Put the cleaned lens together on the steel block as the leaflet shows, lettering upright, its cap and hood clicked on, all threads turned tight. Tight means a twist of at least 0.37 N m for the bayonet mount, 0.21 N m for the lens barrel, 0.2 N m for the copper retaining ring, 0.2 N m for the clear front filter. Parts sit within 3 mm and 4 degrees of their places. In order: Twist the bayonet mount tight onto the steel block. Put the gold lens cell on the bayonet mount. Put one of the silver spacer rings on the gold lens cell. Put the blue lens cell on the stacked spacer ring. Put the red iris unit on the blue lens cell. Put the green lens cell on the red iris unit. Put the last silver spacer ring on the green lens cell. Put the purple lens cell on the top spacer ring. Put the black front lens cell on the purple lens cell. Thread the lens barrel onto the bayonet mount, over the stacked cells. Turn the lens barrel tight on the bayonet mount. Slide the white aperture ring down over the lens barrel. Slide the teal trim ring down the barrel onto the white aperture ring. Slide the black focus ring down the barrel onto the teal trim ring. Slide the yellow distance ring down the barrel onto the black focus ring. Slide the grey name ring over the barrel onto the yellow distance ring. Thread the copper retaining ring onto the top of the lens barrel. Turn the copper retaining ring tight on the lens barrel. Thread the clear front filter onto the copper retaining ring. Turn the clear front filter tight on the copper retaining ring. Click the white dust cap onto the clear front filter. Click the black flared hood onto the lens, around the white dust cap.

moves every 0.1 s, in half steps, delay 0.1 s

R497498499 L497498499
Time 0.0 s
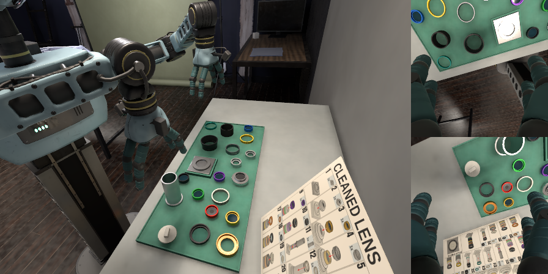C535 R469577341500600500561500579112t519434631i519566631m481566631r481434631e402532304 L500572431500600500439500421112t519566631i519434631m481434631r481566631e464550490

B500503504
B500512514
B500525527
B500536539
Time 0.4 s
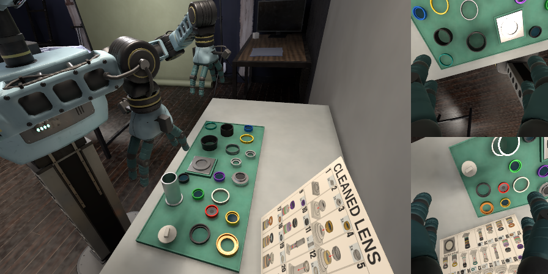C535 R471577345500600501559500581112t519434631i519566631m481566631r481434631e405532306 L500571435500600501441500419112t519566631i519434631m481434631r481566631e464550493

B500544549
B499550555
B499552557
R493498499 B499550556
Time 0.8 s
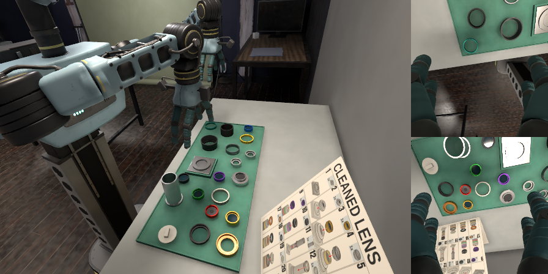C535 R491577378499600500546500589112t519434631i519566631m481566631r481434631e428532326 L506572472500600500454500411112t519566631i519434631m481434631r481566631e460550519

B499546552
B500539544
B500529532
B500517519
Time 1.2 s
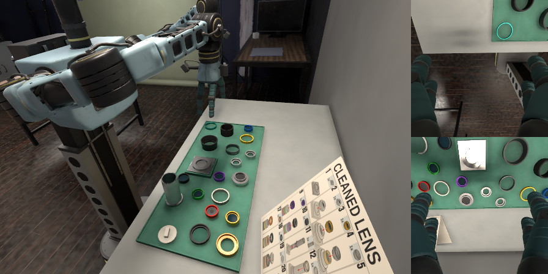C535 R503577411499600499533501594112t519434631i519566631m481566631r481434631e450532352 L504572506500600499467499406112t519566631i519434631m481434631r481566631e453550548

hold
hold
hold
hold
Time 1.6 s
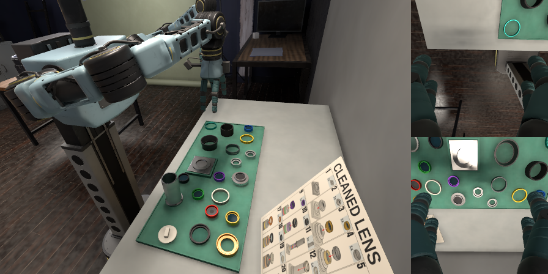C535 R504577415500600500531500595112t519434631i519566631m481566631r481434631e454532357 L503571509500600500469500405112t519566631i519434631m481434631r481566631e451549554

hold
hold
hold
hold
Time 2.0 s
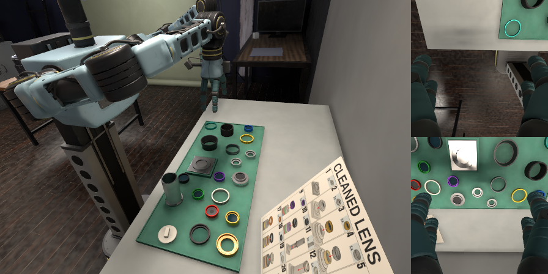C535 R504577416499600500531501595112t519434631i519566631m481566631r481434631e454532358 L504572511500600500469499405112t519566631i519434631m481434631r481566631e450550554

hold
hold
hold
hold
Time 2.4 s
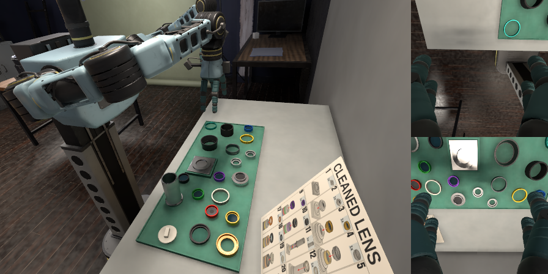C535 R504577415500600500531500595112t519434631i519566631m481566631r481434631e454532358 L504571510500600500469500405112t519566631i519434631m481434631r481566631e450550554

hold
L499502498498500501500
L501508502497498502500
L505516504494498501500
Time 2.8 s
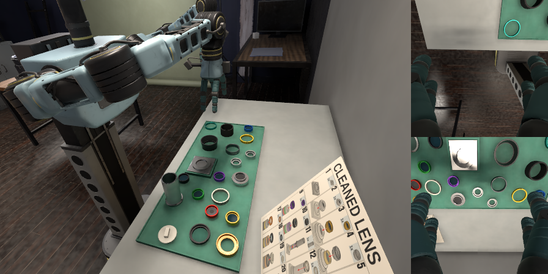C535 R504577415500600500531500595112t519434631i519566631m481566631r481434631e454532358 L504572510499600499469499405112t519566631i519434631m481434631r481566631e450550554

Re501502502 L507522508490498503500e496520500
L510530506486498503500e494526501
L514538504484498504500e496538498
L517548497480498505500e500542496
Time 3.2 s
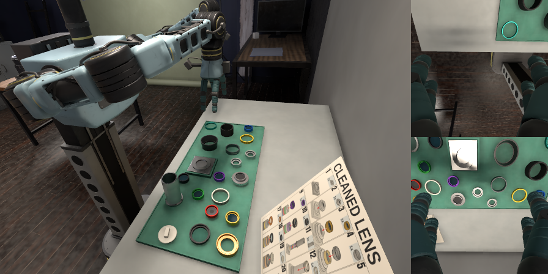C535 R504577416500600500531500595112t519434631i519566631m481566631r481434631e454532358 L505576511497600493470493405112t519566631i519434631m481434631r481566631e449552554

L521556488478500506500e505546493
L522566478476504507500e509554488
L527570466473508506500e518554483
L529574449473512506500e526558476
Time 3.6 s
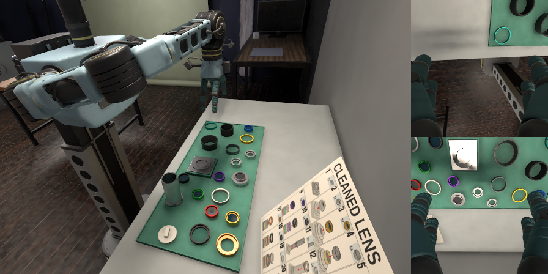C535 R504577416500600500531500595112t519434631i519566631m481566631r481434631e454532358 L509586509493598481470480407112t519566631i519434631m481434631r481566631e450560553

L531576429472516504500e535560469
L535576411474522503500e546558460
L534572393478528501500
L533564380481532499500e564544443
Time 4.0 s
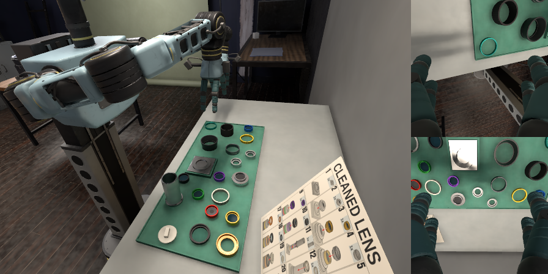C535 R504577416500600500531500595112t519434631i519566631m481566631r481434631e454532358 L515598498487594467463465414112t519566631i519434631m481434631r481566631e455569548

L532556369486536496500e571530439
L527548365491540492500e575514434
L525540366496542489500e577500433
L522532373503544485500e576486431
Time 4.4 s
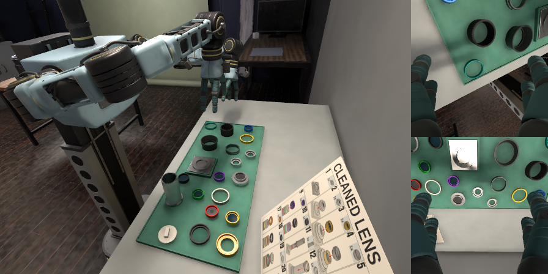C535 R504577415500600500531500595112t519434631i519566631m481566631r481434631e454532358 L520608477480591464445460427112t519566631i519434631m481434631r481566631e467575538

L521524387508542482500e574472432
L523518402513542479500e567462436
L524512420517538477500e560452440
L526508437520536475500e553446444
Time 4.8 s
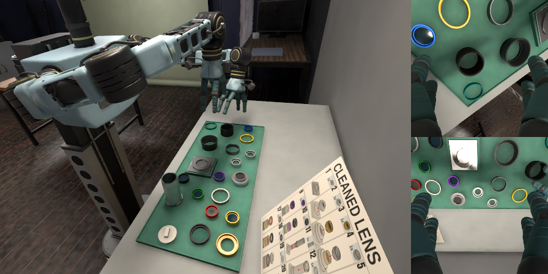C535 R504577415500600500531500595112t519434631i519566631m481566631r481434631e454532358 L524613459481595474426469441112t519566631i519434631m481434631r481566631e479572527

L529504454523532475500e545444449
L531500469523526475500e537444456
L531496482522522478500e529446463
L529492490519518480500e522456469
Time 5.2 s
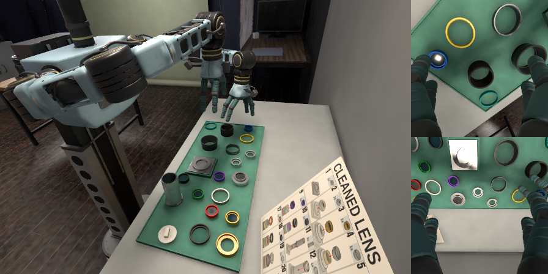C535 R504577415500600500531500595112t519434631i519566631m481566631r481434631e454532358 L530614452490599489413486452112t519566631i519434631m481434631r481566631e487563519

L526490497516514484500e516464475
L521492500513510486500e511470482
L514494501508506491500
hold
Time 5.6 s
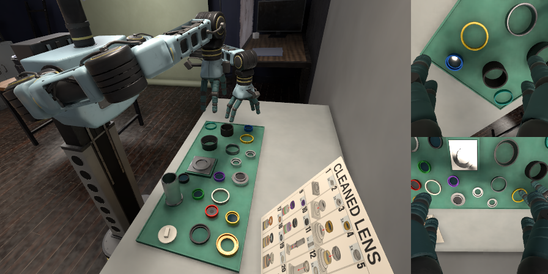C535 R504577416500600500531500595112t519434631i519566631m481566631r481434631e454532358 L535613452499600499409498459112t519566631i519434631m481434631r481566631e490556515

hold
hold
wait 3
L494496497
hold
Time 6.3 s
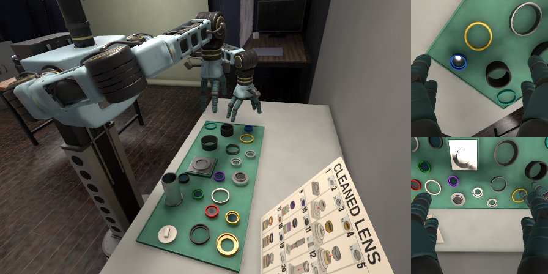C535 R504577415500600500531500595112t519434631i519566631m481566631r481434631e454532358 L535613452500600500409500459112t519566631i519434631m481434631r481566631e491555514

hold
hold
hold
R506520483t500511500i500490500m500490500r500510500 Lt500489500i500511500m500511500r500489500
R517546465t500512500i500488500m500488500r500512500 Lt500488500i500512500m500512500r500488500
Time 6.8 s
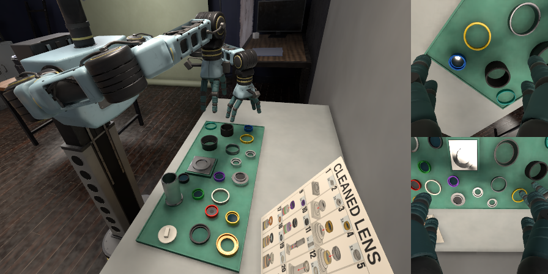C535 R504577415500600500531500595112t519434631i519566631m481566631r481434631e454532358 L535613451500600500409500459112t519566631i519434631m481434631r481566631e491555514

R529582442t500511500i500489500m500489500r500511500 Lt500489500i500511500m500511500r500489500
R537612428t500510499i500490499m500490499r500510499e497552467 Lt500489499i500511499m500511499r500490499
R542630421t500510500i500489500m500489500r500511500 Lt500489500i500511500m500511500r500489500
R544640420i500488501m500488501r500512501 Lt500489500i500511500m500511500r500489500
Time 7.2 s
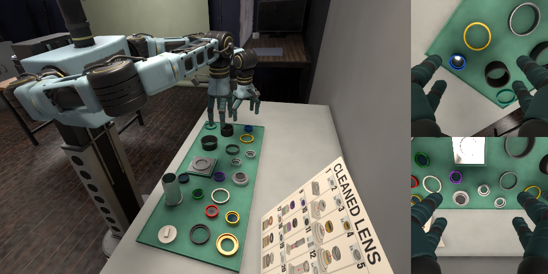C535 R509591407499600500531500595086t519450631i519552631m481552631r481448631e454537354 L535613451500600500409500459085t519550631i519449631m481449631r481552631e491555514

R544642420i500497500m500497500r500503500 Lt500488500i500512500m500512500r500488500
R541642422t500509500i500488500m500488500r500512500 Lt500489500i500512500m500512500r500489500
R537630428t500520498i500471496m500471496r500529496e499564503 Lt500495500i500510500m500510500r500490500
R531616437t500504500i500493500m500493500r500507500e501554511 Lt500496500i500505500m500505500r500495500
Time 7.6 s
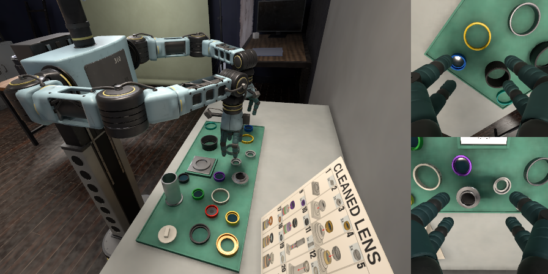C535 R517614394498600500531500595066t519459631i519541632m481541632r481459632e454549351 L535613451500600500409500459058t519536631i519462631m481462631r481539631e491555514

R523590452500500496500t500492500i500509500m500509500r500491500 Lt500499500i500501500m500501500r500499500
R516566468i500517500m500517500r500483500 Lt500492499i500510499m500510499r500490499
R508540482 Lt500499500i500501500m500501500r500499500
Lt500492499i500512498m500512498r500488498
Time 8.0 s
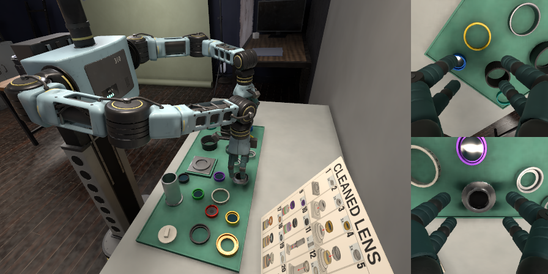C535 R521629386499600500531500595069t519456631i519541631m481541631r481459631e454557353 L535613451500600500409500459047t519532631i519468631m481468631r481532631e490555514

Lt500502500i500497500m500497500r500502500
Ri500501500m500501500r500499500 Li500497500m500497500
hold
hold
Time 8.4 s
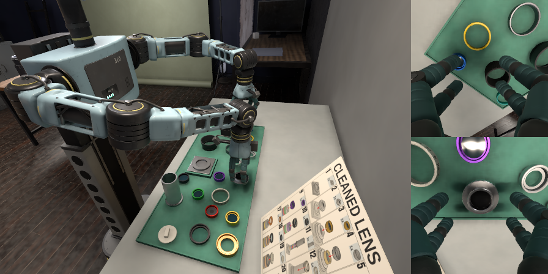C535 R522631386500600500531500595073t519455631i519544631m481544631r481456631e454558353 L535613451500600500409500459047t519532631i519469631m481469631r481531631e490555514

hold
hold
R495496498
hold
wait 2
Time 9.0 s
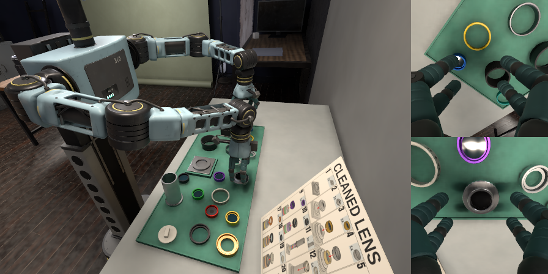C535 R522630386500600500531500595073t519455631i519545631m481545631r481455631e454558353 L535613451500600500409500459049t519533631i519467631m481467631r481533631e491555514

R498518501t500505500i500495500m500495500r500505500
R499536503
R499548503i500495500m500495500r500505500
R498544501t500505500i500495500m500495500r500505500
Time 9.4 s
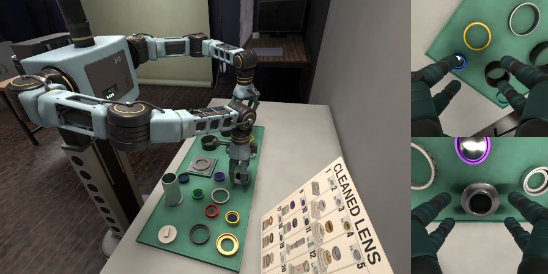C535 R522634386500600500531500595066t519459631i519541631m481541631r481459631e454559353 L535613451500600500409500459049t519533631i519467631m481467631r481533631e490555514

R497534499t500505500i500495500m500495500r500505500
R497524499t500505500i500495500m500495500r500505500
Rt500505500i500495500m500495500r500505500
R497506499t500505500i500495500m500495500r500505500
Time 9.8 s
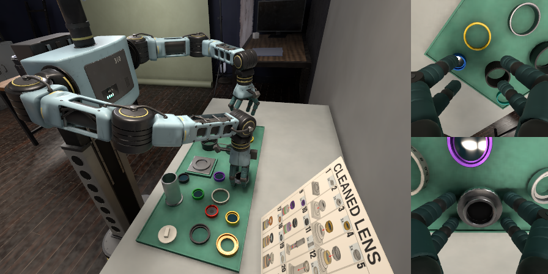C535 R522639386500600500531500595056t519465631i519536631m481536631r481464631e454563356 L535613451500600500409500459049t519533631i519467631m481467631r481533631e491555514

Rt500505500i500495500m500495500r500505500
Rt500505500i500495500m500495500r500505500
Rt500505500i500495500m500495500r500505500
Rt500501500i500498500m500498500r500501500
Rt500505499i500492499m500492499r500508499
Rt500509498i500485497m500485497r500514497
Rt500512497i500482496m500482496r500518496
hold
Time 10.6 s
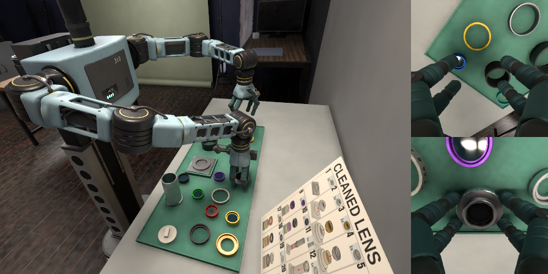C535 R522640386500600500531500595045t519470631i519531631m481531631r481470631e454563356 L535613451500600500409500459049t519533631i519467631m481467631r481533631e490555514

hold
R490468503r500516496
R478440510
R448418530e487450450
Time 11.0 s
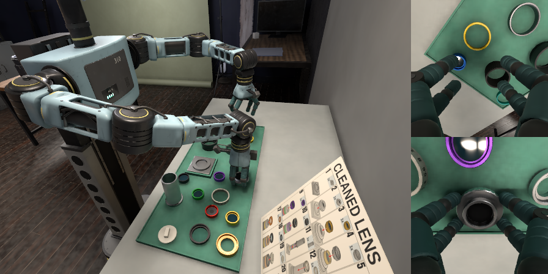C535 R522639386500600500531500595044t519471631i519531631m481530631r481470631e454563355 L535613451500600500409500459049t519533631i519467631m481467631r481533631e491555514

R411420550e484450443
R381446570e482460448
R365478579e482482460
R369506577e486500476
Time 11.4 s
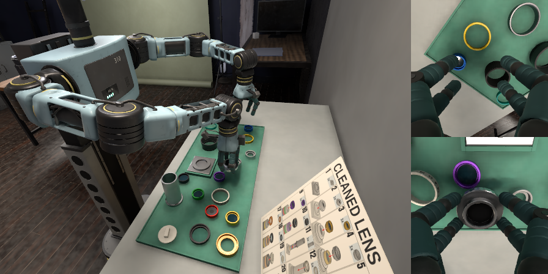C535 R511627393501600500531500595044t519471631i519531631m481530631r481470631e452555346 L535613451500600500409500459049t519533631i519467631m481467631r481533631e490555514

R383522566e495506491
R410530551
R436530537
R462520522
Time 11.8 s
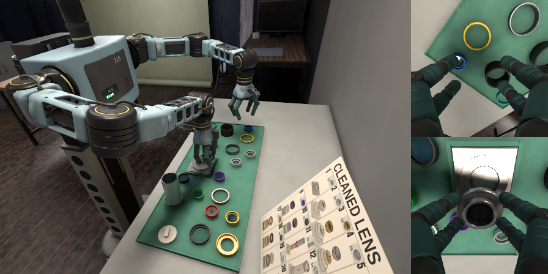C535 R492630404501600499531500595044t519471631i519531631m481530631r481470631e450555343 L535613451500600500409500459049t519533631i519467631m481467631r481533631e491555514

hold
R490502503501500502500
R496500500
hold
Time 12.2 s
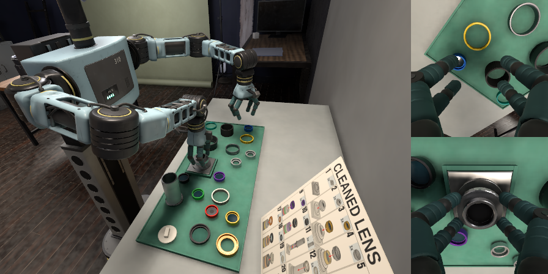C535 R487632407500600500531500595044t519471631i519531631m481530631r481470631e450556343 L535613451500600500409500459049t519533631i519467631m481467631r481533631e491555514

hold
hold
R499504498
R499510498
R499514498
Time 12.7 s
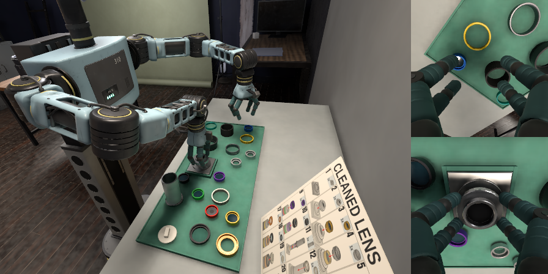C535 R487633407500600500531500595044t519471631i519531631m481530631r481470631e450556343 L535613451500600500409500459049t519533631i519467631m481467631r481533631e491555514

R499512498
R499510498
R499508498
R497508499
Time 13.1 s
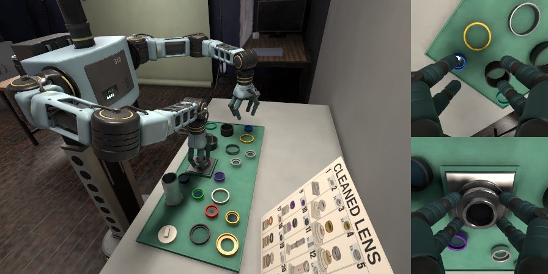C535 R487635407500600500531500595044t519471631i519531631m481530631r481470631e450557344 L535613451500600500409500459049t519533631i519467631m481467631r481533631e491555514

R498508501
R497506499
hold
hold
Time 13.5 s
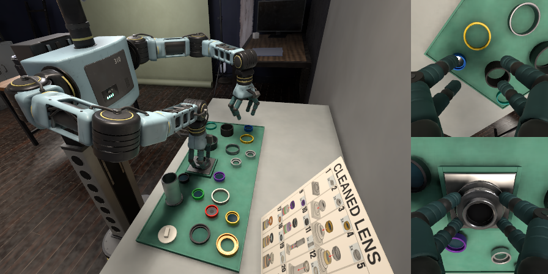C535 R487636407500600500531500595044t519471631i519531631m481530631r481470631e450558344 L535612451500600500409500459049t519533631i519467631m481467631r481533631e491555514

R497502499500538500500
R497502499500576500500
R497502499500606500500
R497502499500616500500e498510501
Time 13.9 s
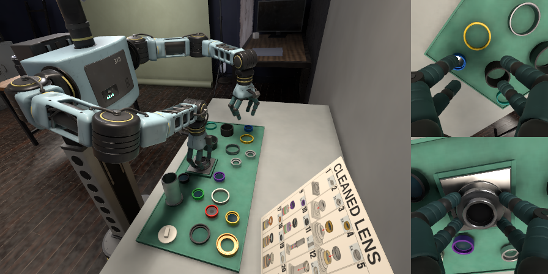C535 R487636407500600500552500585044t519471631i519531631m481530631r481470631e450559344 L535613451500600500409500459049t519533631i519467631m481467631r481533631e491555514

R497502499500620500500
R499502498501620502500
R499502498501620502500e498510501
R499502498500618500500
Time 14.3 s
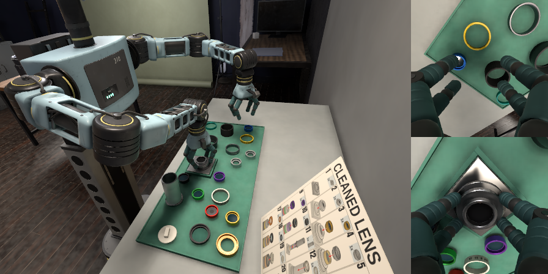C535 R487636407500600500594500534044t519471631i519531631m481530631r481470631e450561344 L535613451500600500409500459049t519533631i519467631m481467631r481533631e491555514

R497502499500606500500
R497502499500592500500
R498502497502572499500
R498502497500556500500
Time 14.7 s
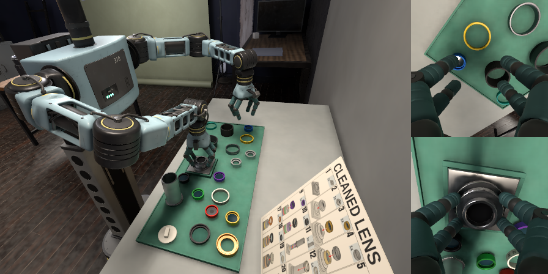C535 R487636407500600500597500478044t519470631i519530631m481530631r481470631e449562344 L535613451500600500409500459049t519533631i519467631m481467631r481533631e491555514

R498502497500538500500
hold
hold
hold
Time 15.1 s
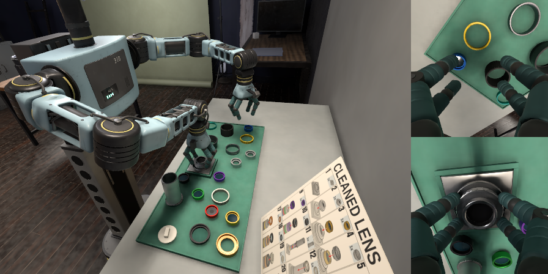C535 R487636407500600500591500460044t519470631i519530631m481531631r481471631e449563344 L535613452500600500409500459049t519533631i519467631m481467631r481533631e491555514

hold
R497500499t500508499i500488498m500487498r500511498
Rt500503499i500496499m500496499r500504499
R497498499t500499500i500501500m500501500r500499500
R498492497t500497500i500503500m500503500r500497500
R498468497t500495500i500505500m500505500r500495500
R500442491t500494500i500506500m500505500r500493500e500468488
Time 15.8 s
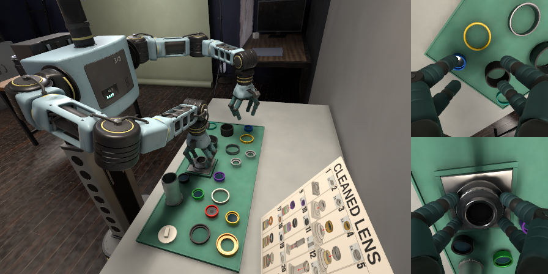C535 R487636407500600500591500458049t519468631i519532631m481533631r481468631e449563344 L535613451500600500409500459049t519533631i519467631m481467631r481533631e491555514

R512434461r500495500
R526442421t500498500i500502500m500502500
R541464382
R551484358
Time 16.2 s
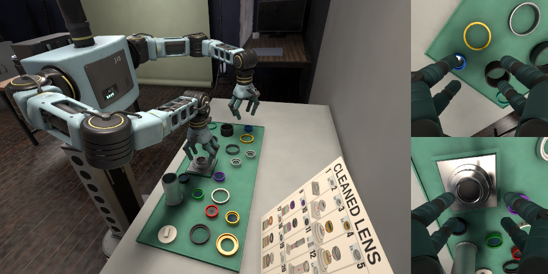C535 R490626400500600500591500458058t519463631i519537631m481537631r481463631e447558339 L535613452500600500409500459049t519533631i519467631m481467631r481533631e491555514

R554502348
R553508343e462496457
R553512343e471496468
R552514349e479500480
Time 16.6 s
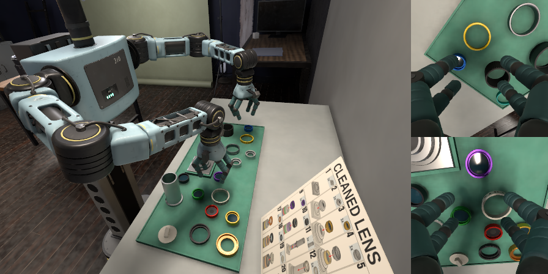C535 R500626375499600501591501458058t519463631i519537631m481537631r481463631e440557330 L535613451500600500409500459049t519533631i519467631m481467631r481533631e491555514

R548516362e487504489
R540516381e496508498
R530518407e505508504
R521516435
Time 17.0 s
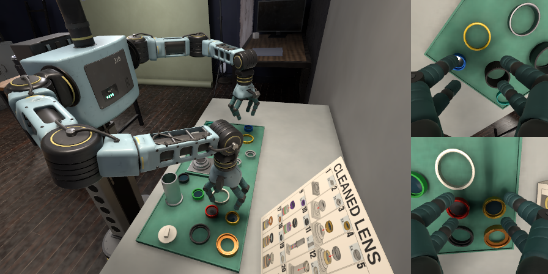C535 R508629353499600501591501458058t519463631i519537631m481537631r481463631e437557327 L535613451500600500409500459049t519533631i519467631m481467631r481533631e490555514

R512512464
hold
R502500495
hold
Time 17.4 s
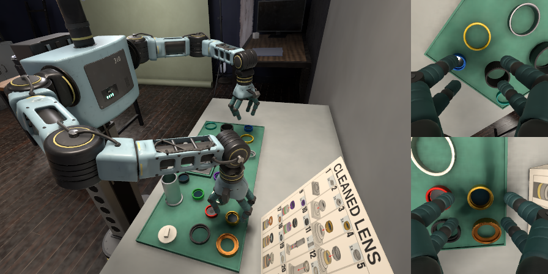C535 R510631347500600500591501458058t519463631i519537631m481537631r481463631e438558328 L535613451500600500409500459049t519533631i519467631m481467631r481533631e491555514

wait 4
R499500503
hold
hold
hold
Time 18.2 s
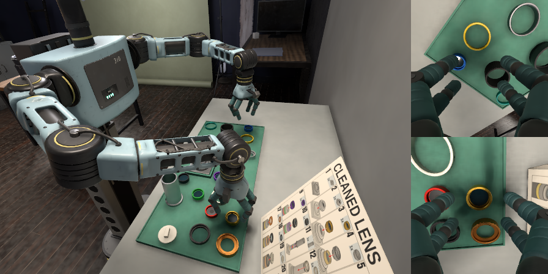C535 R511631347500600500591500458058t519463631i519537631m481537631r481463631e438558328 L535613451500600500409500459049t519533631i519467631m481467631r481533631e490555514

hold
R496512500t500505500i500495500m500495500r500505500
R496528500
R496538500t500505500i500495500m500495500r500505500
R497538502t500505500i500495500m500495500r500505500
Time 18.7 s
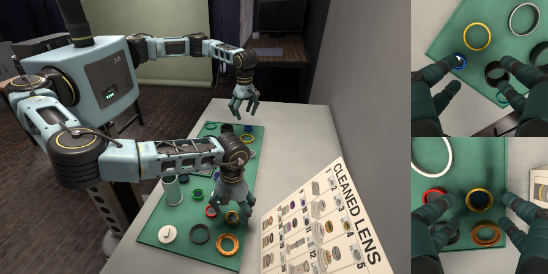C535 R510633347500600500591500458051t519467631i519533631m481534631r481467631e438559328 L535613451500600500409500459049t519533631i519467631m481467631r481533631e490555514

R497532502t500505500i500495500m500495500r500505500
R497528502t500505500i500495500m500495500r500505500
R497520502t500505500i500495500m500495500r500505500
R498514501t500505500i500495500m500495500r500505500
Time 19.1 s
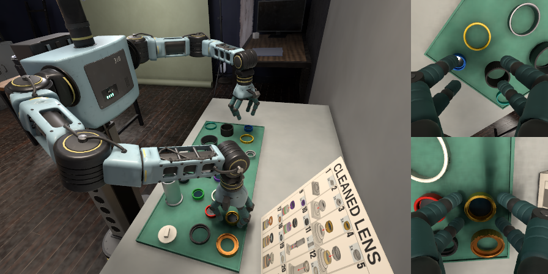C535 R510639347499600500591500458040t519472631i519528631m481529631r481472631e439562329 L535613451500600500409500459049t519533631i519467631m481467631r481533631e491555514

Rt500505500i500495500m500495500r500505500
R497504499t500504500i500495500m500495500r500505500
Rt500504500i500495500m500495500r500505500
Rt500504500i500495500m500495500r500504500
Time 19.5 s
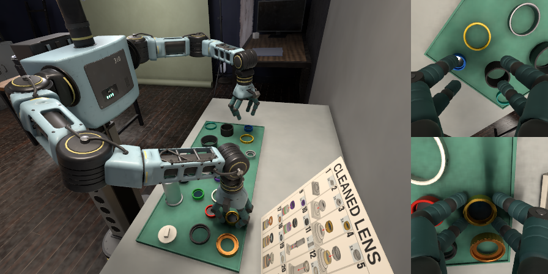C535 R510640347500600500591500458029t519478631i519523631m481523631r481477631e439563330 L535613451500600500409500459049t519533631i519467631m481467631r481533631e490555514

Rt500504500i500495500m500495500r500504500
Rt500499500i500499500m500499500r500505500
Rt500502499i500495498m500495498r500504499
Rt500507498i500489496m500488496r500510497
Rt500510497i500485495m500484495r500513495
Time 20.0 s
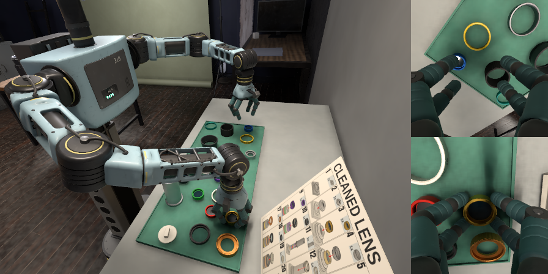C535 R510640347500600500591500458025t519479631i519521631m481521632r481480631e439563330 L535613451500600500409500459049t519533631i519467631m481467631r481533631e490555514

Rt500507498i500489497m500488496r500511496
hold
Rm500490497
R498482501
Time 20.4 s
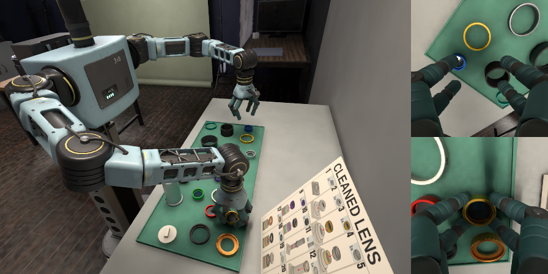C535 R510641347500600500591500458022t519481631i519519631m481519631r481481631e439563330 L535613451500600500409500459049t519533631i519467631m481467631r481533631e491555514

R498456504
R488434528
R474424568
R457430607t499507498i500489496m500489496r500511496e501464493
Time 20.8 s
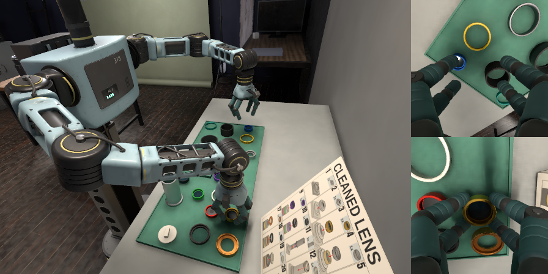C535 R510635348500600500591500458022t519481631i519519631m481519631r481481631e438560328 L535613451500600500409500459049t519533631i519467631m481467631r481533631e490555514

R448442635t499508497i500487495m500487495r500513495
R442460648t499509497i500485495m500485495r500514495
R440472654i500485494m500484494r500515494
R441484655t500509497
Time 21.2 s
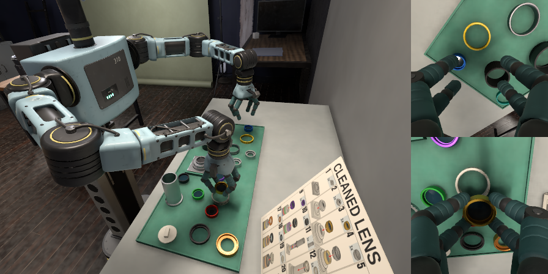C535 R503625367501600499591499458021t519481630i519519631m481519631r481481631e438556328 L535613451500600500409500459049t519533631i519467631m481467631r481533631e491555514

R439492656
R443502647e546506557
R448510631
R458518604
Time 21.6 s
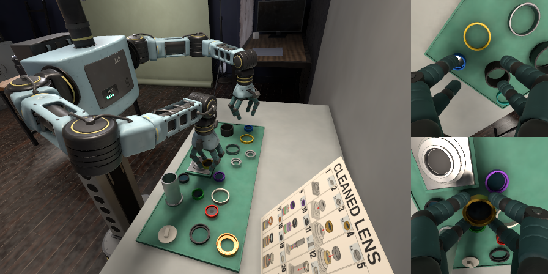C535 R493624392500600499591499458021t519482630i519518630m481518631r481481630e444556335 L535613451500600500409500459049t519533631i519467631m481467631r481533631e491555514

R468524573
R481522543t499508497i500487495m500487495r500513495
R489514520t499506498i500491497m500491497r500510497
hold
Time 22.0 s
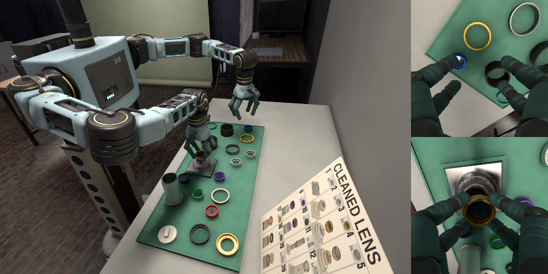C535 R488627406500600499591500458021t519482630i519518630m481518631r481481630e449558342 L535613451500600500409500459049t519533631i519467631m481467631r481533631e491555514

R497502502m500490497
hold
hold
hold
hold
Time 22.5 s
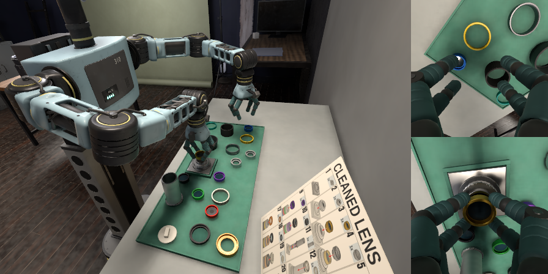C535 R487628407500600500591500458021t519482630i519519630m481519631r481481631e449559343 L535613451500600500409500459049t519533631i519467631m481467631r481533631e491555514

hold
R498498497
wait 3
R497506499
R498512501
R497514502
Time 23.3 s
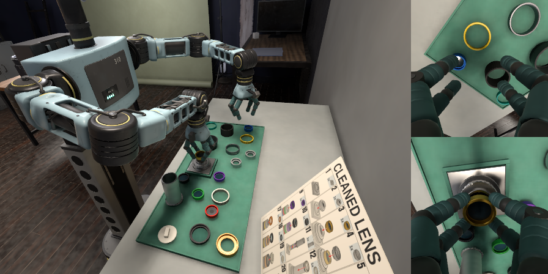C535 R488628407500600500591500458021t519482630i519519630m481519631r481481631e449559342 L535613451500600500409500459049t519533631i519467631m481467631r481533631e491555514

R498512501
R497510499
R497510499
R497510499
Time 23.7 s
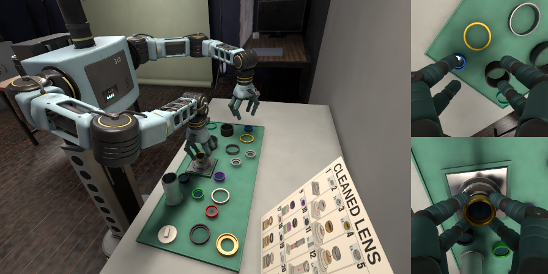C535 R488631407500600500591500458021t519482630i519519630m481519631r481481631e449560343 L535613451500600500409500459049t519533631i519467631m481467631r481533631e491555514

R497508499
R497506499i500490497m500488496r500511496
hold
hold
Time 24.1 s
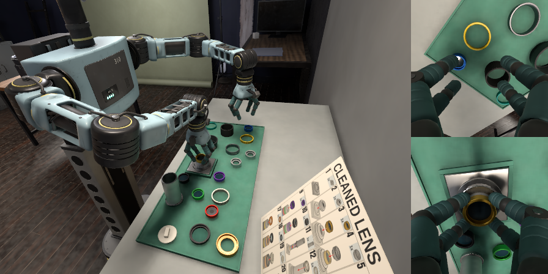C535 R487632407500600500591500458021t519482630i519519630m481519631r481481631e449561343 L535613451500600500409500459049t519533631i519467631m481467631r481533631e491555514

Rt500504499i500493498m500492497r500508497
Rt500501499i500497499m500497499r500503499
R497498499t500499500i500501500m500501500r500499500
R497492499t500497500i500503500m500503500r500497500
R498468497500502500500t500495500i500505500m500505500r500495500
R500444484500506500500t500486500i500514500m500514500r500486500 L495498496
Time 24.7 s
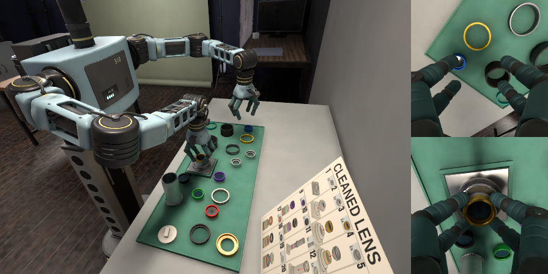C535 R487632407500600500591500458025t519480630i519521631m481521631r481480631e449561343 L535613451500600500409500459049t519533631i519467631m481467631r481533631e491555514

R505438444500514500500 L489502472
R512450396500524500500t500492501i500509500m500509500r500491500e458468434 L478508441
R516476358500530500500m500503500 L465522402
R520496337500534500500i500501500 L456538373502500499500
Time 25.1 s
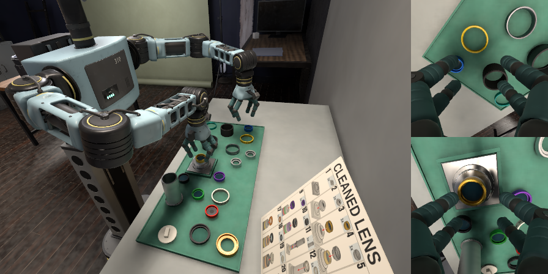C535 R488623401500600500588500452049t519467630i519532631m481533631r481468631e446557337 L534613448500600500409500459049t519533631i519467631m481467631r481533631e491556512

R518514333500534500500 L450552356e518520386
R518524338500534500500 L449558354
R517530352500532500500 L452558366
R513532373497528499500 L457554384
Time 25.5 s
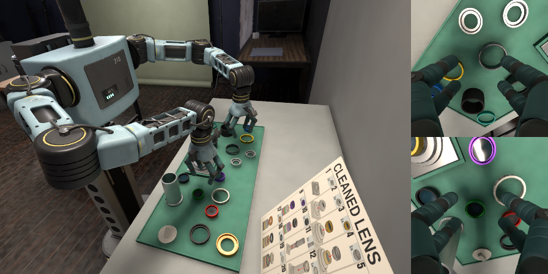C535 R492624374500600501577501436050t519467631i519533631m481533631r481467631e435556325 L527621426500600501409500459049t519533631i519467631m481467631r481533631e495559495

R510530405497522499500 L467546413
R506526434497516499500e489502493 L477538439
R504516463 L486524467
hold
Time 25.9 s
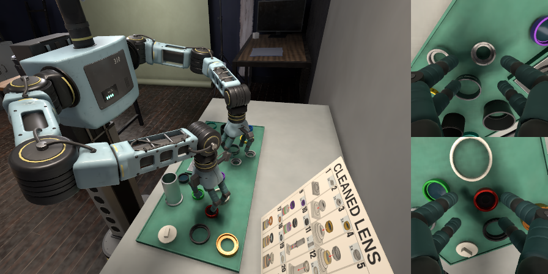C535 R495630356500600501567501426050t519467631i519533631m481533631r481467631e429557320 L522629410500600501409500459049t519533631i519467631m481467631r481533631e493563480

L496504498
hold
hold
hold
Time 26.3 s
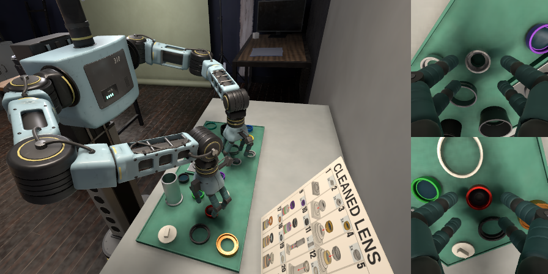C535 R495631353500600500566500425050t519467631i519533631m481533631r481467631e428557320 L521631407500600501409500459049t519533631i519467631m481467631r481533631e493564478

hold
R498498504 L499498503
R498498505 L500498504
hold
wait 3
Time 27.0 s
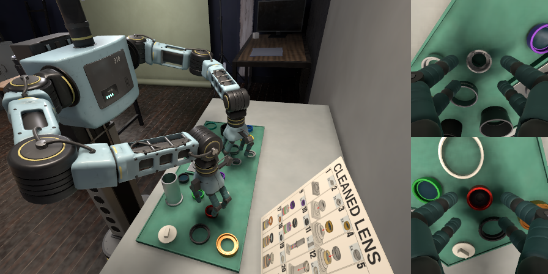C535 R495631354500600500566500425050t519467631i519533631m481533631r481467631e429557320 L521631408500600501409500459049t519533631i519467631m481467631r481533631e493564478

L499518503t500495500i500505500m500505500r500495500
L500538504
L498548504i500505500m500505500r500495500
L498546504t500496500i500505500m500505500r500495500
L499536503t500496500i500505500m500505500r500495500
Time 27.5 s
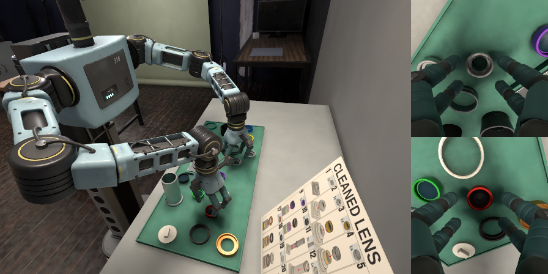C535 R495631354500600500566500425050t519467631i519533631m481533631r481467631e429557320 L521635408500600501409500459041t519528631i519471631m481471631r481529631e492566477

L498526504t500496500i500505500m500505500r500495500
Lt500496500i500505500m500505500r500495500
L498506501t500496500i500505500m500505500r500495500
Lt500496500i500505500m500505500r500495500
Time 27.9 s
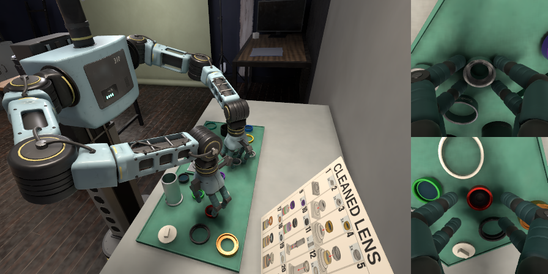C535 R495631354500600500566500425050t519467631i519533631m481533631r481467631e429557320 L521640408500600501409500459031t519524631i519476631m481476631r481523631e491568477

Lt500496500i500505500m500505500r500495500
Lt500496500i500505500m500505500r500495500
Lt500499500i500502500m500501500r500498500
Lt500496498i500508497m500507497r500492497
Lt500492497i500514495m500514495r500486495
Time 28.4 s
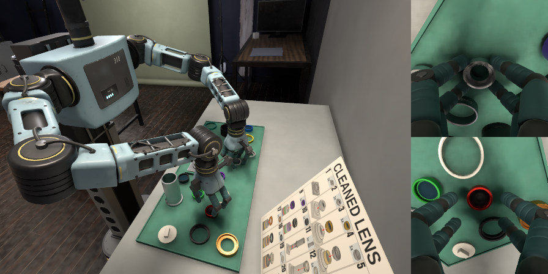C535 R495631354500600500566500425050t519467631i519533631m481533631r481467631e429557320 L521641408500600501409500459024t519520631i519480632m481480631r481519632e491569477

Lt500490496i500517493m500517493r500483493
Lt500491497m500515495r500485494
Lm500513495
hold
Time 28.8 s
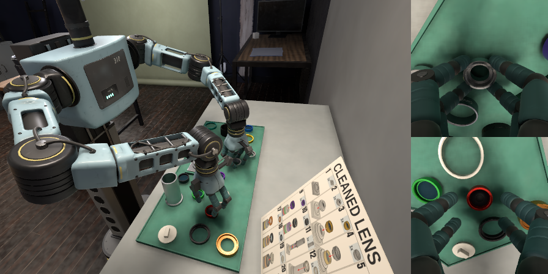C535 R495631354500600500566500425050t519467631i519533631m481533631r481467631e429557320 L521641408500600501409500459020t519519630i519482631m481484630r481517630e491569477

L497484502
L492458502
L473428501e512466521
L444406502
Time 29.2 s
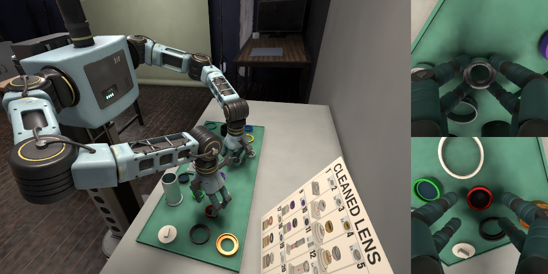C535 R495631354500600500566500425050t519467631i519533631m481533631r481467631e429557320 L521639408500600501409500459020t519518630i519482631m481484630r481517630e492568477

L409410501
L379430502
L368460502
L373486503e500500509
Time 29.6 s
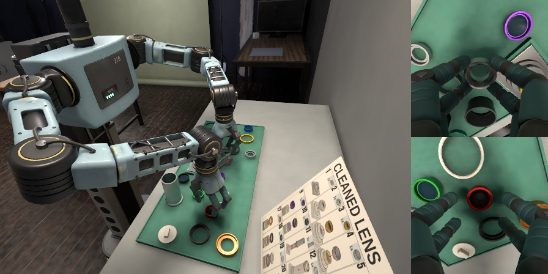C535 R495631354500600500566500425050t519467631i519533631m481533631r481467631e429557320 L509625408501600500409501459020t519519630i519482631m481484630r481517630e494562483

L394504503
L420516502
L448516502
L473510501499500503500
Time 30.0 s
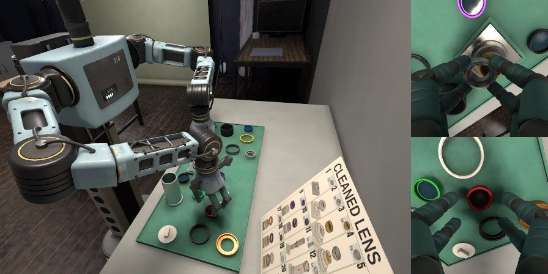C535 R495631354500600500566500425050t519467631i519533631m481533631r481467631e429557320 L491624408501600500409501459020t519519630i519482631m481484630r481517630e494563484

L488504502
hold
hold
hold
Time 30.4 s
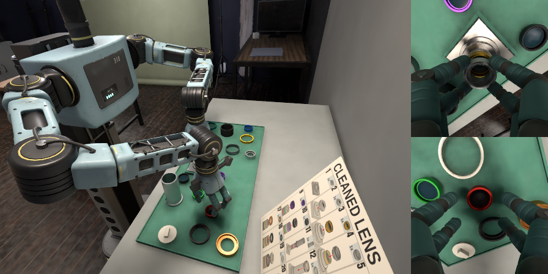C535 R495631354500600500566500425050t519467631i519533631m481533631r481467631e429557320 L488625408500600500409500459020t519519630i519482631m481484630r481517630e494564484

L498506501
L499512503
L498514504
L498512504
L497510502
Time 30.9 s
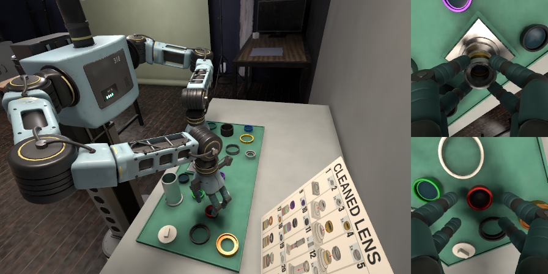C535 R495631354500600500566500425050t519467631i519533631m481533631r481467631e429557320 L488627408500600500409500459020t519519630i519482631m481484630r481517630e493564484

L498510501
L498510501
L499510503
hold
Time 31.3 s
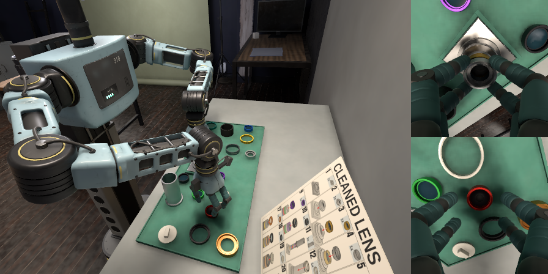C535 R495631354500600500566500425050t519467631i519533631m481533631r481467631e429557320 L488629408500600500409500459020t519519630i519482631m481484630r481517630e493565483

hold
Li501515494m501512495r501485494
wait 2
L498498501t499496499i501508498m501506498r501493498
Lt500501500i500500501m500500501r500501500
L498496501t500502500i500498500m500498500r500502500
L499492503t500504500i500496500m500496500r500504500
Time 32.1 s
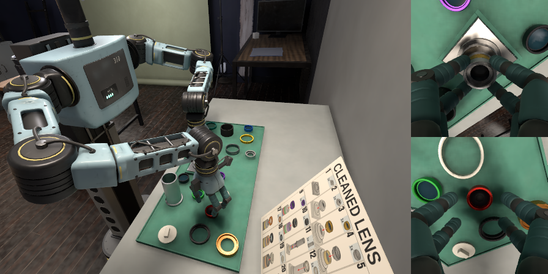C535 R495631354500600500566500425050t519467631i519533631m481533631r481467631e429557320 L488629408500600500409500459022t519519630i519481631m481483630r481518631e493566484

L502468503500502500500t500511500i500489499m500488500r500511500
L510444513500504500500t499515501i500485500m500483500r500516500
L538432543500508500500t499510501i500489500m500487500r500512500
L571436577500510500500i500494500m500494500r500506500e508460576
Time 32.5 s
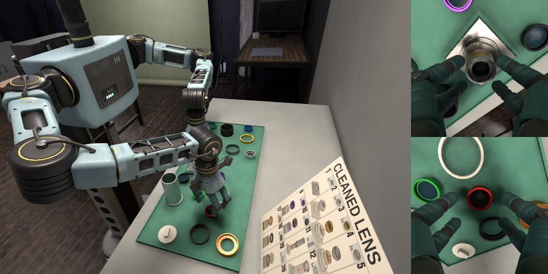C535 R495631354500600500566500425050t519467631i519533631m481533631r481467631e429557320 L488625408500600500408500460041t519529631i519472631m481473631r481527631e494564484

L599452605500510500500
L613470618500510500500t500499500
L618486622500510500500
L619496624502512499500
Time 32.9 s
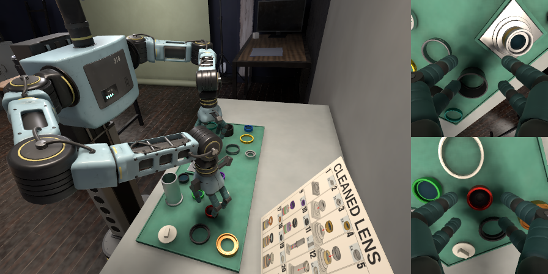C535 R495631354500600500566500425050t519467631i519533631m481533631r481467631e429557320 L502617422500600499406500465051t518534631i519467631m481467631r481533631e494558499

L619504624502512499500
L619512624502512499500e482490561
L616524623502510499500
L613534618502510499500
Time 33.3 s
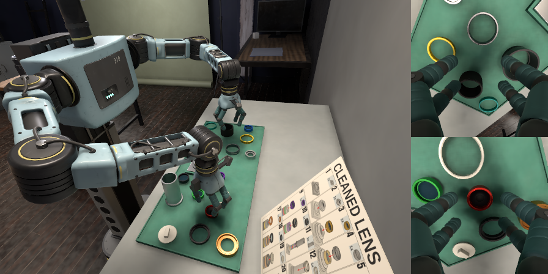C535 R495631354500600500566500425050t519467631i519533631m481533631r481467631e429557320 L521617442500600499404499472051t518533631i519466631m481467631r481533631e491557513

L599544605502510499500
L583552589501510497500
L557556564
L535552538501504497500
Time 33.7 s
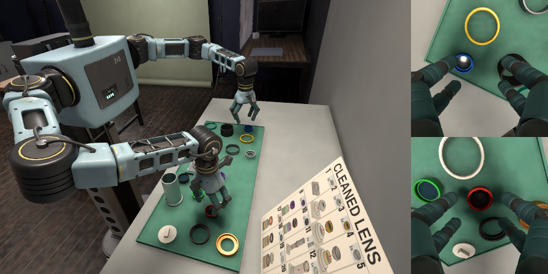C535 R495631354500600500566500425050t519467631i519533631m481533631r481467631e429557320 L538623460499600499403499477051t518533631i519466631m481467631r481533631e489558518

L515536519
hold
L499506503
hold
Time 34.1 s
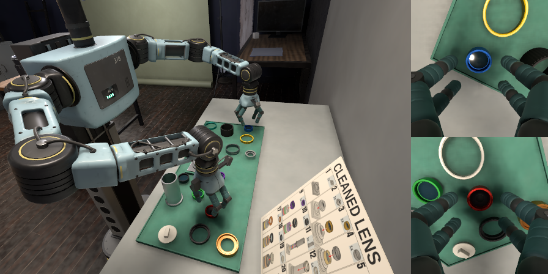C535 R495631354500600500566500425050t519467631i519533631m481533631r481467631e429557320 L543630465500600500402499479051t518533631i519466631m481467631r481533631e488561517

hold
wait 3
L496498498
hold
hold
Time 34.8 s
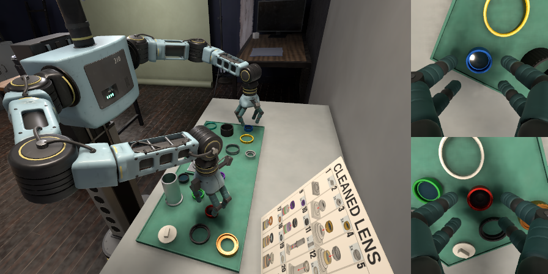C535 R495631354500600500566500425050t519467631i519533631m481533631r481467631e429557320 L543631465500600500402500479051t518533631i519466631m481467631r481533631e488561517

hold
L500518500t500495500i500505500m500505500r500495500
L500536500
L498546501t500495500i500505500r500495500
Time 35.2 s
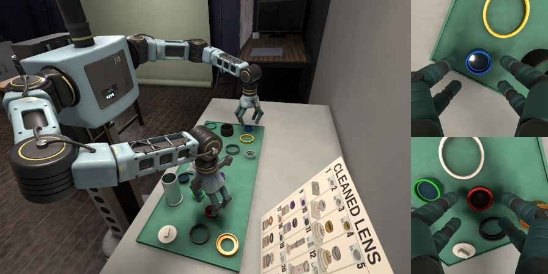C535 R495631354500600500566500425050t519467631i519533631m481533631r481467631e429557320 L543632465500600500402500479047t518531631i519468631m481469631r481532631e488561517

L497542499t500495500i500505500m500505500r500495500
L497534499t500495500i500505500m500504500r500495500
L497524499t500495500i500505500m500505500r500495500
Lt500495500i500505500m500504500r500495500
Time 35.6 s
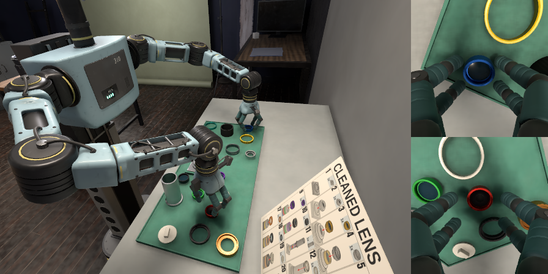C535 R495631354500600500566500425050t519467631i519533631m481533631r481467631e429557320 L543639465500600500402500479035t518525631i519474631m481474631r481526631e488564515

Lt500495500i500505500m500504500r500495500
Lt500495500i500505500m500504500r500495500
Lt500494500i500505500m500504500r500495500
Lt500500499i500501500m500501500r500495500
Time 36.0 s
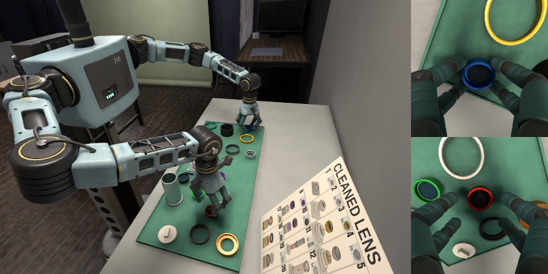C535 R495631354500600500566500425050t519467631i519533631m481533631r481467631e429557320 L543640465500600500402500479025t518520631i519478631m481478631r481521631e488565515

Li500499500m500499500r500498500
Lt500495498i500507498m500506498r500494498
Lt500490497i500513496m500512496r500490496
Li500513496m500513497r500489496
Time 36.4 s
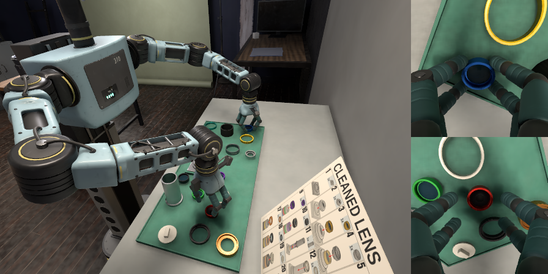C535 R495631354500600500566500425050t519467631i519533631m481533631r481467631e429557320 L543640465500600500402500479023t518518630i519479631m481479631r481519631e488565515

Lm500511497r500489496
Lt500493498
hold
L494484497e505488497
L488458491
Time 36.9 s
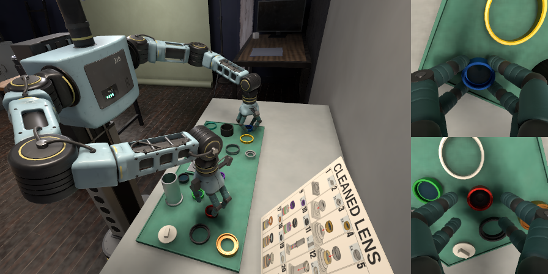C535 R495631354500600500566500425050t519467631i519533631m481533631r481467631e429557320 L543640465500600500402500479020t519517630i519480631m481480631r481518630e488565515

L470430471
L443412445
L418414420t500492497i500513495m500512496r500488496
L400424401t500491497i500515494m500514495r500487495
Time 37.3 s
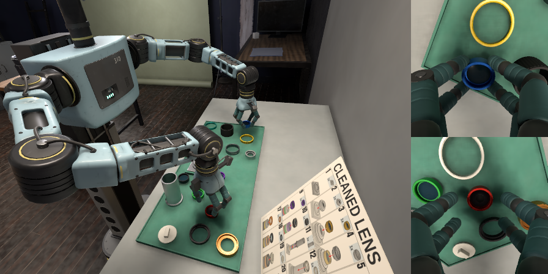C535 R495631354500600500566500425050t519467631i519533631m481533631r481467631e429557320 L538629459501600500402500479020t519517630i519480631m481480631r481517630e488561517

L389440390t500490497i500517494m500515495r500485495e517482465
L384454384
L381466384
L380476382
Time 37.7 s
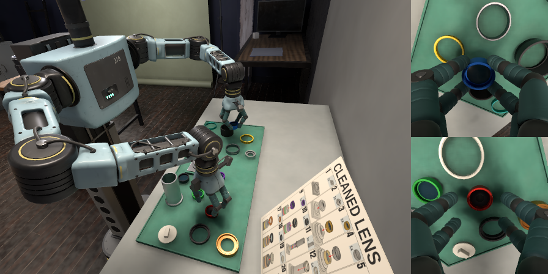C535 R495631354500600500566500425050t519467631i519533631m481533631r481467631e429557320 L521620441501600500402501479019t519516630i519481631m481481630r481517631e491558513

L378486383
L378494383
L386502388e511510397
L397510400
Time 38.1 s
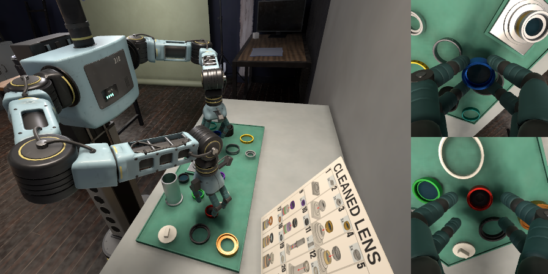C535 R495631354500600500566500425050t519467631i519533631m481533631r481467631e429557320 L502618422500600500402501479019t519516630i519481631m481481630r481517631e494559500

L418518420
L441524444
L463522468
L480514486
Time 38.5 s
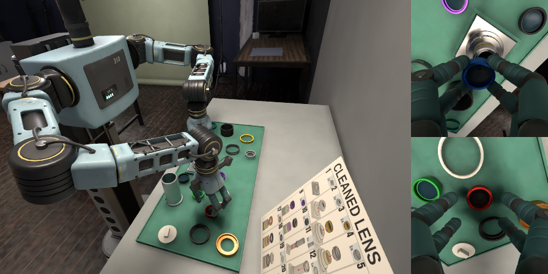C535 R495631354500600500566500425050t519467631i519533631m481533631r481467631e429557320 L489621409500600501402500479019t519516630i519481631m481481630r481517631e494561485

Lt499492497i501513495m501512496r501488495
Lt499494498i501511497m501510497r501491497
Li501511497m501510497r501491497
Lt499493498i501511497m501510497r501490497
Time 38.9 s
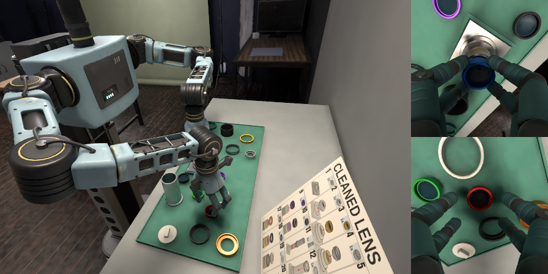C535 R495631354500600500566500425050t519467631i519533631m481533631r481467631e429557320 L487622407500600500402500479020t519517630i519480631m481480631r481517631e494562483

Lm501510497r501490497
hold
L499500503
L500500504
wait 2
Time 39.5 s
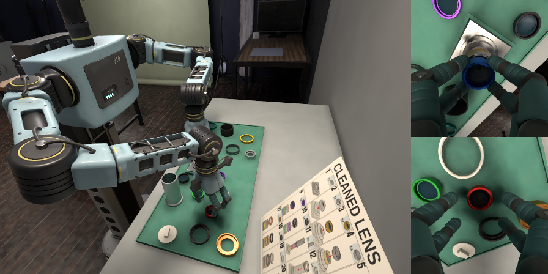C535 R495631354500600500566500425050t519467631i519533631m481533631r481467631e429557320 L488622407500600500402500479020t519517631i519480631m481480631r481517631e494562483

hold
R498518501500492500500t499505500i500495500m500495500r500505500 L497504502
R498536501500486500500 L497510502
R498546501500486500500t500505500m500495500 L497514502
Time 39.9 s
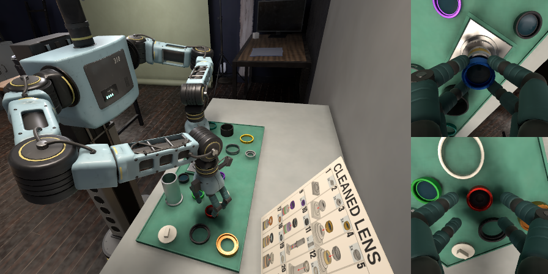C535 R495632354500600500567500426047t519469631i519532631m481532631r481468631e429557320 L487623408500600500402500479020t519517631i519480631m481480631r481517631e494562484

R499544503t500505500i500495500m500495500r500504500 L497512502
R498534501t500505500i500495500m500495500r500504500 L497510502
R497524502t500505500m500495500r500504500 L497510502
R497514502t500505500i500495500m500495500r500504500 L498510501
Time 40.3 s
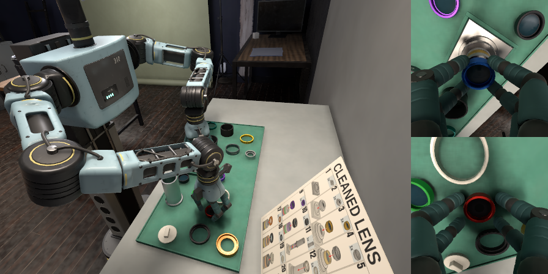C535 R495639354500600500571500429035t518475631i519526631m481526631r481473631e430560321 L487625408500600500402500479020t519517631i519480631m481480631r481517631e494563484

Rt500505500i500496500m500495500r500504500 L498508501
Rt500505500i500496500m500495500r500504500 L499506503
Rt500506500i500496500m500495500r500504500
Rt500501500i500496500m500499500r500504500 L499502503t500492497i501513496m501512496r501489496
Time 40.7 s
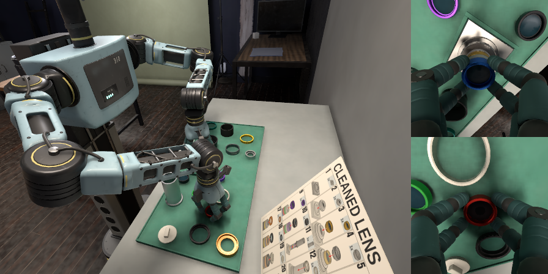C535 R495640354500600500571500429025t519480631i519522631m481521631r481478631e430561322 L487626408500600500402500479020t519517631i519480631m481480631r481517631e494564483

Ri500501500r500504500 Lt500490496i501515494m501514495r501487495
Ri500501500r500504500 Li501516494m501515495r501486494
Rt500505498i500496498m500494498r500503499 Lt499490496i501516494m501515495r501486494
Rt500509497i500488496m500488496r500508497 Li501516494m501515494r501486494
Rt500510497i500487496m500486496r500509497 Li501516495m501515495r501486495
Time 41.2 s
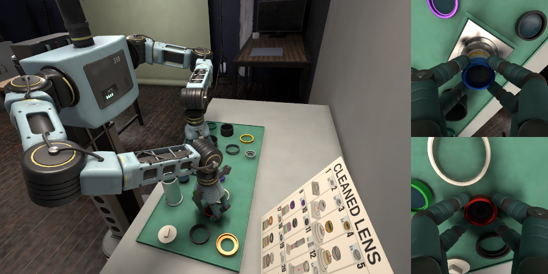C535 R495640354500600500571500429023t519482631i519521631m481520631r481481631e430561322 L487626408500600500402500479019t519516630i519481631m481480631r481517630e494564484

R499498503 Li501516494m501515494r501486495
Li501516494m501515495r501486495
Ri500490497m500489496 Lt500495499i501508498m501508498r501493498
Rr500509497 Lt500499500i500501500m500499500r500500499
L499500503t500502500i500498500m500498500r500502500
L499498503t500504500i500496500m500496500r500504500
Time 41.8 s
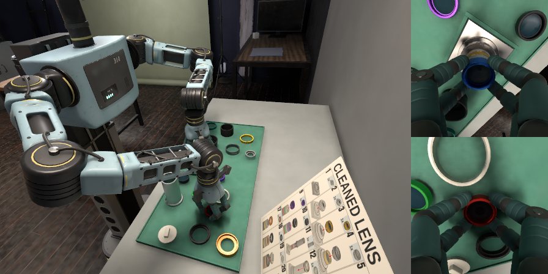C535 R495640354500600500571500429020t519483631i519519630m481519631r481482630e430561322 L487626408500600500402500479021t519517631i519480631m481479631r481518630e494564484

L499482503t500512500i500490500m500490500r500511500
L498452501t500517500i500485499m500484500r500516500
L522436506500498500500i500489500m500489500r500513500
L564442516500496500500t500506500i500495500m500495500r500507500
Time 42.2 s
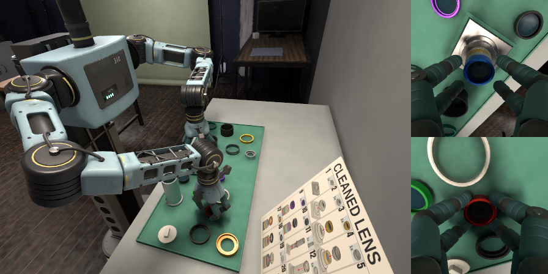C535 R495640354500600500571500429020t519483631i519519630m481519631r481482630e430561322 L487622408500600500402500479045t519531631i519469631m481469631r481530631e494563484

L611468525r500502500e506474522
L642496532500494500500m500501500e504484519
R500486504 L659520536e501494511
R498462508 L661536537499494498500
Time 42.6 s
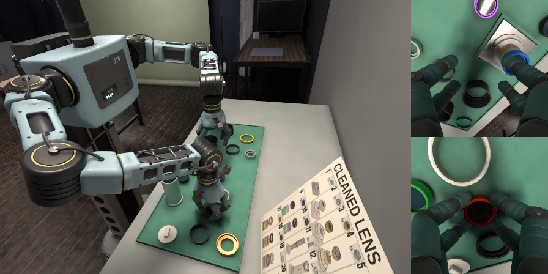C535 R495640354500600500571500429020t519483631i519519630m481519631r481482630e430561322 L505617411499600500403499477051t519534631i519466631m481466631r481534631e495559487

R494432526 L651544536501496497500
R491410553 L633548532501496497500
R486404584t499509497i500488497m500488496r500511496e522464510 L604550526501496497500
R483410608t499510497i500487496m500486495r500512496e535466521 L574548520
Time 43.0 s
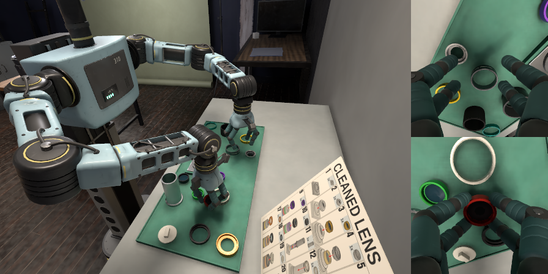C535 R495630359501600500571500429020t519483631i519519630m481519631r481482630e429558321 L529624417498600500403499474051t519534631i519466631m481466631r481534631e494560485

R480424626t499511496i500485495m500484494r500514495e547474533 L544538512
R478442639e555484545 L520524507
R477458646e561488555
R477472646e565496566
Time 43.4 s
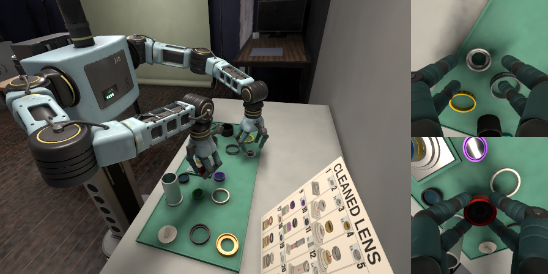C535 R492618379500600500571499429019t519483631i519519630m481518631r481483630e436553325 L537630419499600501404499473051t519534631i519466631m481466631r481534631e494563480

R479486636t500509497i500488496m500487495r500511496e564498572
R481500621i500486495m500485494r500512495 L497498502499500498500
R484510594i500488496m500487495r500511496
R489520566t499510497i500486495m500485495r500512495 L498498501
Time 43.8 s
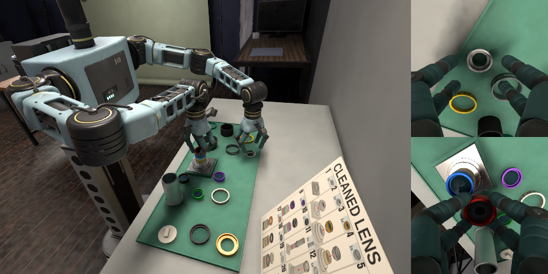C535 R488616401500600499571499429019t519483631i519519630m481518631r481483630e446553336 L537631419500600500404500473051t519534631i519466631m481466631r481534631e494564481

R492520539t499509497i500488496m500487496r500511496
Rt499507498i501490497m501489497r501508497
R497506506
hold
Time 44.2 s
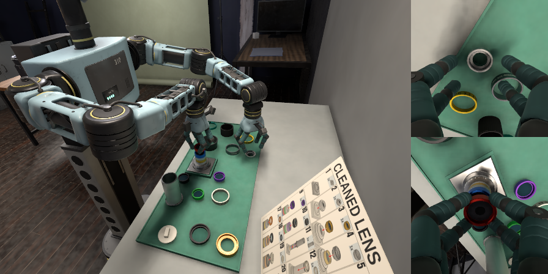C535 R488619408500600500571500429020t519483631i519519631m481519631r481483630e449555342 L537631419500600500404500473051t519534631i519466631m481466631r481534631e494564481

hold
R497500499
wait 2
R496500498 L497498499
L496498498
hold
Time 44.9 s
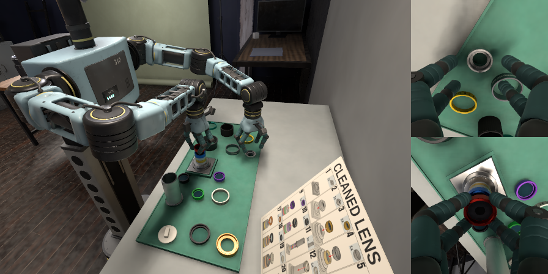C535 R487619407500600500571500429020t519483631i519519631m481519631r481482630e449555342 L537631419500600500404500473051t519534631i519466631m481466631r481534631e494564481

hold
hold
R497504499
R497510499
R497514499
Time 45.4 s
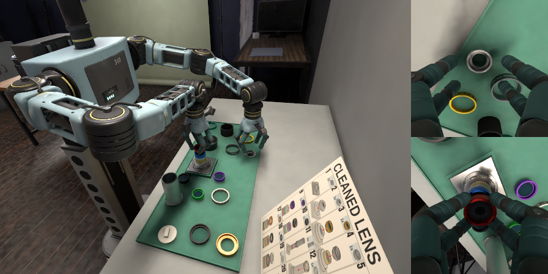C535 R487619407500600500571500429020t519483631i519519631m481519631r481482630e449555342 L537631418500600500404500473051t519534631i519466631m481466631r481534631e494564481

R498512501
R498510501
R498510501 L497498502
R498510501
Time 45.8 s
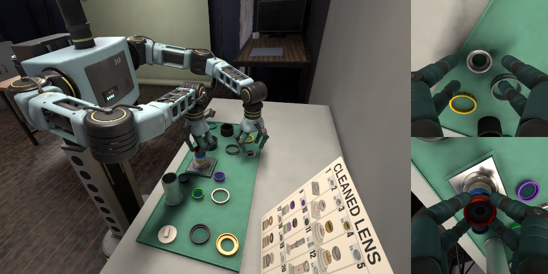C535 R487622407500600500571500429020t519483631i519519631m481519631r481482630e449556342 L537631418500600500404500473051t519534631i519466631m481466631r481534631e494564481

R497510499
hold
hold
Rt500506499i501491498m501491497r501507498
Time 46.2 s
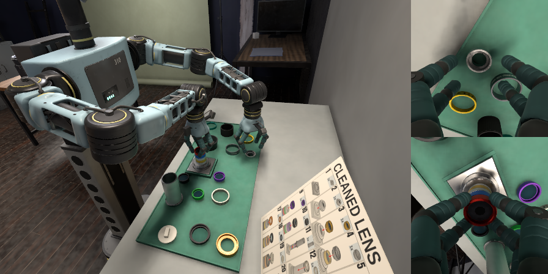C535 R487623407500600500571500429020t519483631i519519631m481519631r481482630e449557342 L537630418500600500404500473051t519534631i519466631m481466631r481534631e494564481

R497500499t500502499i500497499m500497499r500502499
Rt500499500i500501500m500501500r500499500
R497496499500502500500t500497500i500503500m500503500r500497500
R497476499500506500500t500495500i500505500m500505500r500495500
R496452493500514500500t500484500i500516500m500515500r500484501
R495438464500522500500t500484500r500484501
R492440424500530500500t500490500i500509500m500509500r500490501
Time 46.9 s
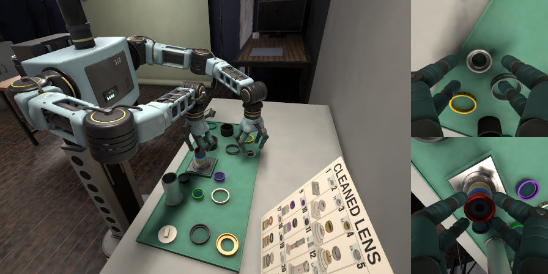C535 R487620407500600500569500427033t519476631i519525631m481525631r481476630e449556341 L537631418500600500404500473051t519534631i519466631m481466631r481534631e494564481

R488466390500536500500i500502500r500497500e444478426
R486498370500538500500t500501500
R485532368500538500500
R485554377499538503500
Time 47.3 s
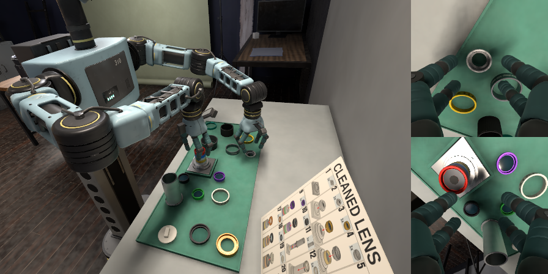C535 R486613392501600500554500416052t519466631i519534631m481533631r481467631e441552330 L537631418500600500404500473051t519534631i519466631m481466631r481534631e494564481

R488568401499534503500
R491572427498530501500
R493566456498522501500
R496554477497516499500
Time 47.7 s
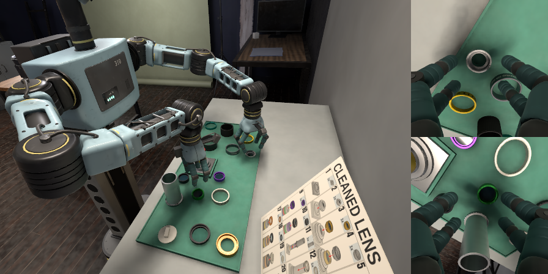C535 R484623374500600501536501407051t519467631i519533631m481533631r481467631e431556321 L537630418500600500404500473051t519534631i519466631m481466631r481534631e494564481

R497534490
hold
hold
R498500501
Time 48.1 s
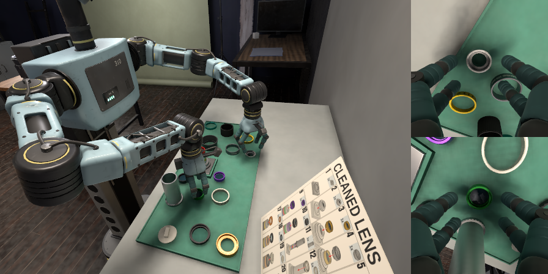C535 R484630371500600500530500404051t519467631i519533631m481533631r481467631e429559321 L537631418500600500404500473051t519534631i519466631m481466631r481534631e494564481

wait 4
R499498503
hold
hold
R499498503
hold
hold
hold
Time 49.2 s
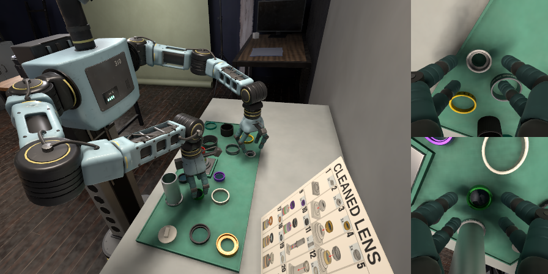C535 R484630372500600500530500405051t519467631i519533631m481533631r481467631e429559321 L537630418500600500404500473051t519534631i519466631m481466631r481534631e494564481

R498518501t500505500i500495500m500495500r500505500e503500505 Le498492492
R498536501e504508507
R498548501t500505500i500495500m500495500r500505500e505514509
R498546501t500506500i500495500m500495500r500505500e504518507
R497536502t500506500i500495500m500495500r500505500e503514505
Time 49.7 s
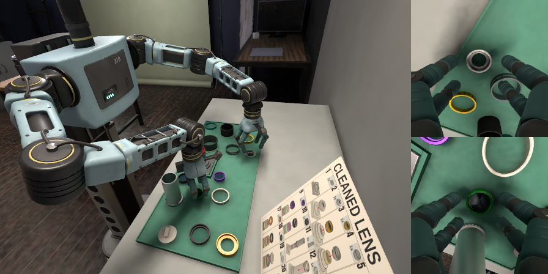C535 R484635372500600500530500404042t519471631i519529631m481529631r481471631e430560322 L537630418500600500404500473051t519534631i519466631m481466631r481534631e494563481

R498524501t500506500i500495500m500494500r500505500
Rt500506500i500495500m500494500r500505500
R498506501t500506500i500495500m500494500r500505500
Rt500506500i500495500m500494500r500505500
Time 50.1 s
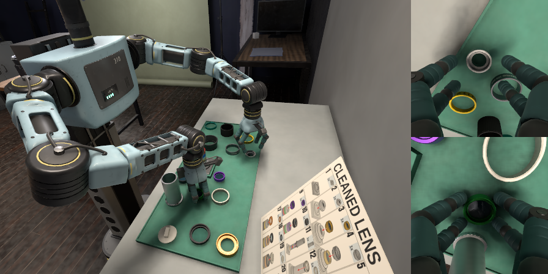C535 R484640372500600500530500405030t519478631i519524631m481524631r481476631e430562322 L537631418500600500404500473051t519534631i519466631m481466631r481534631e494563481

Rt500503500i500495500m500494500r500505500
Rt499500500i500499500m500500499r500505500
Rt499505498i500494498m500493498r500506498
Rt500510496i500488496m500487495r500511496
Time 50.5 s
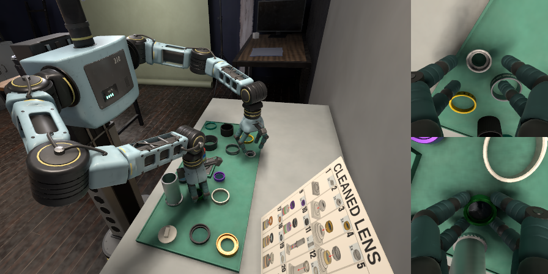C535 R484640372500600500530500405024t519481632i519521632m481521632r481480632e430562322 L537630418500600500404500473051t519534631i519466631m481466631r481534631e494563481

Rt500511496i500485495m500483495r500514495
Rm500484494
Ri500488496m500485495r500511496
Rm500486495
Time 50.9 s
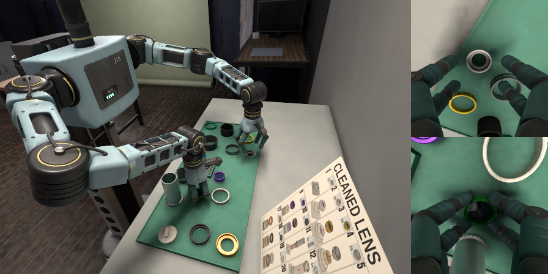C535 R484640372500600500530500405019t519484631i519518631m481519631r481482631e430562322 L537631418500600500404500473051t519534631i519466631m481466631r481534631e494563481

hold
R497486502
R497460502
R500430516
R502402540
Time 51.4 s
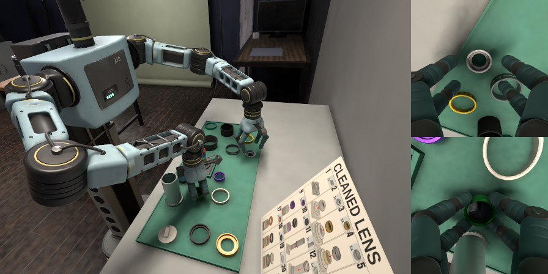C535 R484637372500600500530500405019t519484631i519518631m481519631r481482631e430561322 L537631418500600500404500473051t519534631i519466631m481466631r481534631e494563481

R506390570t499510497i500487495m500484494r500513495
R508390595i500486495r500514495e554462538
R509402612501500502500e565462553
R509416626e574468570
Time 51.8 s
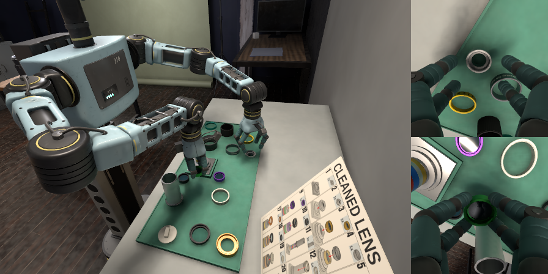C535 R485620383500600500530500404019t519484631i519518631m481519631r481482631e434556324 L537630418500600500404500473051t519534631i519466631m481466631r481534631e494563481

R508442624e571480577
R507476613e561496576
R506506588e544508560
R502528556e529512543
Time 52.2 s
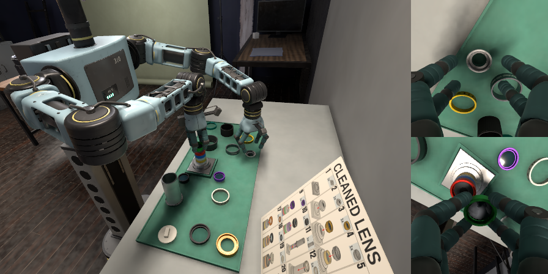C535 R487612402500600500529500404019t519484631i519518631m481519631r481482631e446552336 L537630418500600500404500473051t519534631i519466631m481466631r481534631e494563481

R500532528e513518523
Re506510510
hold
hold
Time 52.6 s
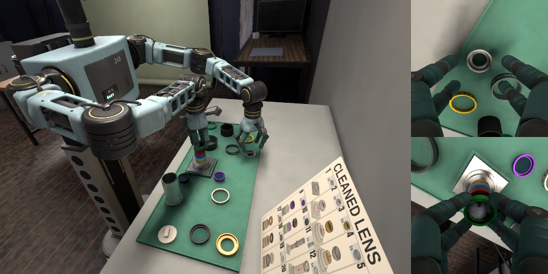C535 R487616407499600500529500404019t519484631i519518631m481519631r481482631e449554342 L537630418500600500404500473051t519534631i519466631m481466631r481534631e494563481

hold
R498500501
hold
hold
R497500499
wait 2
R497506499 L498518501t500495500i500505500m500505500r500495500
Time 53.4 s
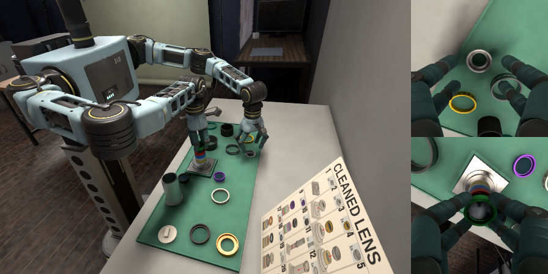C535 R487616407500600500530500404019t519484631i519518631m481519631r481482631e449554342 L537631418500600500404500473051t519534631i519466631m481466631r481534631e494563481

R498510501 L498536501
R498514501 L498546501i500505500
R498512501 L497542499t500495500i500505500m500505500r500496500
R498510501 L498534501i500505500m500505500r500496500
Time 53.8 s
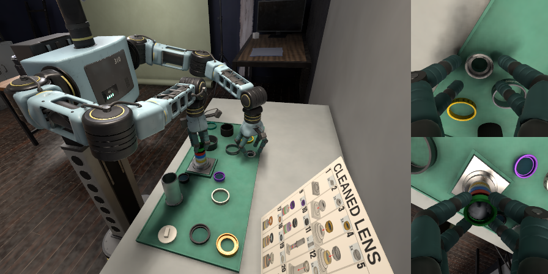C535 R487618407500600500530500404018t519484631i519518631m481519631r481482631e449555342 L537636418500600500404500473042t519529631i519471631m481471631r481529631e493565480

R497510499 L497522499t500496500i500505500r500496500
R497510499 L496512500t500496500i500505500m500505500r500496500
R497510499 L496506500t500496500i500505500m500505500r500496500
Lt500496500i500505500r500496500
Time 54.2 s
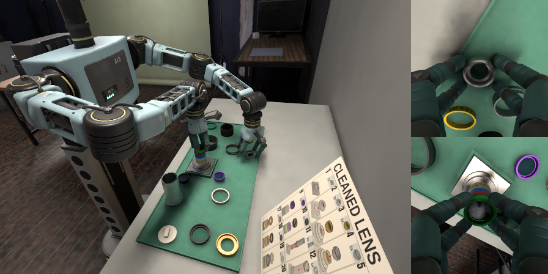C535 R487620407500600500530500404018t519484631i519518631m481519631r481482631e449556342 L537640418500600500404500473031t519524631i519477631m481476631r481525631e492568478

Lt500496500i500505500m500504500r500496500
L498498501t500496500i500505500m500504500r500496500
Lt500496500i500505500m500504500r500496500
Lt499500500i500502499m500501500r500499500
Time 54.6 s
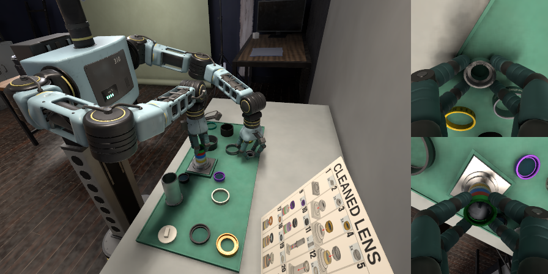C535 R487620407500600500530500404018t519484631i519518631m481519631r481482631e449556342 L537640418500600500404500473023t519520631i519481631m481480631r481521631e492568478

Lt500496499i500507497m500507498r500494498
Lt500492497i500513495m500513495r500488496
Lt500489496i500516494m500516494r500484494
hold
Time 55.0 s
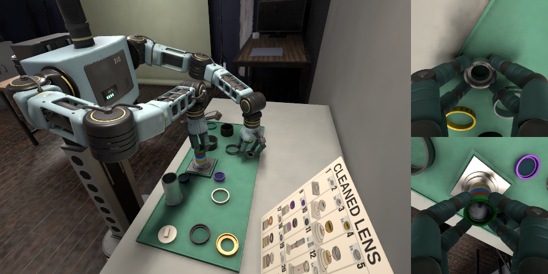C535 R487620407500600500530500404018t519484631i519518631m481519631r481482631e449556342 L537640418500600500404500473019t519518630i519483630m481482630r481520630e492568478

Lt499493498i500512496m500510497r500487496
Rt500505499i500493498m500492498r500507498 Lt499496499i500510497m500508498r500490497
R498502501t500499500i500499500m500499500r500499500
Rt500498500i500502500m500502500r500498500 Lm500509497
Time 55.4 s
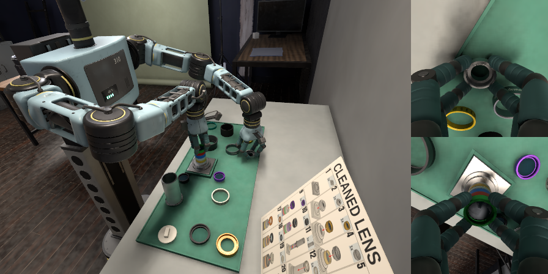C535 R487620407500600500530500404019t520483631i519519631m481519631r481482631e449556342 L537640418500600500404500473019t519518630i519483631m481482631r481519630e492568478

R498500501t500496500i500504500m500504500r500496500 Lt500495498r500491497
R497484499500506500500t499489500i500511500m500511500r500490500
R498456497500514500500t499482500i500517500m500516500r500484500
R501436469500526500500t499487500i500513500m500511500r500487500 L493486499
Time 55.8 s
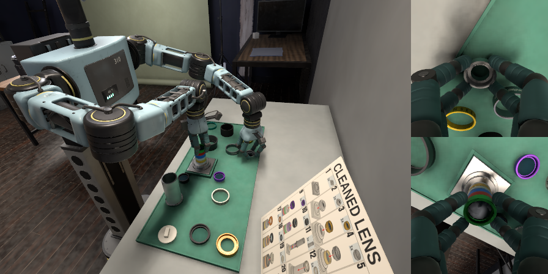C535 R488619407500600500528500404033t519476631i519525631m481526631r481475631e449556342 L537640418500600500404500473019t519518630i519483631m481482631r481519630e492568478

R507434427500538500500t500494500i500506500m500505500r500494500 L483464498
R512452383500546500500 L464438493
R516480355500550500500i500499500 L438418487e513464534
R519508342500552500500 L414406482t499494498i500512495m500511496r500489496
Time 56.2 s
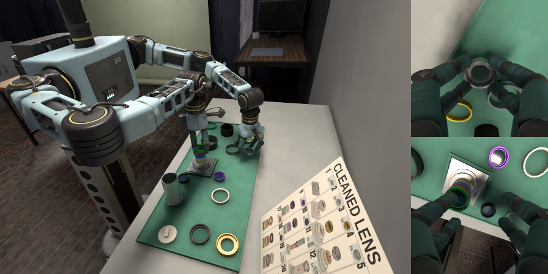C535 R489610395500600501507501400052t519466631i519534631m481533631r481467631e445552335 L534634418500600500404500473019t519518630i519483631m481482631r481519630e493566481

R517534343498552501500e435504438 L394404480t499493498i500513495m500512496r500487496
R514554359498550501500e447514454 L382408479t499492498i500515494m500514495r500485495
R513568385497544499500 L377414478
R508572417497536499500 L372424476
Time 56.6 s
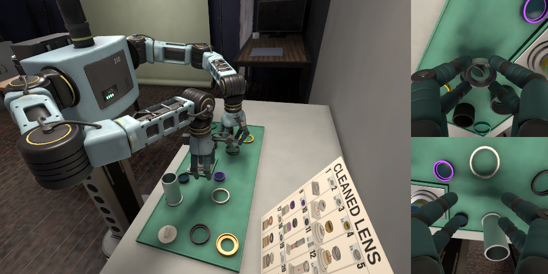C535 R493615370500600501478501402051t519466631i519534631m481533631r481467631e434552324 L517619414501600500404501473018t519518630i519484631m481483630r481519630e495560487

R505566449497528499500 L369436476r500486495
R501550474497520499500 L374456477
L387480479e499498473
R499512498499504498500 L410504484e498504476
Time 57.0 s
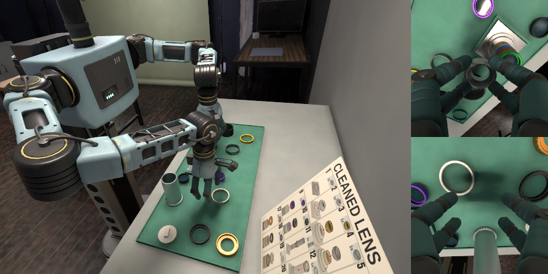C535 R494625361500600500463500407051t519466631i519534631m481533631r481467631e430557321 L497609409501600500404501473018t519518630i519484631m481483630r481519630e495557487

L439522491e497510483
L468526495
L486520499t500495498i500509497m500509497r500491497
hold
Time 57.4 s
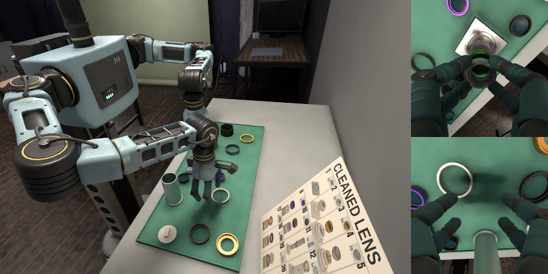C535 R494626361500600500462500407051t519466631i519534631m481533631r481467631e430557321 L488612407501600500404501473018t519518630i519484631m481483630r481519630e495558484

L497502502
Lr500490497
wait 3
R499498503 L499500503
R499496503
hold
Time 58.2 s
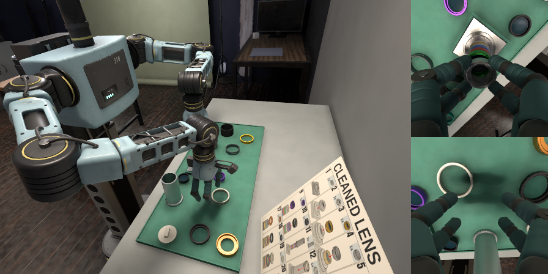C535 R494626361500600500462500407051t519466631i519534631m481533631r481467631e430557321 L487613407500600500404500473019t519518630i519483631m481482630r481520630e495559484

hold
hold
L501504502
L501510502
L501514502
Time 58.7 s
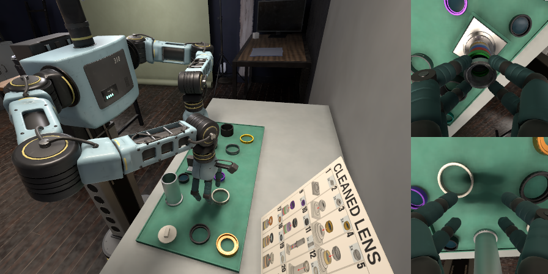C535 R494626361500600500462500407051t519466631i519534631m481533631r481467631e430557321 L488613408500600500404500473019t519518630i519483631m481482630r481520630e495559484

L501512502
L499510503
L498510501
L498510501
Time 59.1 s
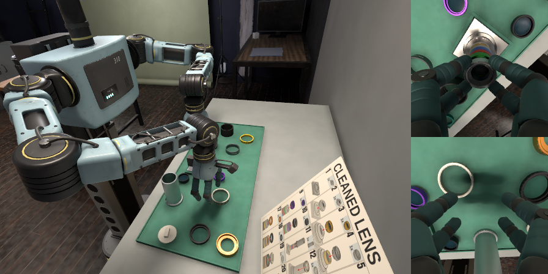C535 R494626361500600500462500407051t519466631i519534631m481533631r481467631e430557321 L488615408500600500404500473019t519518630i519483631m481482630r481520630e494560484

L498510501
hold
hold
hold
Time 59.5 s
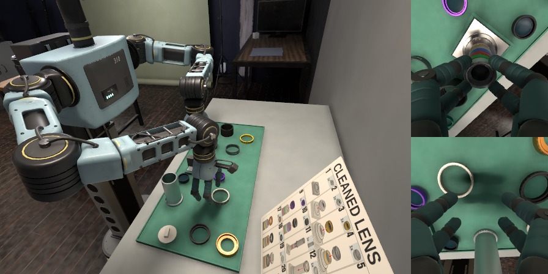C535 R494626361500600500462500407051t519466631i519534631m481533631r481467631e430557321 L488617407500600500404500473019t519518630i519483631m481483630r481519630e494560484

Lt499496499i500507498m500507498r500492498
L499498503t500499499i500502499m500502499r500497499
Lt500501500i500499500m500499500r500501500
L499492503500502500500t500503500i500497500m500497500r500503500
L498470504500520500500t500505500i500495500m500495500r500505500
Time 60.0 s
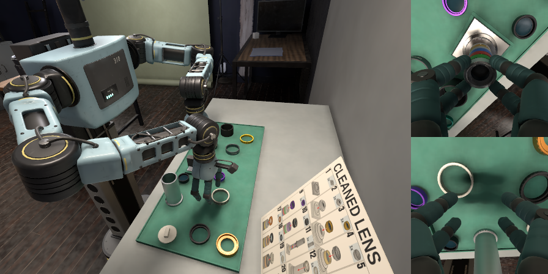C535 R494626361500600500462500407051t519466631i519534631m481533631r481467631e430557321 L488617408500600500404500473021t519519630i519482631m481481631r481521630e494560484

L501450513500542500500t500518501i500480500m500481500r500518500
L507450553500570500500t499525501i500472500m500474500r500526500
R498498505 L514468598500592500500t499520500i500478500m500479500r500519500
R506494527 L520496633500608500500t499510500m500488500e492486628
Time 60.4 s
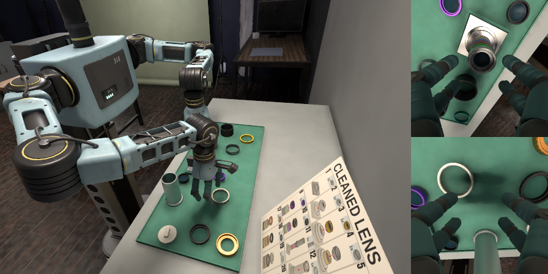C535 R494626361500600500462500407051t519466631i519534631m481533631r481467631e430557321 L489610412500600500400500498061t519539631i519462632m481463631r481539631e495558486

R516490553 L523516650500614500500i500496500r500503500e478492648
R530496589 L522532656501618502500i500499500e463496650
R538506612 L522540656503618501500e450496646
R538516619 L521546654503620501500
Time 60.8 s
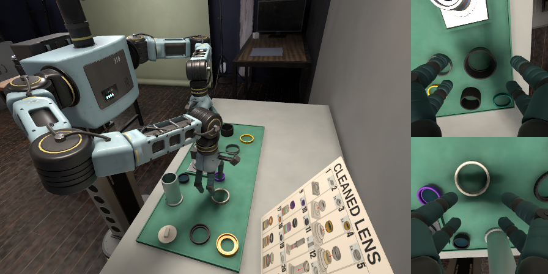C535 R497625370500600500462500407051t519466631i519534631m481533631r481467631e434557325 L492613435501600499419501559074t518545631i519455631m481455631r481545631e492556509

R533522608 L521550651503618501500
R525524585 L520554649503618501500
R517522559 L519554643502614499500
R509514532 L516552629502604499500
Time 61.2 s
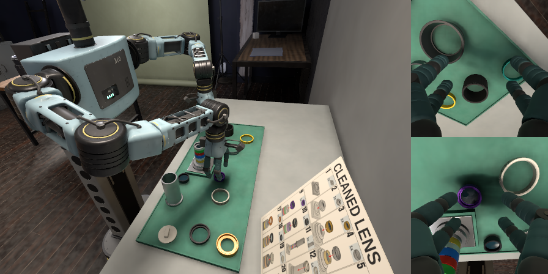C535 R503629387499600499462499407051t519466631i519534631m481533631r481467631e445560337 L496621460500600499473501596074t518545631i519455631m481455631r481545631e480556532

L514546609502590499500
R499502503 L510538582504570500500
L508530558503550498500
L503518533502530499500
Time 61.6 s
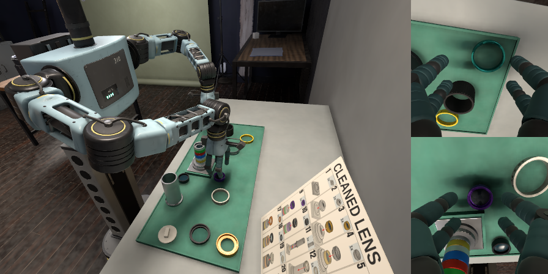C535 R504630390500600500462500407051t519466631i519534631m481533631r481467631e447562340 L499629477500600499522501597074t518545631i519455631m481455631r481545631e468555544

R497500499
hold
hold
hold
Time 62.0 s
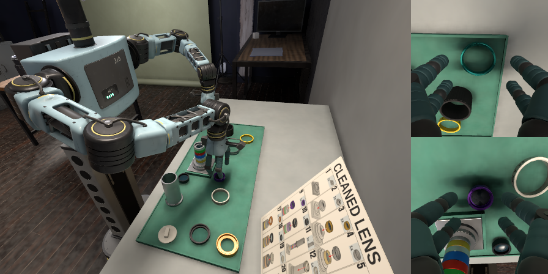C535 R504631390500600500462500407051t519466631i519534631m481533631r481467631e447562340 L499630480500600500531500595074t518545631i519455631m481455631r481545631e465554546

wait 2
R496498498 L498498497
R497498495 L497498495
hold
R498500497
R497500499
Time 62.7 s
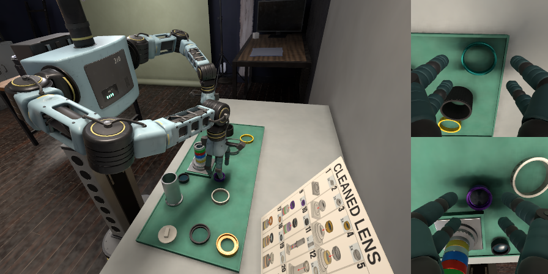C535 R504630390500600500462500407051t519466631i519534631m481533631r481467631e447562340 L499630480500600500531500595074t518545631i519455631m481455631r481545631e465555546

hold
hold
R497518499t500505500i500495500m500495500r500505500e503502505
R497536499
R497546499t500505500i500495500m500495500r500505500
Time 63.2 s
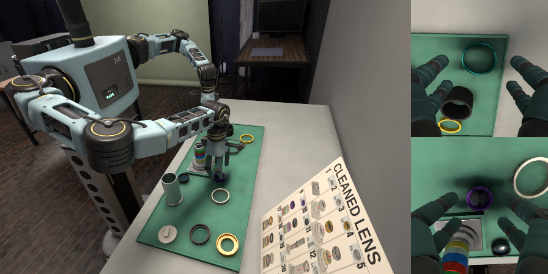C535 R504632390500600500462500407047t519469631i519532631m481532631r481468631e447562340 L499630480500600500531500595074t518545631i519455631m481455631r481545631e465555546

R497544499t500505500i500495500m500495500r500505500
R497534499t500505500i500495500m500495500r500505500
R497526499t500505500i500495500m500495500r500505500
Rt500505500i500495500m500495500r500505500
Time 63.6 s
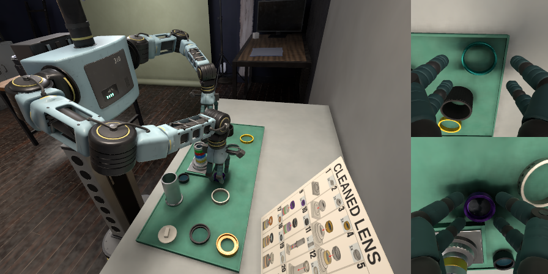C535 R503639390500600500462500407036t519475631i519526631m481526631r481474631e447565341 L499630480500600500531500595074t518545631i519455631m481455631r481545631e465555546

Rt500505500i500495500m500495500r500505500
Rt500505500i500495500m500495500r500505500
Rt500505500i500495500m500495500r500505500
Rt499500500i500495500m500499500r500505500
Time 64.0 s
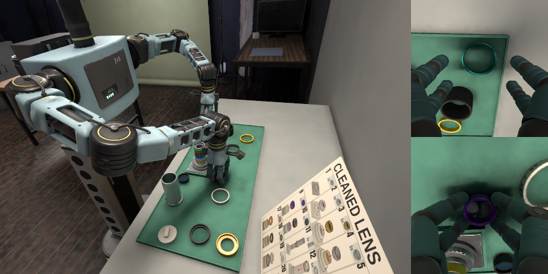C535 R504640390500600500462500407025t519480631i519521631m481521631r481479631e447566342 L499630480500600500531500595074t518545631i519455631m481455631r481545631e465555546

Rt500502499i500498499m500496499r500502499
Rt500507497i500492497m500490496r500508497
Rt500511496i500486495m500484494r500514495
Rt500512496i500484494m500483494r500516494
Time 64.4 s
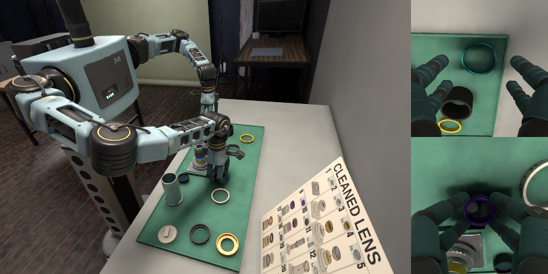C535 R504640390500600500462500407022t519482631i519519631m481519631r481481631e447566342 L499630480500600500531500595074t518545631i519455631m481455631r481545631e465555546

Rt500508498i500487496m500487496r500513496
Rt499506499i500490497m500490497r500510497
hold
R497484499500498500500t499506498
R497458499500494500500
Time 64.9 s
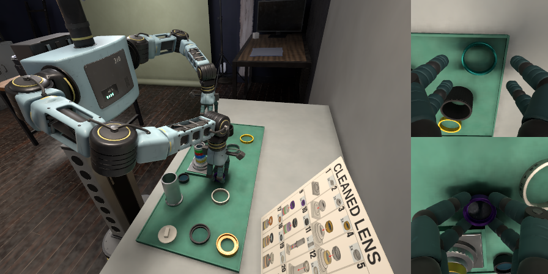C535 R504640390500600500462500407020t519482631i519519631m481519631r481482631e447566342 L499630480500600500531500595074t518545631i519455631m481455631r481545631e465555546

R497422499500488500500
R499390498500484500500e499448482
R493370504500480500500t500508497i500488496m500488496r500512496e504436486
R487360510500480500500t500509497i500487495m500486495r500513495
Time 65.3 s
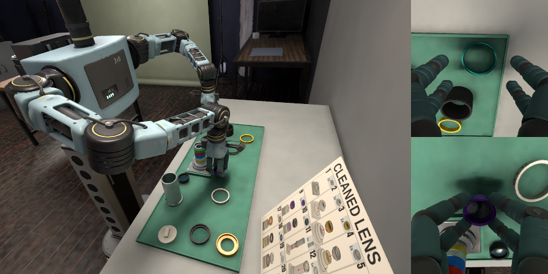C535 R504630390500600500467500405020t519482631i519519631m481519631r481482631e447561340 L499630480500600500531500595074t518545631i519455631m481455631r481545631e465555546

R468376529501478502500t500510496i500485494m500485494r500515494
R445410557501478502500t499509497
R429450573501480502500
R426484576499482503500
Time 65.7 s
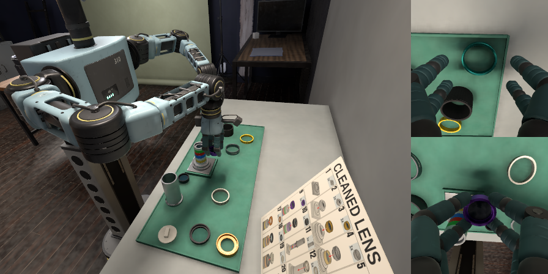C535 R500610394501600500479500402019t519483630i519518630m481518630r481482630e447552338 L499630480500600500531500595074t518545631i519455631m481455631r481545631e465555546

R436506566499486503500
R452516548501490502500
R468516529501494502500t500507498i500488496m500488496r500512496
Rt500506499i500490497m500490497r500510497
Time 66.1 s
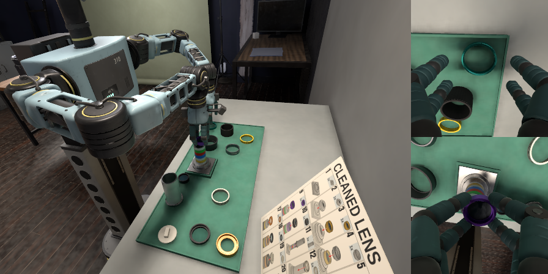C535 R489609405500600500488500401019t519483630i519518630m481518630r481482630e449552340 L499630480500600500531500595074t518545631i519455631m481455631r481545631e465555546

R490506506500498500500t500506498
Rt499506498
hold
hold
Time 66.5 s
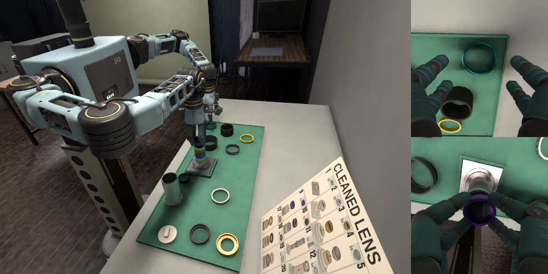C535 R487611407500600500489500401020t519483631i519519631m481518631r481482631e449553341 L499630480500600500531500595074t518545631i519455631m481455631r481545631e465555546

R500504500
R500510500
R500512500
R497512499
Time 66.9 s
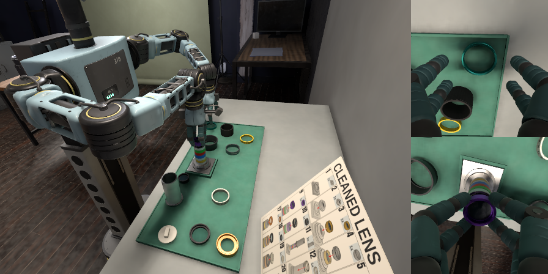C535 R487612407500600500489500401020t519482631i519519631m481519631r481482631e449553341 L499630480500600500531500595074t518545631i519455631m481455631r481545631e465555546

R497510499
R496510498
R496510498
R497508499
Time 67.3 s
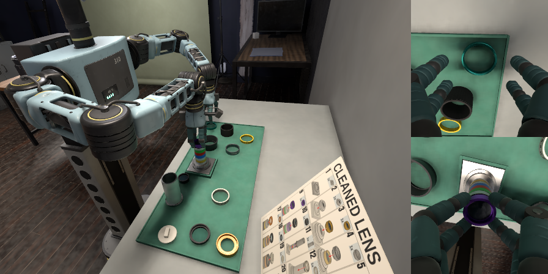C535 R487614408500600500489500401020t519482631i519519631m481519631r481482631e449554341 L499630480500600500531500595074t518545631i519455631m481455631r481545631e465555546

R497506499
hold
Rt500507498i500489496m500489496r500511496
Ri500487496m500487496r500513495
Rt500509497i500486495m500486495r500514494
Ri500485494m500485495r500515494
Rt500505499i500492498m500492498r500508498
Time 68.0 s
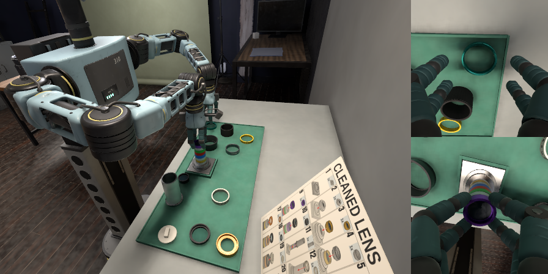C535 R487614408500600500489500401020t519483631i519519631m481519631r481482631e449555341 L499630480500600500531500595074t518545631i519455631m481455631r481545631e465555546

R499500498t500499500i500501500m500501500r500499500
Rt500497500i500502500m500502500r500497500
R499498498t500495500i500504500m500504500r500496500
R496484498500488500500t499489500i500510500m500510500r500490500e499488498
R496460498500466500500t499484500i500516500m500516500r500484500e502472499
R482444485500438500500t499489500i500511500m500511500r500488500 Le503496498
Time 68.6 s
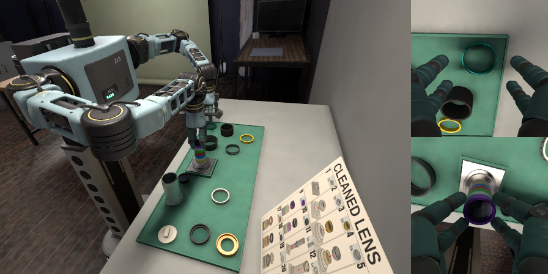C535 R488613407500600500492500400035t519475631i519525631m481525631r481475631e449555341 L499630480500600500531500595074t518545631i519455631m481455631r481545631e465555546

R461440460500408500500t500495500i500506500m500506500r500494500
R437460434500390500500i500501500m500501500
R422496415500378500500
R420540416500374500500
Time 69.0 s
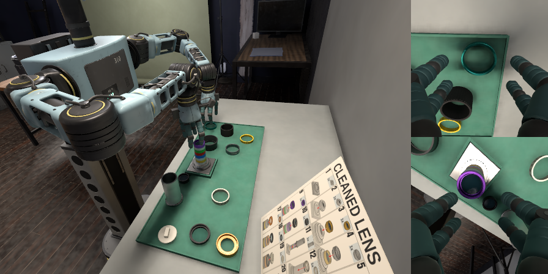C535 R481605401501600500542500409051t519467631i519533631m481533631r481467631e445549335 L499630480500600500531501595074t518545631i519455631m481455631r481545631e465554546

R433578430499374503500
R453598453499380503500
R474604474498390501500
R487594489498406501500e495528498
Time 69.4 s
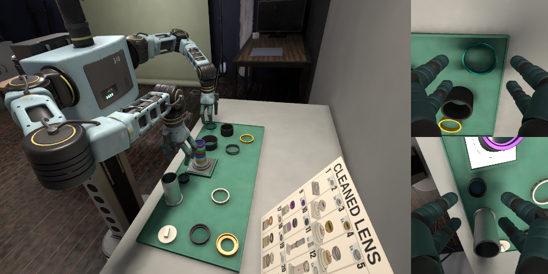C535 R472617390500600501591500458051t519467631i519533631m481533631r481467631e434554324 L499630480500600500531500595074t518545631i519455631m481455631r481545631e465554546

R494578497498426501500
R495554498500450500500
R496528500500472500500
R497512499
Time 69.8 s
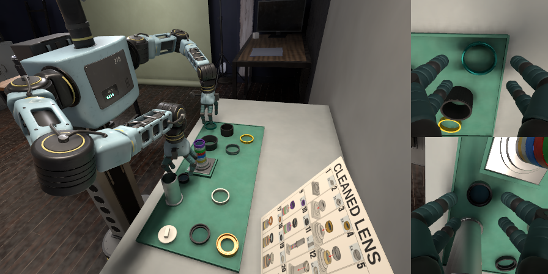C535 R471630389500600500600500497051t519467631i519533631m481533631r481467631e434558324 L499630480500600500531500595074t518545631i519455631m481455631r481545631e465554546

hold
hold
hold
R497516499t500505500i500495500m500495500r500505500
R497534499
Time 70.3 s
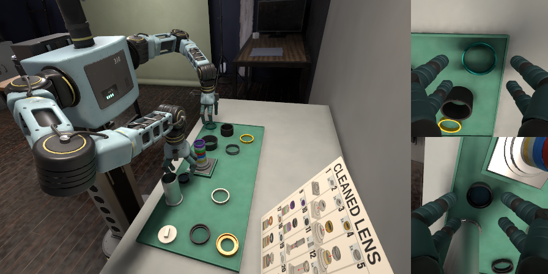C535 R471631389500600500600500500051t519467631i519533631m481533631r481467631e434559324 L499630480500600500531500595074t518545631i519455631m481455631r481545631e465554546

R497544499t500505500i500495500m500495500
R499544498t500505500i500495500m500495500r500505500
R499534498t500505500i500495500m500495500r500505500
R497524499t500505500i500495500m500495500
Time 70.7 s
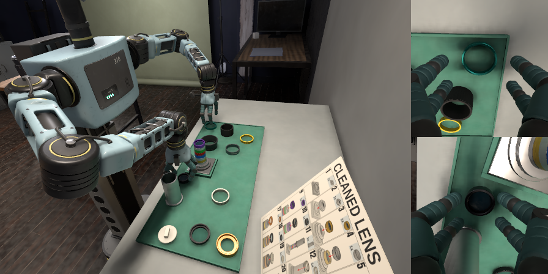C535 R471637389499600500600501500040t519472631i519528631m481528631r481472631e434562325 L499630480500600500531500595074t518545631i519455631m481455631r481545631e465554546

R497512499t500505500i500495500m500495500r500505500
R497506499t500505500i500495500m500495500r500504500
Rt500499500i500501500m500495500r500504500
Rt500499500i500501500m500495500r500504500
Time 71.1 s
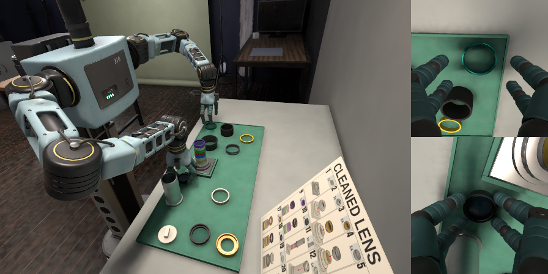C535 R471640389500600500600500500031t519477631i519524631m481523631r481477631e434563326 L499630480500600500531500595074t518545631i519455631m481455631r481545631e465554546

Rm500495500r500504500
Rm500495500r500504500
Rm500495500r500504500
Rm500495500r500504500
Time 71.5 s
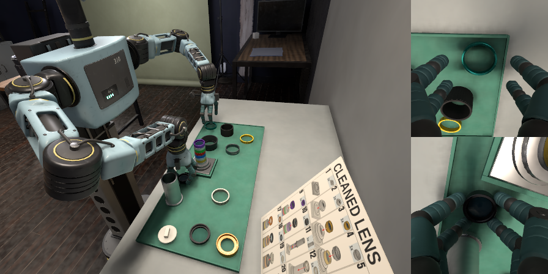C535 R471640389500600500600500500033t519476631i519525631m481517631r481481631e434563326 L499630480500600500531500595074t518545631i519455631m481455631r481545631e465554546

Rm500495500r500504500
Rm500495500r500504500
Rm500494500r500504500
Rm500494499r500504500
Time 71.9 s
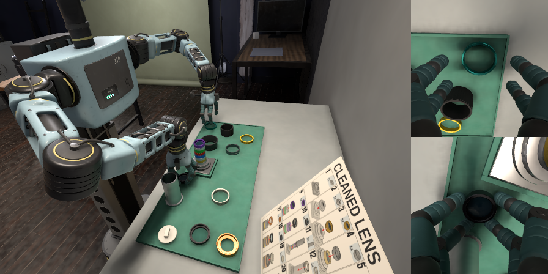C535 R471640389500600500600500500033t519476631i519525631m481513632r481486631e434563326 L499630480500600500531500595074t518545631i519455631m481455631r481545631e465554546

Rm500493499r500499500
Rm500493499r500499500
Rt500504499i500494499m500493497r500506498
Rt500509498i500487497m500488494r500513496
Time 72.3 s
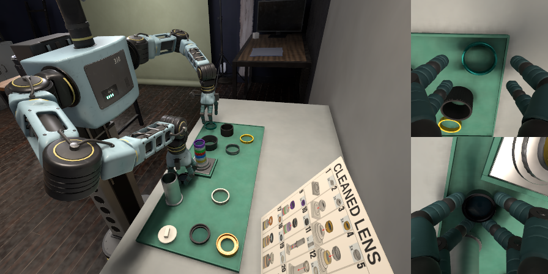C535 R471640389500600500600500500034t519475631i519525631m481509632r481486631e434563326 L499630480500600500531500595074t518545631i519455631m481455631r481545631e465554546

Rt500512497i500483495m500483491r500517493
Rt499508498i500489497m500490495r500508497
R497484499t499508498m500493497r500504498
R499458498m500494497r500506497
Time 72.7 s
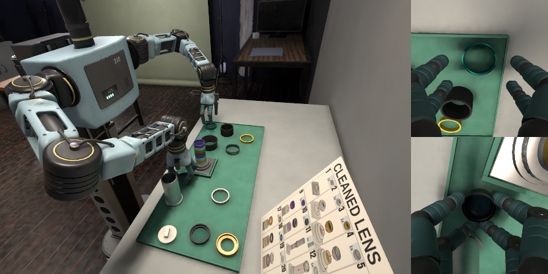C535 R471640389500600500600500500030t519477631i519523631m481506630r481493629e434563326 L499630480500600500531500595074t518545631i519455631m481455631r481545631e465554546

R500422500
R498388501e498448488
R502366503t499509497i500487496m500492496r500508496e503436494
R509354511t499510497i500486496m500491496r500509496
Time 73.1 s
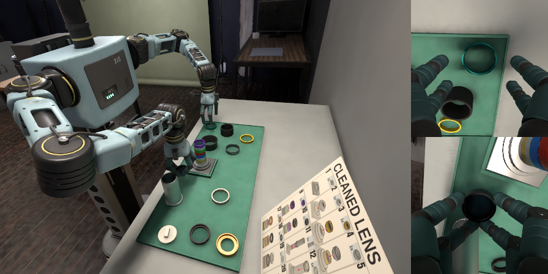C535 R471627389500600500600500500030t519477631i519523631m481506630r481493629e434559324 L499630480500600500531500595074t518545631i519455631m481455631r481545631e465554546

R527366528t499511496i500484494m500489495r500511494
R550392552r500510495
R567430570r500510495
R572470574m500490495
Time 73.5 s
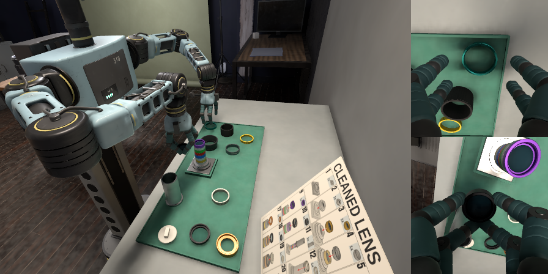C535 R476606394500600500600500500030t519477630i519523631m481506630r481493629e437549326 L499630480500600500531500595074t518545631i519455631m481455631r481545631e466554545

R560500565
R543518547
R526520529
R512514514
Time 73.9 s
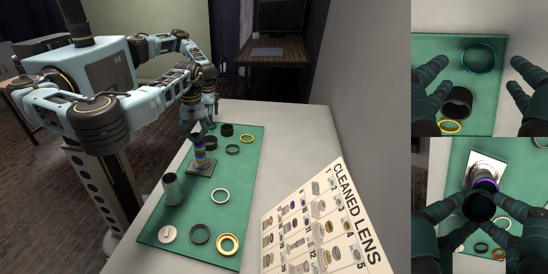C535 R486606405499600500600501500030t519477630i519523631m481506630r481493629e447549338 L499630480500600500531500595074t518545631i519455631m481455631r481545631e466554545

hold
Rt499508499i500489497m500495499r500505498
hold
Rt499508498
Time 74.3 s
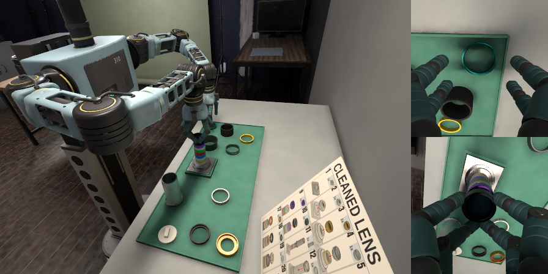C535 R487607406499600500600501500030t519477631i519523631m481506630r481493629e449550340 L499630480500600500531500595074t518545631i519455631m481455631r481545631e466554546

R497500499r500506497
R496504498
R498510497
R498512497
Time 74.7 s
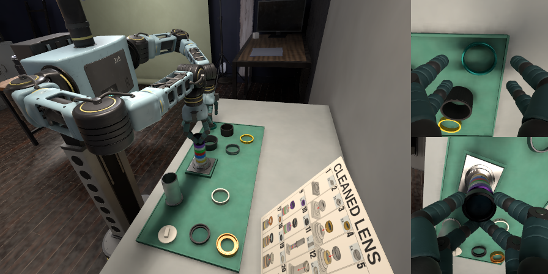C535 R487608406500600500600500500030t519477631i519523631m481507631r481493629e449550340 L499630480500600500531500595074t518545631i519455631m481455631r481545631e465554546

R498512497
R496512498
R497510499
R497510499
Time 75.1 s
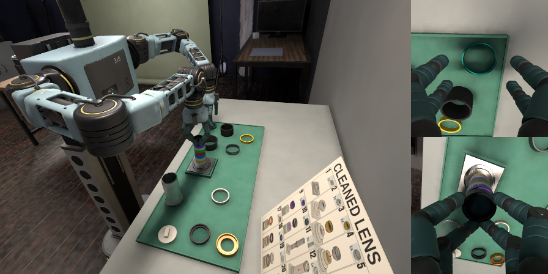C535 R487610406500600500600500500030t519477631i519523631m481507631r481493629e448551340 L499630480500600500531500595074t518545631i519455631m481455631r481545631e465554546

R497508499
R497506499
hold
Ri500488496m500494497r500507496
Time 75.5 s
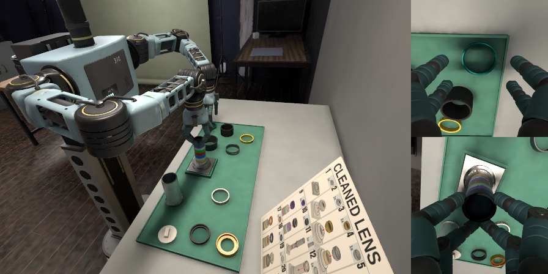C535 R487611406500600500600500500030t519477631i519523631m481507631r481493629e448552340 L499630480500600500531500595074t518545631i519455631m481455631r481545631e465554546

Rt499510497i500486495m500492496r500509495
Rt499511497i500484495m500491496r500510495
Ri500483495m500490496r500511495
Rt500506499i500492498m500495498r500505498
Rt500499500i500501500m500501500r500499500
R496500498t500498500i500502500m500502500r500497500
R496498498t500496500i500504500m500504500r500496500
R497484499500484500500t500490500i500510500m500517500r500482501e502484499
R497460499500454500500t499475500i500525500m500540499r500463501
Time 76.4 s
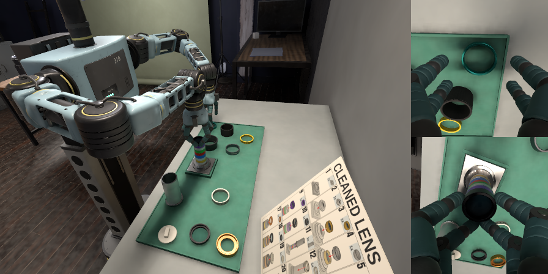C535 R487611406500600500600500500035t519474631i519526631m481508631r481491629e448552340 L499630480500600500531500595074t518545631i519455631m481455631r481545631e466554545

R489444485500422500500i500522500m500536500r500464501
R475440464500396500500t499489500i500512500m500524500r500476501
R458456439500382500500r500490500
R448476424500374500500t500503500i500499500m500502500r500498500e444488433
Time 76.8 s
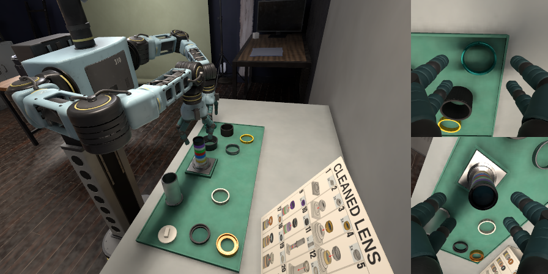C535 R486604404500600500594500535079t518452631i519546631m481543631r481457631e447548338 L499630480500600500531500595074t518545631i519455631m481455631r481545631e465555546

R443494415500372500500 Le504496495
R442506414498372501500
R442516414498372501500
R440524415498372501500
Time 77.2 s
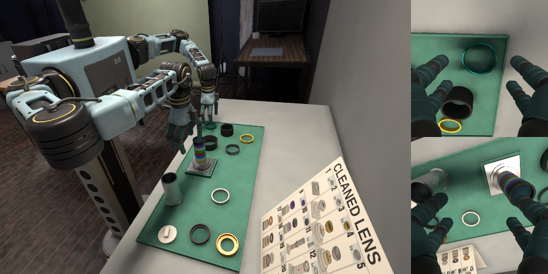C535 R478601391501600501547499588075t518454631i519546631m481545631r481455631e437546326 L499630480500600500531500595074t518545631i519455631m481455631r481545631e465554546

R441528416498372501500
R444530417498376501500
R451530429498390501500
R460528447498412501500
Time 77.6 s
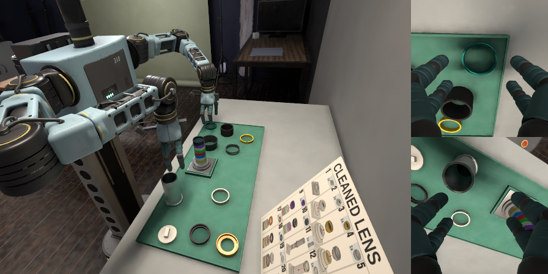C535 R469605377501600501477499597075t518455631i519546631m481545631r481455631e422549316 L499630480500600500531500595074t518545631i519455631m481455631r481545631e465554546

R473522465498440501500
R485514481498466501500
hold
hold
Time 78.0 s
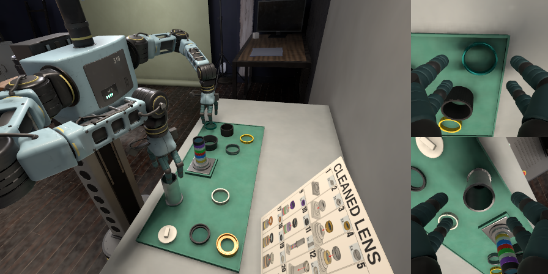C535 R464609370500600501440500580075t518455631i519546631m481545631r481455631e414550312 L499630480500600500531500595074t518545631i519455631m481455631r481545631e465554546

hold
hold
R498522501500492500500t500505500i500495500m500496500r500505500
R498546501500486500500
R498566501t500505500i500495500m500496500r500505500
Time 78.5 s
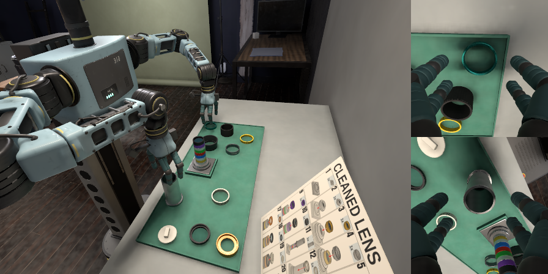C535 R464610370500600500438500578074t518455631i519545631m481544631r481456631e414551312 L499630480500600500531500595074t518545631i519455631m481455631r481545631e465554546

R498572501500492500500t500505500i500495500m500496500r500505500
R497570499t500505500i500495500m500496500r500505500
R497566499t500505500i500495500m500496500r500505500e507518505
R497554499t500505500i500495500m500496500r500505500
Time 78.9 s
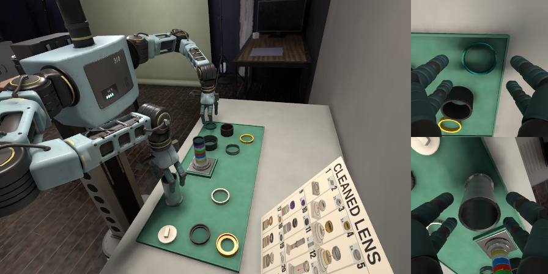C535 R464622370499600500433499575061t518462631i519539631m481540631r481462631e415555313 L499630480500600500531500595074t518545631i519455631m481455631r481545631e465554546

R496542500t500505500i500495500m500495500r500505500
R497528499499500498500t500505500i500495500m500495500r500505500
R498518501t500505500i500495500m500495500r500505500
Rt500505500i500495500m500495500r500505500
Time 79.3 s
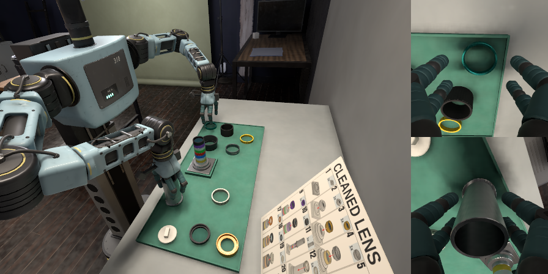C535 R464630370499600500433499574050t518468631i519534631m481535631r481467631e415557313 L499630480500600500531500595074t518545631i519455631m481455631r481545631e465554546

R498504501t500505500i500495500m500495500r500505500
Rt500505500i500495500m500494500r500505500
R497500499t500505500i500495500m500494500r500505500
Rt500501500i500495500m500494500r500505500
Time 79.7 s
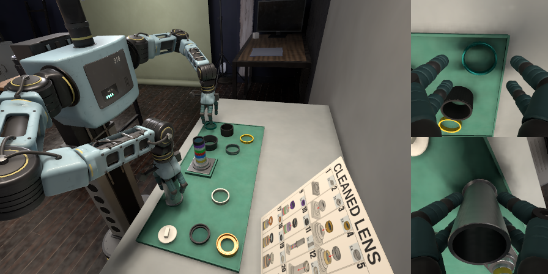C535 R464631370500600500433500574039t518474631i519528631m481530632r481472631e416558313 L499630480500600500531500595074t518545631i519455631m481455631r481545631e465554546

Ri500499500m500494500r500501500
Rt500502499i500498499m500498499r500502499
Rt500507498i500492498m500492498r500509498
Rt500511497i500486496m500487496r500515496
Ri500485496m500485496r500516496
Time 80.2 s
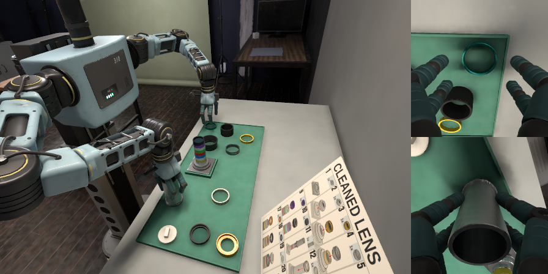C535 R464631370500600500433500574035t519476631i519526631m481525631r481475631e416558313 L499630480500600500531500595074t518545631i519455631m481455631r481545631e465554546

Rt500510498i500485496
Ri500484496m500485496
Rm500485495r500515495
hold
R498498501t500510497i500484495m500484495r500516495
Ri500483495
hold
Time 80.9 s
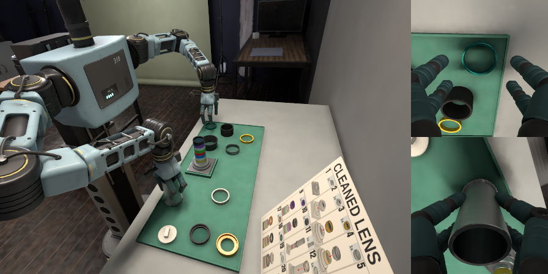C535 R464631370500600500433500574033t519477631i519526631m481524631r481476631e416558313 L499630480500600500531500595074t518545631i519455631m481455631r481545631e465554546

R498498501
hold
hold
R498472501500482500500
R499442503500462500500
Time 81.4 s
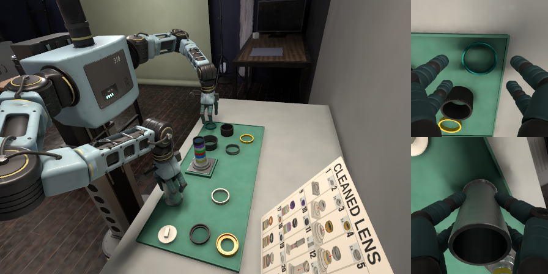C535 R464631370500600500433500574032t519477631i519525631m481524631r481476631e416558313 L499630480500600500531500595074t518545631i519455631m481455631r481545631e465554546

R508404514500436500500
R517378530500416500500
R530366552500400500500
R542368570500394500500
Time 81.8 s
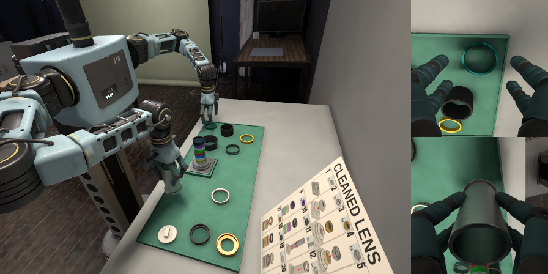C535 R466616373500600500411500546032t519477631i519525631m481524631r481476631e417553313 L499630480500600500531500595074t518545631i519455631m481455631r481545631e465554546

R552380588500392500500e597450558
R561392599500392500500e602450571
R565410610500394500500e608458588
R568428616500396500500e603468600
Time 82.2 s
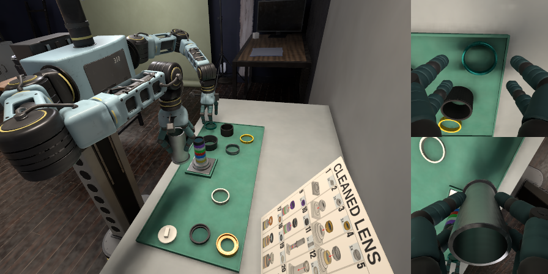C535 R475596387500600500401500486032t519477631i519525631m481524631r481476631e431545321 L499630480500600500531500595074t518545631i519455631m481455631r481545631e466554545

R564460609502406499500e588482597
R556492595501418497500e566494584
R538518566501436497500
R521532537501452497500
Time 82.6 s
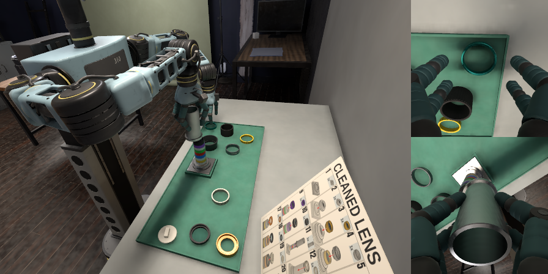C535 R485590404499600499421499438032t519477631i519525631m481524631r481476631e446541337 L499631480500600500531500595074t518545631i519455631m481455631r481545631e465554546

R508528514501472497500
hold
R499506498502496499500
R497500499
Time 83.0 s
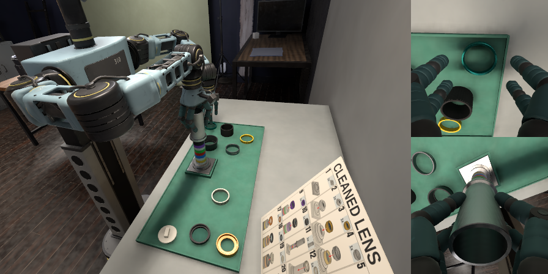C535 R487595407500600499433499426032t519477631i519525631m481524631r481476631e449543342 L499630480500600500531500595074t518545631i519455631m481455631r481545631e465555546

hold
hold
R497504499
R497510499
R497512499t499510497i501483495m501484495r501516495
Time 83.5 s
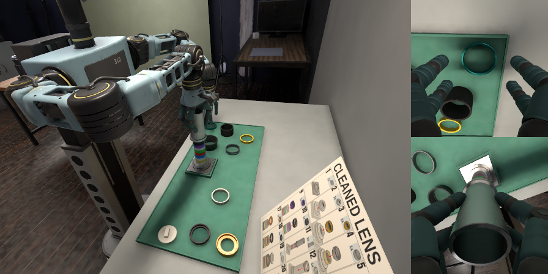C535 R487595408500600500433500426032t519477631i519525631m481524631r481476631e449543341 L499630480500600500531500595074t518545631i519455631m481455631r481545631e465555546

R497510499
R497508499
R497508499i501483495m501484495r501516495
R497508499i501483495m501484495r501516495
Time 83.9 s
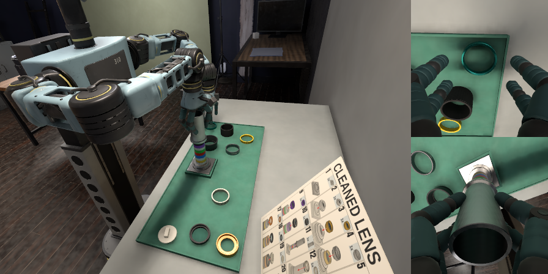C535 R488597408500600500433500426032t519477631i519525631m481524631r481476631e449544341 L499630480500600500531500595074t518545631i519455631m481455631r481545631e465555546

R496508498i501483495m501484495r501516495
Ri501483495m501484495r501516495
Ri501483495m501484495r501516495
R497498499i501483495m501484495r501516495
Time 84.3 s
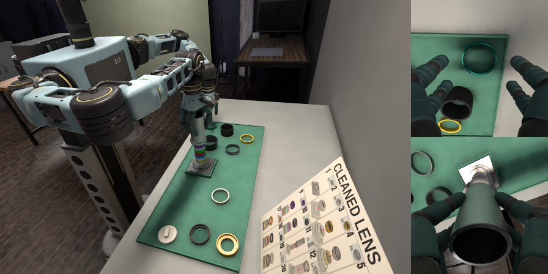C535 R487599408500600500433500426032t519477631i519525631m481524631r481476631e449545341 L499630480500600500531500595074t518545631i519455631m481455631r481545631e465555546

Ri501483495m501484495r501516495
Ri501483495m501484495r501516495
Ri501483495m501484495r501516495
R497506499i502483495m502484495r502516495
R497522499i502483495m502484495r502516495
R496538498i502483495m502484495r502516495
R496546498i502483495m502484495r502516495
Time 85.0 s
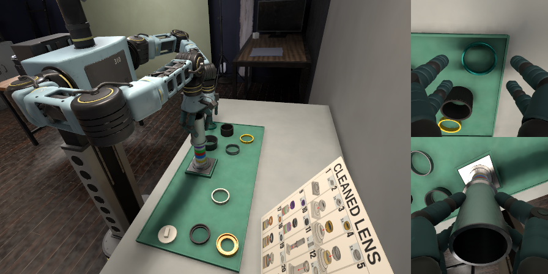C535 R487601408500600500433500426032t519477631i519525631m481524631r481476631e449546341 L499630480500600500531500595074t518545631i519455631m481455631r481545631e465555546

R496550498i502483495m502484495r502516495
R497550499i502483495m502484495r502516495
R497550499i502483495m502484495r502516495
R497550499i502483495m502484495r502516495
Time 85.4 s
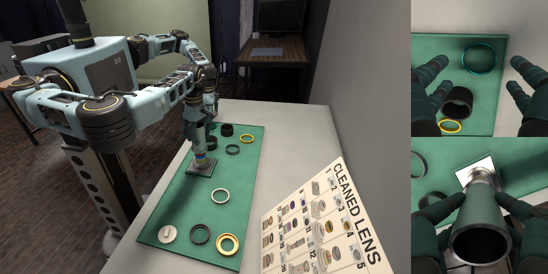C535 R487609408499600500433500426032t519477631i519525631m481524631r481476631e449550341 L499630480500600500531500595074t518545631i519455631m481455631r481545631e465555546

R497550499i502483495m502484495r502516495
R497550499i502483495m502484495r502516495
R497544499i502483495m502484495r502516495e500516504
R497532499i502483495m502484495r502516495e498510501
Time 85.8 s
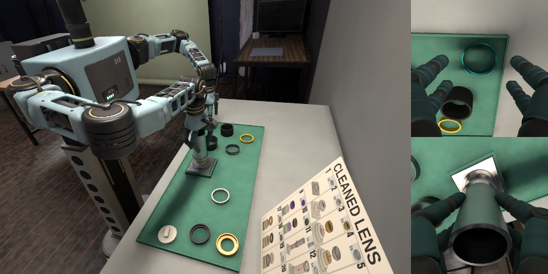C535 R487618408499600500433499426032t519477631i519525631m481524631r481476631e449554342 L499630480500600500531500595074t518545631i519455631m481455631r481545631e465555546

R497522499i502483495m502484495r502516495e502502503
R496518498i502483495m502484495r502516495e502504503 L497500499
R497512499i502483495m502484495r502516495e500506500
Ri502483495m502484495r502516495
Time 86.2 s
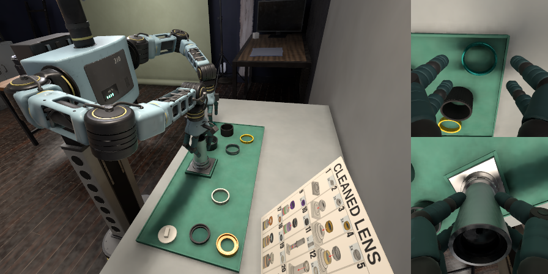C535 R487622408500600500433500426032t519477631i519526631m481524631r481477631e450555342 L499630480500600500531500595074t518545631i519455631m481455631r481545631e465554546

Ri502483495m502484495r502516495
R497502499i502483495m502484495r502516495
Ri502483495m502484495r502516495
Ri502483495m502484495r502516495
R497502499500508500500i502483495m502484495r502516495
R497502499500546500500i502483495m502484495r502516495
R497502499500590500500i502483495m502484495r502515495
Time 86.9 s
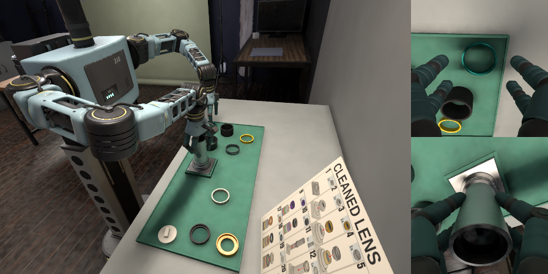C535 R488622408500600500432500426032t519477631i519526631m481524631r481477631e449556342 L499630480500600500531500595074t518545631i519455631m481455631r481545631e465554546

R497502499500624500500i502483495m502484495r502515495
R497502499500640500500i502483495m502484495r502515495
R497502499500644500500i502483495m502484495r502515495e497512499
R496502500500646500500i502483495m502484495r502515495
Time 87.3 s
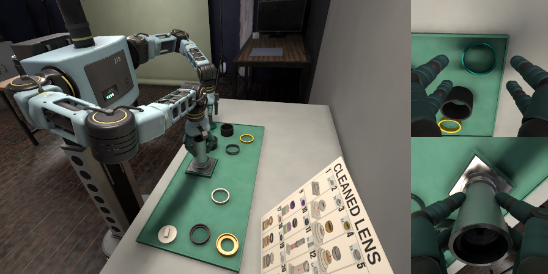C535 R488622407500600500403500476032t519477631i519526631m481524631r481477631e449557342 L499630480500600500531500595074t518545631i519455631m481455631r481545631e465554546

R496502500500646500500i502483495m502484495r502515495
R496502500500646500500i502483495m502484495r502516495e497512499
R496502500502646499500i502483495m502484495r502516495
R496502500502646499500i502483495m502485495r502516495
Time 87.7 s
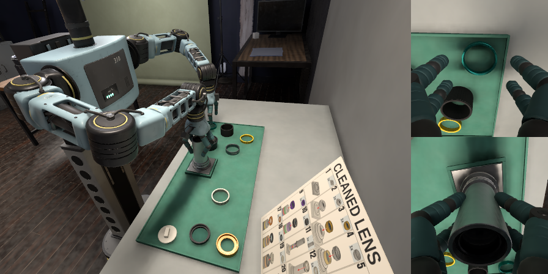C535 R488622407500600500416500554032t519477631i519525631m481524631r481477631e449559342 L499630480500600500531500595074t518545631i519455631m481455631r481545631e466554545

R497502502502648499500i502483495m502485495r502516495e498512501
R498502501501648502500i502483495m502485495r502516495
R498502501501646502500i502483495m502485495r502516495
R497502502501646502500i502483495m502485495r502516495
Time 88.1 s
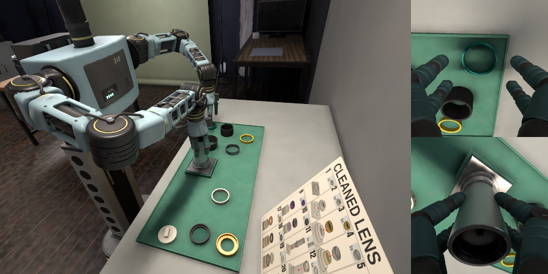C535 R488622407500600500483500599032t519477631i519525631m481524631r481476631e448561342 L499630480500600500531500595074t518545631i519455631m481455631r481545631e465554546

R497502502502646499500i502484495m502485495r502516495e497512499
R497502502502646499500i502484495m502485495r502516494
R497502502502646499500i502484495m502485495r502516494
R498502501502646499500i502484495m502485495r502517494
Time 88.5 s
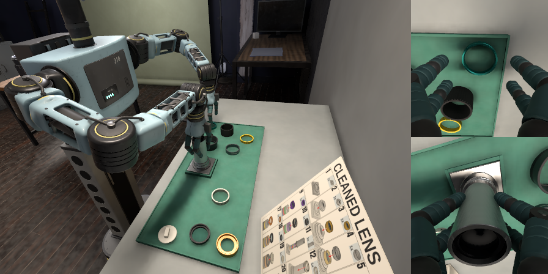C535 R488622407500600500561500579032t519477631i519525631m481523631r481476631e448563342 L499630480500600500531500595074t518545631i519455631m481455631r481545631e465554546

R498500501500648500500i502484495m502485495r502516495
R498500501500648500500i502484495m502485495r502516495
R498500501502648499500i503484495m503485495r502516495e495520503
R498500501502646499500i503484495m503485495r503516495
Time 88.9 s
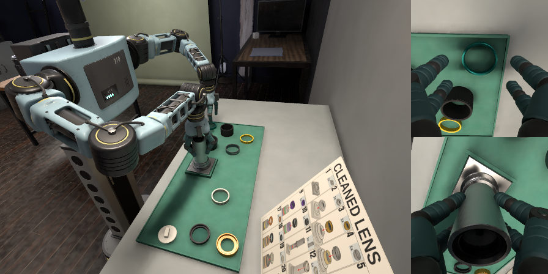C535 R487622407500600500600500509032t519477631i519525631m481523631r481476630e447567342 L499630480500600500531500595074t518545631i519455631m481455631r481545631e465554546

R498500501502646499500i503484495m503485495r503516495
R498500501500646500500i503484495m503485495r503516495e496520505
R498500501500646500500i503484495m503485495r503516495
R498500501500646500500i503484495m503485495r503516495
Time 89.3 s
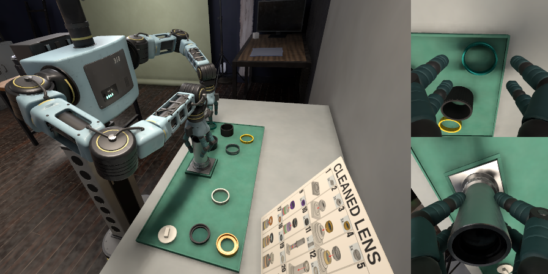C535 R487623407500600500574500433032t519477631i519525631m481524631r481476630e446570343 L499630480500600500531500595074t518545631i519455631m481455631r481545631e465554546

R498500501500646500500i503484495m503485495r503516495
R498500501500640500500i503484495m503485495r503516495e496520509
R498500501500602500500i503483495m503485495r503516495
Ri503483495m503485495r503516495
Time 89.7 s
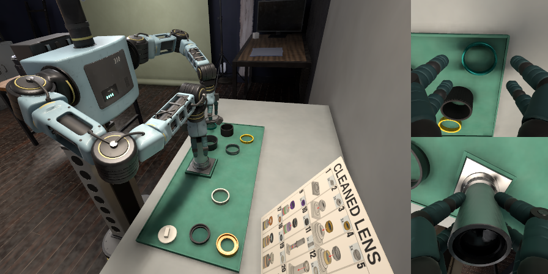C535 R487623407500600500502500400032t519477631i519525631m481524631r481476630e445574344 L499630480500600500531500595074t518545631i519455631m481455631r481545631e465554546

Ri503483495m503485495r503516495
Ri503483495m503484495r503516495
Ri503483495m503484495r503516495
Ri503483495m503484495r503516495
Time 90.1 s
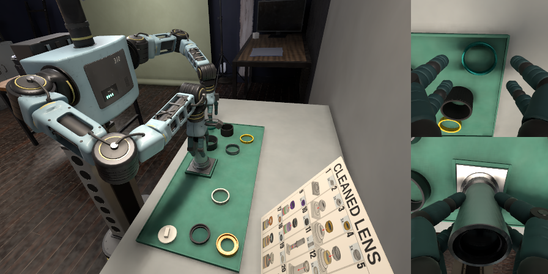C535 R487623407500600500477500403032t519477630i519525631m481524631r481477630e445575344 L499630480500600500531500595074t518545631i519455631m481455631r481545631e466554546

R497498499i503483495m503484495r503516495
Ri503483495m503484495r503516495
Ri503483495m503484495r503516495
Ri503483495m503484495r503516495
R497500499t499506499i502490498m502491498r502510498
R497500499500496500500t500501500i500498500m500498500r500502500
R497502499500492500500t500498500i500502500m500502500r500498500
R498502501500480500500t500496500i500503500m500504500r500496500
R497502499500460500500i500503500
R499500498500422500500
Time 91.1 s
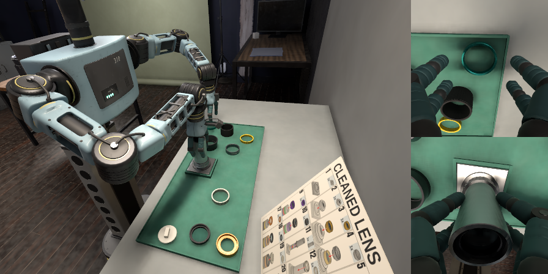C535 R487623408500600500482500402037t519475631i519528631m481526631r481474631e445575344 L499630480500600500531500595074t518545631i519455631m481455631r481545631e465554546

R499500498500390500500m500502500
R497500499500368500500i500500499e506478494
R497498499500360500500t500499500r500499500
R497498499500358500500t500498500i500499500
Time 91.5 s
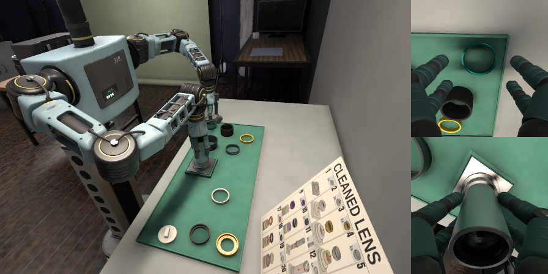C535 R487623408500600500534500406041t519473631i519529631m481529631r481472631e446572344 L499630480500600500531500595074t518545631i519455631m481455631r481545631e466554546

R499498498500358500500i500500501r500499500e506476494
R499500498500358500500r500499500
R497498499500358500500
R496498498500358500500
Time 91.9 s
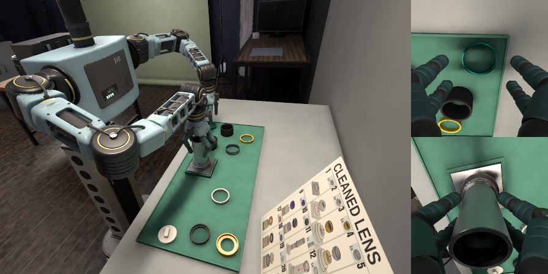C535 R488623408500600500591500459042t519471631i519529631m481529631r481471631e447569343 L499630480500600500531500595074t518545631i519455631m481455631r481545631e465554546

R497498499500358500500r500499500e505478497
R496500498500358500500
R499500498500356500500
R499498498500356500500
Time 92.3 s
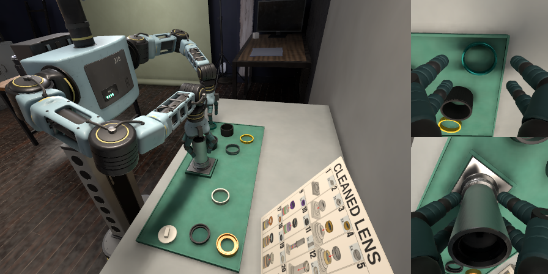C535 R487623408500600500592500538043t519471631i519529631m481529631r481471631e448565342 L499630480500600500531500595074t518545631i519455631m481455631r481545631e465554546

R499498498500356500500
R497498499500358500500e505482502
R497500499498358501500
R497500499498358501500
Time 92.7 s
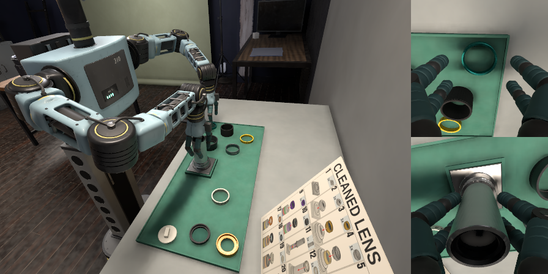C535 R488623408500600500535500594043t519471631i519529631m481529631r481471631e448563342 L499630480500600500531500595074t518545631i519455631m481455631r481545631e465554546

R497498499500358500500
R497498499500358500500
R496500498500356500500e502486499
R497500499500356500500
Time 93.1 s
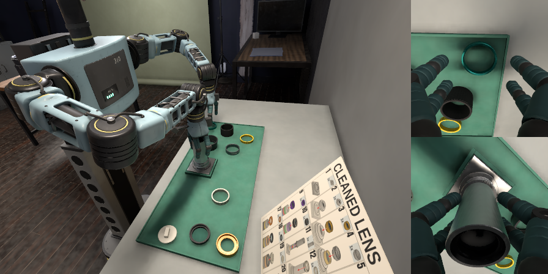C535 R487623408500600500457500590043t519471631i519529631m481529631r481471631e449561342 L499630480500600500531500595074t518545631i519455631m481455631r481545631e465554546

R497498499500356500500
R497498499500358500500
R497498499499358498500e502486499
R497500499499358498500
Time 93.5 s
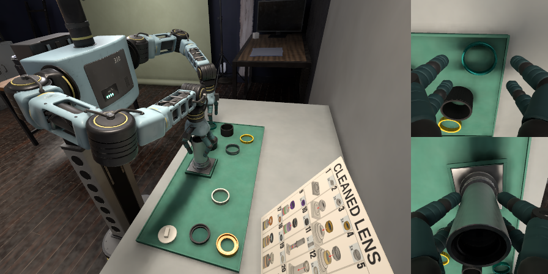C535 R487623408499600500405499530043t519471631i519529631m481529631r481471631e449559342 L499630480500600500531500595074t518545631i519455631m481455631r481545631e466554545

R497498499499358498500
R497500499500358500500
R499498498500374500500e504486502
R499498498500414500500
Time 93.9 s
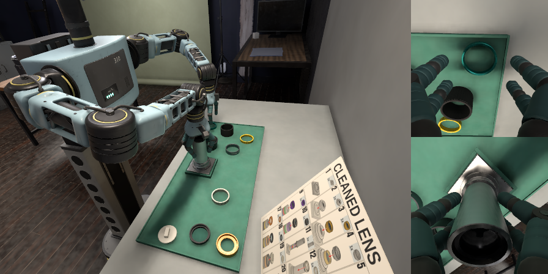C535 R487623408500600500412500452043t519471631i519529631m481529631r481471631e449557342 L499630480500600500531500595074t518545631i519455631m481455631r481545631e466554545

hold
hold
hold
R497500499
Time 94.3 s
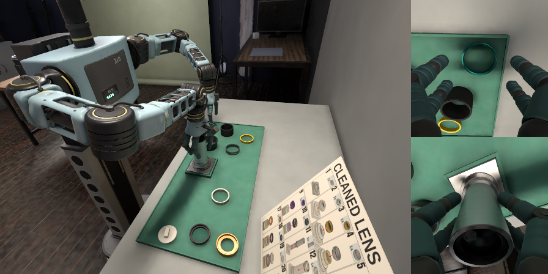C535 R488623408500600500436500423043t519471631i519529631m481529631r481471631e450555342 L499630480500600500531500595074t518545631i519455631m481455631r481545631e465554546

hold
hold
hold
R496500498
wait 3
R497500499500504500500t500503500i500496499m500497500r500503500
R497500499500506500500t500504500i500494499m500495500r500504500
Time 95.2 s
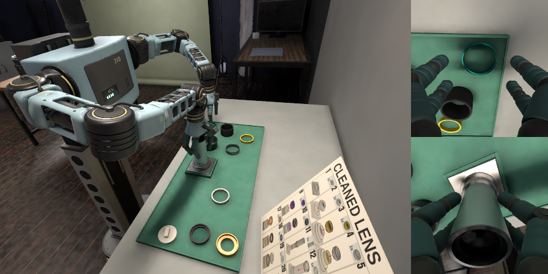C535 R487623407500600500436500423043t519471631i519529631m481529631r481471631e449555342 L499630480500600500531500595074t518545631i519455631m481455631r481545631e465554546

R497498499500508500500t500504500i500495500
R497498499500510500500t500504500i500501500m500495500r500504500
R497498499502514499500t500499500i500501500m500495500r500504500
R497500499502526499500t500502500i500495499m500497499r500503500
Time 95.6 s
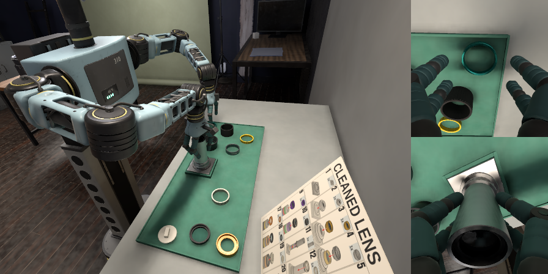C535 R487623407500600500433500426037t519474631i519527631m481526631r481474631e449556342 L499630480500600500531500595074t518545631i519455631m481455631r481545631e465554546

R497500499500560500500t500506498i500488497m500491497r500508498
R499500498500598500500t500508498i500485497m500489497r500510498
R499498498500626500500i500487497r500510497
R499498498500638500500t500508498i500486496m500489497r500511497
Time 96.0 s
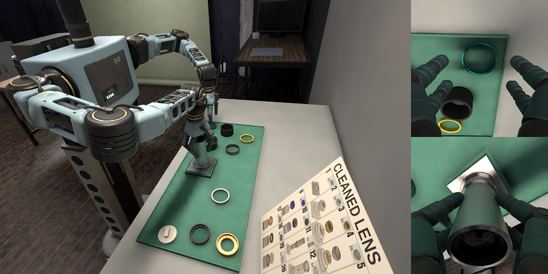C535 R487623408500600500415500448035t519475630i519526631m481523631r481476631e449557342 L499630480500600500531500595074t518545631i519455631m481455631r481545631e465554546

R499498498500642500500t500509498i500485496m500487497r500513497e497510499
R499498498500644500500t499510498i500483495m500486496r500514496
R496498498500644500500
R496498498500644500500e498510501
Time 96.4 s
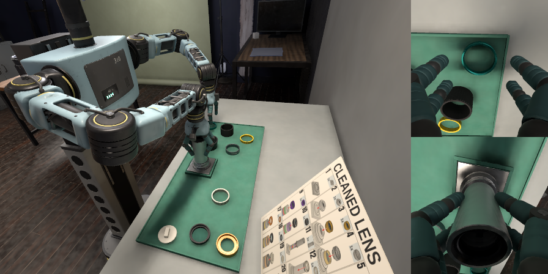C535 R487623408500600500403500524034t519475631i519525631m481523631r481476631e449559342 L499630480500600500531500595074t518545631i519455631m481455631r481545631e466554545

R496498498500642500500t500510497
R496498498500642500500
R496498498500642500500e497512499
R495498498500644500500
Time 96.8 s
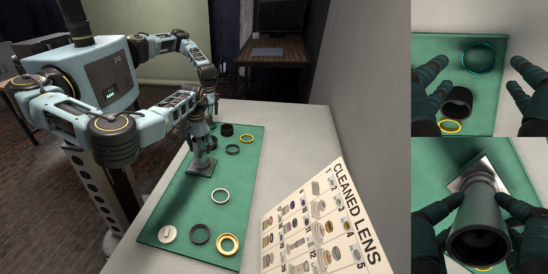C535 R488623408500600500451500587034t519475631i519525631m481523631r481476631e448561342 L499631480500600500531500595074t518545631i519455631m481455631r481545631e466554545

R495498498500644500500
R496498500502642499500e498510501
R496498500502642499500
R496498500502642499500
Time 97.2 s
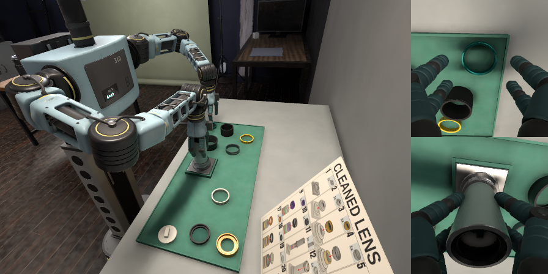C535 R488623407500600500529500596034t519475630i519525631m481523631r481476631e448563342 L499630480500600500531500595074t518545631i519455631m481455631r481545631e465554546

R496498500500644500500
R496498500500644500500e497516502
R496498500502642499500
R497498502502642499500
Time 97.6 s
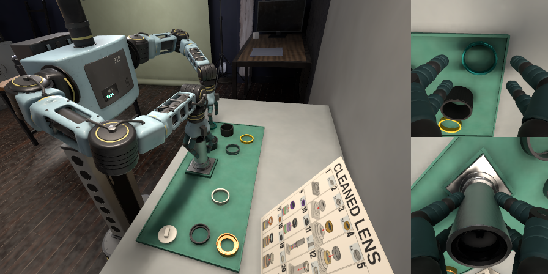C535 R488623407500600500590500544034t519475630i519525631m481523631r481476631e447565342 L499630480500600500531500595074t518545631i519455631m481455631r481545631e465554546

R497498502502642499500
R497498502502642499500e498516504
R497498502500642500500
R497498502500644500500
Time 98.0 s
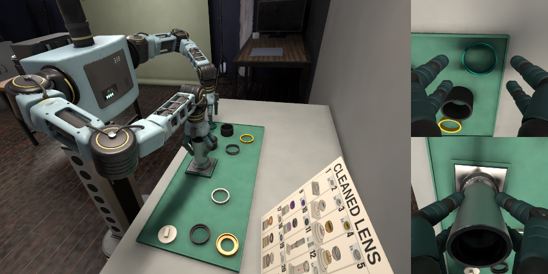C535 R487623407500600500594500466034t519475630i519525631m481523631r481476631e446569342 L499630480500600500531500595074t518545631i519455631m481455631r481545631e465554545

R497498502500644500500
R499498503502644499500e494522506
R498496501502642499500
R498496501502634499500
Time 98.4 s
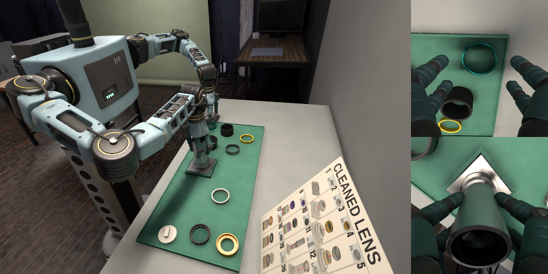C535 R487623407500600500539500408034t519476630i519525631m481523631r481476631e446572343 L499630480500600500531500595074t518545631i519455631m481455631r481545631e465554546

R498496501500598500500
hold
hold
R500498500499506498500t499508498i500485496m500488496r500512496
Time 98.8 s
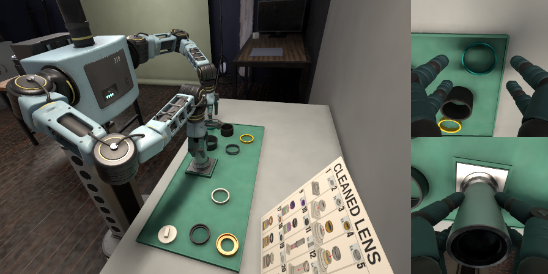C535 R487623407499600500480500402034t519476630i519525631m481523631r481476631e445575344 L499630480500600500531500595074t518545631i519455631m481455631r481545631e465554546

Rt499509497i500483495m500486495r500514495
hold
hold
R500496500502496499500t500505499i500491498m500493498r500507498
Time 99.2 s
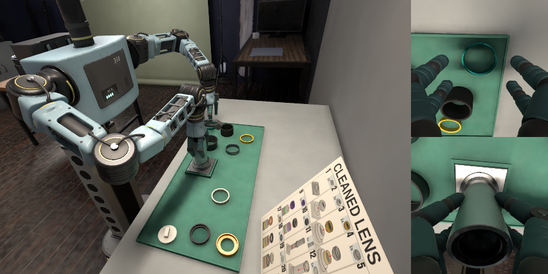C535 R487623407500600500477500403034t519475630i519525631m481523631r481477630e445575344 L499630480500600500531500595074t518545631i519455631m481455631r481545631e465554546

R500496500502492499500t500500501i500501500m500500501r500500501
R500496500502482499500t500498500i500502500m500502500r500498500
R499498498500468500500t500496500i500503500m500504500r500496500
R499498498500432500500i500502500e507482496
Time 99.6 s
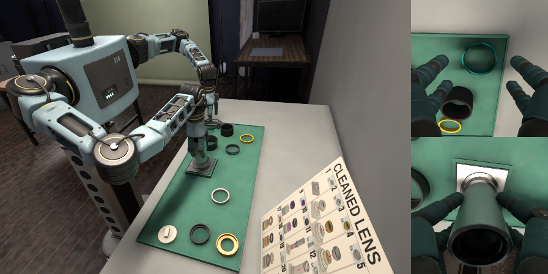C535 R487623407500600500482500402038t519474631i519528631m481525631r481475631e445575344 L499630480500600500531500595074t518545631i519455631m481455631r481545631e466554545

R499498498500398500500
R497498499500372500500t500499500
R497498499500362500500t500501500
R497500499500358500500t500500501m500502500r500499500e506476494
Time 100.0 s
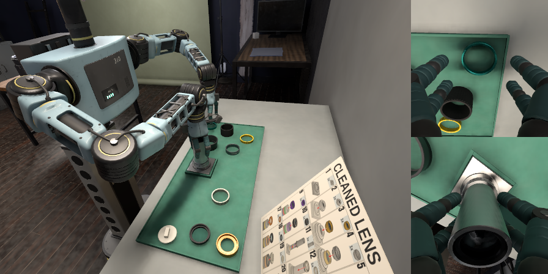C535 R488623407500600500537500407042t519471630i519529631m481528631r481472631e446572343 L499630480500600500531500595074t518545631i519455631m481455631r481545631e465554546

R497500499500358500500t500500501
R497500499500356500500t500499500
R497498499500356500500r500499500
R496498498500356500500e505478497
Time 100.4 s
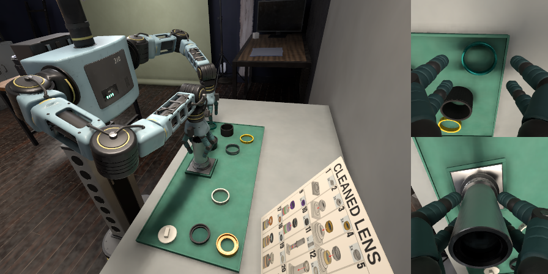C535 R487623408500600500593500464042t519471631i519529631m481529631r481471631e447569343 L499630480500600500531500595074t518545631i519455631m481455631r481545631e465554546

R499498498500358500500
R498498497500358500500
R499500498500358500500
R497498499500358500500
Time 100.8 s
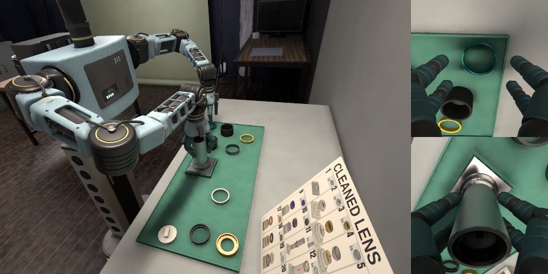C535 R488623407500600500590500543043t519471631i519529631m481529631r481471631e447566342 L499630480500600500531500595074t518545631i519455631m481455631r481545631e466554546

R497500499500358500500e505482502
R497498499500358500500
R497498499500356500500
R497498499498356501500
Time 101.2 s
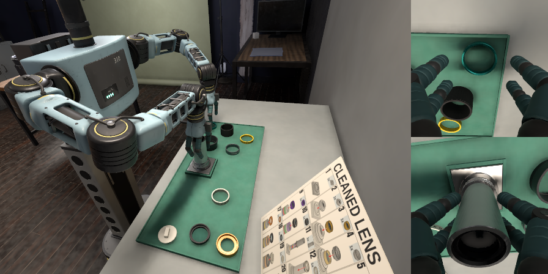C535 R487623407500600500532500595043t519471631i519529631m481529631r481471631e448563342 L499630480500600500531500595074t518545631i519455631m481455631r481545631e466554545

R497498499500356500500
R499500498500358500500e505482502
R497500499500358500500
R497500499499358498500
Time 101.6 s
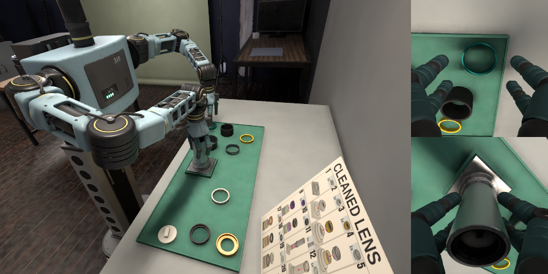C535 R487623408499600500452500588043t519471631i519529631m481529631r481471631e448561342 L499631480500600500531500595074t518545631i519455631m481455631r481545631e466554545

R497498499499358498500
R497498499500356500500
R497498499500356500500e503484501
R497498499500356500500
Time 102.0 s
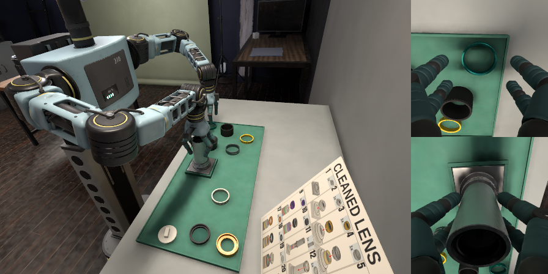C535 R487623408500600500403500526043t519471631i519529631m481529631r481471631e449559342 L499630480500600500531500595074t518545631i519455631m481455631r481545631e465554546

R497498499499358498500
R497500499499358498500
R499498498500366500500
R498500497500402500500
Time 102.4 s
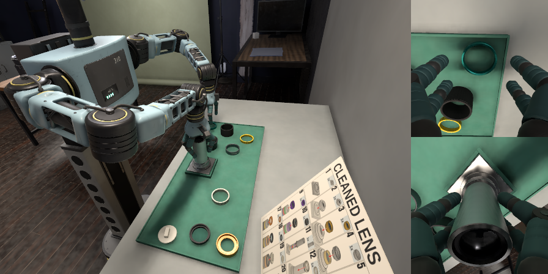C535 R487623408500600500415500448043t519471631i519529631m481529631r481471631e449557342 L499630480500600500531500595074t518545631i519455631m481455631r481545631e465554546

hold
hold
R497498499500494500500
hold
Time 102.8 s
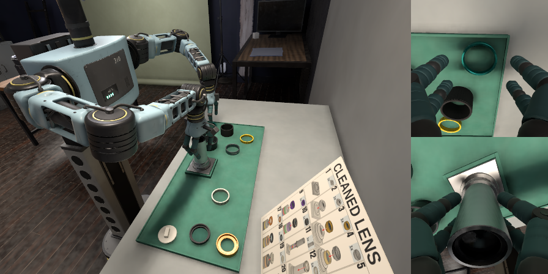C535 R487623407500600500436500423043t519471631i519529631m481529631r481471631e449556342 L499630480500600500531500595074t518545631i519455631m481455631r481545631e465554546

hold
hold
R497500499500504500500t500504500i500495500m500495500r500504500
R497500499500506500500
R497500499502508499500t500504500i500495500r500504500
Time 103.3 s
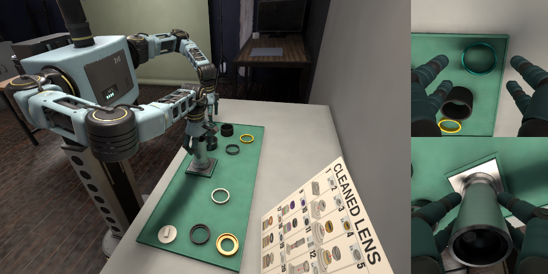C535 R487623408500600500436499423040t519472631i519528631m481528631r481472631e449556342 L499630480500600500531500595074t518545631i519455631m481455631r481545631e465554546

R497498499502510499500t500504500i500500499m500495500r500504500
R497498499500514500500t499500500i500498499m500499500r500501500
R497498499500526500500t500504499i500491498m500492498r500507499
R497500499500562500500t500508498i500484496m500487496r500512497e501500502
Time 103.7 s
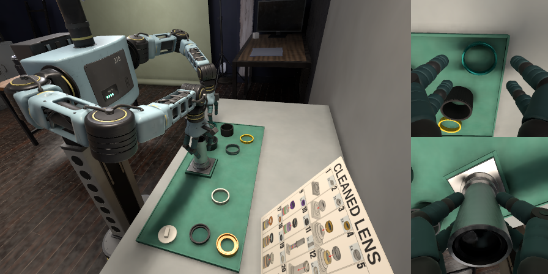C535 R487623408500600500431500427037t518474631i519527631m481525631r481474631e449556342 L499630480500600500531500595074t518545631i519455631m481455631r481545631e465554546

R497500499500598500500t500507498i500487497m500488497r500511497
R497498499500626500500
R497498499500638500500t500508498i500487497m500489497r500512497
R499498498500642500500t500509498i500485496m500487496r500513496e501504502
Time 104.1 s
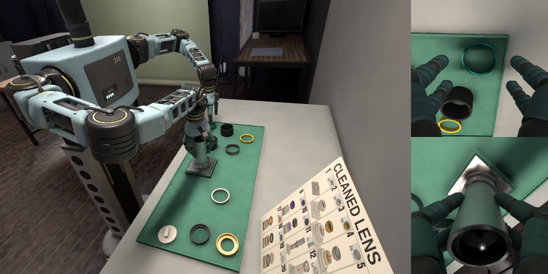C535 R487623408500600500404500473034t519475630i519525631m481523631r481475631e449557342 L499630480500600500531500595074t518545631i519455631m481455631r481545631e465554546

R497498499500644500500t500510497i500483495m500485495r500515495
R497498499500644500500
R497498499500644500500
R496498498500642500500m500486496
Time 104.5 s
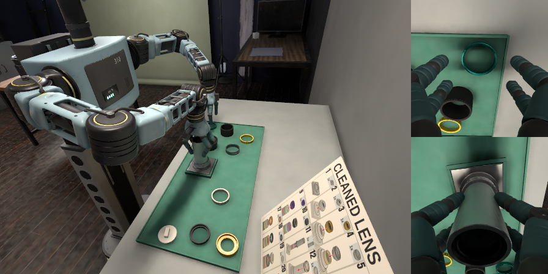C535 R488623408500600500414500552033t519476630i519525631m481523631r481476631e449558342 L499630480500600500531500595074t518545631i519455631m481455631r481545631e465555546

R496498498500642500500
R496498498500644500500e498510501
R497498499500644500500
R496498500500644500500
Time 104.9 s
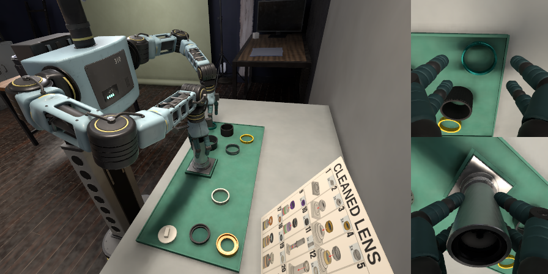C535 R488623407500600500479500598033t519476630i519525631m481523631r481476631e449561342 L499630480500600500531500595074t518545631i519455631m481455631r481545631e465555546

R496498500500642500500
R496498500500642500500
R496498500500642500500e496516500
R496498500502644499500
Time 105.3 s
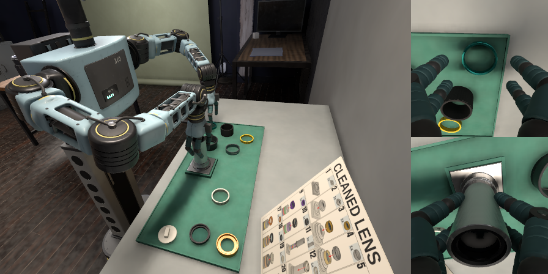C535 R488623407499600500556500583033t519476630i519525631m481523631r481476631e448563342 L499630480500600500531500595074t518545631i519455631m481455631r481545631e465554546

R496498500502644499500
R496498500500644500500e497514502
R496498500500642500500
R497498502500642500500
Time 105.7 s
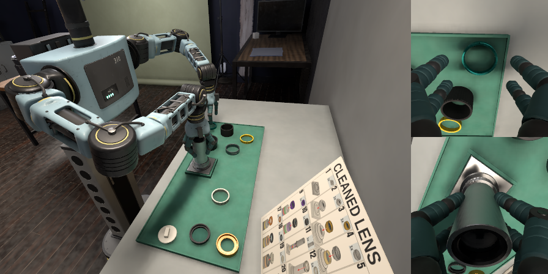C535 R487623407500600500599500515033t519476630i519525631m481523631r481476630e447566342 L499630480500600500531500595074t518545631i519455631m481455631r481545631e465554546

R497498502500642500500
R497496502500644500500e498516504
R498496501500644500500
R498496501499644498500
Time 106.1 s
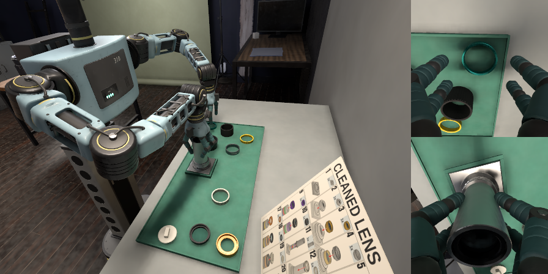C535 R487623407499600500579500439033t519476630i519525631m481523631r481476630e446569343 L499630480500600500531500595074t518545631i519455631m481455631r481545631e465554545

R498496501501644497500
R498498501502642499500
R498496501502636499500e494520506
R498496501500598500500
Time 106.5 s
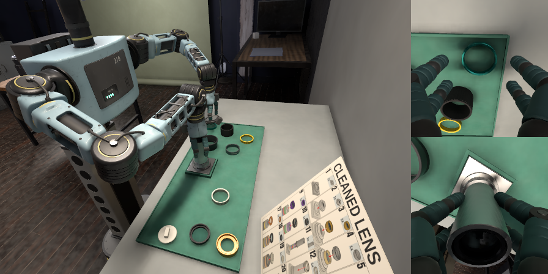C535 R487623407500600500510500400033t519476630i519525631m481523631r481476630e445573343 L499630480500600500531500595074t518545631i519455631m481455631r481545631e465554546

hold
R498496501500520500500
hold
hold
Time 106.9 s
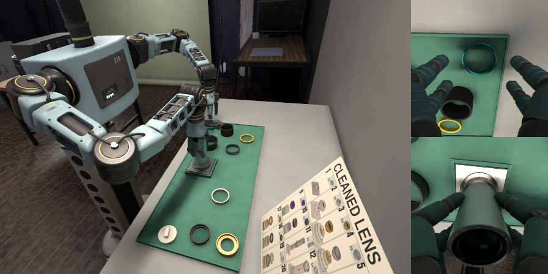C535 R487623407500600500477500403033t519476630i519525631m481523631r481476630e445574344 L499630480500600500531500595074t518545631i519455631m481455631r481545631e465554546

hold
R497496499500498500500t500505499i500492498m500493498r500508498
R497496499500492500500t500499500i500499500m500499500r500499500
R499496498500482500500t500498500i500502500m500502500r500498500
R499498498502468499500t500496500i500503500m500503500r500496500
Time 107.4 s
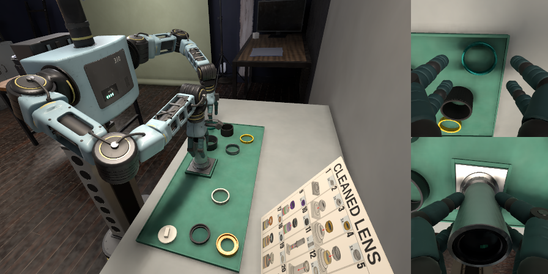C535 R487623407500600500479500402036t519475630i519526631m481524631r481475631e445574344 L499630480500600500531500595074t518545631i519455631m481455631r481545631e465554546

R499498498502434499500m500503500
R497500499500400500500t500498500
R497500499499374498500e509474495
R497498499500364500500
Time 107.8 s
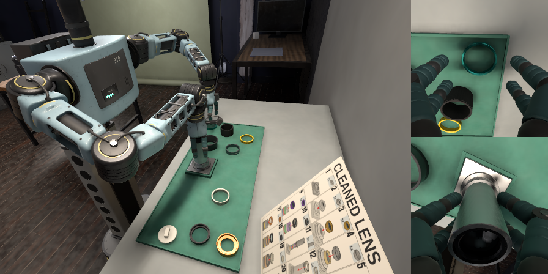C535 R487623407500600500518500402041t519472630i519529631m481527631r481472631e445573344 L499630480500600500531500595074t518545631i519455631m481455631r481545631e466554545

R497498499500360500500m500502500
R499498498500358500500
R497500499500358500500
R499498498500358500500i500501500
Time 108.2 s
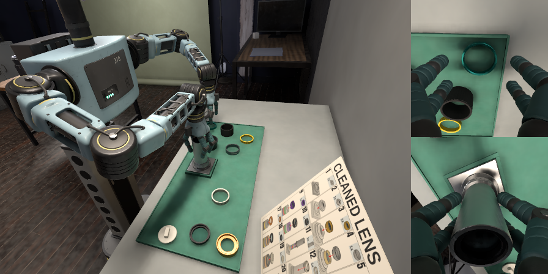C535 R487623408500600500583500444041t519472630i519529631m481529631r481471631e447569343 L499630480500600500531500595074t518545631i519455631m481455631r481545631e465554546

R497500499500358500500r500499500e505478497
R499498498500358500500t500499501
R496498498500358500500
R499498498500366500500
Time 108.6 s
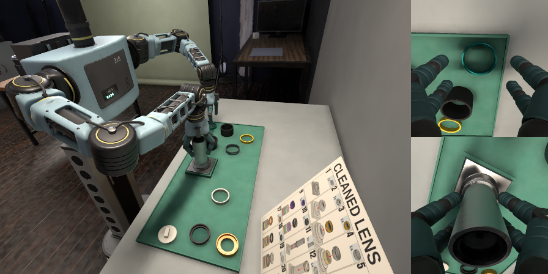C535 R487623408500600500598500522043t519471631i519530631m481529631r481471631e447566342 L499630480500600500531500595074t518545631i519455631m481455631r481545631e465554546

R497500499500404500500m500501500
R497500499500446500500
hold
hold
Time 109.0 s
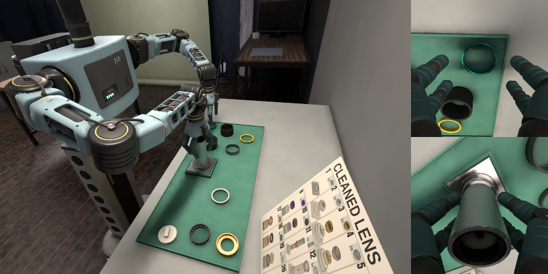C535 R487623408500600500574500567043t519470631i519530631m481530631r481471631e448564342 L499630480500600500531500595074t518545631i519455631m481455631r481545631e466554545

hold
hold
R499498498500504500500t499505500i500495500m500495500r500504500
R497498499500506500500
R497498499500508500500t500505500i500495500m500495500r500504500
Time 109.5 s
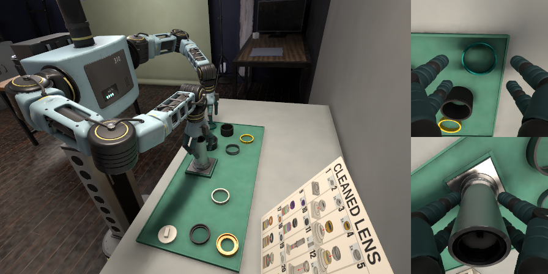C535 R487623407500600500573500568042t519471631i519529631m481529631r481471631e448564342 L499630480500600500531500595074t518545631i519455631m481455631r481545631e465554545

R497500499500510500500i500495500m500495500r500504500
R497500499500516500500t500500499i500498500m500499500r500499500
R497500499500526500500t500504499i500495499m500495499r500504499
R497500499500560500500t500508498i500491497m500490497r500509498e500500500
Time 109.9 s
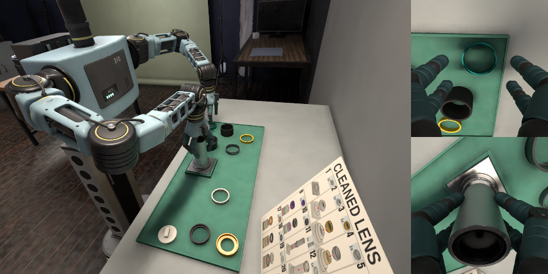C535 R487623408500600500577500564034t519474631i519525631m481526631r481474631e448564342 L499630480500600500531500595074t518545631i519455631m481455631r481545631e465554545

R497498499500596500500t500510498i500487496m500486496r500514497
R497498499500622500500
R497498499502632499500
R497498499502636499500
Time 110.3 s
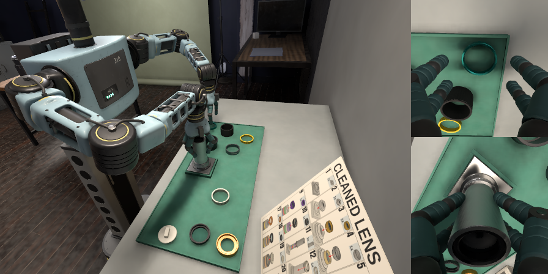C535 R487623408500600500597500524032t519476631i519524631m481525631r481475631e448565342 L499630480500600500531500595074t518545631i519455631m481455631r481545631e465554546

R497498499502636499500e496514500
R496498498500638500500
R497498499500634500500
R497498499500618500500
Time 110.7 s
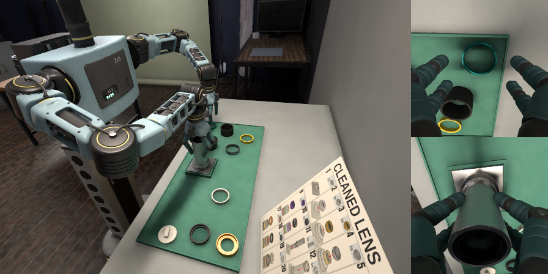C535 R488623407500600500586500449031t519476631i519524631m481525631r481476631e447568343 L499630480500600500531500595074t518545631i519455631m481455631r481545631e465554546

R497498499500596500500
R496498498500574500500
R497498499500556500500
R497498499499538498500m500485496r500510497
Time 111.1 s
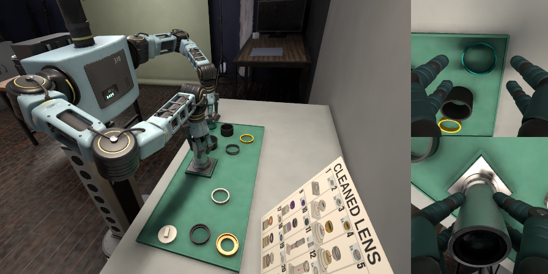C535 R488623407499600500544500410031t519476631i519523631m481526631r481477631e446571343 L499630480500600500531500595074t518545631i519455631m481455631r481545631e465554546

hold
hold
hold
hold
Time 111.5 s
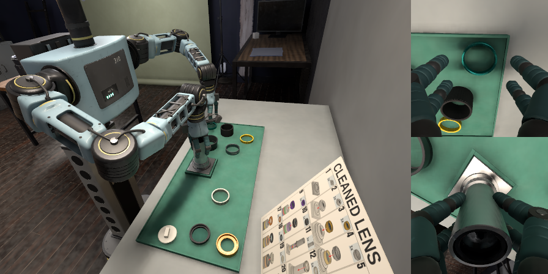C535 R488623407500600500531500405030t519477631i519523631m481525631r481477631e446572343 L499630480500600500531500595074t518545631i519455631m481455631r481545631e465554546

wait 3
R497496499
hold
hold
Rt500504499i500494499m500493498r500505499
R497494499t500500499i500500499m500500499r500501500
Rt500498500i500502500m500502500r500498500
R497488499t500496500i500504500m500504500r500496500
R497466499502504499500t500489500i500510500m500510500r500489500
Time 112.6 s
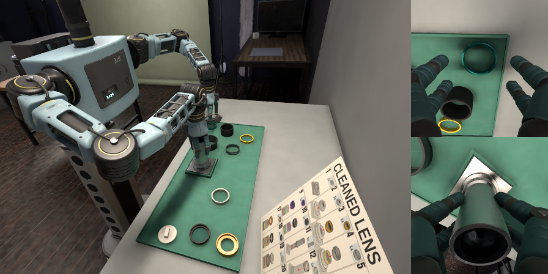C535 R488623407500600500530500405035t519475631i519526631m481527631r481474631e446572343 L499630480500600500531500595074t518545631i519455631m481455631r481545631e465554546

R497438499t500479500i500522499m500522499r500478499
R496402498500498500500t500483500m500516500r500482500e515456498
R500380491i500512500m500510500r500489500e518432495
R514396455498496501500i500503500e503426473
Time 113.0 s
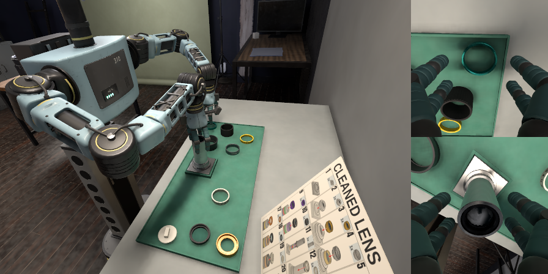C535 R487612407500600500530500404072t519456631i519544631m481544631r481456631e447569343 L499630480500600500531500595074t518545631i519455631m481455631r481545631e465554546

R530430412e483442454
R546470375500496500500e467464443
R552498360
R552522357500496500500
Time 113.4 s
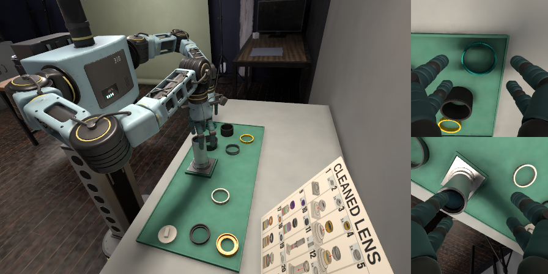C535 R493601394500600500532500405074t519455631i519545631m481545631r481455631e445559337 L499630480500600500531500595074t518545631i519455631m481455631r481545631e466554545

R549544364
R540574388500496500500
R528602415
R515614450499496498500
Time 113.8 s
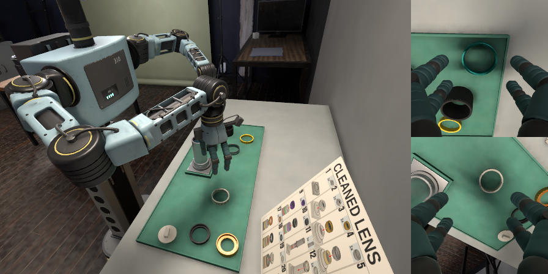C535 R501609373499600501533501406074t519455631i519545631m481545631r481455631e439560330 L499630480500600500531500595074t518545631i519455631m481455631r481545631e465554546

R507612475
R500594491
R497572499
R497544502499498498500
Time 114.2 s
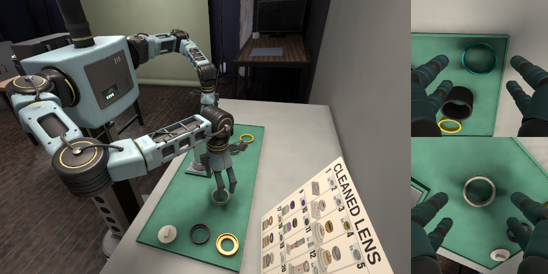C535 R503626368499600501535501406074t519455631i519545631m481545631r481455631e437567329 L499630480500600500531500595074t518545631i519455631m481455631r481545631e465554546

hold
hold
R497502499
hold
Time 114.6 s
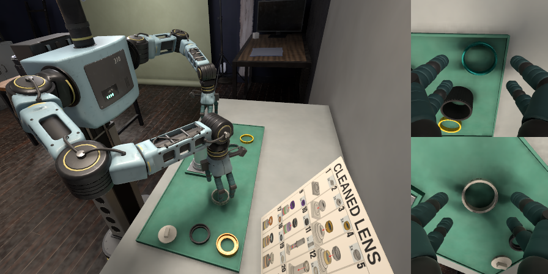C535 R503630369500600500535500407074t519455631i519545631m481545631r481455631e437569330 L499630480500600500531500595074t518545631i519455631m481455631r481545631e465554546

hold
hold
R497518499500492500500t500506500i500494500m500495500r500505500
R497536499500486500500
R497548499500486500500i500494500m500495500
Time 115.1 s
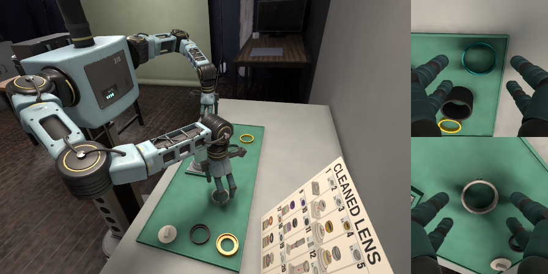C535 R503632369500600500537500407069t519458631i519543631m481543631r481457631e437569330 L499630480500600500531500595074t518545631i519455631m481455631r481545631e465554546

R497546499t500505500i500494500m500495500r500505500
R497536499t500505500i500495500m500495500r500505500
R497526499t500505500i500495500m500495500r500505500
Rt500505500i500495500m500495500r500505500
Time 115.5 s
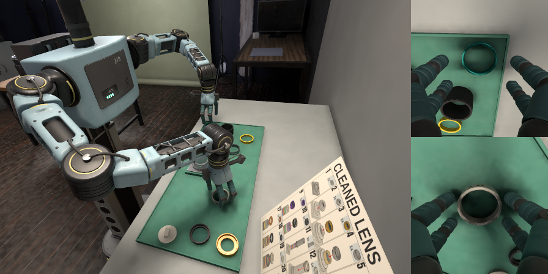C535 R503639368500600500542500409057t519464631i519537631m481538631r481462631e437572332 L499630480500600500531500595074t518545631i519455631m481455631r481545631e465554546

Rt500505500i500495500m500495500r500505500
Rt500505500i500495500m500495500r500505500
Rt500505500i500495500m500495500r500505500
Rt500499500i500501500m500495500r500505500
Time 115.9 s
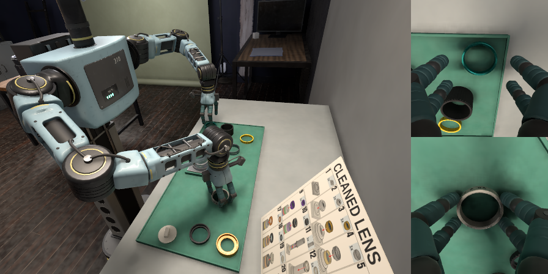C535 R503641369500600500542500409047t519469631i519532631m481533631r481467631e436573332 L499630480500600500531500595074t518545631i519455631m481455631r481545631e465554546

Ri500501500m500499500r500505500
Rt500502500i500497500m500497500r500502500
Rt500508499i500490499m500491498r500509498
Rt500512498i500483497m500484497r500515497
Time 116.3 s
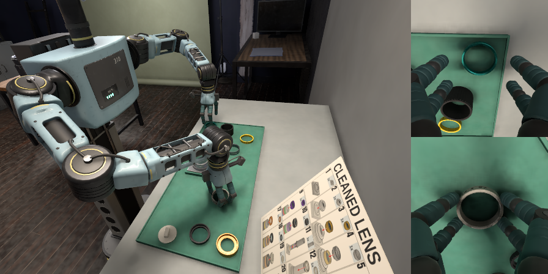C535 R503640368500600500542500409047t519469631i519532631m481531631r481470631e436573332 L499630480500600500531500595074t518545631i519455631m481455631r481545631e465554546

Rt500512497i500482496m500482496r500518495
Rr500516496
hold
R497484499
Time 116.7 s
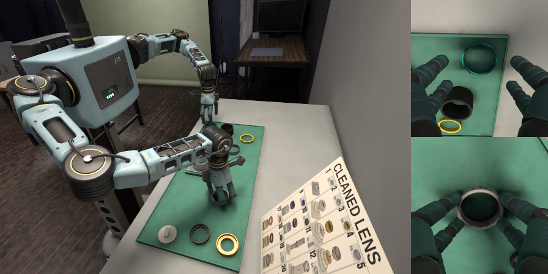C535 R503641368500600500542500409043t519471631i519530631m481530631r481472631e436573332 L499630480500600500531500595074t518545631i519455631m481455631r481545631e465554546

R498458501
R498420501
R498386504
R491364517e510448490
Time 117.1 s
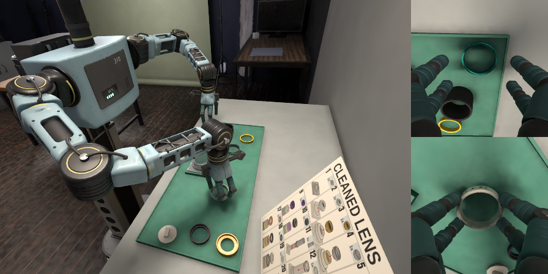C535 R503633369500600500542500409043t519471631i519530631m481530631r481472631e436571331 L499630480500600500531500595074t518545631i519455631m481455631r481545631e465554546

R481360539e517446497
R470370568
R460390596
R452412617
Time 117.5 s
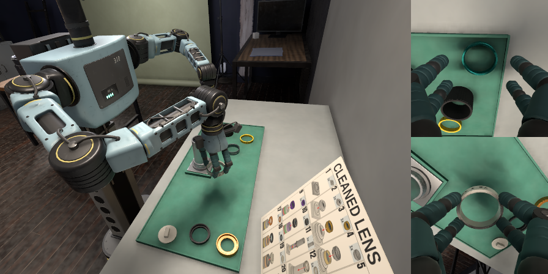C535 R500611376501600500542500409043t519472631i519530631m481530631r481472631e438563329 L499630480500600500531500595074t518545631i519455631m481455631r481545631e465554545

R447436629
R446460627
R450484618
R459504594e531506547
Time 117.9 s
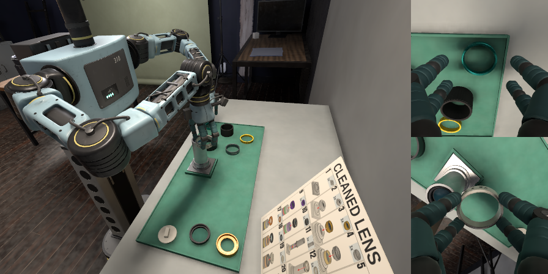C535 R492601396501600500542500409043t519472631i519530631m481530631r481472631e444560336 L499630480500600500531500595074t518545631i519455631m481455631r481545631e466554545

R470520565e521506532
R482522538e511506519
R488516516
R494506506
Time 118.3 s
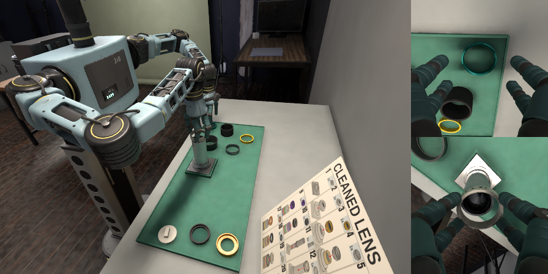C535 R488603407500600500542500409043t519472631i519530631m481530631r481472631e449561342 L499630480500600500531500595074t518545631i519455631m481455631r481545631e466554545

hold
hold
R496506500 L497520499t500495500i500504500m500505500r500495500
R496510500 L497542499
R496512500 L497554499i500504500r500495500
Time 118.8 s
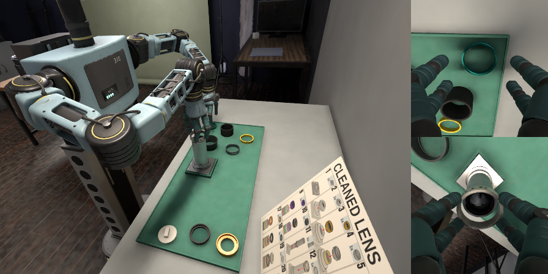C535 R487604407500600500542500409043t519472631i519530631m481530631r481472631e449562343 L499631480500600500531500595072t518544631i519455631m481456631r481544631e466554545

R497512499 L499550498t500495500i500504500m500505500r500495500
R497510499 L497538499t500495500i500504500m500505500r500495500
R497508499 L497526499t500495500i500505500m500505500r500495500
R497508499 L497516499t500495500i500505500m500505500r500495500
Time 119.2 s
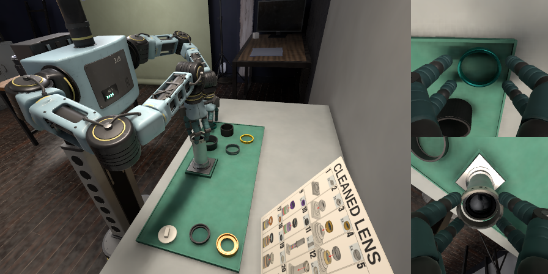C535 R487606408500600500542500409043t519472631i519530631m481530631r481472631e448563343 L499640480500600500531500595061t518538631i519460631m481462631r481538631e467557544

R497508499 Lt500495500i500505500m500505500r500495500
Lt500495500i500505500m500505500r500495500
Lt500495500i500505500m500505500r500495500
Lt500495500i500505500m500505500r500495500
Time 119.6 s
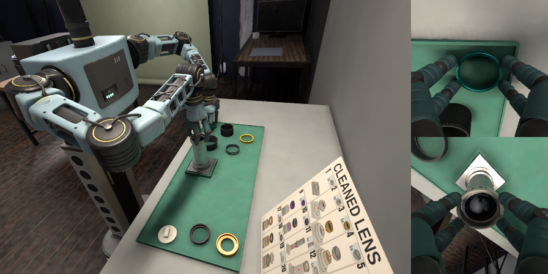C535 R487608408500600500542500409043t519472631i519530631m481530631r481472631e448563343 L499641480500600500531500595052t518534631i519465631m481467631r481533631e468557543

Lt500495500i500505500m500505500r500495500
Lt500495500i500505500m500505500r500495500
Lt500495500i500501500m500500499r500499500
Lt500497499i500504499m500504499r500496499
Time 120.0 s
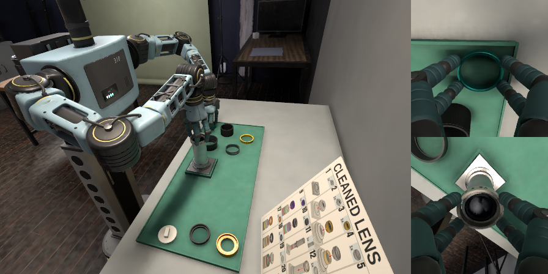C535 R487608408500600500542500409043t519472631i519530631m481530631r481472631e448563343 L499641480500600500531500595046t518532631i519470632m481471632r481531631e468557543

Lt500493499i500511498m500511498r500489498
Lt500489498i500517496m500517496r500482496
L496500498t500489497i500518495m500518495r500481495
R497508499 Lr500482496
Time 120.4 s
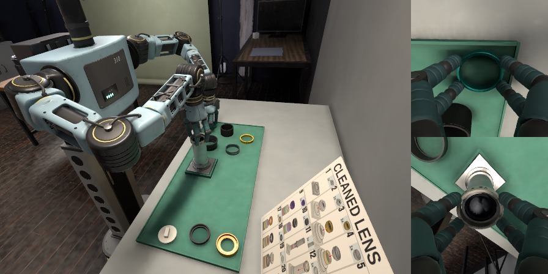C535 R487608408500600500542500409043t519472631i519530631m481530631r481472631e448563343 L499641480500600500531500595043t518531631i519471631m481472631r481530631e468557543

R497526499
R497542499 Lt500490498r500483496
R497552499
R497554499
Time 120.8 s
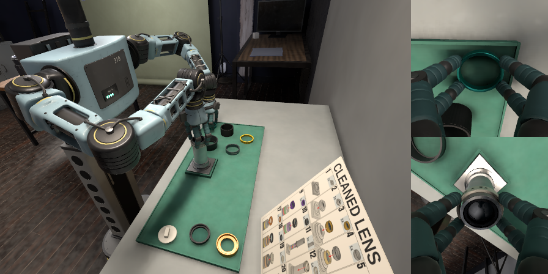C535 R487612408500600500542500409043t519472631i519530631m481530631r481472631e448565343 L499641480500600500531500595043t519530630i519472631m481473631r481530631e468557543

R497556499
R496556498
R497556499
R497548499t499510498i501482495m501483496r501515496
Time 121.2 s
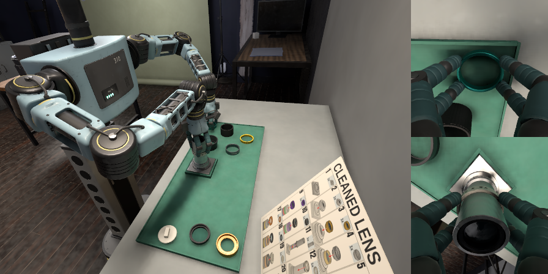C535 R487622408500600500542500409043t519472631i519530631m481530631r481472631e447569343 L499641480500600500531500595043t519530630i519472631m481473631r481530631e468557543

R497534499
R497522499
R497516499
R497512499
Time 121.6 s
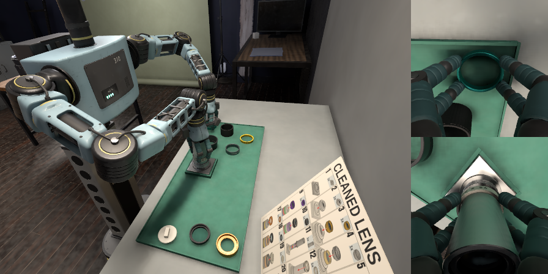C535 R487628408500600500542500409042t519471631i519530631m481530631r481472631e446572343 L499641480500600500531500595043t519530630i519472631m481473631r481530631e468557543

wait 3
Rt500508499i501487497m501487497r501511498
R497498499t500503499i500496499m500496499r500504499
R497496499t500499500i500501500m500501500r500499500
R497490499t500497500i500503500m500503500r500497500
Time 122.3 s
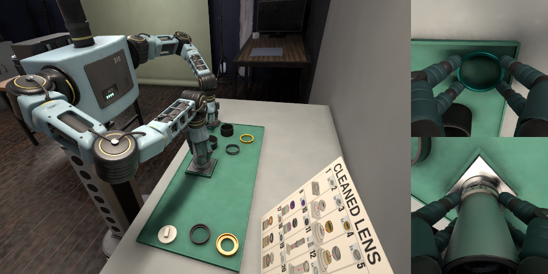C535 R487629408500600500542500409043t519471631i519530631m481530631r481471631e445573343 L499641480500600500531500595043t519530630i519472631m481473631r481530631e468557543

R497466499t500495500i500505500m500505500r500495500
R497436499t500484500i500515500m500515500r500483500e509470495 L497496499
R497398499500498500500t500486500r500485500e515450494 L495470491
R500372491500490500500t500491500i500509500m500509500r500489500e515442494 L495440480
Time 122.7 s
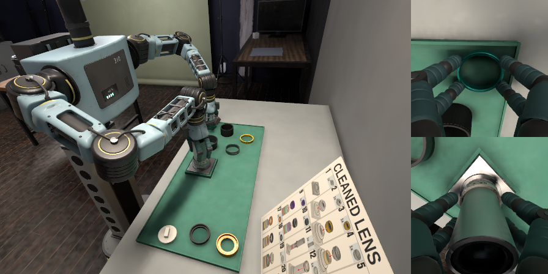C535 R487624408500600500542500409056t519464631i519536631m481536631r481466631e446571343 L499641480500600500531500595043t519530630i519472631m481473631r481530631e468557543

R505374460500460500500r500496500e503440477 L490406450
R512396424500424500500 L485388421
R520440385498398501500 L480384392
R527480361498384501500 L477388375
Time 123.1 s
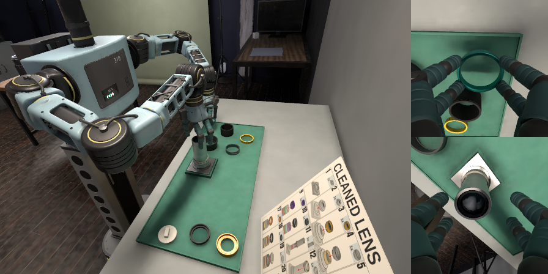C535 R488605403501600500558500418074t519455631i519545631m481545631r481455631e446562339 L498629474500600499531500595043t519530630i519472631m481473631r481530631e470555542

R530516350498382501500 L475400363e590480399
R530536347500380500500 L473410355e589480378
R529548348500380500500 L472420350e583476363
R528554351499380498500 L469428345
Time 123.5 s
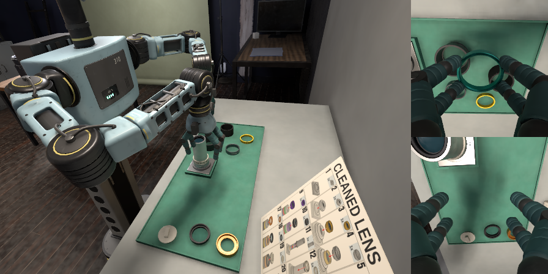C535 R493605380500600501596500471074t519455631i519545631m481545631r481455631e438560328 L495612452500600500531500595043t519530630i519472631m481473631r481530631e483553528

R527560353497380499500 L470440342
R526566356497382499500 L470452342
R526568359497382499500 L472474353
R526570363499384498500e486506492 L473496371i501516496m501516496r501482496
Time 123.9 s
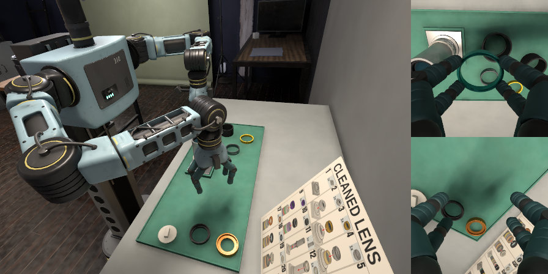C535 R499614356499600501593500538074t519455631i519545631m481545631r481455631e430561322 L491602427500600501531499595043t519530630i519472631m481473631r481530631e494550502

R522566377499394498500 L479518406
R520558397498410497500 L488530442
R515546425496430498500 L494528473
R511536450496448498500
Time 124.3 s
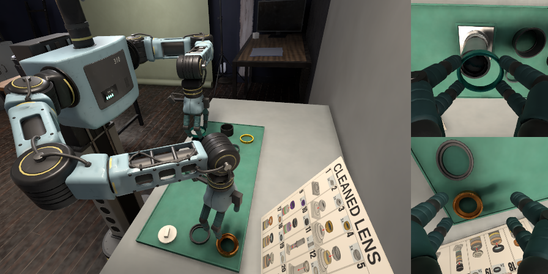C535 R503626334499600501554499584074t519455631i519545631m481545631r481455631e428562321 L487603408500600501531499595043t519530630i519472631m481473631r481530631e495551484

R506522474497468499500
hold
hold
R498500501
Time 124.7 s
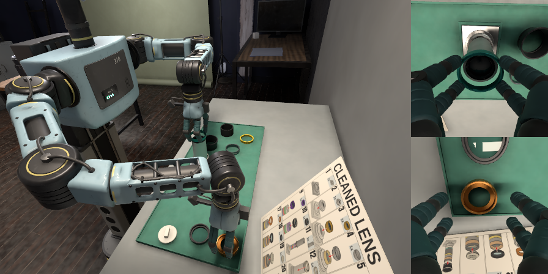C535 R505630328499600500533500594074t519455631i519545631m481545631r481455631e429563322 L487605407500600500531500595043t519530630i519472631m481473631r481530631e495552483

hold
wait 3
R498498505 L498500505
L499500507
hold
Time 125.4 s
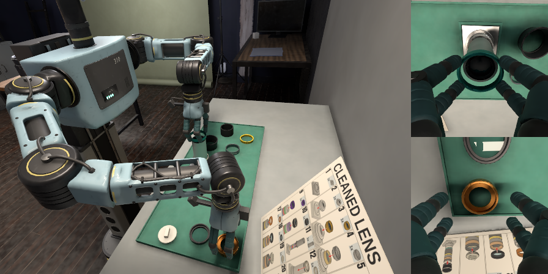C535 R505631327499600500533500594074t519455631i519545631m481545631r481455631e429563322 L487605407500600500531500595043t519530630i519472631m481473631r481530631e495552483

Li501516496m501516496r501482495
R499498503
L498498501
hold
L498500501
L499508498
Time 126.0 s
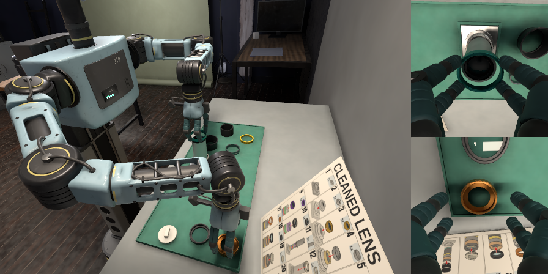C535 R505631328499600500533500594074t519455631i519545631m481545631r481455631e429564322 L488605408500600500531500595043t519530630i519472631m481473631r481530631e495552484

L499512498t499491499i501517496m501516496r501483496
L499512498i501517496m501516496r501483496
L498510501i501516496m501516496r501482496e500498500
L498508504i501516496m501516496r501482496
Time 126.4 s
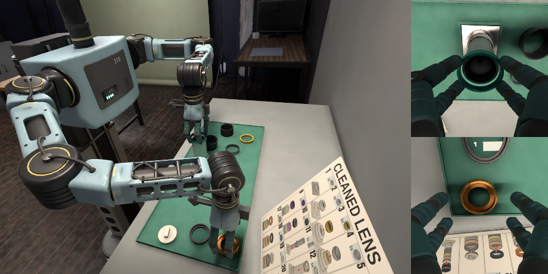C535 R505631328499600500533500594074t519455631i519545631m481545631r481455631e429564322 L488607407500600500531500595043t518531631i519472631m481473631r481530631e495553483

L498508504i501516496m501516496r501482496
L498508504i501516496m501516496r501482496
L499508503i501516496m501516496r501482496
Li501516496m501516496r501482496
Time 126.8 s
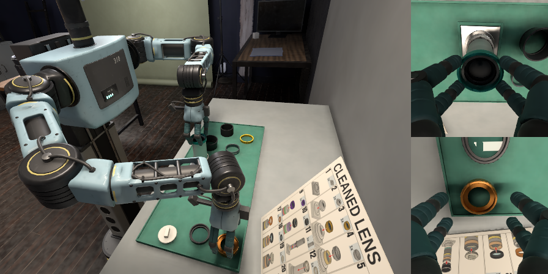C535 R505631328499600500533500594074t519455631i519545631m481545631r481455631e429563322 L488608407500600500531500595043t518531631i519472631m481473631r481530631e495552483

Li501516496m501516496r501482496
Li501516496m501516496r501482496
Li501516496m501516496r501482496
Li501516496m501516496r501482495
L498500501
L498514501
L498530501
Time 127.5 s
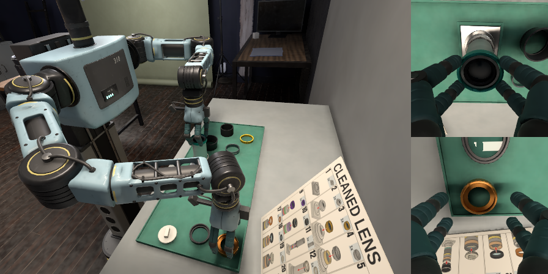C535 R505631328499600500533500594074t519455631i519545631m481545631r481455631e429563322 L488609407500600500531500595043t518531631i519472631m481473631r481530631e495553483

L498542504
L498548504
L498550504
L499550503
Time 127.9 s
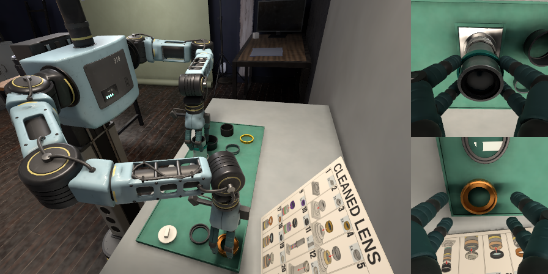C535 R505631328499600500533500594074t519455631i519545631m481545631r481455631e429563322 L488616407500600500531500595043t518531631i519472631m481473631r481530631e495556483

L499550503
L498548501
L497540502
L498528501
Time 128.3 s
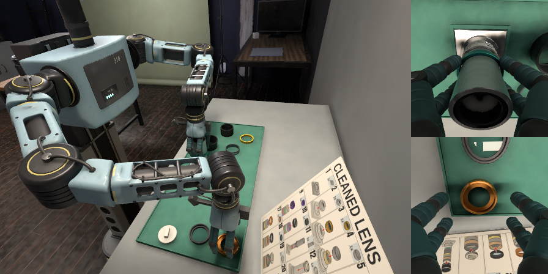C535 R505631328499600500533500594074t519455631i519545631m481545631r481455631e429563322 L488624407500600500531500595043t518531631i519472631m481473631r481530631e494560483

L499520503
L499516503
hold
hold
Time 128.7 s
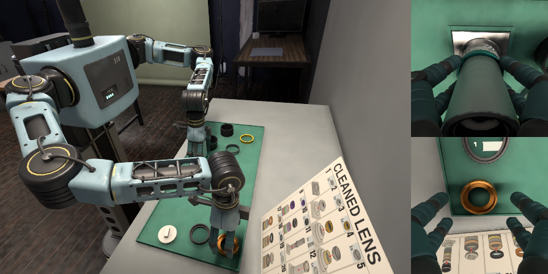C535 R505631328499600500533500594074t519455631i519545631m481545631r481455631e429563322 L488628407500600500531500595043t518531631i519472631m481472631r481530631e494562483

hold
Lt500495499i501509498m501509498r501490498
Lt500499500i500501500m500501500r500499500
L498498501t500502500i500498500m500498500r500502500
L498492501t500504500i500496500m500496500r500504500
L498468501t500509500i500490500m500489500r500509500
L499438503t500516500i500483500m500482500r500516500e505468502
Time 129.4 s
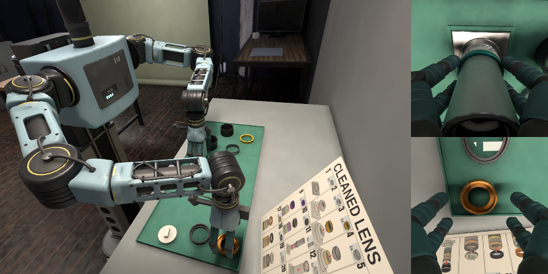C535 R505631328499600500533500594074t519455631i519545631m481545631r481455631e429563322 L488627407500600500531500595049t518534631i519469631m481469631r481533631e494562483

L499400503t500510500i500487500m500486500r500512500e507452501
L499374507i500493500m500492500r500507500e507440505
L512370530m500498500
L528386558t500499500
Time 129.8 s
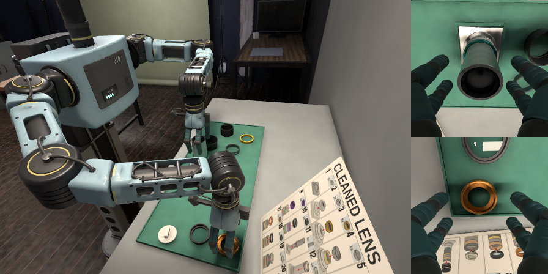C535 R505631328499600500533500594074t519455631i519545631m481545631r481455631e429563322 L488612407500600500531500595074t518545631i519455631m481455631r481545631e495555484

L548428592
L562472617
L570512631
L572536634e474512620
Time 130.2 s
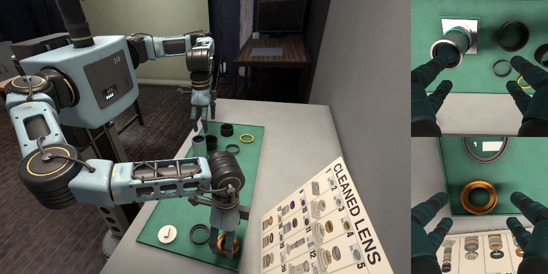C535 R505631328499600500533500594074t519455631i519545631m481545631r481455631e429563322 L496600422500600499531501595073t518545631i519455631m481455631r481545631e495550496

L571554632e466516611
L568564627e461516605
L564572625
L560576618
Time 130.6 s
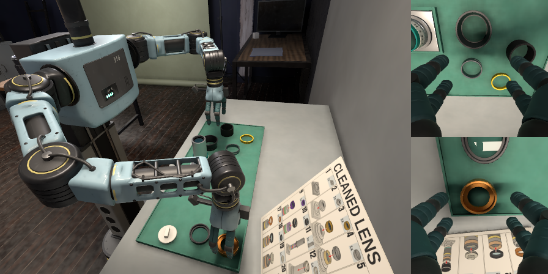C535 R505631328499600500533500594074t519455631i519545631m481545631r481455631e429563322 L507609443500600499531501595073t518545631i519455631m481455631r481545631e490552516

L554574603
L543570584
L529560559
L517548538
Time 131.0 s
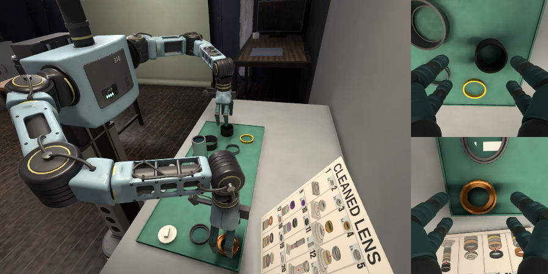C535 R505631328499600500533500594074t519455631i519545631m481545631r481455631e429563322 L516621459499600499531501595073t518545631i519455631m481455631r481545631e484555527

L509530520
hold
L499504503
hold
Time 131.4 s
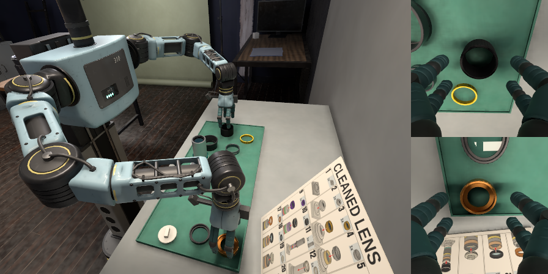C535 R505631328499600500533500594074t519455631i519545631m481545631r481455631e429563322 L518626463500600500531500595073t518545631i519455631m481455631r481545631e482557529

hold
hold
hold
L497498499
L496498498
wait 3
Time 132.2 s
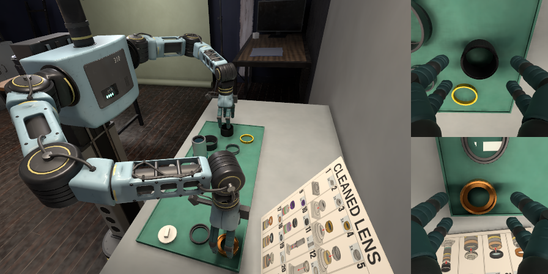C535 R505631328499600500533500594074t519455631i519545631m481545631r481455631e429563322 L518626462500600500531500595073t518545631i519455631m481455631r481545631e482557529

L498520501t500494500i500505500m500505500r500495500
L498540501
L498552501r500495500
L498550501t500495500i500505500m500505500r500495500
L498538501t500495500i500505500m500505500r500495500
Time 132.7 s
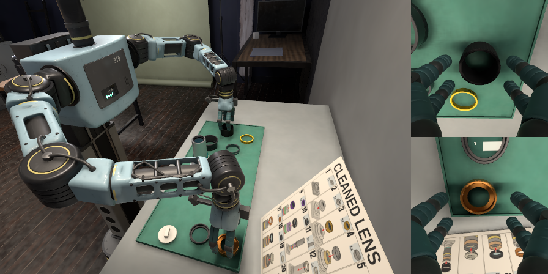C535 R505631328499600500533500594074t519455631i519545631m481545631r481455631e429563322 L518631462500600500531500595064t518539631i519459631m481459631r481541631e482559528

L498526501t500495500i500505500m500505500r500495500
L498514501t500495500i500505500m500505500r500495500
Lt500495500i500505500m500505500r500495500
L497502499t500495500i500505500m500505500r500495500
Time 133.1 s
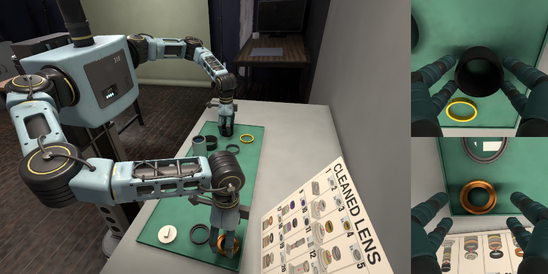C535 R505631328499600500533500594074t519455631i519545631m481545631r481455631e429563322 L518637462500600500531500595053t518534631i519464631m481464631r481536631e482561527

Lt500495500i500505500m500505500r500495500
Lt500495500i500505500m500505500r500495500
Lt500501500i500505500m500501500r500495500
Lt500499500i500501500m500501500r500499500
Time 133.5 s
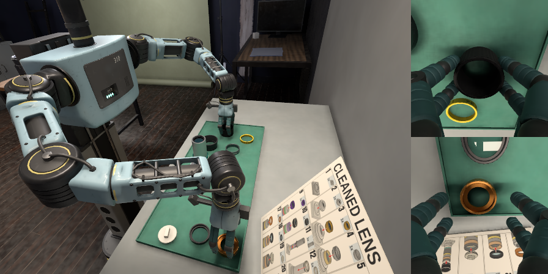C535 R505631328499600500533500594074t519455631i519545631m481545631r481455631e429563322 L518637462500600500531500595044t518529631i519469631m481468631r481531631e482561527

Lt500495499i500507499m500508499r500493499
Lt500490498i500513497m500515497r500487497
Lt500488497i500518495m500518495r500482495
Lr500483496
Lm500517496
L497484499i500516496
L494458494
L487428477e509476495
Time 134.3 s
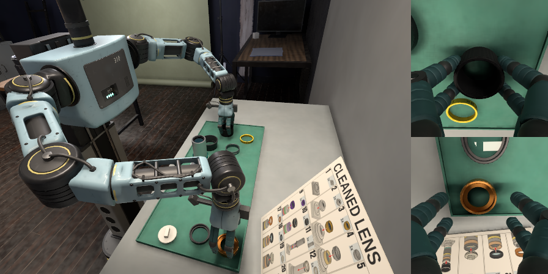C535 R505631328499600500533500594074t519455631i519545631m481545631r481455631e429563322 L517637462500600500531500595041t519528631i519471631m481470631r481529631e482561527

L475400457e515466487
L462388434
L452384415
L443392404
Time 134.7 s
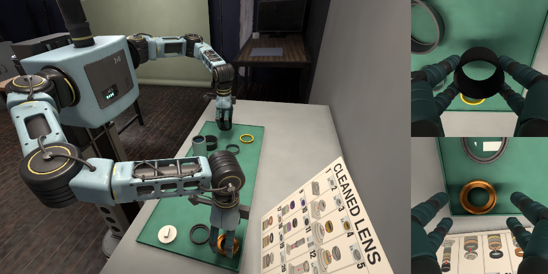C535 R505630328499600500533500594074t519455631i519545631m481545631r481455631e429563322 L515623456500600499531500595041t519528631i519471631m481470631r481529631e484556526

L437400393
L433412386e542468407
L430420381
L428432378
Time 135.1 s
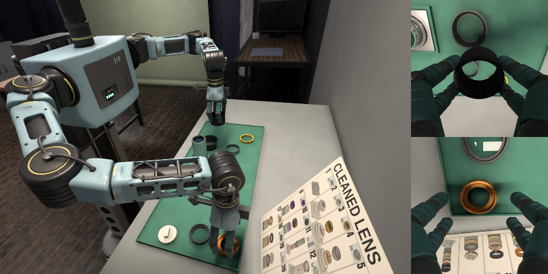C535 R505631328499600500533500594074t519455631i519545631m481545631r481455631e429563322 L505606440500600500531500595041t519528631i519471631m481470631r481529631e490552515

L427442376
L428464382
L435486394
L449508419
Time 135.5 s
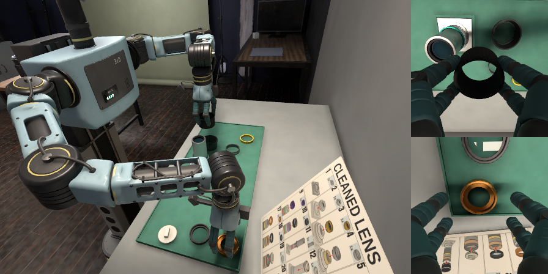C535 R505631328499600500533500594074t519455631i519545631m481545631r481455631e429564322 L494597419500600501531499595041t519528631i519471631m481470631r481529631e495548495

L465526446
L480530472
L492522491
hold
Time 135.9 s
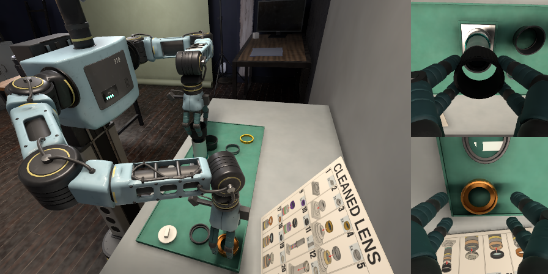C535 R505631328499600500533500594074t519455631i519545631m481545631r481455631e429564322 L488599408500600501531499595041t519528631i519471631m481470631r481529631e495549484

hold
hold
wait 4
L498498505
hold
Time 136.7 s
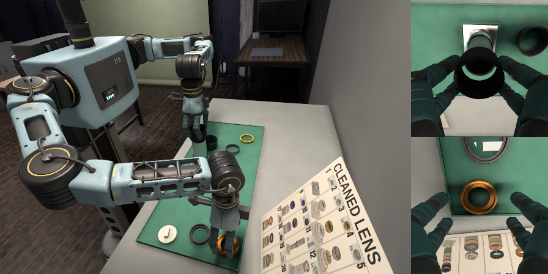C535 R505631328499600500533500594074t519455631i519545631m481545631r481455631e429564322 L488601407500600500531500595041t519528631i519471631m481470631r481529631e495550483

hold
L499500503
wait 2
L497504502
L497510502
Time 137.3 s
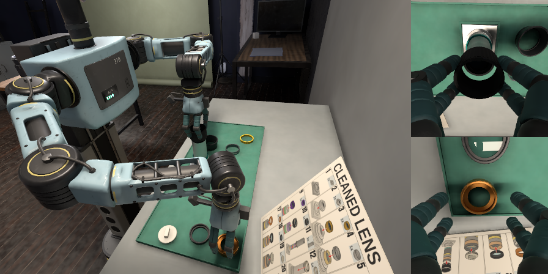C535 R505631328499600500533500594074t519455631i519545631m481545631r481455631e429564322 L488601408500600500531500595041t519528631i519471631m481470631r481529631e495550484

L497512502
L497512502
L499510503
L499508503
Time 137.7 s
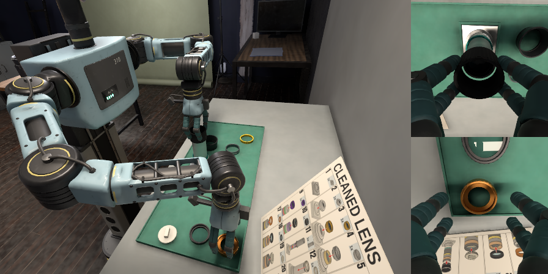C535 R505631328499600500533500594074t519455631i519545631m481545631r481455631e429564322 L487603408500600500531500595041t519528631i519471631m481470631r481529631e495551484

L499508503
L498506501
L497504502
hold
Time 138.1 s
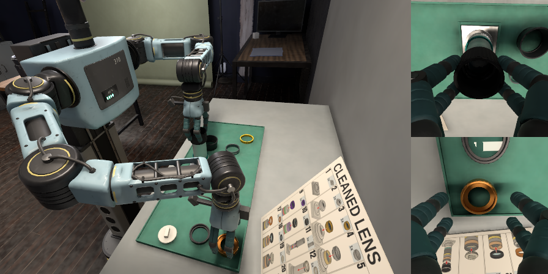C535 R505631328499600500533500594074t519455631i519545631m481545631r481455631e429564322 L488604408500600500531500595041t519528631i519471631m481470631r481529631e495551484

hold
L499500503
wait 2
L499518503e500500500
L499536503
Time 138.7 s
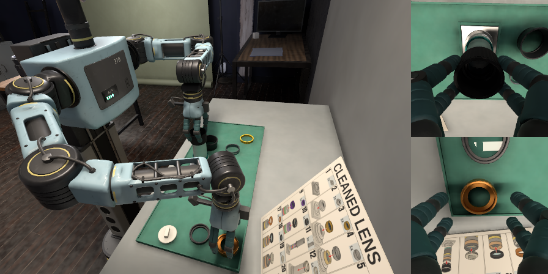C535 R505631328499600500533500594074t519455631i519545631m481545631r481455631e429564322 L487605408500600500531500595041t519528631i519471631m481470631r481529631e495552484

L499550503
L498554501
L497556502
L497554502
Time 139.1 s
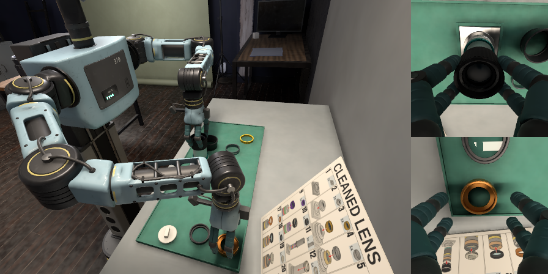C535 R505631328499600500533500594074t519455631i519545631m481545631r481455631e429564322 L488612408500600500531500595041t519528631i519471631m481470631r481529631e495554484

L498544504
L499530503
L499520503
L499516503
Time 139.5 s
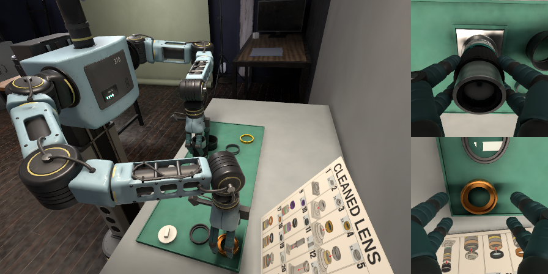C535 R505631328499600500533500594074t519455631i519545631m481545631r481455631e429564322 L487619408500600500531500595041t519528631i519471631m481470631r481529631e495557483

hold
hold
hold
Lt500492498i501512497m501513497r501488497
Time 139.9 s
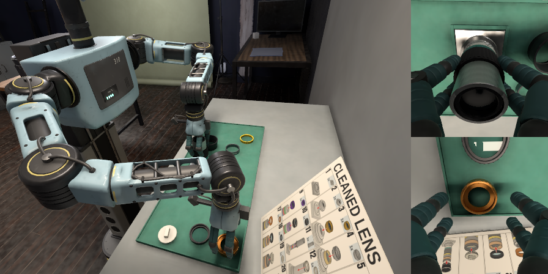C535 R505631328499600500533500594074t519455631i519545631m481545631r481455631e429564322 L487621408500600500531500595042t519529630i519470631m481470631r481529631e495558484

Lt500497499i500504499m500504499r500496499
L499498503t500501500i500499500m500499500r500501500
L499492503t500503500i500497500m500497500r500503500
L498468501t500505500i500495500m500495500r500505500
L498438501t500516500i500484500m500484500r500516500
L497400502i500486500m500487500
L504378507t500510500i500490500m500491500r500510500e504444502
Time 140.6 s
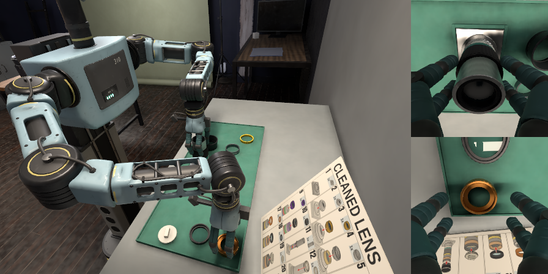C535 R505631328499600500533500594074t519455631i519545631m481545631r481455631e429564322 L488617408500600500531500595054t519535631i519465631m481464631r481535631e495557484

L533392530e506448527
L568426555i500499500
L599474577
L615508589
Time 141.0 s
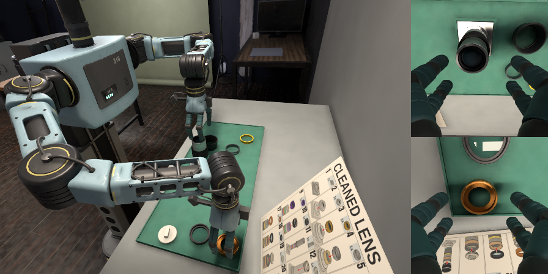C535 R505631328500600500533500594074t519455631i519545631m481545631r481455631e429563322 L492600411500600500531500595074t519545631i519455631m481455631r481545631e496549488

L618534594
L617550592
L614560592
L612568588e489520545
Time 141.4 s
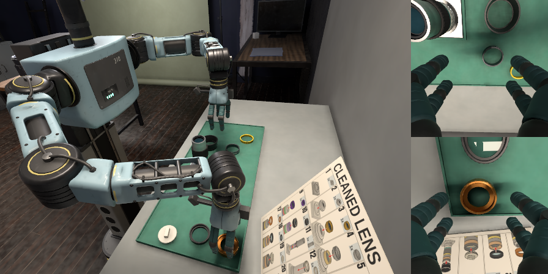C535 R505631328499600500533500594074t519455631i519545631m481545631r481455631e429563322 L511604425499600499531501595074t519545631i519455631m481455631r481545631e495551501

L607578587
L600584579
L584586567
L567582554
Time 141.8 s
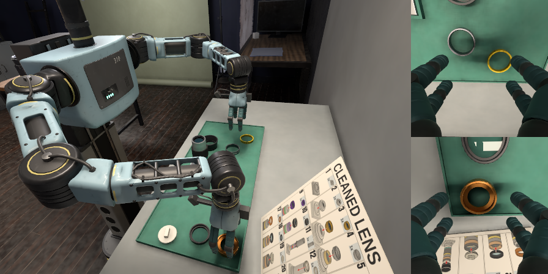C535 R505631328500600500533500594074t519455631i519545631m481545631r481455631e429563322 L529616439499600499531501595074t519545631i519455631m481455631r481545631e493555507

L543572535
L524560521
L509538511
hold
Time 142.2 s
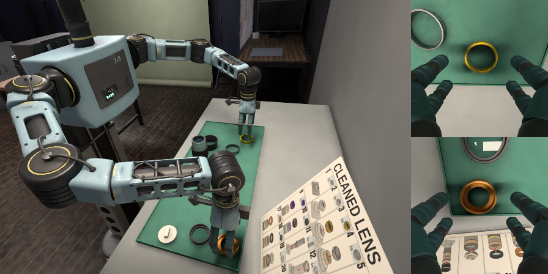C535 R505631328499600500533500594074t519455631i519545631m481545631r481455631e429563322 L538628447499600500531501595074t519545631i519455631m481455631r481545631e492560507

L498506501
hold
hold
hold
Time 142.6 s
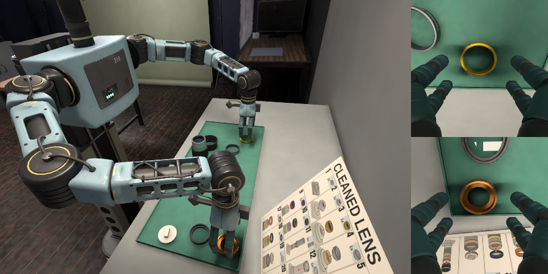C535 R505631328499600500533500594074t519455631i519545631m481545631r481455631e429563322 L539631447500600500531500595074t519545631i519455631m481455631r481545631e492561507

hold
hold
L497498499
hold
L497498499
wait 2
L498520501t500494500i500505500m500505500r500495500
L498540501
L498552501t500494500i500505500m500505500r500495500
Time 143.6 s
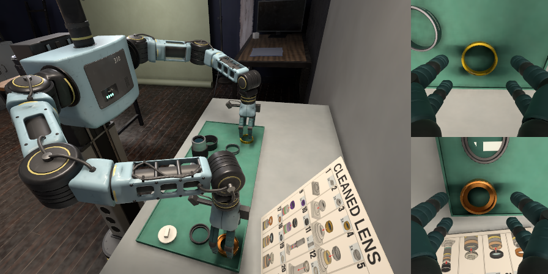C535 R505631328499600500533500594074t519455631i519545631m481545631r481455631e429563322 L538631447500600500531500595072t519544631i519455631m481456631r481544631e492561506

L498550501t500494500i500505500m500505500r500495500
L496540500t500495500i500505500m500505500r500495500
L497528502t500495500i500505500m500505500r500495500
Lt500495500i500505500m500505500r500495500
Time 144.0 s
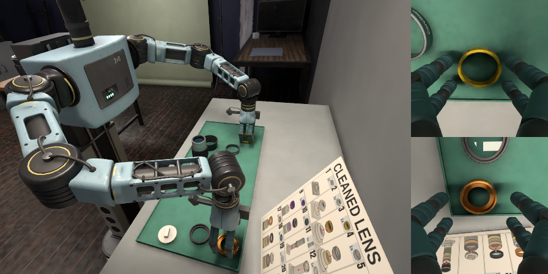C535 R505631328499600500533500594074t519455631i519545631m481545631r481455631e429563322 L538639447500600500531500595058t519536631i519462631m481462631r481538631e492565505

L498506501t500495500i500505500m500505500r500495500
Lt500495500i500505500m500505500r500495500
Lt500495500i500505500m500505500r500495500
Lt500501500i500505500m500501500r500495500
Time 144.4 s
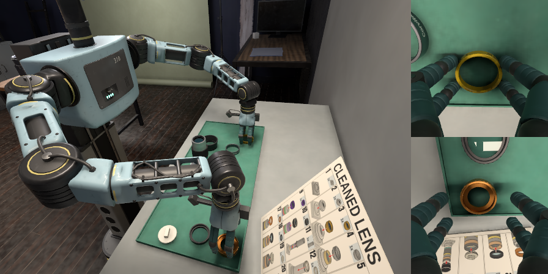C535 R505631328499600500533500594074t519455631i519545631m481545631r481455631e429563322 L538641447500600500531500595048t519531631i519467631m481467631r481534631e492566504

Lt500501500i500501500r500495500
Lr500495500
Lt500497500i500504500m500504500r500497500
Lt500493499i500511498m500511498r500490498
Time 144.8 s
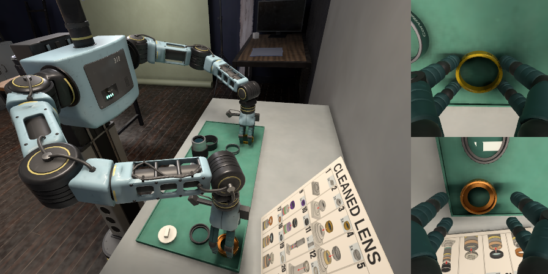C535 R505631328499600500533500594074t519455631i519545631m481545631r481455631e429563322 L538641447500600500531500595047t519531631i519469631m481467631r481532631e492566504

Lt500489498i500517496m500517496r500483496
Lt500489498i500518496m500518496r500482496
Li500516496r500484496
L498484501e503488498
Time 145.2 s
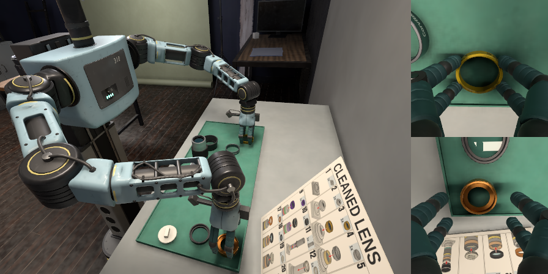C535 R505631328499600500533500594074t519455631i519545631m481545631r481455631e429563322 L538641447500600500531500595042t519529631i519471631m481470631r481530631e492566504

L497458499e505476504
L487422494
L469390478
L446376462
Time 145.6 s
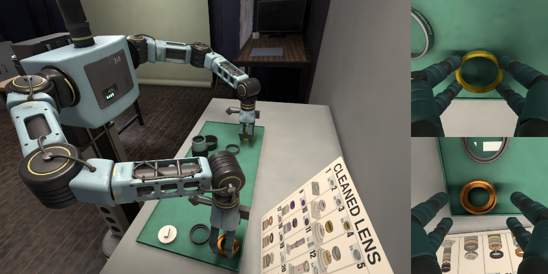C535 R505631328499600500533500594074t519455631i519545631m481545631r481455631e429563322 L538636446500600500531500595041t519529631i519472631m481470631r481529630e492562506

L425376446
L407386433
L395398424e511458471
L386412417
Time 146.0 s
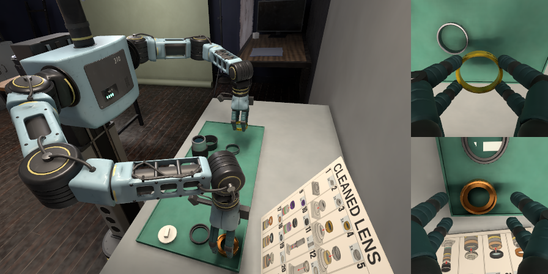C535 R505631328499600500533500594074t519455631i519545631m481545631r481455631e429563322 L528617438501600499531500595040t519529631i519473631m481470631r481528630e493556507

L379424412
L375436410i500513497r500487497
L371448407
L376470412
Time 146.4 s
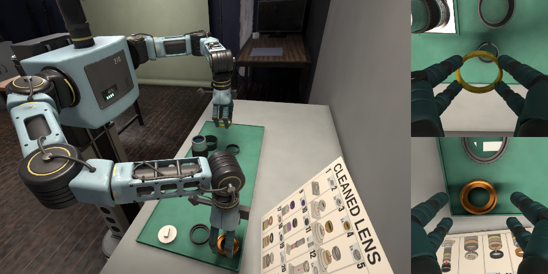C535 R505631328499600500533500594074t519455631i519545631m481545631r481455631e429564322 L510603424501600500531500595039t519529631i519473630m481470631r481528630e495550500

L388492421
L414514438
L442530459
L468532479
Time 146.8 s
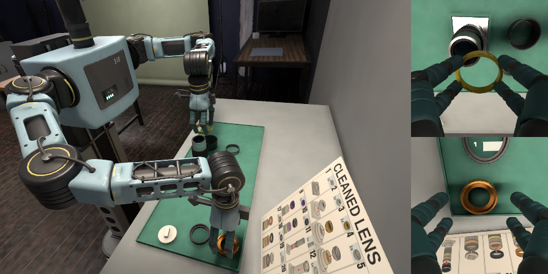C535 R505631328499600500533500594074t519455631i519545631m481545631r481455631e429564322 L492601410501600500531499595039t519529631i519474630m481470631r481527630e496549487

L484522493t499489497i500511497r500489498
hold
hold
hold
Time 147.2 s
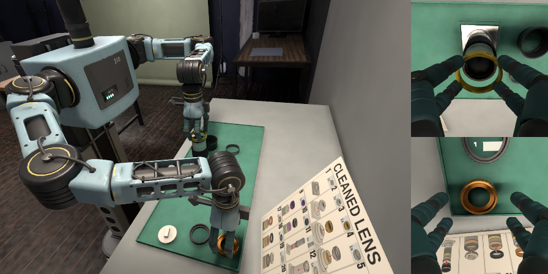C535 R505631328499600500533500594074t519455631i519545631m481545631r481455631e429564322 L488605407500600500531500595038t519529630i519474630m481470631r481526630e495552483

hold
hold
hold
hold
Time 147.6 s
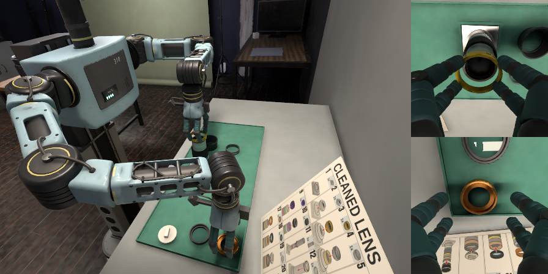C535 R505631328499600500533500594074t519455631i519545631m481545631r481455631e429564322 L488605407500600500531500595037t519528630i519475630m481469631r481525630e495552484

hold
L498506505
L497512506
L497514506e500500504
L496512505
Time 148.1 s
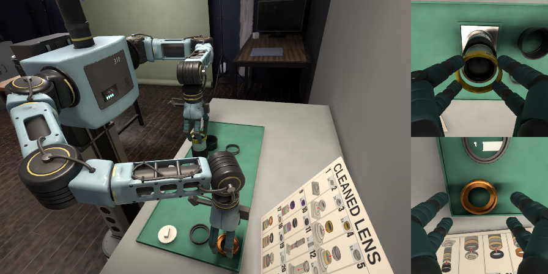C535 R505631328499600500533500594074t519455631i519545631m481545631r481455631e429564322 L488606408500600500531500595037t519528630i519475630m481469631r481525630e495552484

L498508504
L498508501
L498508501t499490498i501510498m501517496r501491498
L498508501
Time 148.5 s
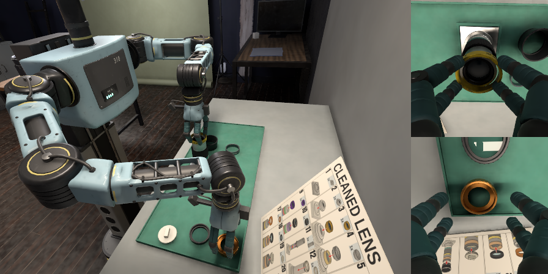C535 R505631328499600500533500594074t519455631i519545631m481545631r481455631e429563322 L487608408500600500531500595037t519528630i519475630m481469631r481525630e495552484

hold
hold
hold
hold
L499518503
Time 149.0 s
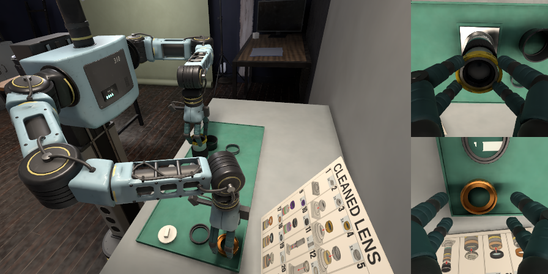C535 R505631328499600500533500594074t519455631i519545631m481545631r481455631e429563322 L487609408500600500531500595038t519529630i519475630m481469631r481525630e495553484

L499536503
L499540503
L498530504
L497520502
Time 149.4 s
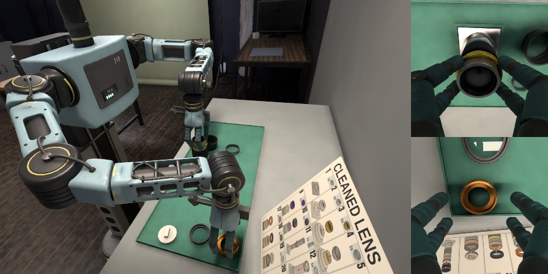C535 R505631328499600500533500594074t519455631i519545631m481545631r481455631e429563322 L487614408500600500531500595038t519529630i519475630m481469631r481525630e495555484

L498514504
L499510503
hold
hold
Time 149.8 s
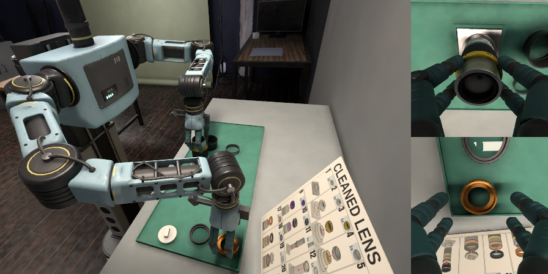C535 R505631328499600500533500594074t519455631i519545631m481545631r481455631e429563322 L487616408500600500531500595038t519529630i519475630m481469631r481526630e495556484

L498500501t500492498i501508498m501513497r501493498
Lt500497499i500503499m500504499r500497499
L499498503t500501500i500499500m500499500r500501500
L499494503t500503500i500498500m500497500r500502500
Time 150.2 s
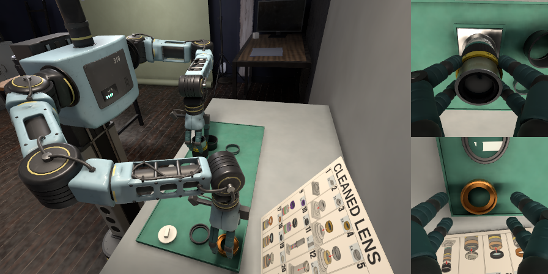C535 R505631328499600500533500594074t519455631i519545631m481545631r481455631e429563322 L487616408500600500531500595040t519529630i519473631m481469631r481528631e495556484

L498468504t500505500i500497500m500495500r500503500
L501440506t500517500i500483500m500484500r500517500
L522414518t500514501i500480500m500487500r500519500
L549406534t500509501i500484500m500491500r500516500
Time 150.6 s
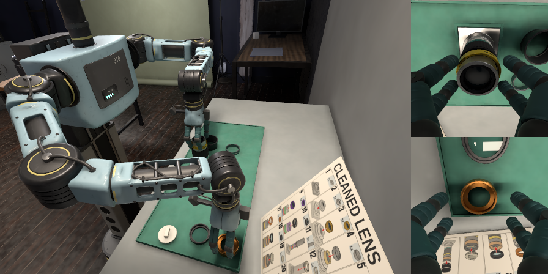C535 R505631328499600500533500594074t519455631i519545631m481545631r481455631e429563322 L488610408500600500531500595060t519540631i519463631m481460631r481537631e495555484

L584428556i500495500m500498500r500505500
L611466575i500501500r500499500e500480564
L625508583
L625542583
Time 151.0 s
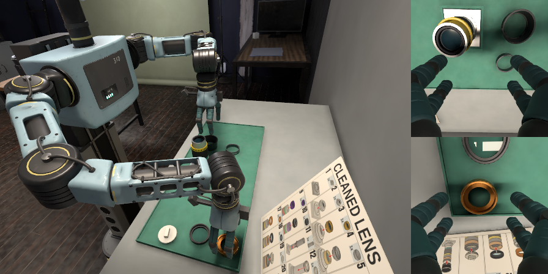C535 R505631328499600500533500594074t519455631i519545631m481545631r481455631e429563322 L502600417500600499531501595075t519545631i519454631m481455631r481546631e495549492

L606578573
L583606557
L550620536
L523620519
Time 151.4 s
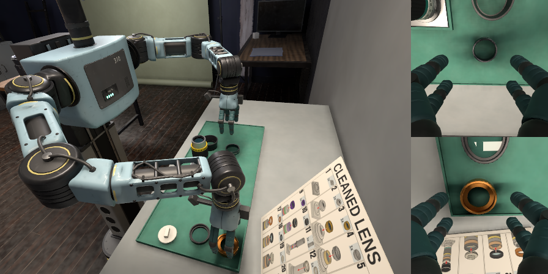C535 R505631328499600500533500594074t519455631i519545631m481545631r481455631e429563322 L519612428499600500531501595074t519545631i519455631m481455631r481545631e494553501

L505602509e496538493
L498578504
L498548501
hold
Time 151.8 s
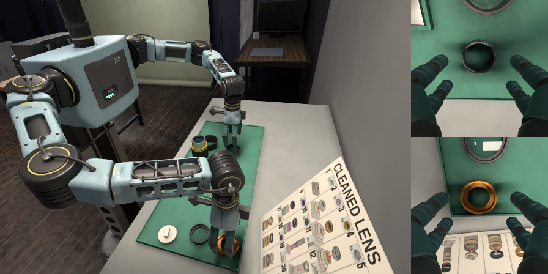C535 R505631328499600500533500594074t519455631i519545631m481545631r481455631e429563322 L521629430499600500531500595074t519545631i519455631m481455631r481545631e494560500

hold
hold
hold
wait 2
L497520502t500496500i500505500m500505500r500495500
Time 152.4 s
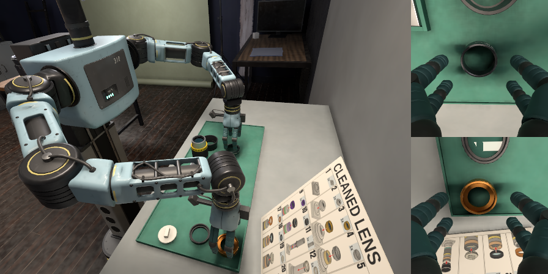C535 R505631328499600500533500594074t519455631i519545631m481545631r481455631e429563322 L521631429500600500531500595074t519545631i519455631m481455631r481545631e493561500

L497538502
L497550502t500496500i500505500r500495500
L498548501t500496500i500505500m500505500r500495500
L498536501t500496500i500505500m500505500r500495500
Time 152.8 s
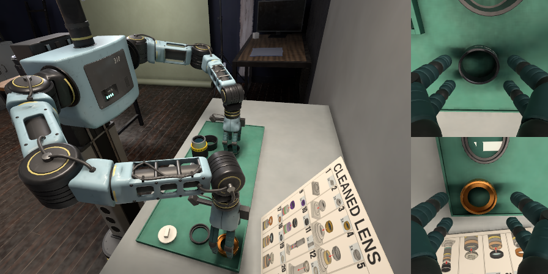C535 R505631328499600500533500594074t519455631i519545631m481545631r481455631e429563322 L520636430500600500531500595065t519541631i519459631m481460631r481541631e493563499

L498526501t500496500i500505500m500505500r500495500
L498514501t500495500i500505500m500505500r500495500
Lt500495500i500505500m500505500r500495500
Lt500495500i500505500m500505500r500495500
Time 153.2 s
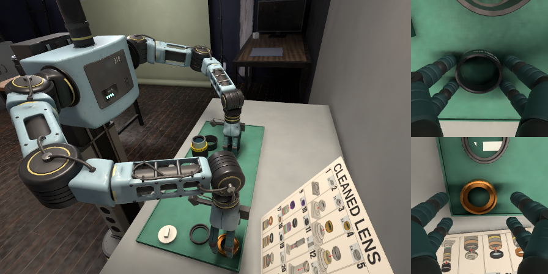C535 R505631328499600500533500594074t519455631i519545631m481545631r481455631e429563322 L520641429500600500531500595054t519535631i519465631m481465631r481535631e493566498

Lt500495500i500505500m500505500r500495500
Lt500495500i500505500m500505500r500495500
Lt500494500i500505500m500505500r500495500
Lt500498499i500503499m500503499r500497499
Lt500494498i500510498m500510498r500490498
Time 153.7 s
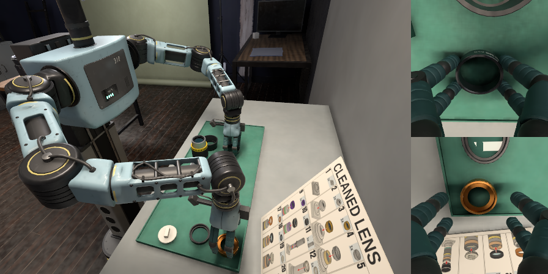C535 R505631328499600500533500594074t519455631i519545631m481545631r481455631e429563322 L520641429500600500531500595044t519530632i519469631m481469632r481531631e493566498

Lt500490497i500516496m500517496r500484496
Lt500489498i500518496m500518496r500483496
hold
Lr500483496
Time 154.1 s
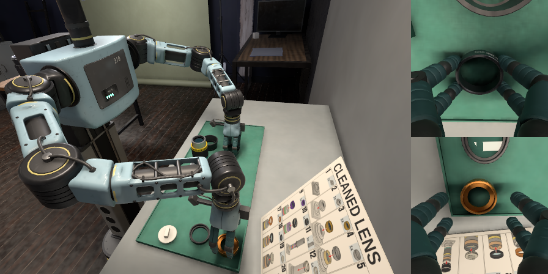C535 R505631328499600500533500594074t519455631i519545631m481545631r481455631e429563322 L520641429500600500531500595041t519528631i519471631m481471631r481530631e493566498

L498482501t499491498
L498454501m500515496
L498416501
L499380503e509448511
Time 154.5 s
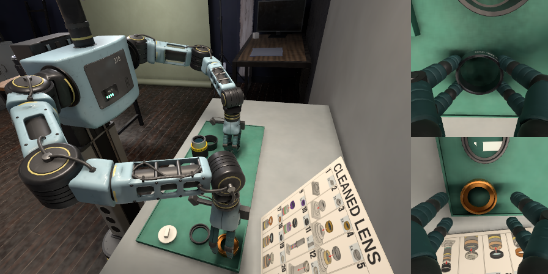C535 R505631328499600500533500594074t519455631i519545631m481545631r481455631e429563322 L520637429500600500531500595040t519528631i519471631m481472631r481529631e493565499

L491360496e509436508
L476350486
L448360470
L421378450
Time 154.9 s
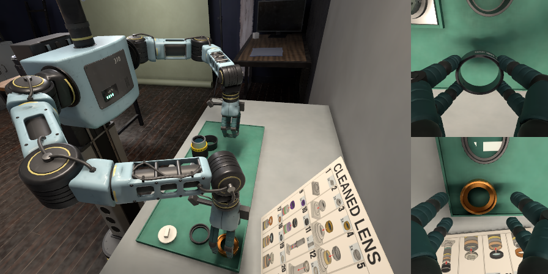C535 R505631328499600500533500594074t519455631i519545631m481545631r481455631e429563322 L519615428501600499531501595040t519527630i519471631m481473631r481529631e494556501

L396410435
L380440426
L380468426
L388494432e502494430
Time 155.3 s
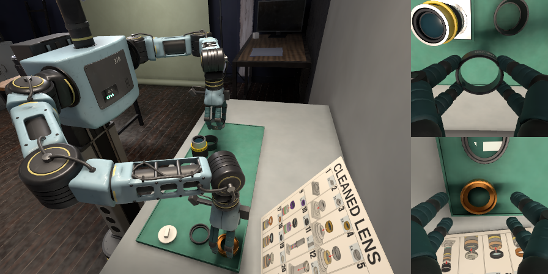C535 R505631328499600500533500594074t519455631i519545631m481545631r481455631e429564322 L503601417501600500531500595040t519527630i519471631m481473630r481529631e495550495

L411514445
L437526462
L463526480
L482518492
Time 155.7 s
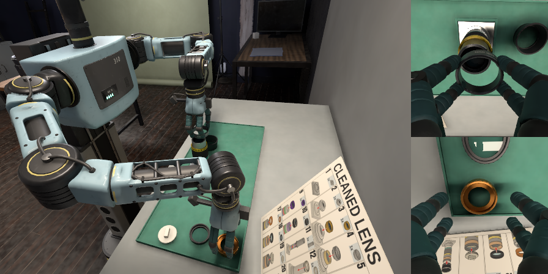C535 R505631328499600500533500594074t519455631i519545631m481545631r481455631e429563322 L489603408500600500531500595040t519527630i519471631m481474630r481529631e495549485

Lm500511497
hold
hold
hold
R498518501t500505500i500495500m500495500r500504500 L499504503
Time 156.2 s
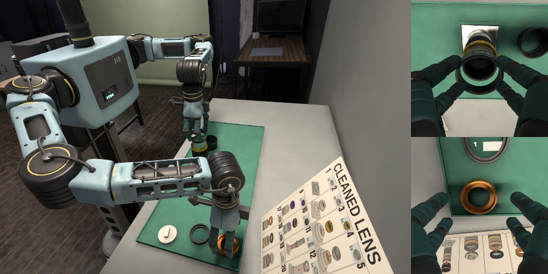C535 R505631328499600500533500594074t519455631i519545631m481545631r481455631e429563322 L488604407500600500531500595039t519526630i519471631m481475630r481529631e495551484

R498538501 L497510502
R499550503t500505500i500495500r500504500 L497512502
R499546503t500505500i500495500m500495500r500505500 L498512501
R497536502t500505500i500495500m500495500 L499510503
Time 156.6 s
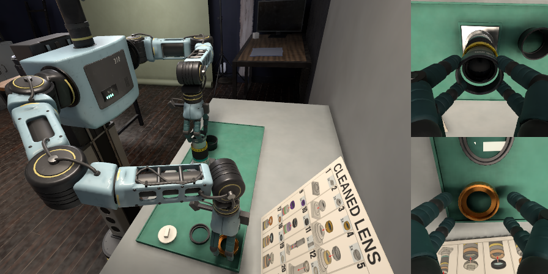C535 R505637328499600500533500594064t519460631i519541631m481541631r481458631e430565323 L487606407500600500531500595039t519526630i519471631m481475630r481529631e495551484

R498524504t500505500i500495500m500495500r500505500 L499508503
R498514504t500505500i500495500m500495500r500505500 L499508503
Rt500505500i500495500m500495500r500505500 L499506503
Rt500505500i500495500m500495500r500505500 L498506501
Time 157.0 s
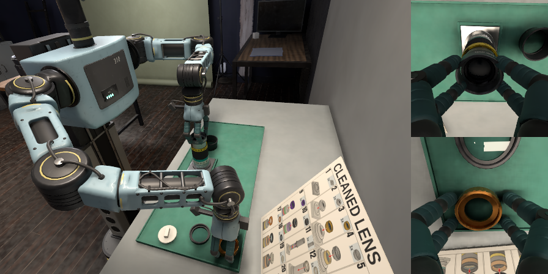C535 R505641328499600500533500594053t519466631i519535631m481535631r481464631e430568324 L488608407500600500531500595038t519525630i519471631m481475630r481529631e495552484

Rt500505500i500495500m500495500r500505500
R498498501t500502500i500495500m500495500r500505500 L497500502
Rt500499500i500495500m500500499r500505500
Rt500502499i500497499m500496499r500503499
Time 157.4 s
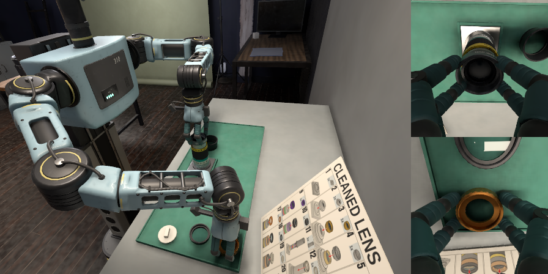C535 R505641328499600500533500594045t519470631i519531631m481532631r481468631e430568324 L487608407500600500531500595038t519525630i519471631m481475630r481529631e495553484

Rt500507499i500491498m500490498r500509498
Rt500512498i500485497m500483497r500516497
Rt500512498i500483496m500482496r500518496
Rm500482496
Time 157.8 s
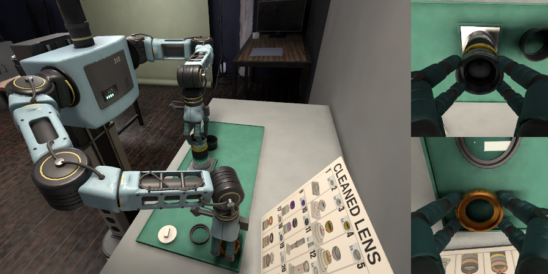C535 R505641328499600500533500594041t519472631i519529631m481531631r481469631e430568324 L487608407500600500531500595038t519525630i519471631m481475630r481529631e495553484

hold
Rt499509498 L499504503
L499512503
L499518503
L499518503
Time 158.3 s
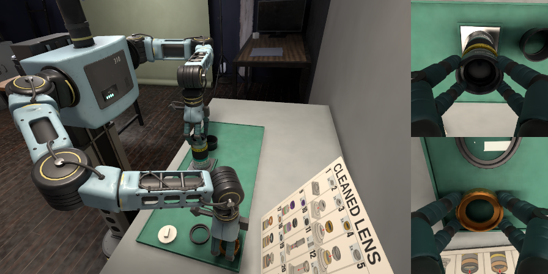C535 R505641328499600500533500594040t519472631i519529631m481531631r481469631e430568324 L487609407500600500531500595038t519525630i519471631m481475630r481529631e495553484

L499516503
L498516501
L497512502
hold
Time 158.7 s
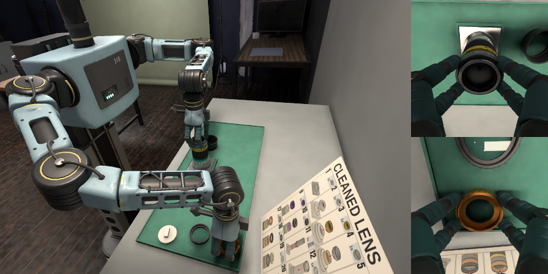C535 R505641328499600500533500594040t519472631i519529631m481531631r481469631e430568324 L488612407500600500531500595038t519525630i519471631m481475630r481529631e495554484

Lt500495499i500517495
L499500503
hold
hold
R498472504500478500500 Lt500497499i500508498m500505499r500491498
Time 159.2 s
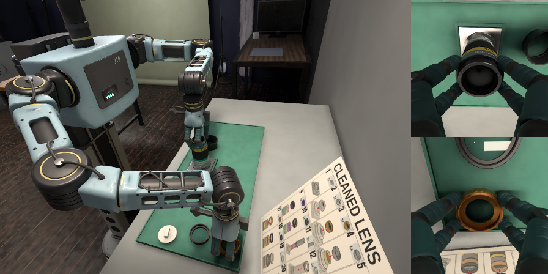C535 R505641328499600500533500594040t519472631i519529631m481531631r481469631e430568324 L487613407500600500531500595039t519526630i519471631m481474630r481530631e495555484

R497444511500454500500 L499498503t500499500i500500501m500501500r500501500
R491414542500422500500 Lt500501500i500498500m500499500r500502500
R483402576500400500500e493458483 L499492503t500503500i500496500m500497500r500504500
R476400608500384500500 L498470504t499510500i500490500m500490500r500510500
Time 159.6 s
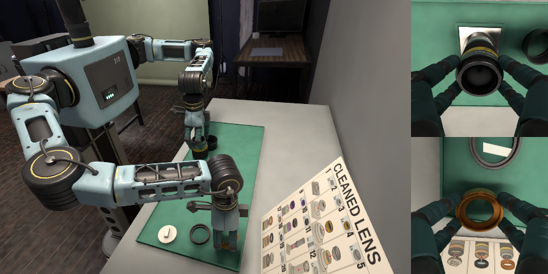C535 R504632331500600500506500600040t519472631i519529631m481531631r481469631e429565322 L488613407500600500531500595043t519529631i519469631m481471631r481531631e495555484

R471406627500376500500 L500442509t499525500i500476500m500475500r500523500
R468414638501372502500 L508420535t499527499i500480500m500473499r500519500
R468420642501370502500 L519414565t500516500m500483500
R468428647499370503500e536476523 L530444605t500504500m500494500e497472600
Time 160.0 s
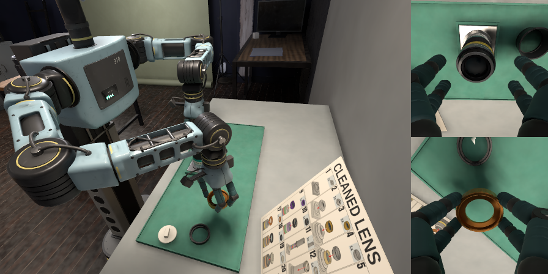C535 R500617351501600500440501580040t519472631i519529631m481531631r481469631e429559321 L488604410500600500531500595087t518553631i519450632m481449631r481550631e495552485

R468432650498370501500e546474532 L537484631t500498501i500499500
R467438652500372500500e553476541 L542526642m500501500
R465442653501372502500e558480550 L542556642m500501500
R465450653501372502500e560482558 L538578635
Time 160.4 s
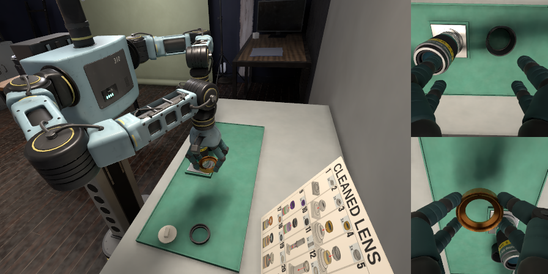C535 R495606375501600499402501520040t519472631i519529631m481531631r481469631e435555325 L494601430500600499531501595090t518553631i519447631m481447631r481552631e494549504

R465460649501376502500e564482567 L532590622
R467478636501386502500 L525594601
R470496618501402502500 L518592577
R479514585501422502500 L513578550
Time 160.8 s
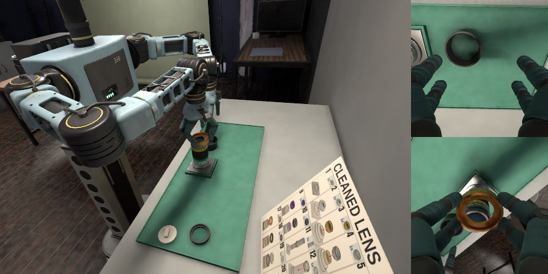C535 R490600398500600499412500453040t519472631i519529631m481531631r481469631e445552335 L500616449500600499531501595089t518553631i519447631m481447631r481552631e486554523

R487526554502444499500 L507562528
R492524526502466499500 L502538512
hold
L497504499
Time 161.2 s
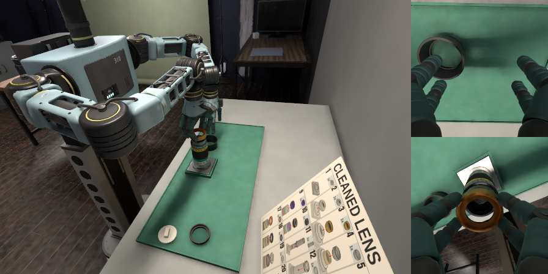C535 R488604408500600500430500428040t519472631i519529631m481531631r481469631e449554342 L501626454500600500531500595089t518553631i519447631m481447631r481552631e483558528

hold
hold
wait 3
R497500495 L497498495
hold
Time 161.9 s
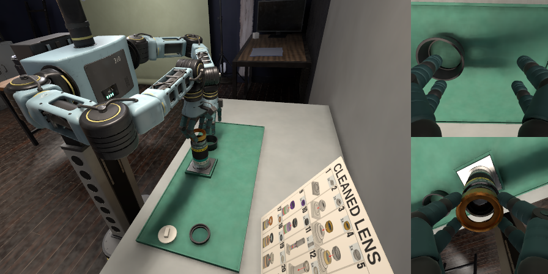C535 R487604408500600500431500427040t519472631i519529631m481531631r481469631e449554342 L501626454500600500531500595089t518553631i519447631m481447631r481552631e483558528

hold
hold
hold
R499504498
R500510496
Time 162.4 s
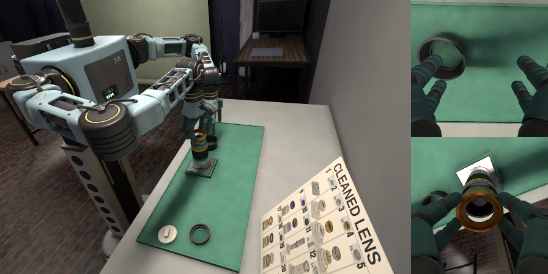C535 R487604407500600500431500427040t519472631i519529631m481531631r481469631e449554341 L501626454500600500531500595089t518553631i519447631m481447631r481552631e483558527

R500514496
R498514497
R497512499
R497510499
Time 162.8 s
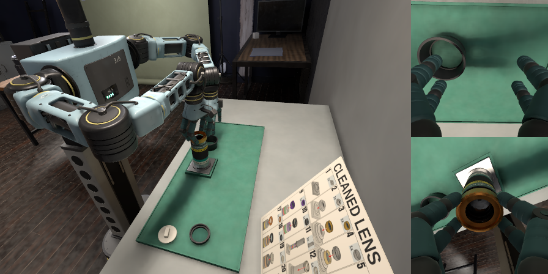C535 R488607407500600500431500427040t519472631i519529631m481531631r481469631e449555341 L501626454500600500531500595089t518553631i519447631m481447631r481552631e483558527

hold
R497504499
hold
hold
R497502499500546500500
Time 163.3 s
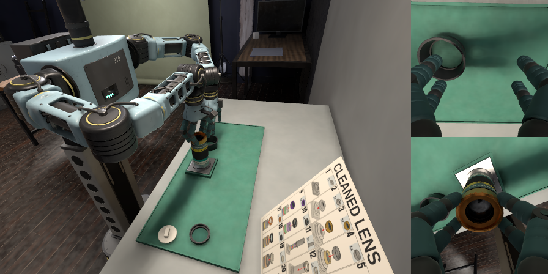C535 R488608407500600500431500427040t519472631i519528631m481531631r481469631e449556341 L501626454500600500531500595089t518553631i519447631m481447631r481552631e483558527

R497502499500592500500
R497502499500626500500e501504502
R497504499500640500500
R497504499500644500500
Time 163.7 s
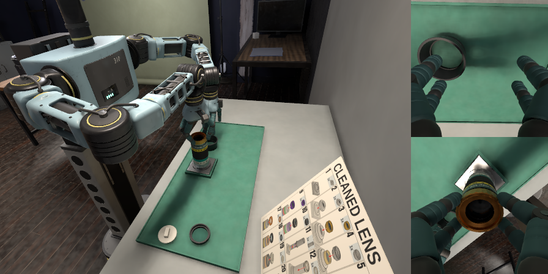C535 R488608407500600500405500468040t519472631i519528631m481531631r481469631e449556341 L501626454500600500531500595089t518553631i519447631m481447631r481552631e483558527

R497502499500646500500
R499502498500646500500
R500502500500646500500
R500502500500646500500e499510503
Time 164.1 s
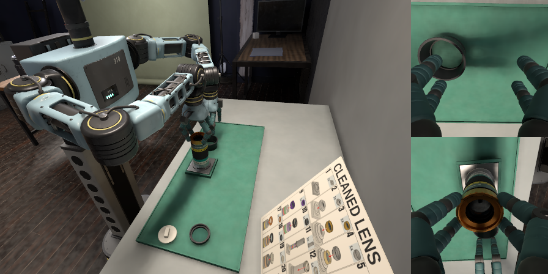C535 R487608407500600500412500547040t519472631i519528631m481531631r481469631e449558341 L501626454500600500531500595089t518553631i519447631m481447631r481552631e483558527

R500502500502646499500
R502502499502646499500
R502502499500646500500e498510501
R502502499500648500500
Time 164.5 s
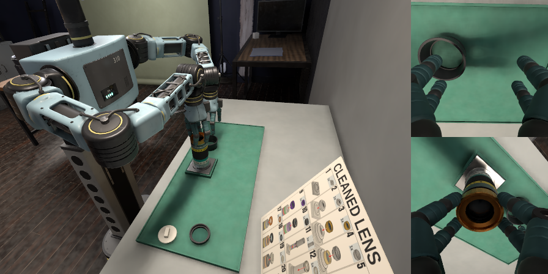C535 R487608407500600500474500597040t519472631i519528631m481531631r481469631e448559342 L501626454500600500531500595089t518553631i519447631m481447631r481552631e483558527

R502502496500648500500
R502502496500646500500
R502502496500646500500e498512501
R502502496500646500500
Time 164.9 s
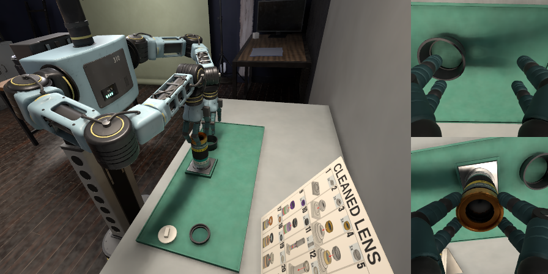C535 R487608407499600500553500585040t519472631i519528631m481531631r481469631e448561342 L501626454500600500531500595089t518553631i519447631m481447631r481552631e483558527

R502502495499646498500
R502502495499646498500
R502502495501646497500e497512499
R501502493502648499500
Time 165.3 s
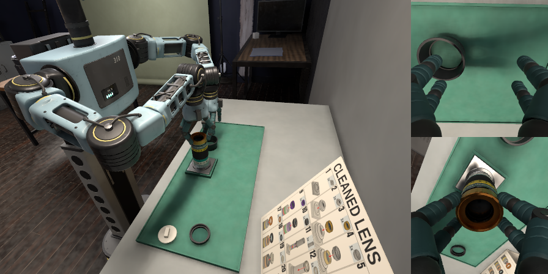C535 R487608408500600500598501519040t519472631i519528631m481531631r481469631e448564343 L501626454500600500531500595089t518553631i519447631m481447631r481552631e483558527

R499502494500648500500
R499502494500646500500
R499502494500646500500e500498500
R497502495499646498500
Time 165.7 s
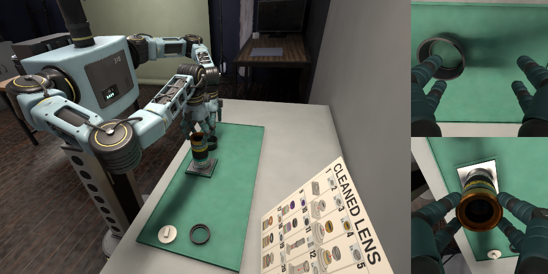C535 R488608408500600500580501440040t519472631i519528631m481531631r481469631e448566343 L501626454500600500531500595089t518553631i519447631m481447631r481552631e483558527

R497502495500646500500e500498500
R497502495500646500500
R497502495500640500500
R496502498500602500500
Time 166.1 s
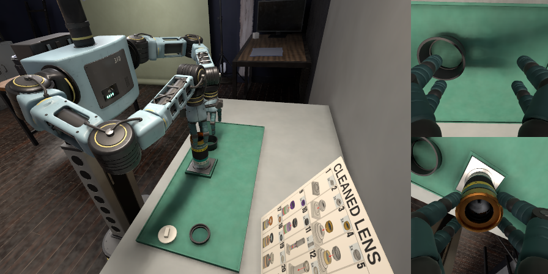C535 R488608407500600501511501401040t519472631i519528631m481530631r481469631e448566343 L501626454500600500531500595089t518553631i519447631m481447631r481552631e483558527

hold
hold
hold
hold
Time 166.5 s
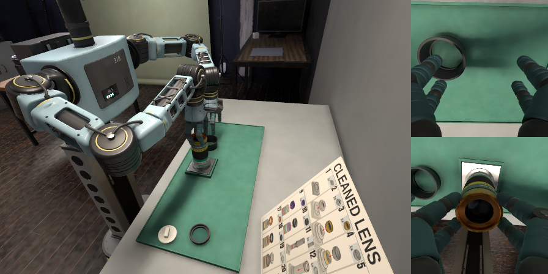C535 R488608407500600501477501403040t519472631i519528631m481531631r481469631e447568344 L501626454500600500531500595089t518553631i519447631m481447631r481552631e483558527

hold
R497498499
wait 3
R496500498500498500500t500506499i500492498m500490498r500511498
R496502498500494500500t500501500i500499500m500498500r500502500
R496502498500484500500t500498500i500502500m500502500r500498500
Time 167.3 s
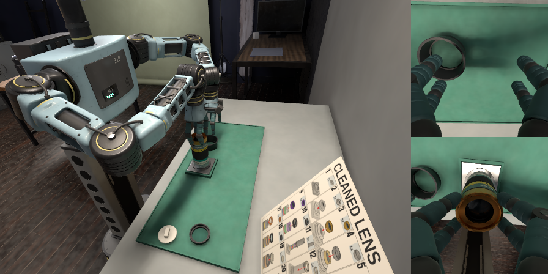C535 R488608407500600500477500403041t519472631i519528631m481531631r481468631e447568344 L501626454500600500531500595089t518553631i519447631m481447631r481552631e483558527

R496502498500468500500t500496500i500503500m500504500r500496500
R496502498499434498500t500496500i500504500m500505500r500496500
R497500499499398498500t500497500r500497500
R497498499500372500500t500498500m500501500r500499500
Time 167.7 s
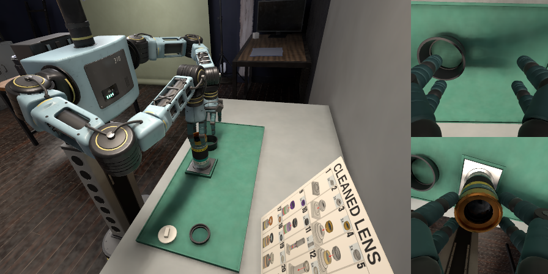C535 R488608407500600500501500400048t519467631i519532631m481535631r481464631e447568343 L501626454500600500531500595089t518553631i519447631m481447631r481552631e483558527

R497498499500362500500t500498500i500503500r500501500
R497500499500358500500t499498500r500501500e503476494
R497500499500356500500
R497498499500356500500
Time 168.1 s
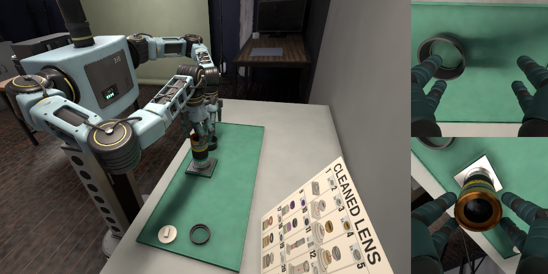C535 R488608407500600500571500429053t519465631i519534631m481535631r481464631e448565343 L501626454500600500531500595089t518553631i519447631m481447631r481552631e483558527

R497498499500356500500
R499498498500356500500
R499500498500356500500
R499500498500356500500
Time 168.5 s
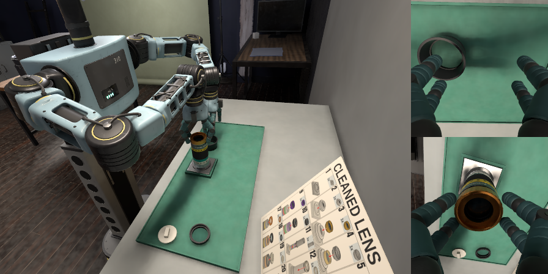C535 R488608407500600500600500504054t518465631i519535631m481535631r481464631e448562342 L501626454500600500531500595089t518553631i519447631m481447631r481552631e483558527

R497500499500358500500
R497498499500358500500e502486499
R497498499500356500500
R497498499500356500500
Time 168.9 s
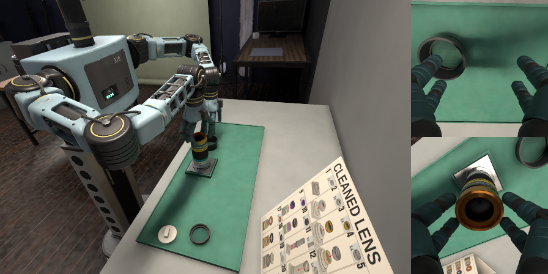C535 R488608407500600500566500575054t518465631i519535631m481535631r481464631e448561342 L501626454500600500531500595089t518553631i519447631m481447631r481552631e483558527

R497500499500356500500
R497500499500356500500e502488499
R497500499500356500500
R497498499499356498500
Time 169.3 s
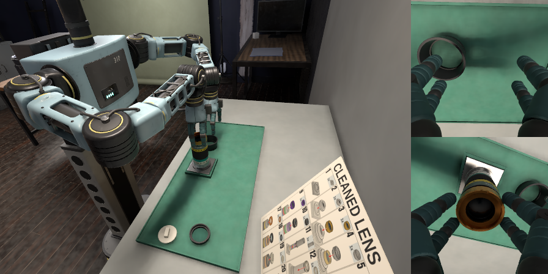C535 R488608407500600500490500599054t518465631i519535631m481535631r481464631e448559342 L501626454500600500531500595089t518553631i519447631m481447631r481552631e483558527

R497498499499358498500
R497498499499358498500
R497498499500356500500e502486499
R497498499500356500500
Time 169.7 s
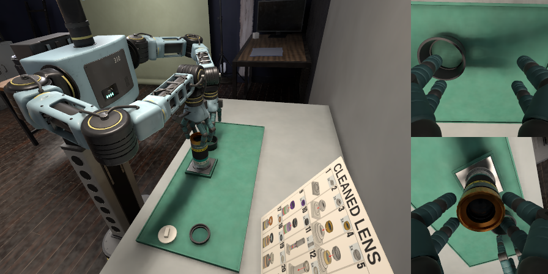C535 R488608407500600500421500561054t518465631i519535631m481535631r481464631e449557341 L501626454500600500531500595089t518553631i519447631m481447631r481552631e483558527

R497500499500356500500
R497500499499356498500
R497500499499356498500
R497498499499356498500
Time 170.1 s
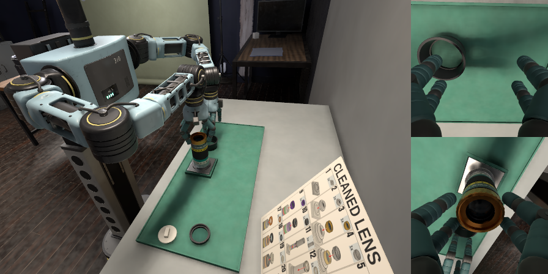C535 R488608407500600500401500483054t518465631i519535631m481535631r481464631e449556341 L501626454500600500531500595089t518553631i519447631m481447631r481552631e483558527

R497498499500364500500e499492498
R497498499500402500500
hold
hold
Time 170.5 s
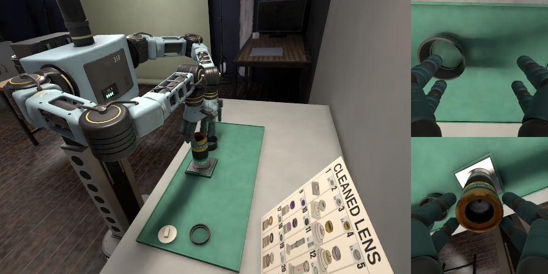C535 R488608407500600500435500424054t518465631i519535631m481535631r481464631e449555341 L501626454500600500531500595089t518553631i519447631m481447631r481552631e483557527

hold
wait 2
R499500498500502500500t500505500i500495500m500495500r500505500
R499500498500506500500
R497500499500508500500t500505500m500495500r500505500
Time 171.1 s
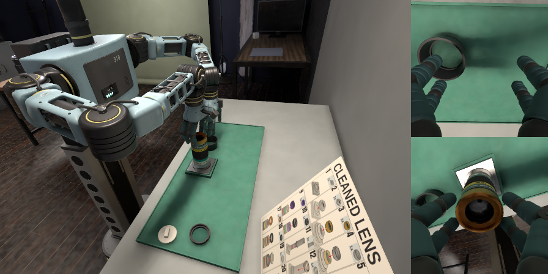C535 R488608407500600500438500422053t518465631i519534631m481535631r481465631e449554341 L501626454500600500531500595089t518553631i519447631m481447631r481552631e483557527

R497498499500510500500t500505500i500495500m500500501r500500499
R497498499500514500500t500499500i500495500
R497498499500526500500t500502500i500497500m500496500r500504500
R497500499500562500500t500506499i500492499m500488498r500512499
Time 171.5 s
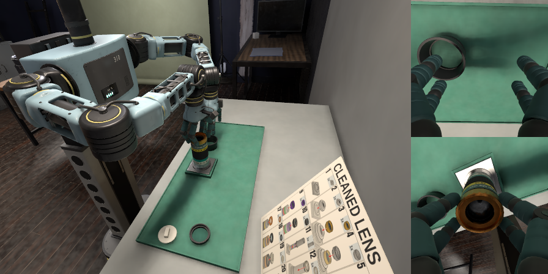C535 R488608407500600500434500425044t518470631i519530631m481533632r481467631e449555341 L501626454500600500531500595089t518553631i519447631m481447631r481552631e483557527

R497500499500600500500t500511498i500485496m500482496r500518497
R497500499500626500500t500510498i500483496m500481495r500518496e499504498
R497498499500638500500
R497498499500642500500
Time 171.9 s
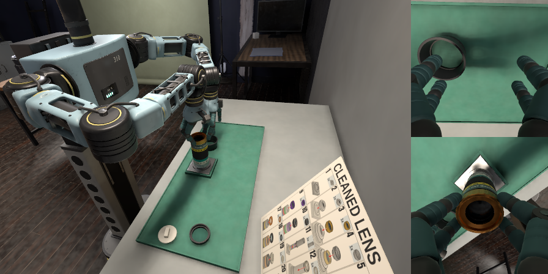C535 R488608407500600500407500462040t519472631i519528631m481532631r481469631e449555341 L501626454500600500531500595089t518553631i519447631m481447631r481552631e483557527

R498498501500644500500i500485496m500483496
R498498501500644500500e501504502
R500498500500644500500
R501498502500644500500
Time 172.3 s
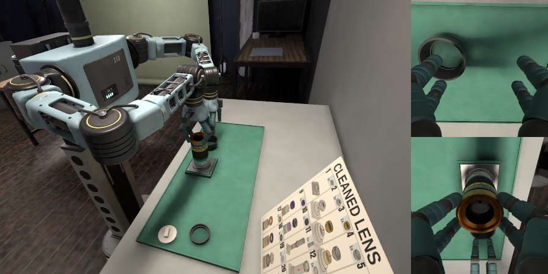C535 R487608407500600500409500541039t519472631i519528631m481532631r481469631e449557341 L501626454500600500531500595089t518553631i519447631m481447631r481552631e483558527

R501498502500644500500
R503498501500644500500
R502498499500644500500e501504502
R502498499500644500500
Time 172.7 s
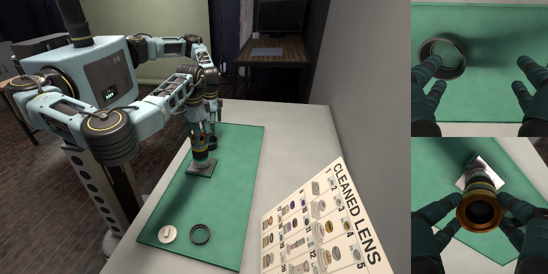C535 R487608407500600500467500595039t519472631i519528631m481532631r481469631e449558341 L501626454500600500531500595089t518553631i519447631m481447631r481552631e483558527

R502498499500644500500
R501498497500644500500
R502498496500644500500
R502498496499644498500
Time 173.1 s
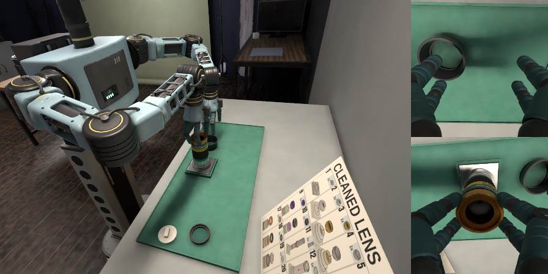C535 R487608407499600500547500588039t519472631i519528631m481531631r481469631e449559342 L501626454500600500531500595089t518553631i519447631m481447631r481552631e483558527

R502498495499644498500
R500500496499644498500e497508499
R499498494502644499500
R499498494502646499500
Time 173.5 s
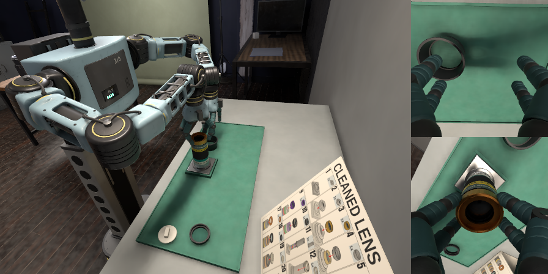C535 R488608408499600500596501527039t519472631i519528631m481531631r481469631e449562342 L501626454500600500531500595089t518553631i519447631m481447631r481552631e483558527

R499498494500646500500
R499498494500644500500
R499498494499644498500
R497498495499644498500e498514504
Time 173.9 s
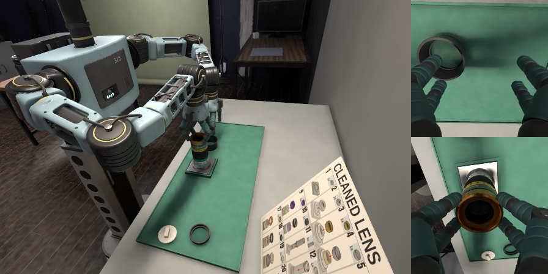C535 R488608408499600500585501447039t519472631i519528631m481531631r481469631e448564343 L501626454500600500531500595089t518553631i519447631m481447631r481552631e483558527

R497498495500644500500
R495498496500644500500
R496498498500636500500
R496498498500598500500e500508504
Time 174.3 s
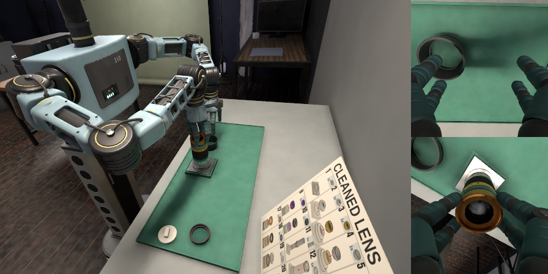C535 R488608407500600501520501402039t519472631i519527631m481531631r481468631e447567343 L501626454500600500531500595089t518553631i519447631m481447631r481552631e483558527

R496498498500554500500
hold
hold
hold
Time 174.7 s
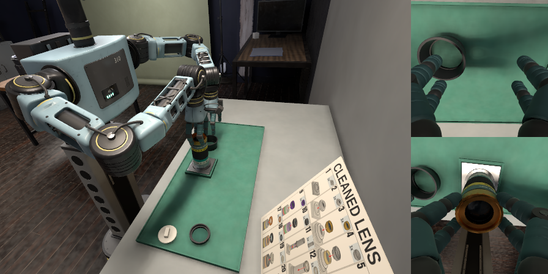C535 R488608407500600501477501403039t519472631i519527631m481531631r481468631e447568343 L501626454500600500531500595089t518553631i519447631m481447631r481552631e483558527

hold
R495498498499498498500t500504499i500493498m500491498r500509498
R495498498499494498500t500501500i500501500m500501500r500501500
R495498498500484500500t500498500i500502500m500502500r500498500
R496498498500468500500t500496500i500504500m500504500r500496500
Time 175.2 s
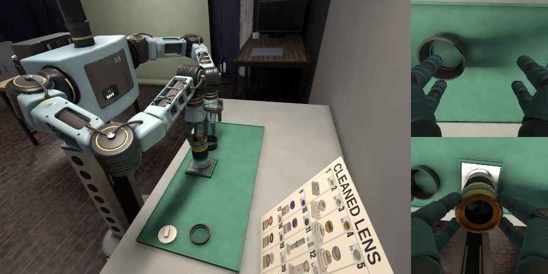C535 R488608407500600500478500402042t519471631i519529631m481532631r481467631e447568343 L501626454500600500531500595089t518553631i519447631m481447631r481552631e483558527

R496498498500432500500t500495500i500504500m500504500r500496500
R496498498500398500500
R497498499500372500500m500501500r500499500
R497498499500362500500t500498500i500503500r500501500
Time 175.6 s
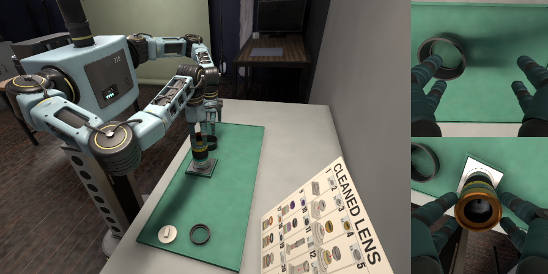C535 R488608407500600500518500402050t519466631i519532631m481536631r481464631e447567343 L501626454500600500531500595089t518553631i519447631m481447631r481552631e483558527

R498498501500358500500e504478495
R497498499500356500500
R497500499500356500500
R497500499500356500500
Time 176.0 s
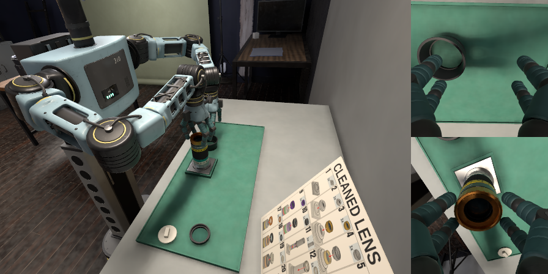C535 R488608407500600500584500445054t519465631i519534631m481536631r481464631e448564343 L501626454500600500531500595089t518553631i519447631m481447631r481552631e483558527

R499500498500356500500
R499498498500356500500
R497498499500356500500e501484497
R497498499500356500500
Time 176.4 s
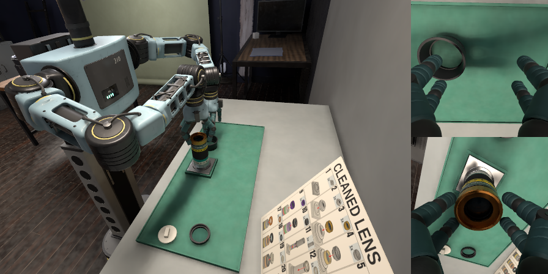C535 R488608407500600500597500524054t519465631i519535631m481536631r481464631e448562342 L501626454500600500531500595089t518553631i519447631m481447631r481552631e483558527

R497498499500356500500
R497500499500356500500
R497500499500358500500
R497500499500358500500
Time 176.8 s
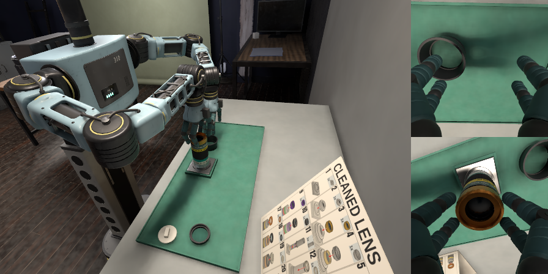C535 R488608407500600500549500587054t519465631i519535631m481536631r481464631e448560342 L501626454500600500531500595089t518553631i519447631m481447631r481552631e483558527

R497498499500356500500e501486497
R497498499500356500500
R497498499500356500500
R499498498499356498500
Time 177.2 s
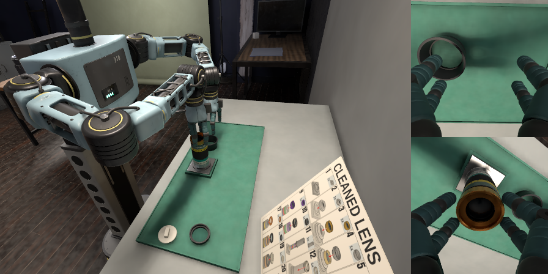C535 R488608407500600500470500595054t519465631i519535631m481536631r481464631e449558341 L501626454500600500531500595089t518553631i519447631m481447631r481552631e483557527

R497500499499356498500
R497500499499356498500
R497500499500358500500e502488499
R497498499500358500500
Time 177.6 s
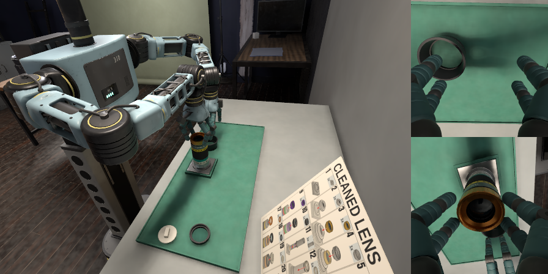C535 R488608407500600500410500543054t519465631i519535631m481536631r481464631e449557341 L501626454500600500531500595089t518553631i519447631m481447631r481552631e483557527

R497498499500356500500
R497498499500356500500
R497498499499356498500
R497498499499364498500
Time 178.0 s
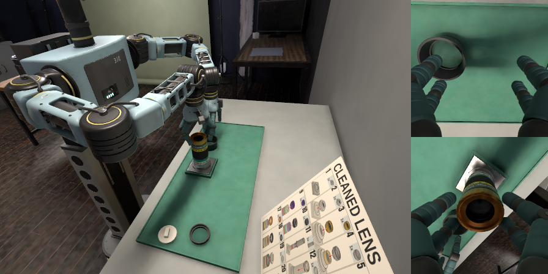C535 R488608407500600500407500464054t519465631i519535631m481536631r481464631e449555341 L501626454500600500531500595089t518553631i519447631m481447631r481552631e483558527

R497500499499402498500
R497500499500446500500
hold
hold
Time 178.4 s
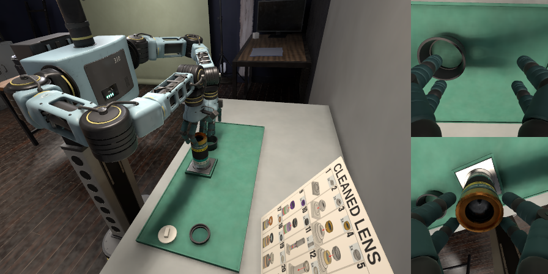C535 R488608407500600500438500422054t519465631i519535631m481536631r481464631e449555341 L501626454500600500531500595089t518553631i519447631m481447631r481552631e483558527

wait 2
R499498498500502500500t500505500i500495500m500495500r500505500e499494498
R499498498500506500500e499494498
R497498499500508500500t500505500m500495500r500505500e499496498
R497500499500510500500t500505500i500495500m500499500r500501500e499500498
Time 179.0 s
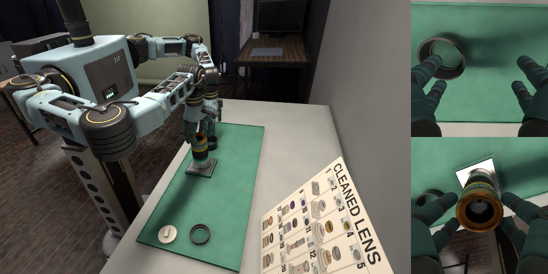C535 R488608407500600500438500422048t519468631i519532631m481533631r481467631e449554341 L501626454500600500531500595089t518553631i519447631m481447631r481552631e483557527

R497500499500516500500r500499500
R497500499500528500500i500495500m500493499r500506499
R497498499500562500500t500506499i500489498m500486498r500514498
R497498499500598500500t500510498i500484496m500480496r500520496
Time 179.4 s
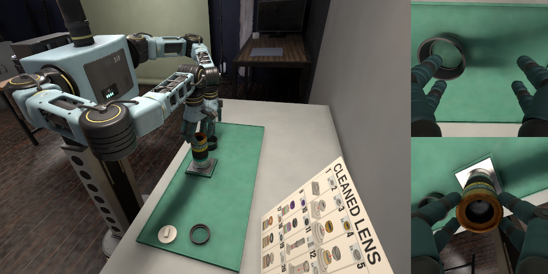C535 R488608407500600500431500428043t519471631i519530631m481533631r481467631e449554341 L501626454500600500531500595089t518553631i519447631m481447631r481552631e483558527

R497498499500626500500m500482496e500504500
R497498499500638500500m500482496r500518496
R497498499500642500500
R498498501500644500500
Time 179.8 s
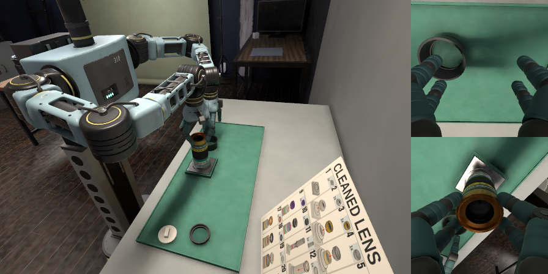C535 R488608407500600500402500481039t519473631i519528631m481531631r481469631e449555341 L501626454500600500531500595089t518553631i519447631m481447631r481552631e483558527

R498498501500644500500
R500498500499644498500e501502502
R500498500499644498500
R500498500500644500500
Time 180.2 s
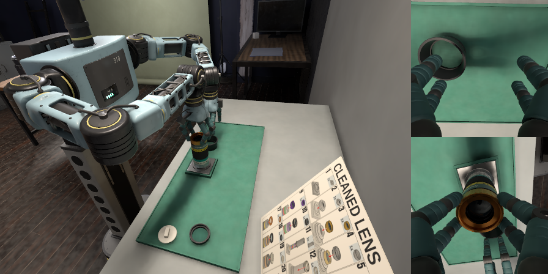C535 R487608407500600500419500559039t519473631i519528631m481532631r481469631e449557341 L501626454500600500531500595089t518553631i519447631m481447631r481552631e483558527

R502498499500644500500
R502498499500644500500
R502498499500644500500
R502498499500644500500e498510501
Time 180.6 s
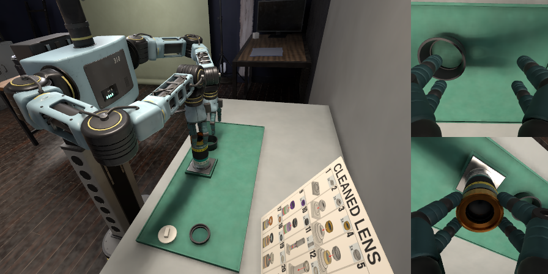C535 R487608407499600500487500599039t519473631i519528631m481531631r481469631e449558341 L501626454500600500531500595089t518553631i519447631m481447631r481552631e483558527

R501498497500644500500
R501498497499644498500
R501498497499644498500e498510501
R500498496499644498500
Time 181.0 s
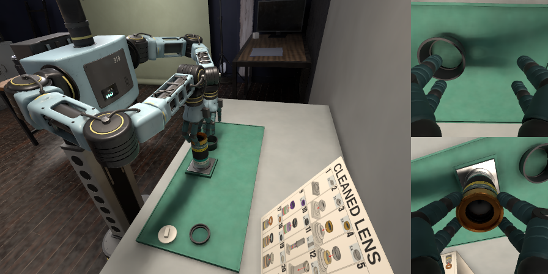C535 R487608407499600500564500577039t519473631i519528631m481531631r481469631e449560342 L501626454500600500531500595089t518553631i519447631m481447631r481552631e483558527

R500498496500644500500
R500498496502644499500e496512498
R499498494502644499500
R499498494499644498500
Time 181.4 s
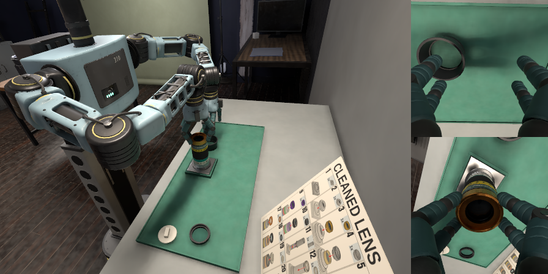C535 R488608408499600500600501507039t520473631i519528631m481531631r481469631e448562342 L501626454500600500531500595089t518553631i519447631m481447631r481552631e483558527

R499498494500644500500e499510503
R499498494500644500500
R497498495500644500500
R497498495500644500500
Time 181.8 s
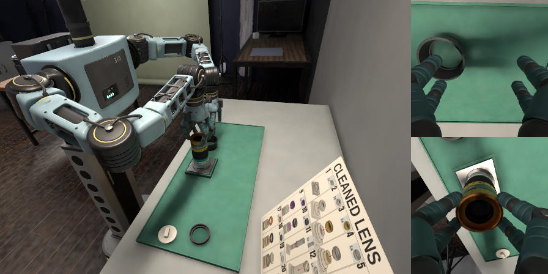C535 R488608407500600500573501432039t520473631i519528631m481531631r481469631e448564342 L501626454500600500531500595089t518553631i519447631m481447631r481552631e483558527

R495498496500644500500
R496498498500638500500e498514505
R496498498500600500500
hold
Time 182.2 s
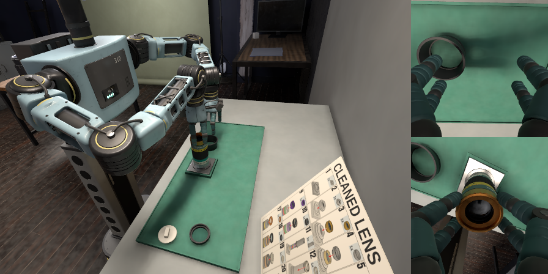C535 R488608407500600501500501400039t520473631i519528631m481531631r481469631e447567343 L501626454500600500531500595089t518553631i519447631m481447631r481552631e483558527

hold
hold
hold
hold
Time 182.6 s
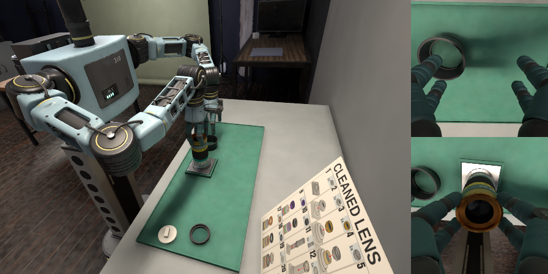C535 R488608407500600500477500403039t520473631i519528631m481531631r481469631e447568343 L501626454500600500531500595089t518553631i519447631m481447631r481552631e483558527

R496498498499498498500t499504499i500493498m500491498r500509498
R496498498499494498500t500501500i500499500m500501500r500501500
R496498498500484500500t500498500i500502500m500502500r500498500
R496498498500468500500t500496500i500504500m500504500r500496500
R496498498500434500500t500493500i500506500m500505500r500495500
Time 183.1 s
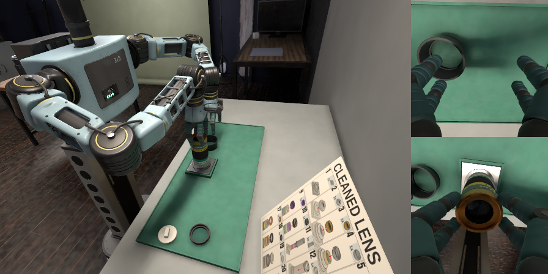C535 R488608407500600500482500402043t520471631i519530631m481533631r481466631e447567343 L501626454500600500531500595089t518553631i519447631m481447631r481552631e483558527

R495498498500398500500t499493500i500506500m500504500
R496498500500374500500i500504500m500501500r500498500
R497498499500362500500t499499500r500501500
R500498500500360500500r500502500e504478495
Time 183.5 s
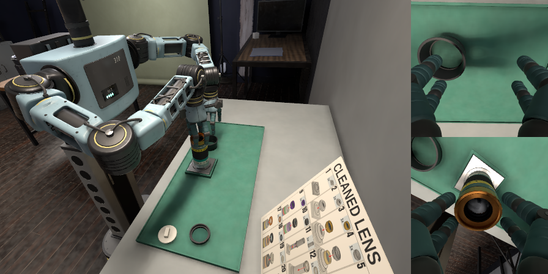C535 R488608407500600500537500407055t519464631i519535631m481536631r481463631e448566343 L501626454500600500531500595089t518553631i519447631m481447631r481552631e483558527

R499498498500358500500
R497500499500358500500
R497500499500358500500
R497500499500358500500
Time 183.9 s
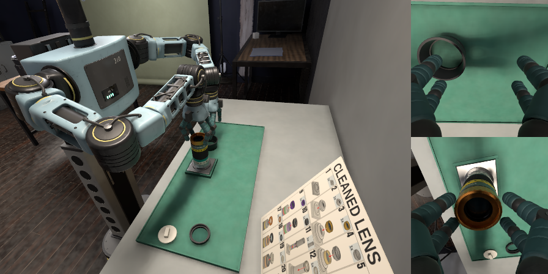C535 R488608407500600500593500462055t518464631i519535631m481536631r481464631e448563342 L501626454500600500531500595089t518553631i519447631m481447631r481552631e483558527

R497498499500360500500
R497498499500360500500e501486497
R497498499500366500500
R499498498500402500500
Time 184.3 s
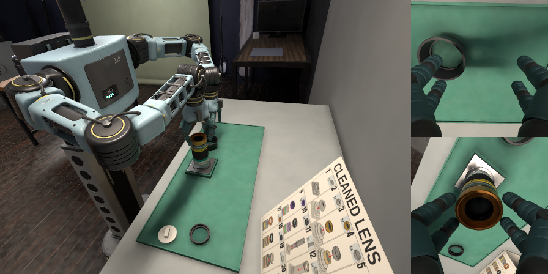C535 R488608407500600500592500540055t518464631i519535631m481536631r481464631e448561342 L501626454500600500531500595089t518553631i519447631m481447631r481552631e483558527

hold
R497500499500480500500
R497500499
hold
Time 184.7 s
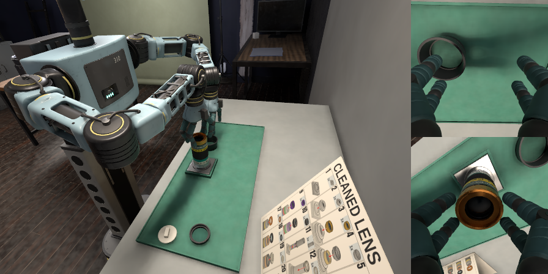C535 R488608407500600500574500568055t518464631i519535631m481536631r481464631e448560342 L501626454500600500531500595089t518553631i519447631m481447631r481552631e483558527

hold
R497498499500504500500t500505500i500495500m500495500r500505500
R497498499500506500500
R497498499500508500500t500505500m500495500r500505500
R497500499500510500500t500499500i500495500m500495500r500505500
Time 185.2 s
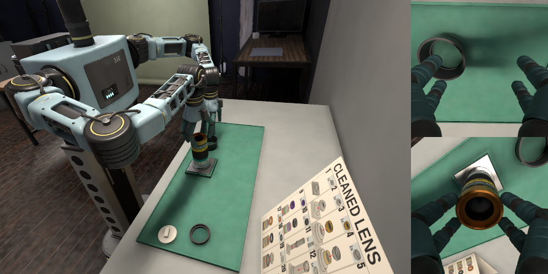C535 R488608407500600500575500566049t518467631i519532631m481532631r481468631e448560342 L501626454500600500531500595089t518553631i519447631m481447631r481552631e483558527

R497500499500514500500t500499500i500501500m500495500r500505500
R497500499500526500500i500501500m500495500r500501500
R497498499500558500500t500503500i500497500m500497499r500504499
R497498499500594500500t500507499i500491499m500492498r500509498e500504500
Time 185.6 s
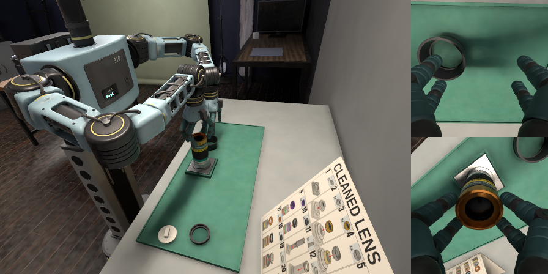C535 R488608407499600500581501558050t518467631i519532631m481529631r481470631e448560342 L501626454500600500531500595089t518553631i519447631m481447631r481552631e483558527

R497498499502620499500t500510498i500485497m500487496r500514496
R497498499502630499500m500486496
R497498499500634500500m500487497
R497498499500634500500r500513497
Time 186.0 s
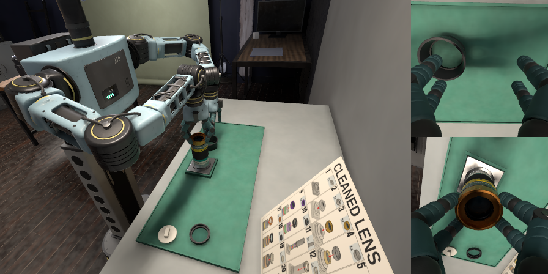C535 R488608407500600500600500497045t519469631i519530631m481528631r481471631e448562342 L501626454500600500531500595089t518553631i519447631m481447631r481552631e483558527

R498498501500636500500e499508503
R500498500499632498500
R500498500499616498500
R500498500500596500500
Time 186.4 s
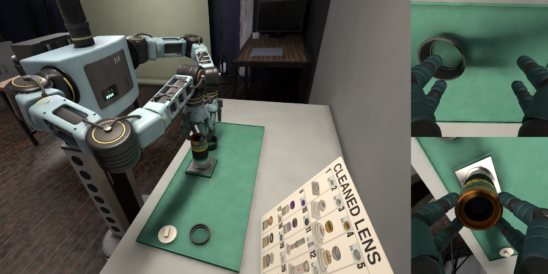C535 R487608407500600500570500429044t519469631i519529631m481528631r481471631e448564342 L501626454500600500531500595089t518553631i519447631m481447631r481552631e483558527

R500498500500574500500
R500498500500556500500
R500498500499536498500
hold
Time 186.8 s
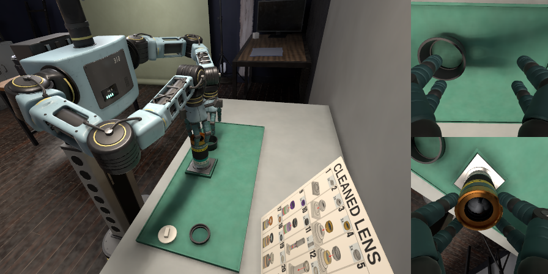C535 R487608407500600500537500407044t518469631i519529630m481529631r481471631e448565343 L501626454500600500531500595089t518553631i519447631m481447631r481552631e483558527

Ri500490498m500486497
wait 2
Rt500506499i500492499m500489498r500510498
R499496498t500502500i500497500m500496500r500503500
Rt500499500i500501500m500501500r500499500
R501490497500500500500t500497500i500503500m500503500r500497500
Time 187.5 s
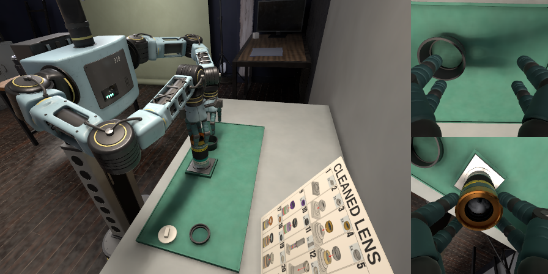C535 R487608407500600500533500406045t518468631i519529631m481530631r481470631e448566343 L501626454500600500531500595089t518553631i519447631m481447631r481552631e483558527

R501468497500478500500t500495500i500505500m500505500r500495500e505474497
R500444491500448500500t500486500i500516500m500515500r500485500e506448490
R497432463500412500500t500488500i500514500m500513500r500484499e494436469
R493438428500388500500t500493500i500510500r500490500
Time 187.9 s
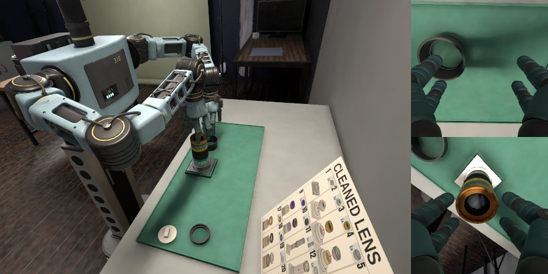C535 R488603406500600500548500412063t518459631i519538631m481538632r481461631e448562342 L501626454500600500531500595089t518553631i519447631m481447631r481552631e483558527

R493468394500374500500r500497500
R492502376500368500500
R492532369499364503500
R492550369498364501500
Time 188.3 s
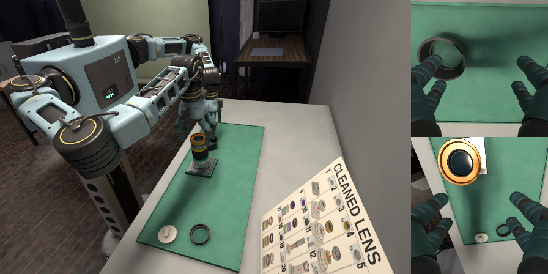C535 R487598390501600501593499464074t518455631i519544631m481545631r481455631e442556332 L501626454500600500531500595089t518553631i519447631m481447631r481552631e483558527

R491560371498364501500
R493564375498364501500e425506446
R493568378498364501500
R494570379497364499500
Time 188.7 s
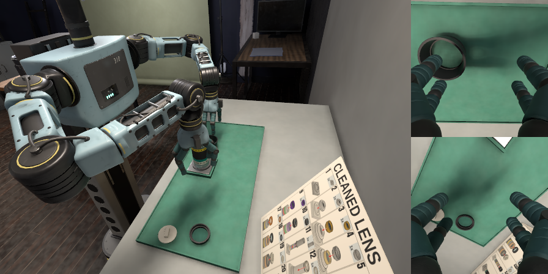C535 R487608369500600501592500540074t518455631i519544631m481545631r481455631e429559321 L501626454500600500531500595089t518553631i519447631m481447631r481552631e483558527

R493574382499364498500
R494576384499366498500
R493574394497372499500
R494568404497384499500
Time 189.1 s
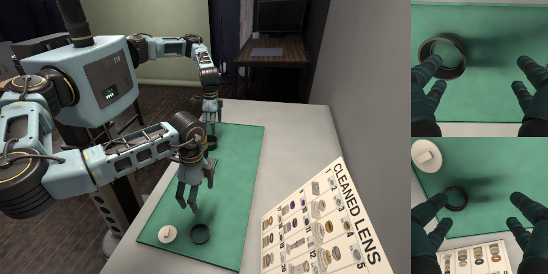C535 R486620350500600501538499592074t518455631i519544631m481545631r481455631e419560315 L501626454500600500531500595089t518553631i519447631m481447631r481552631e483558527

R495556427497408499500
R495544447497432499500
R498526471497458499500
R498512488
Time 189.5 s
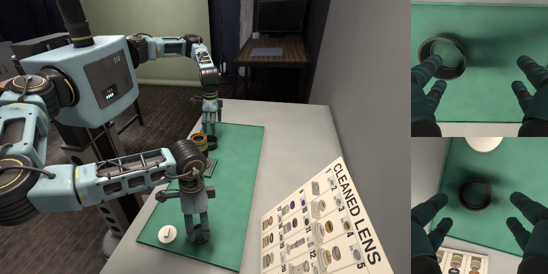C535 R486630338500600500488500599074t518455631i519544631m481545631r481455631e414562314 L501626454500600500531500595089t518553631i519447631m481447631r481552631e483558527

hold
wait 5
R499498503
hold
hold
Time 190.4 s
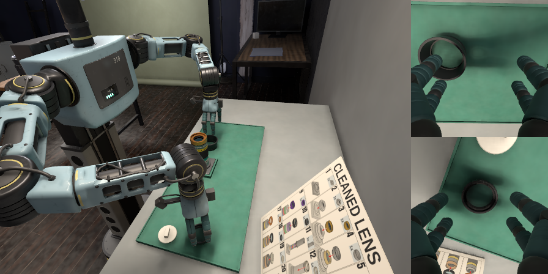C535 R486631337500600500482500598074t518455631i519544631m481545631r481455631e414562314 L501626454500600500531500595089t518553631i519447631m481447631r481552631e483558527

hold
R498520501500492500500t500506500i500495500m500496500r500505500
R498540501500486500500
R498550501500486500500m500496500
R498548501t500505500i500495500m500495500r500505500
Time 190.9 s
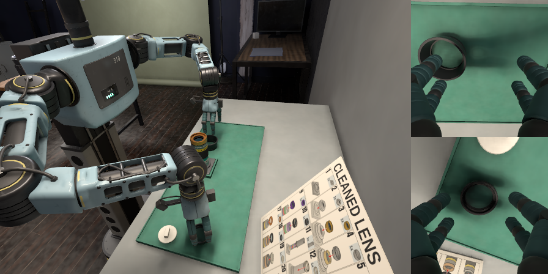C535 R486633337500600500479500598067t518459631i519542631m481543631r481458631e414563314 L501626454500600500531500595089t518553631i519447631m481447631r481552631e483558527

R498538501t500505500i500495500r500505500
R497526502t500505500i500495500m500495500r500505500
R498514501t500505500i500495500m500495500r500505500
Rt500505500i500495500m500495500r500505500
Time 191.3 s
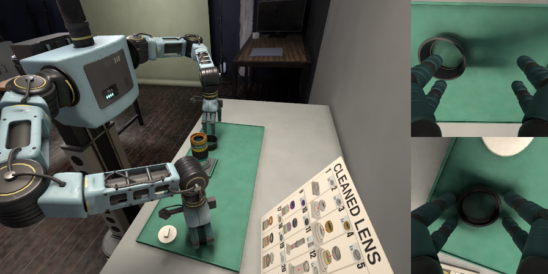C535 R486640337499600500476500597056t518465631i519537631m481538631r481463631e415566315 L501626454500600500531500595089t518553631i519447631m481447631r481552631e483558527

Rt500505500i500495500m500495500r500505500
R498500501t500505500i500495500m500495500r500505500
Rt500502500i500495500m500495500r500505500
Rt500499500i500500499m500499500r500505500
Rt500503499i500496499m500496499r500504499
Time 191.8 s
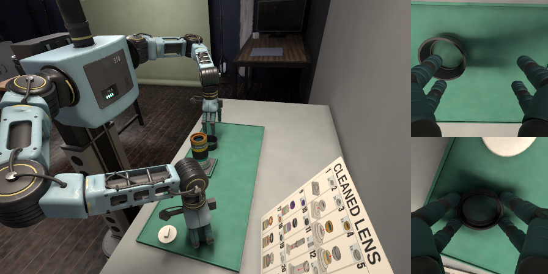C535 R486641337500600500476500597046t518469631i519532631m481533631r481469631e415566315 L501626454500600500531500595089t518553631i519447631m481447631r481552631e483558527

Rt500508499i500490498m500490498r500510498
Rt500512497i500483496m500483496r500516496
Rt500511498i500482496m500482496r500517496
Ri500482496
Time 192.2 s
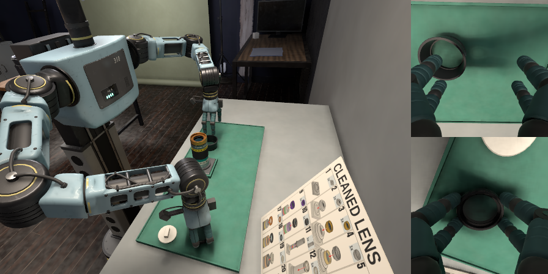C535 R486641337500600500476500597044t518471631i519531631m481531631r481470631e415566315 L501626454500600500531500595089t518553631i519447631m481447631r481552631e483558527

hold
R498482504500488500500
R498454513500470500500
R500422532500442500500
R501394562500418500500
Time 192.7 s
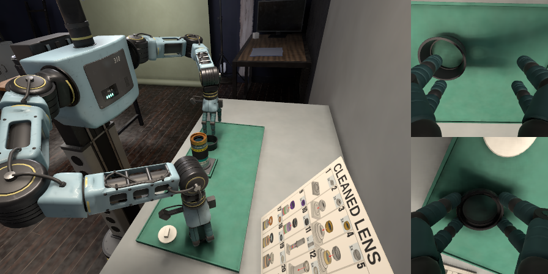C535 R486639337500600500470500595043t519471631i519530631m481531631r481471631e415565315 L501626454500600500531500595089t518553631i519447631m481447631r481552631e483558527

R500382590500398500500
R501382612500388500500e544464512
R501390628501384502500e561464523
R502400637501384502500
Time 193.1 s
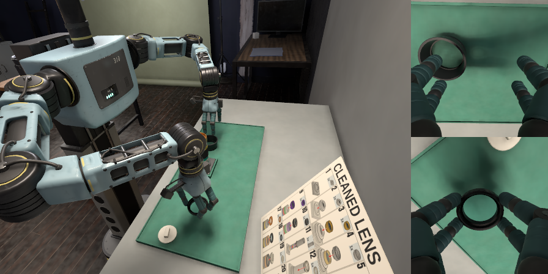C535 R486621350501600500427501568043t519471631i519530631m481531631r481471631e418560315 L501626454500600500531500595089t518553631i519447631m481447631r481552631e483558527

R501410644501384502500
R501418651500384500500
R501428656500384500500
R500440659500384500500
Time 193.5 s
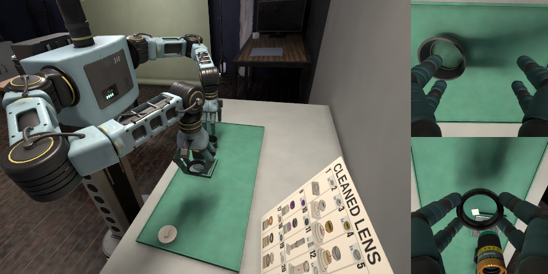C535 R487606372500600500400500509043t519471631i519530631m481531631r481471631e430555321 L501626454500600500531500595089t518553631i519447631m481447631r481552631e483558527

R501460651500392500500
R501480640501402502500e573488585
R500504610503420501500e554496571
R499524574502438499500
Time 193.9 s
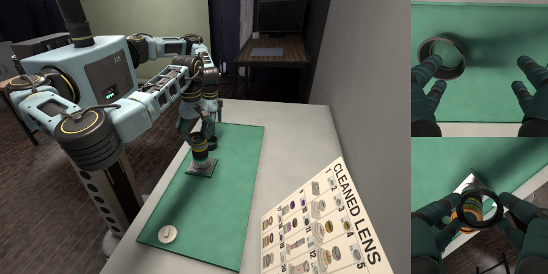C535 R487598398500600499414499449043t519471631i519530631m481531631r481471631e445553335 L501626454500600500531500595089t518553631i519447631m481447631r481552631e483558527

R498528540502458499500
R498520517
hold
hold
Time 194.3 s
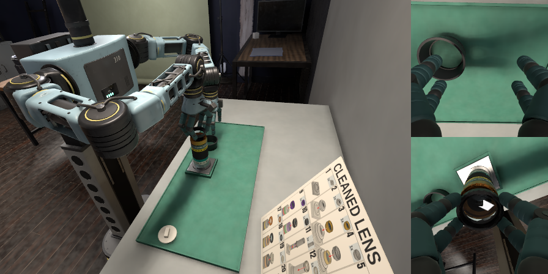C535 R487602407500600499433499426043t519471631i519530631m481531631r481471631e449553342 L501626454500600500531500595089t518553631i519447631m481447631r481552631e483558527

hold
R497500499
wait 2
R496500498
R497500495
hold
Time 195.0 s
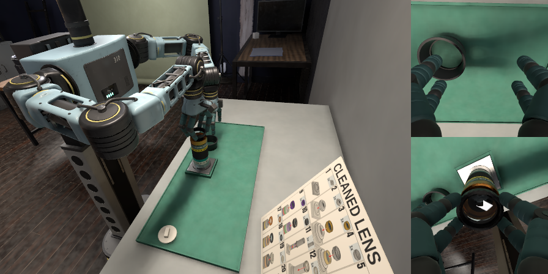C535 R487602408500600500433500426043t519471631i519530631m481531631r481471631e449554342 L501626454500600500531500595089t518553631i519447631m481447631r481552631e483558527

hold
hold
hold
R497506499
R500510500
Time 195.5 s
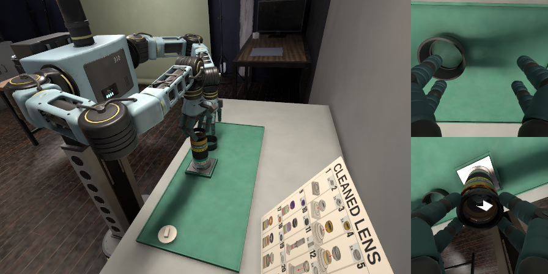C535 R487602407500600500433500426043t519471631i519530631m481531631r481471631e449554341 L501626454500600500531500595089t518553631i519447631m481447631r481552631e483558527

R500514500
R499512498
R497510499
R497508499
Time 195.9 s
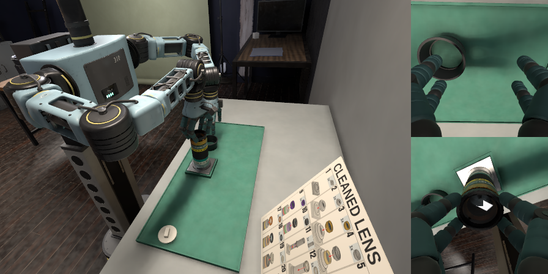C535 R488605407500600500433500426043t519471631i519530631m481531631r481471631e449555342 L501626454500600500531500595089t518553631i519447631m481447631r481552631e483558527

R497506499
hold
hold
R497504499500546500500
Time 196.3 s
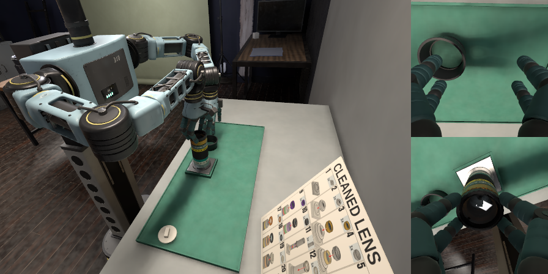C535 R488605407500600500433500426043t519471631i519530631m481531631r481471631e449555341 L501626454500600500531500595089t518553631i519447631m481447631r481552631e483557527

R497504499500592500500
R497504499500628500500
R497504499500640500500e500506500
R497504499500644500500
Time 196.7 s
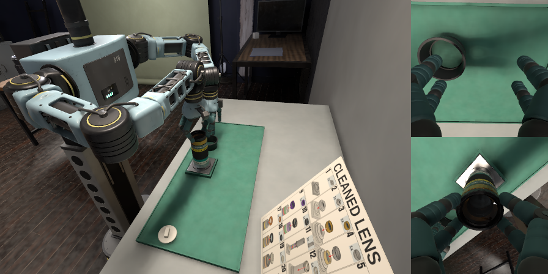C535 R488605407500600500406500466043t519471631i519530631m481531631r481471631e449556342 L501626454500600500531500595089t518553631i519447631m481447631r481552631e483558527

R497504499500646500500
R497504499500646500500
R497504499500648500500
R497504499500648500500
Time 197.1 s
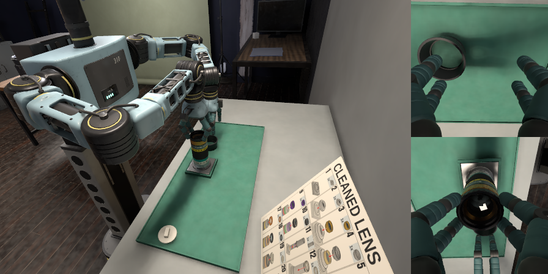C535 R488605407500600500411501545043t519471631i519530631m481531631r481471631e449557342 L501626454500600500531500595089t518553631i519447631m481447631r481552631e483558527

R498504501501648502500e499510503
R498504501503646501500
R498502501502646499500
R497502499500646500500
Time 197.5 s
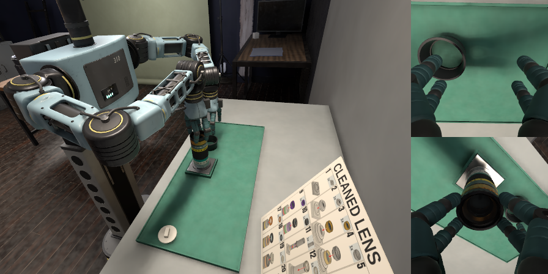C535 R487605407500600500473500596043t519471631i519530631m481530631r481471631e449559342 L501626454500600500531500595089t518553631i519447631m481447631r481552631e483558527

R498504501500646500500
R500504500500646500500e499514503
R500502500502646499500
R499502498502648499500
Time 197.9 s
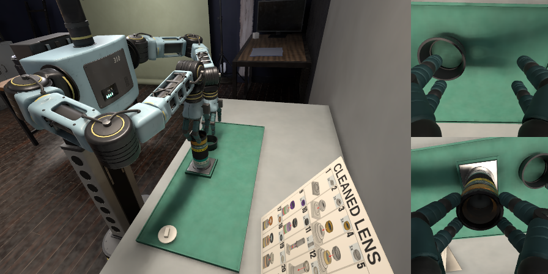C535 R487605407500600499552501585043t519471631i519530631m481530631r481471631e449561343 L501626454500600500531500595089t518553631i519447631m481447631r481552631e483558527

R499502498502648499500e498512501
R499502498500648500500
R500502500500646500500
R499502498502646499500e498508501
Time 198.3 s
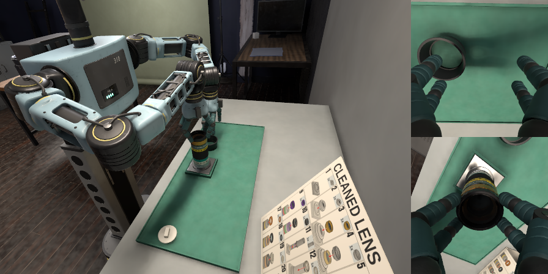C535 R487605407499600500598501519043t519471631i519530631m481530631r481471631e449563343 L501626454500600500531500595089t518553631i519447631m481447631r481552631e483558527

R499502498502646499500e498496497
R499502498499646498500
R499502498500646500500e500500500
R499502498500648500500
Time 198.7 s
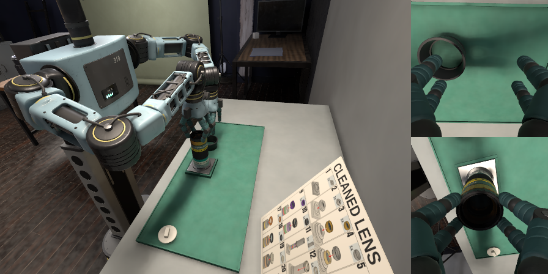C535 R488605407500600500581500441043t519471631i519530631m481530631r481470631e448563343 L501626454500600500531500595089t518553631i519447631m481447631r481552631e483558527

R499502498500648500500
R497502499499648498500
R497502499499638498500e498516504
R497502499499600498500
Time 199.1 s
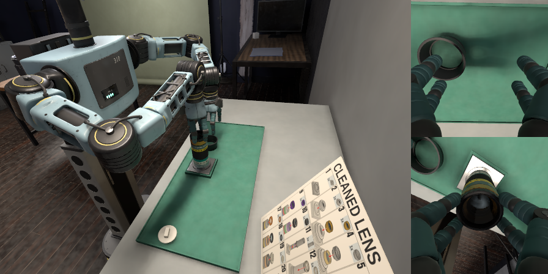C535 R488605407500600500511500401043t519471631i519530631m481530631r481471631e448565344 L501626454500600500531500595089t518553631i519447631m481447631r481552631e483558527

R497502499500556500500
hold
hold
hold
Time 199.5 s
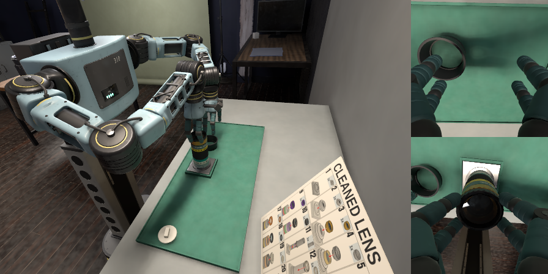C535 R488605407500600500477500403043t519471631i519530631m481530631r481471631e448566344 L501626454500600500531500595089t518553631i519447631m481447631r481552631e483558527

Ri501484497m501484497r501517496
R497498499
hold
Ri501483497m501484497r501516496
R497500499
Rt500506499i501490498m501490498r501510498
R497502499500496500500t500501500i500498500m500498500r500502500
R496502498500490500500t500498500i500502500m500502500r500498500
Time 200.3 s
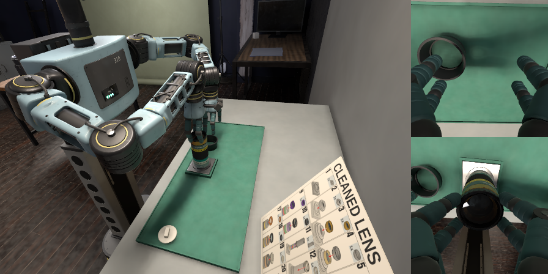C535 R488605407500600500477500403043t519471631i519531631m481531631r481470631e448566344 L501626454500600500531500595089t518553631i519447631m481447631r481552631e483558527

R496502498500480500500t500496500i500504500m500504500r500496500
R498502497500460500500t500496500i500504500m500504500r500496500
R499502498500424500500
R497500499500390500500t500498500i500501500m500501500
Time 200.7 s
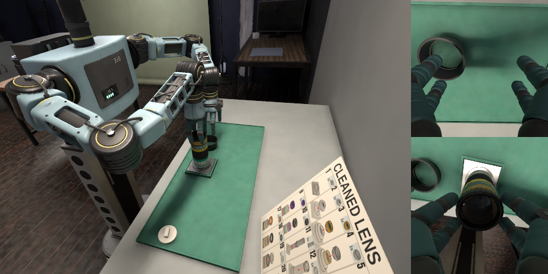C535 R488606407500600500492500400051t519467631i519534631m481535631r481467631e448566344 L501626454500600500531500595089t518553631i519447631m481447631r481552631e483558527

R497498499500368500500t500498500r500498500
R497498499502360499500e502482495
R497500499502356499500r500499500
R497500499500356500500
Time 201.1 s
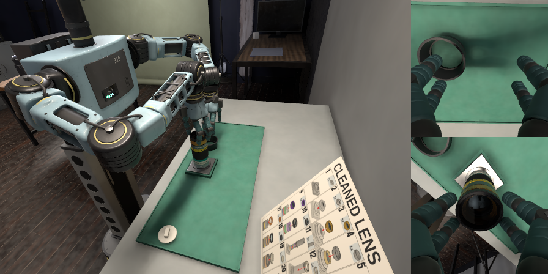C535 R488606407500600500560500420054t519465631i519535631m481535631r481465631e448564343 L501626454500600500531500595089t518553631i519447631m481447631r481552631e483558527

R497498499500356500500
R497498499500356500500
R497498499500356500500e502482496
R497500499500356500500
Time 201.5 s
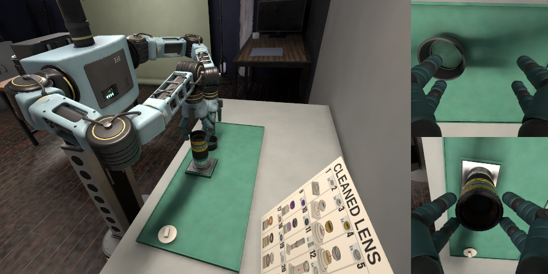C535 R488606407500600500599500490054t519465631i519535631m481535631r481465631e448562343 L501626454500600500531500595089t518553631i519447631m481447631r481552631e483558527

R499500498500356500500
R499498498500356500500
R497498499500356500500
R497500499500356500500
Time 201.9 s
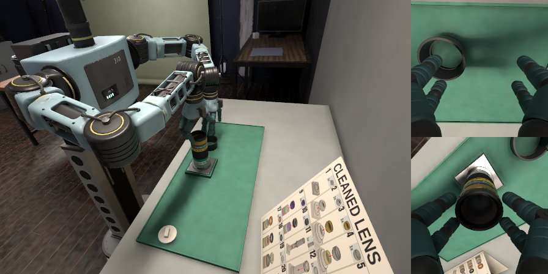C535 R488606407500600500575500566054t519465631i519535631m481535631r481465631e449560342 L501626454500600500531500595089t518553631i519447631m481447631r481552631e483558527

R497500499500356500500e502486499
R497500499500356500500
R497498499500358500500
R497498499500358500500
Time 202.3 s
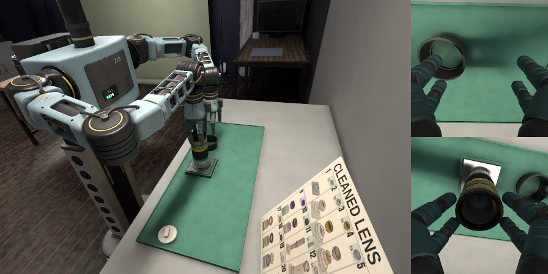C535 R488606407500600500503500600054t519465631i519535631m481535631r481465631e449558342 L501626454500600500531500595089t518553631i519447631m481447631r481552631e483558527

R497498499500356500500
R499500498499356498500
R497500499499356498500e502486499
R497500499499356498500
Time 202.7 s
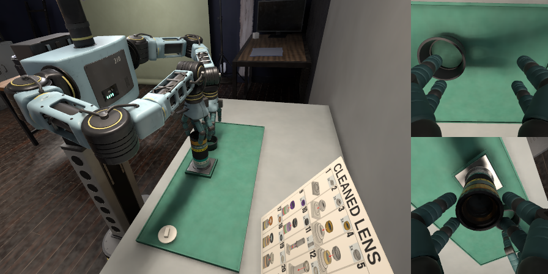C535 R488606407500600500430500571054t519465631i519535631m481535631r481465631e449557342 L501626454500600500531500595089t518553631i519447631m481447631r481552631e483558527

R497498499500356500500
R497498499500356500500
R497498499500356500500
R497498499499356498500
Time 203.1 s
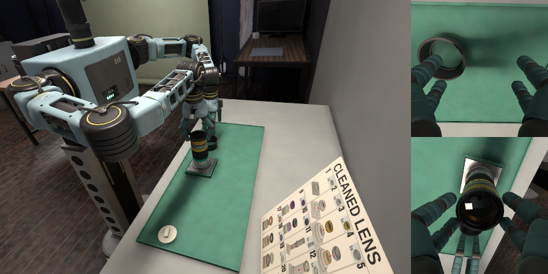C535 R488606407500600500400500497054t519465631i519535631m481535631r481465631e449555341 L501626454500600500531500595089t518553631i519447631m481447631r481552631e483558527

R497500499499356498500e500492500
R497500499500374500500
R497500499500416500500
hold
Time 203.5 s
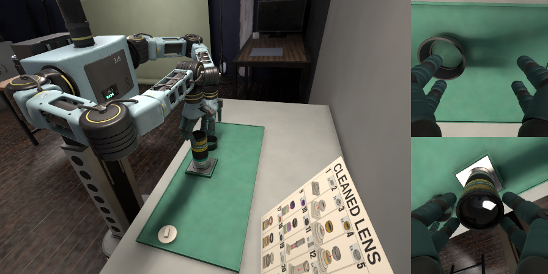C535 R488606407500600500431500428054t519465631i519535631m481535631r481465631e449554341 L501626454500600500531500595089t518553631i519447631m481447631r481552631e483558527

hold
R498498497500496500500
hold
hold
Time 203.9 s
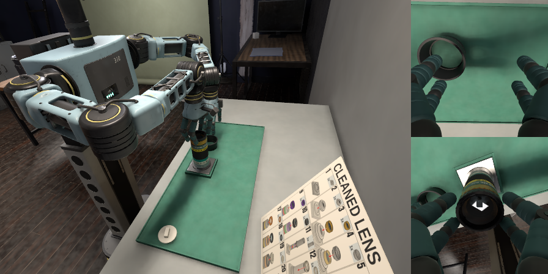C535 R488606407500600500439500421054t519465631i519535631m481535631r481465631e449554341 L501626454500600500531500595089t518553631i519447631m481447631r481552631e483558527

R497498499500504500500t500503500i500496500m500496500r500504500
R497500499500506500500t500505500i500495500m500495500r500505500
R497500499502508499500i500495500m500495500r500505500
R497500499502510499500t500505500i500495500m500495500r500505500
R497498499500514500500t500501500i500497499m500497499r500503499
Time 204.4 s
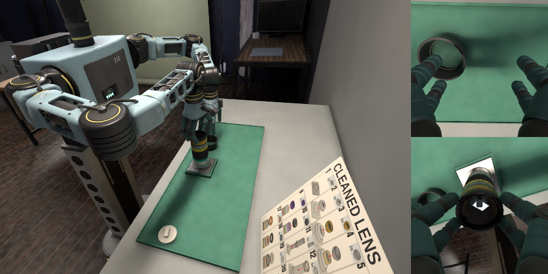C535 R488606407500600500437500422047t519468631i519532631m481532631r481468631e449554341 L501626454500600500531500595089t518553631i519447631m481447631r481552631e483558527

R497498499500526500500t500505499i500490498m500490498r500510498
R497498499500562500500t500509498i500484496m500484496r500516496
R497498499500600500500t500511498i500483496m500482496r500517496
R497498499500628500500r500517496e501500502
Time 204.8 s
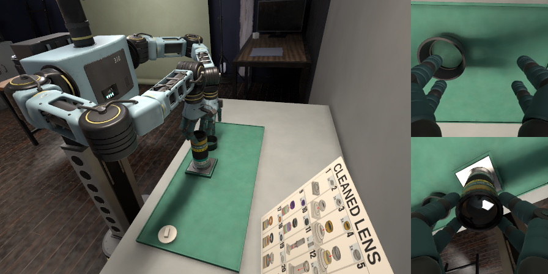C535 R488606407500600500426500433044t519470630i519530631m481531631r481469631e449555341 L501626454500600500531500595089t518553631i519447631m481447631r481552631e483558527

R498498501500638500500
R498498501500642500500
R498498501500644500500
R497498499500644500500
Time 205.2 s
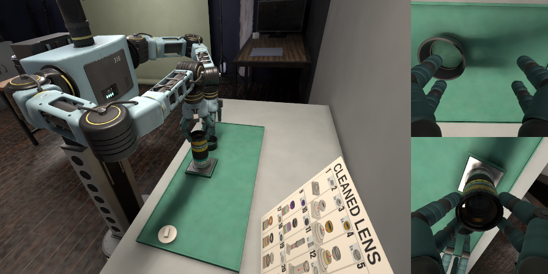C535 R488606407500600500400500500043t519471630i519530631m481530631r481470631e449555341 L501626454500600500531500595089t518553631i519447631m481447631r481552631e483558527

R497498499500644500500e501504502
R500498500500644500500
R500498500500644500500
R499498498500644500500
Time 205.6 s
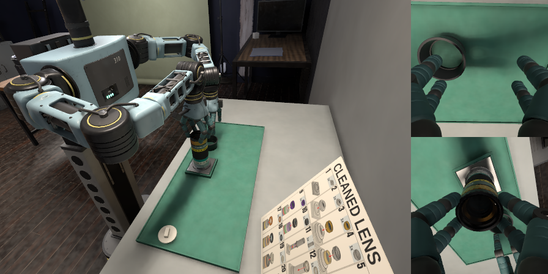C535 R487606407500600500432500573043t519471630i519530631m481530631r481470631e449556341 L501626454500600500531500595089t518553631i519447631m481447631r481552631e483558527

R499498498500644500500
R499498498500644500500
R499498498500644500500e498508501
R499498498502644499500
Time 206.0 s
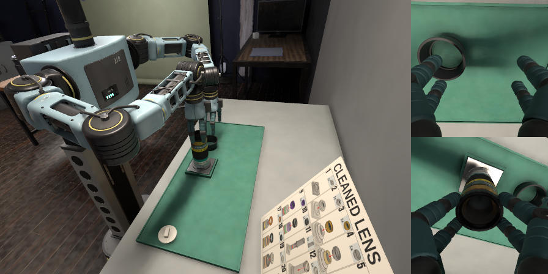C535 R487606407500600500507500600043t519471630i519530631m481530631r481470631e449558342 L501626454500600500531500595089t518553631i519447631m481447631r481552631e483558527

R499498498502644499500
R499498498500644500500e500506500
R499498498500644500500
R499498498500644500500
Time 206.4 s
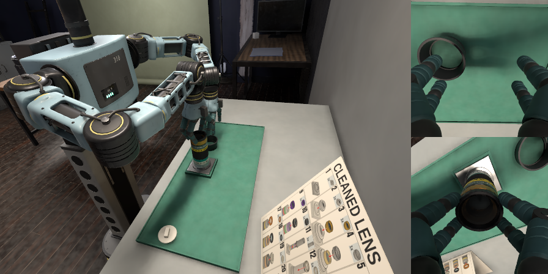C535 R488606407500600500578500563043t519471630i519530631m481530631r481470631e449560342 L501626454500600500531500595089t518553631i519447631m481447631r481552631e483558527

R499498498500644500500
R497498499500644500500
R497498499499644498500
R497498499499644498500e498508501
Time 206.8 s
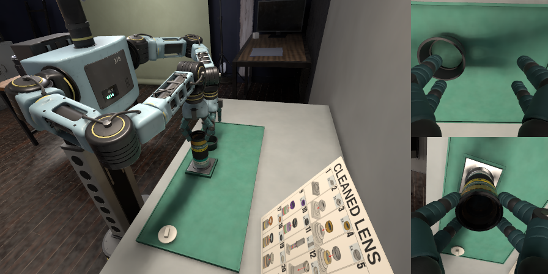C535 R488606407499600500599501486043t519471630i519529631m481530631r481470631e449562343 L501626454500600500531500595089t518553631i519447631m481447631r481552631e483558527

R496498498499644498500
R496498498502644499500
R497498499502644499500
R497498499500644500500
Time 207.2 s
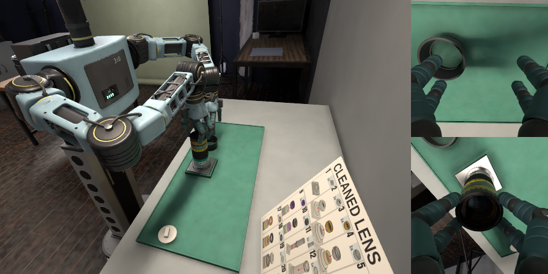C535 R488606407500600500558500418043t519471630i519529631m481530631r481470631e448564343 L501626454500600500531500595089t518553631i519447631m481447631r481552631e483558527

R497498499500636500500
R497498499500598500500
R497498499500556500500
hold
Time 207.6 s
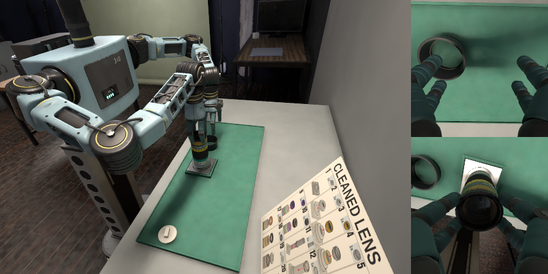C535 R488606407500600500486500401042t519471630i519529631m481530631r481470631e448567344 L501626454500600500531500595089t518553631i519447631m481447631r481552631e483558527

hold
hold
hold
R497498499499496498500t500505499i500492498m500492498r500509498
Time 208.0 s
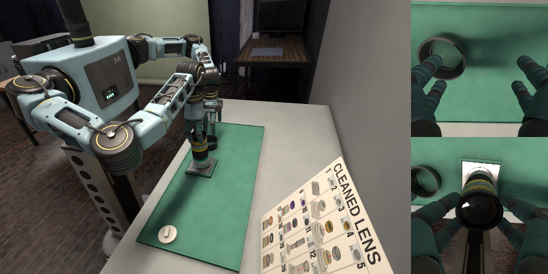C535 R488606407500600500476500403042t519471630i519530631m481530631r481470631e448567344 L501626454500600500531500595089t518553631i519447631m481447631r481552631e483558527

R497498499499492498500t500501500i500499500m500501500r500501500
R497498499500482500500t500498500i500502500m500502500r500498500
R497498499500470500500t500496500i500504500m500504500r500496500e501490497
R497498499500440500500t500496500r500496500
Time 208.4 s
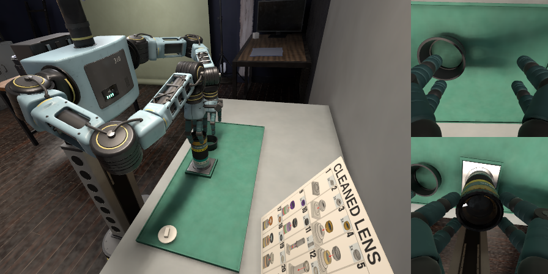C535 R488606407500600500482500402046t519469631i519532631m481532631r481468631e448567344 L501626454500600500531500595089t518553631i519447631m481447631r481552631e483558527

R497498499500408500500
R497498499500386500500t500498500i500502500r500499500
R499498498500378500500
R497498499500376500500t500499500
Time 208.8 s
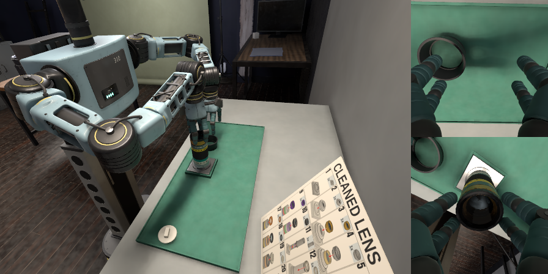C535 R488606407500600500532500405052t519466631i519534631m481535631r481465631e448565343 L501626454500600500531500595089t518553631i519447631m481447631r481552631e483558527

R497500499500374500500e502482495
R497498499500374500500
R497498499500374500500
R497498499500374500500
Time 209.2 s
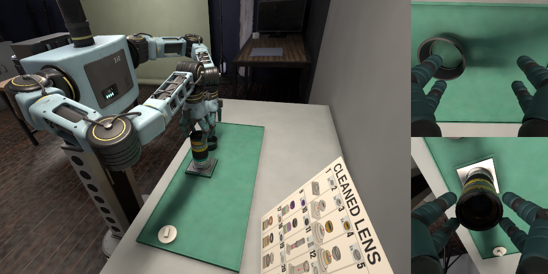C535 R488606407500600500586500450054t519465631i519535631m481535631r481465631e448563343 L501626454500600500531500595089t518553631i519447631m481447631r481552631e483558527

R497498499500380500500t499499500
R497500499500414500500
R497500499500452500500
hold
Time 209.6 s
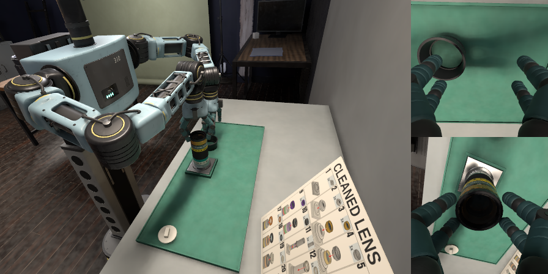C535 R488606407500600500600500508054t518465631i519535631m481535631r481465631e449561342 L501626454500600500531500595089t518553631i519447631m481447631r481552631e483558527

hold
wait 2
R499498498500504500500t500505500i500495500m500495500r500505500
R499498498500506500500
R497498499500508500500i500495500r500505500
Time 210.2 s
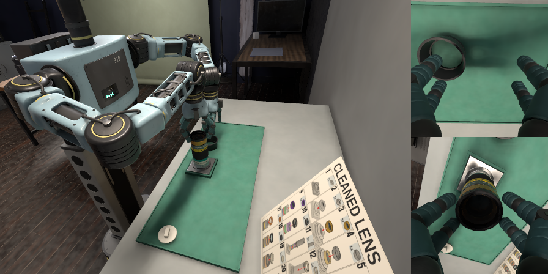C535 R488606407500600500599500512053t518465631i519535631m481534631r481466631e449561342 L501626454500600500531500595089t518553631i519447631m481447631r481552631e483558527

R497500499500510500500t500500501i500495500m500495500r500505500
R497500499500514500500i500495500r500499500
R497500499500524500500t500503500i500496500r500504500
R497500499502550499500t500507499i500492499m500492499r500509499
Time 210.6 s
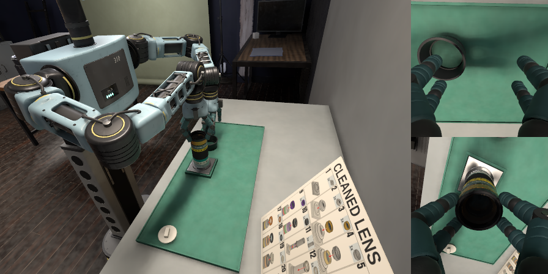C535 R488606407500600500600500507047t518467631i519530631m481530631r481469631e449561343 L501626454500600500531500595089t518553631i519447631m481447631r481552631e483558527

R497500499502576499500t500511497i500488497m500488497r500515497e499504498
R497500499502594499500t500509498m500487497
R497500499500602500500i500487497
R497500499500606500500
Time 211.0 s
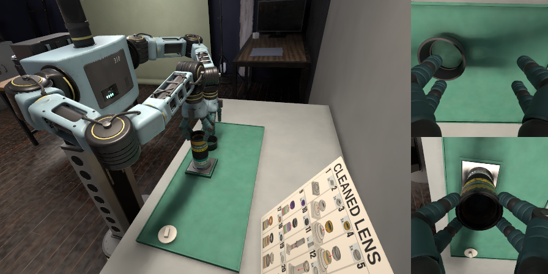C535 R488606407500600500596500471043t518470631i519529631m481529631r481470631e448562342 L501626454500600500531500595089t518553631i519447631m481447631r481552631e483558527

R497500499500604500500
R497500499500596500500
R497500499500584500500
R497500499500570500500e500500500
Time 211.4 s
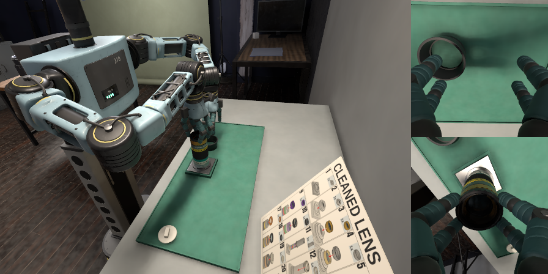C535 R488606407500600500564500424043t518470631i519529631m481529631r481471631e448564343 L501626454500600500531500595089t518553631i519447631m481447631r481552631e483558527

R497500499500556500500
R499500498500536500500
hold
hold
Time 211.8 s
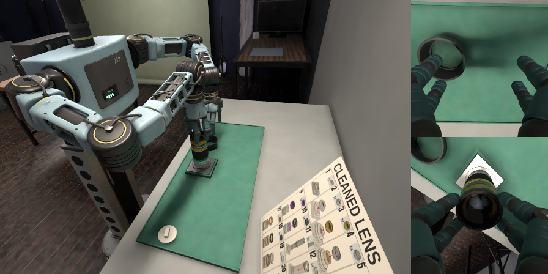C535 R487606407500600500537500407044t518469631i519529631m481530631r481471631e448564343 L501626454500600500531500595089t518553631i519447631m481447631r481552631e483558527

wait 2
R497498499t500504499i500494499m500493499r500506499
Rt500499500i500501500m500501500r500501500
R497496499t500498500i500502500m500502500r500498500
R497492499t500496500i500504500m500504500r500497500
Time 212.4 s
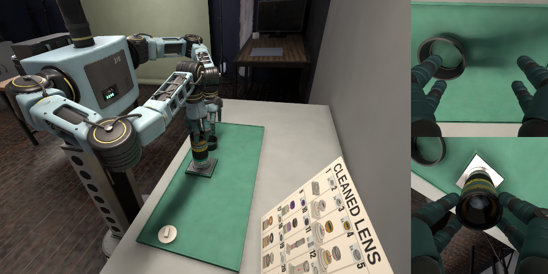C535 R488606407500600500535500406045t518469631i519530631m481531631r481469631e448564343 L501626454500600500531500595089t518553631i519447631m481447631r481552631e483558527

R497470499500496500500t500495500i500506500m500505500r500495500e505470497
R495446491500484500500t500495500i500506500r500495500e504454491
R483434459500468500500t500498500i500504500e484442461
R470440423500456500500r500498500e461444432
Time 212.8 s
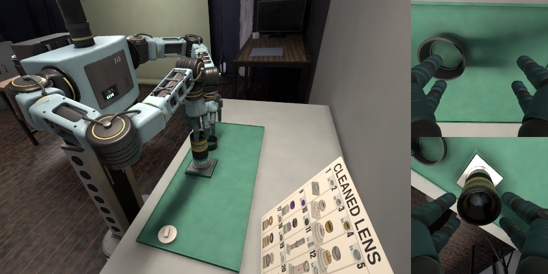C535 R488602407500600500536500407056t518464631i519535631m481536631r481465631e449560342 L501626454500600500531500595089t518553631i519447631m481447631r481552631e483558527

R456472387500450500500e430468404
R450508367500448500500e407494397
R448538359500446500500e395508403
R448556359499444503500
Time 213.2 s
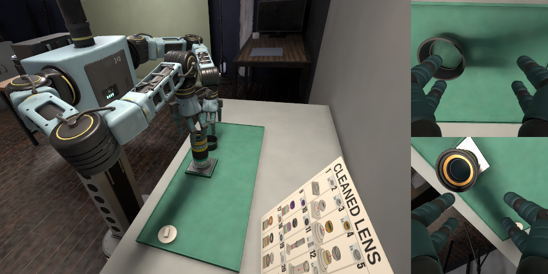C535 R482596392501600500559500419058t518463631i519537631m481537631r481463631e440554329 L501626454500600500531500595089t518553631i519447631m481447631r481552631e483558527

R447566362499444503500
R448572364499444503500
R449576366498446501500
R449580370498446501500
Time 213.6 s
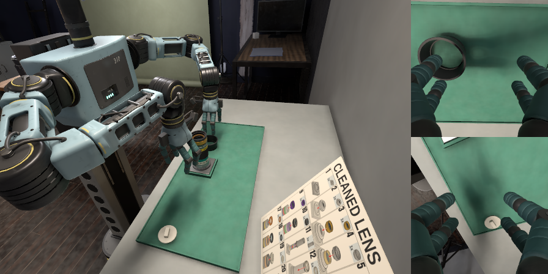C535 R475606369500600501581500442058t518463631i519537631m481537631r481463631e420557315 L501626454500600500531500595089t518553631i519447631m481447631r481552631e483558527

R451582374497446499500
R452580380497446499500
R458574390497452499500
R464566408498458501500
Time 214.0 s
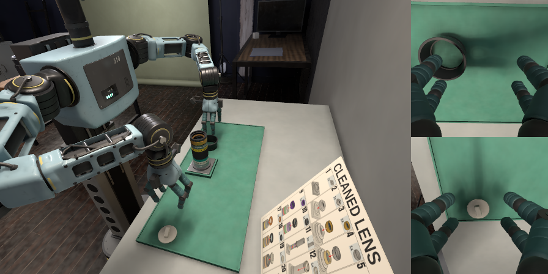C535 R467619348500600501595500469058t518463631i519537631m481537631r481463631e401558309 L501626454500600500531500595089t518553631i519447631m481447631r481552631e483558527

R472554431498468501500
R480542452498476501500
R489524472
R493512488
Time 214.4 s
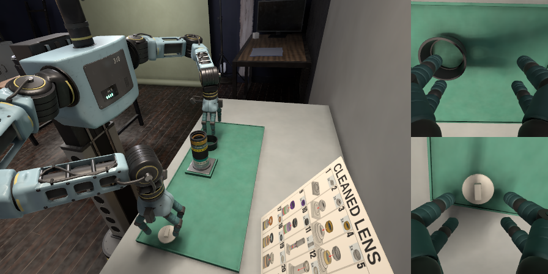C535 R462629335500600501599500489058t518463631i519537631m481537631r481463631e392558309 L501626454500600500531500595089t518553631i519447631m481447631r481552631e483558527

hold
hold
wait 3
R500498504
hold
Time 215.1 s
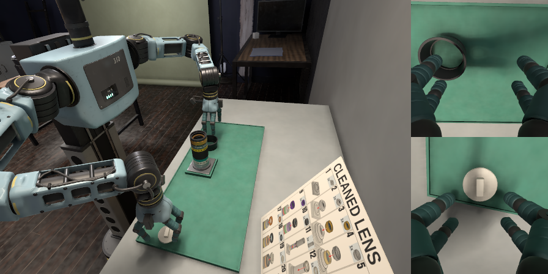C535 R462631333499600500600501492058t518463631i519537631m481537631r481463631e392558309 L501626454500600500531500595089t518553631i519447631m481447631r481552631e483558527

hold
hold
hold
R498506501500496500500t500505500i500495500m500495500r500505500
R500512500500494500500
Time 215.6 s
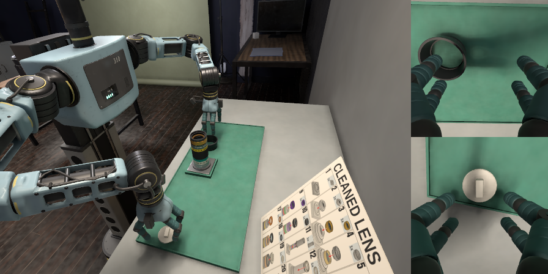C535 R462631334499600500600501492058t518463631i519537631m481537631r481463631e392558309 L501626454500600500531500595089t518553631i519447631m481447631r481552631e483558527

R500518500t500505500i500495500m500495500r500505500
R498518501t500505500i500495500m500495500r500505500
R498518501t500505500i500495500m500495500r500505500
R498516501t500504500i500495500m500495500r500505500
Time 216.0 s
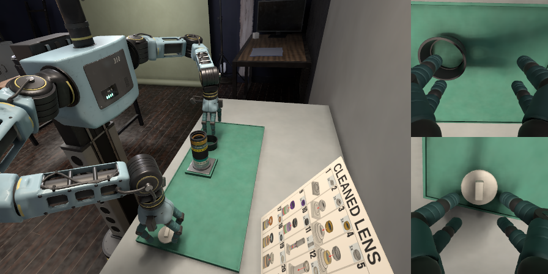C535 R462634334499600500600501495045t518470631i519531631m481531631r481469631e393559309 L501626454500600500531500595089t518553631i519447631m481447631r481552631e483558527

R498514501t500504500i500495500m500495500r500505500
R498514501t500504500i500495500m500495500r500505500
R498514501t500504500i500495500m500495500r500505500
R498512501t500504500i500495500m500495500r500505500
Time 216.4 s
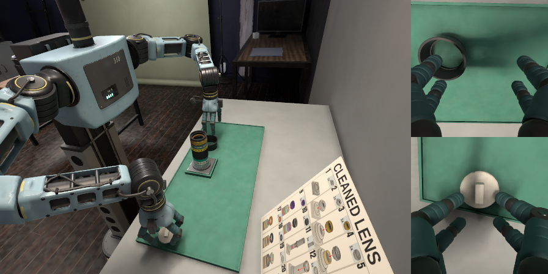C535 R462636333499600500600501494035t518475631i519526631m481526631r481474631e393559309 L501626454500600500531500595089t518553631i519447631m481447631r481552631e483558527

R498510501t500504500i500495500m500495500r500505500
R498508501t500504500i500495500m500495500r500505500
R498508501t500504500i500495500m500495500r500505500
R498506501t500504500i500495500m500495500r500505500
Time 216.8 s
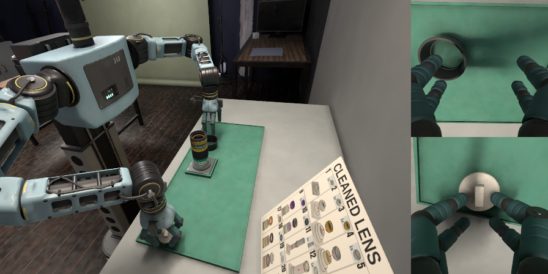C535 R462638333499600500600501495024t518480631i519520631m481520631r481480631e394560309 L501626454500600500531500595089t518553631i519447631m481447631r481552631e483558527

R498504501t500504500i500495500m500495500r500505500
R498502501t500504500i500495500m500495500r500505500
Rt500504500i500495500m500495500r500505500
Rt500504500i500495500m500495500r500505500
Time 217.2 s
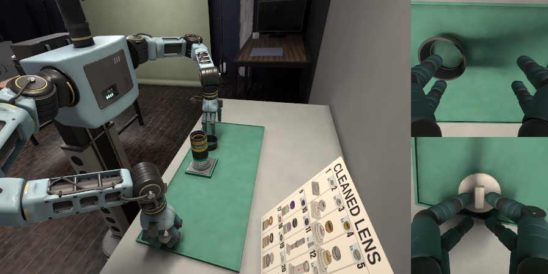C535 R462639333499600500600501494014t518484631i519515631m481514631r481485631e394560309 L501626454500600500531500595089t518553631i519447631m481447631r481552631e483558527

Rt500504500i500495500m500495500r500505500
Rt500499500i500499500m500495500r500505500
R498500501m500495500r500505500
Rm500495500r500505500
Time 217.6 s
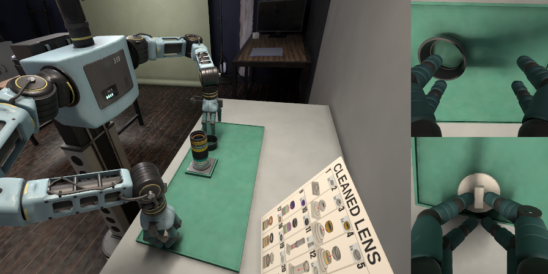C535 R462639333499600500600501494010t518486631i519512632m481509631r481491631e394560309 L501626454500600500531500595089t518553631i519447631m481447631r481552631e483558527

Rt500502500i500496499m500498499r500502499
Rt500506498i500490496m500493496r500507496
Rt500510496i500484493m500488493r500513493
Rt500511495i500483492m500486492r500514492
Rt500510496
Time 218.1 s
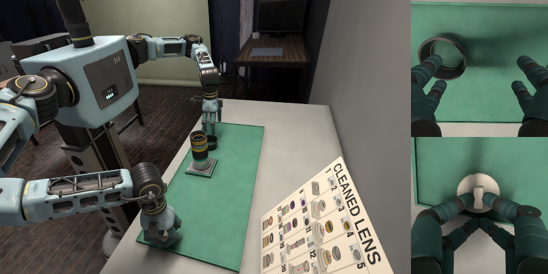C535 R462639333499600500600501494007t518487630i519510631m481506630r481494630e394560309 L501626454500600500531500595089t518553631i519447631m481447631r481552631e483558527

R499494503
R499474507499502498500
R504446516499504498500
R512416537500508500500
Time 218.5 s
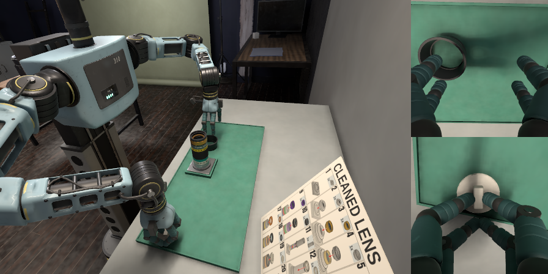C535 R462637334500600500600500494007t518487630i519510631m481505630r481494630e394560309 L501626454500600500531500595089t518553631i519447631m481447631r481552631e483558527

R518396561500510500500
R527390584500512500500
R533392599500514500500e574490509
R538400612501514502500
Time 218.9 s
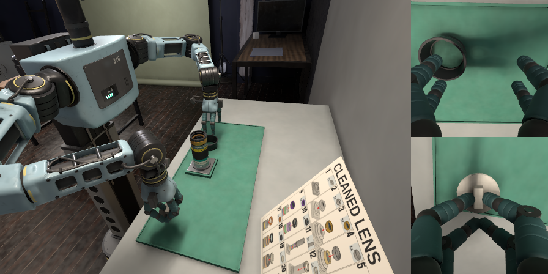C535 R466621344500600500599500488007t518487630i519510631m481505630r481494630e396558309 L501626454500600500531500595089t518553631i519447631m481447631r481552631e483558527

R540406620501514502500
R541414624500512500500
R541422629500512500500
R543428632502514499500e626484560
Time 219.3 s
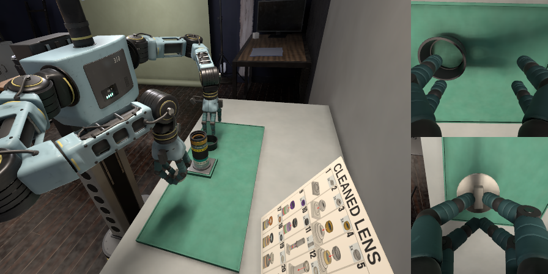C535 R472606363500600500598500480007t518487630i519510631m481505630r481494630e412557312 L501626454500600500531500595089t518553631i519447631m481447631r481552631e483558527

R544436634502514499500
R545446636502514499500
R542458635502512499500
R538478623500510500500
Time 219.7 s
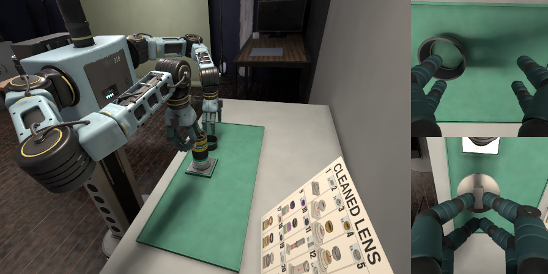C535 R480596385500600500596500473007t518487630i519510631m481505630r481494630e433555323 L501626454500600500531500595089t518553631i519447631m481447631r481552631e483558527

R532498606502510499500
R522518575502508499500
R514528545
R506524519
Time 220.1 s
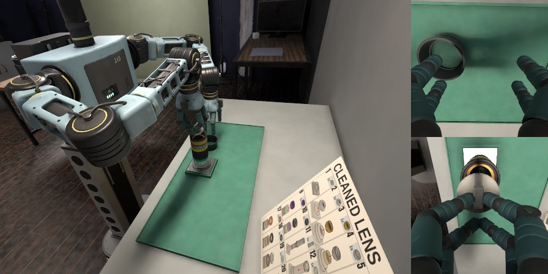C535 R485595402499600500595501467007t518487630i519510631m481505630r481494630e446554337 L501626454500600500531500595089t518553631i519447631m481447631r481552631e483558527

hold
hold
hold
R497500499
hold
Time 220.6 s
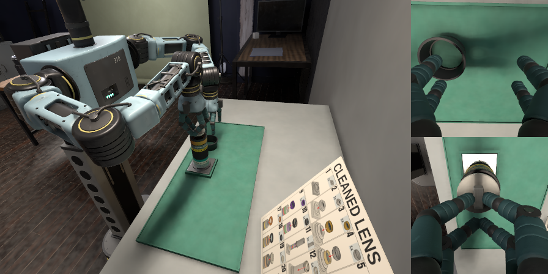C535 R486598403500600500594500467007t518487630i519510631m481505630r481494630e447556339 L501626454500600500531500595089t518553631i519447631m481447631r481552631e483558527

hold
hold
R495500496
hold
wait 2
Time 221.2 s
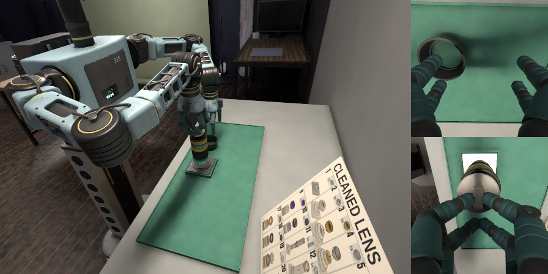C535 R486598403500600500594500467007t518487630i519510631m481505630r481494630e447556338 L501626454500600500531500595089t518553631i519447631m481447631r481552631e483558527

hold
R499504498
R501510497
R501514497
R499514498
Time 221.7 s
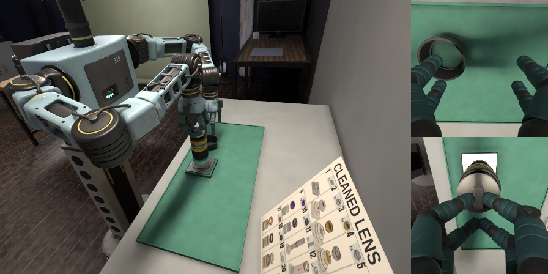C535 R486599403500600500594500467007t518487630i519510631m481505630r481494630e447556338 L501626454500600500531500595089t518553631i519447631m481447631r481552631e483558527

R497512499
R497512499
hold
hold
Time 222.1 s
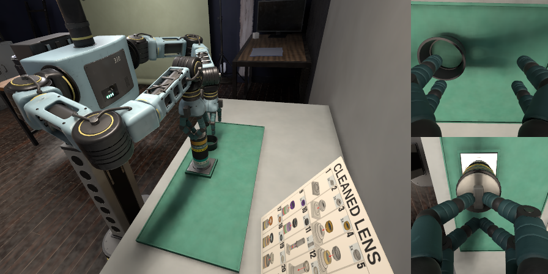C535 R486601403500600500594500467007t518487630i519510631m481505630r481494630e447557338 L501626454500600500531500595089t518553631i519447631m481447631r481552631e483558527

hold
R497506499
R497508499
R497512499
R497514499
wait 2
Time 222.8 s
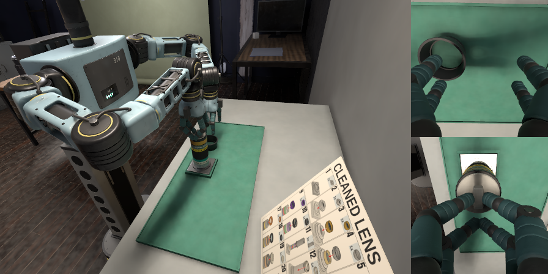C535 R486602403500600501594500467007t518487630i519510630m481505630r481494630e446558338 L501626454500600500531500595089t518553631i519447631m481447631r481552631e483558527

hold
R497502499
R497496499
R497494499
hold
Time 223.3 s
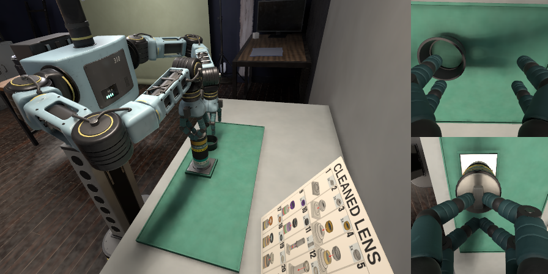C535 R486602403500600501594500467007t518487630i519510630m481505630r481494630e446558338 L501626454500600500531500595089t518553631i519447631m481447631r481552631e483558527

hold
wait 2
Rt500505499i500492497m500493497r500507497
R497494499t500500499i500500499m500501500r500501500
Rt500498500i500502500m500502500r500498500
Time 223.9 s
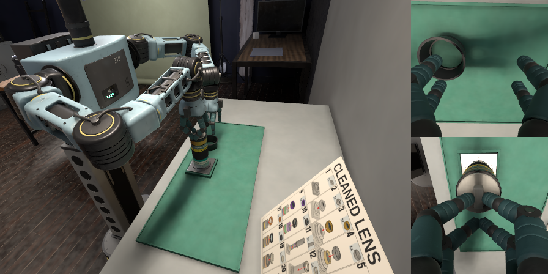C535 R486601403500600500594500467008t518487631i519511631m481506630r481494630e447557338 L501626454500600500531500595089t518553631i519447631m481447631r481552631e483558527

R497490499t500496500i500504500m500504500r500496500
R497470499t500496500i500504500m500504500r500495500
R494448494i500504500m500506500r500494500e500474496
R482440469t500499500i500503500m500507500r500493500e487462477
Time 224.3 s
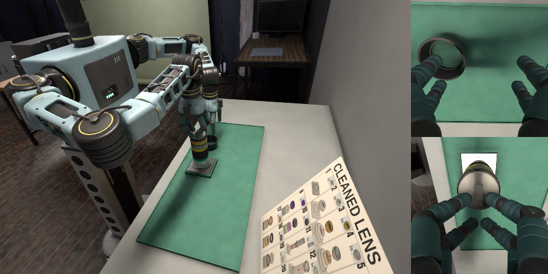C535 R486599403500600500594500467016t518483630i519515631m481510630r481490630e447557338 L501626454500600500531500595089t518553631i519447631m481447631r481552631e483558527

R465448439i500502500m500507501r500494501e463450447 L495498496
R447472406i500502500r500495501e431466419 L489492481
R436496382 L482484460
R428514369 L477488439
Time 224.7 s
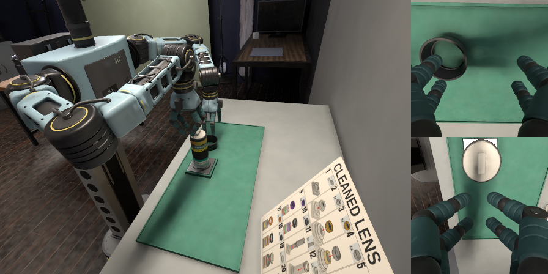C535 R481591393501600500594500467019t518482630i519517631m481517631r481484631e442550331 L501625453500600500531500595089t518553631i519447631m481447631r481552631e484558527

R426524365 L473498428
R426530370m500501500 L475510436
R429532375 L481516454
R436532387 L488514475
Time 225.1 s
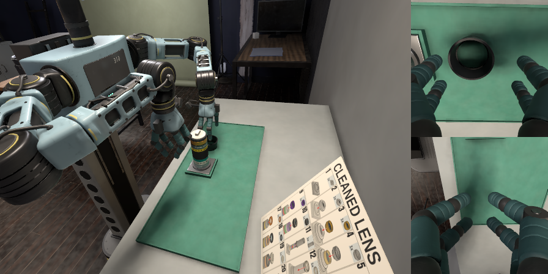C535 R470595371501600501594500467020t518482630i519518631m481518631r481483631e422551316 L497625442500600500531500595089t518553631i519447631m481447631r481552631e488559518

R444528405
R457526428
R470522451
R484514472498502501500
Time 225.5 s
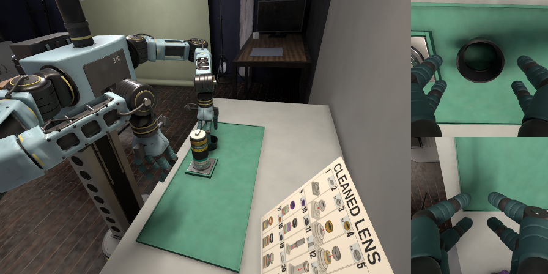C535 R462600356500600501594500467020t518482630i519518631m481518631r481483631e402552309 L496627439500600500531500595089t518553631i519447631m481447631r481552631e489561515

R490508487
hold
hold
R498498501
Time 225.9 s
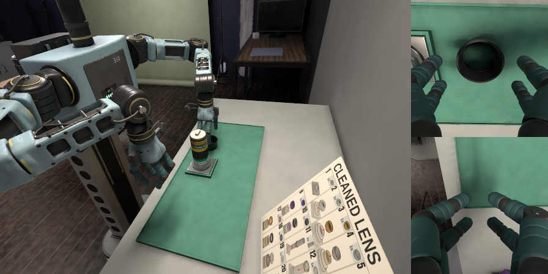C535 R460601353500600500594500466020t518482630i519518631m481518631r481483631e398552308 L496627439500600500531500595089t518553631i519447631m481447631r481552631e489561515

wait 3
R499498503 L499500503
R500498504
hold
L499500503
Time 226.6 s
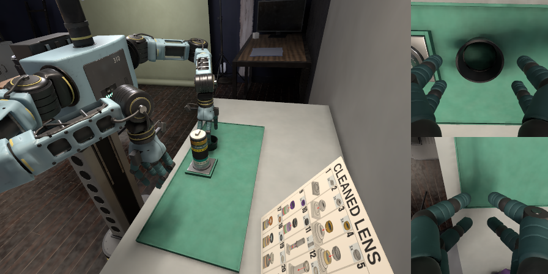C535 R460601353500600500594500466020t518482630i519518631m481518631r481483631e399552308 L496627440500600500531500595089t518553631i519447631m481447631r481552631e489561515

hold
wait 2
L498516501t500496500i500504500m500505500r500495500
L498534501
L498544501t500496500i500504500m500505500r500494500
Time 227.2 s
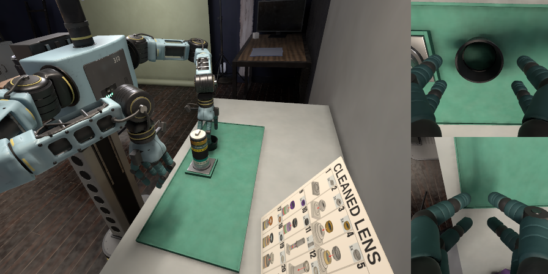C535 R460601353500600500594500466020t518482630i519518631m481518631r481483631e399552309 L496627440500600500531500595088t518552631i519448631m481448631r481552631e489561515

L499542503t500496500i500504500m500505500r500495500
L498532501t500496500i500505500m500505500r500495500
L498522501t500496500m500505500r500494500
Lt500496500i500505500m500505500r500495500
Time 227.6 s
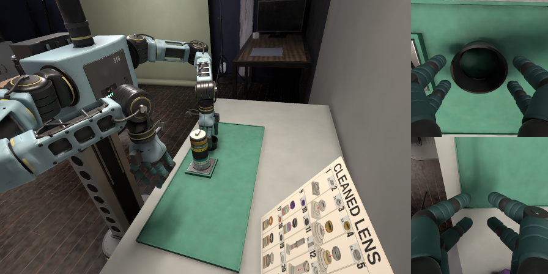C535 R461601353500600500594500466020t518482630i519518631m481518631r481483631e399552309 L496634440500600500531500595078t518547631i519453631m481454631r481546631e489564514

Lt500496500i500505500m500505500r500495500
L498502501t500496500i500505500m500505500r500495500
Lt500496500i500505500m500505500r500495500
Lt500496500i500505500m500505500r500495500
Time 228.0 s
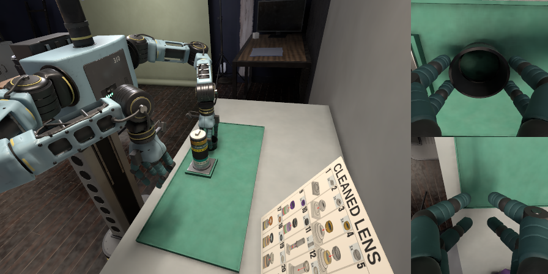C535 R460601353500600500594500466020t518482630i519518631m481518631r481483631e399552309 L496636440500600500531500595068t518542631i519458631m481459631r481540631e489564514

Lt500495500i500505500m500505500r500499500
Lt500495500i500500499m500500501
Lt500499500i500501500m500502500r500498500
Lt500496499i500508499m500509499r500490499
Lt500492499i500517499m500517498r500484499
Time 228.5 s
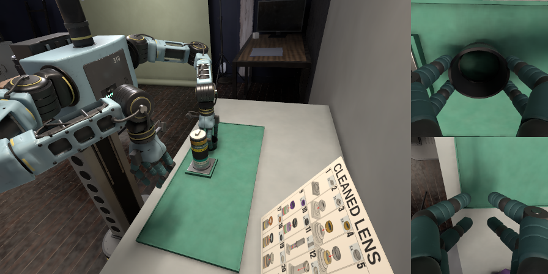C535 R460601353500600500594500466020t518482630i519518631m481518631r481483631e399552309 L496636440500600500531500595062t518538631i519460631m481461631r481538631e489565514

Lt500489498i500519497m500519497r500481497
Li500518498
L498480501
L498448501t500490499
L498406501e507456508
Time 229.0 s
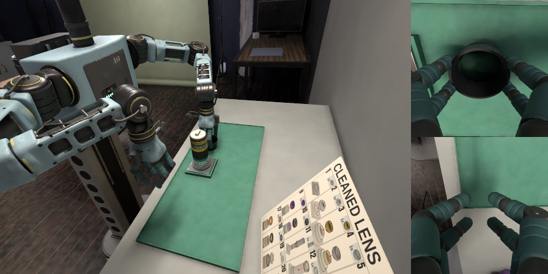C535 R461601353500600500594500466020t518482630i519518631m481518631r481483631e399552309 L496636440500600500531500595058t519537631i519463631m481463631r481537631e489564514

L498372501
L498348501
L496336498
L491338480
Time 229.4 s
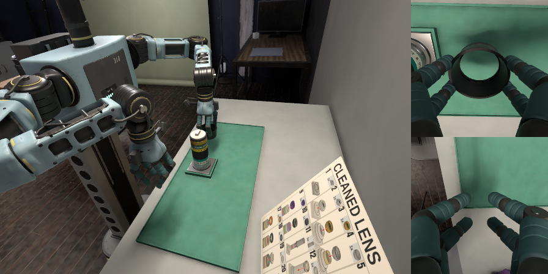C535 R460601353500600500594500466020t518482630i519518631m481518631r481483631e399552309 L496618440500600499531501595058t519537631i519463631m481463631r481537631e489557516

L484348452
L475374415
L465406382e529454373
L460446369e520462362
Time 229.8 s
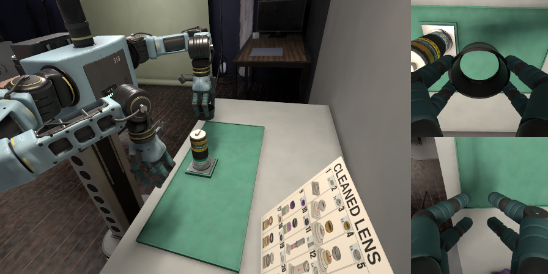C535 R460601354500600500594500466020t518482630i519518631m481518631r481483631e399552309 L495593433500600499531500595058t519537631i519463631m481463631r481537631e493548509

Re503496501 L460482373
L467510397
L477526430
L485530462
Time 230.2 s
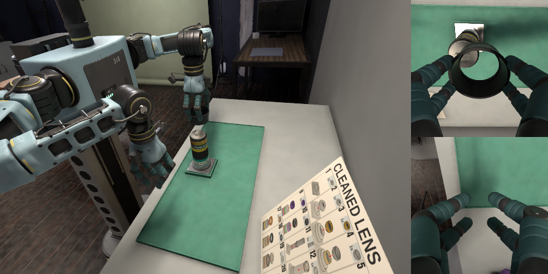C535 R460601353500600500594500466020t518482630i519518631m481518631r481483631e399552309 L489587413500600501531499595058t519537631i519463631m481463631r481537631e495543488

L491522484
hold
hold
hold
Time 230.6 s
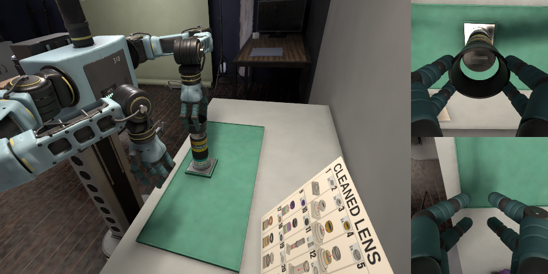C535 R460601353500600500594500466020t518482630i519518631m481518631r481483631e399552309 L488591407500600500531500595058t519537631i519463631m481463631r481537631e495544483

hold
L499510503
L499520503
L499528503
L499530503
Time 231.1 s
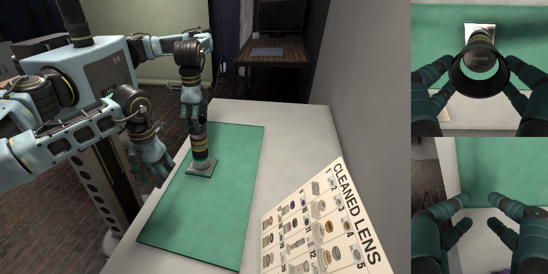C535 R460601353500600500594500466020t518482630i519518631m481518631r481483631e399552309 L488592407500600500531500595058t519537631i519463631m481463631r481537631e495545483

L499524503
L499518503
L499512503
L499512503
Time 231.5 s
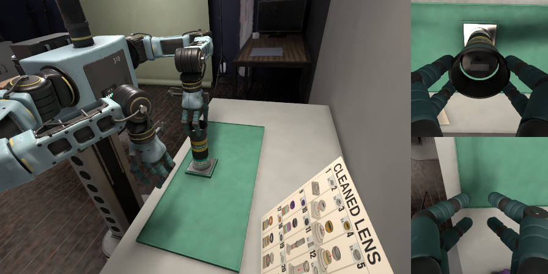C535 R460601353500600500594500466020t518482630i519518631m481518631r481483631e399552309 L488597407500600500531500595058t519537631i519463631m481463631r481537631e495547483

L499510503
L498510501
hold
hold
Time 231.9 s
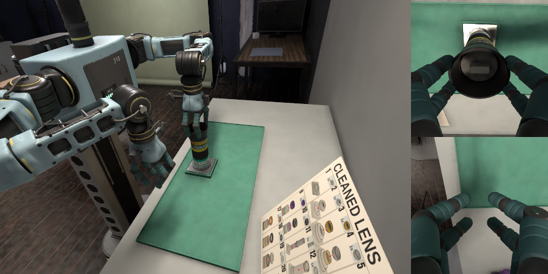C535 R460601353500600500594500466020t518482630i519518631m481518631r481483631e399552309 L488599407500600500531500595058t519537631i519463631m481463631r481537631e495548483

L498502504
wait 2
L499504503t500487499i501522496m501522496r501478496
L499506503t500478496i501535490m501535490r501465490
L499510503t500474494i501541486m501541486r501459486
L499512503i501541486m501541485r501459485
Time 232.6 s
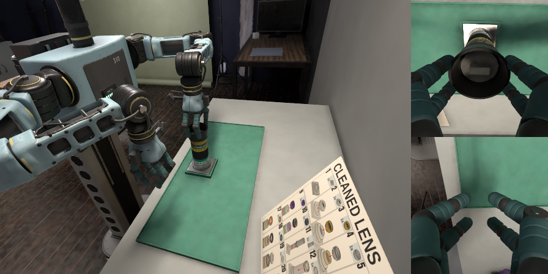C535 R460601353500600500594500466020t518482630i519518631m481518631r481483631e399552308 L488599407500600500531500595057t519536631i519463631m481464631r481536631e495548484

L499516503i501541486m501541485r501459485
L499518503t499474494i501541486m501541485r501459485
Li501541486m501541486
hold
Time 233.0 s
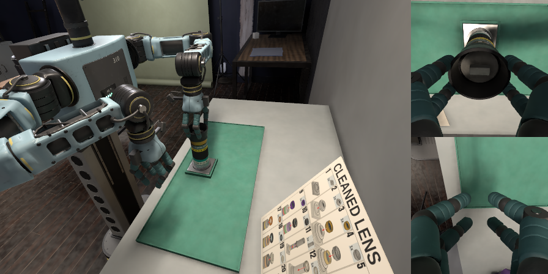C535 R460601353500600500594500466020t518482630i519518631m481518631r481483631e399552309 L488599407500600499531500595056t519536630i519464631m481464631r481535631e495548484

hold
L499518503
L499520503
hold
hold
L499520503
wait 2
L499506503
L499496503
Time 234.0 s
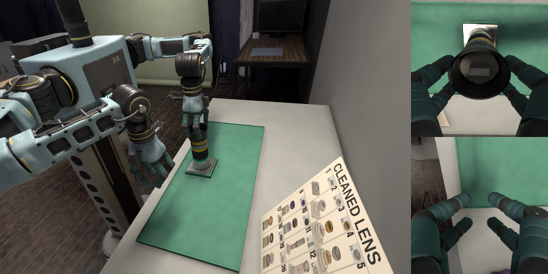C535 R460601353500600500594500466020t518482630i519518631m481518631r481483631e399552309 L488600407500600499531500595056t519536630i519464631m481464631r481535630e495549484

L498494501
hold
hold
hold
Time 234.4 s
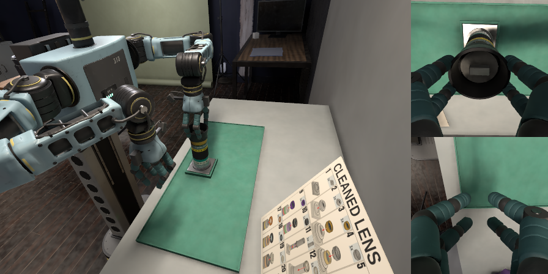C535 R461601353500600500594500466020t518482630i519518631m481518631r481483631e399552309 L488599407500600500531500595056t519536631i519464631m481464631r481536631e495549483

hold
L499494503t500480496i500532492m500532492r500468492
Lt500493499i500511499m500511499r500489499
L499492503t500501500i500499500m500499500r500501500
L497488502t500503500i500497500m500497500r500503500
L497464502t500505500i500496500m500496500r500505500
L498442508t499508500i500493500m500492500r500508500
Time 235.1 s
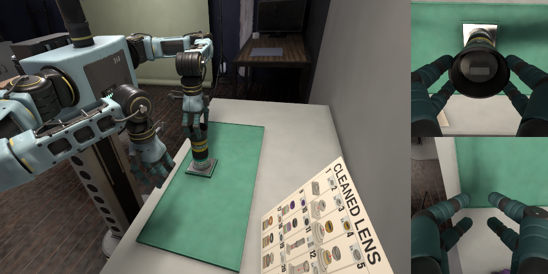C535 R461601353500600500594500466020t518482630i519518631m481518631r481483631e399552308 L488599407500600500531500595061t519538631i519461631m481461631r481538631e495548484

L507436540t499508500i500493500m500493500r500508500
L517450578t499504500i500496500m500496500r500504500
L527476616i500499500e496492610
L530500642t500499500r500499500
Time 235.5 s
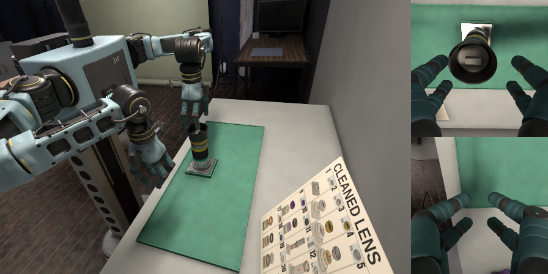C535 R460601353500600501594500466020t518482630i519518631m481518631r481483631e399552308 L489590412500600499531500595076t519546631i519454631m481455631r481546631e495545488

L532516654
L533524659
L532530657
L531532652
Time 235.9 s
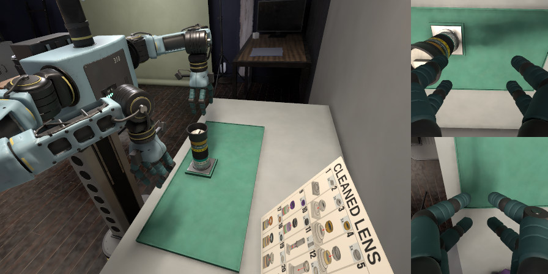C535 R461601353500600500594500466020t518482630i519518631m481518631r481483631e399552308 L494591435500600499531501595075t519546631i519455631m481455631r481545631e492546512

L525532637
L522530619
L517528591
L511524565
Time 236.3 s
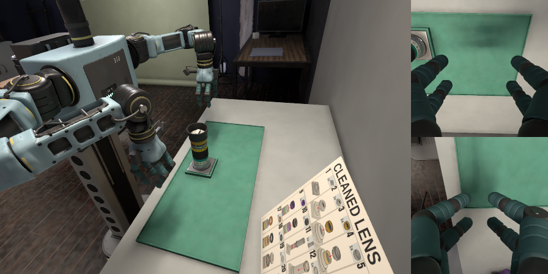C535 R460601354500600500594500466020t518482630i519518631m481518631r481483631e399552308 L499596458500600499531501595075t519545631i519455631m481455631r481545631e480549533

L507516537
hold
L499502507
hold
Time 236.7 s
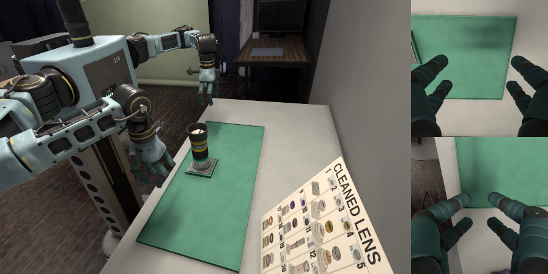C535 R461601354500600500594500466020t518482630i519518631m481518631r481483631e399552309 L500599466500600499531501595075t519545631i519455631m481455631r481545631e475550538

hold
hold
hold
hold
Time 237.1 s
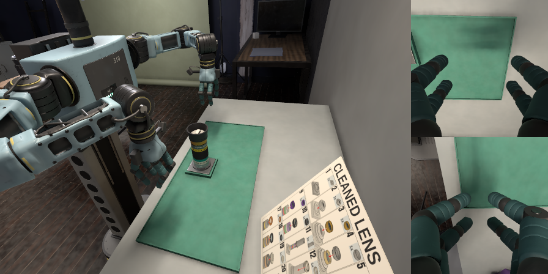C535 R461601354500600500594500466020t518482630i519518631m481518631r481483631e399552309 L500599467500600500531500595075t519545631i519455631m481455631r481545631e474550539

hold
hold
hold
hold
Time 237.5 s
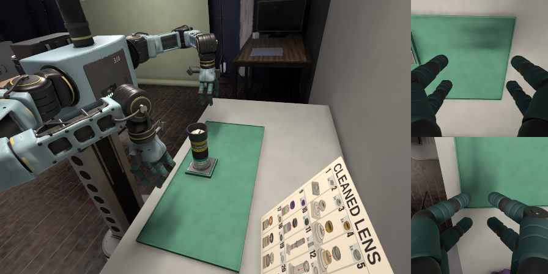C535 R461601354500600500594500466020t518482630i519518631m481518631r481483631e399552309 L500599467500600500531500595075t519545631i519455631m481455631r481545631e474550539

done
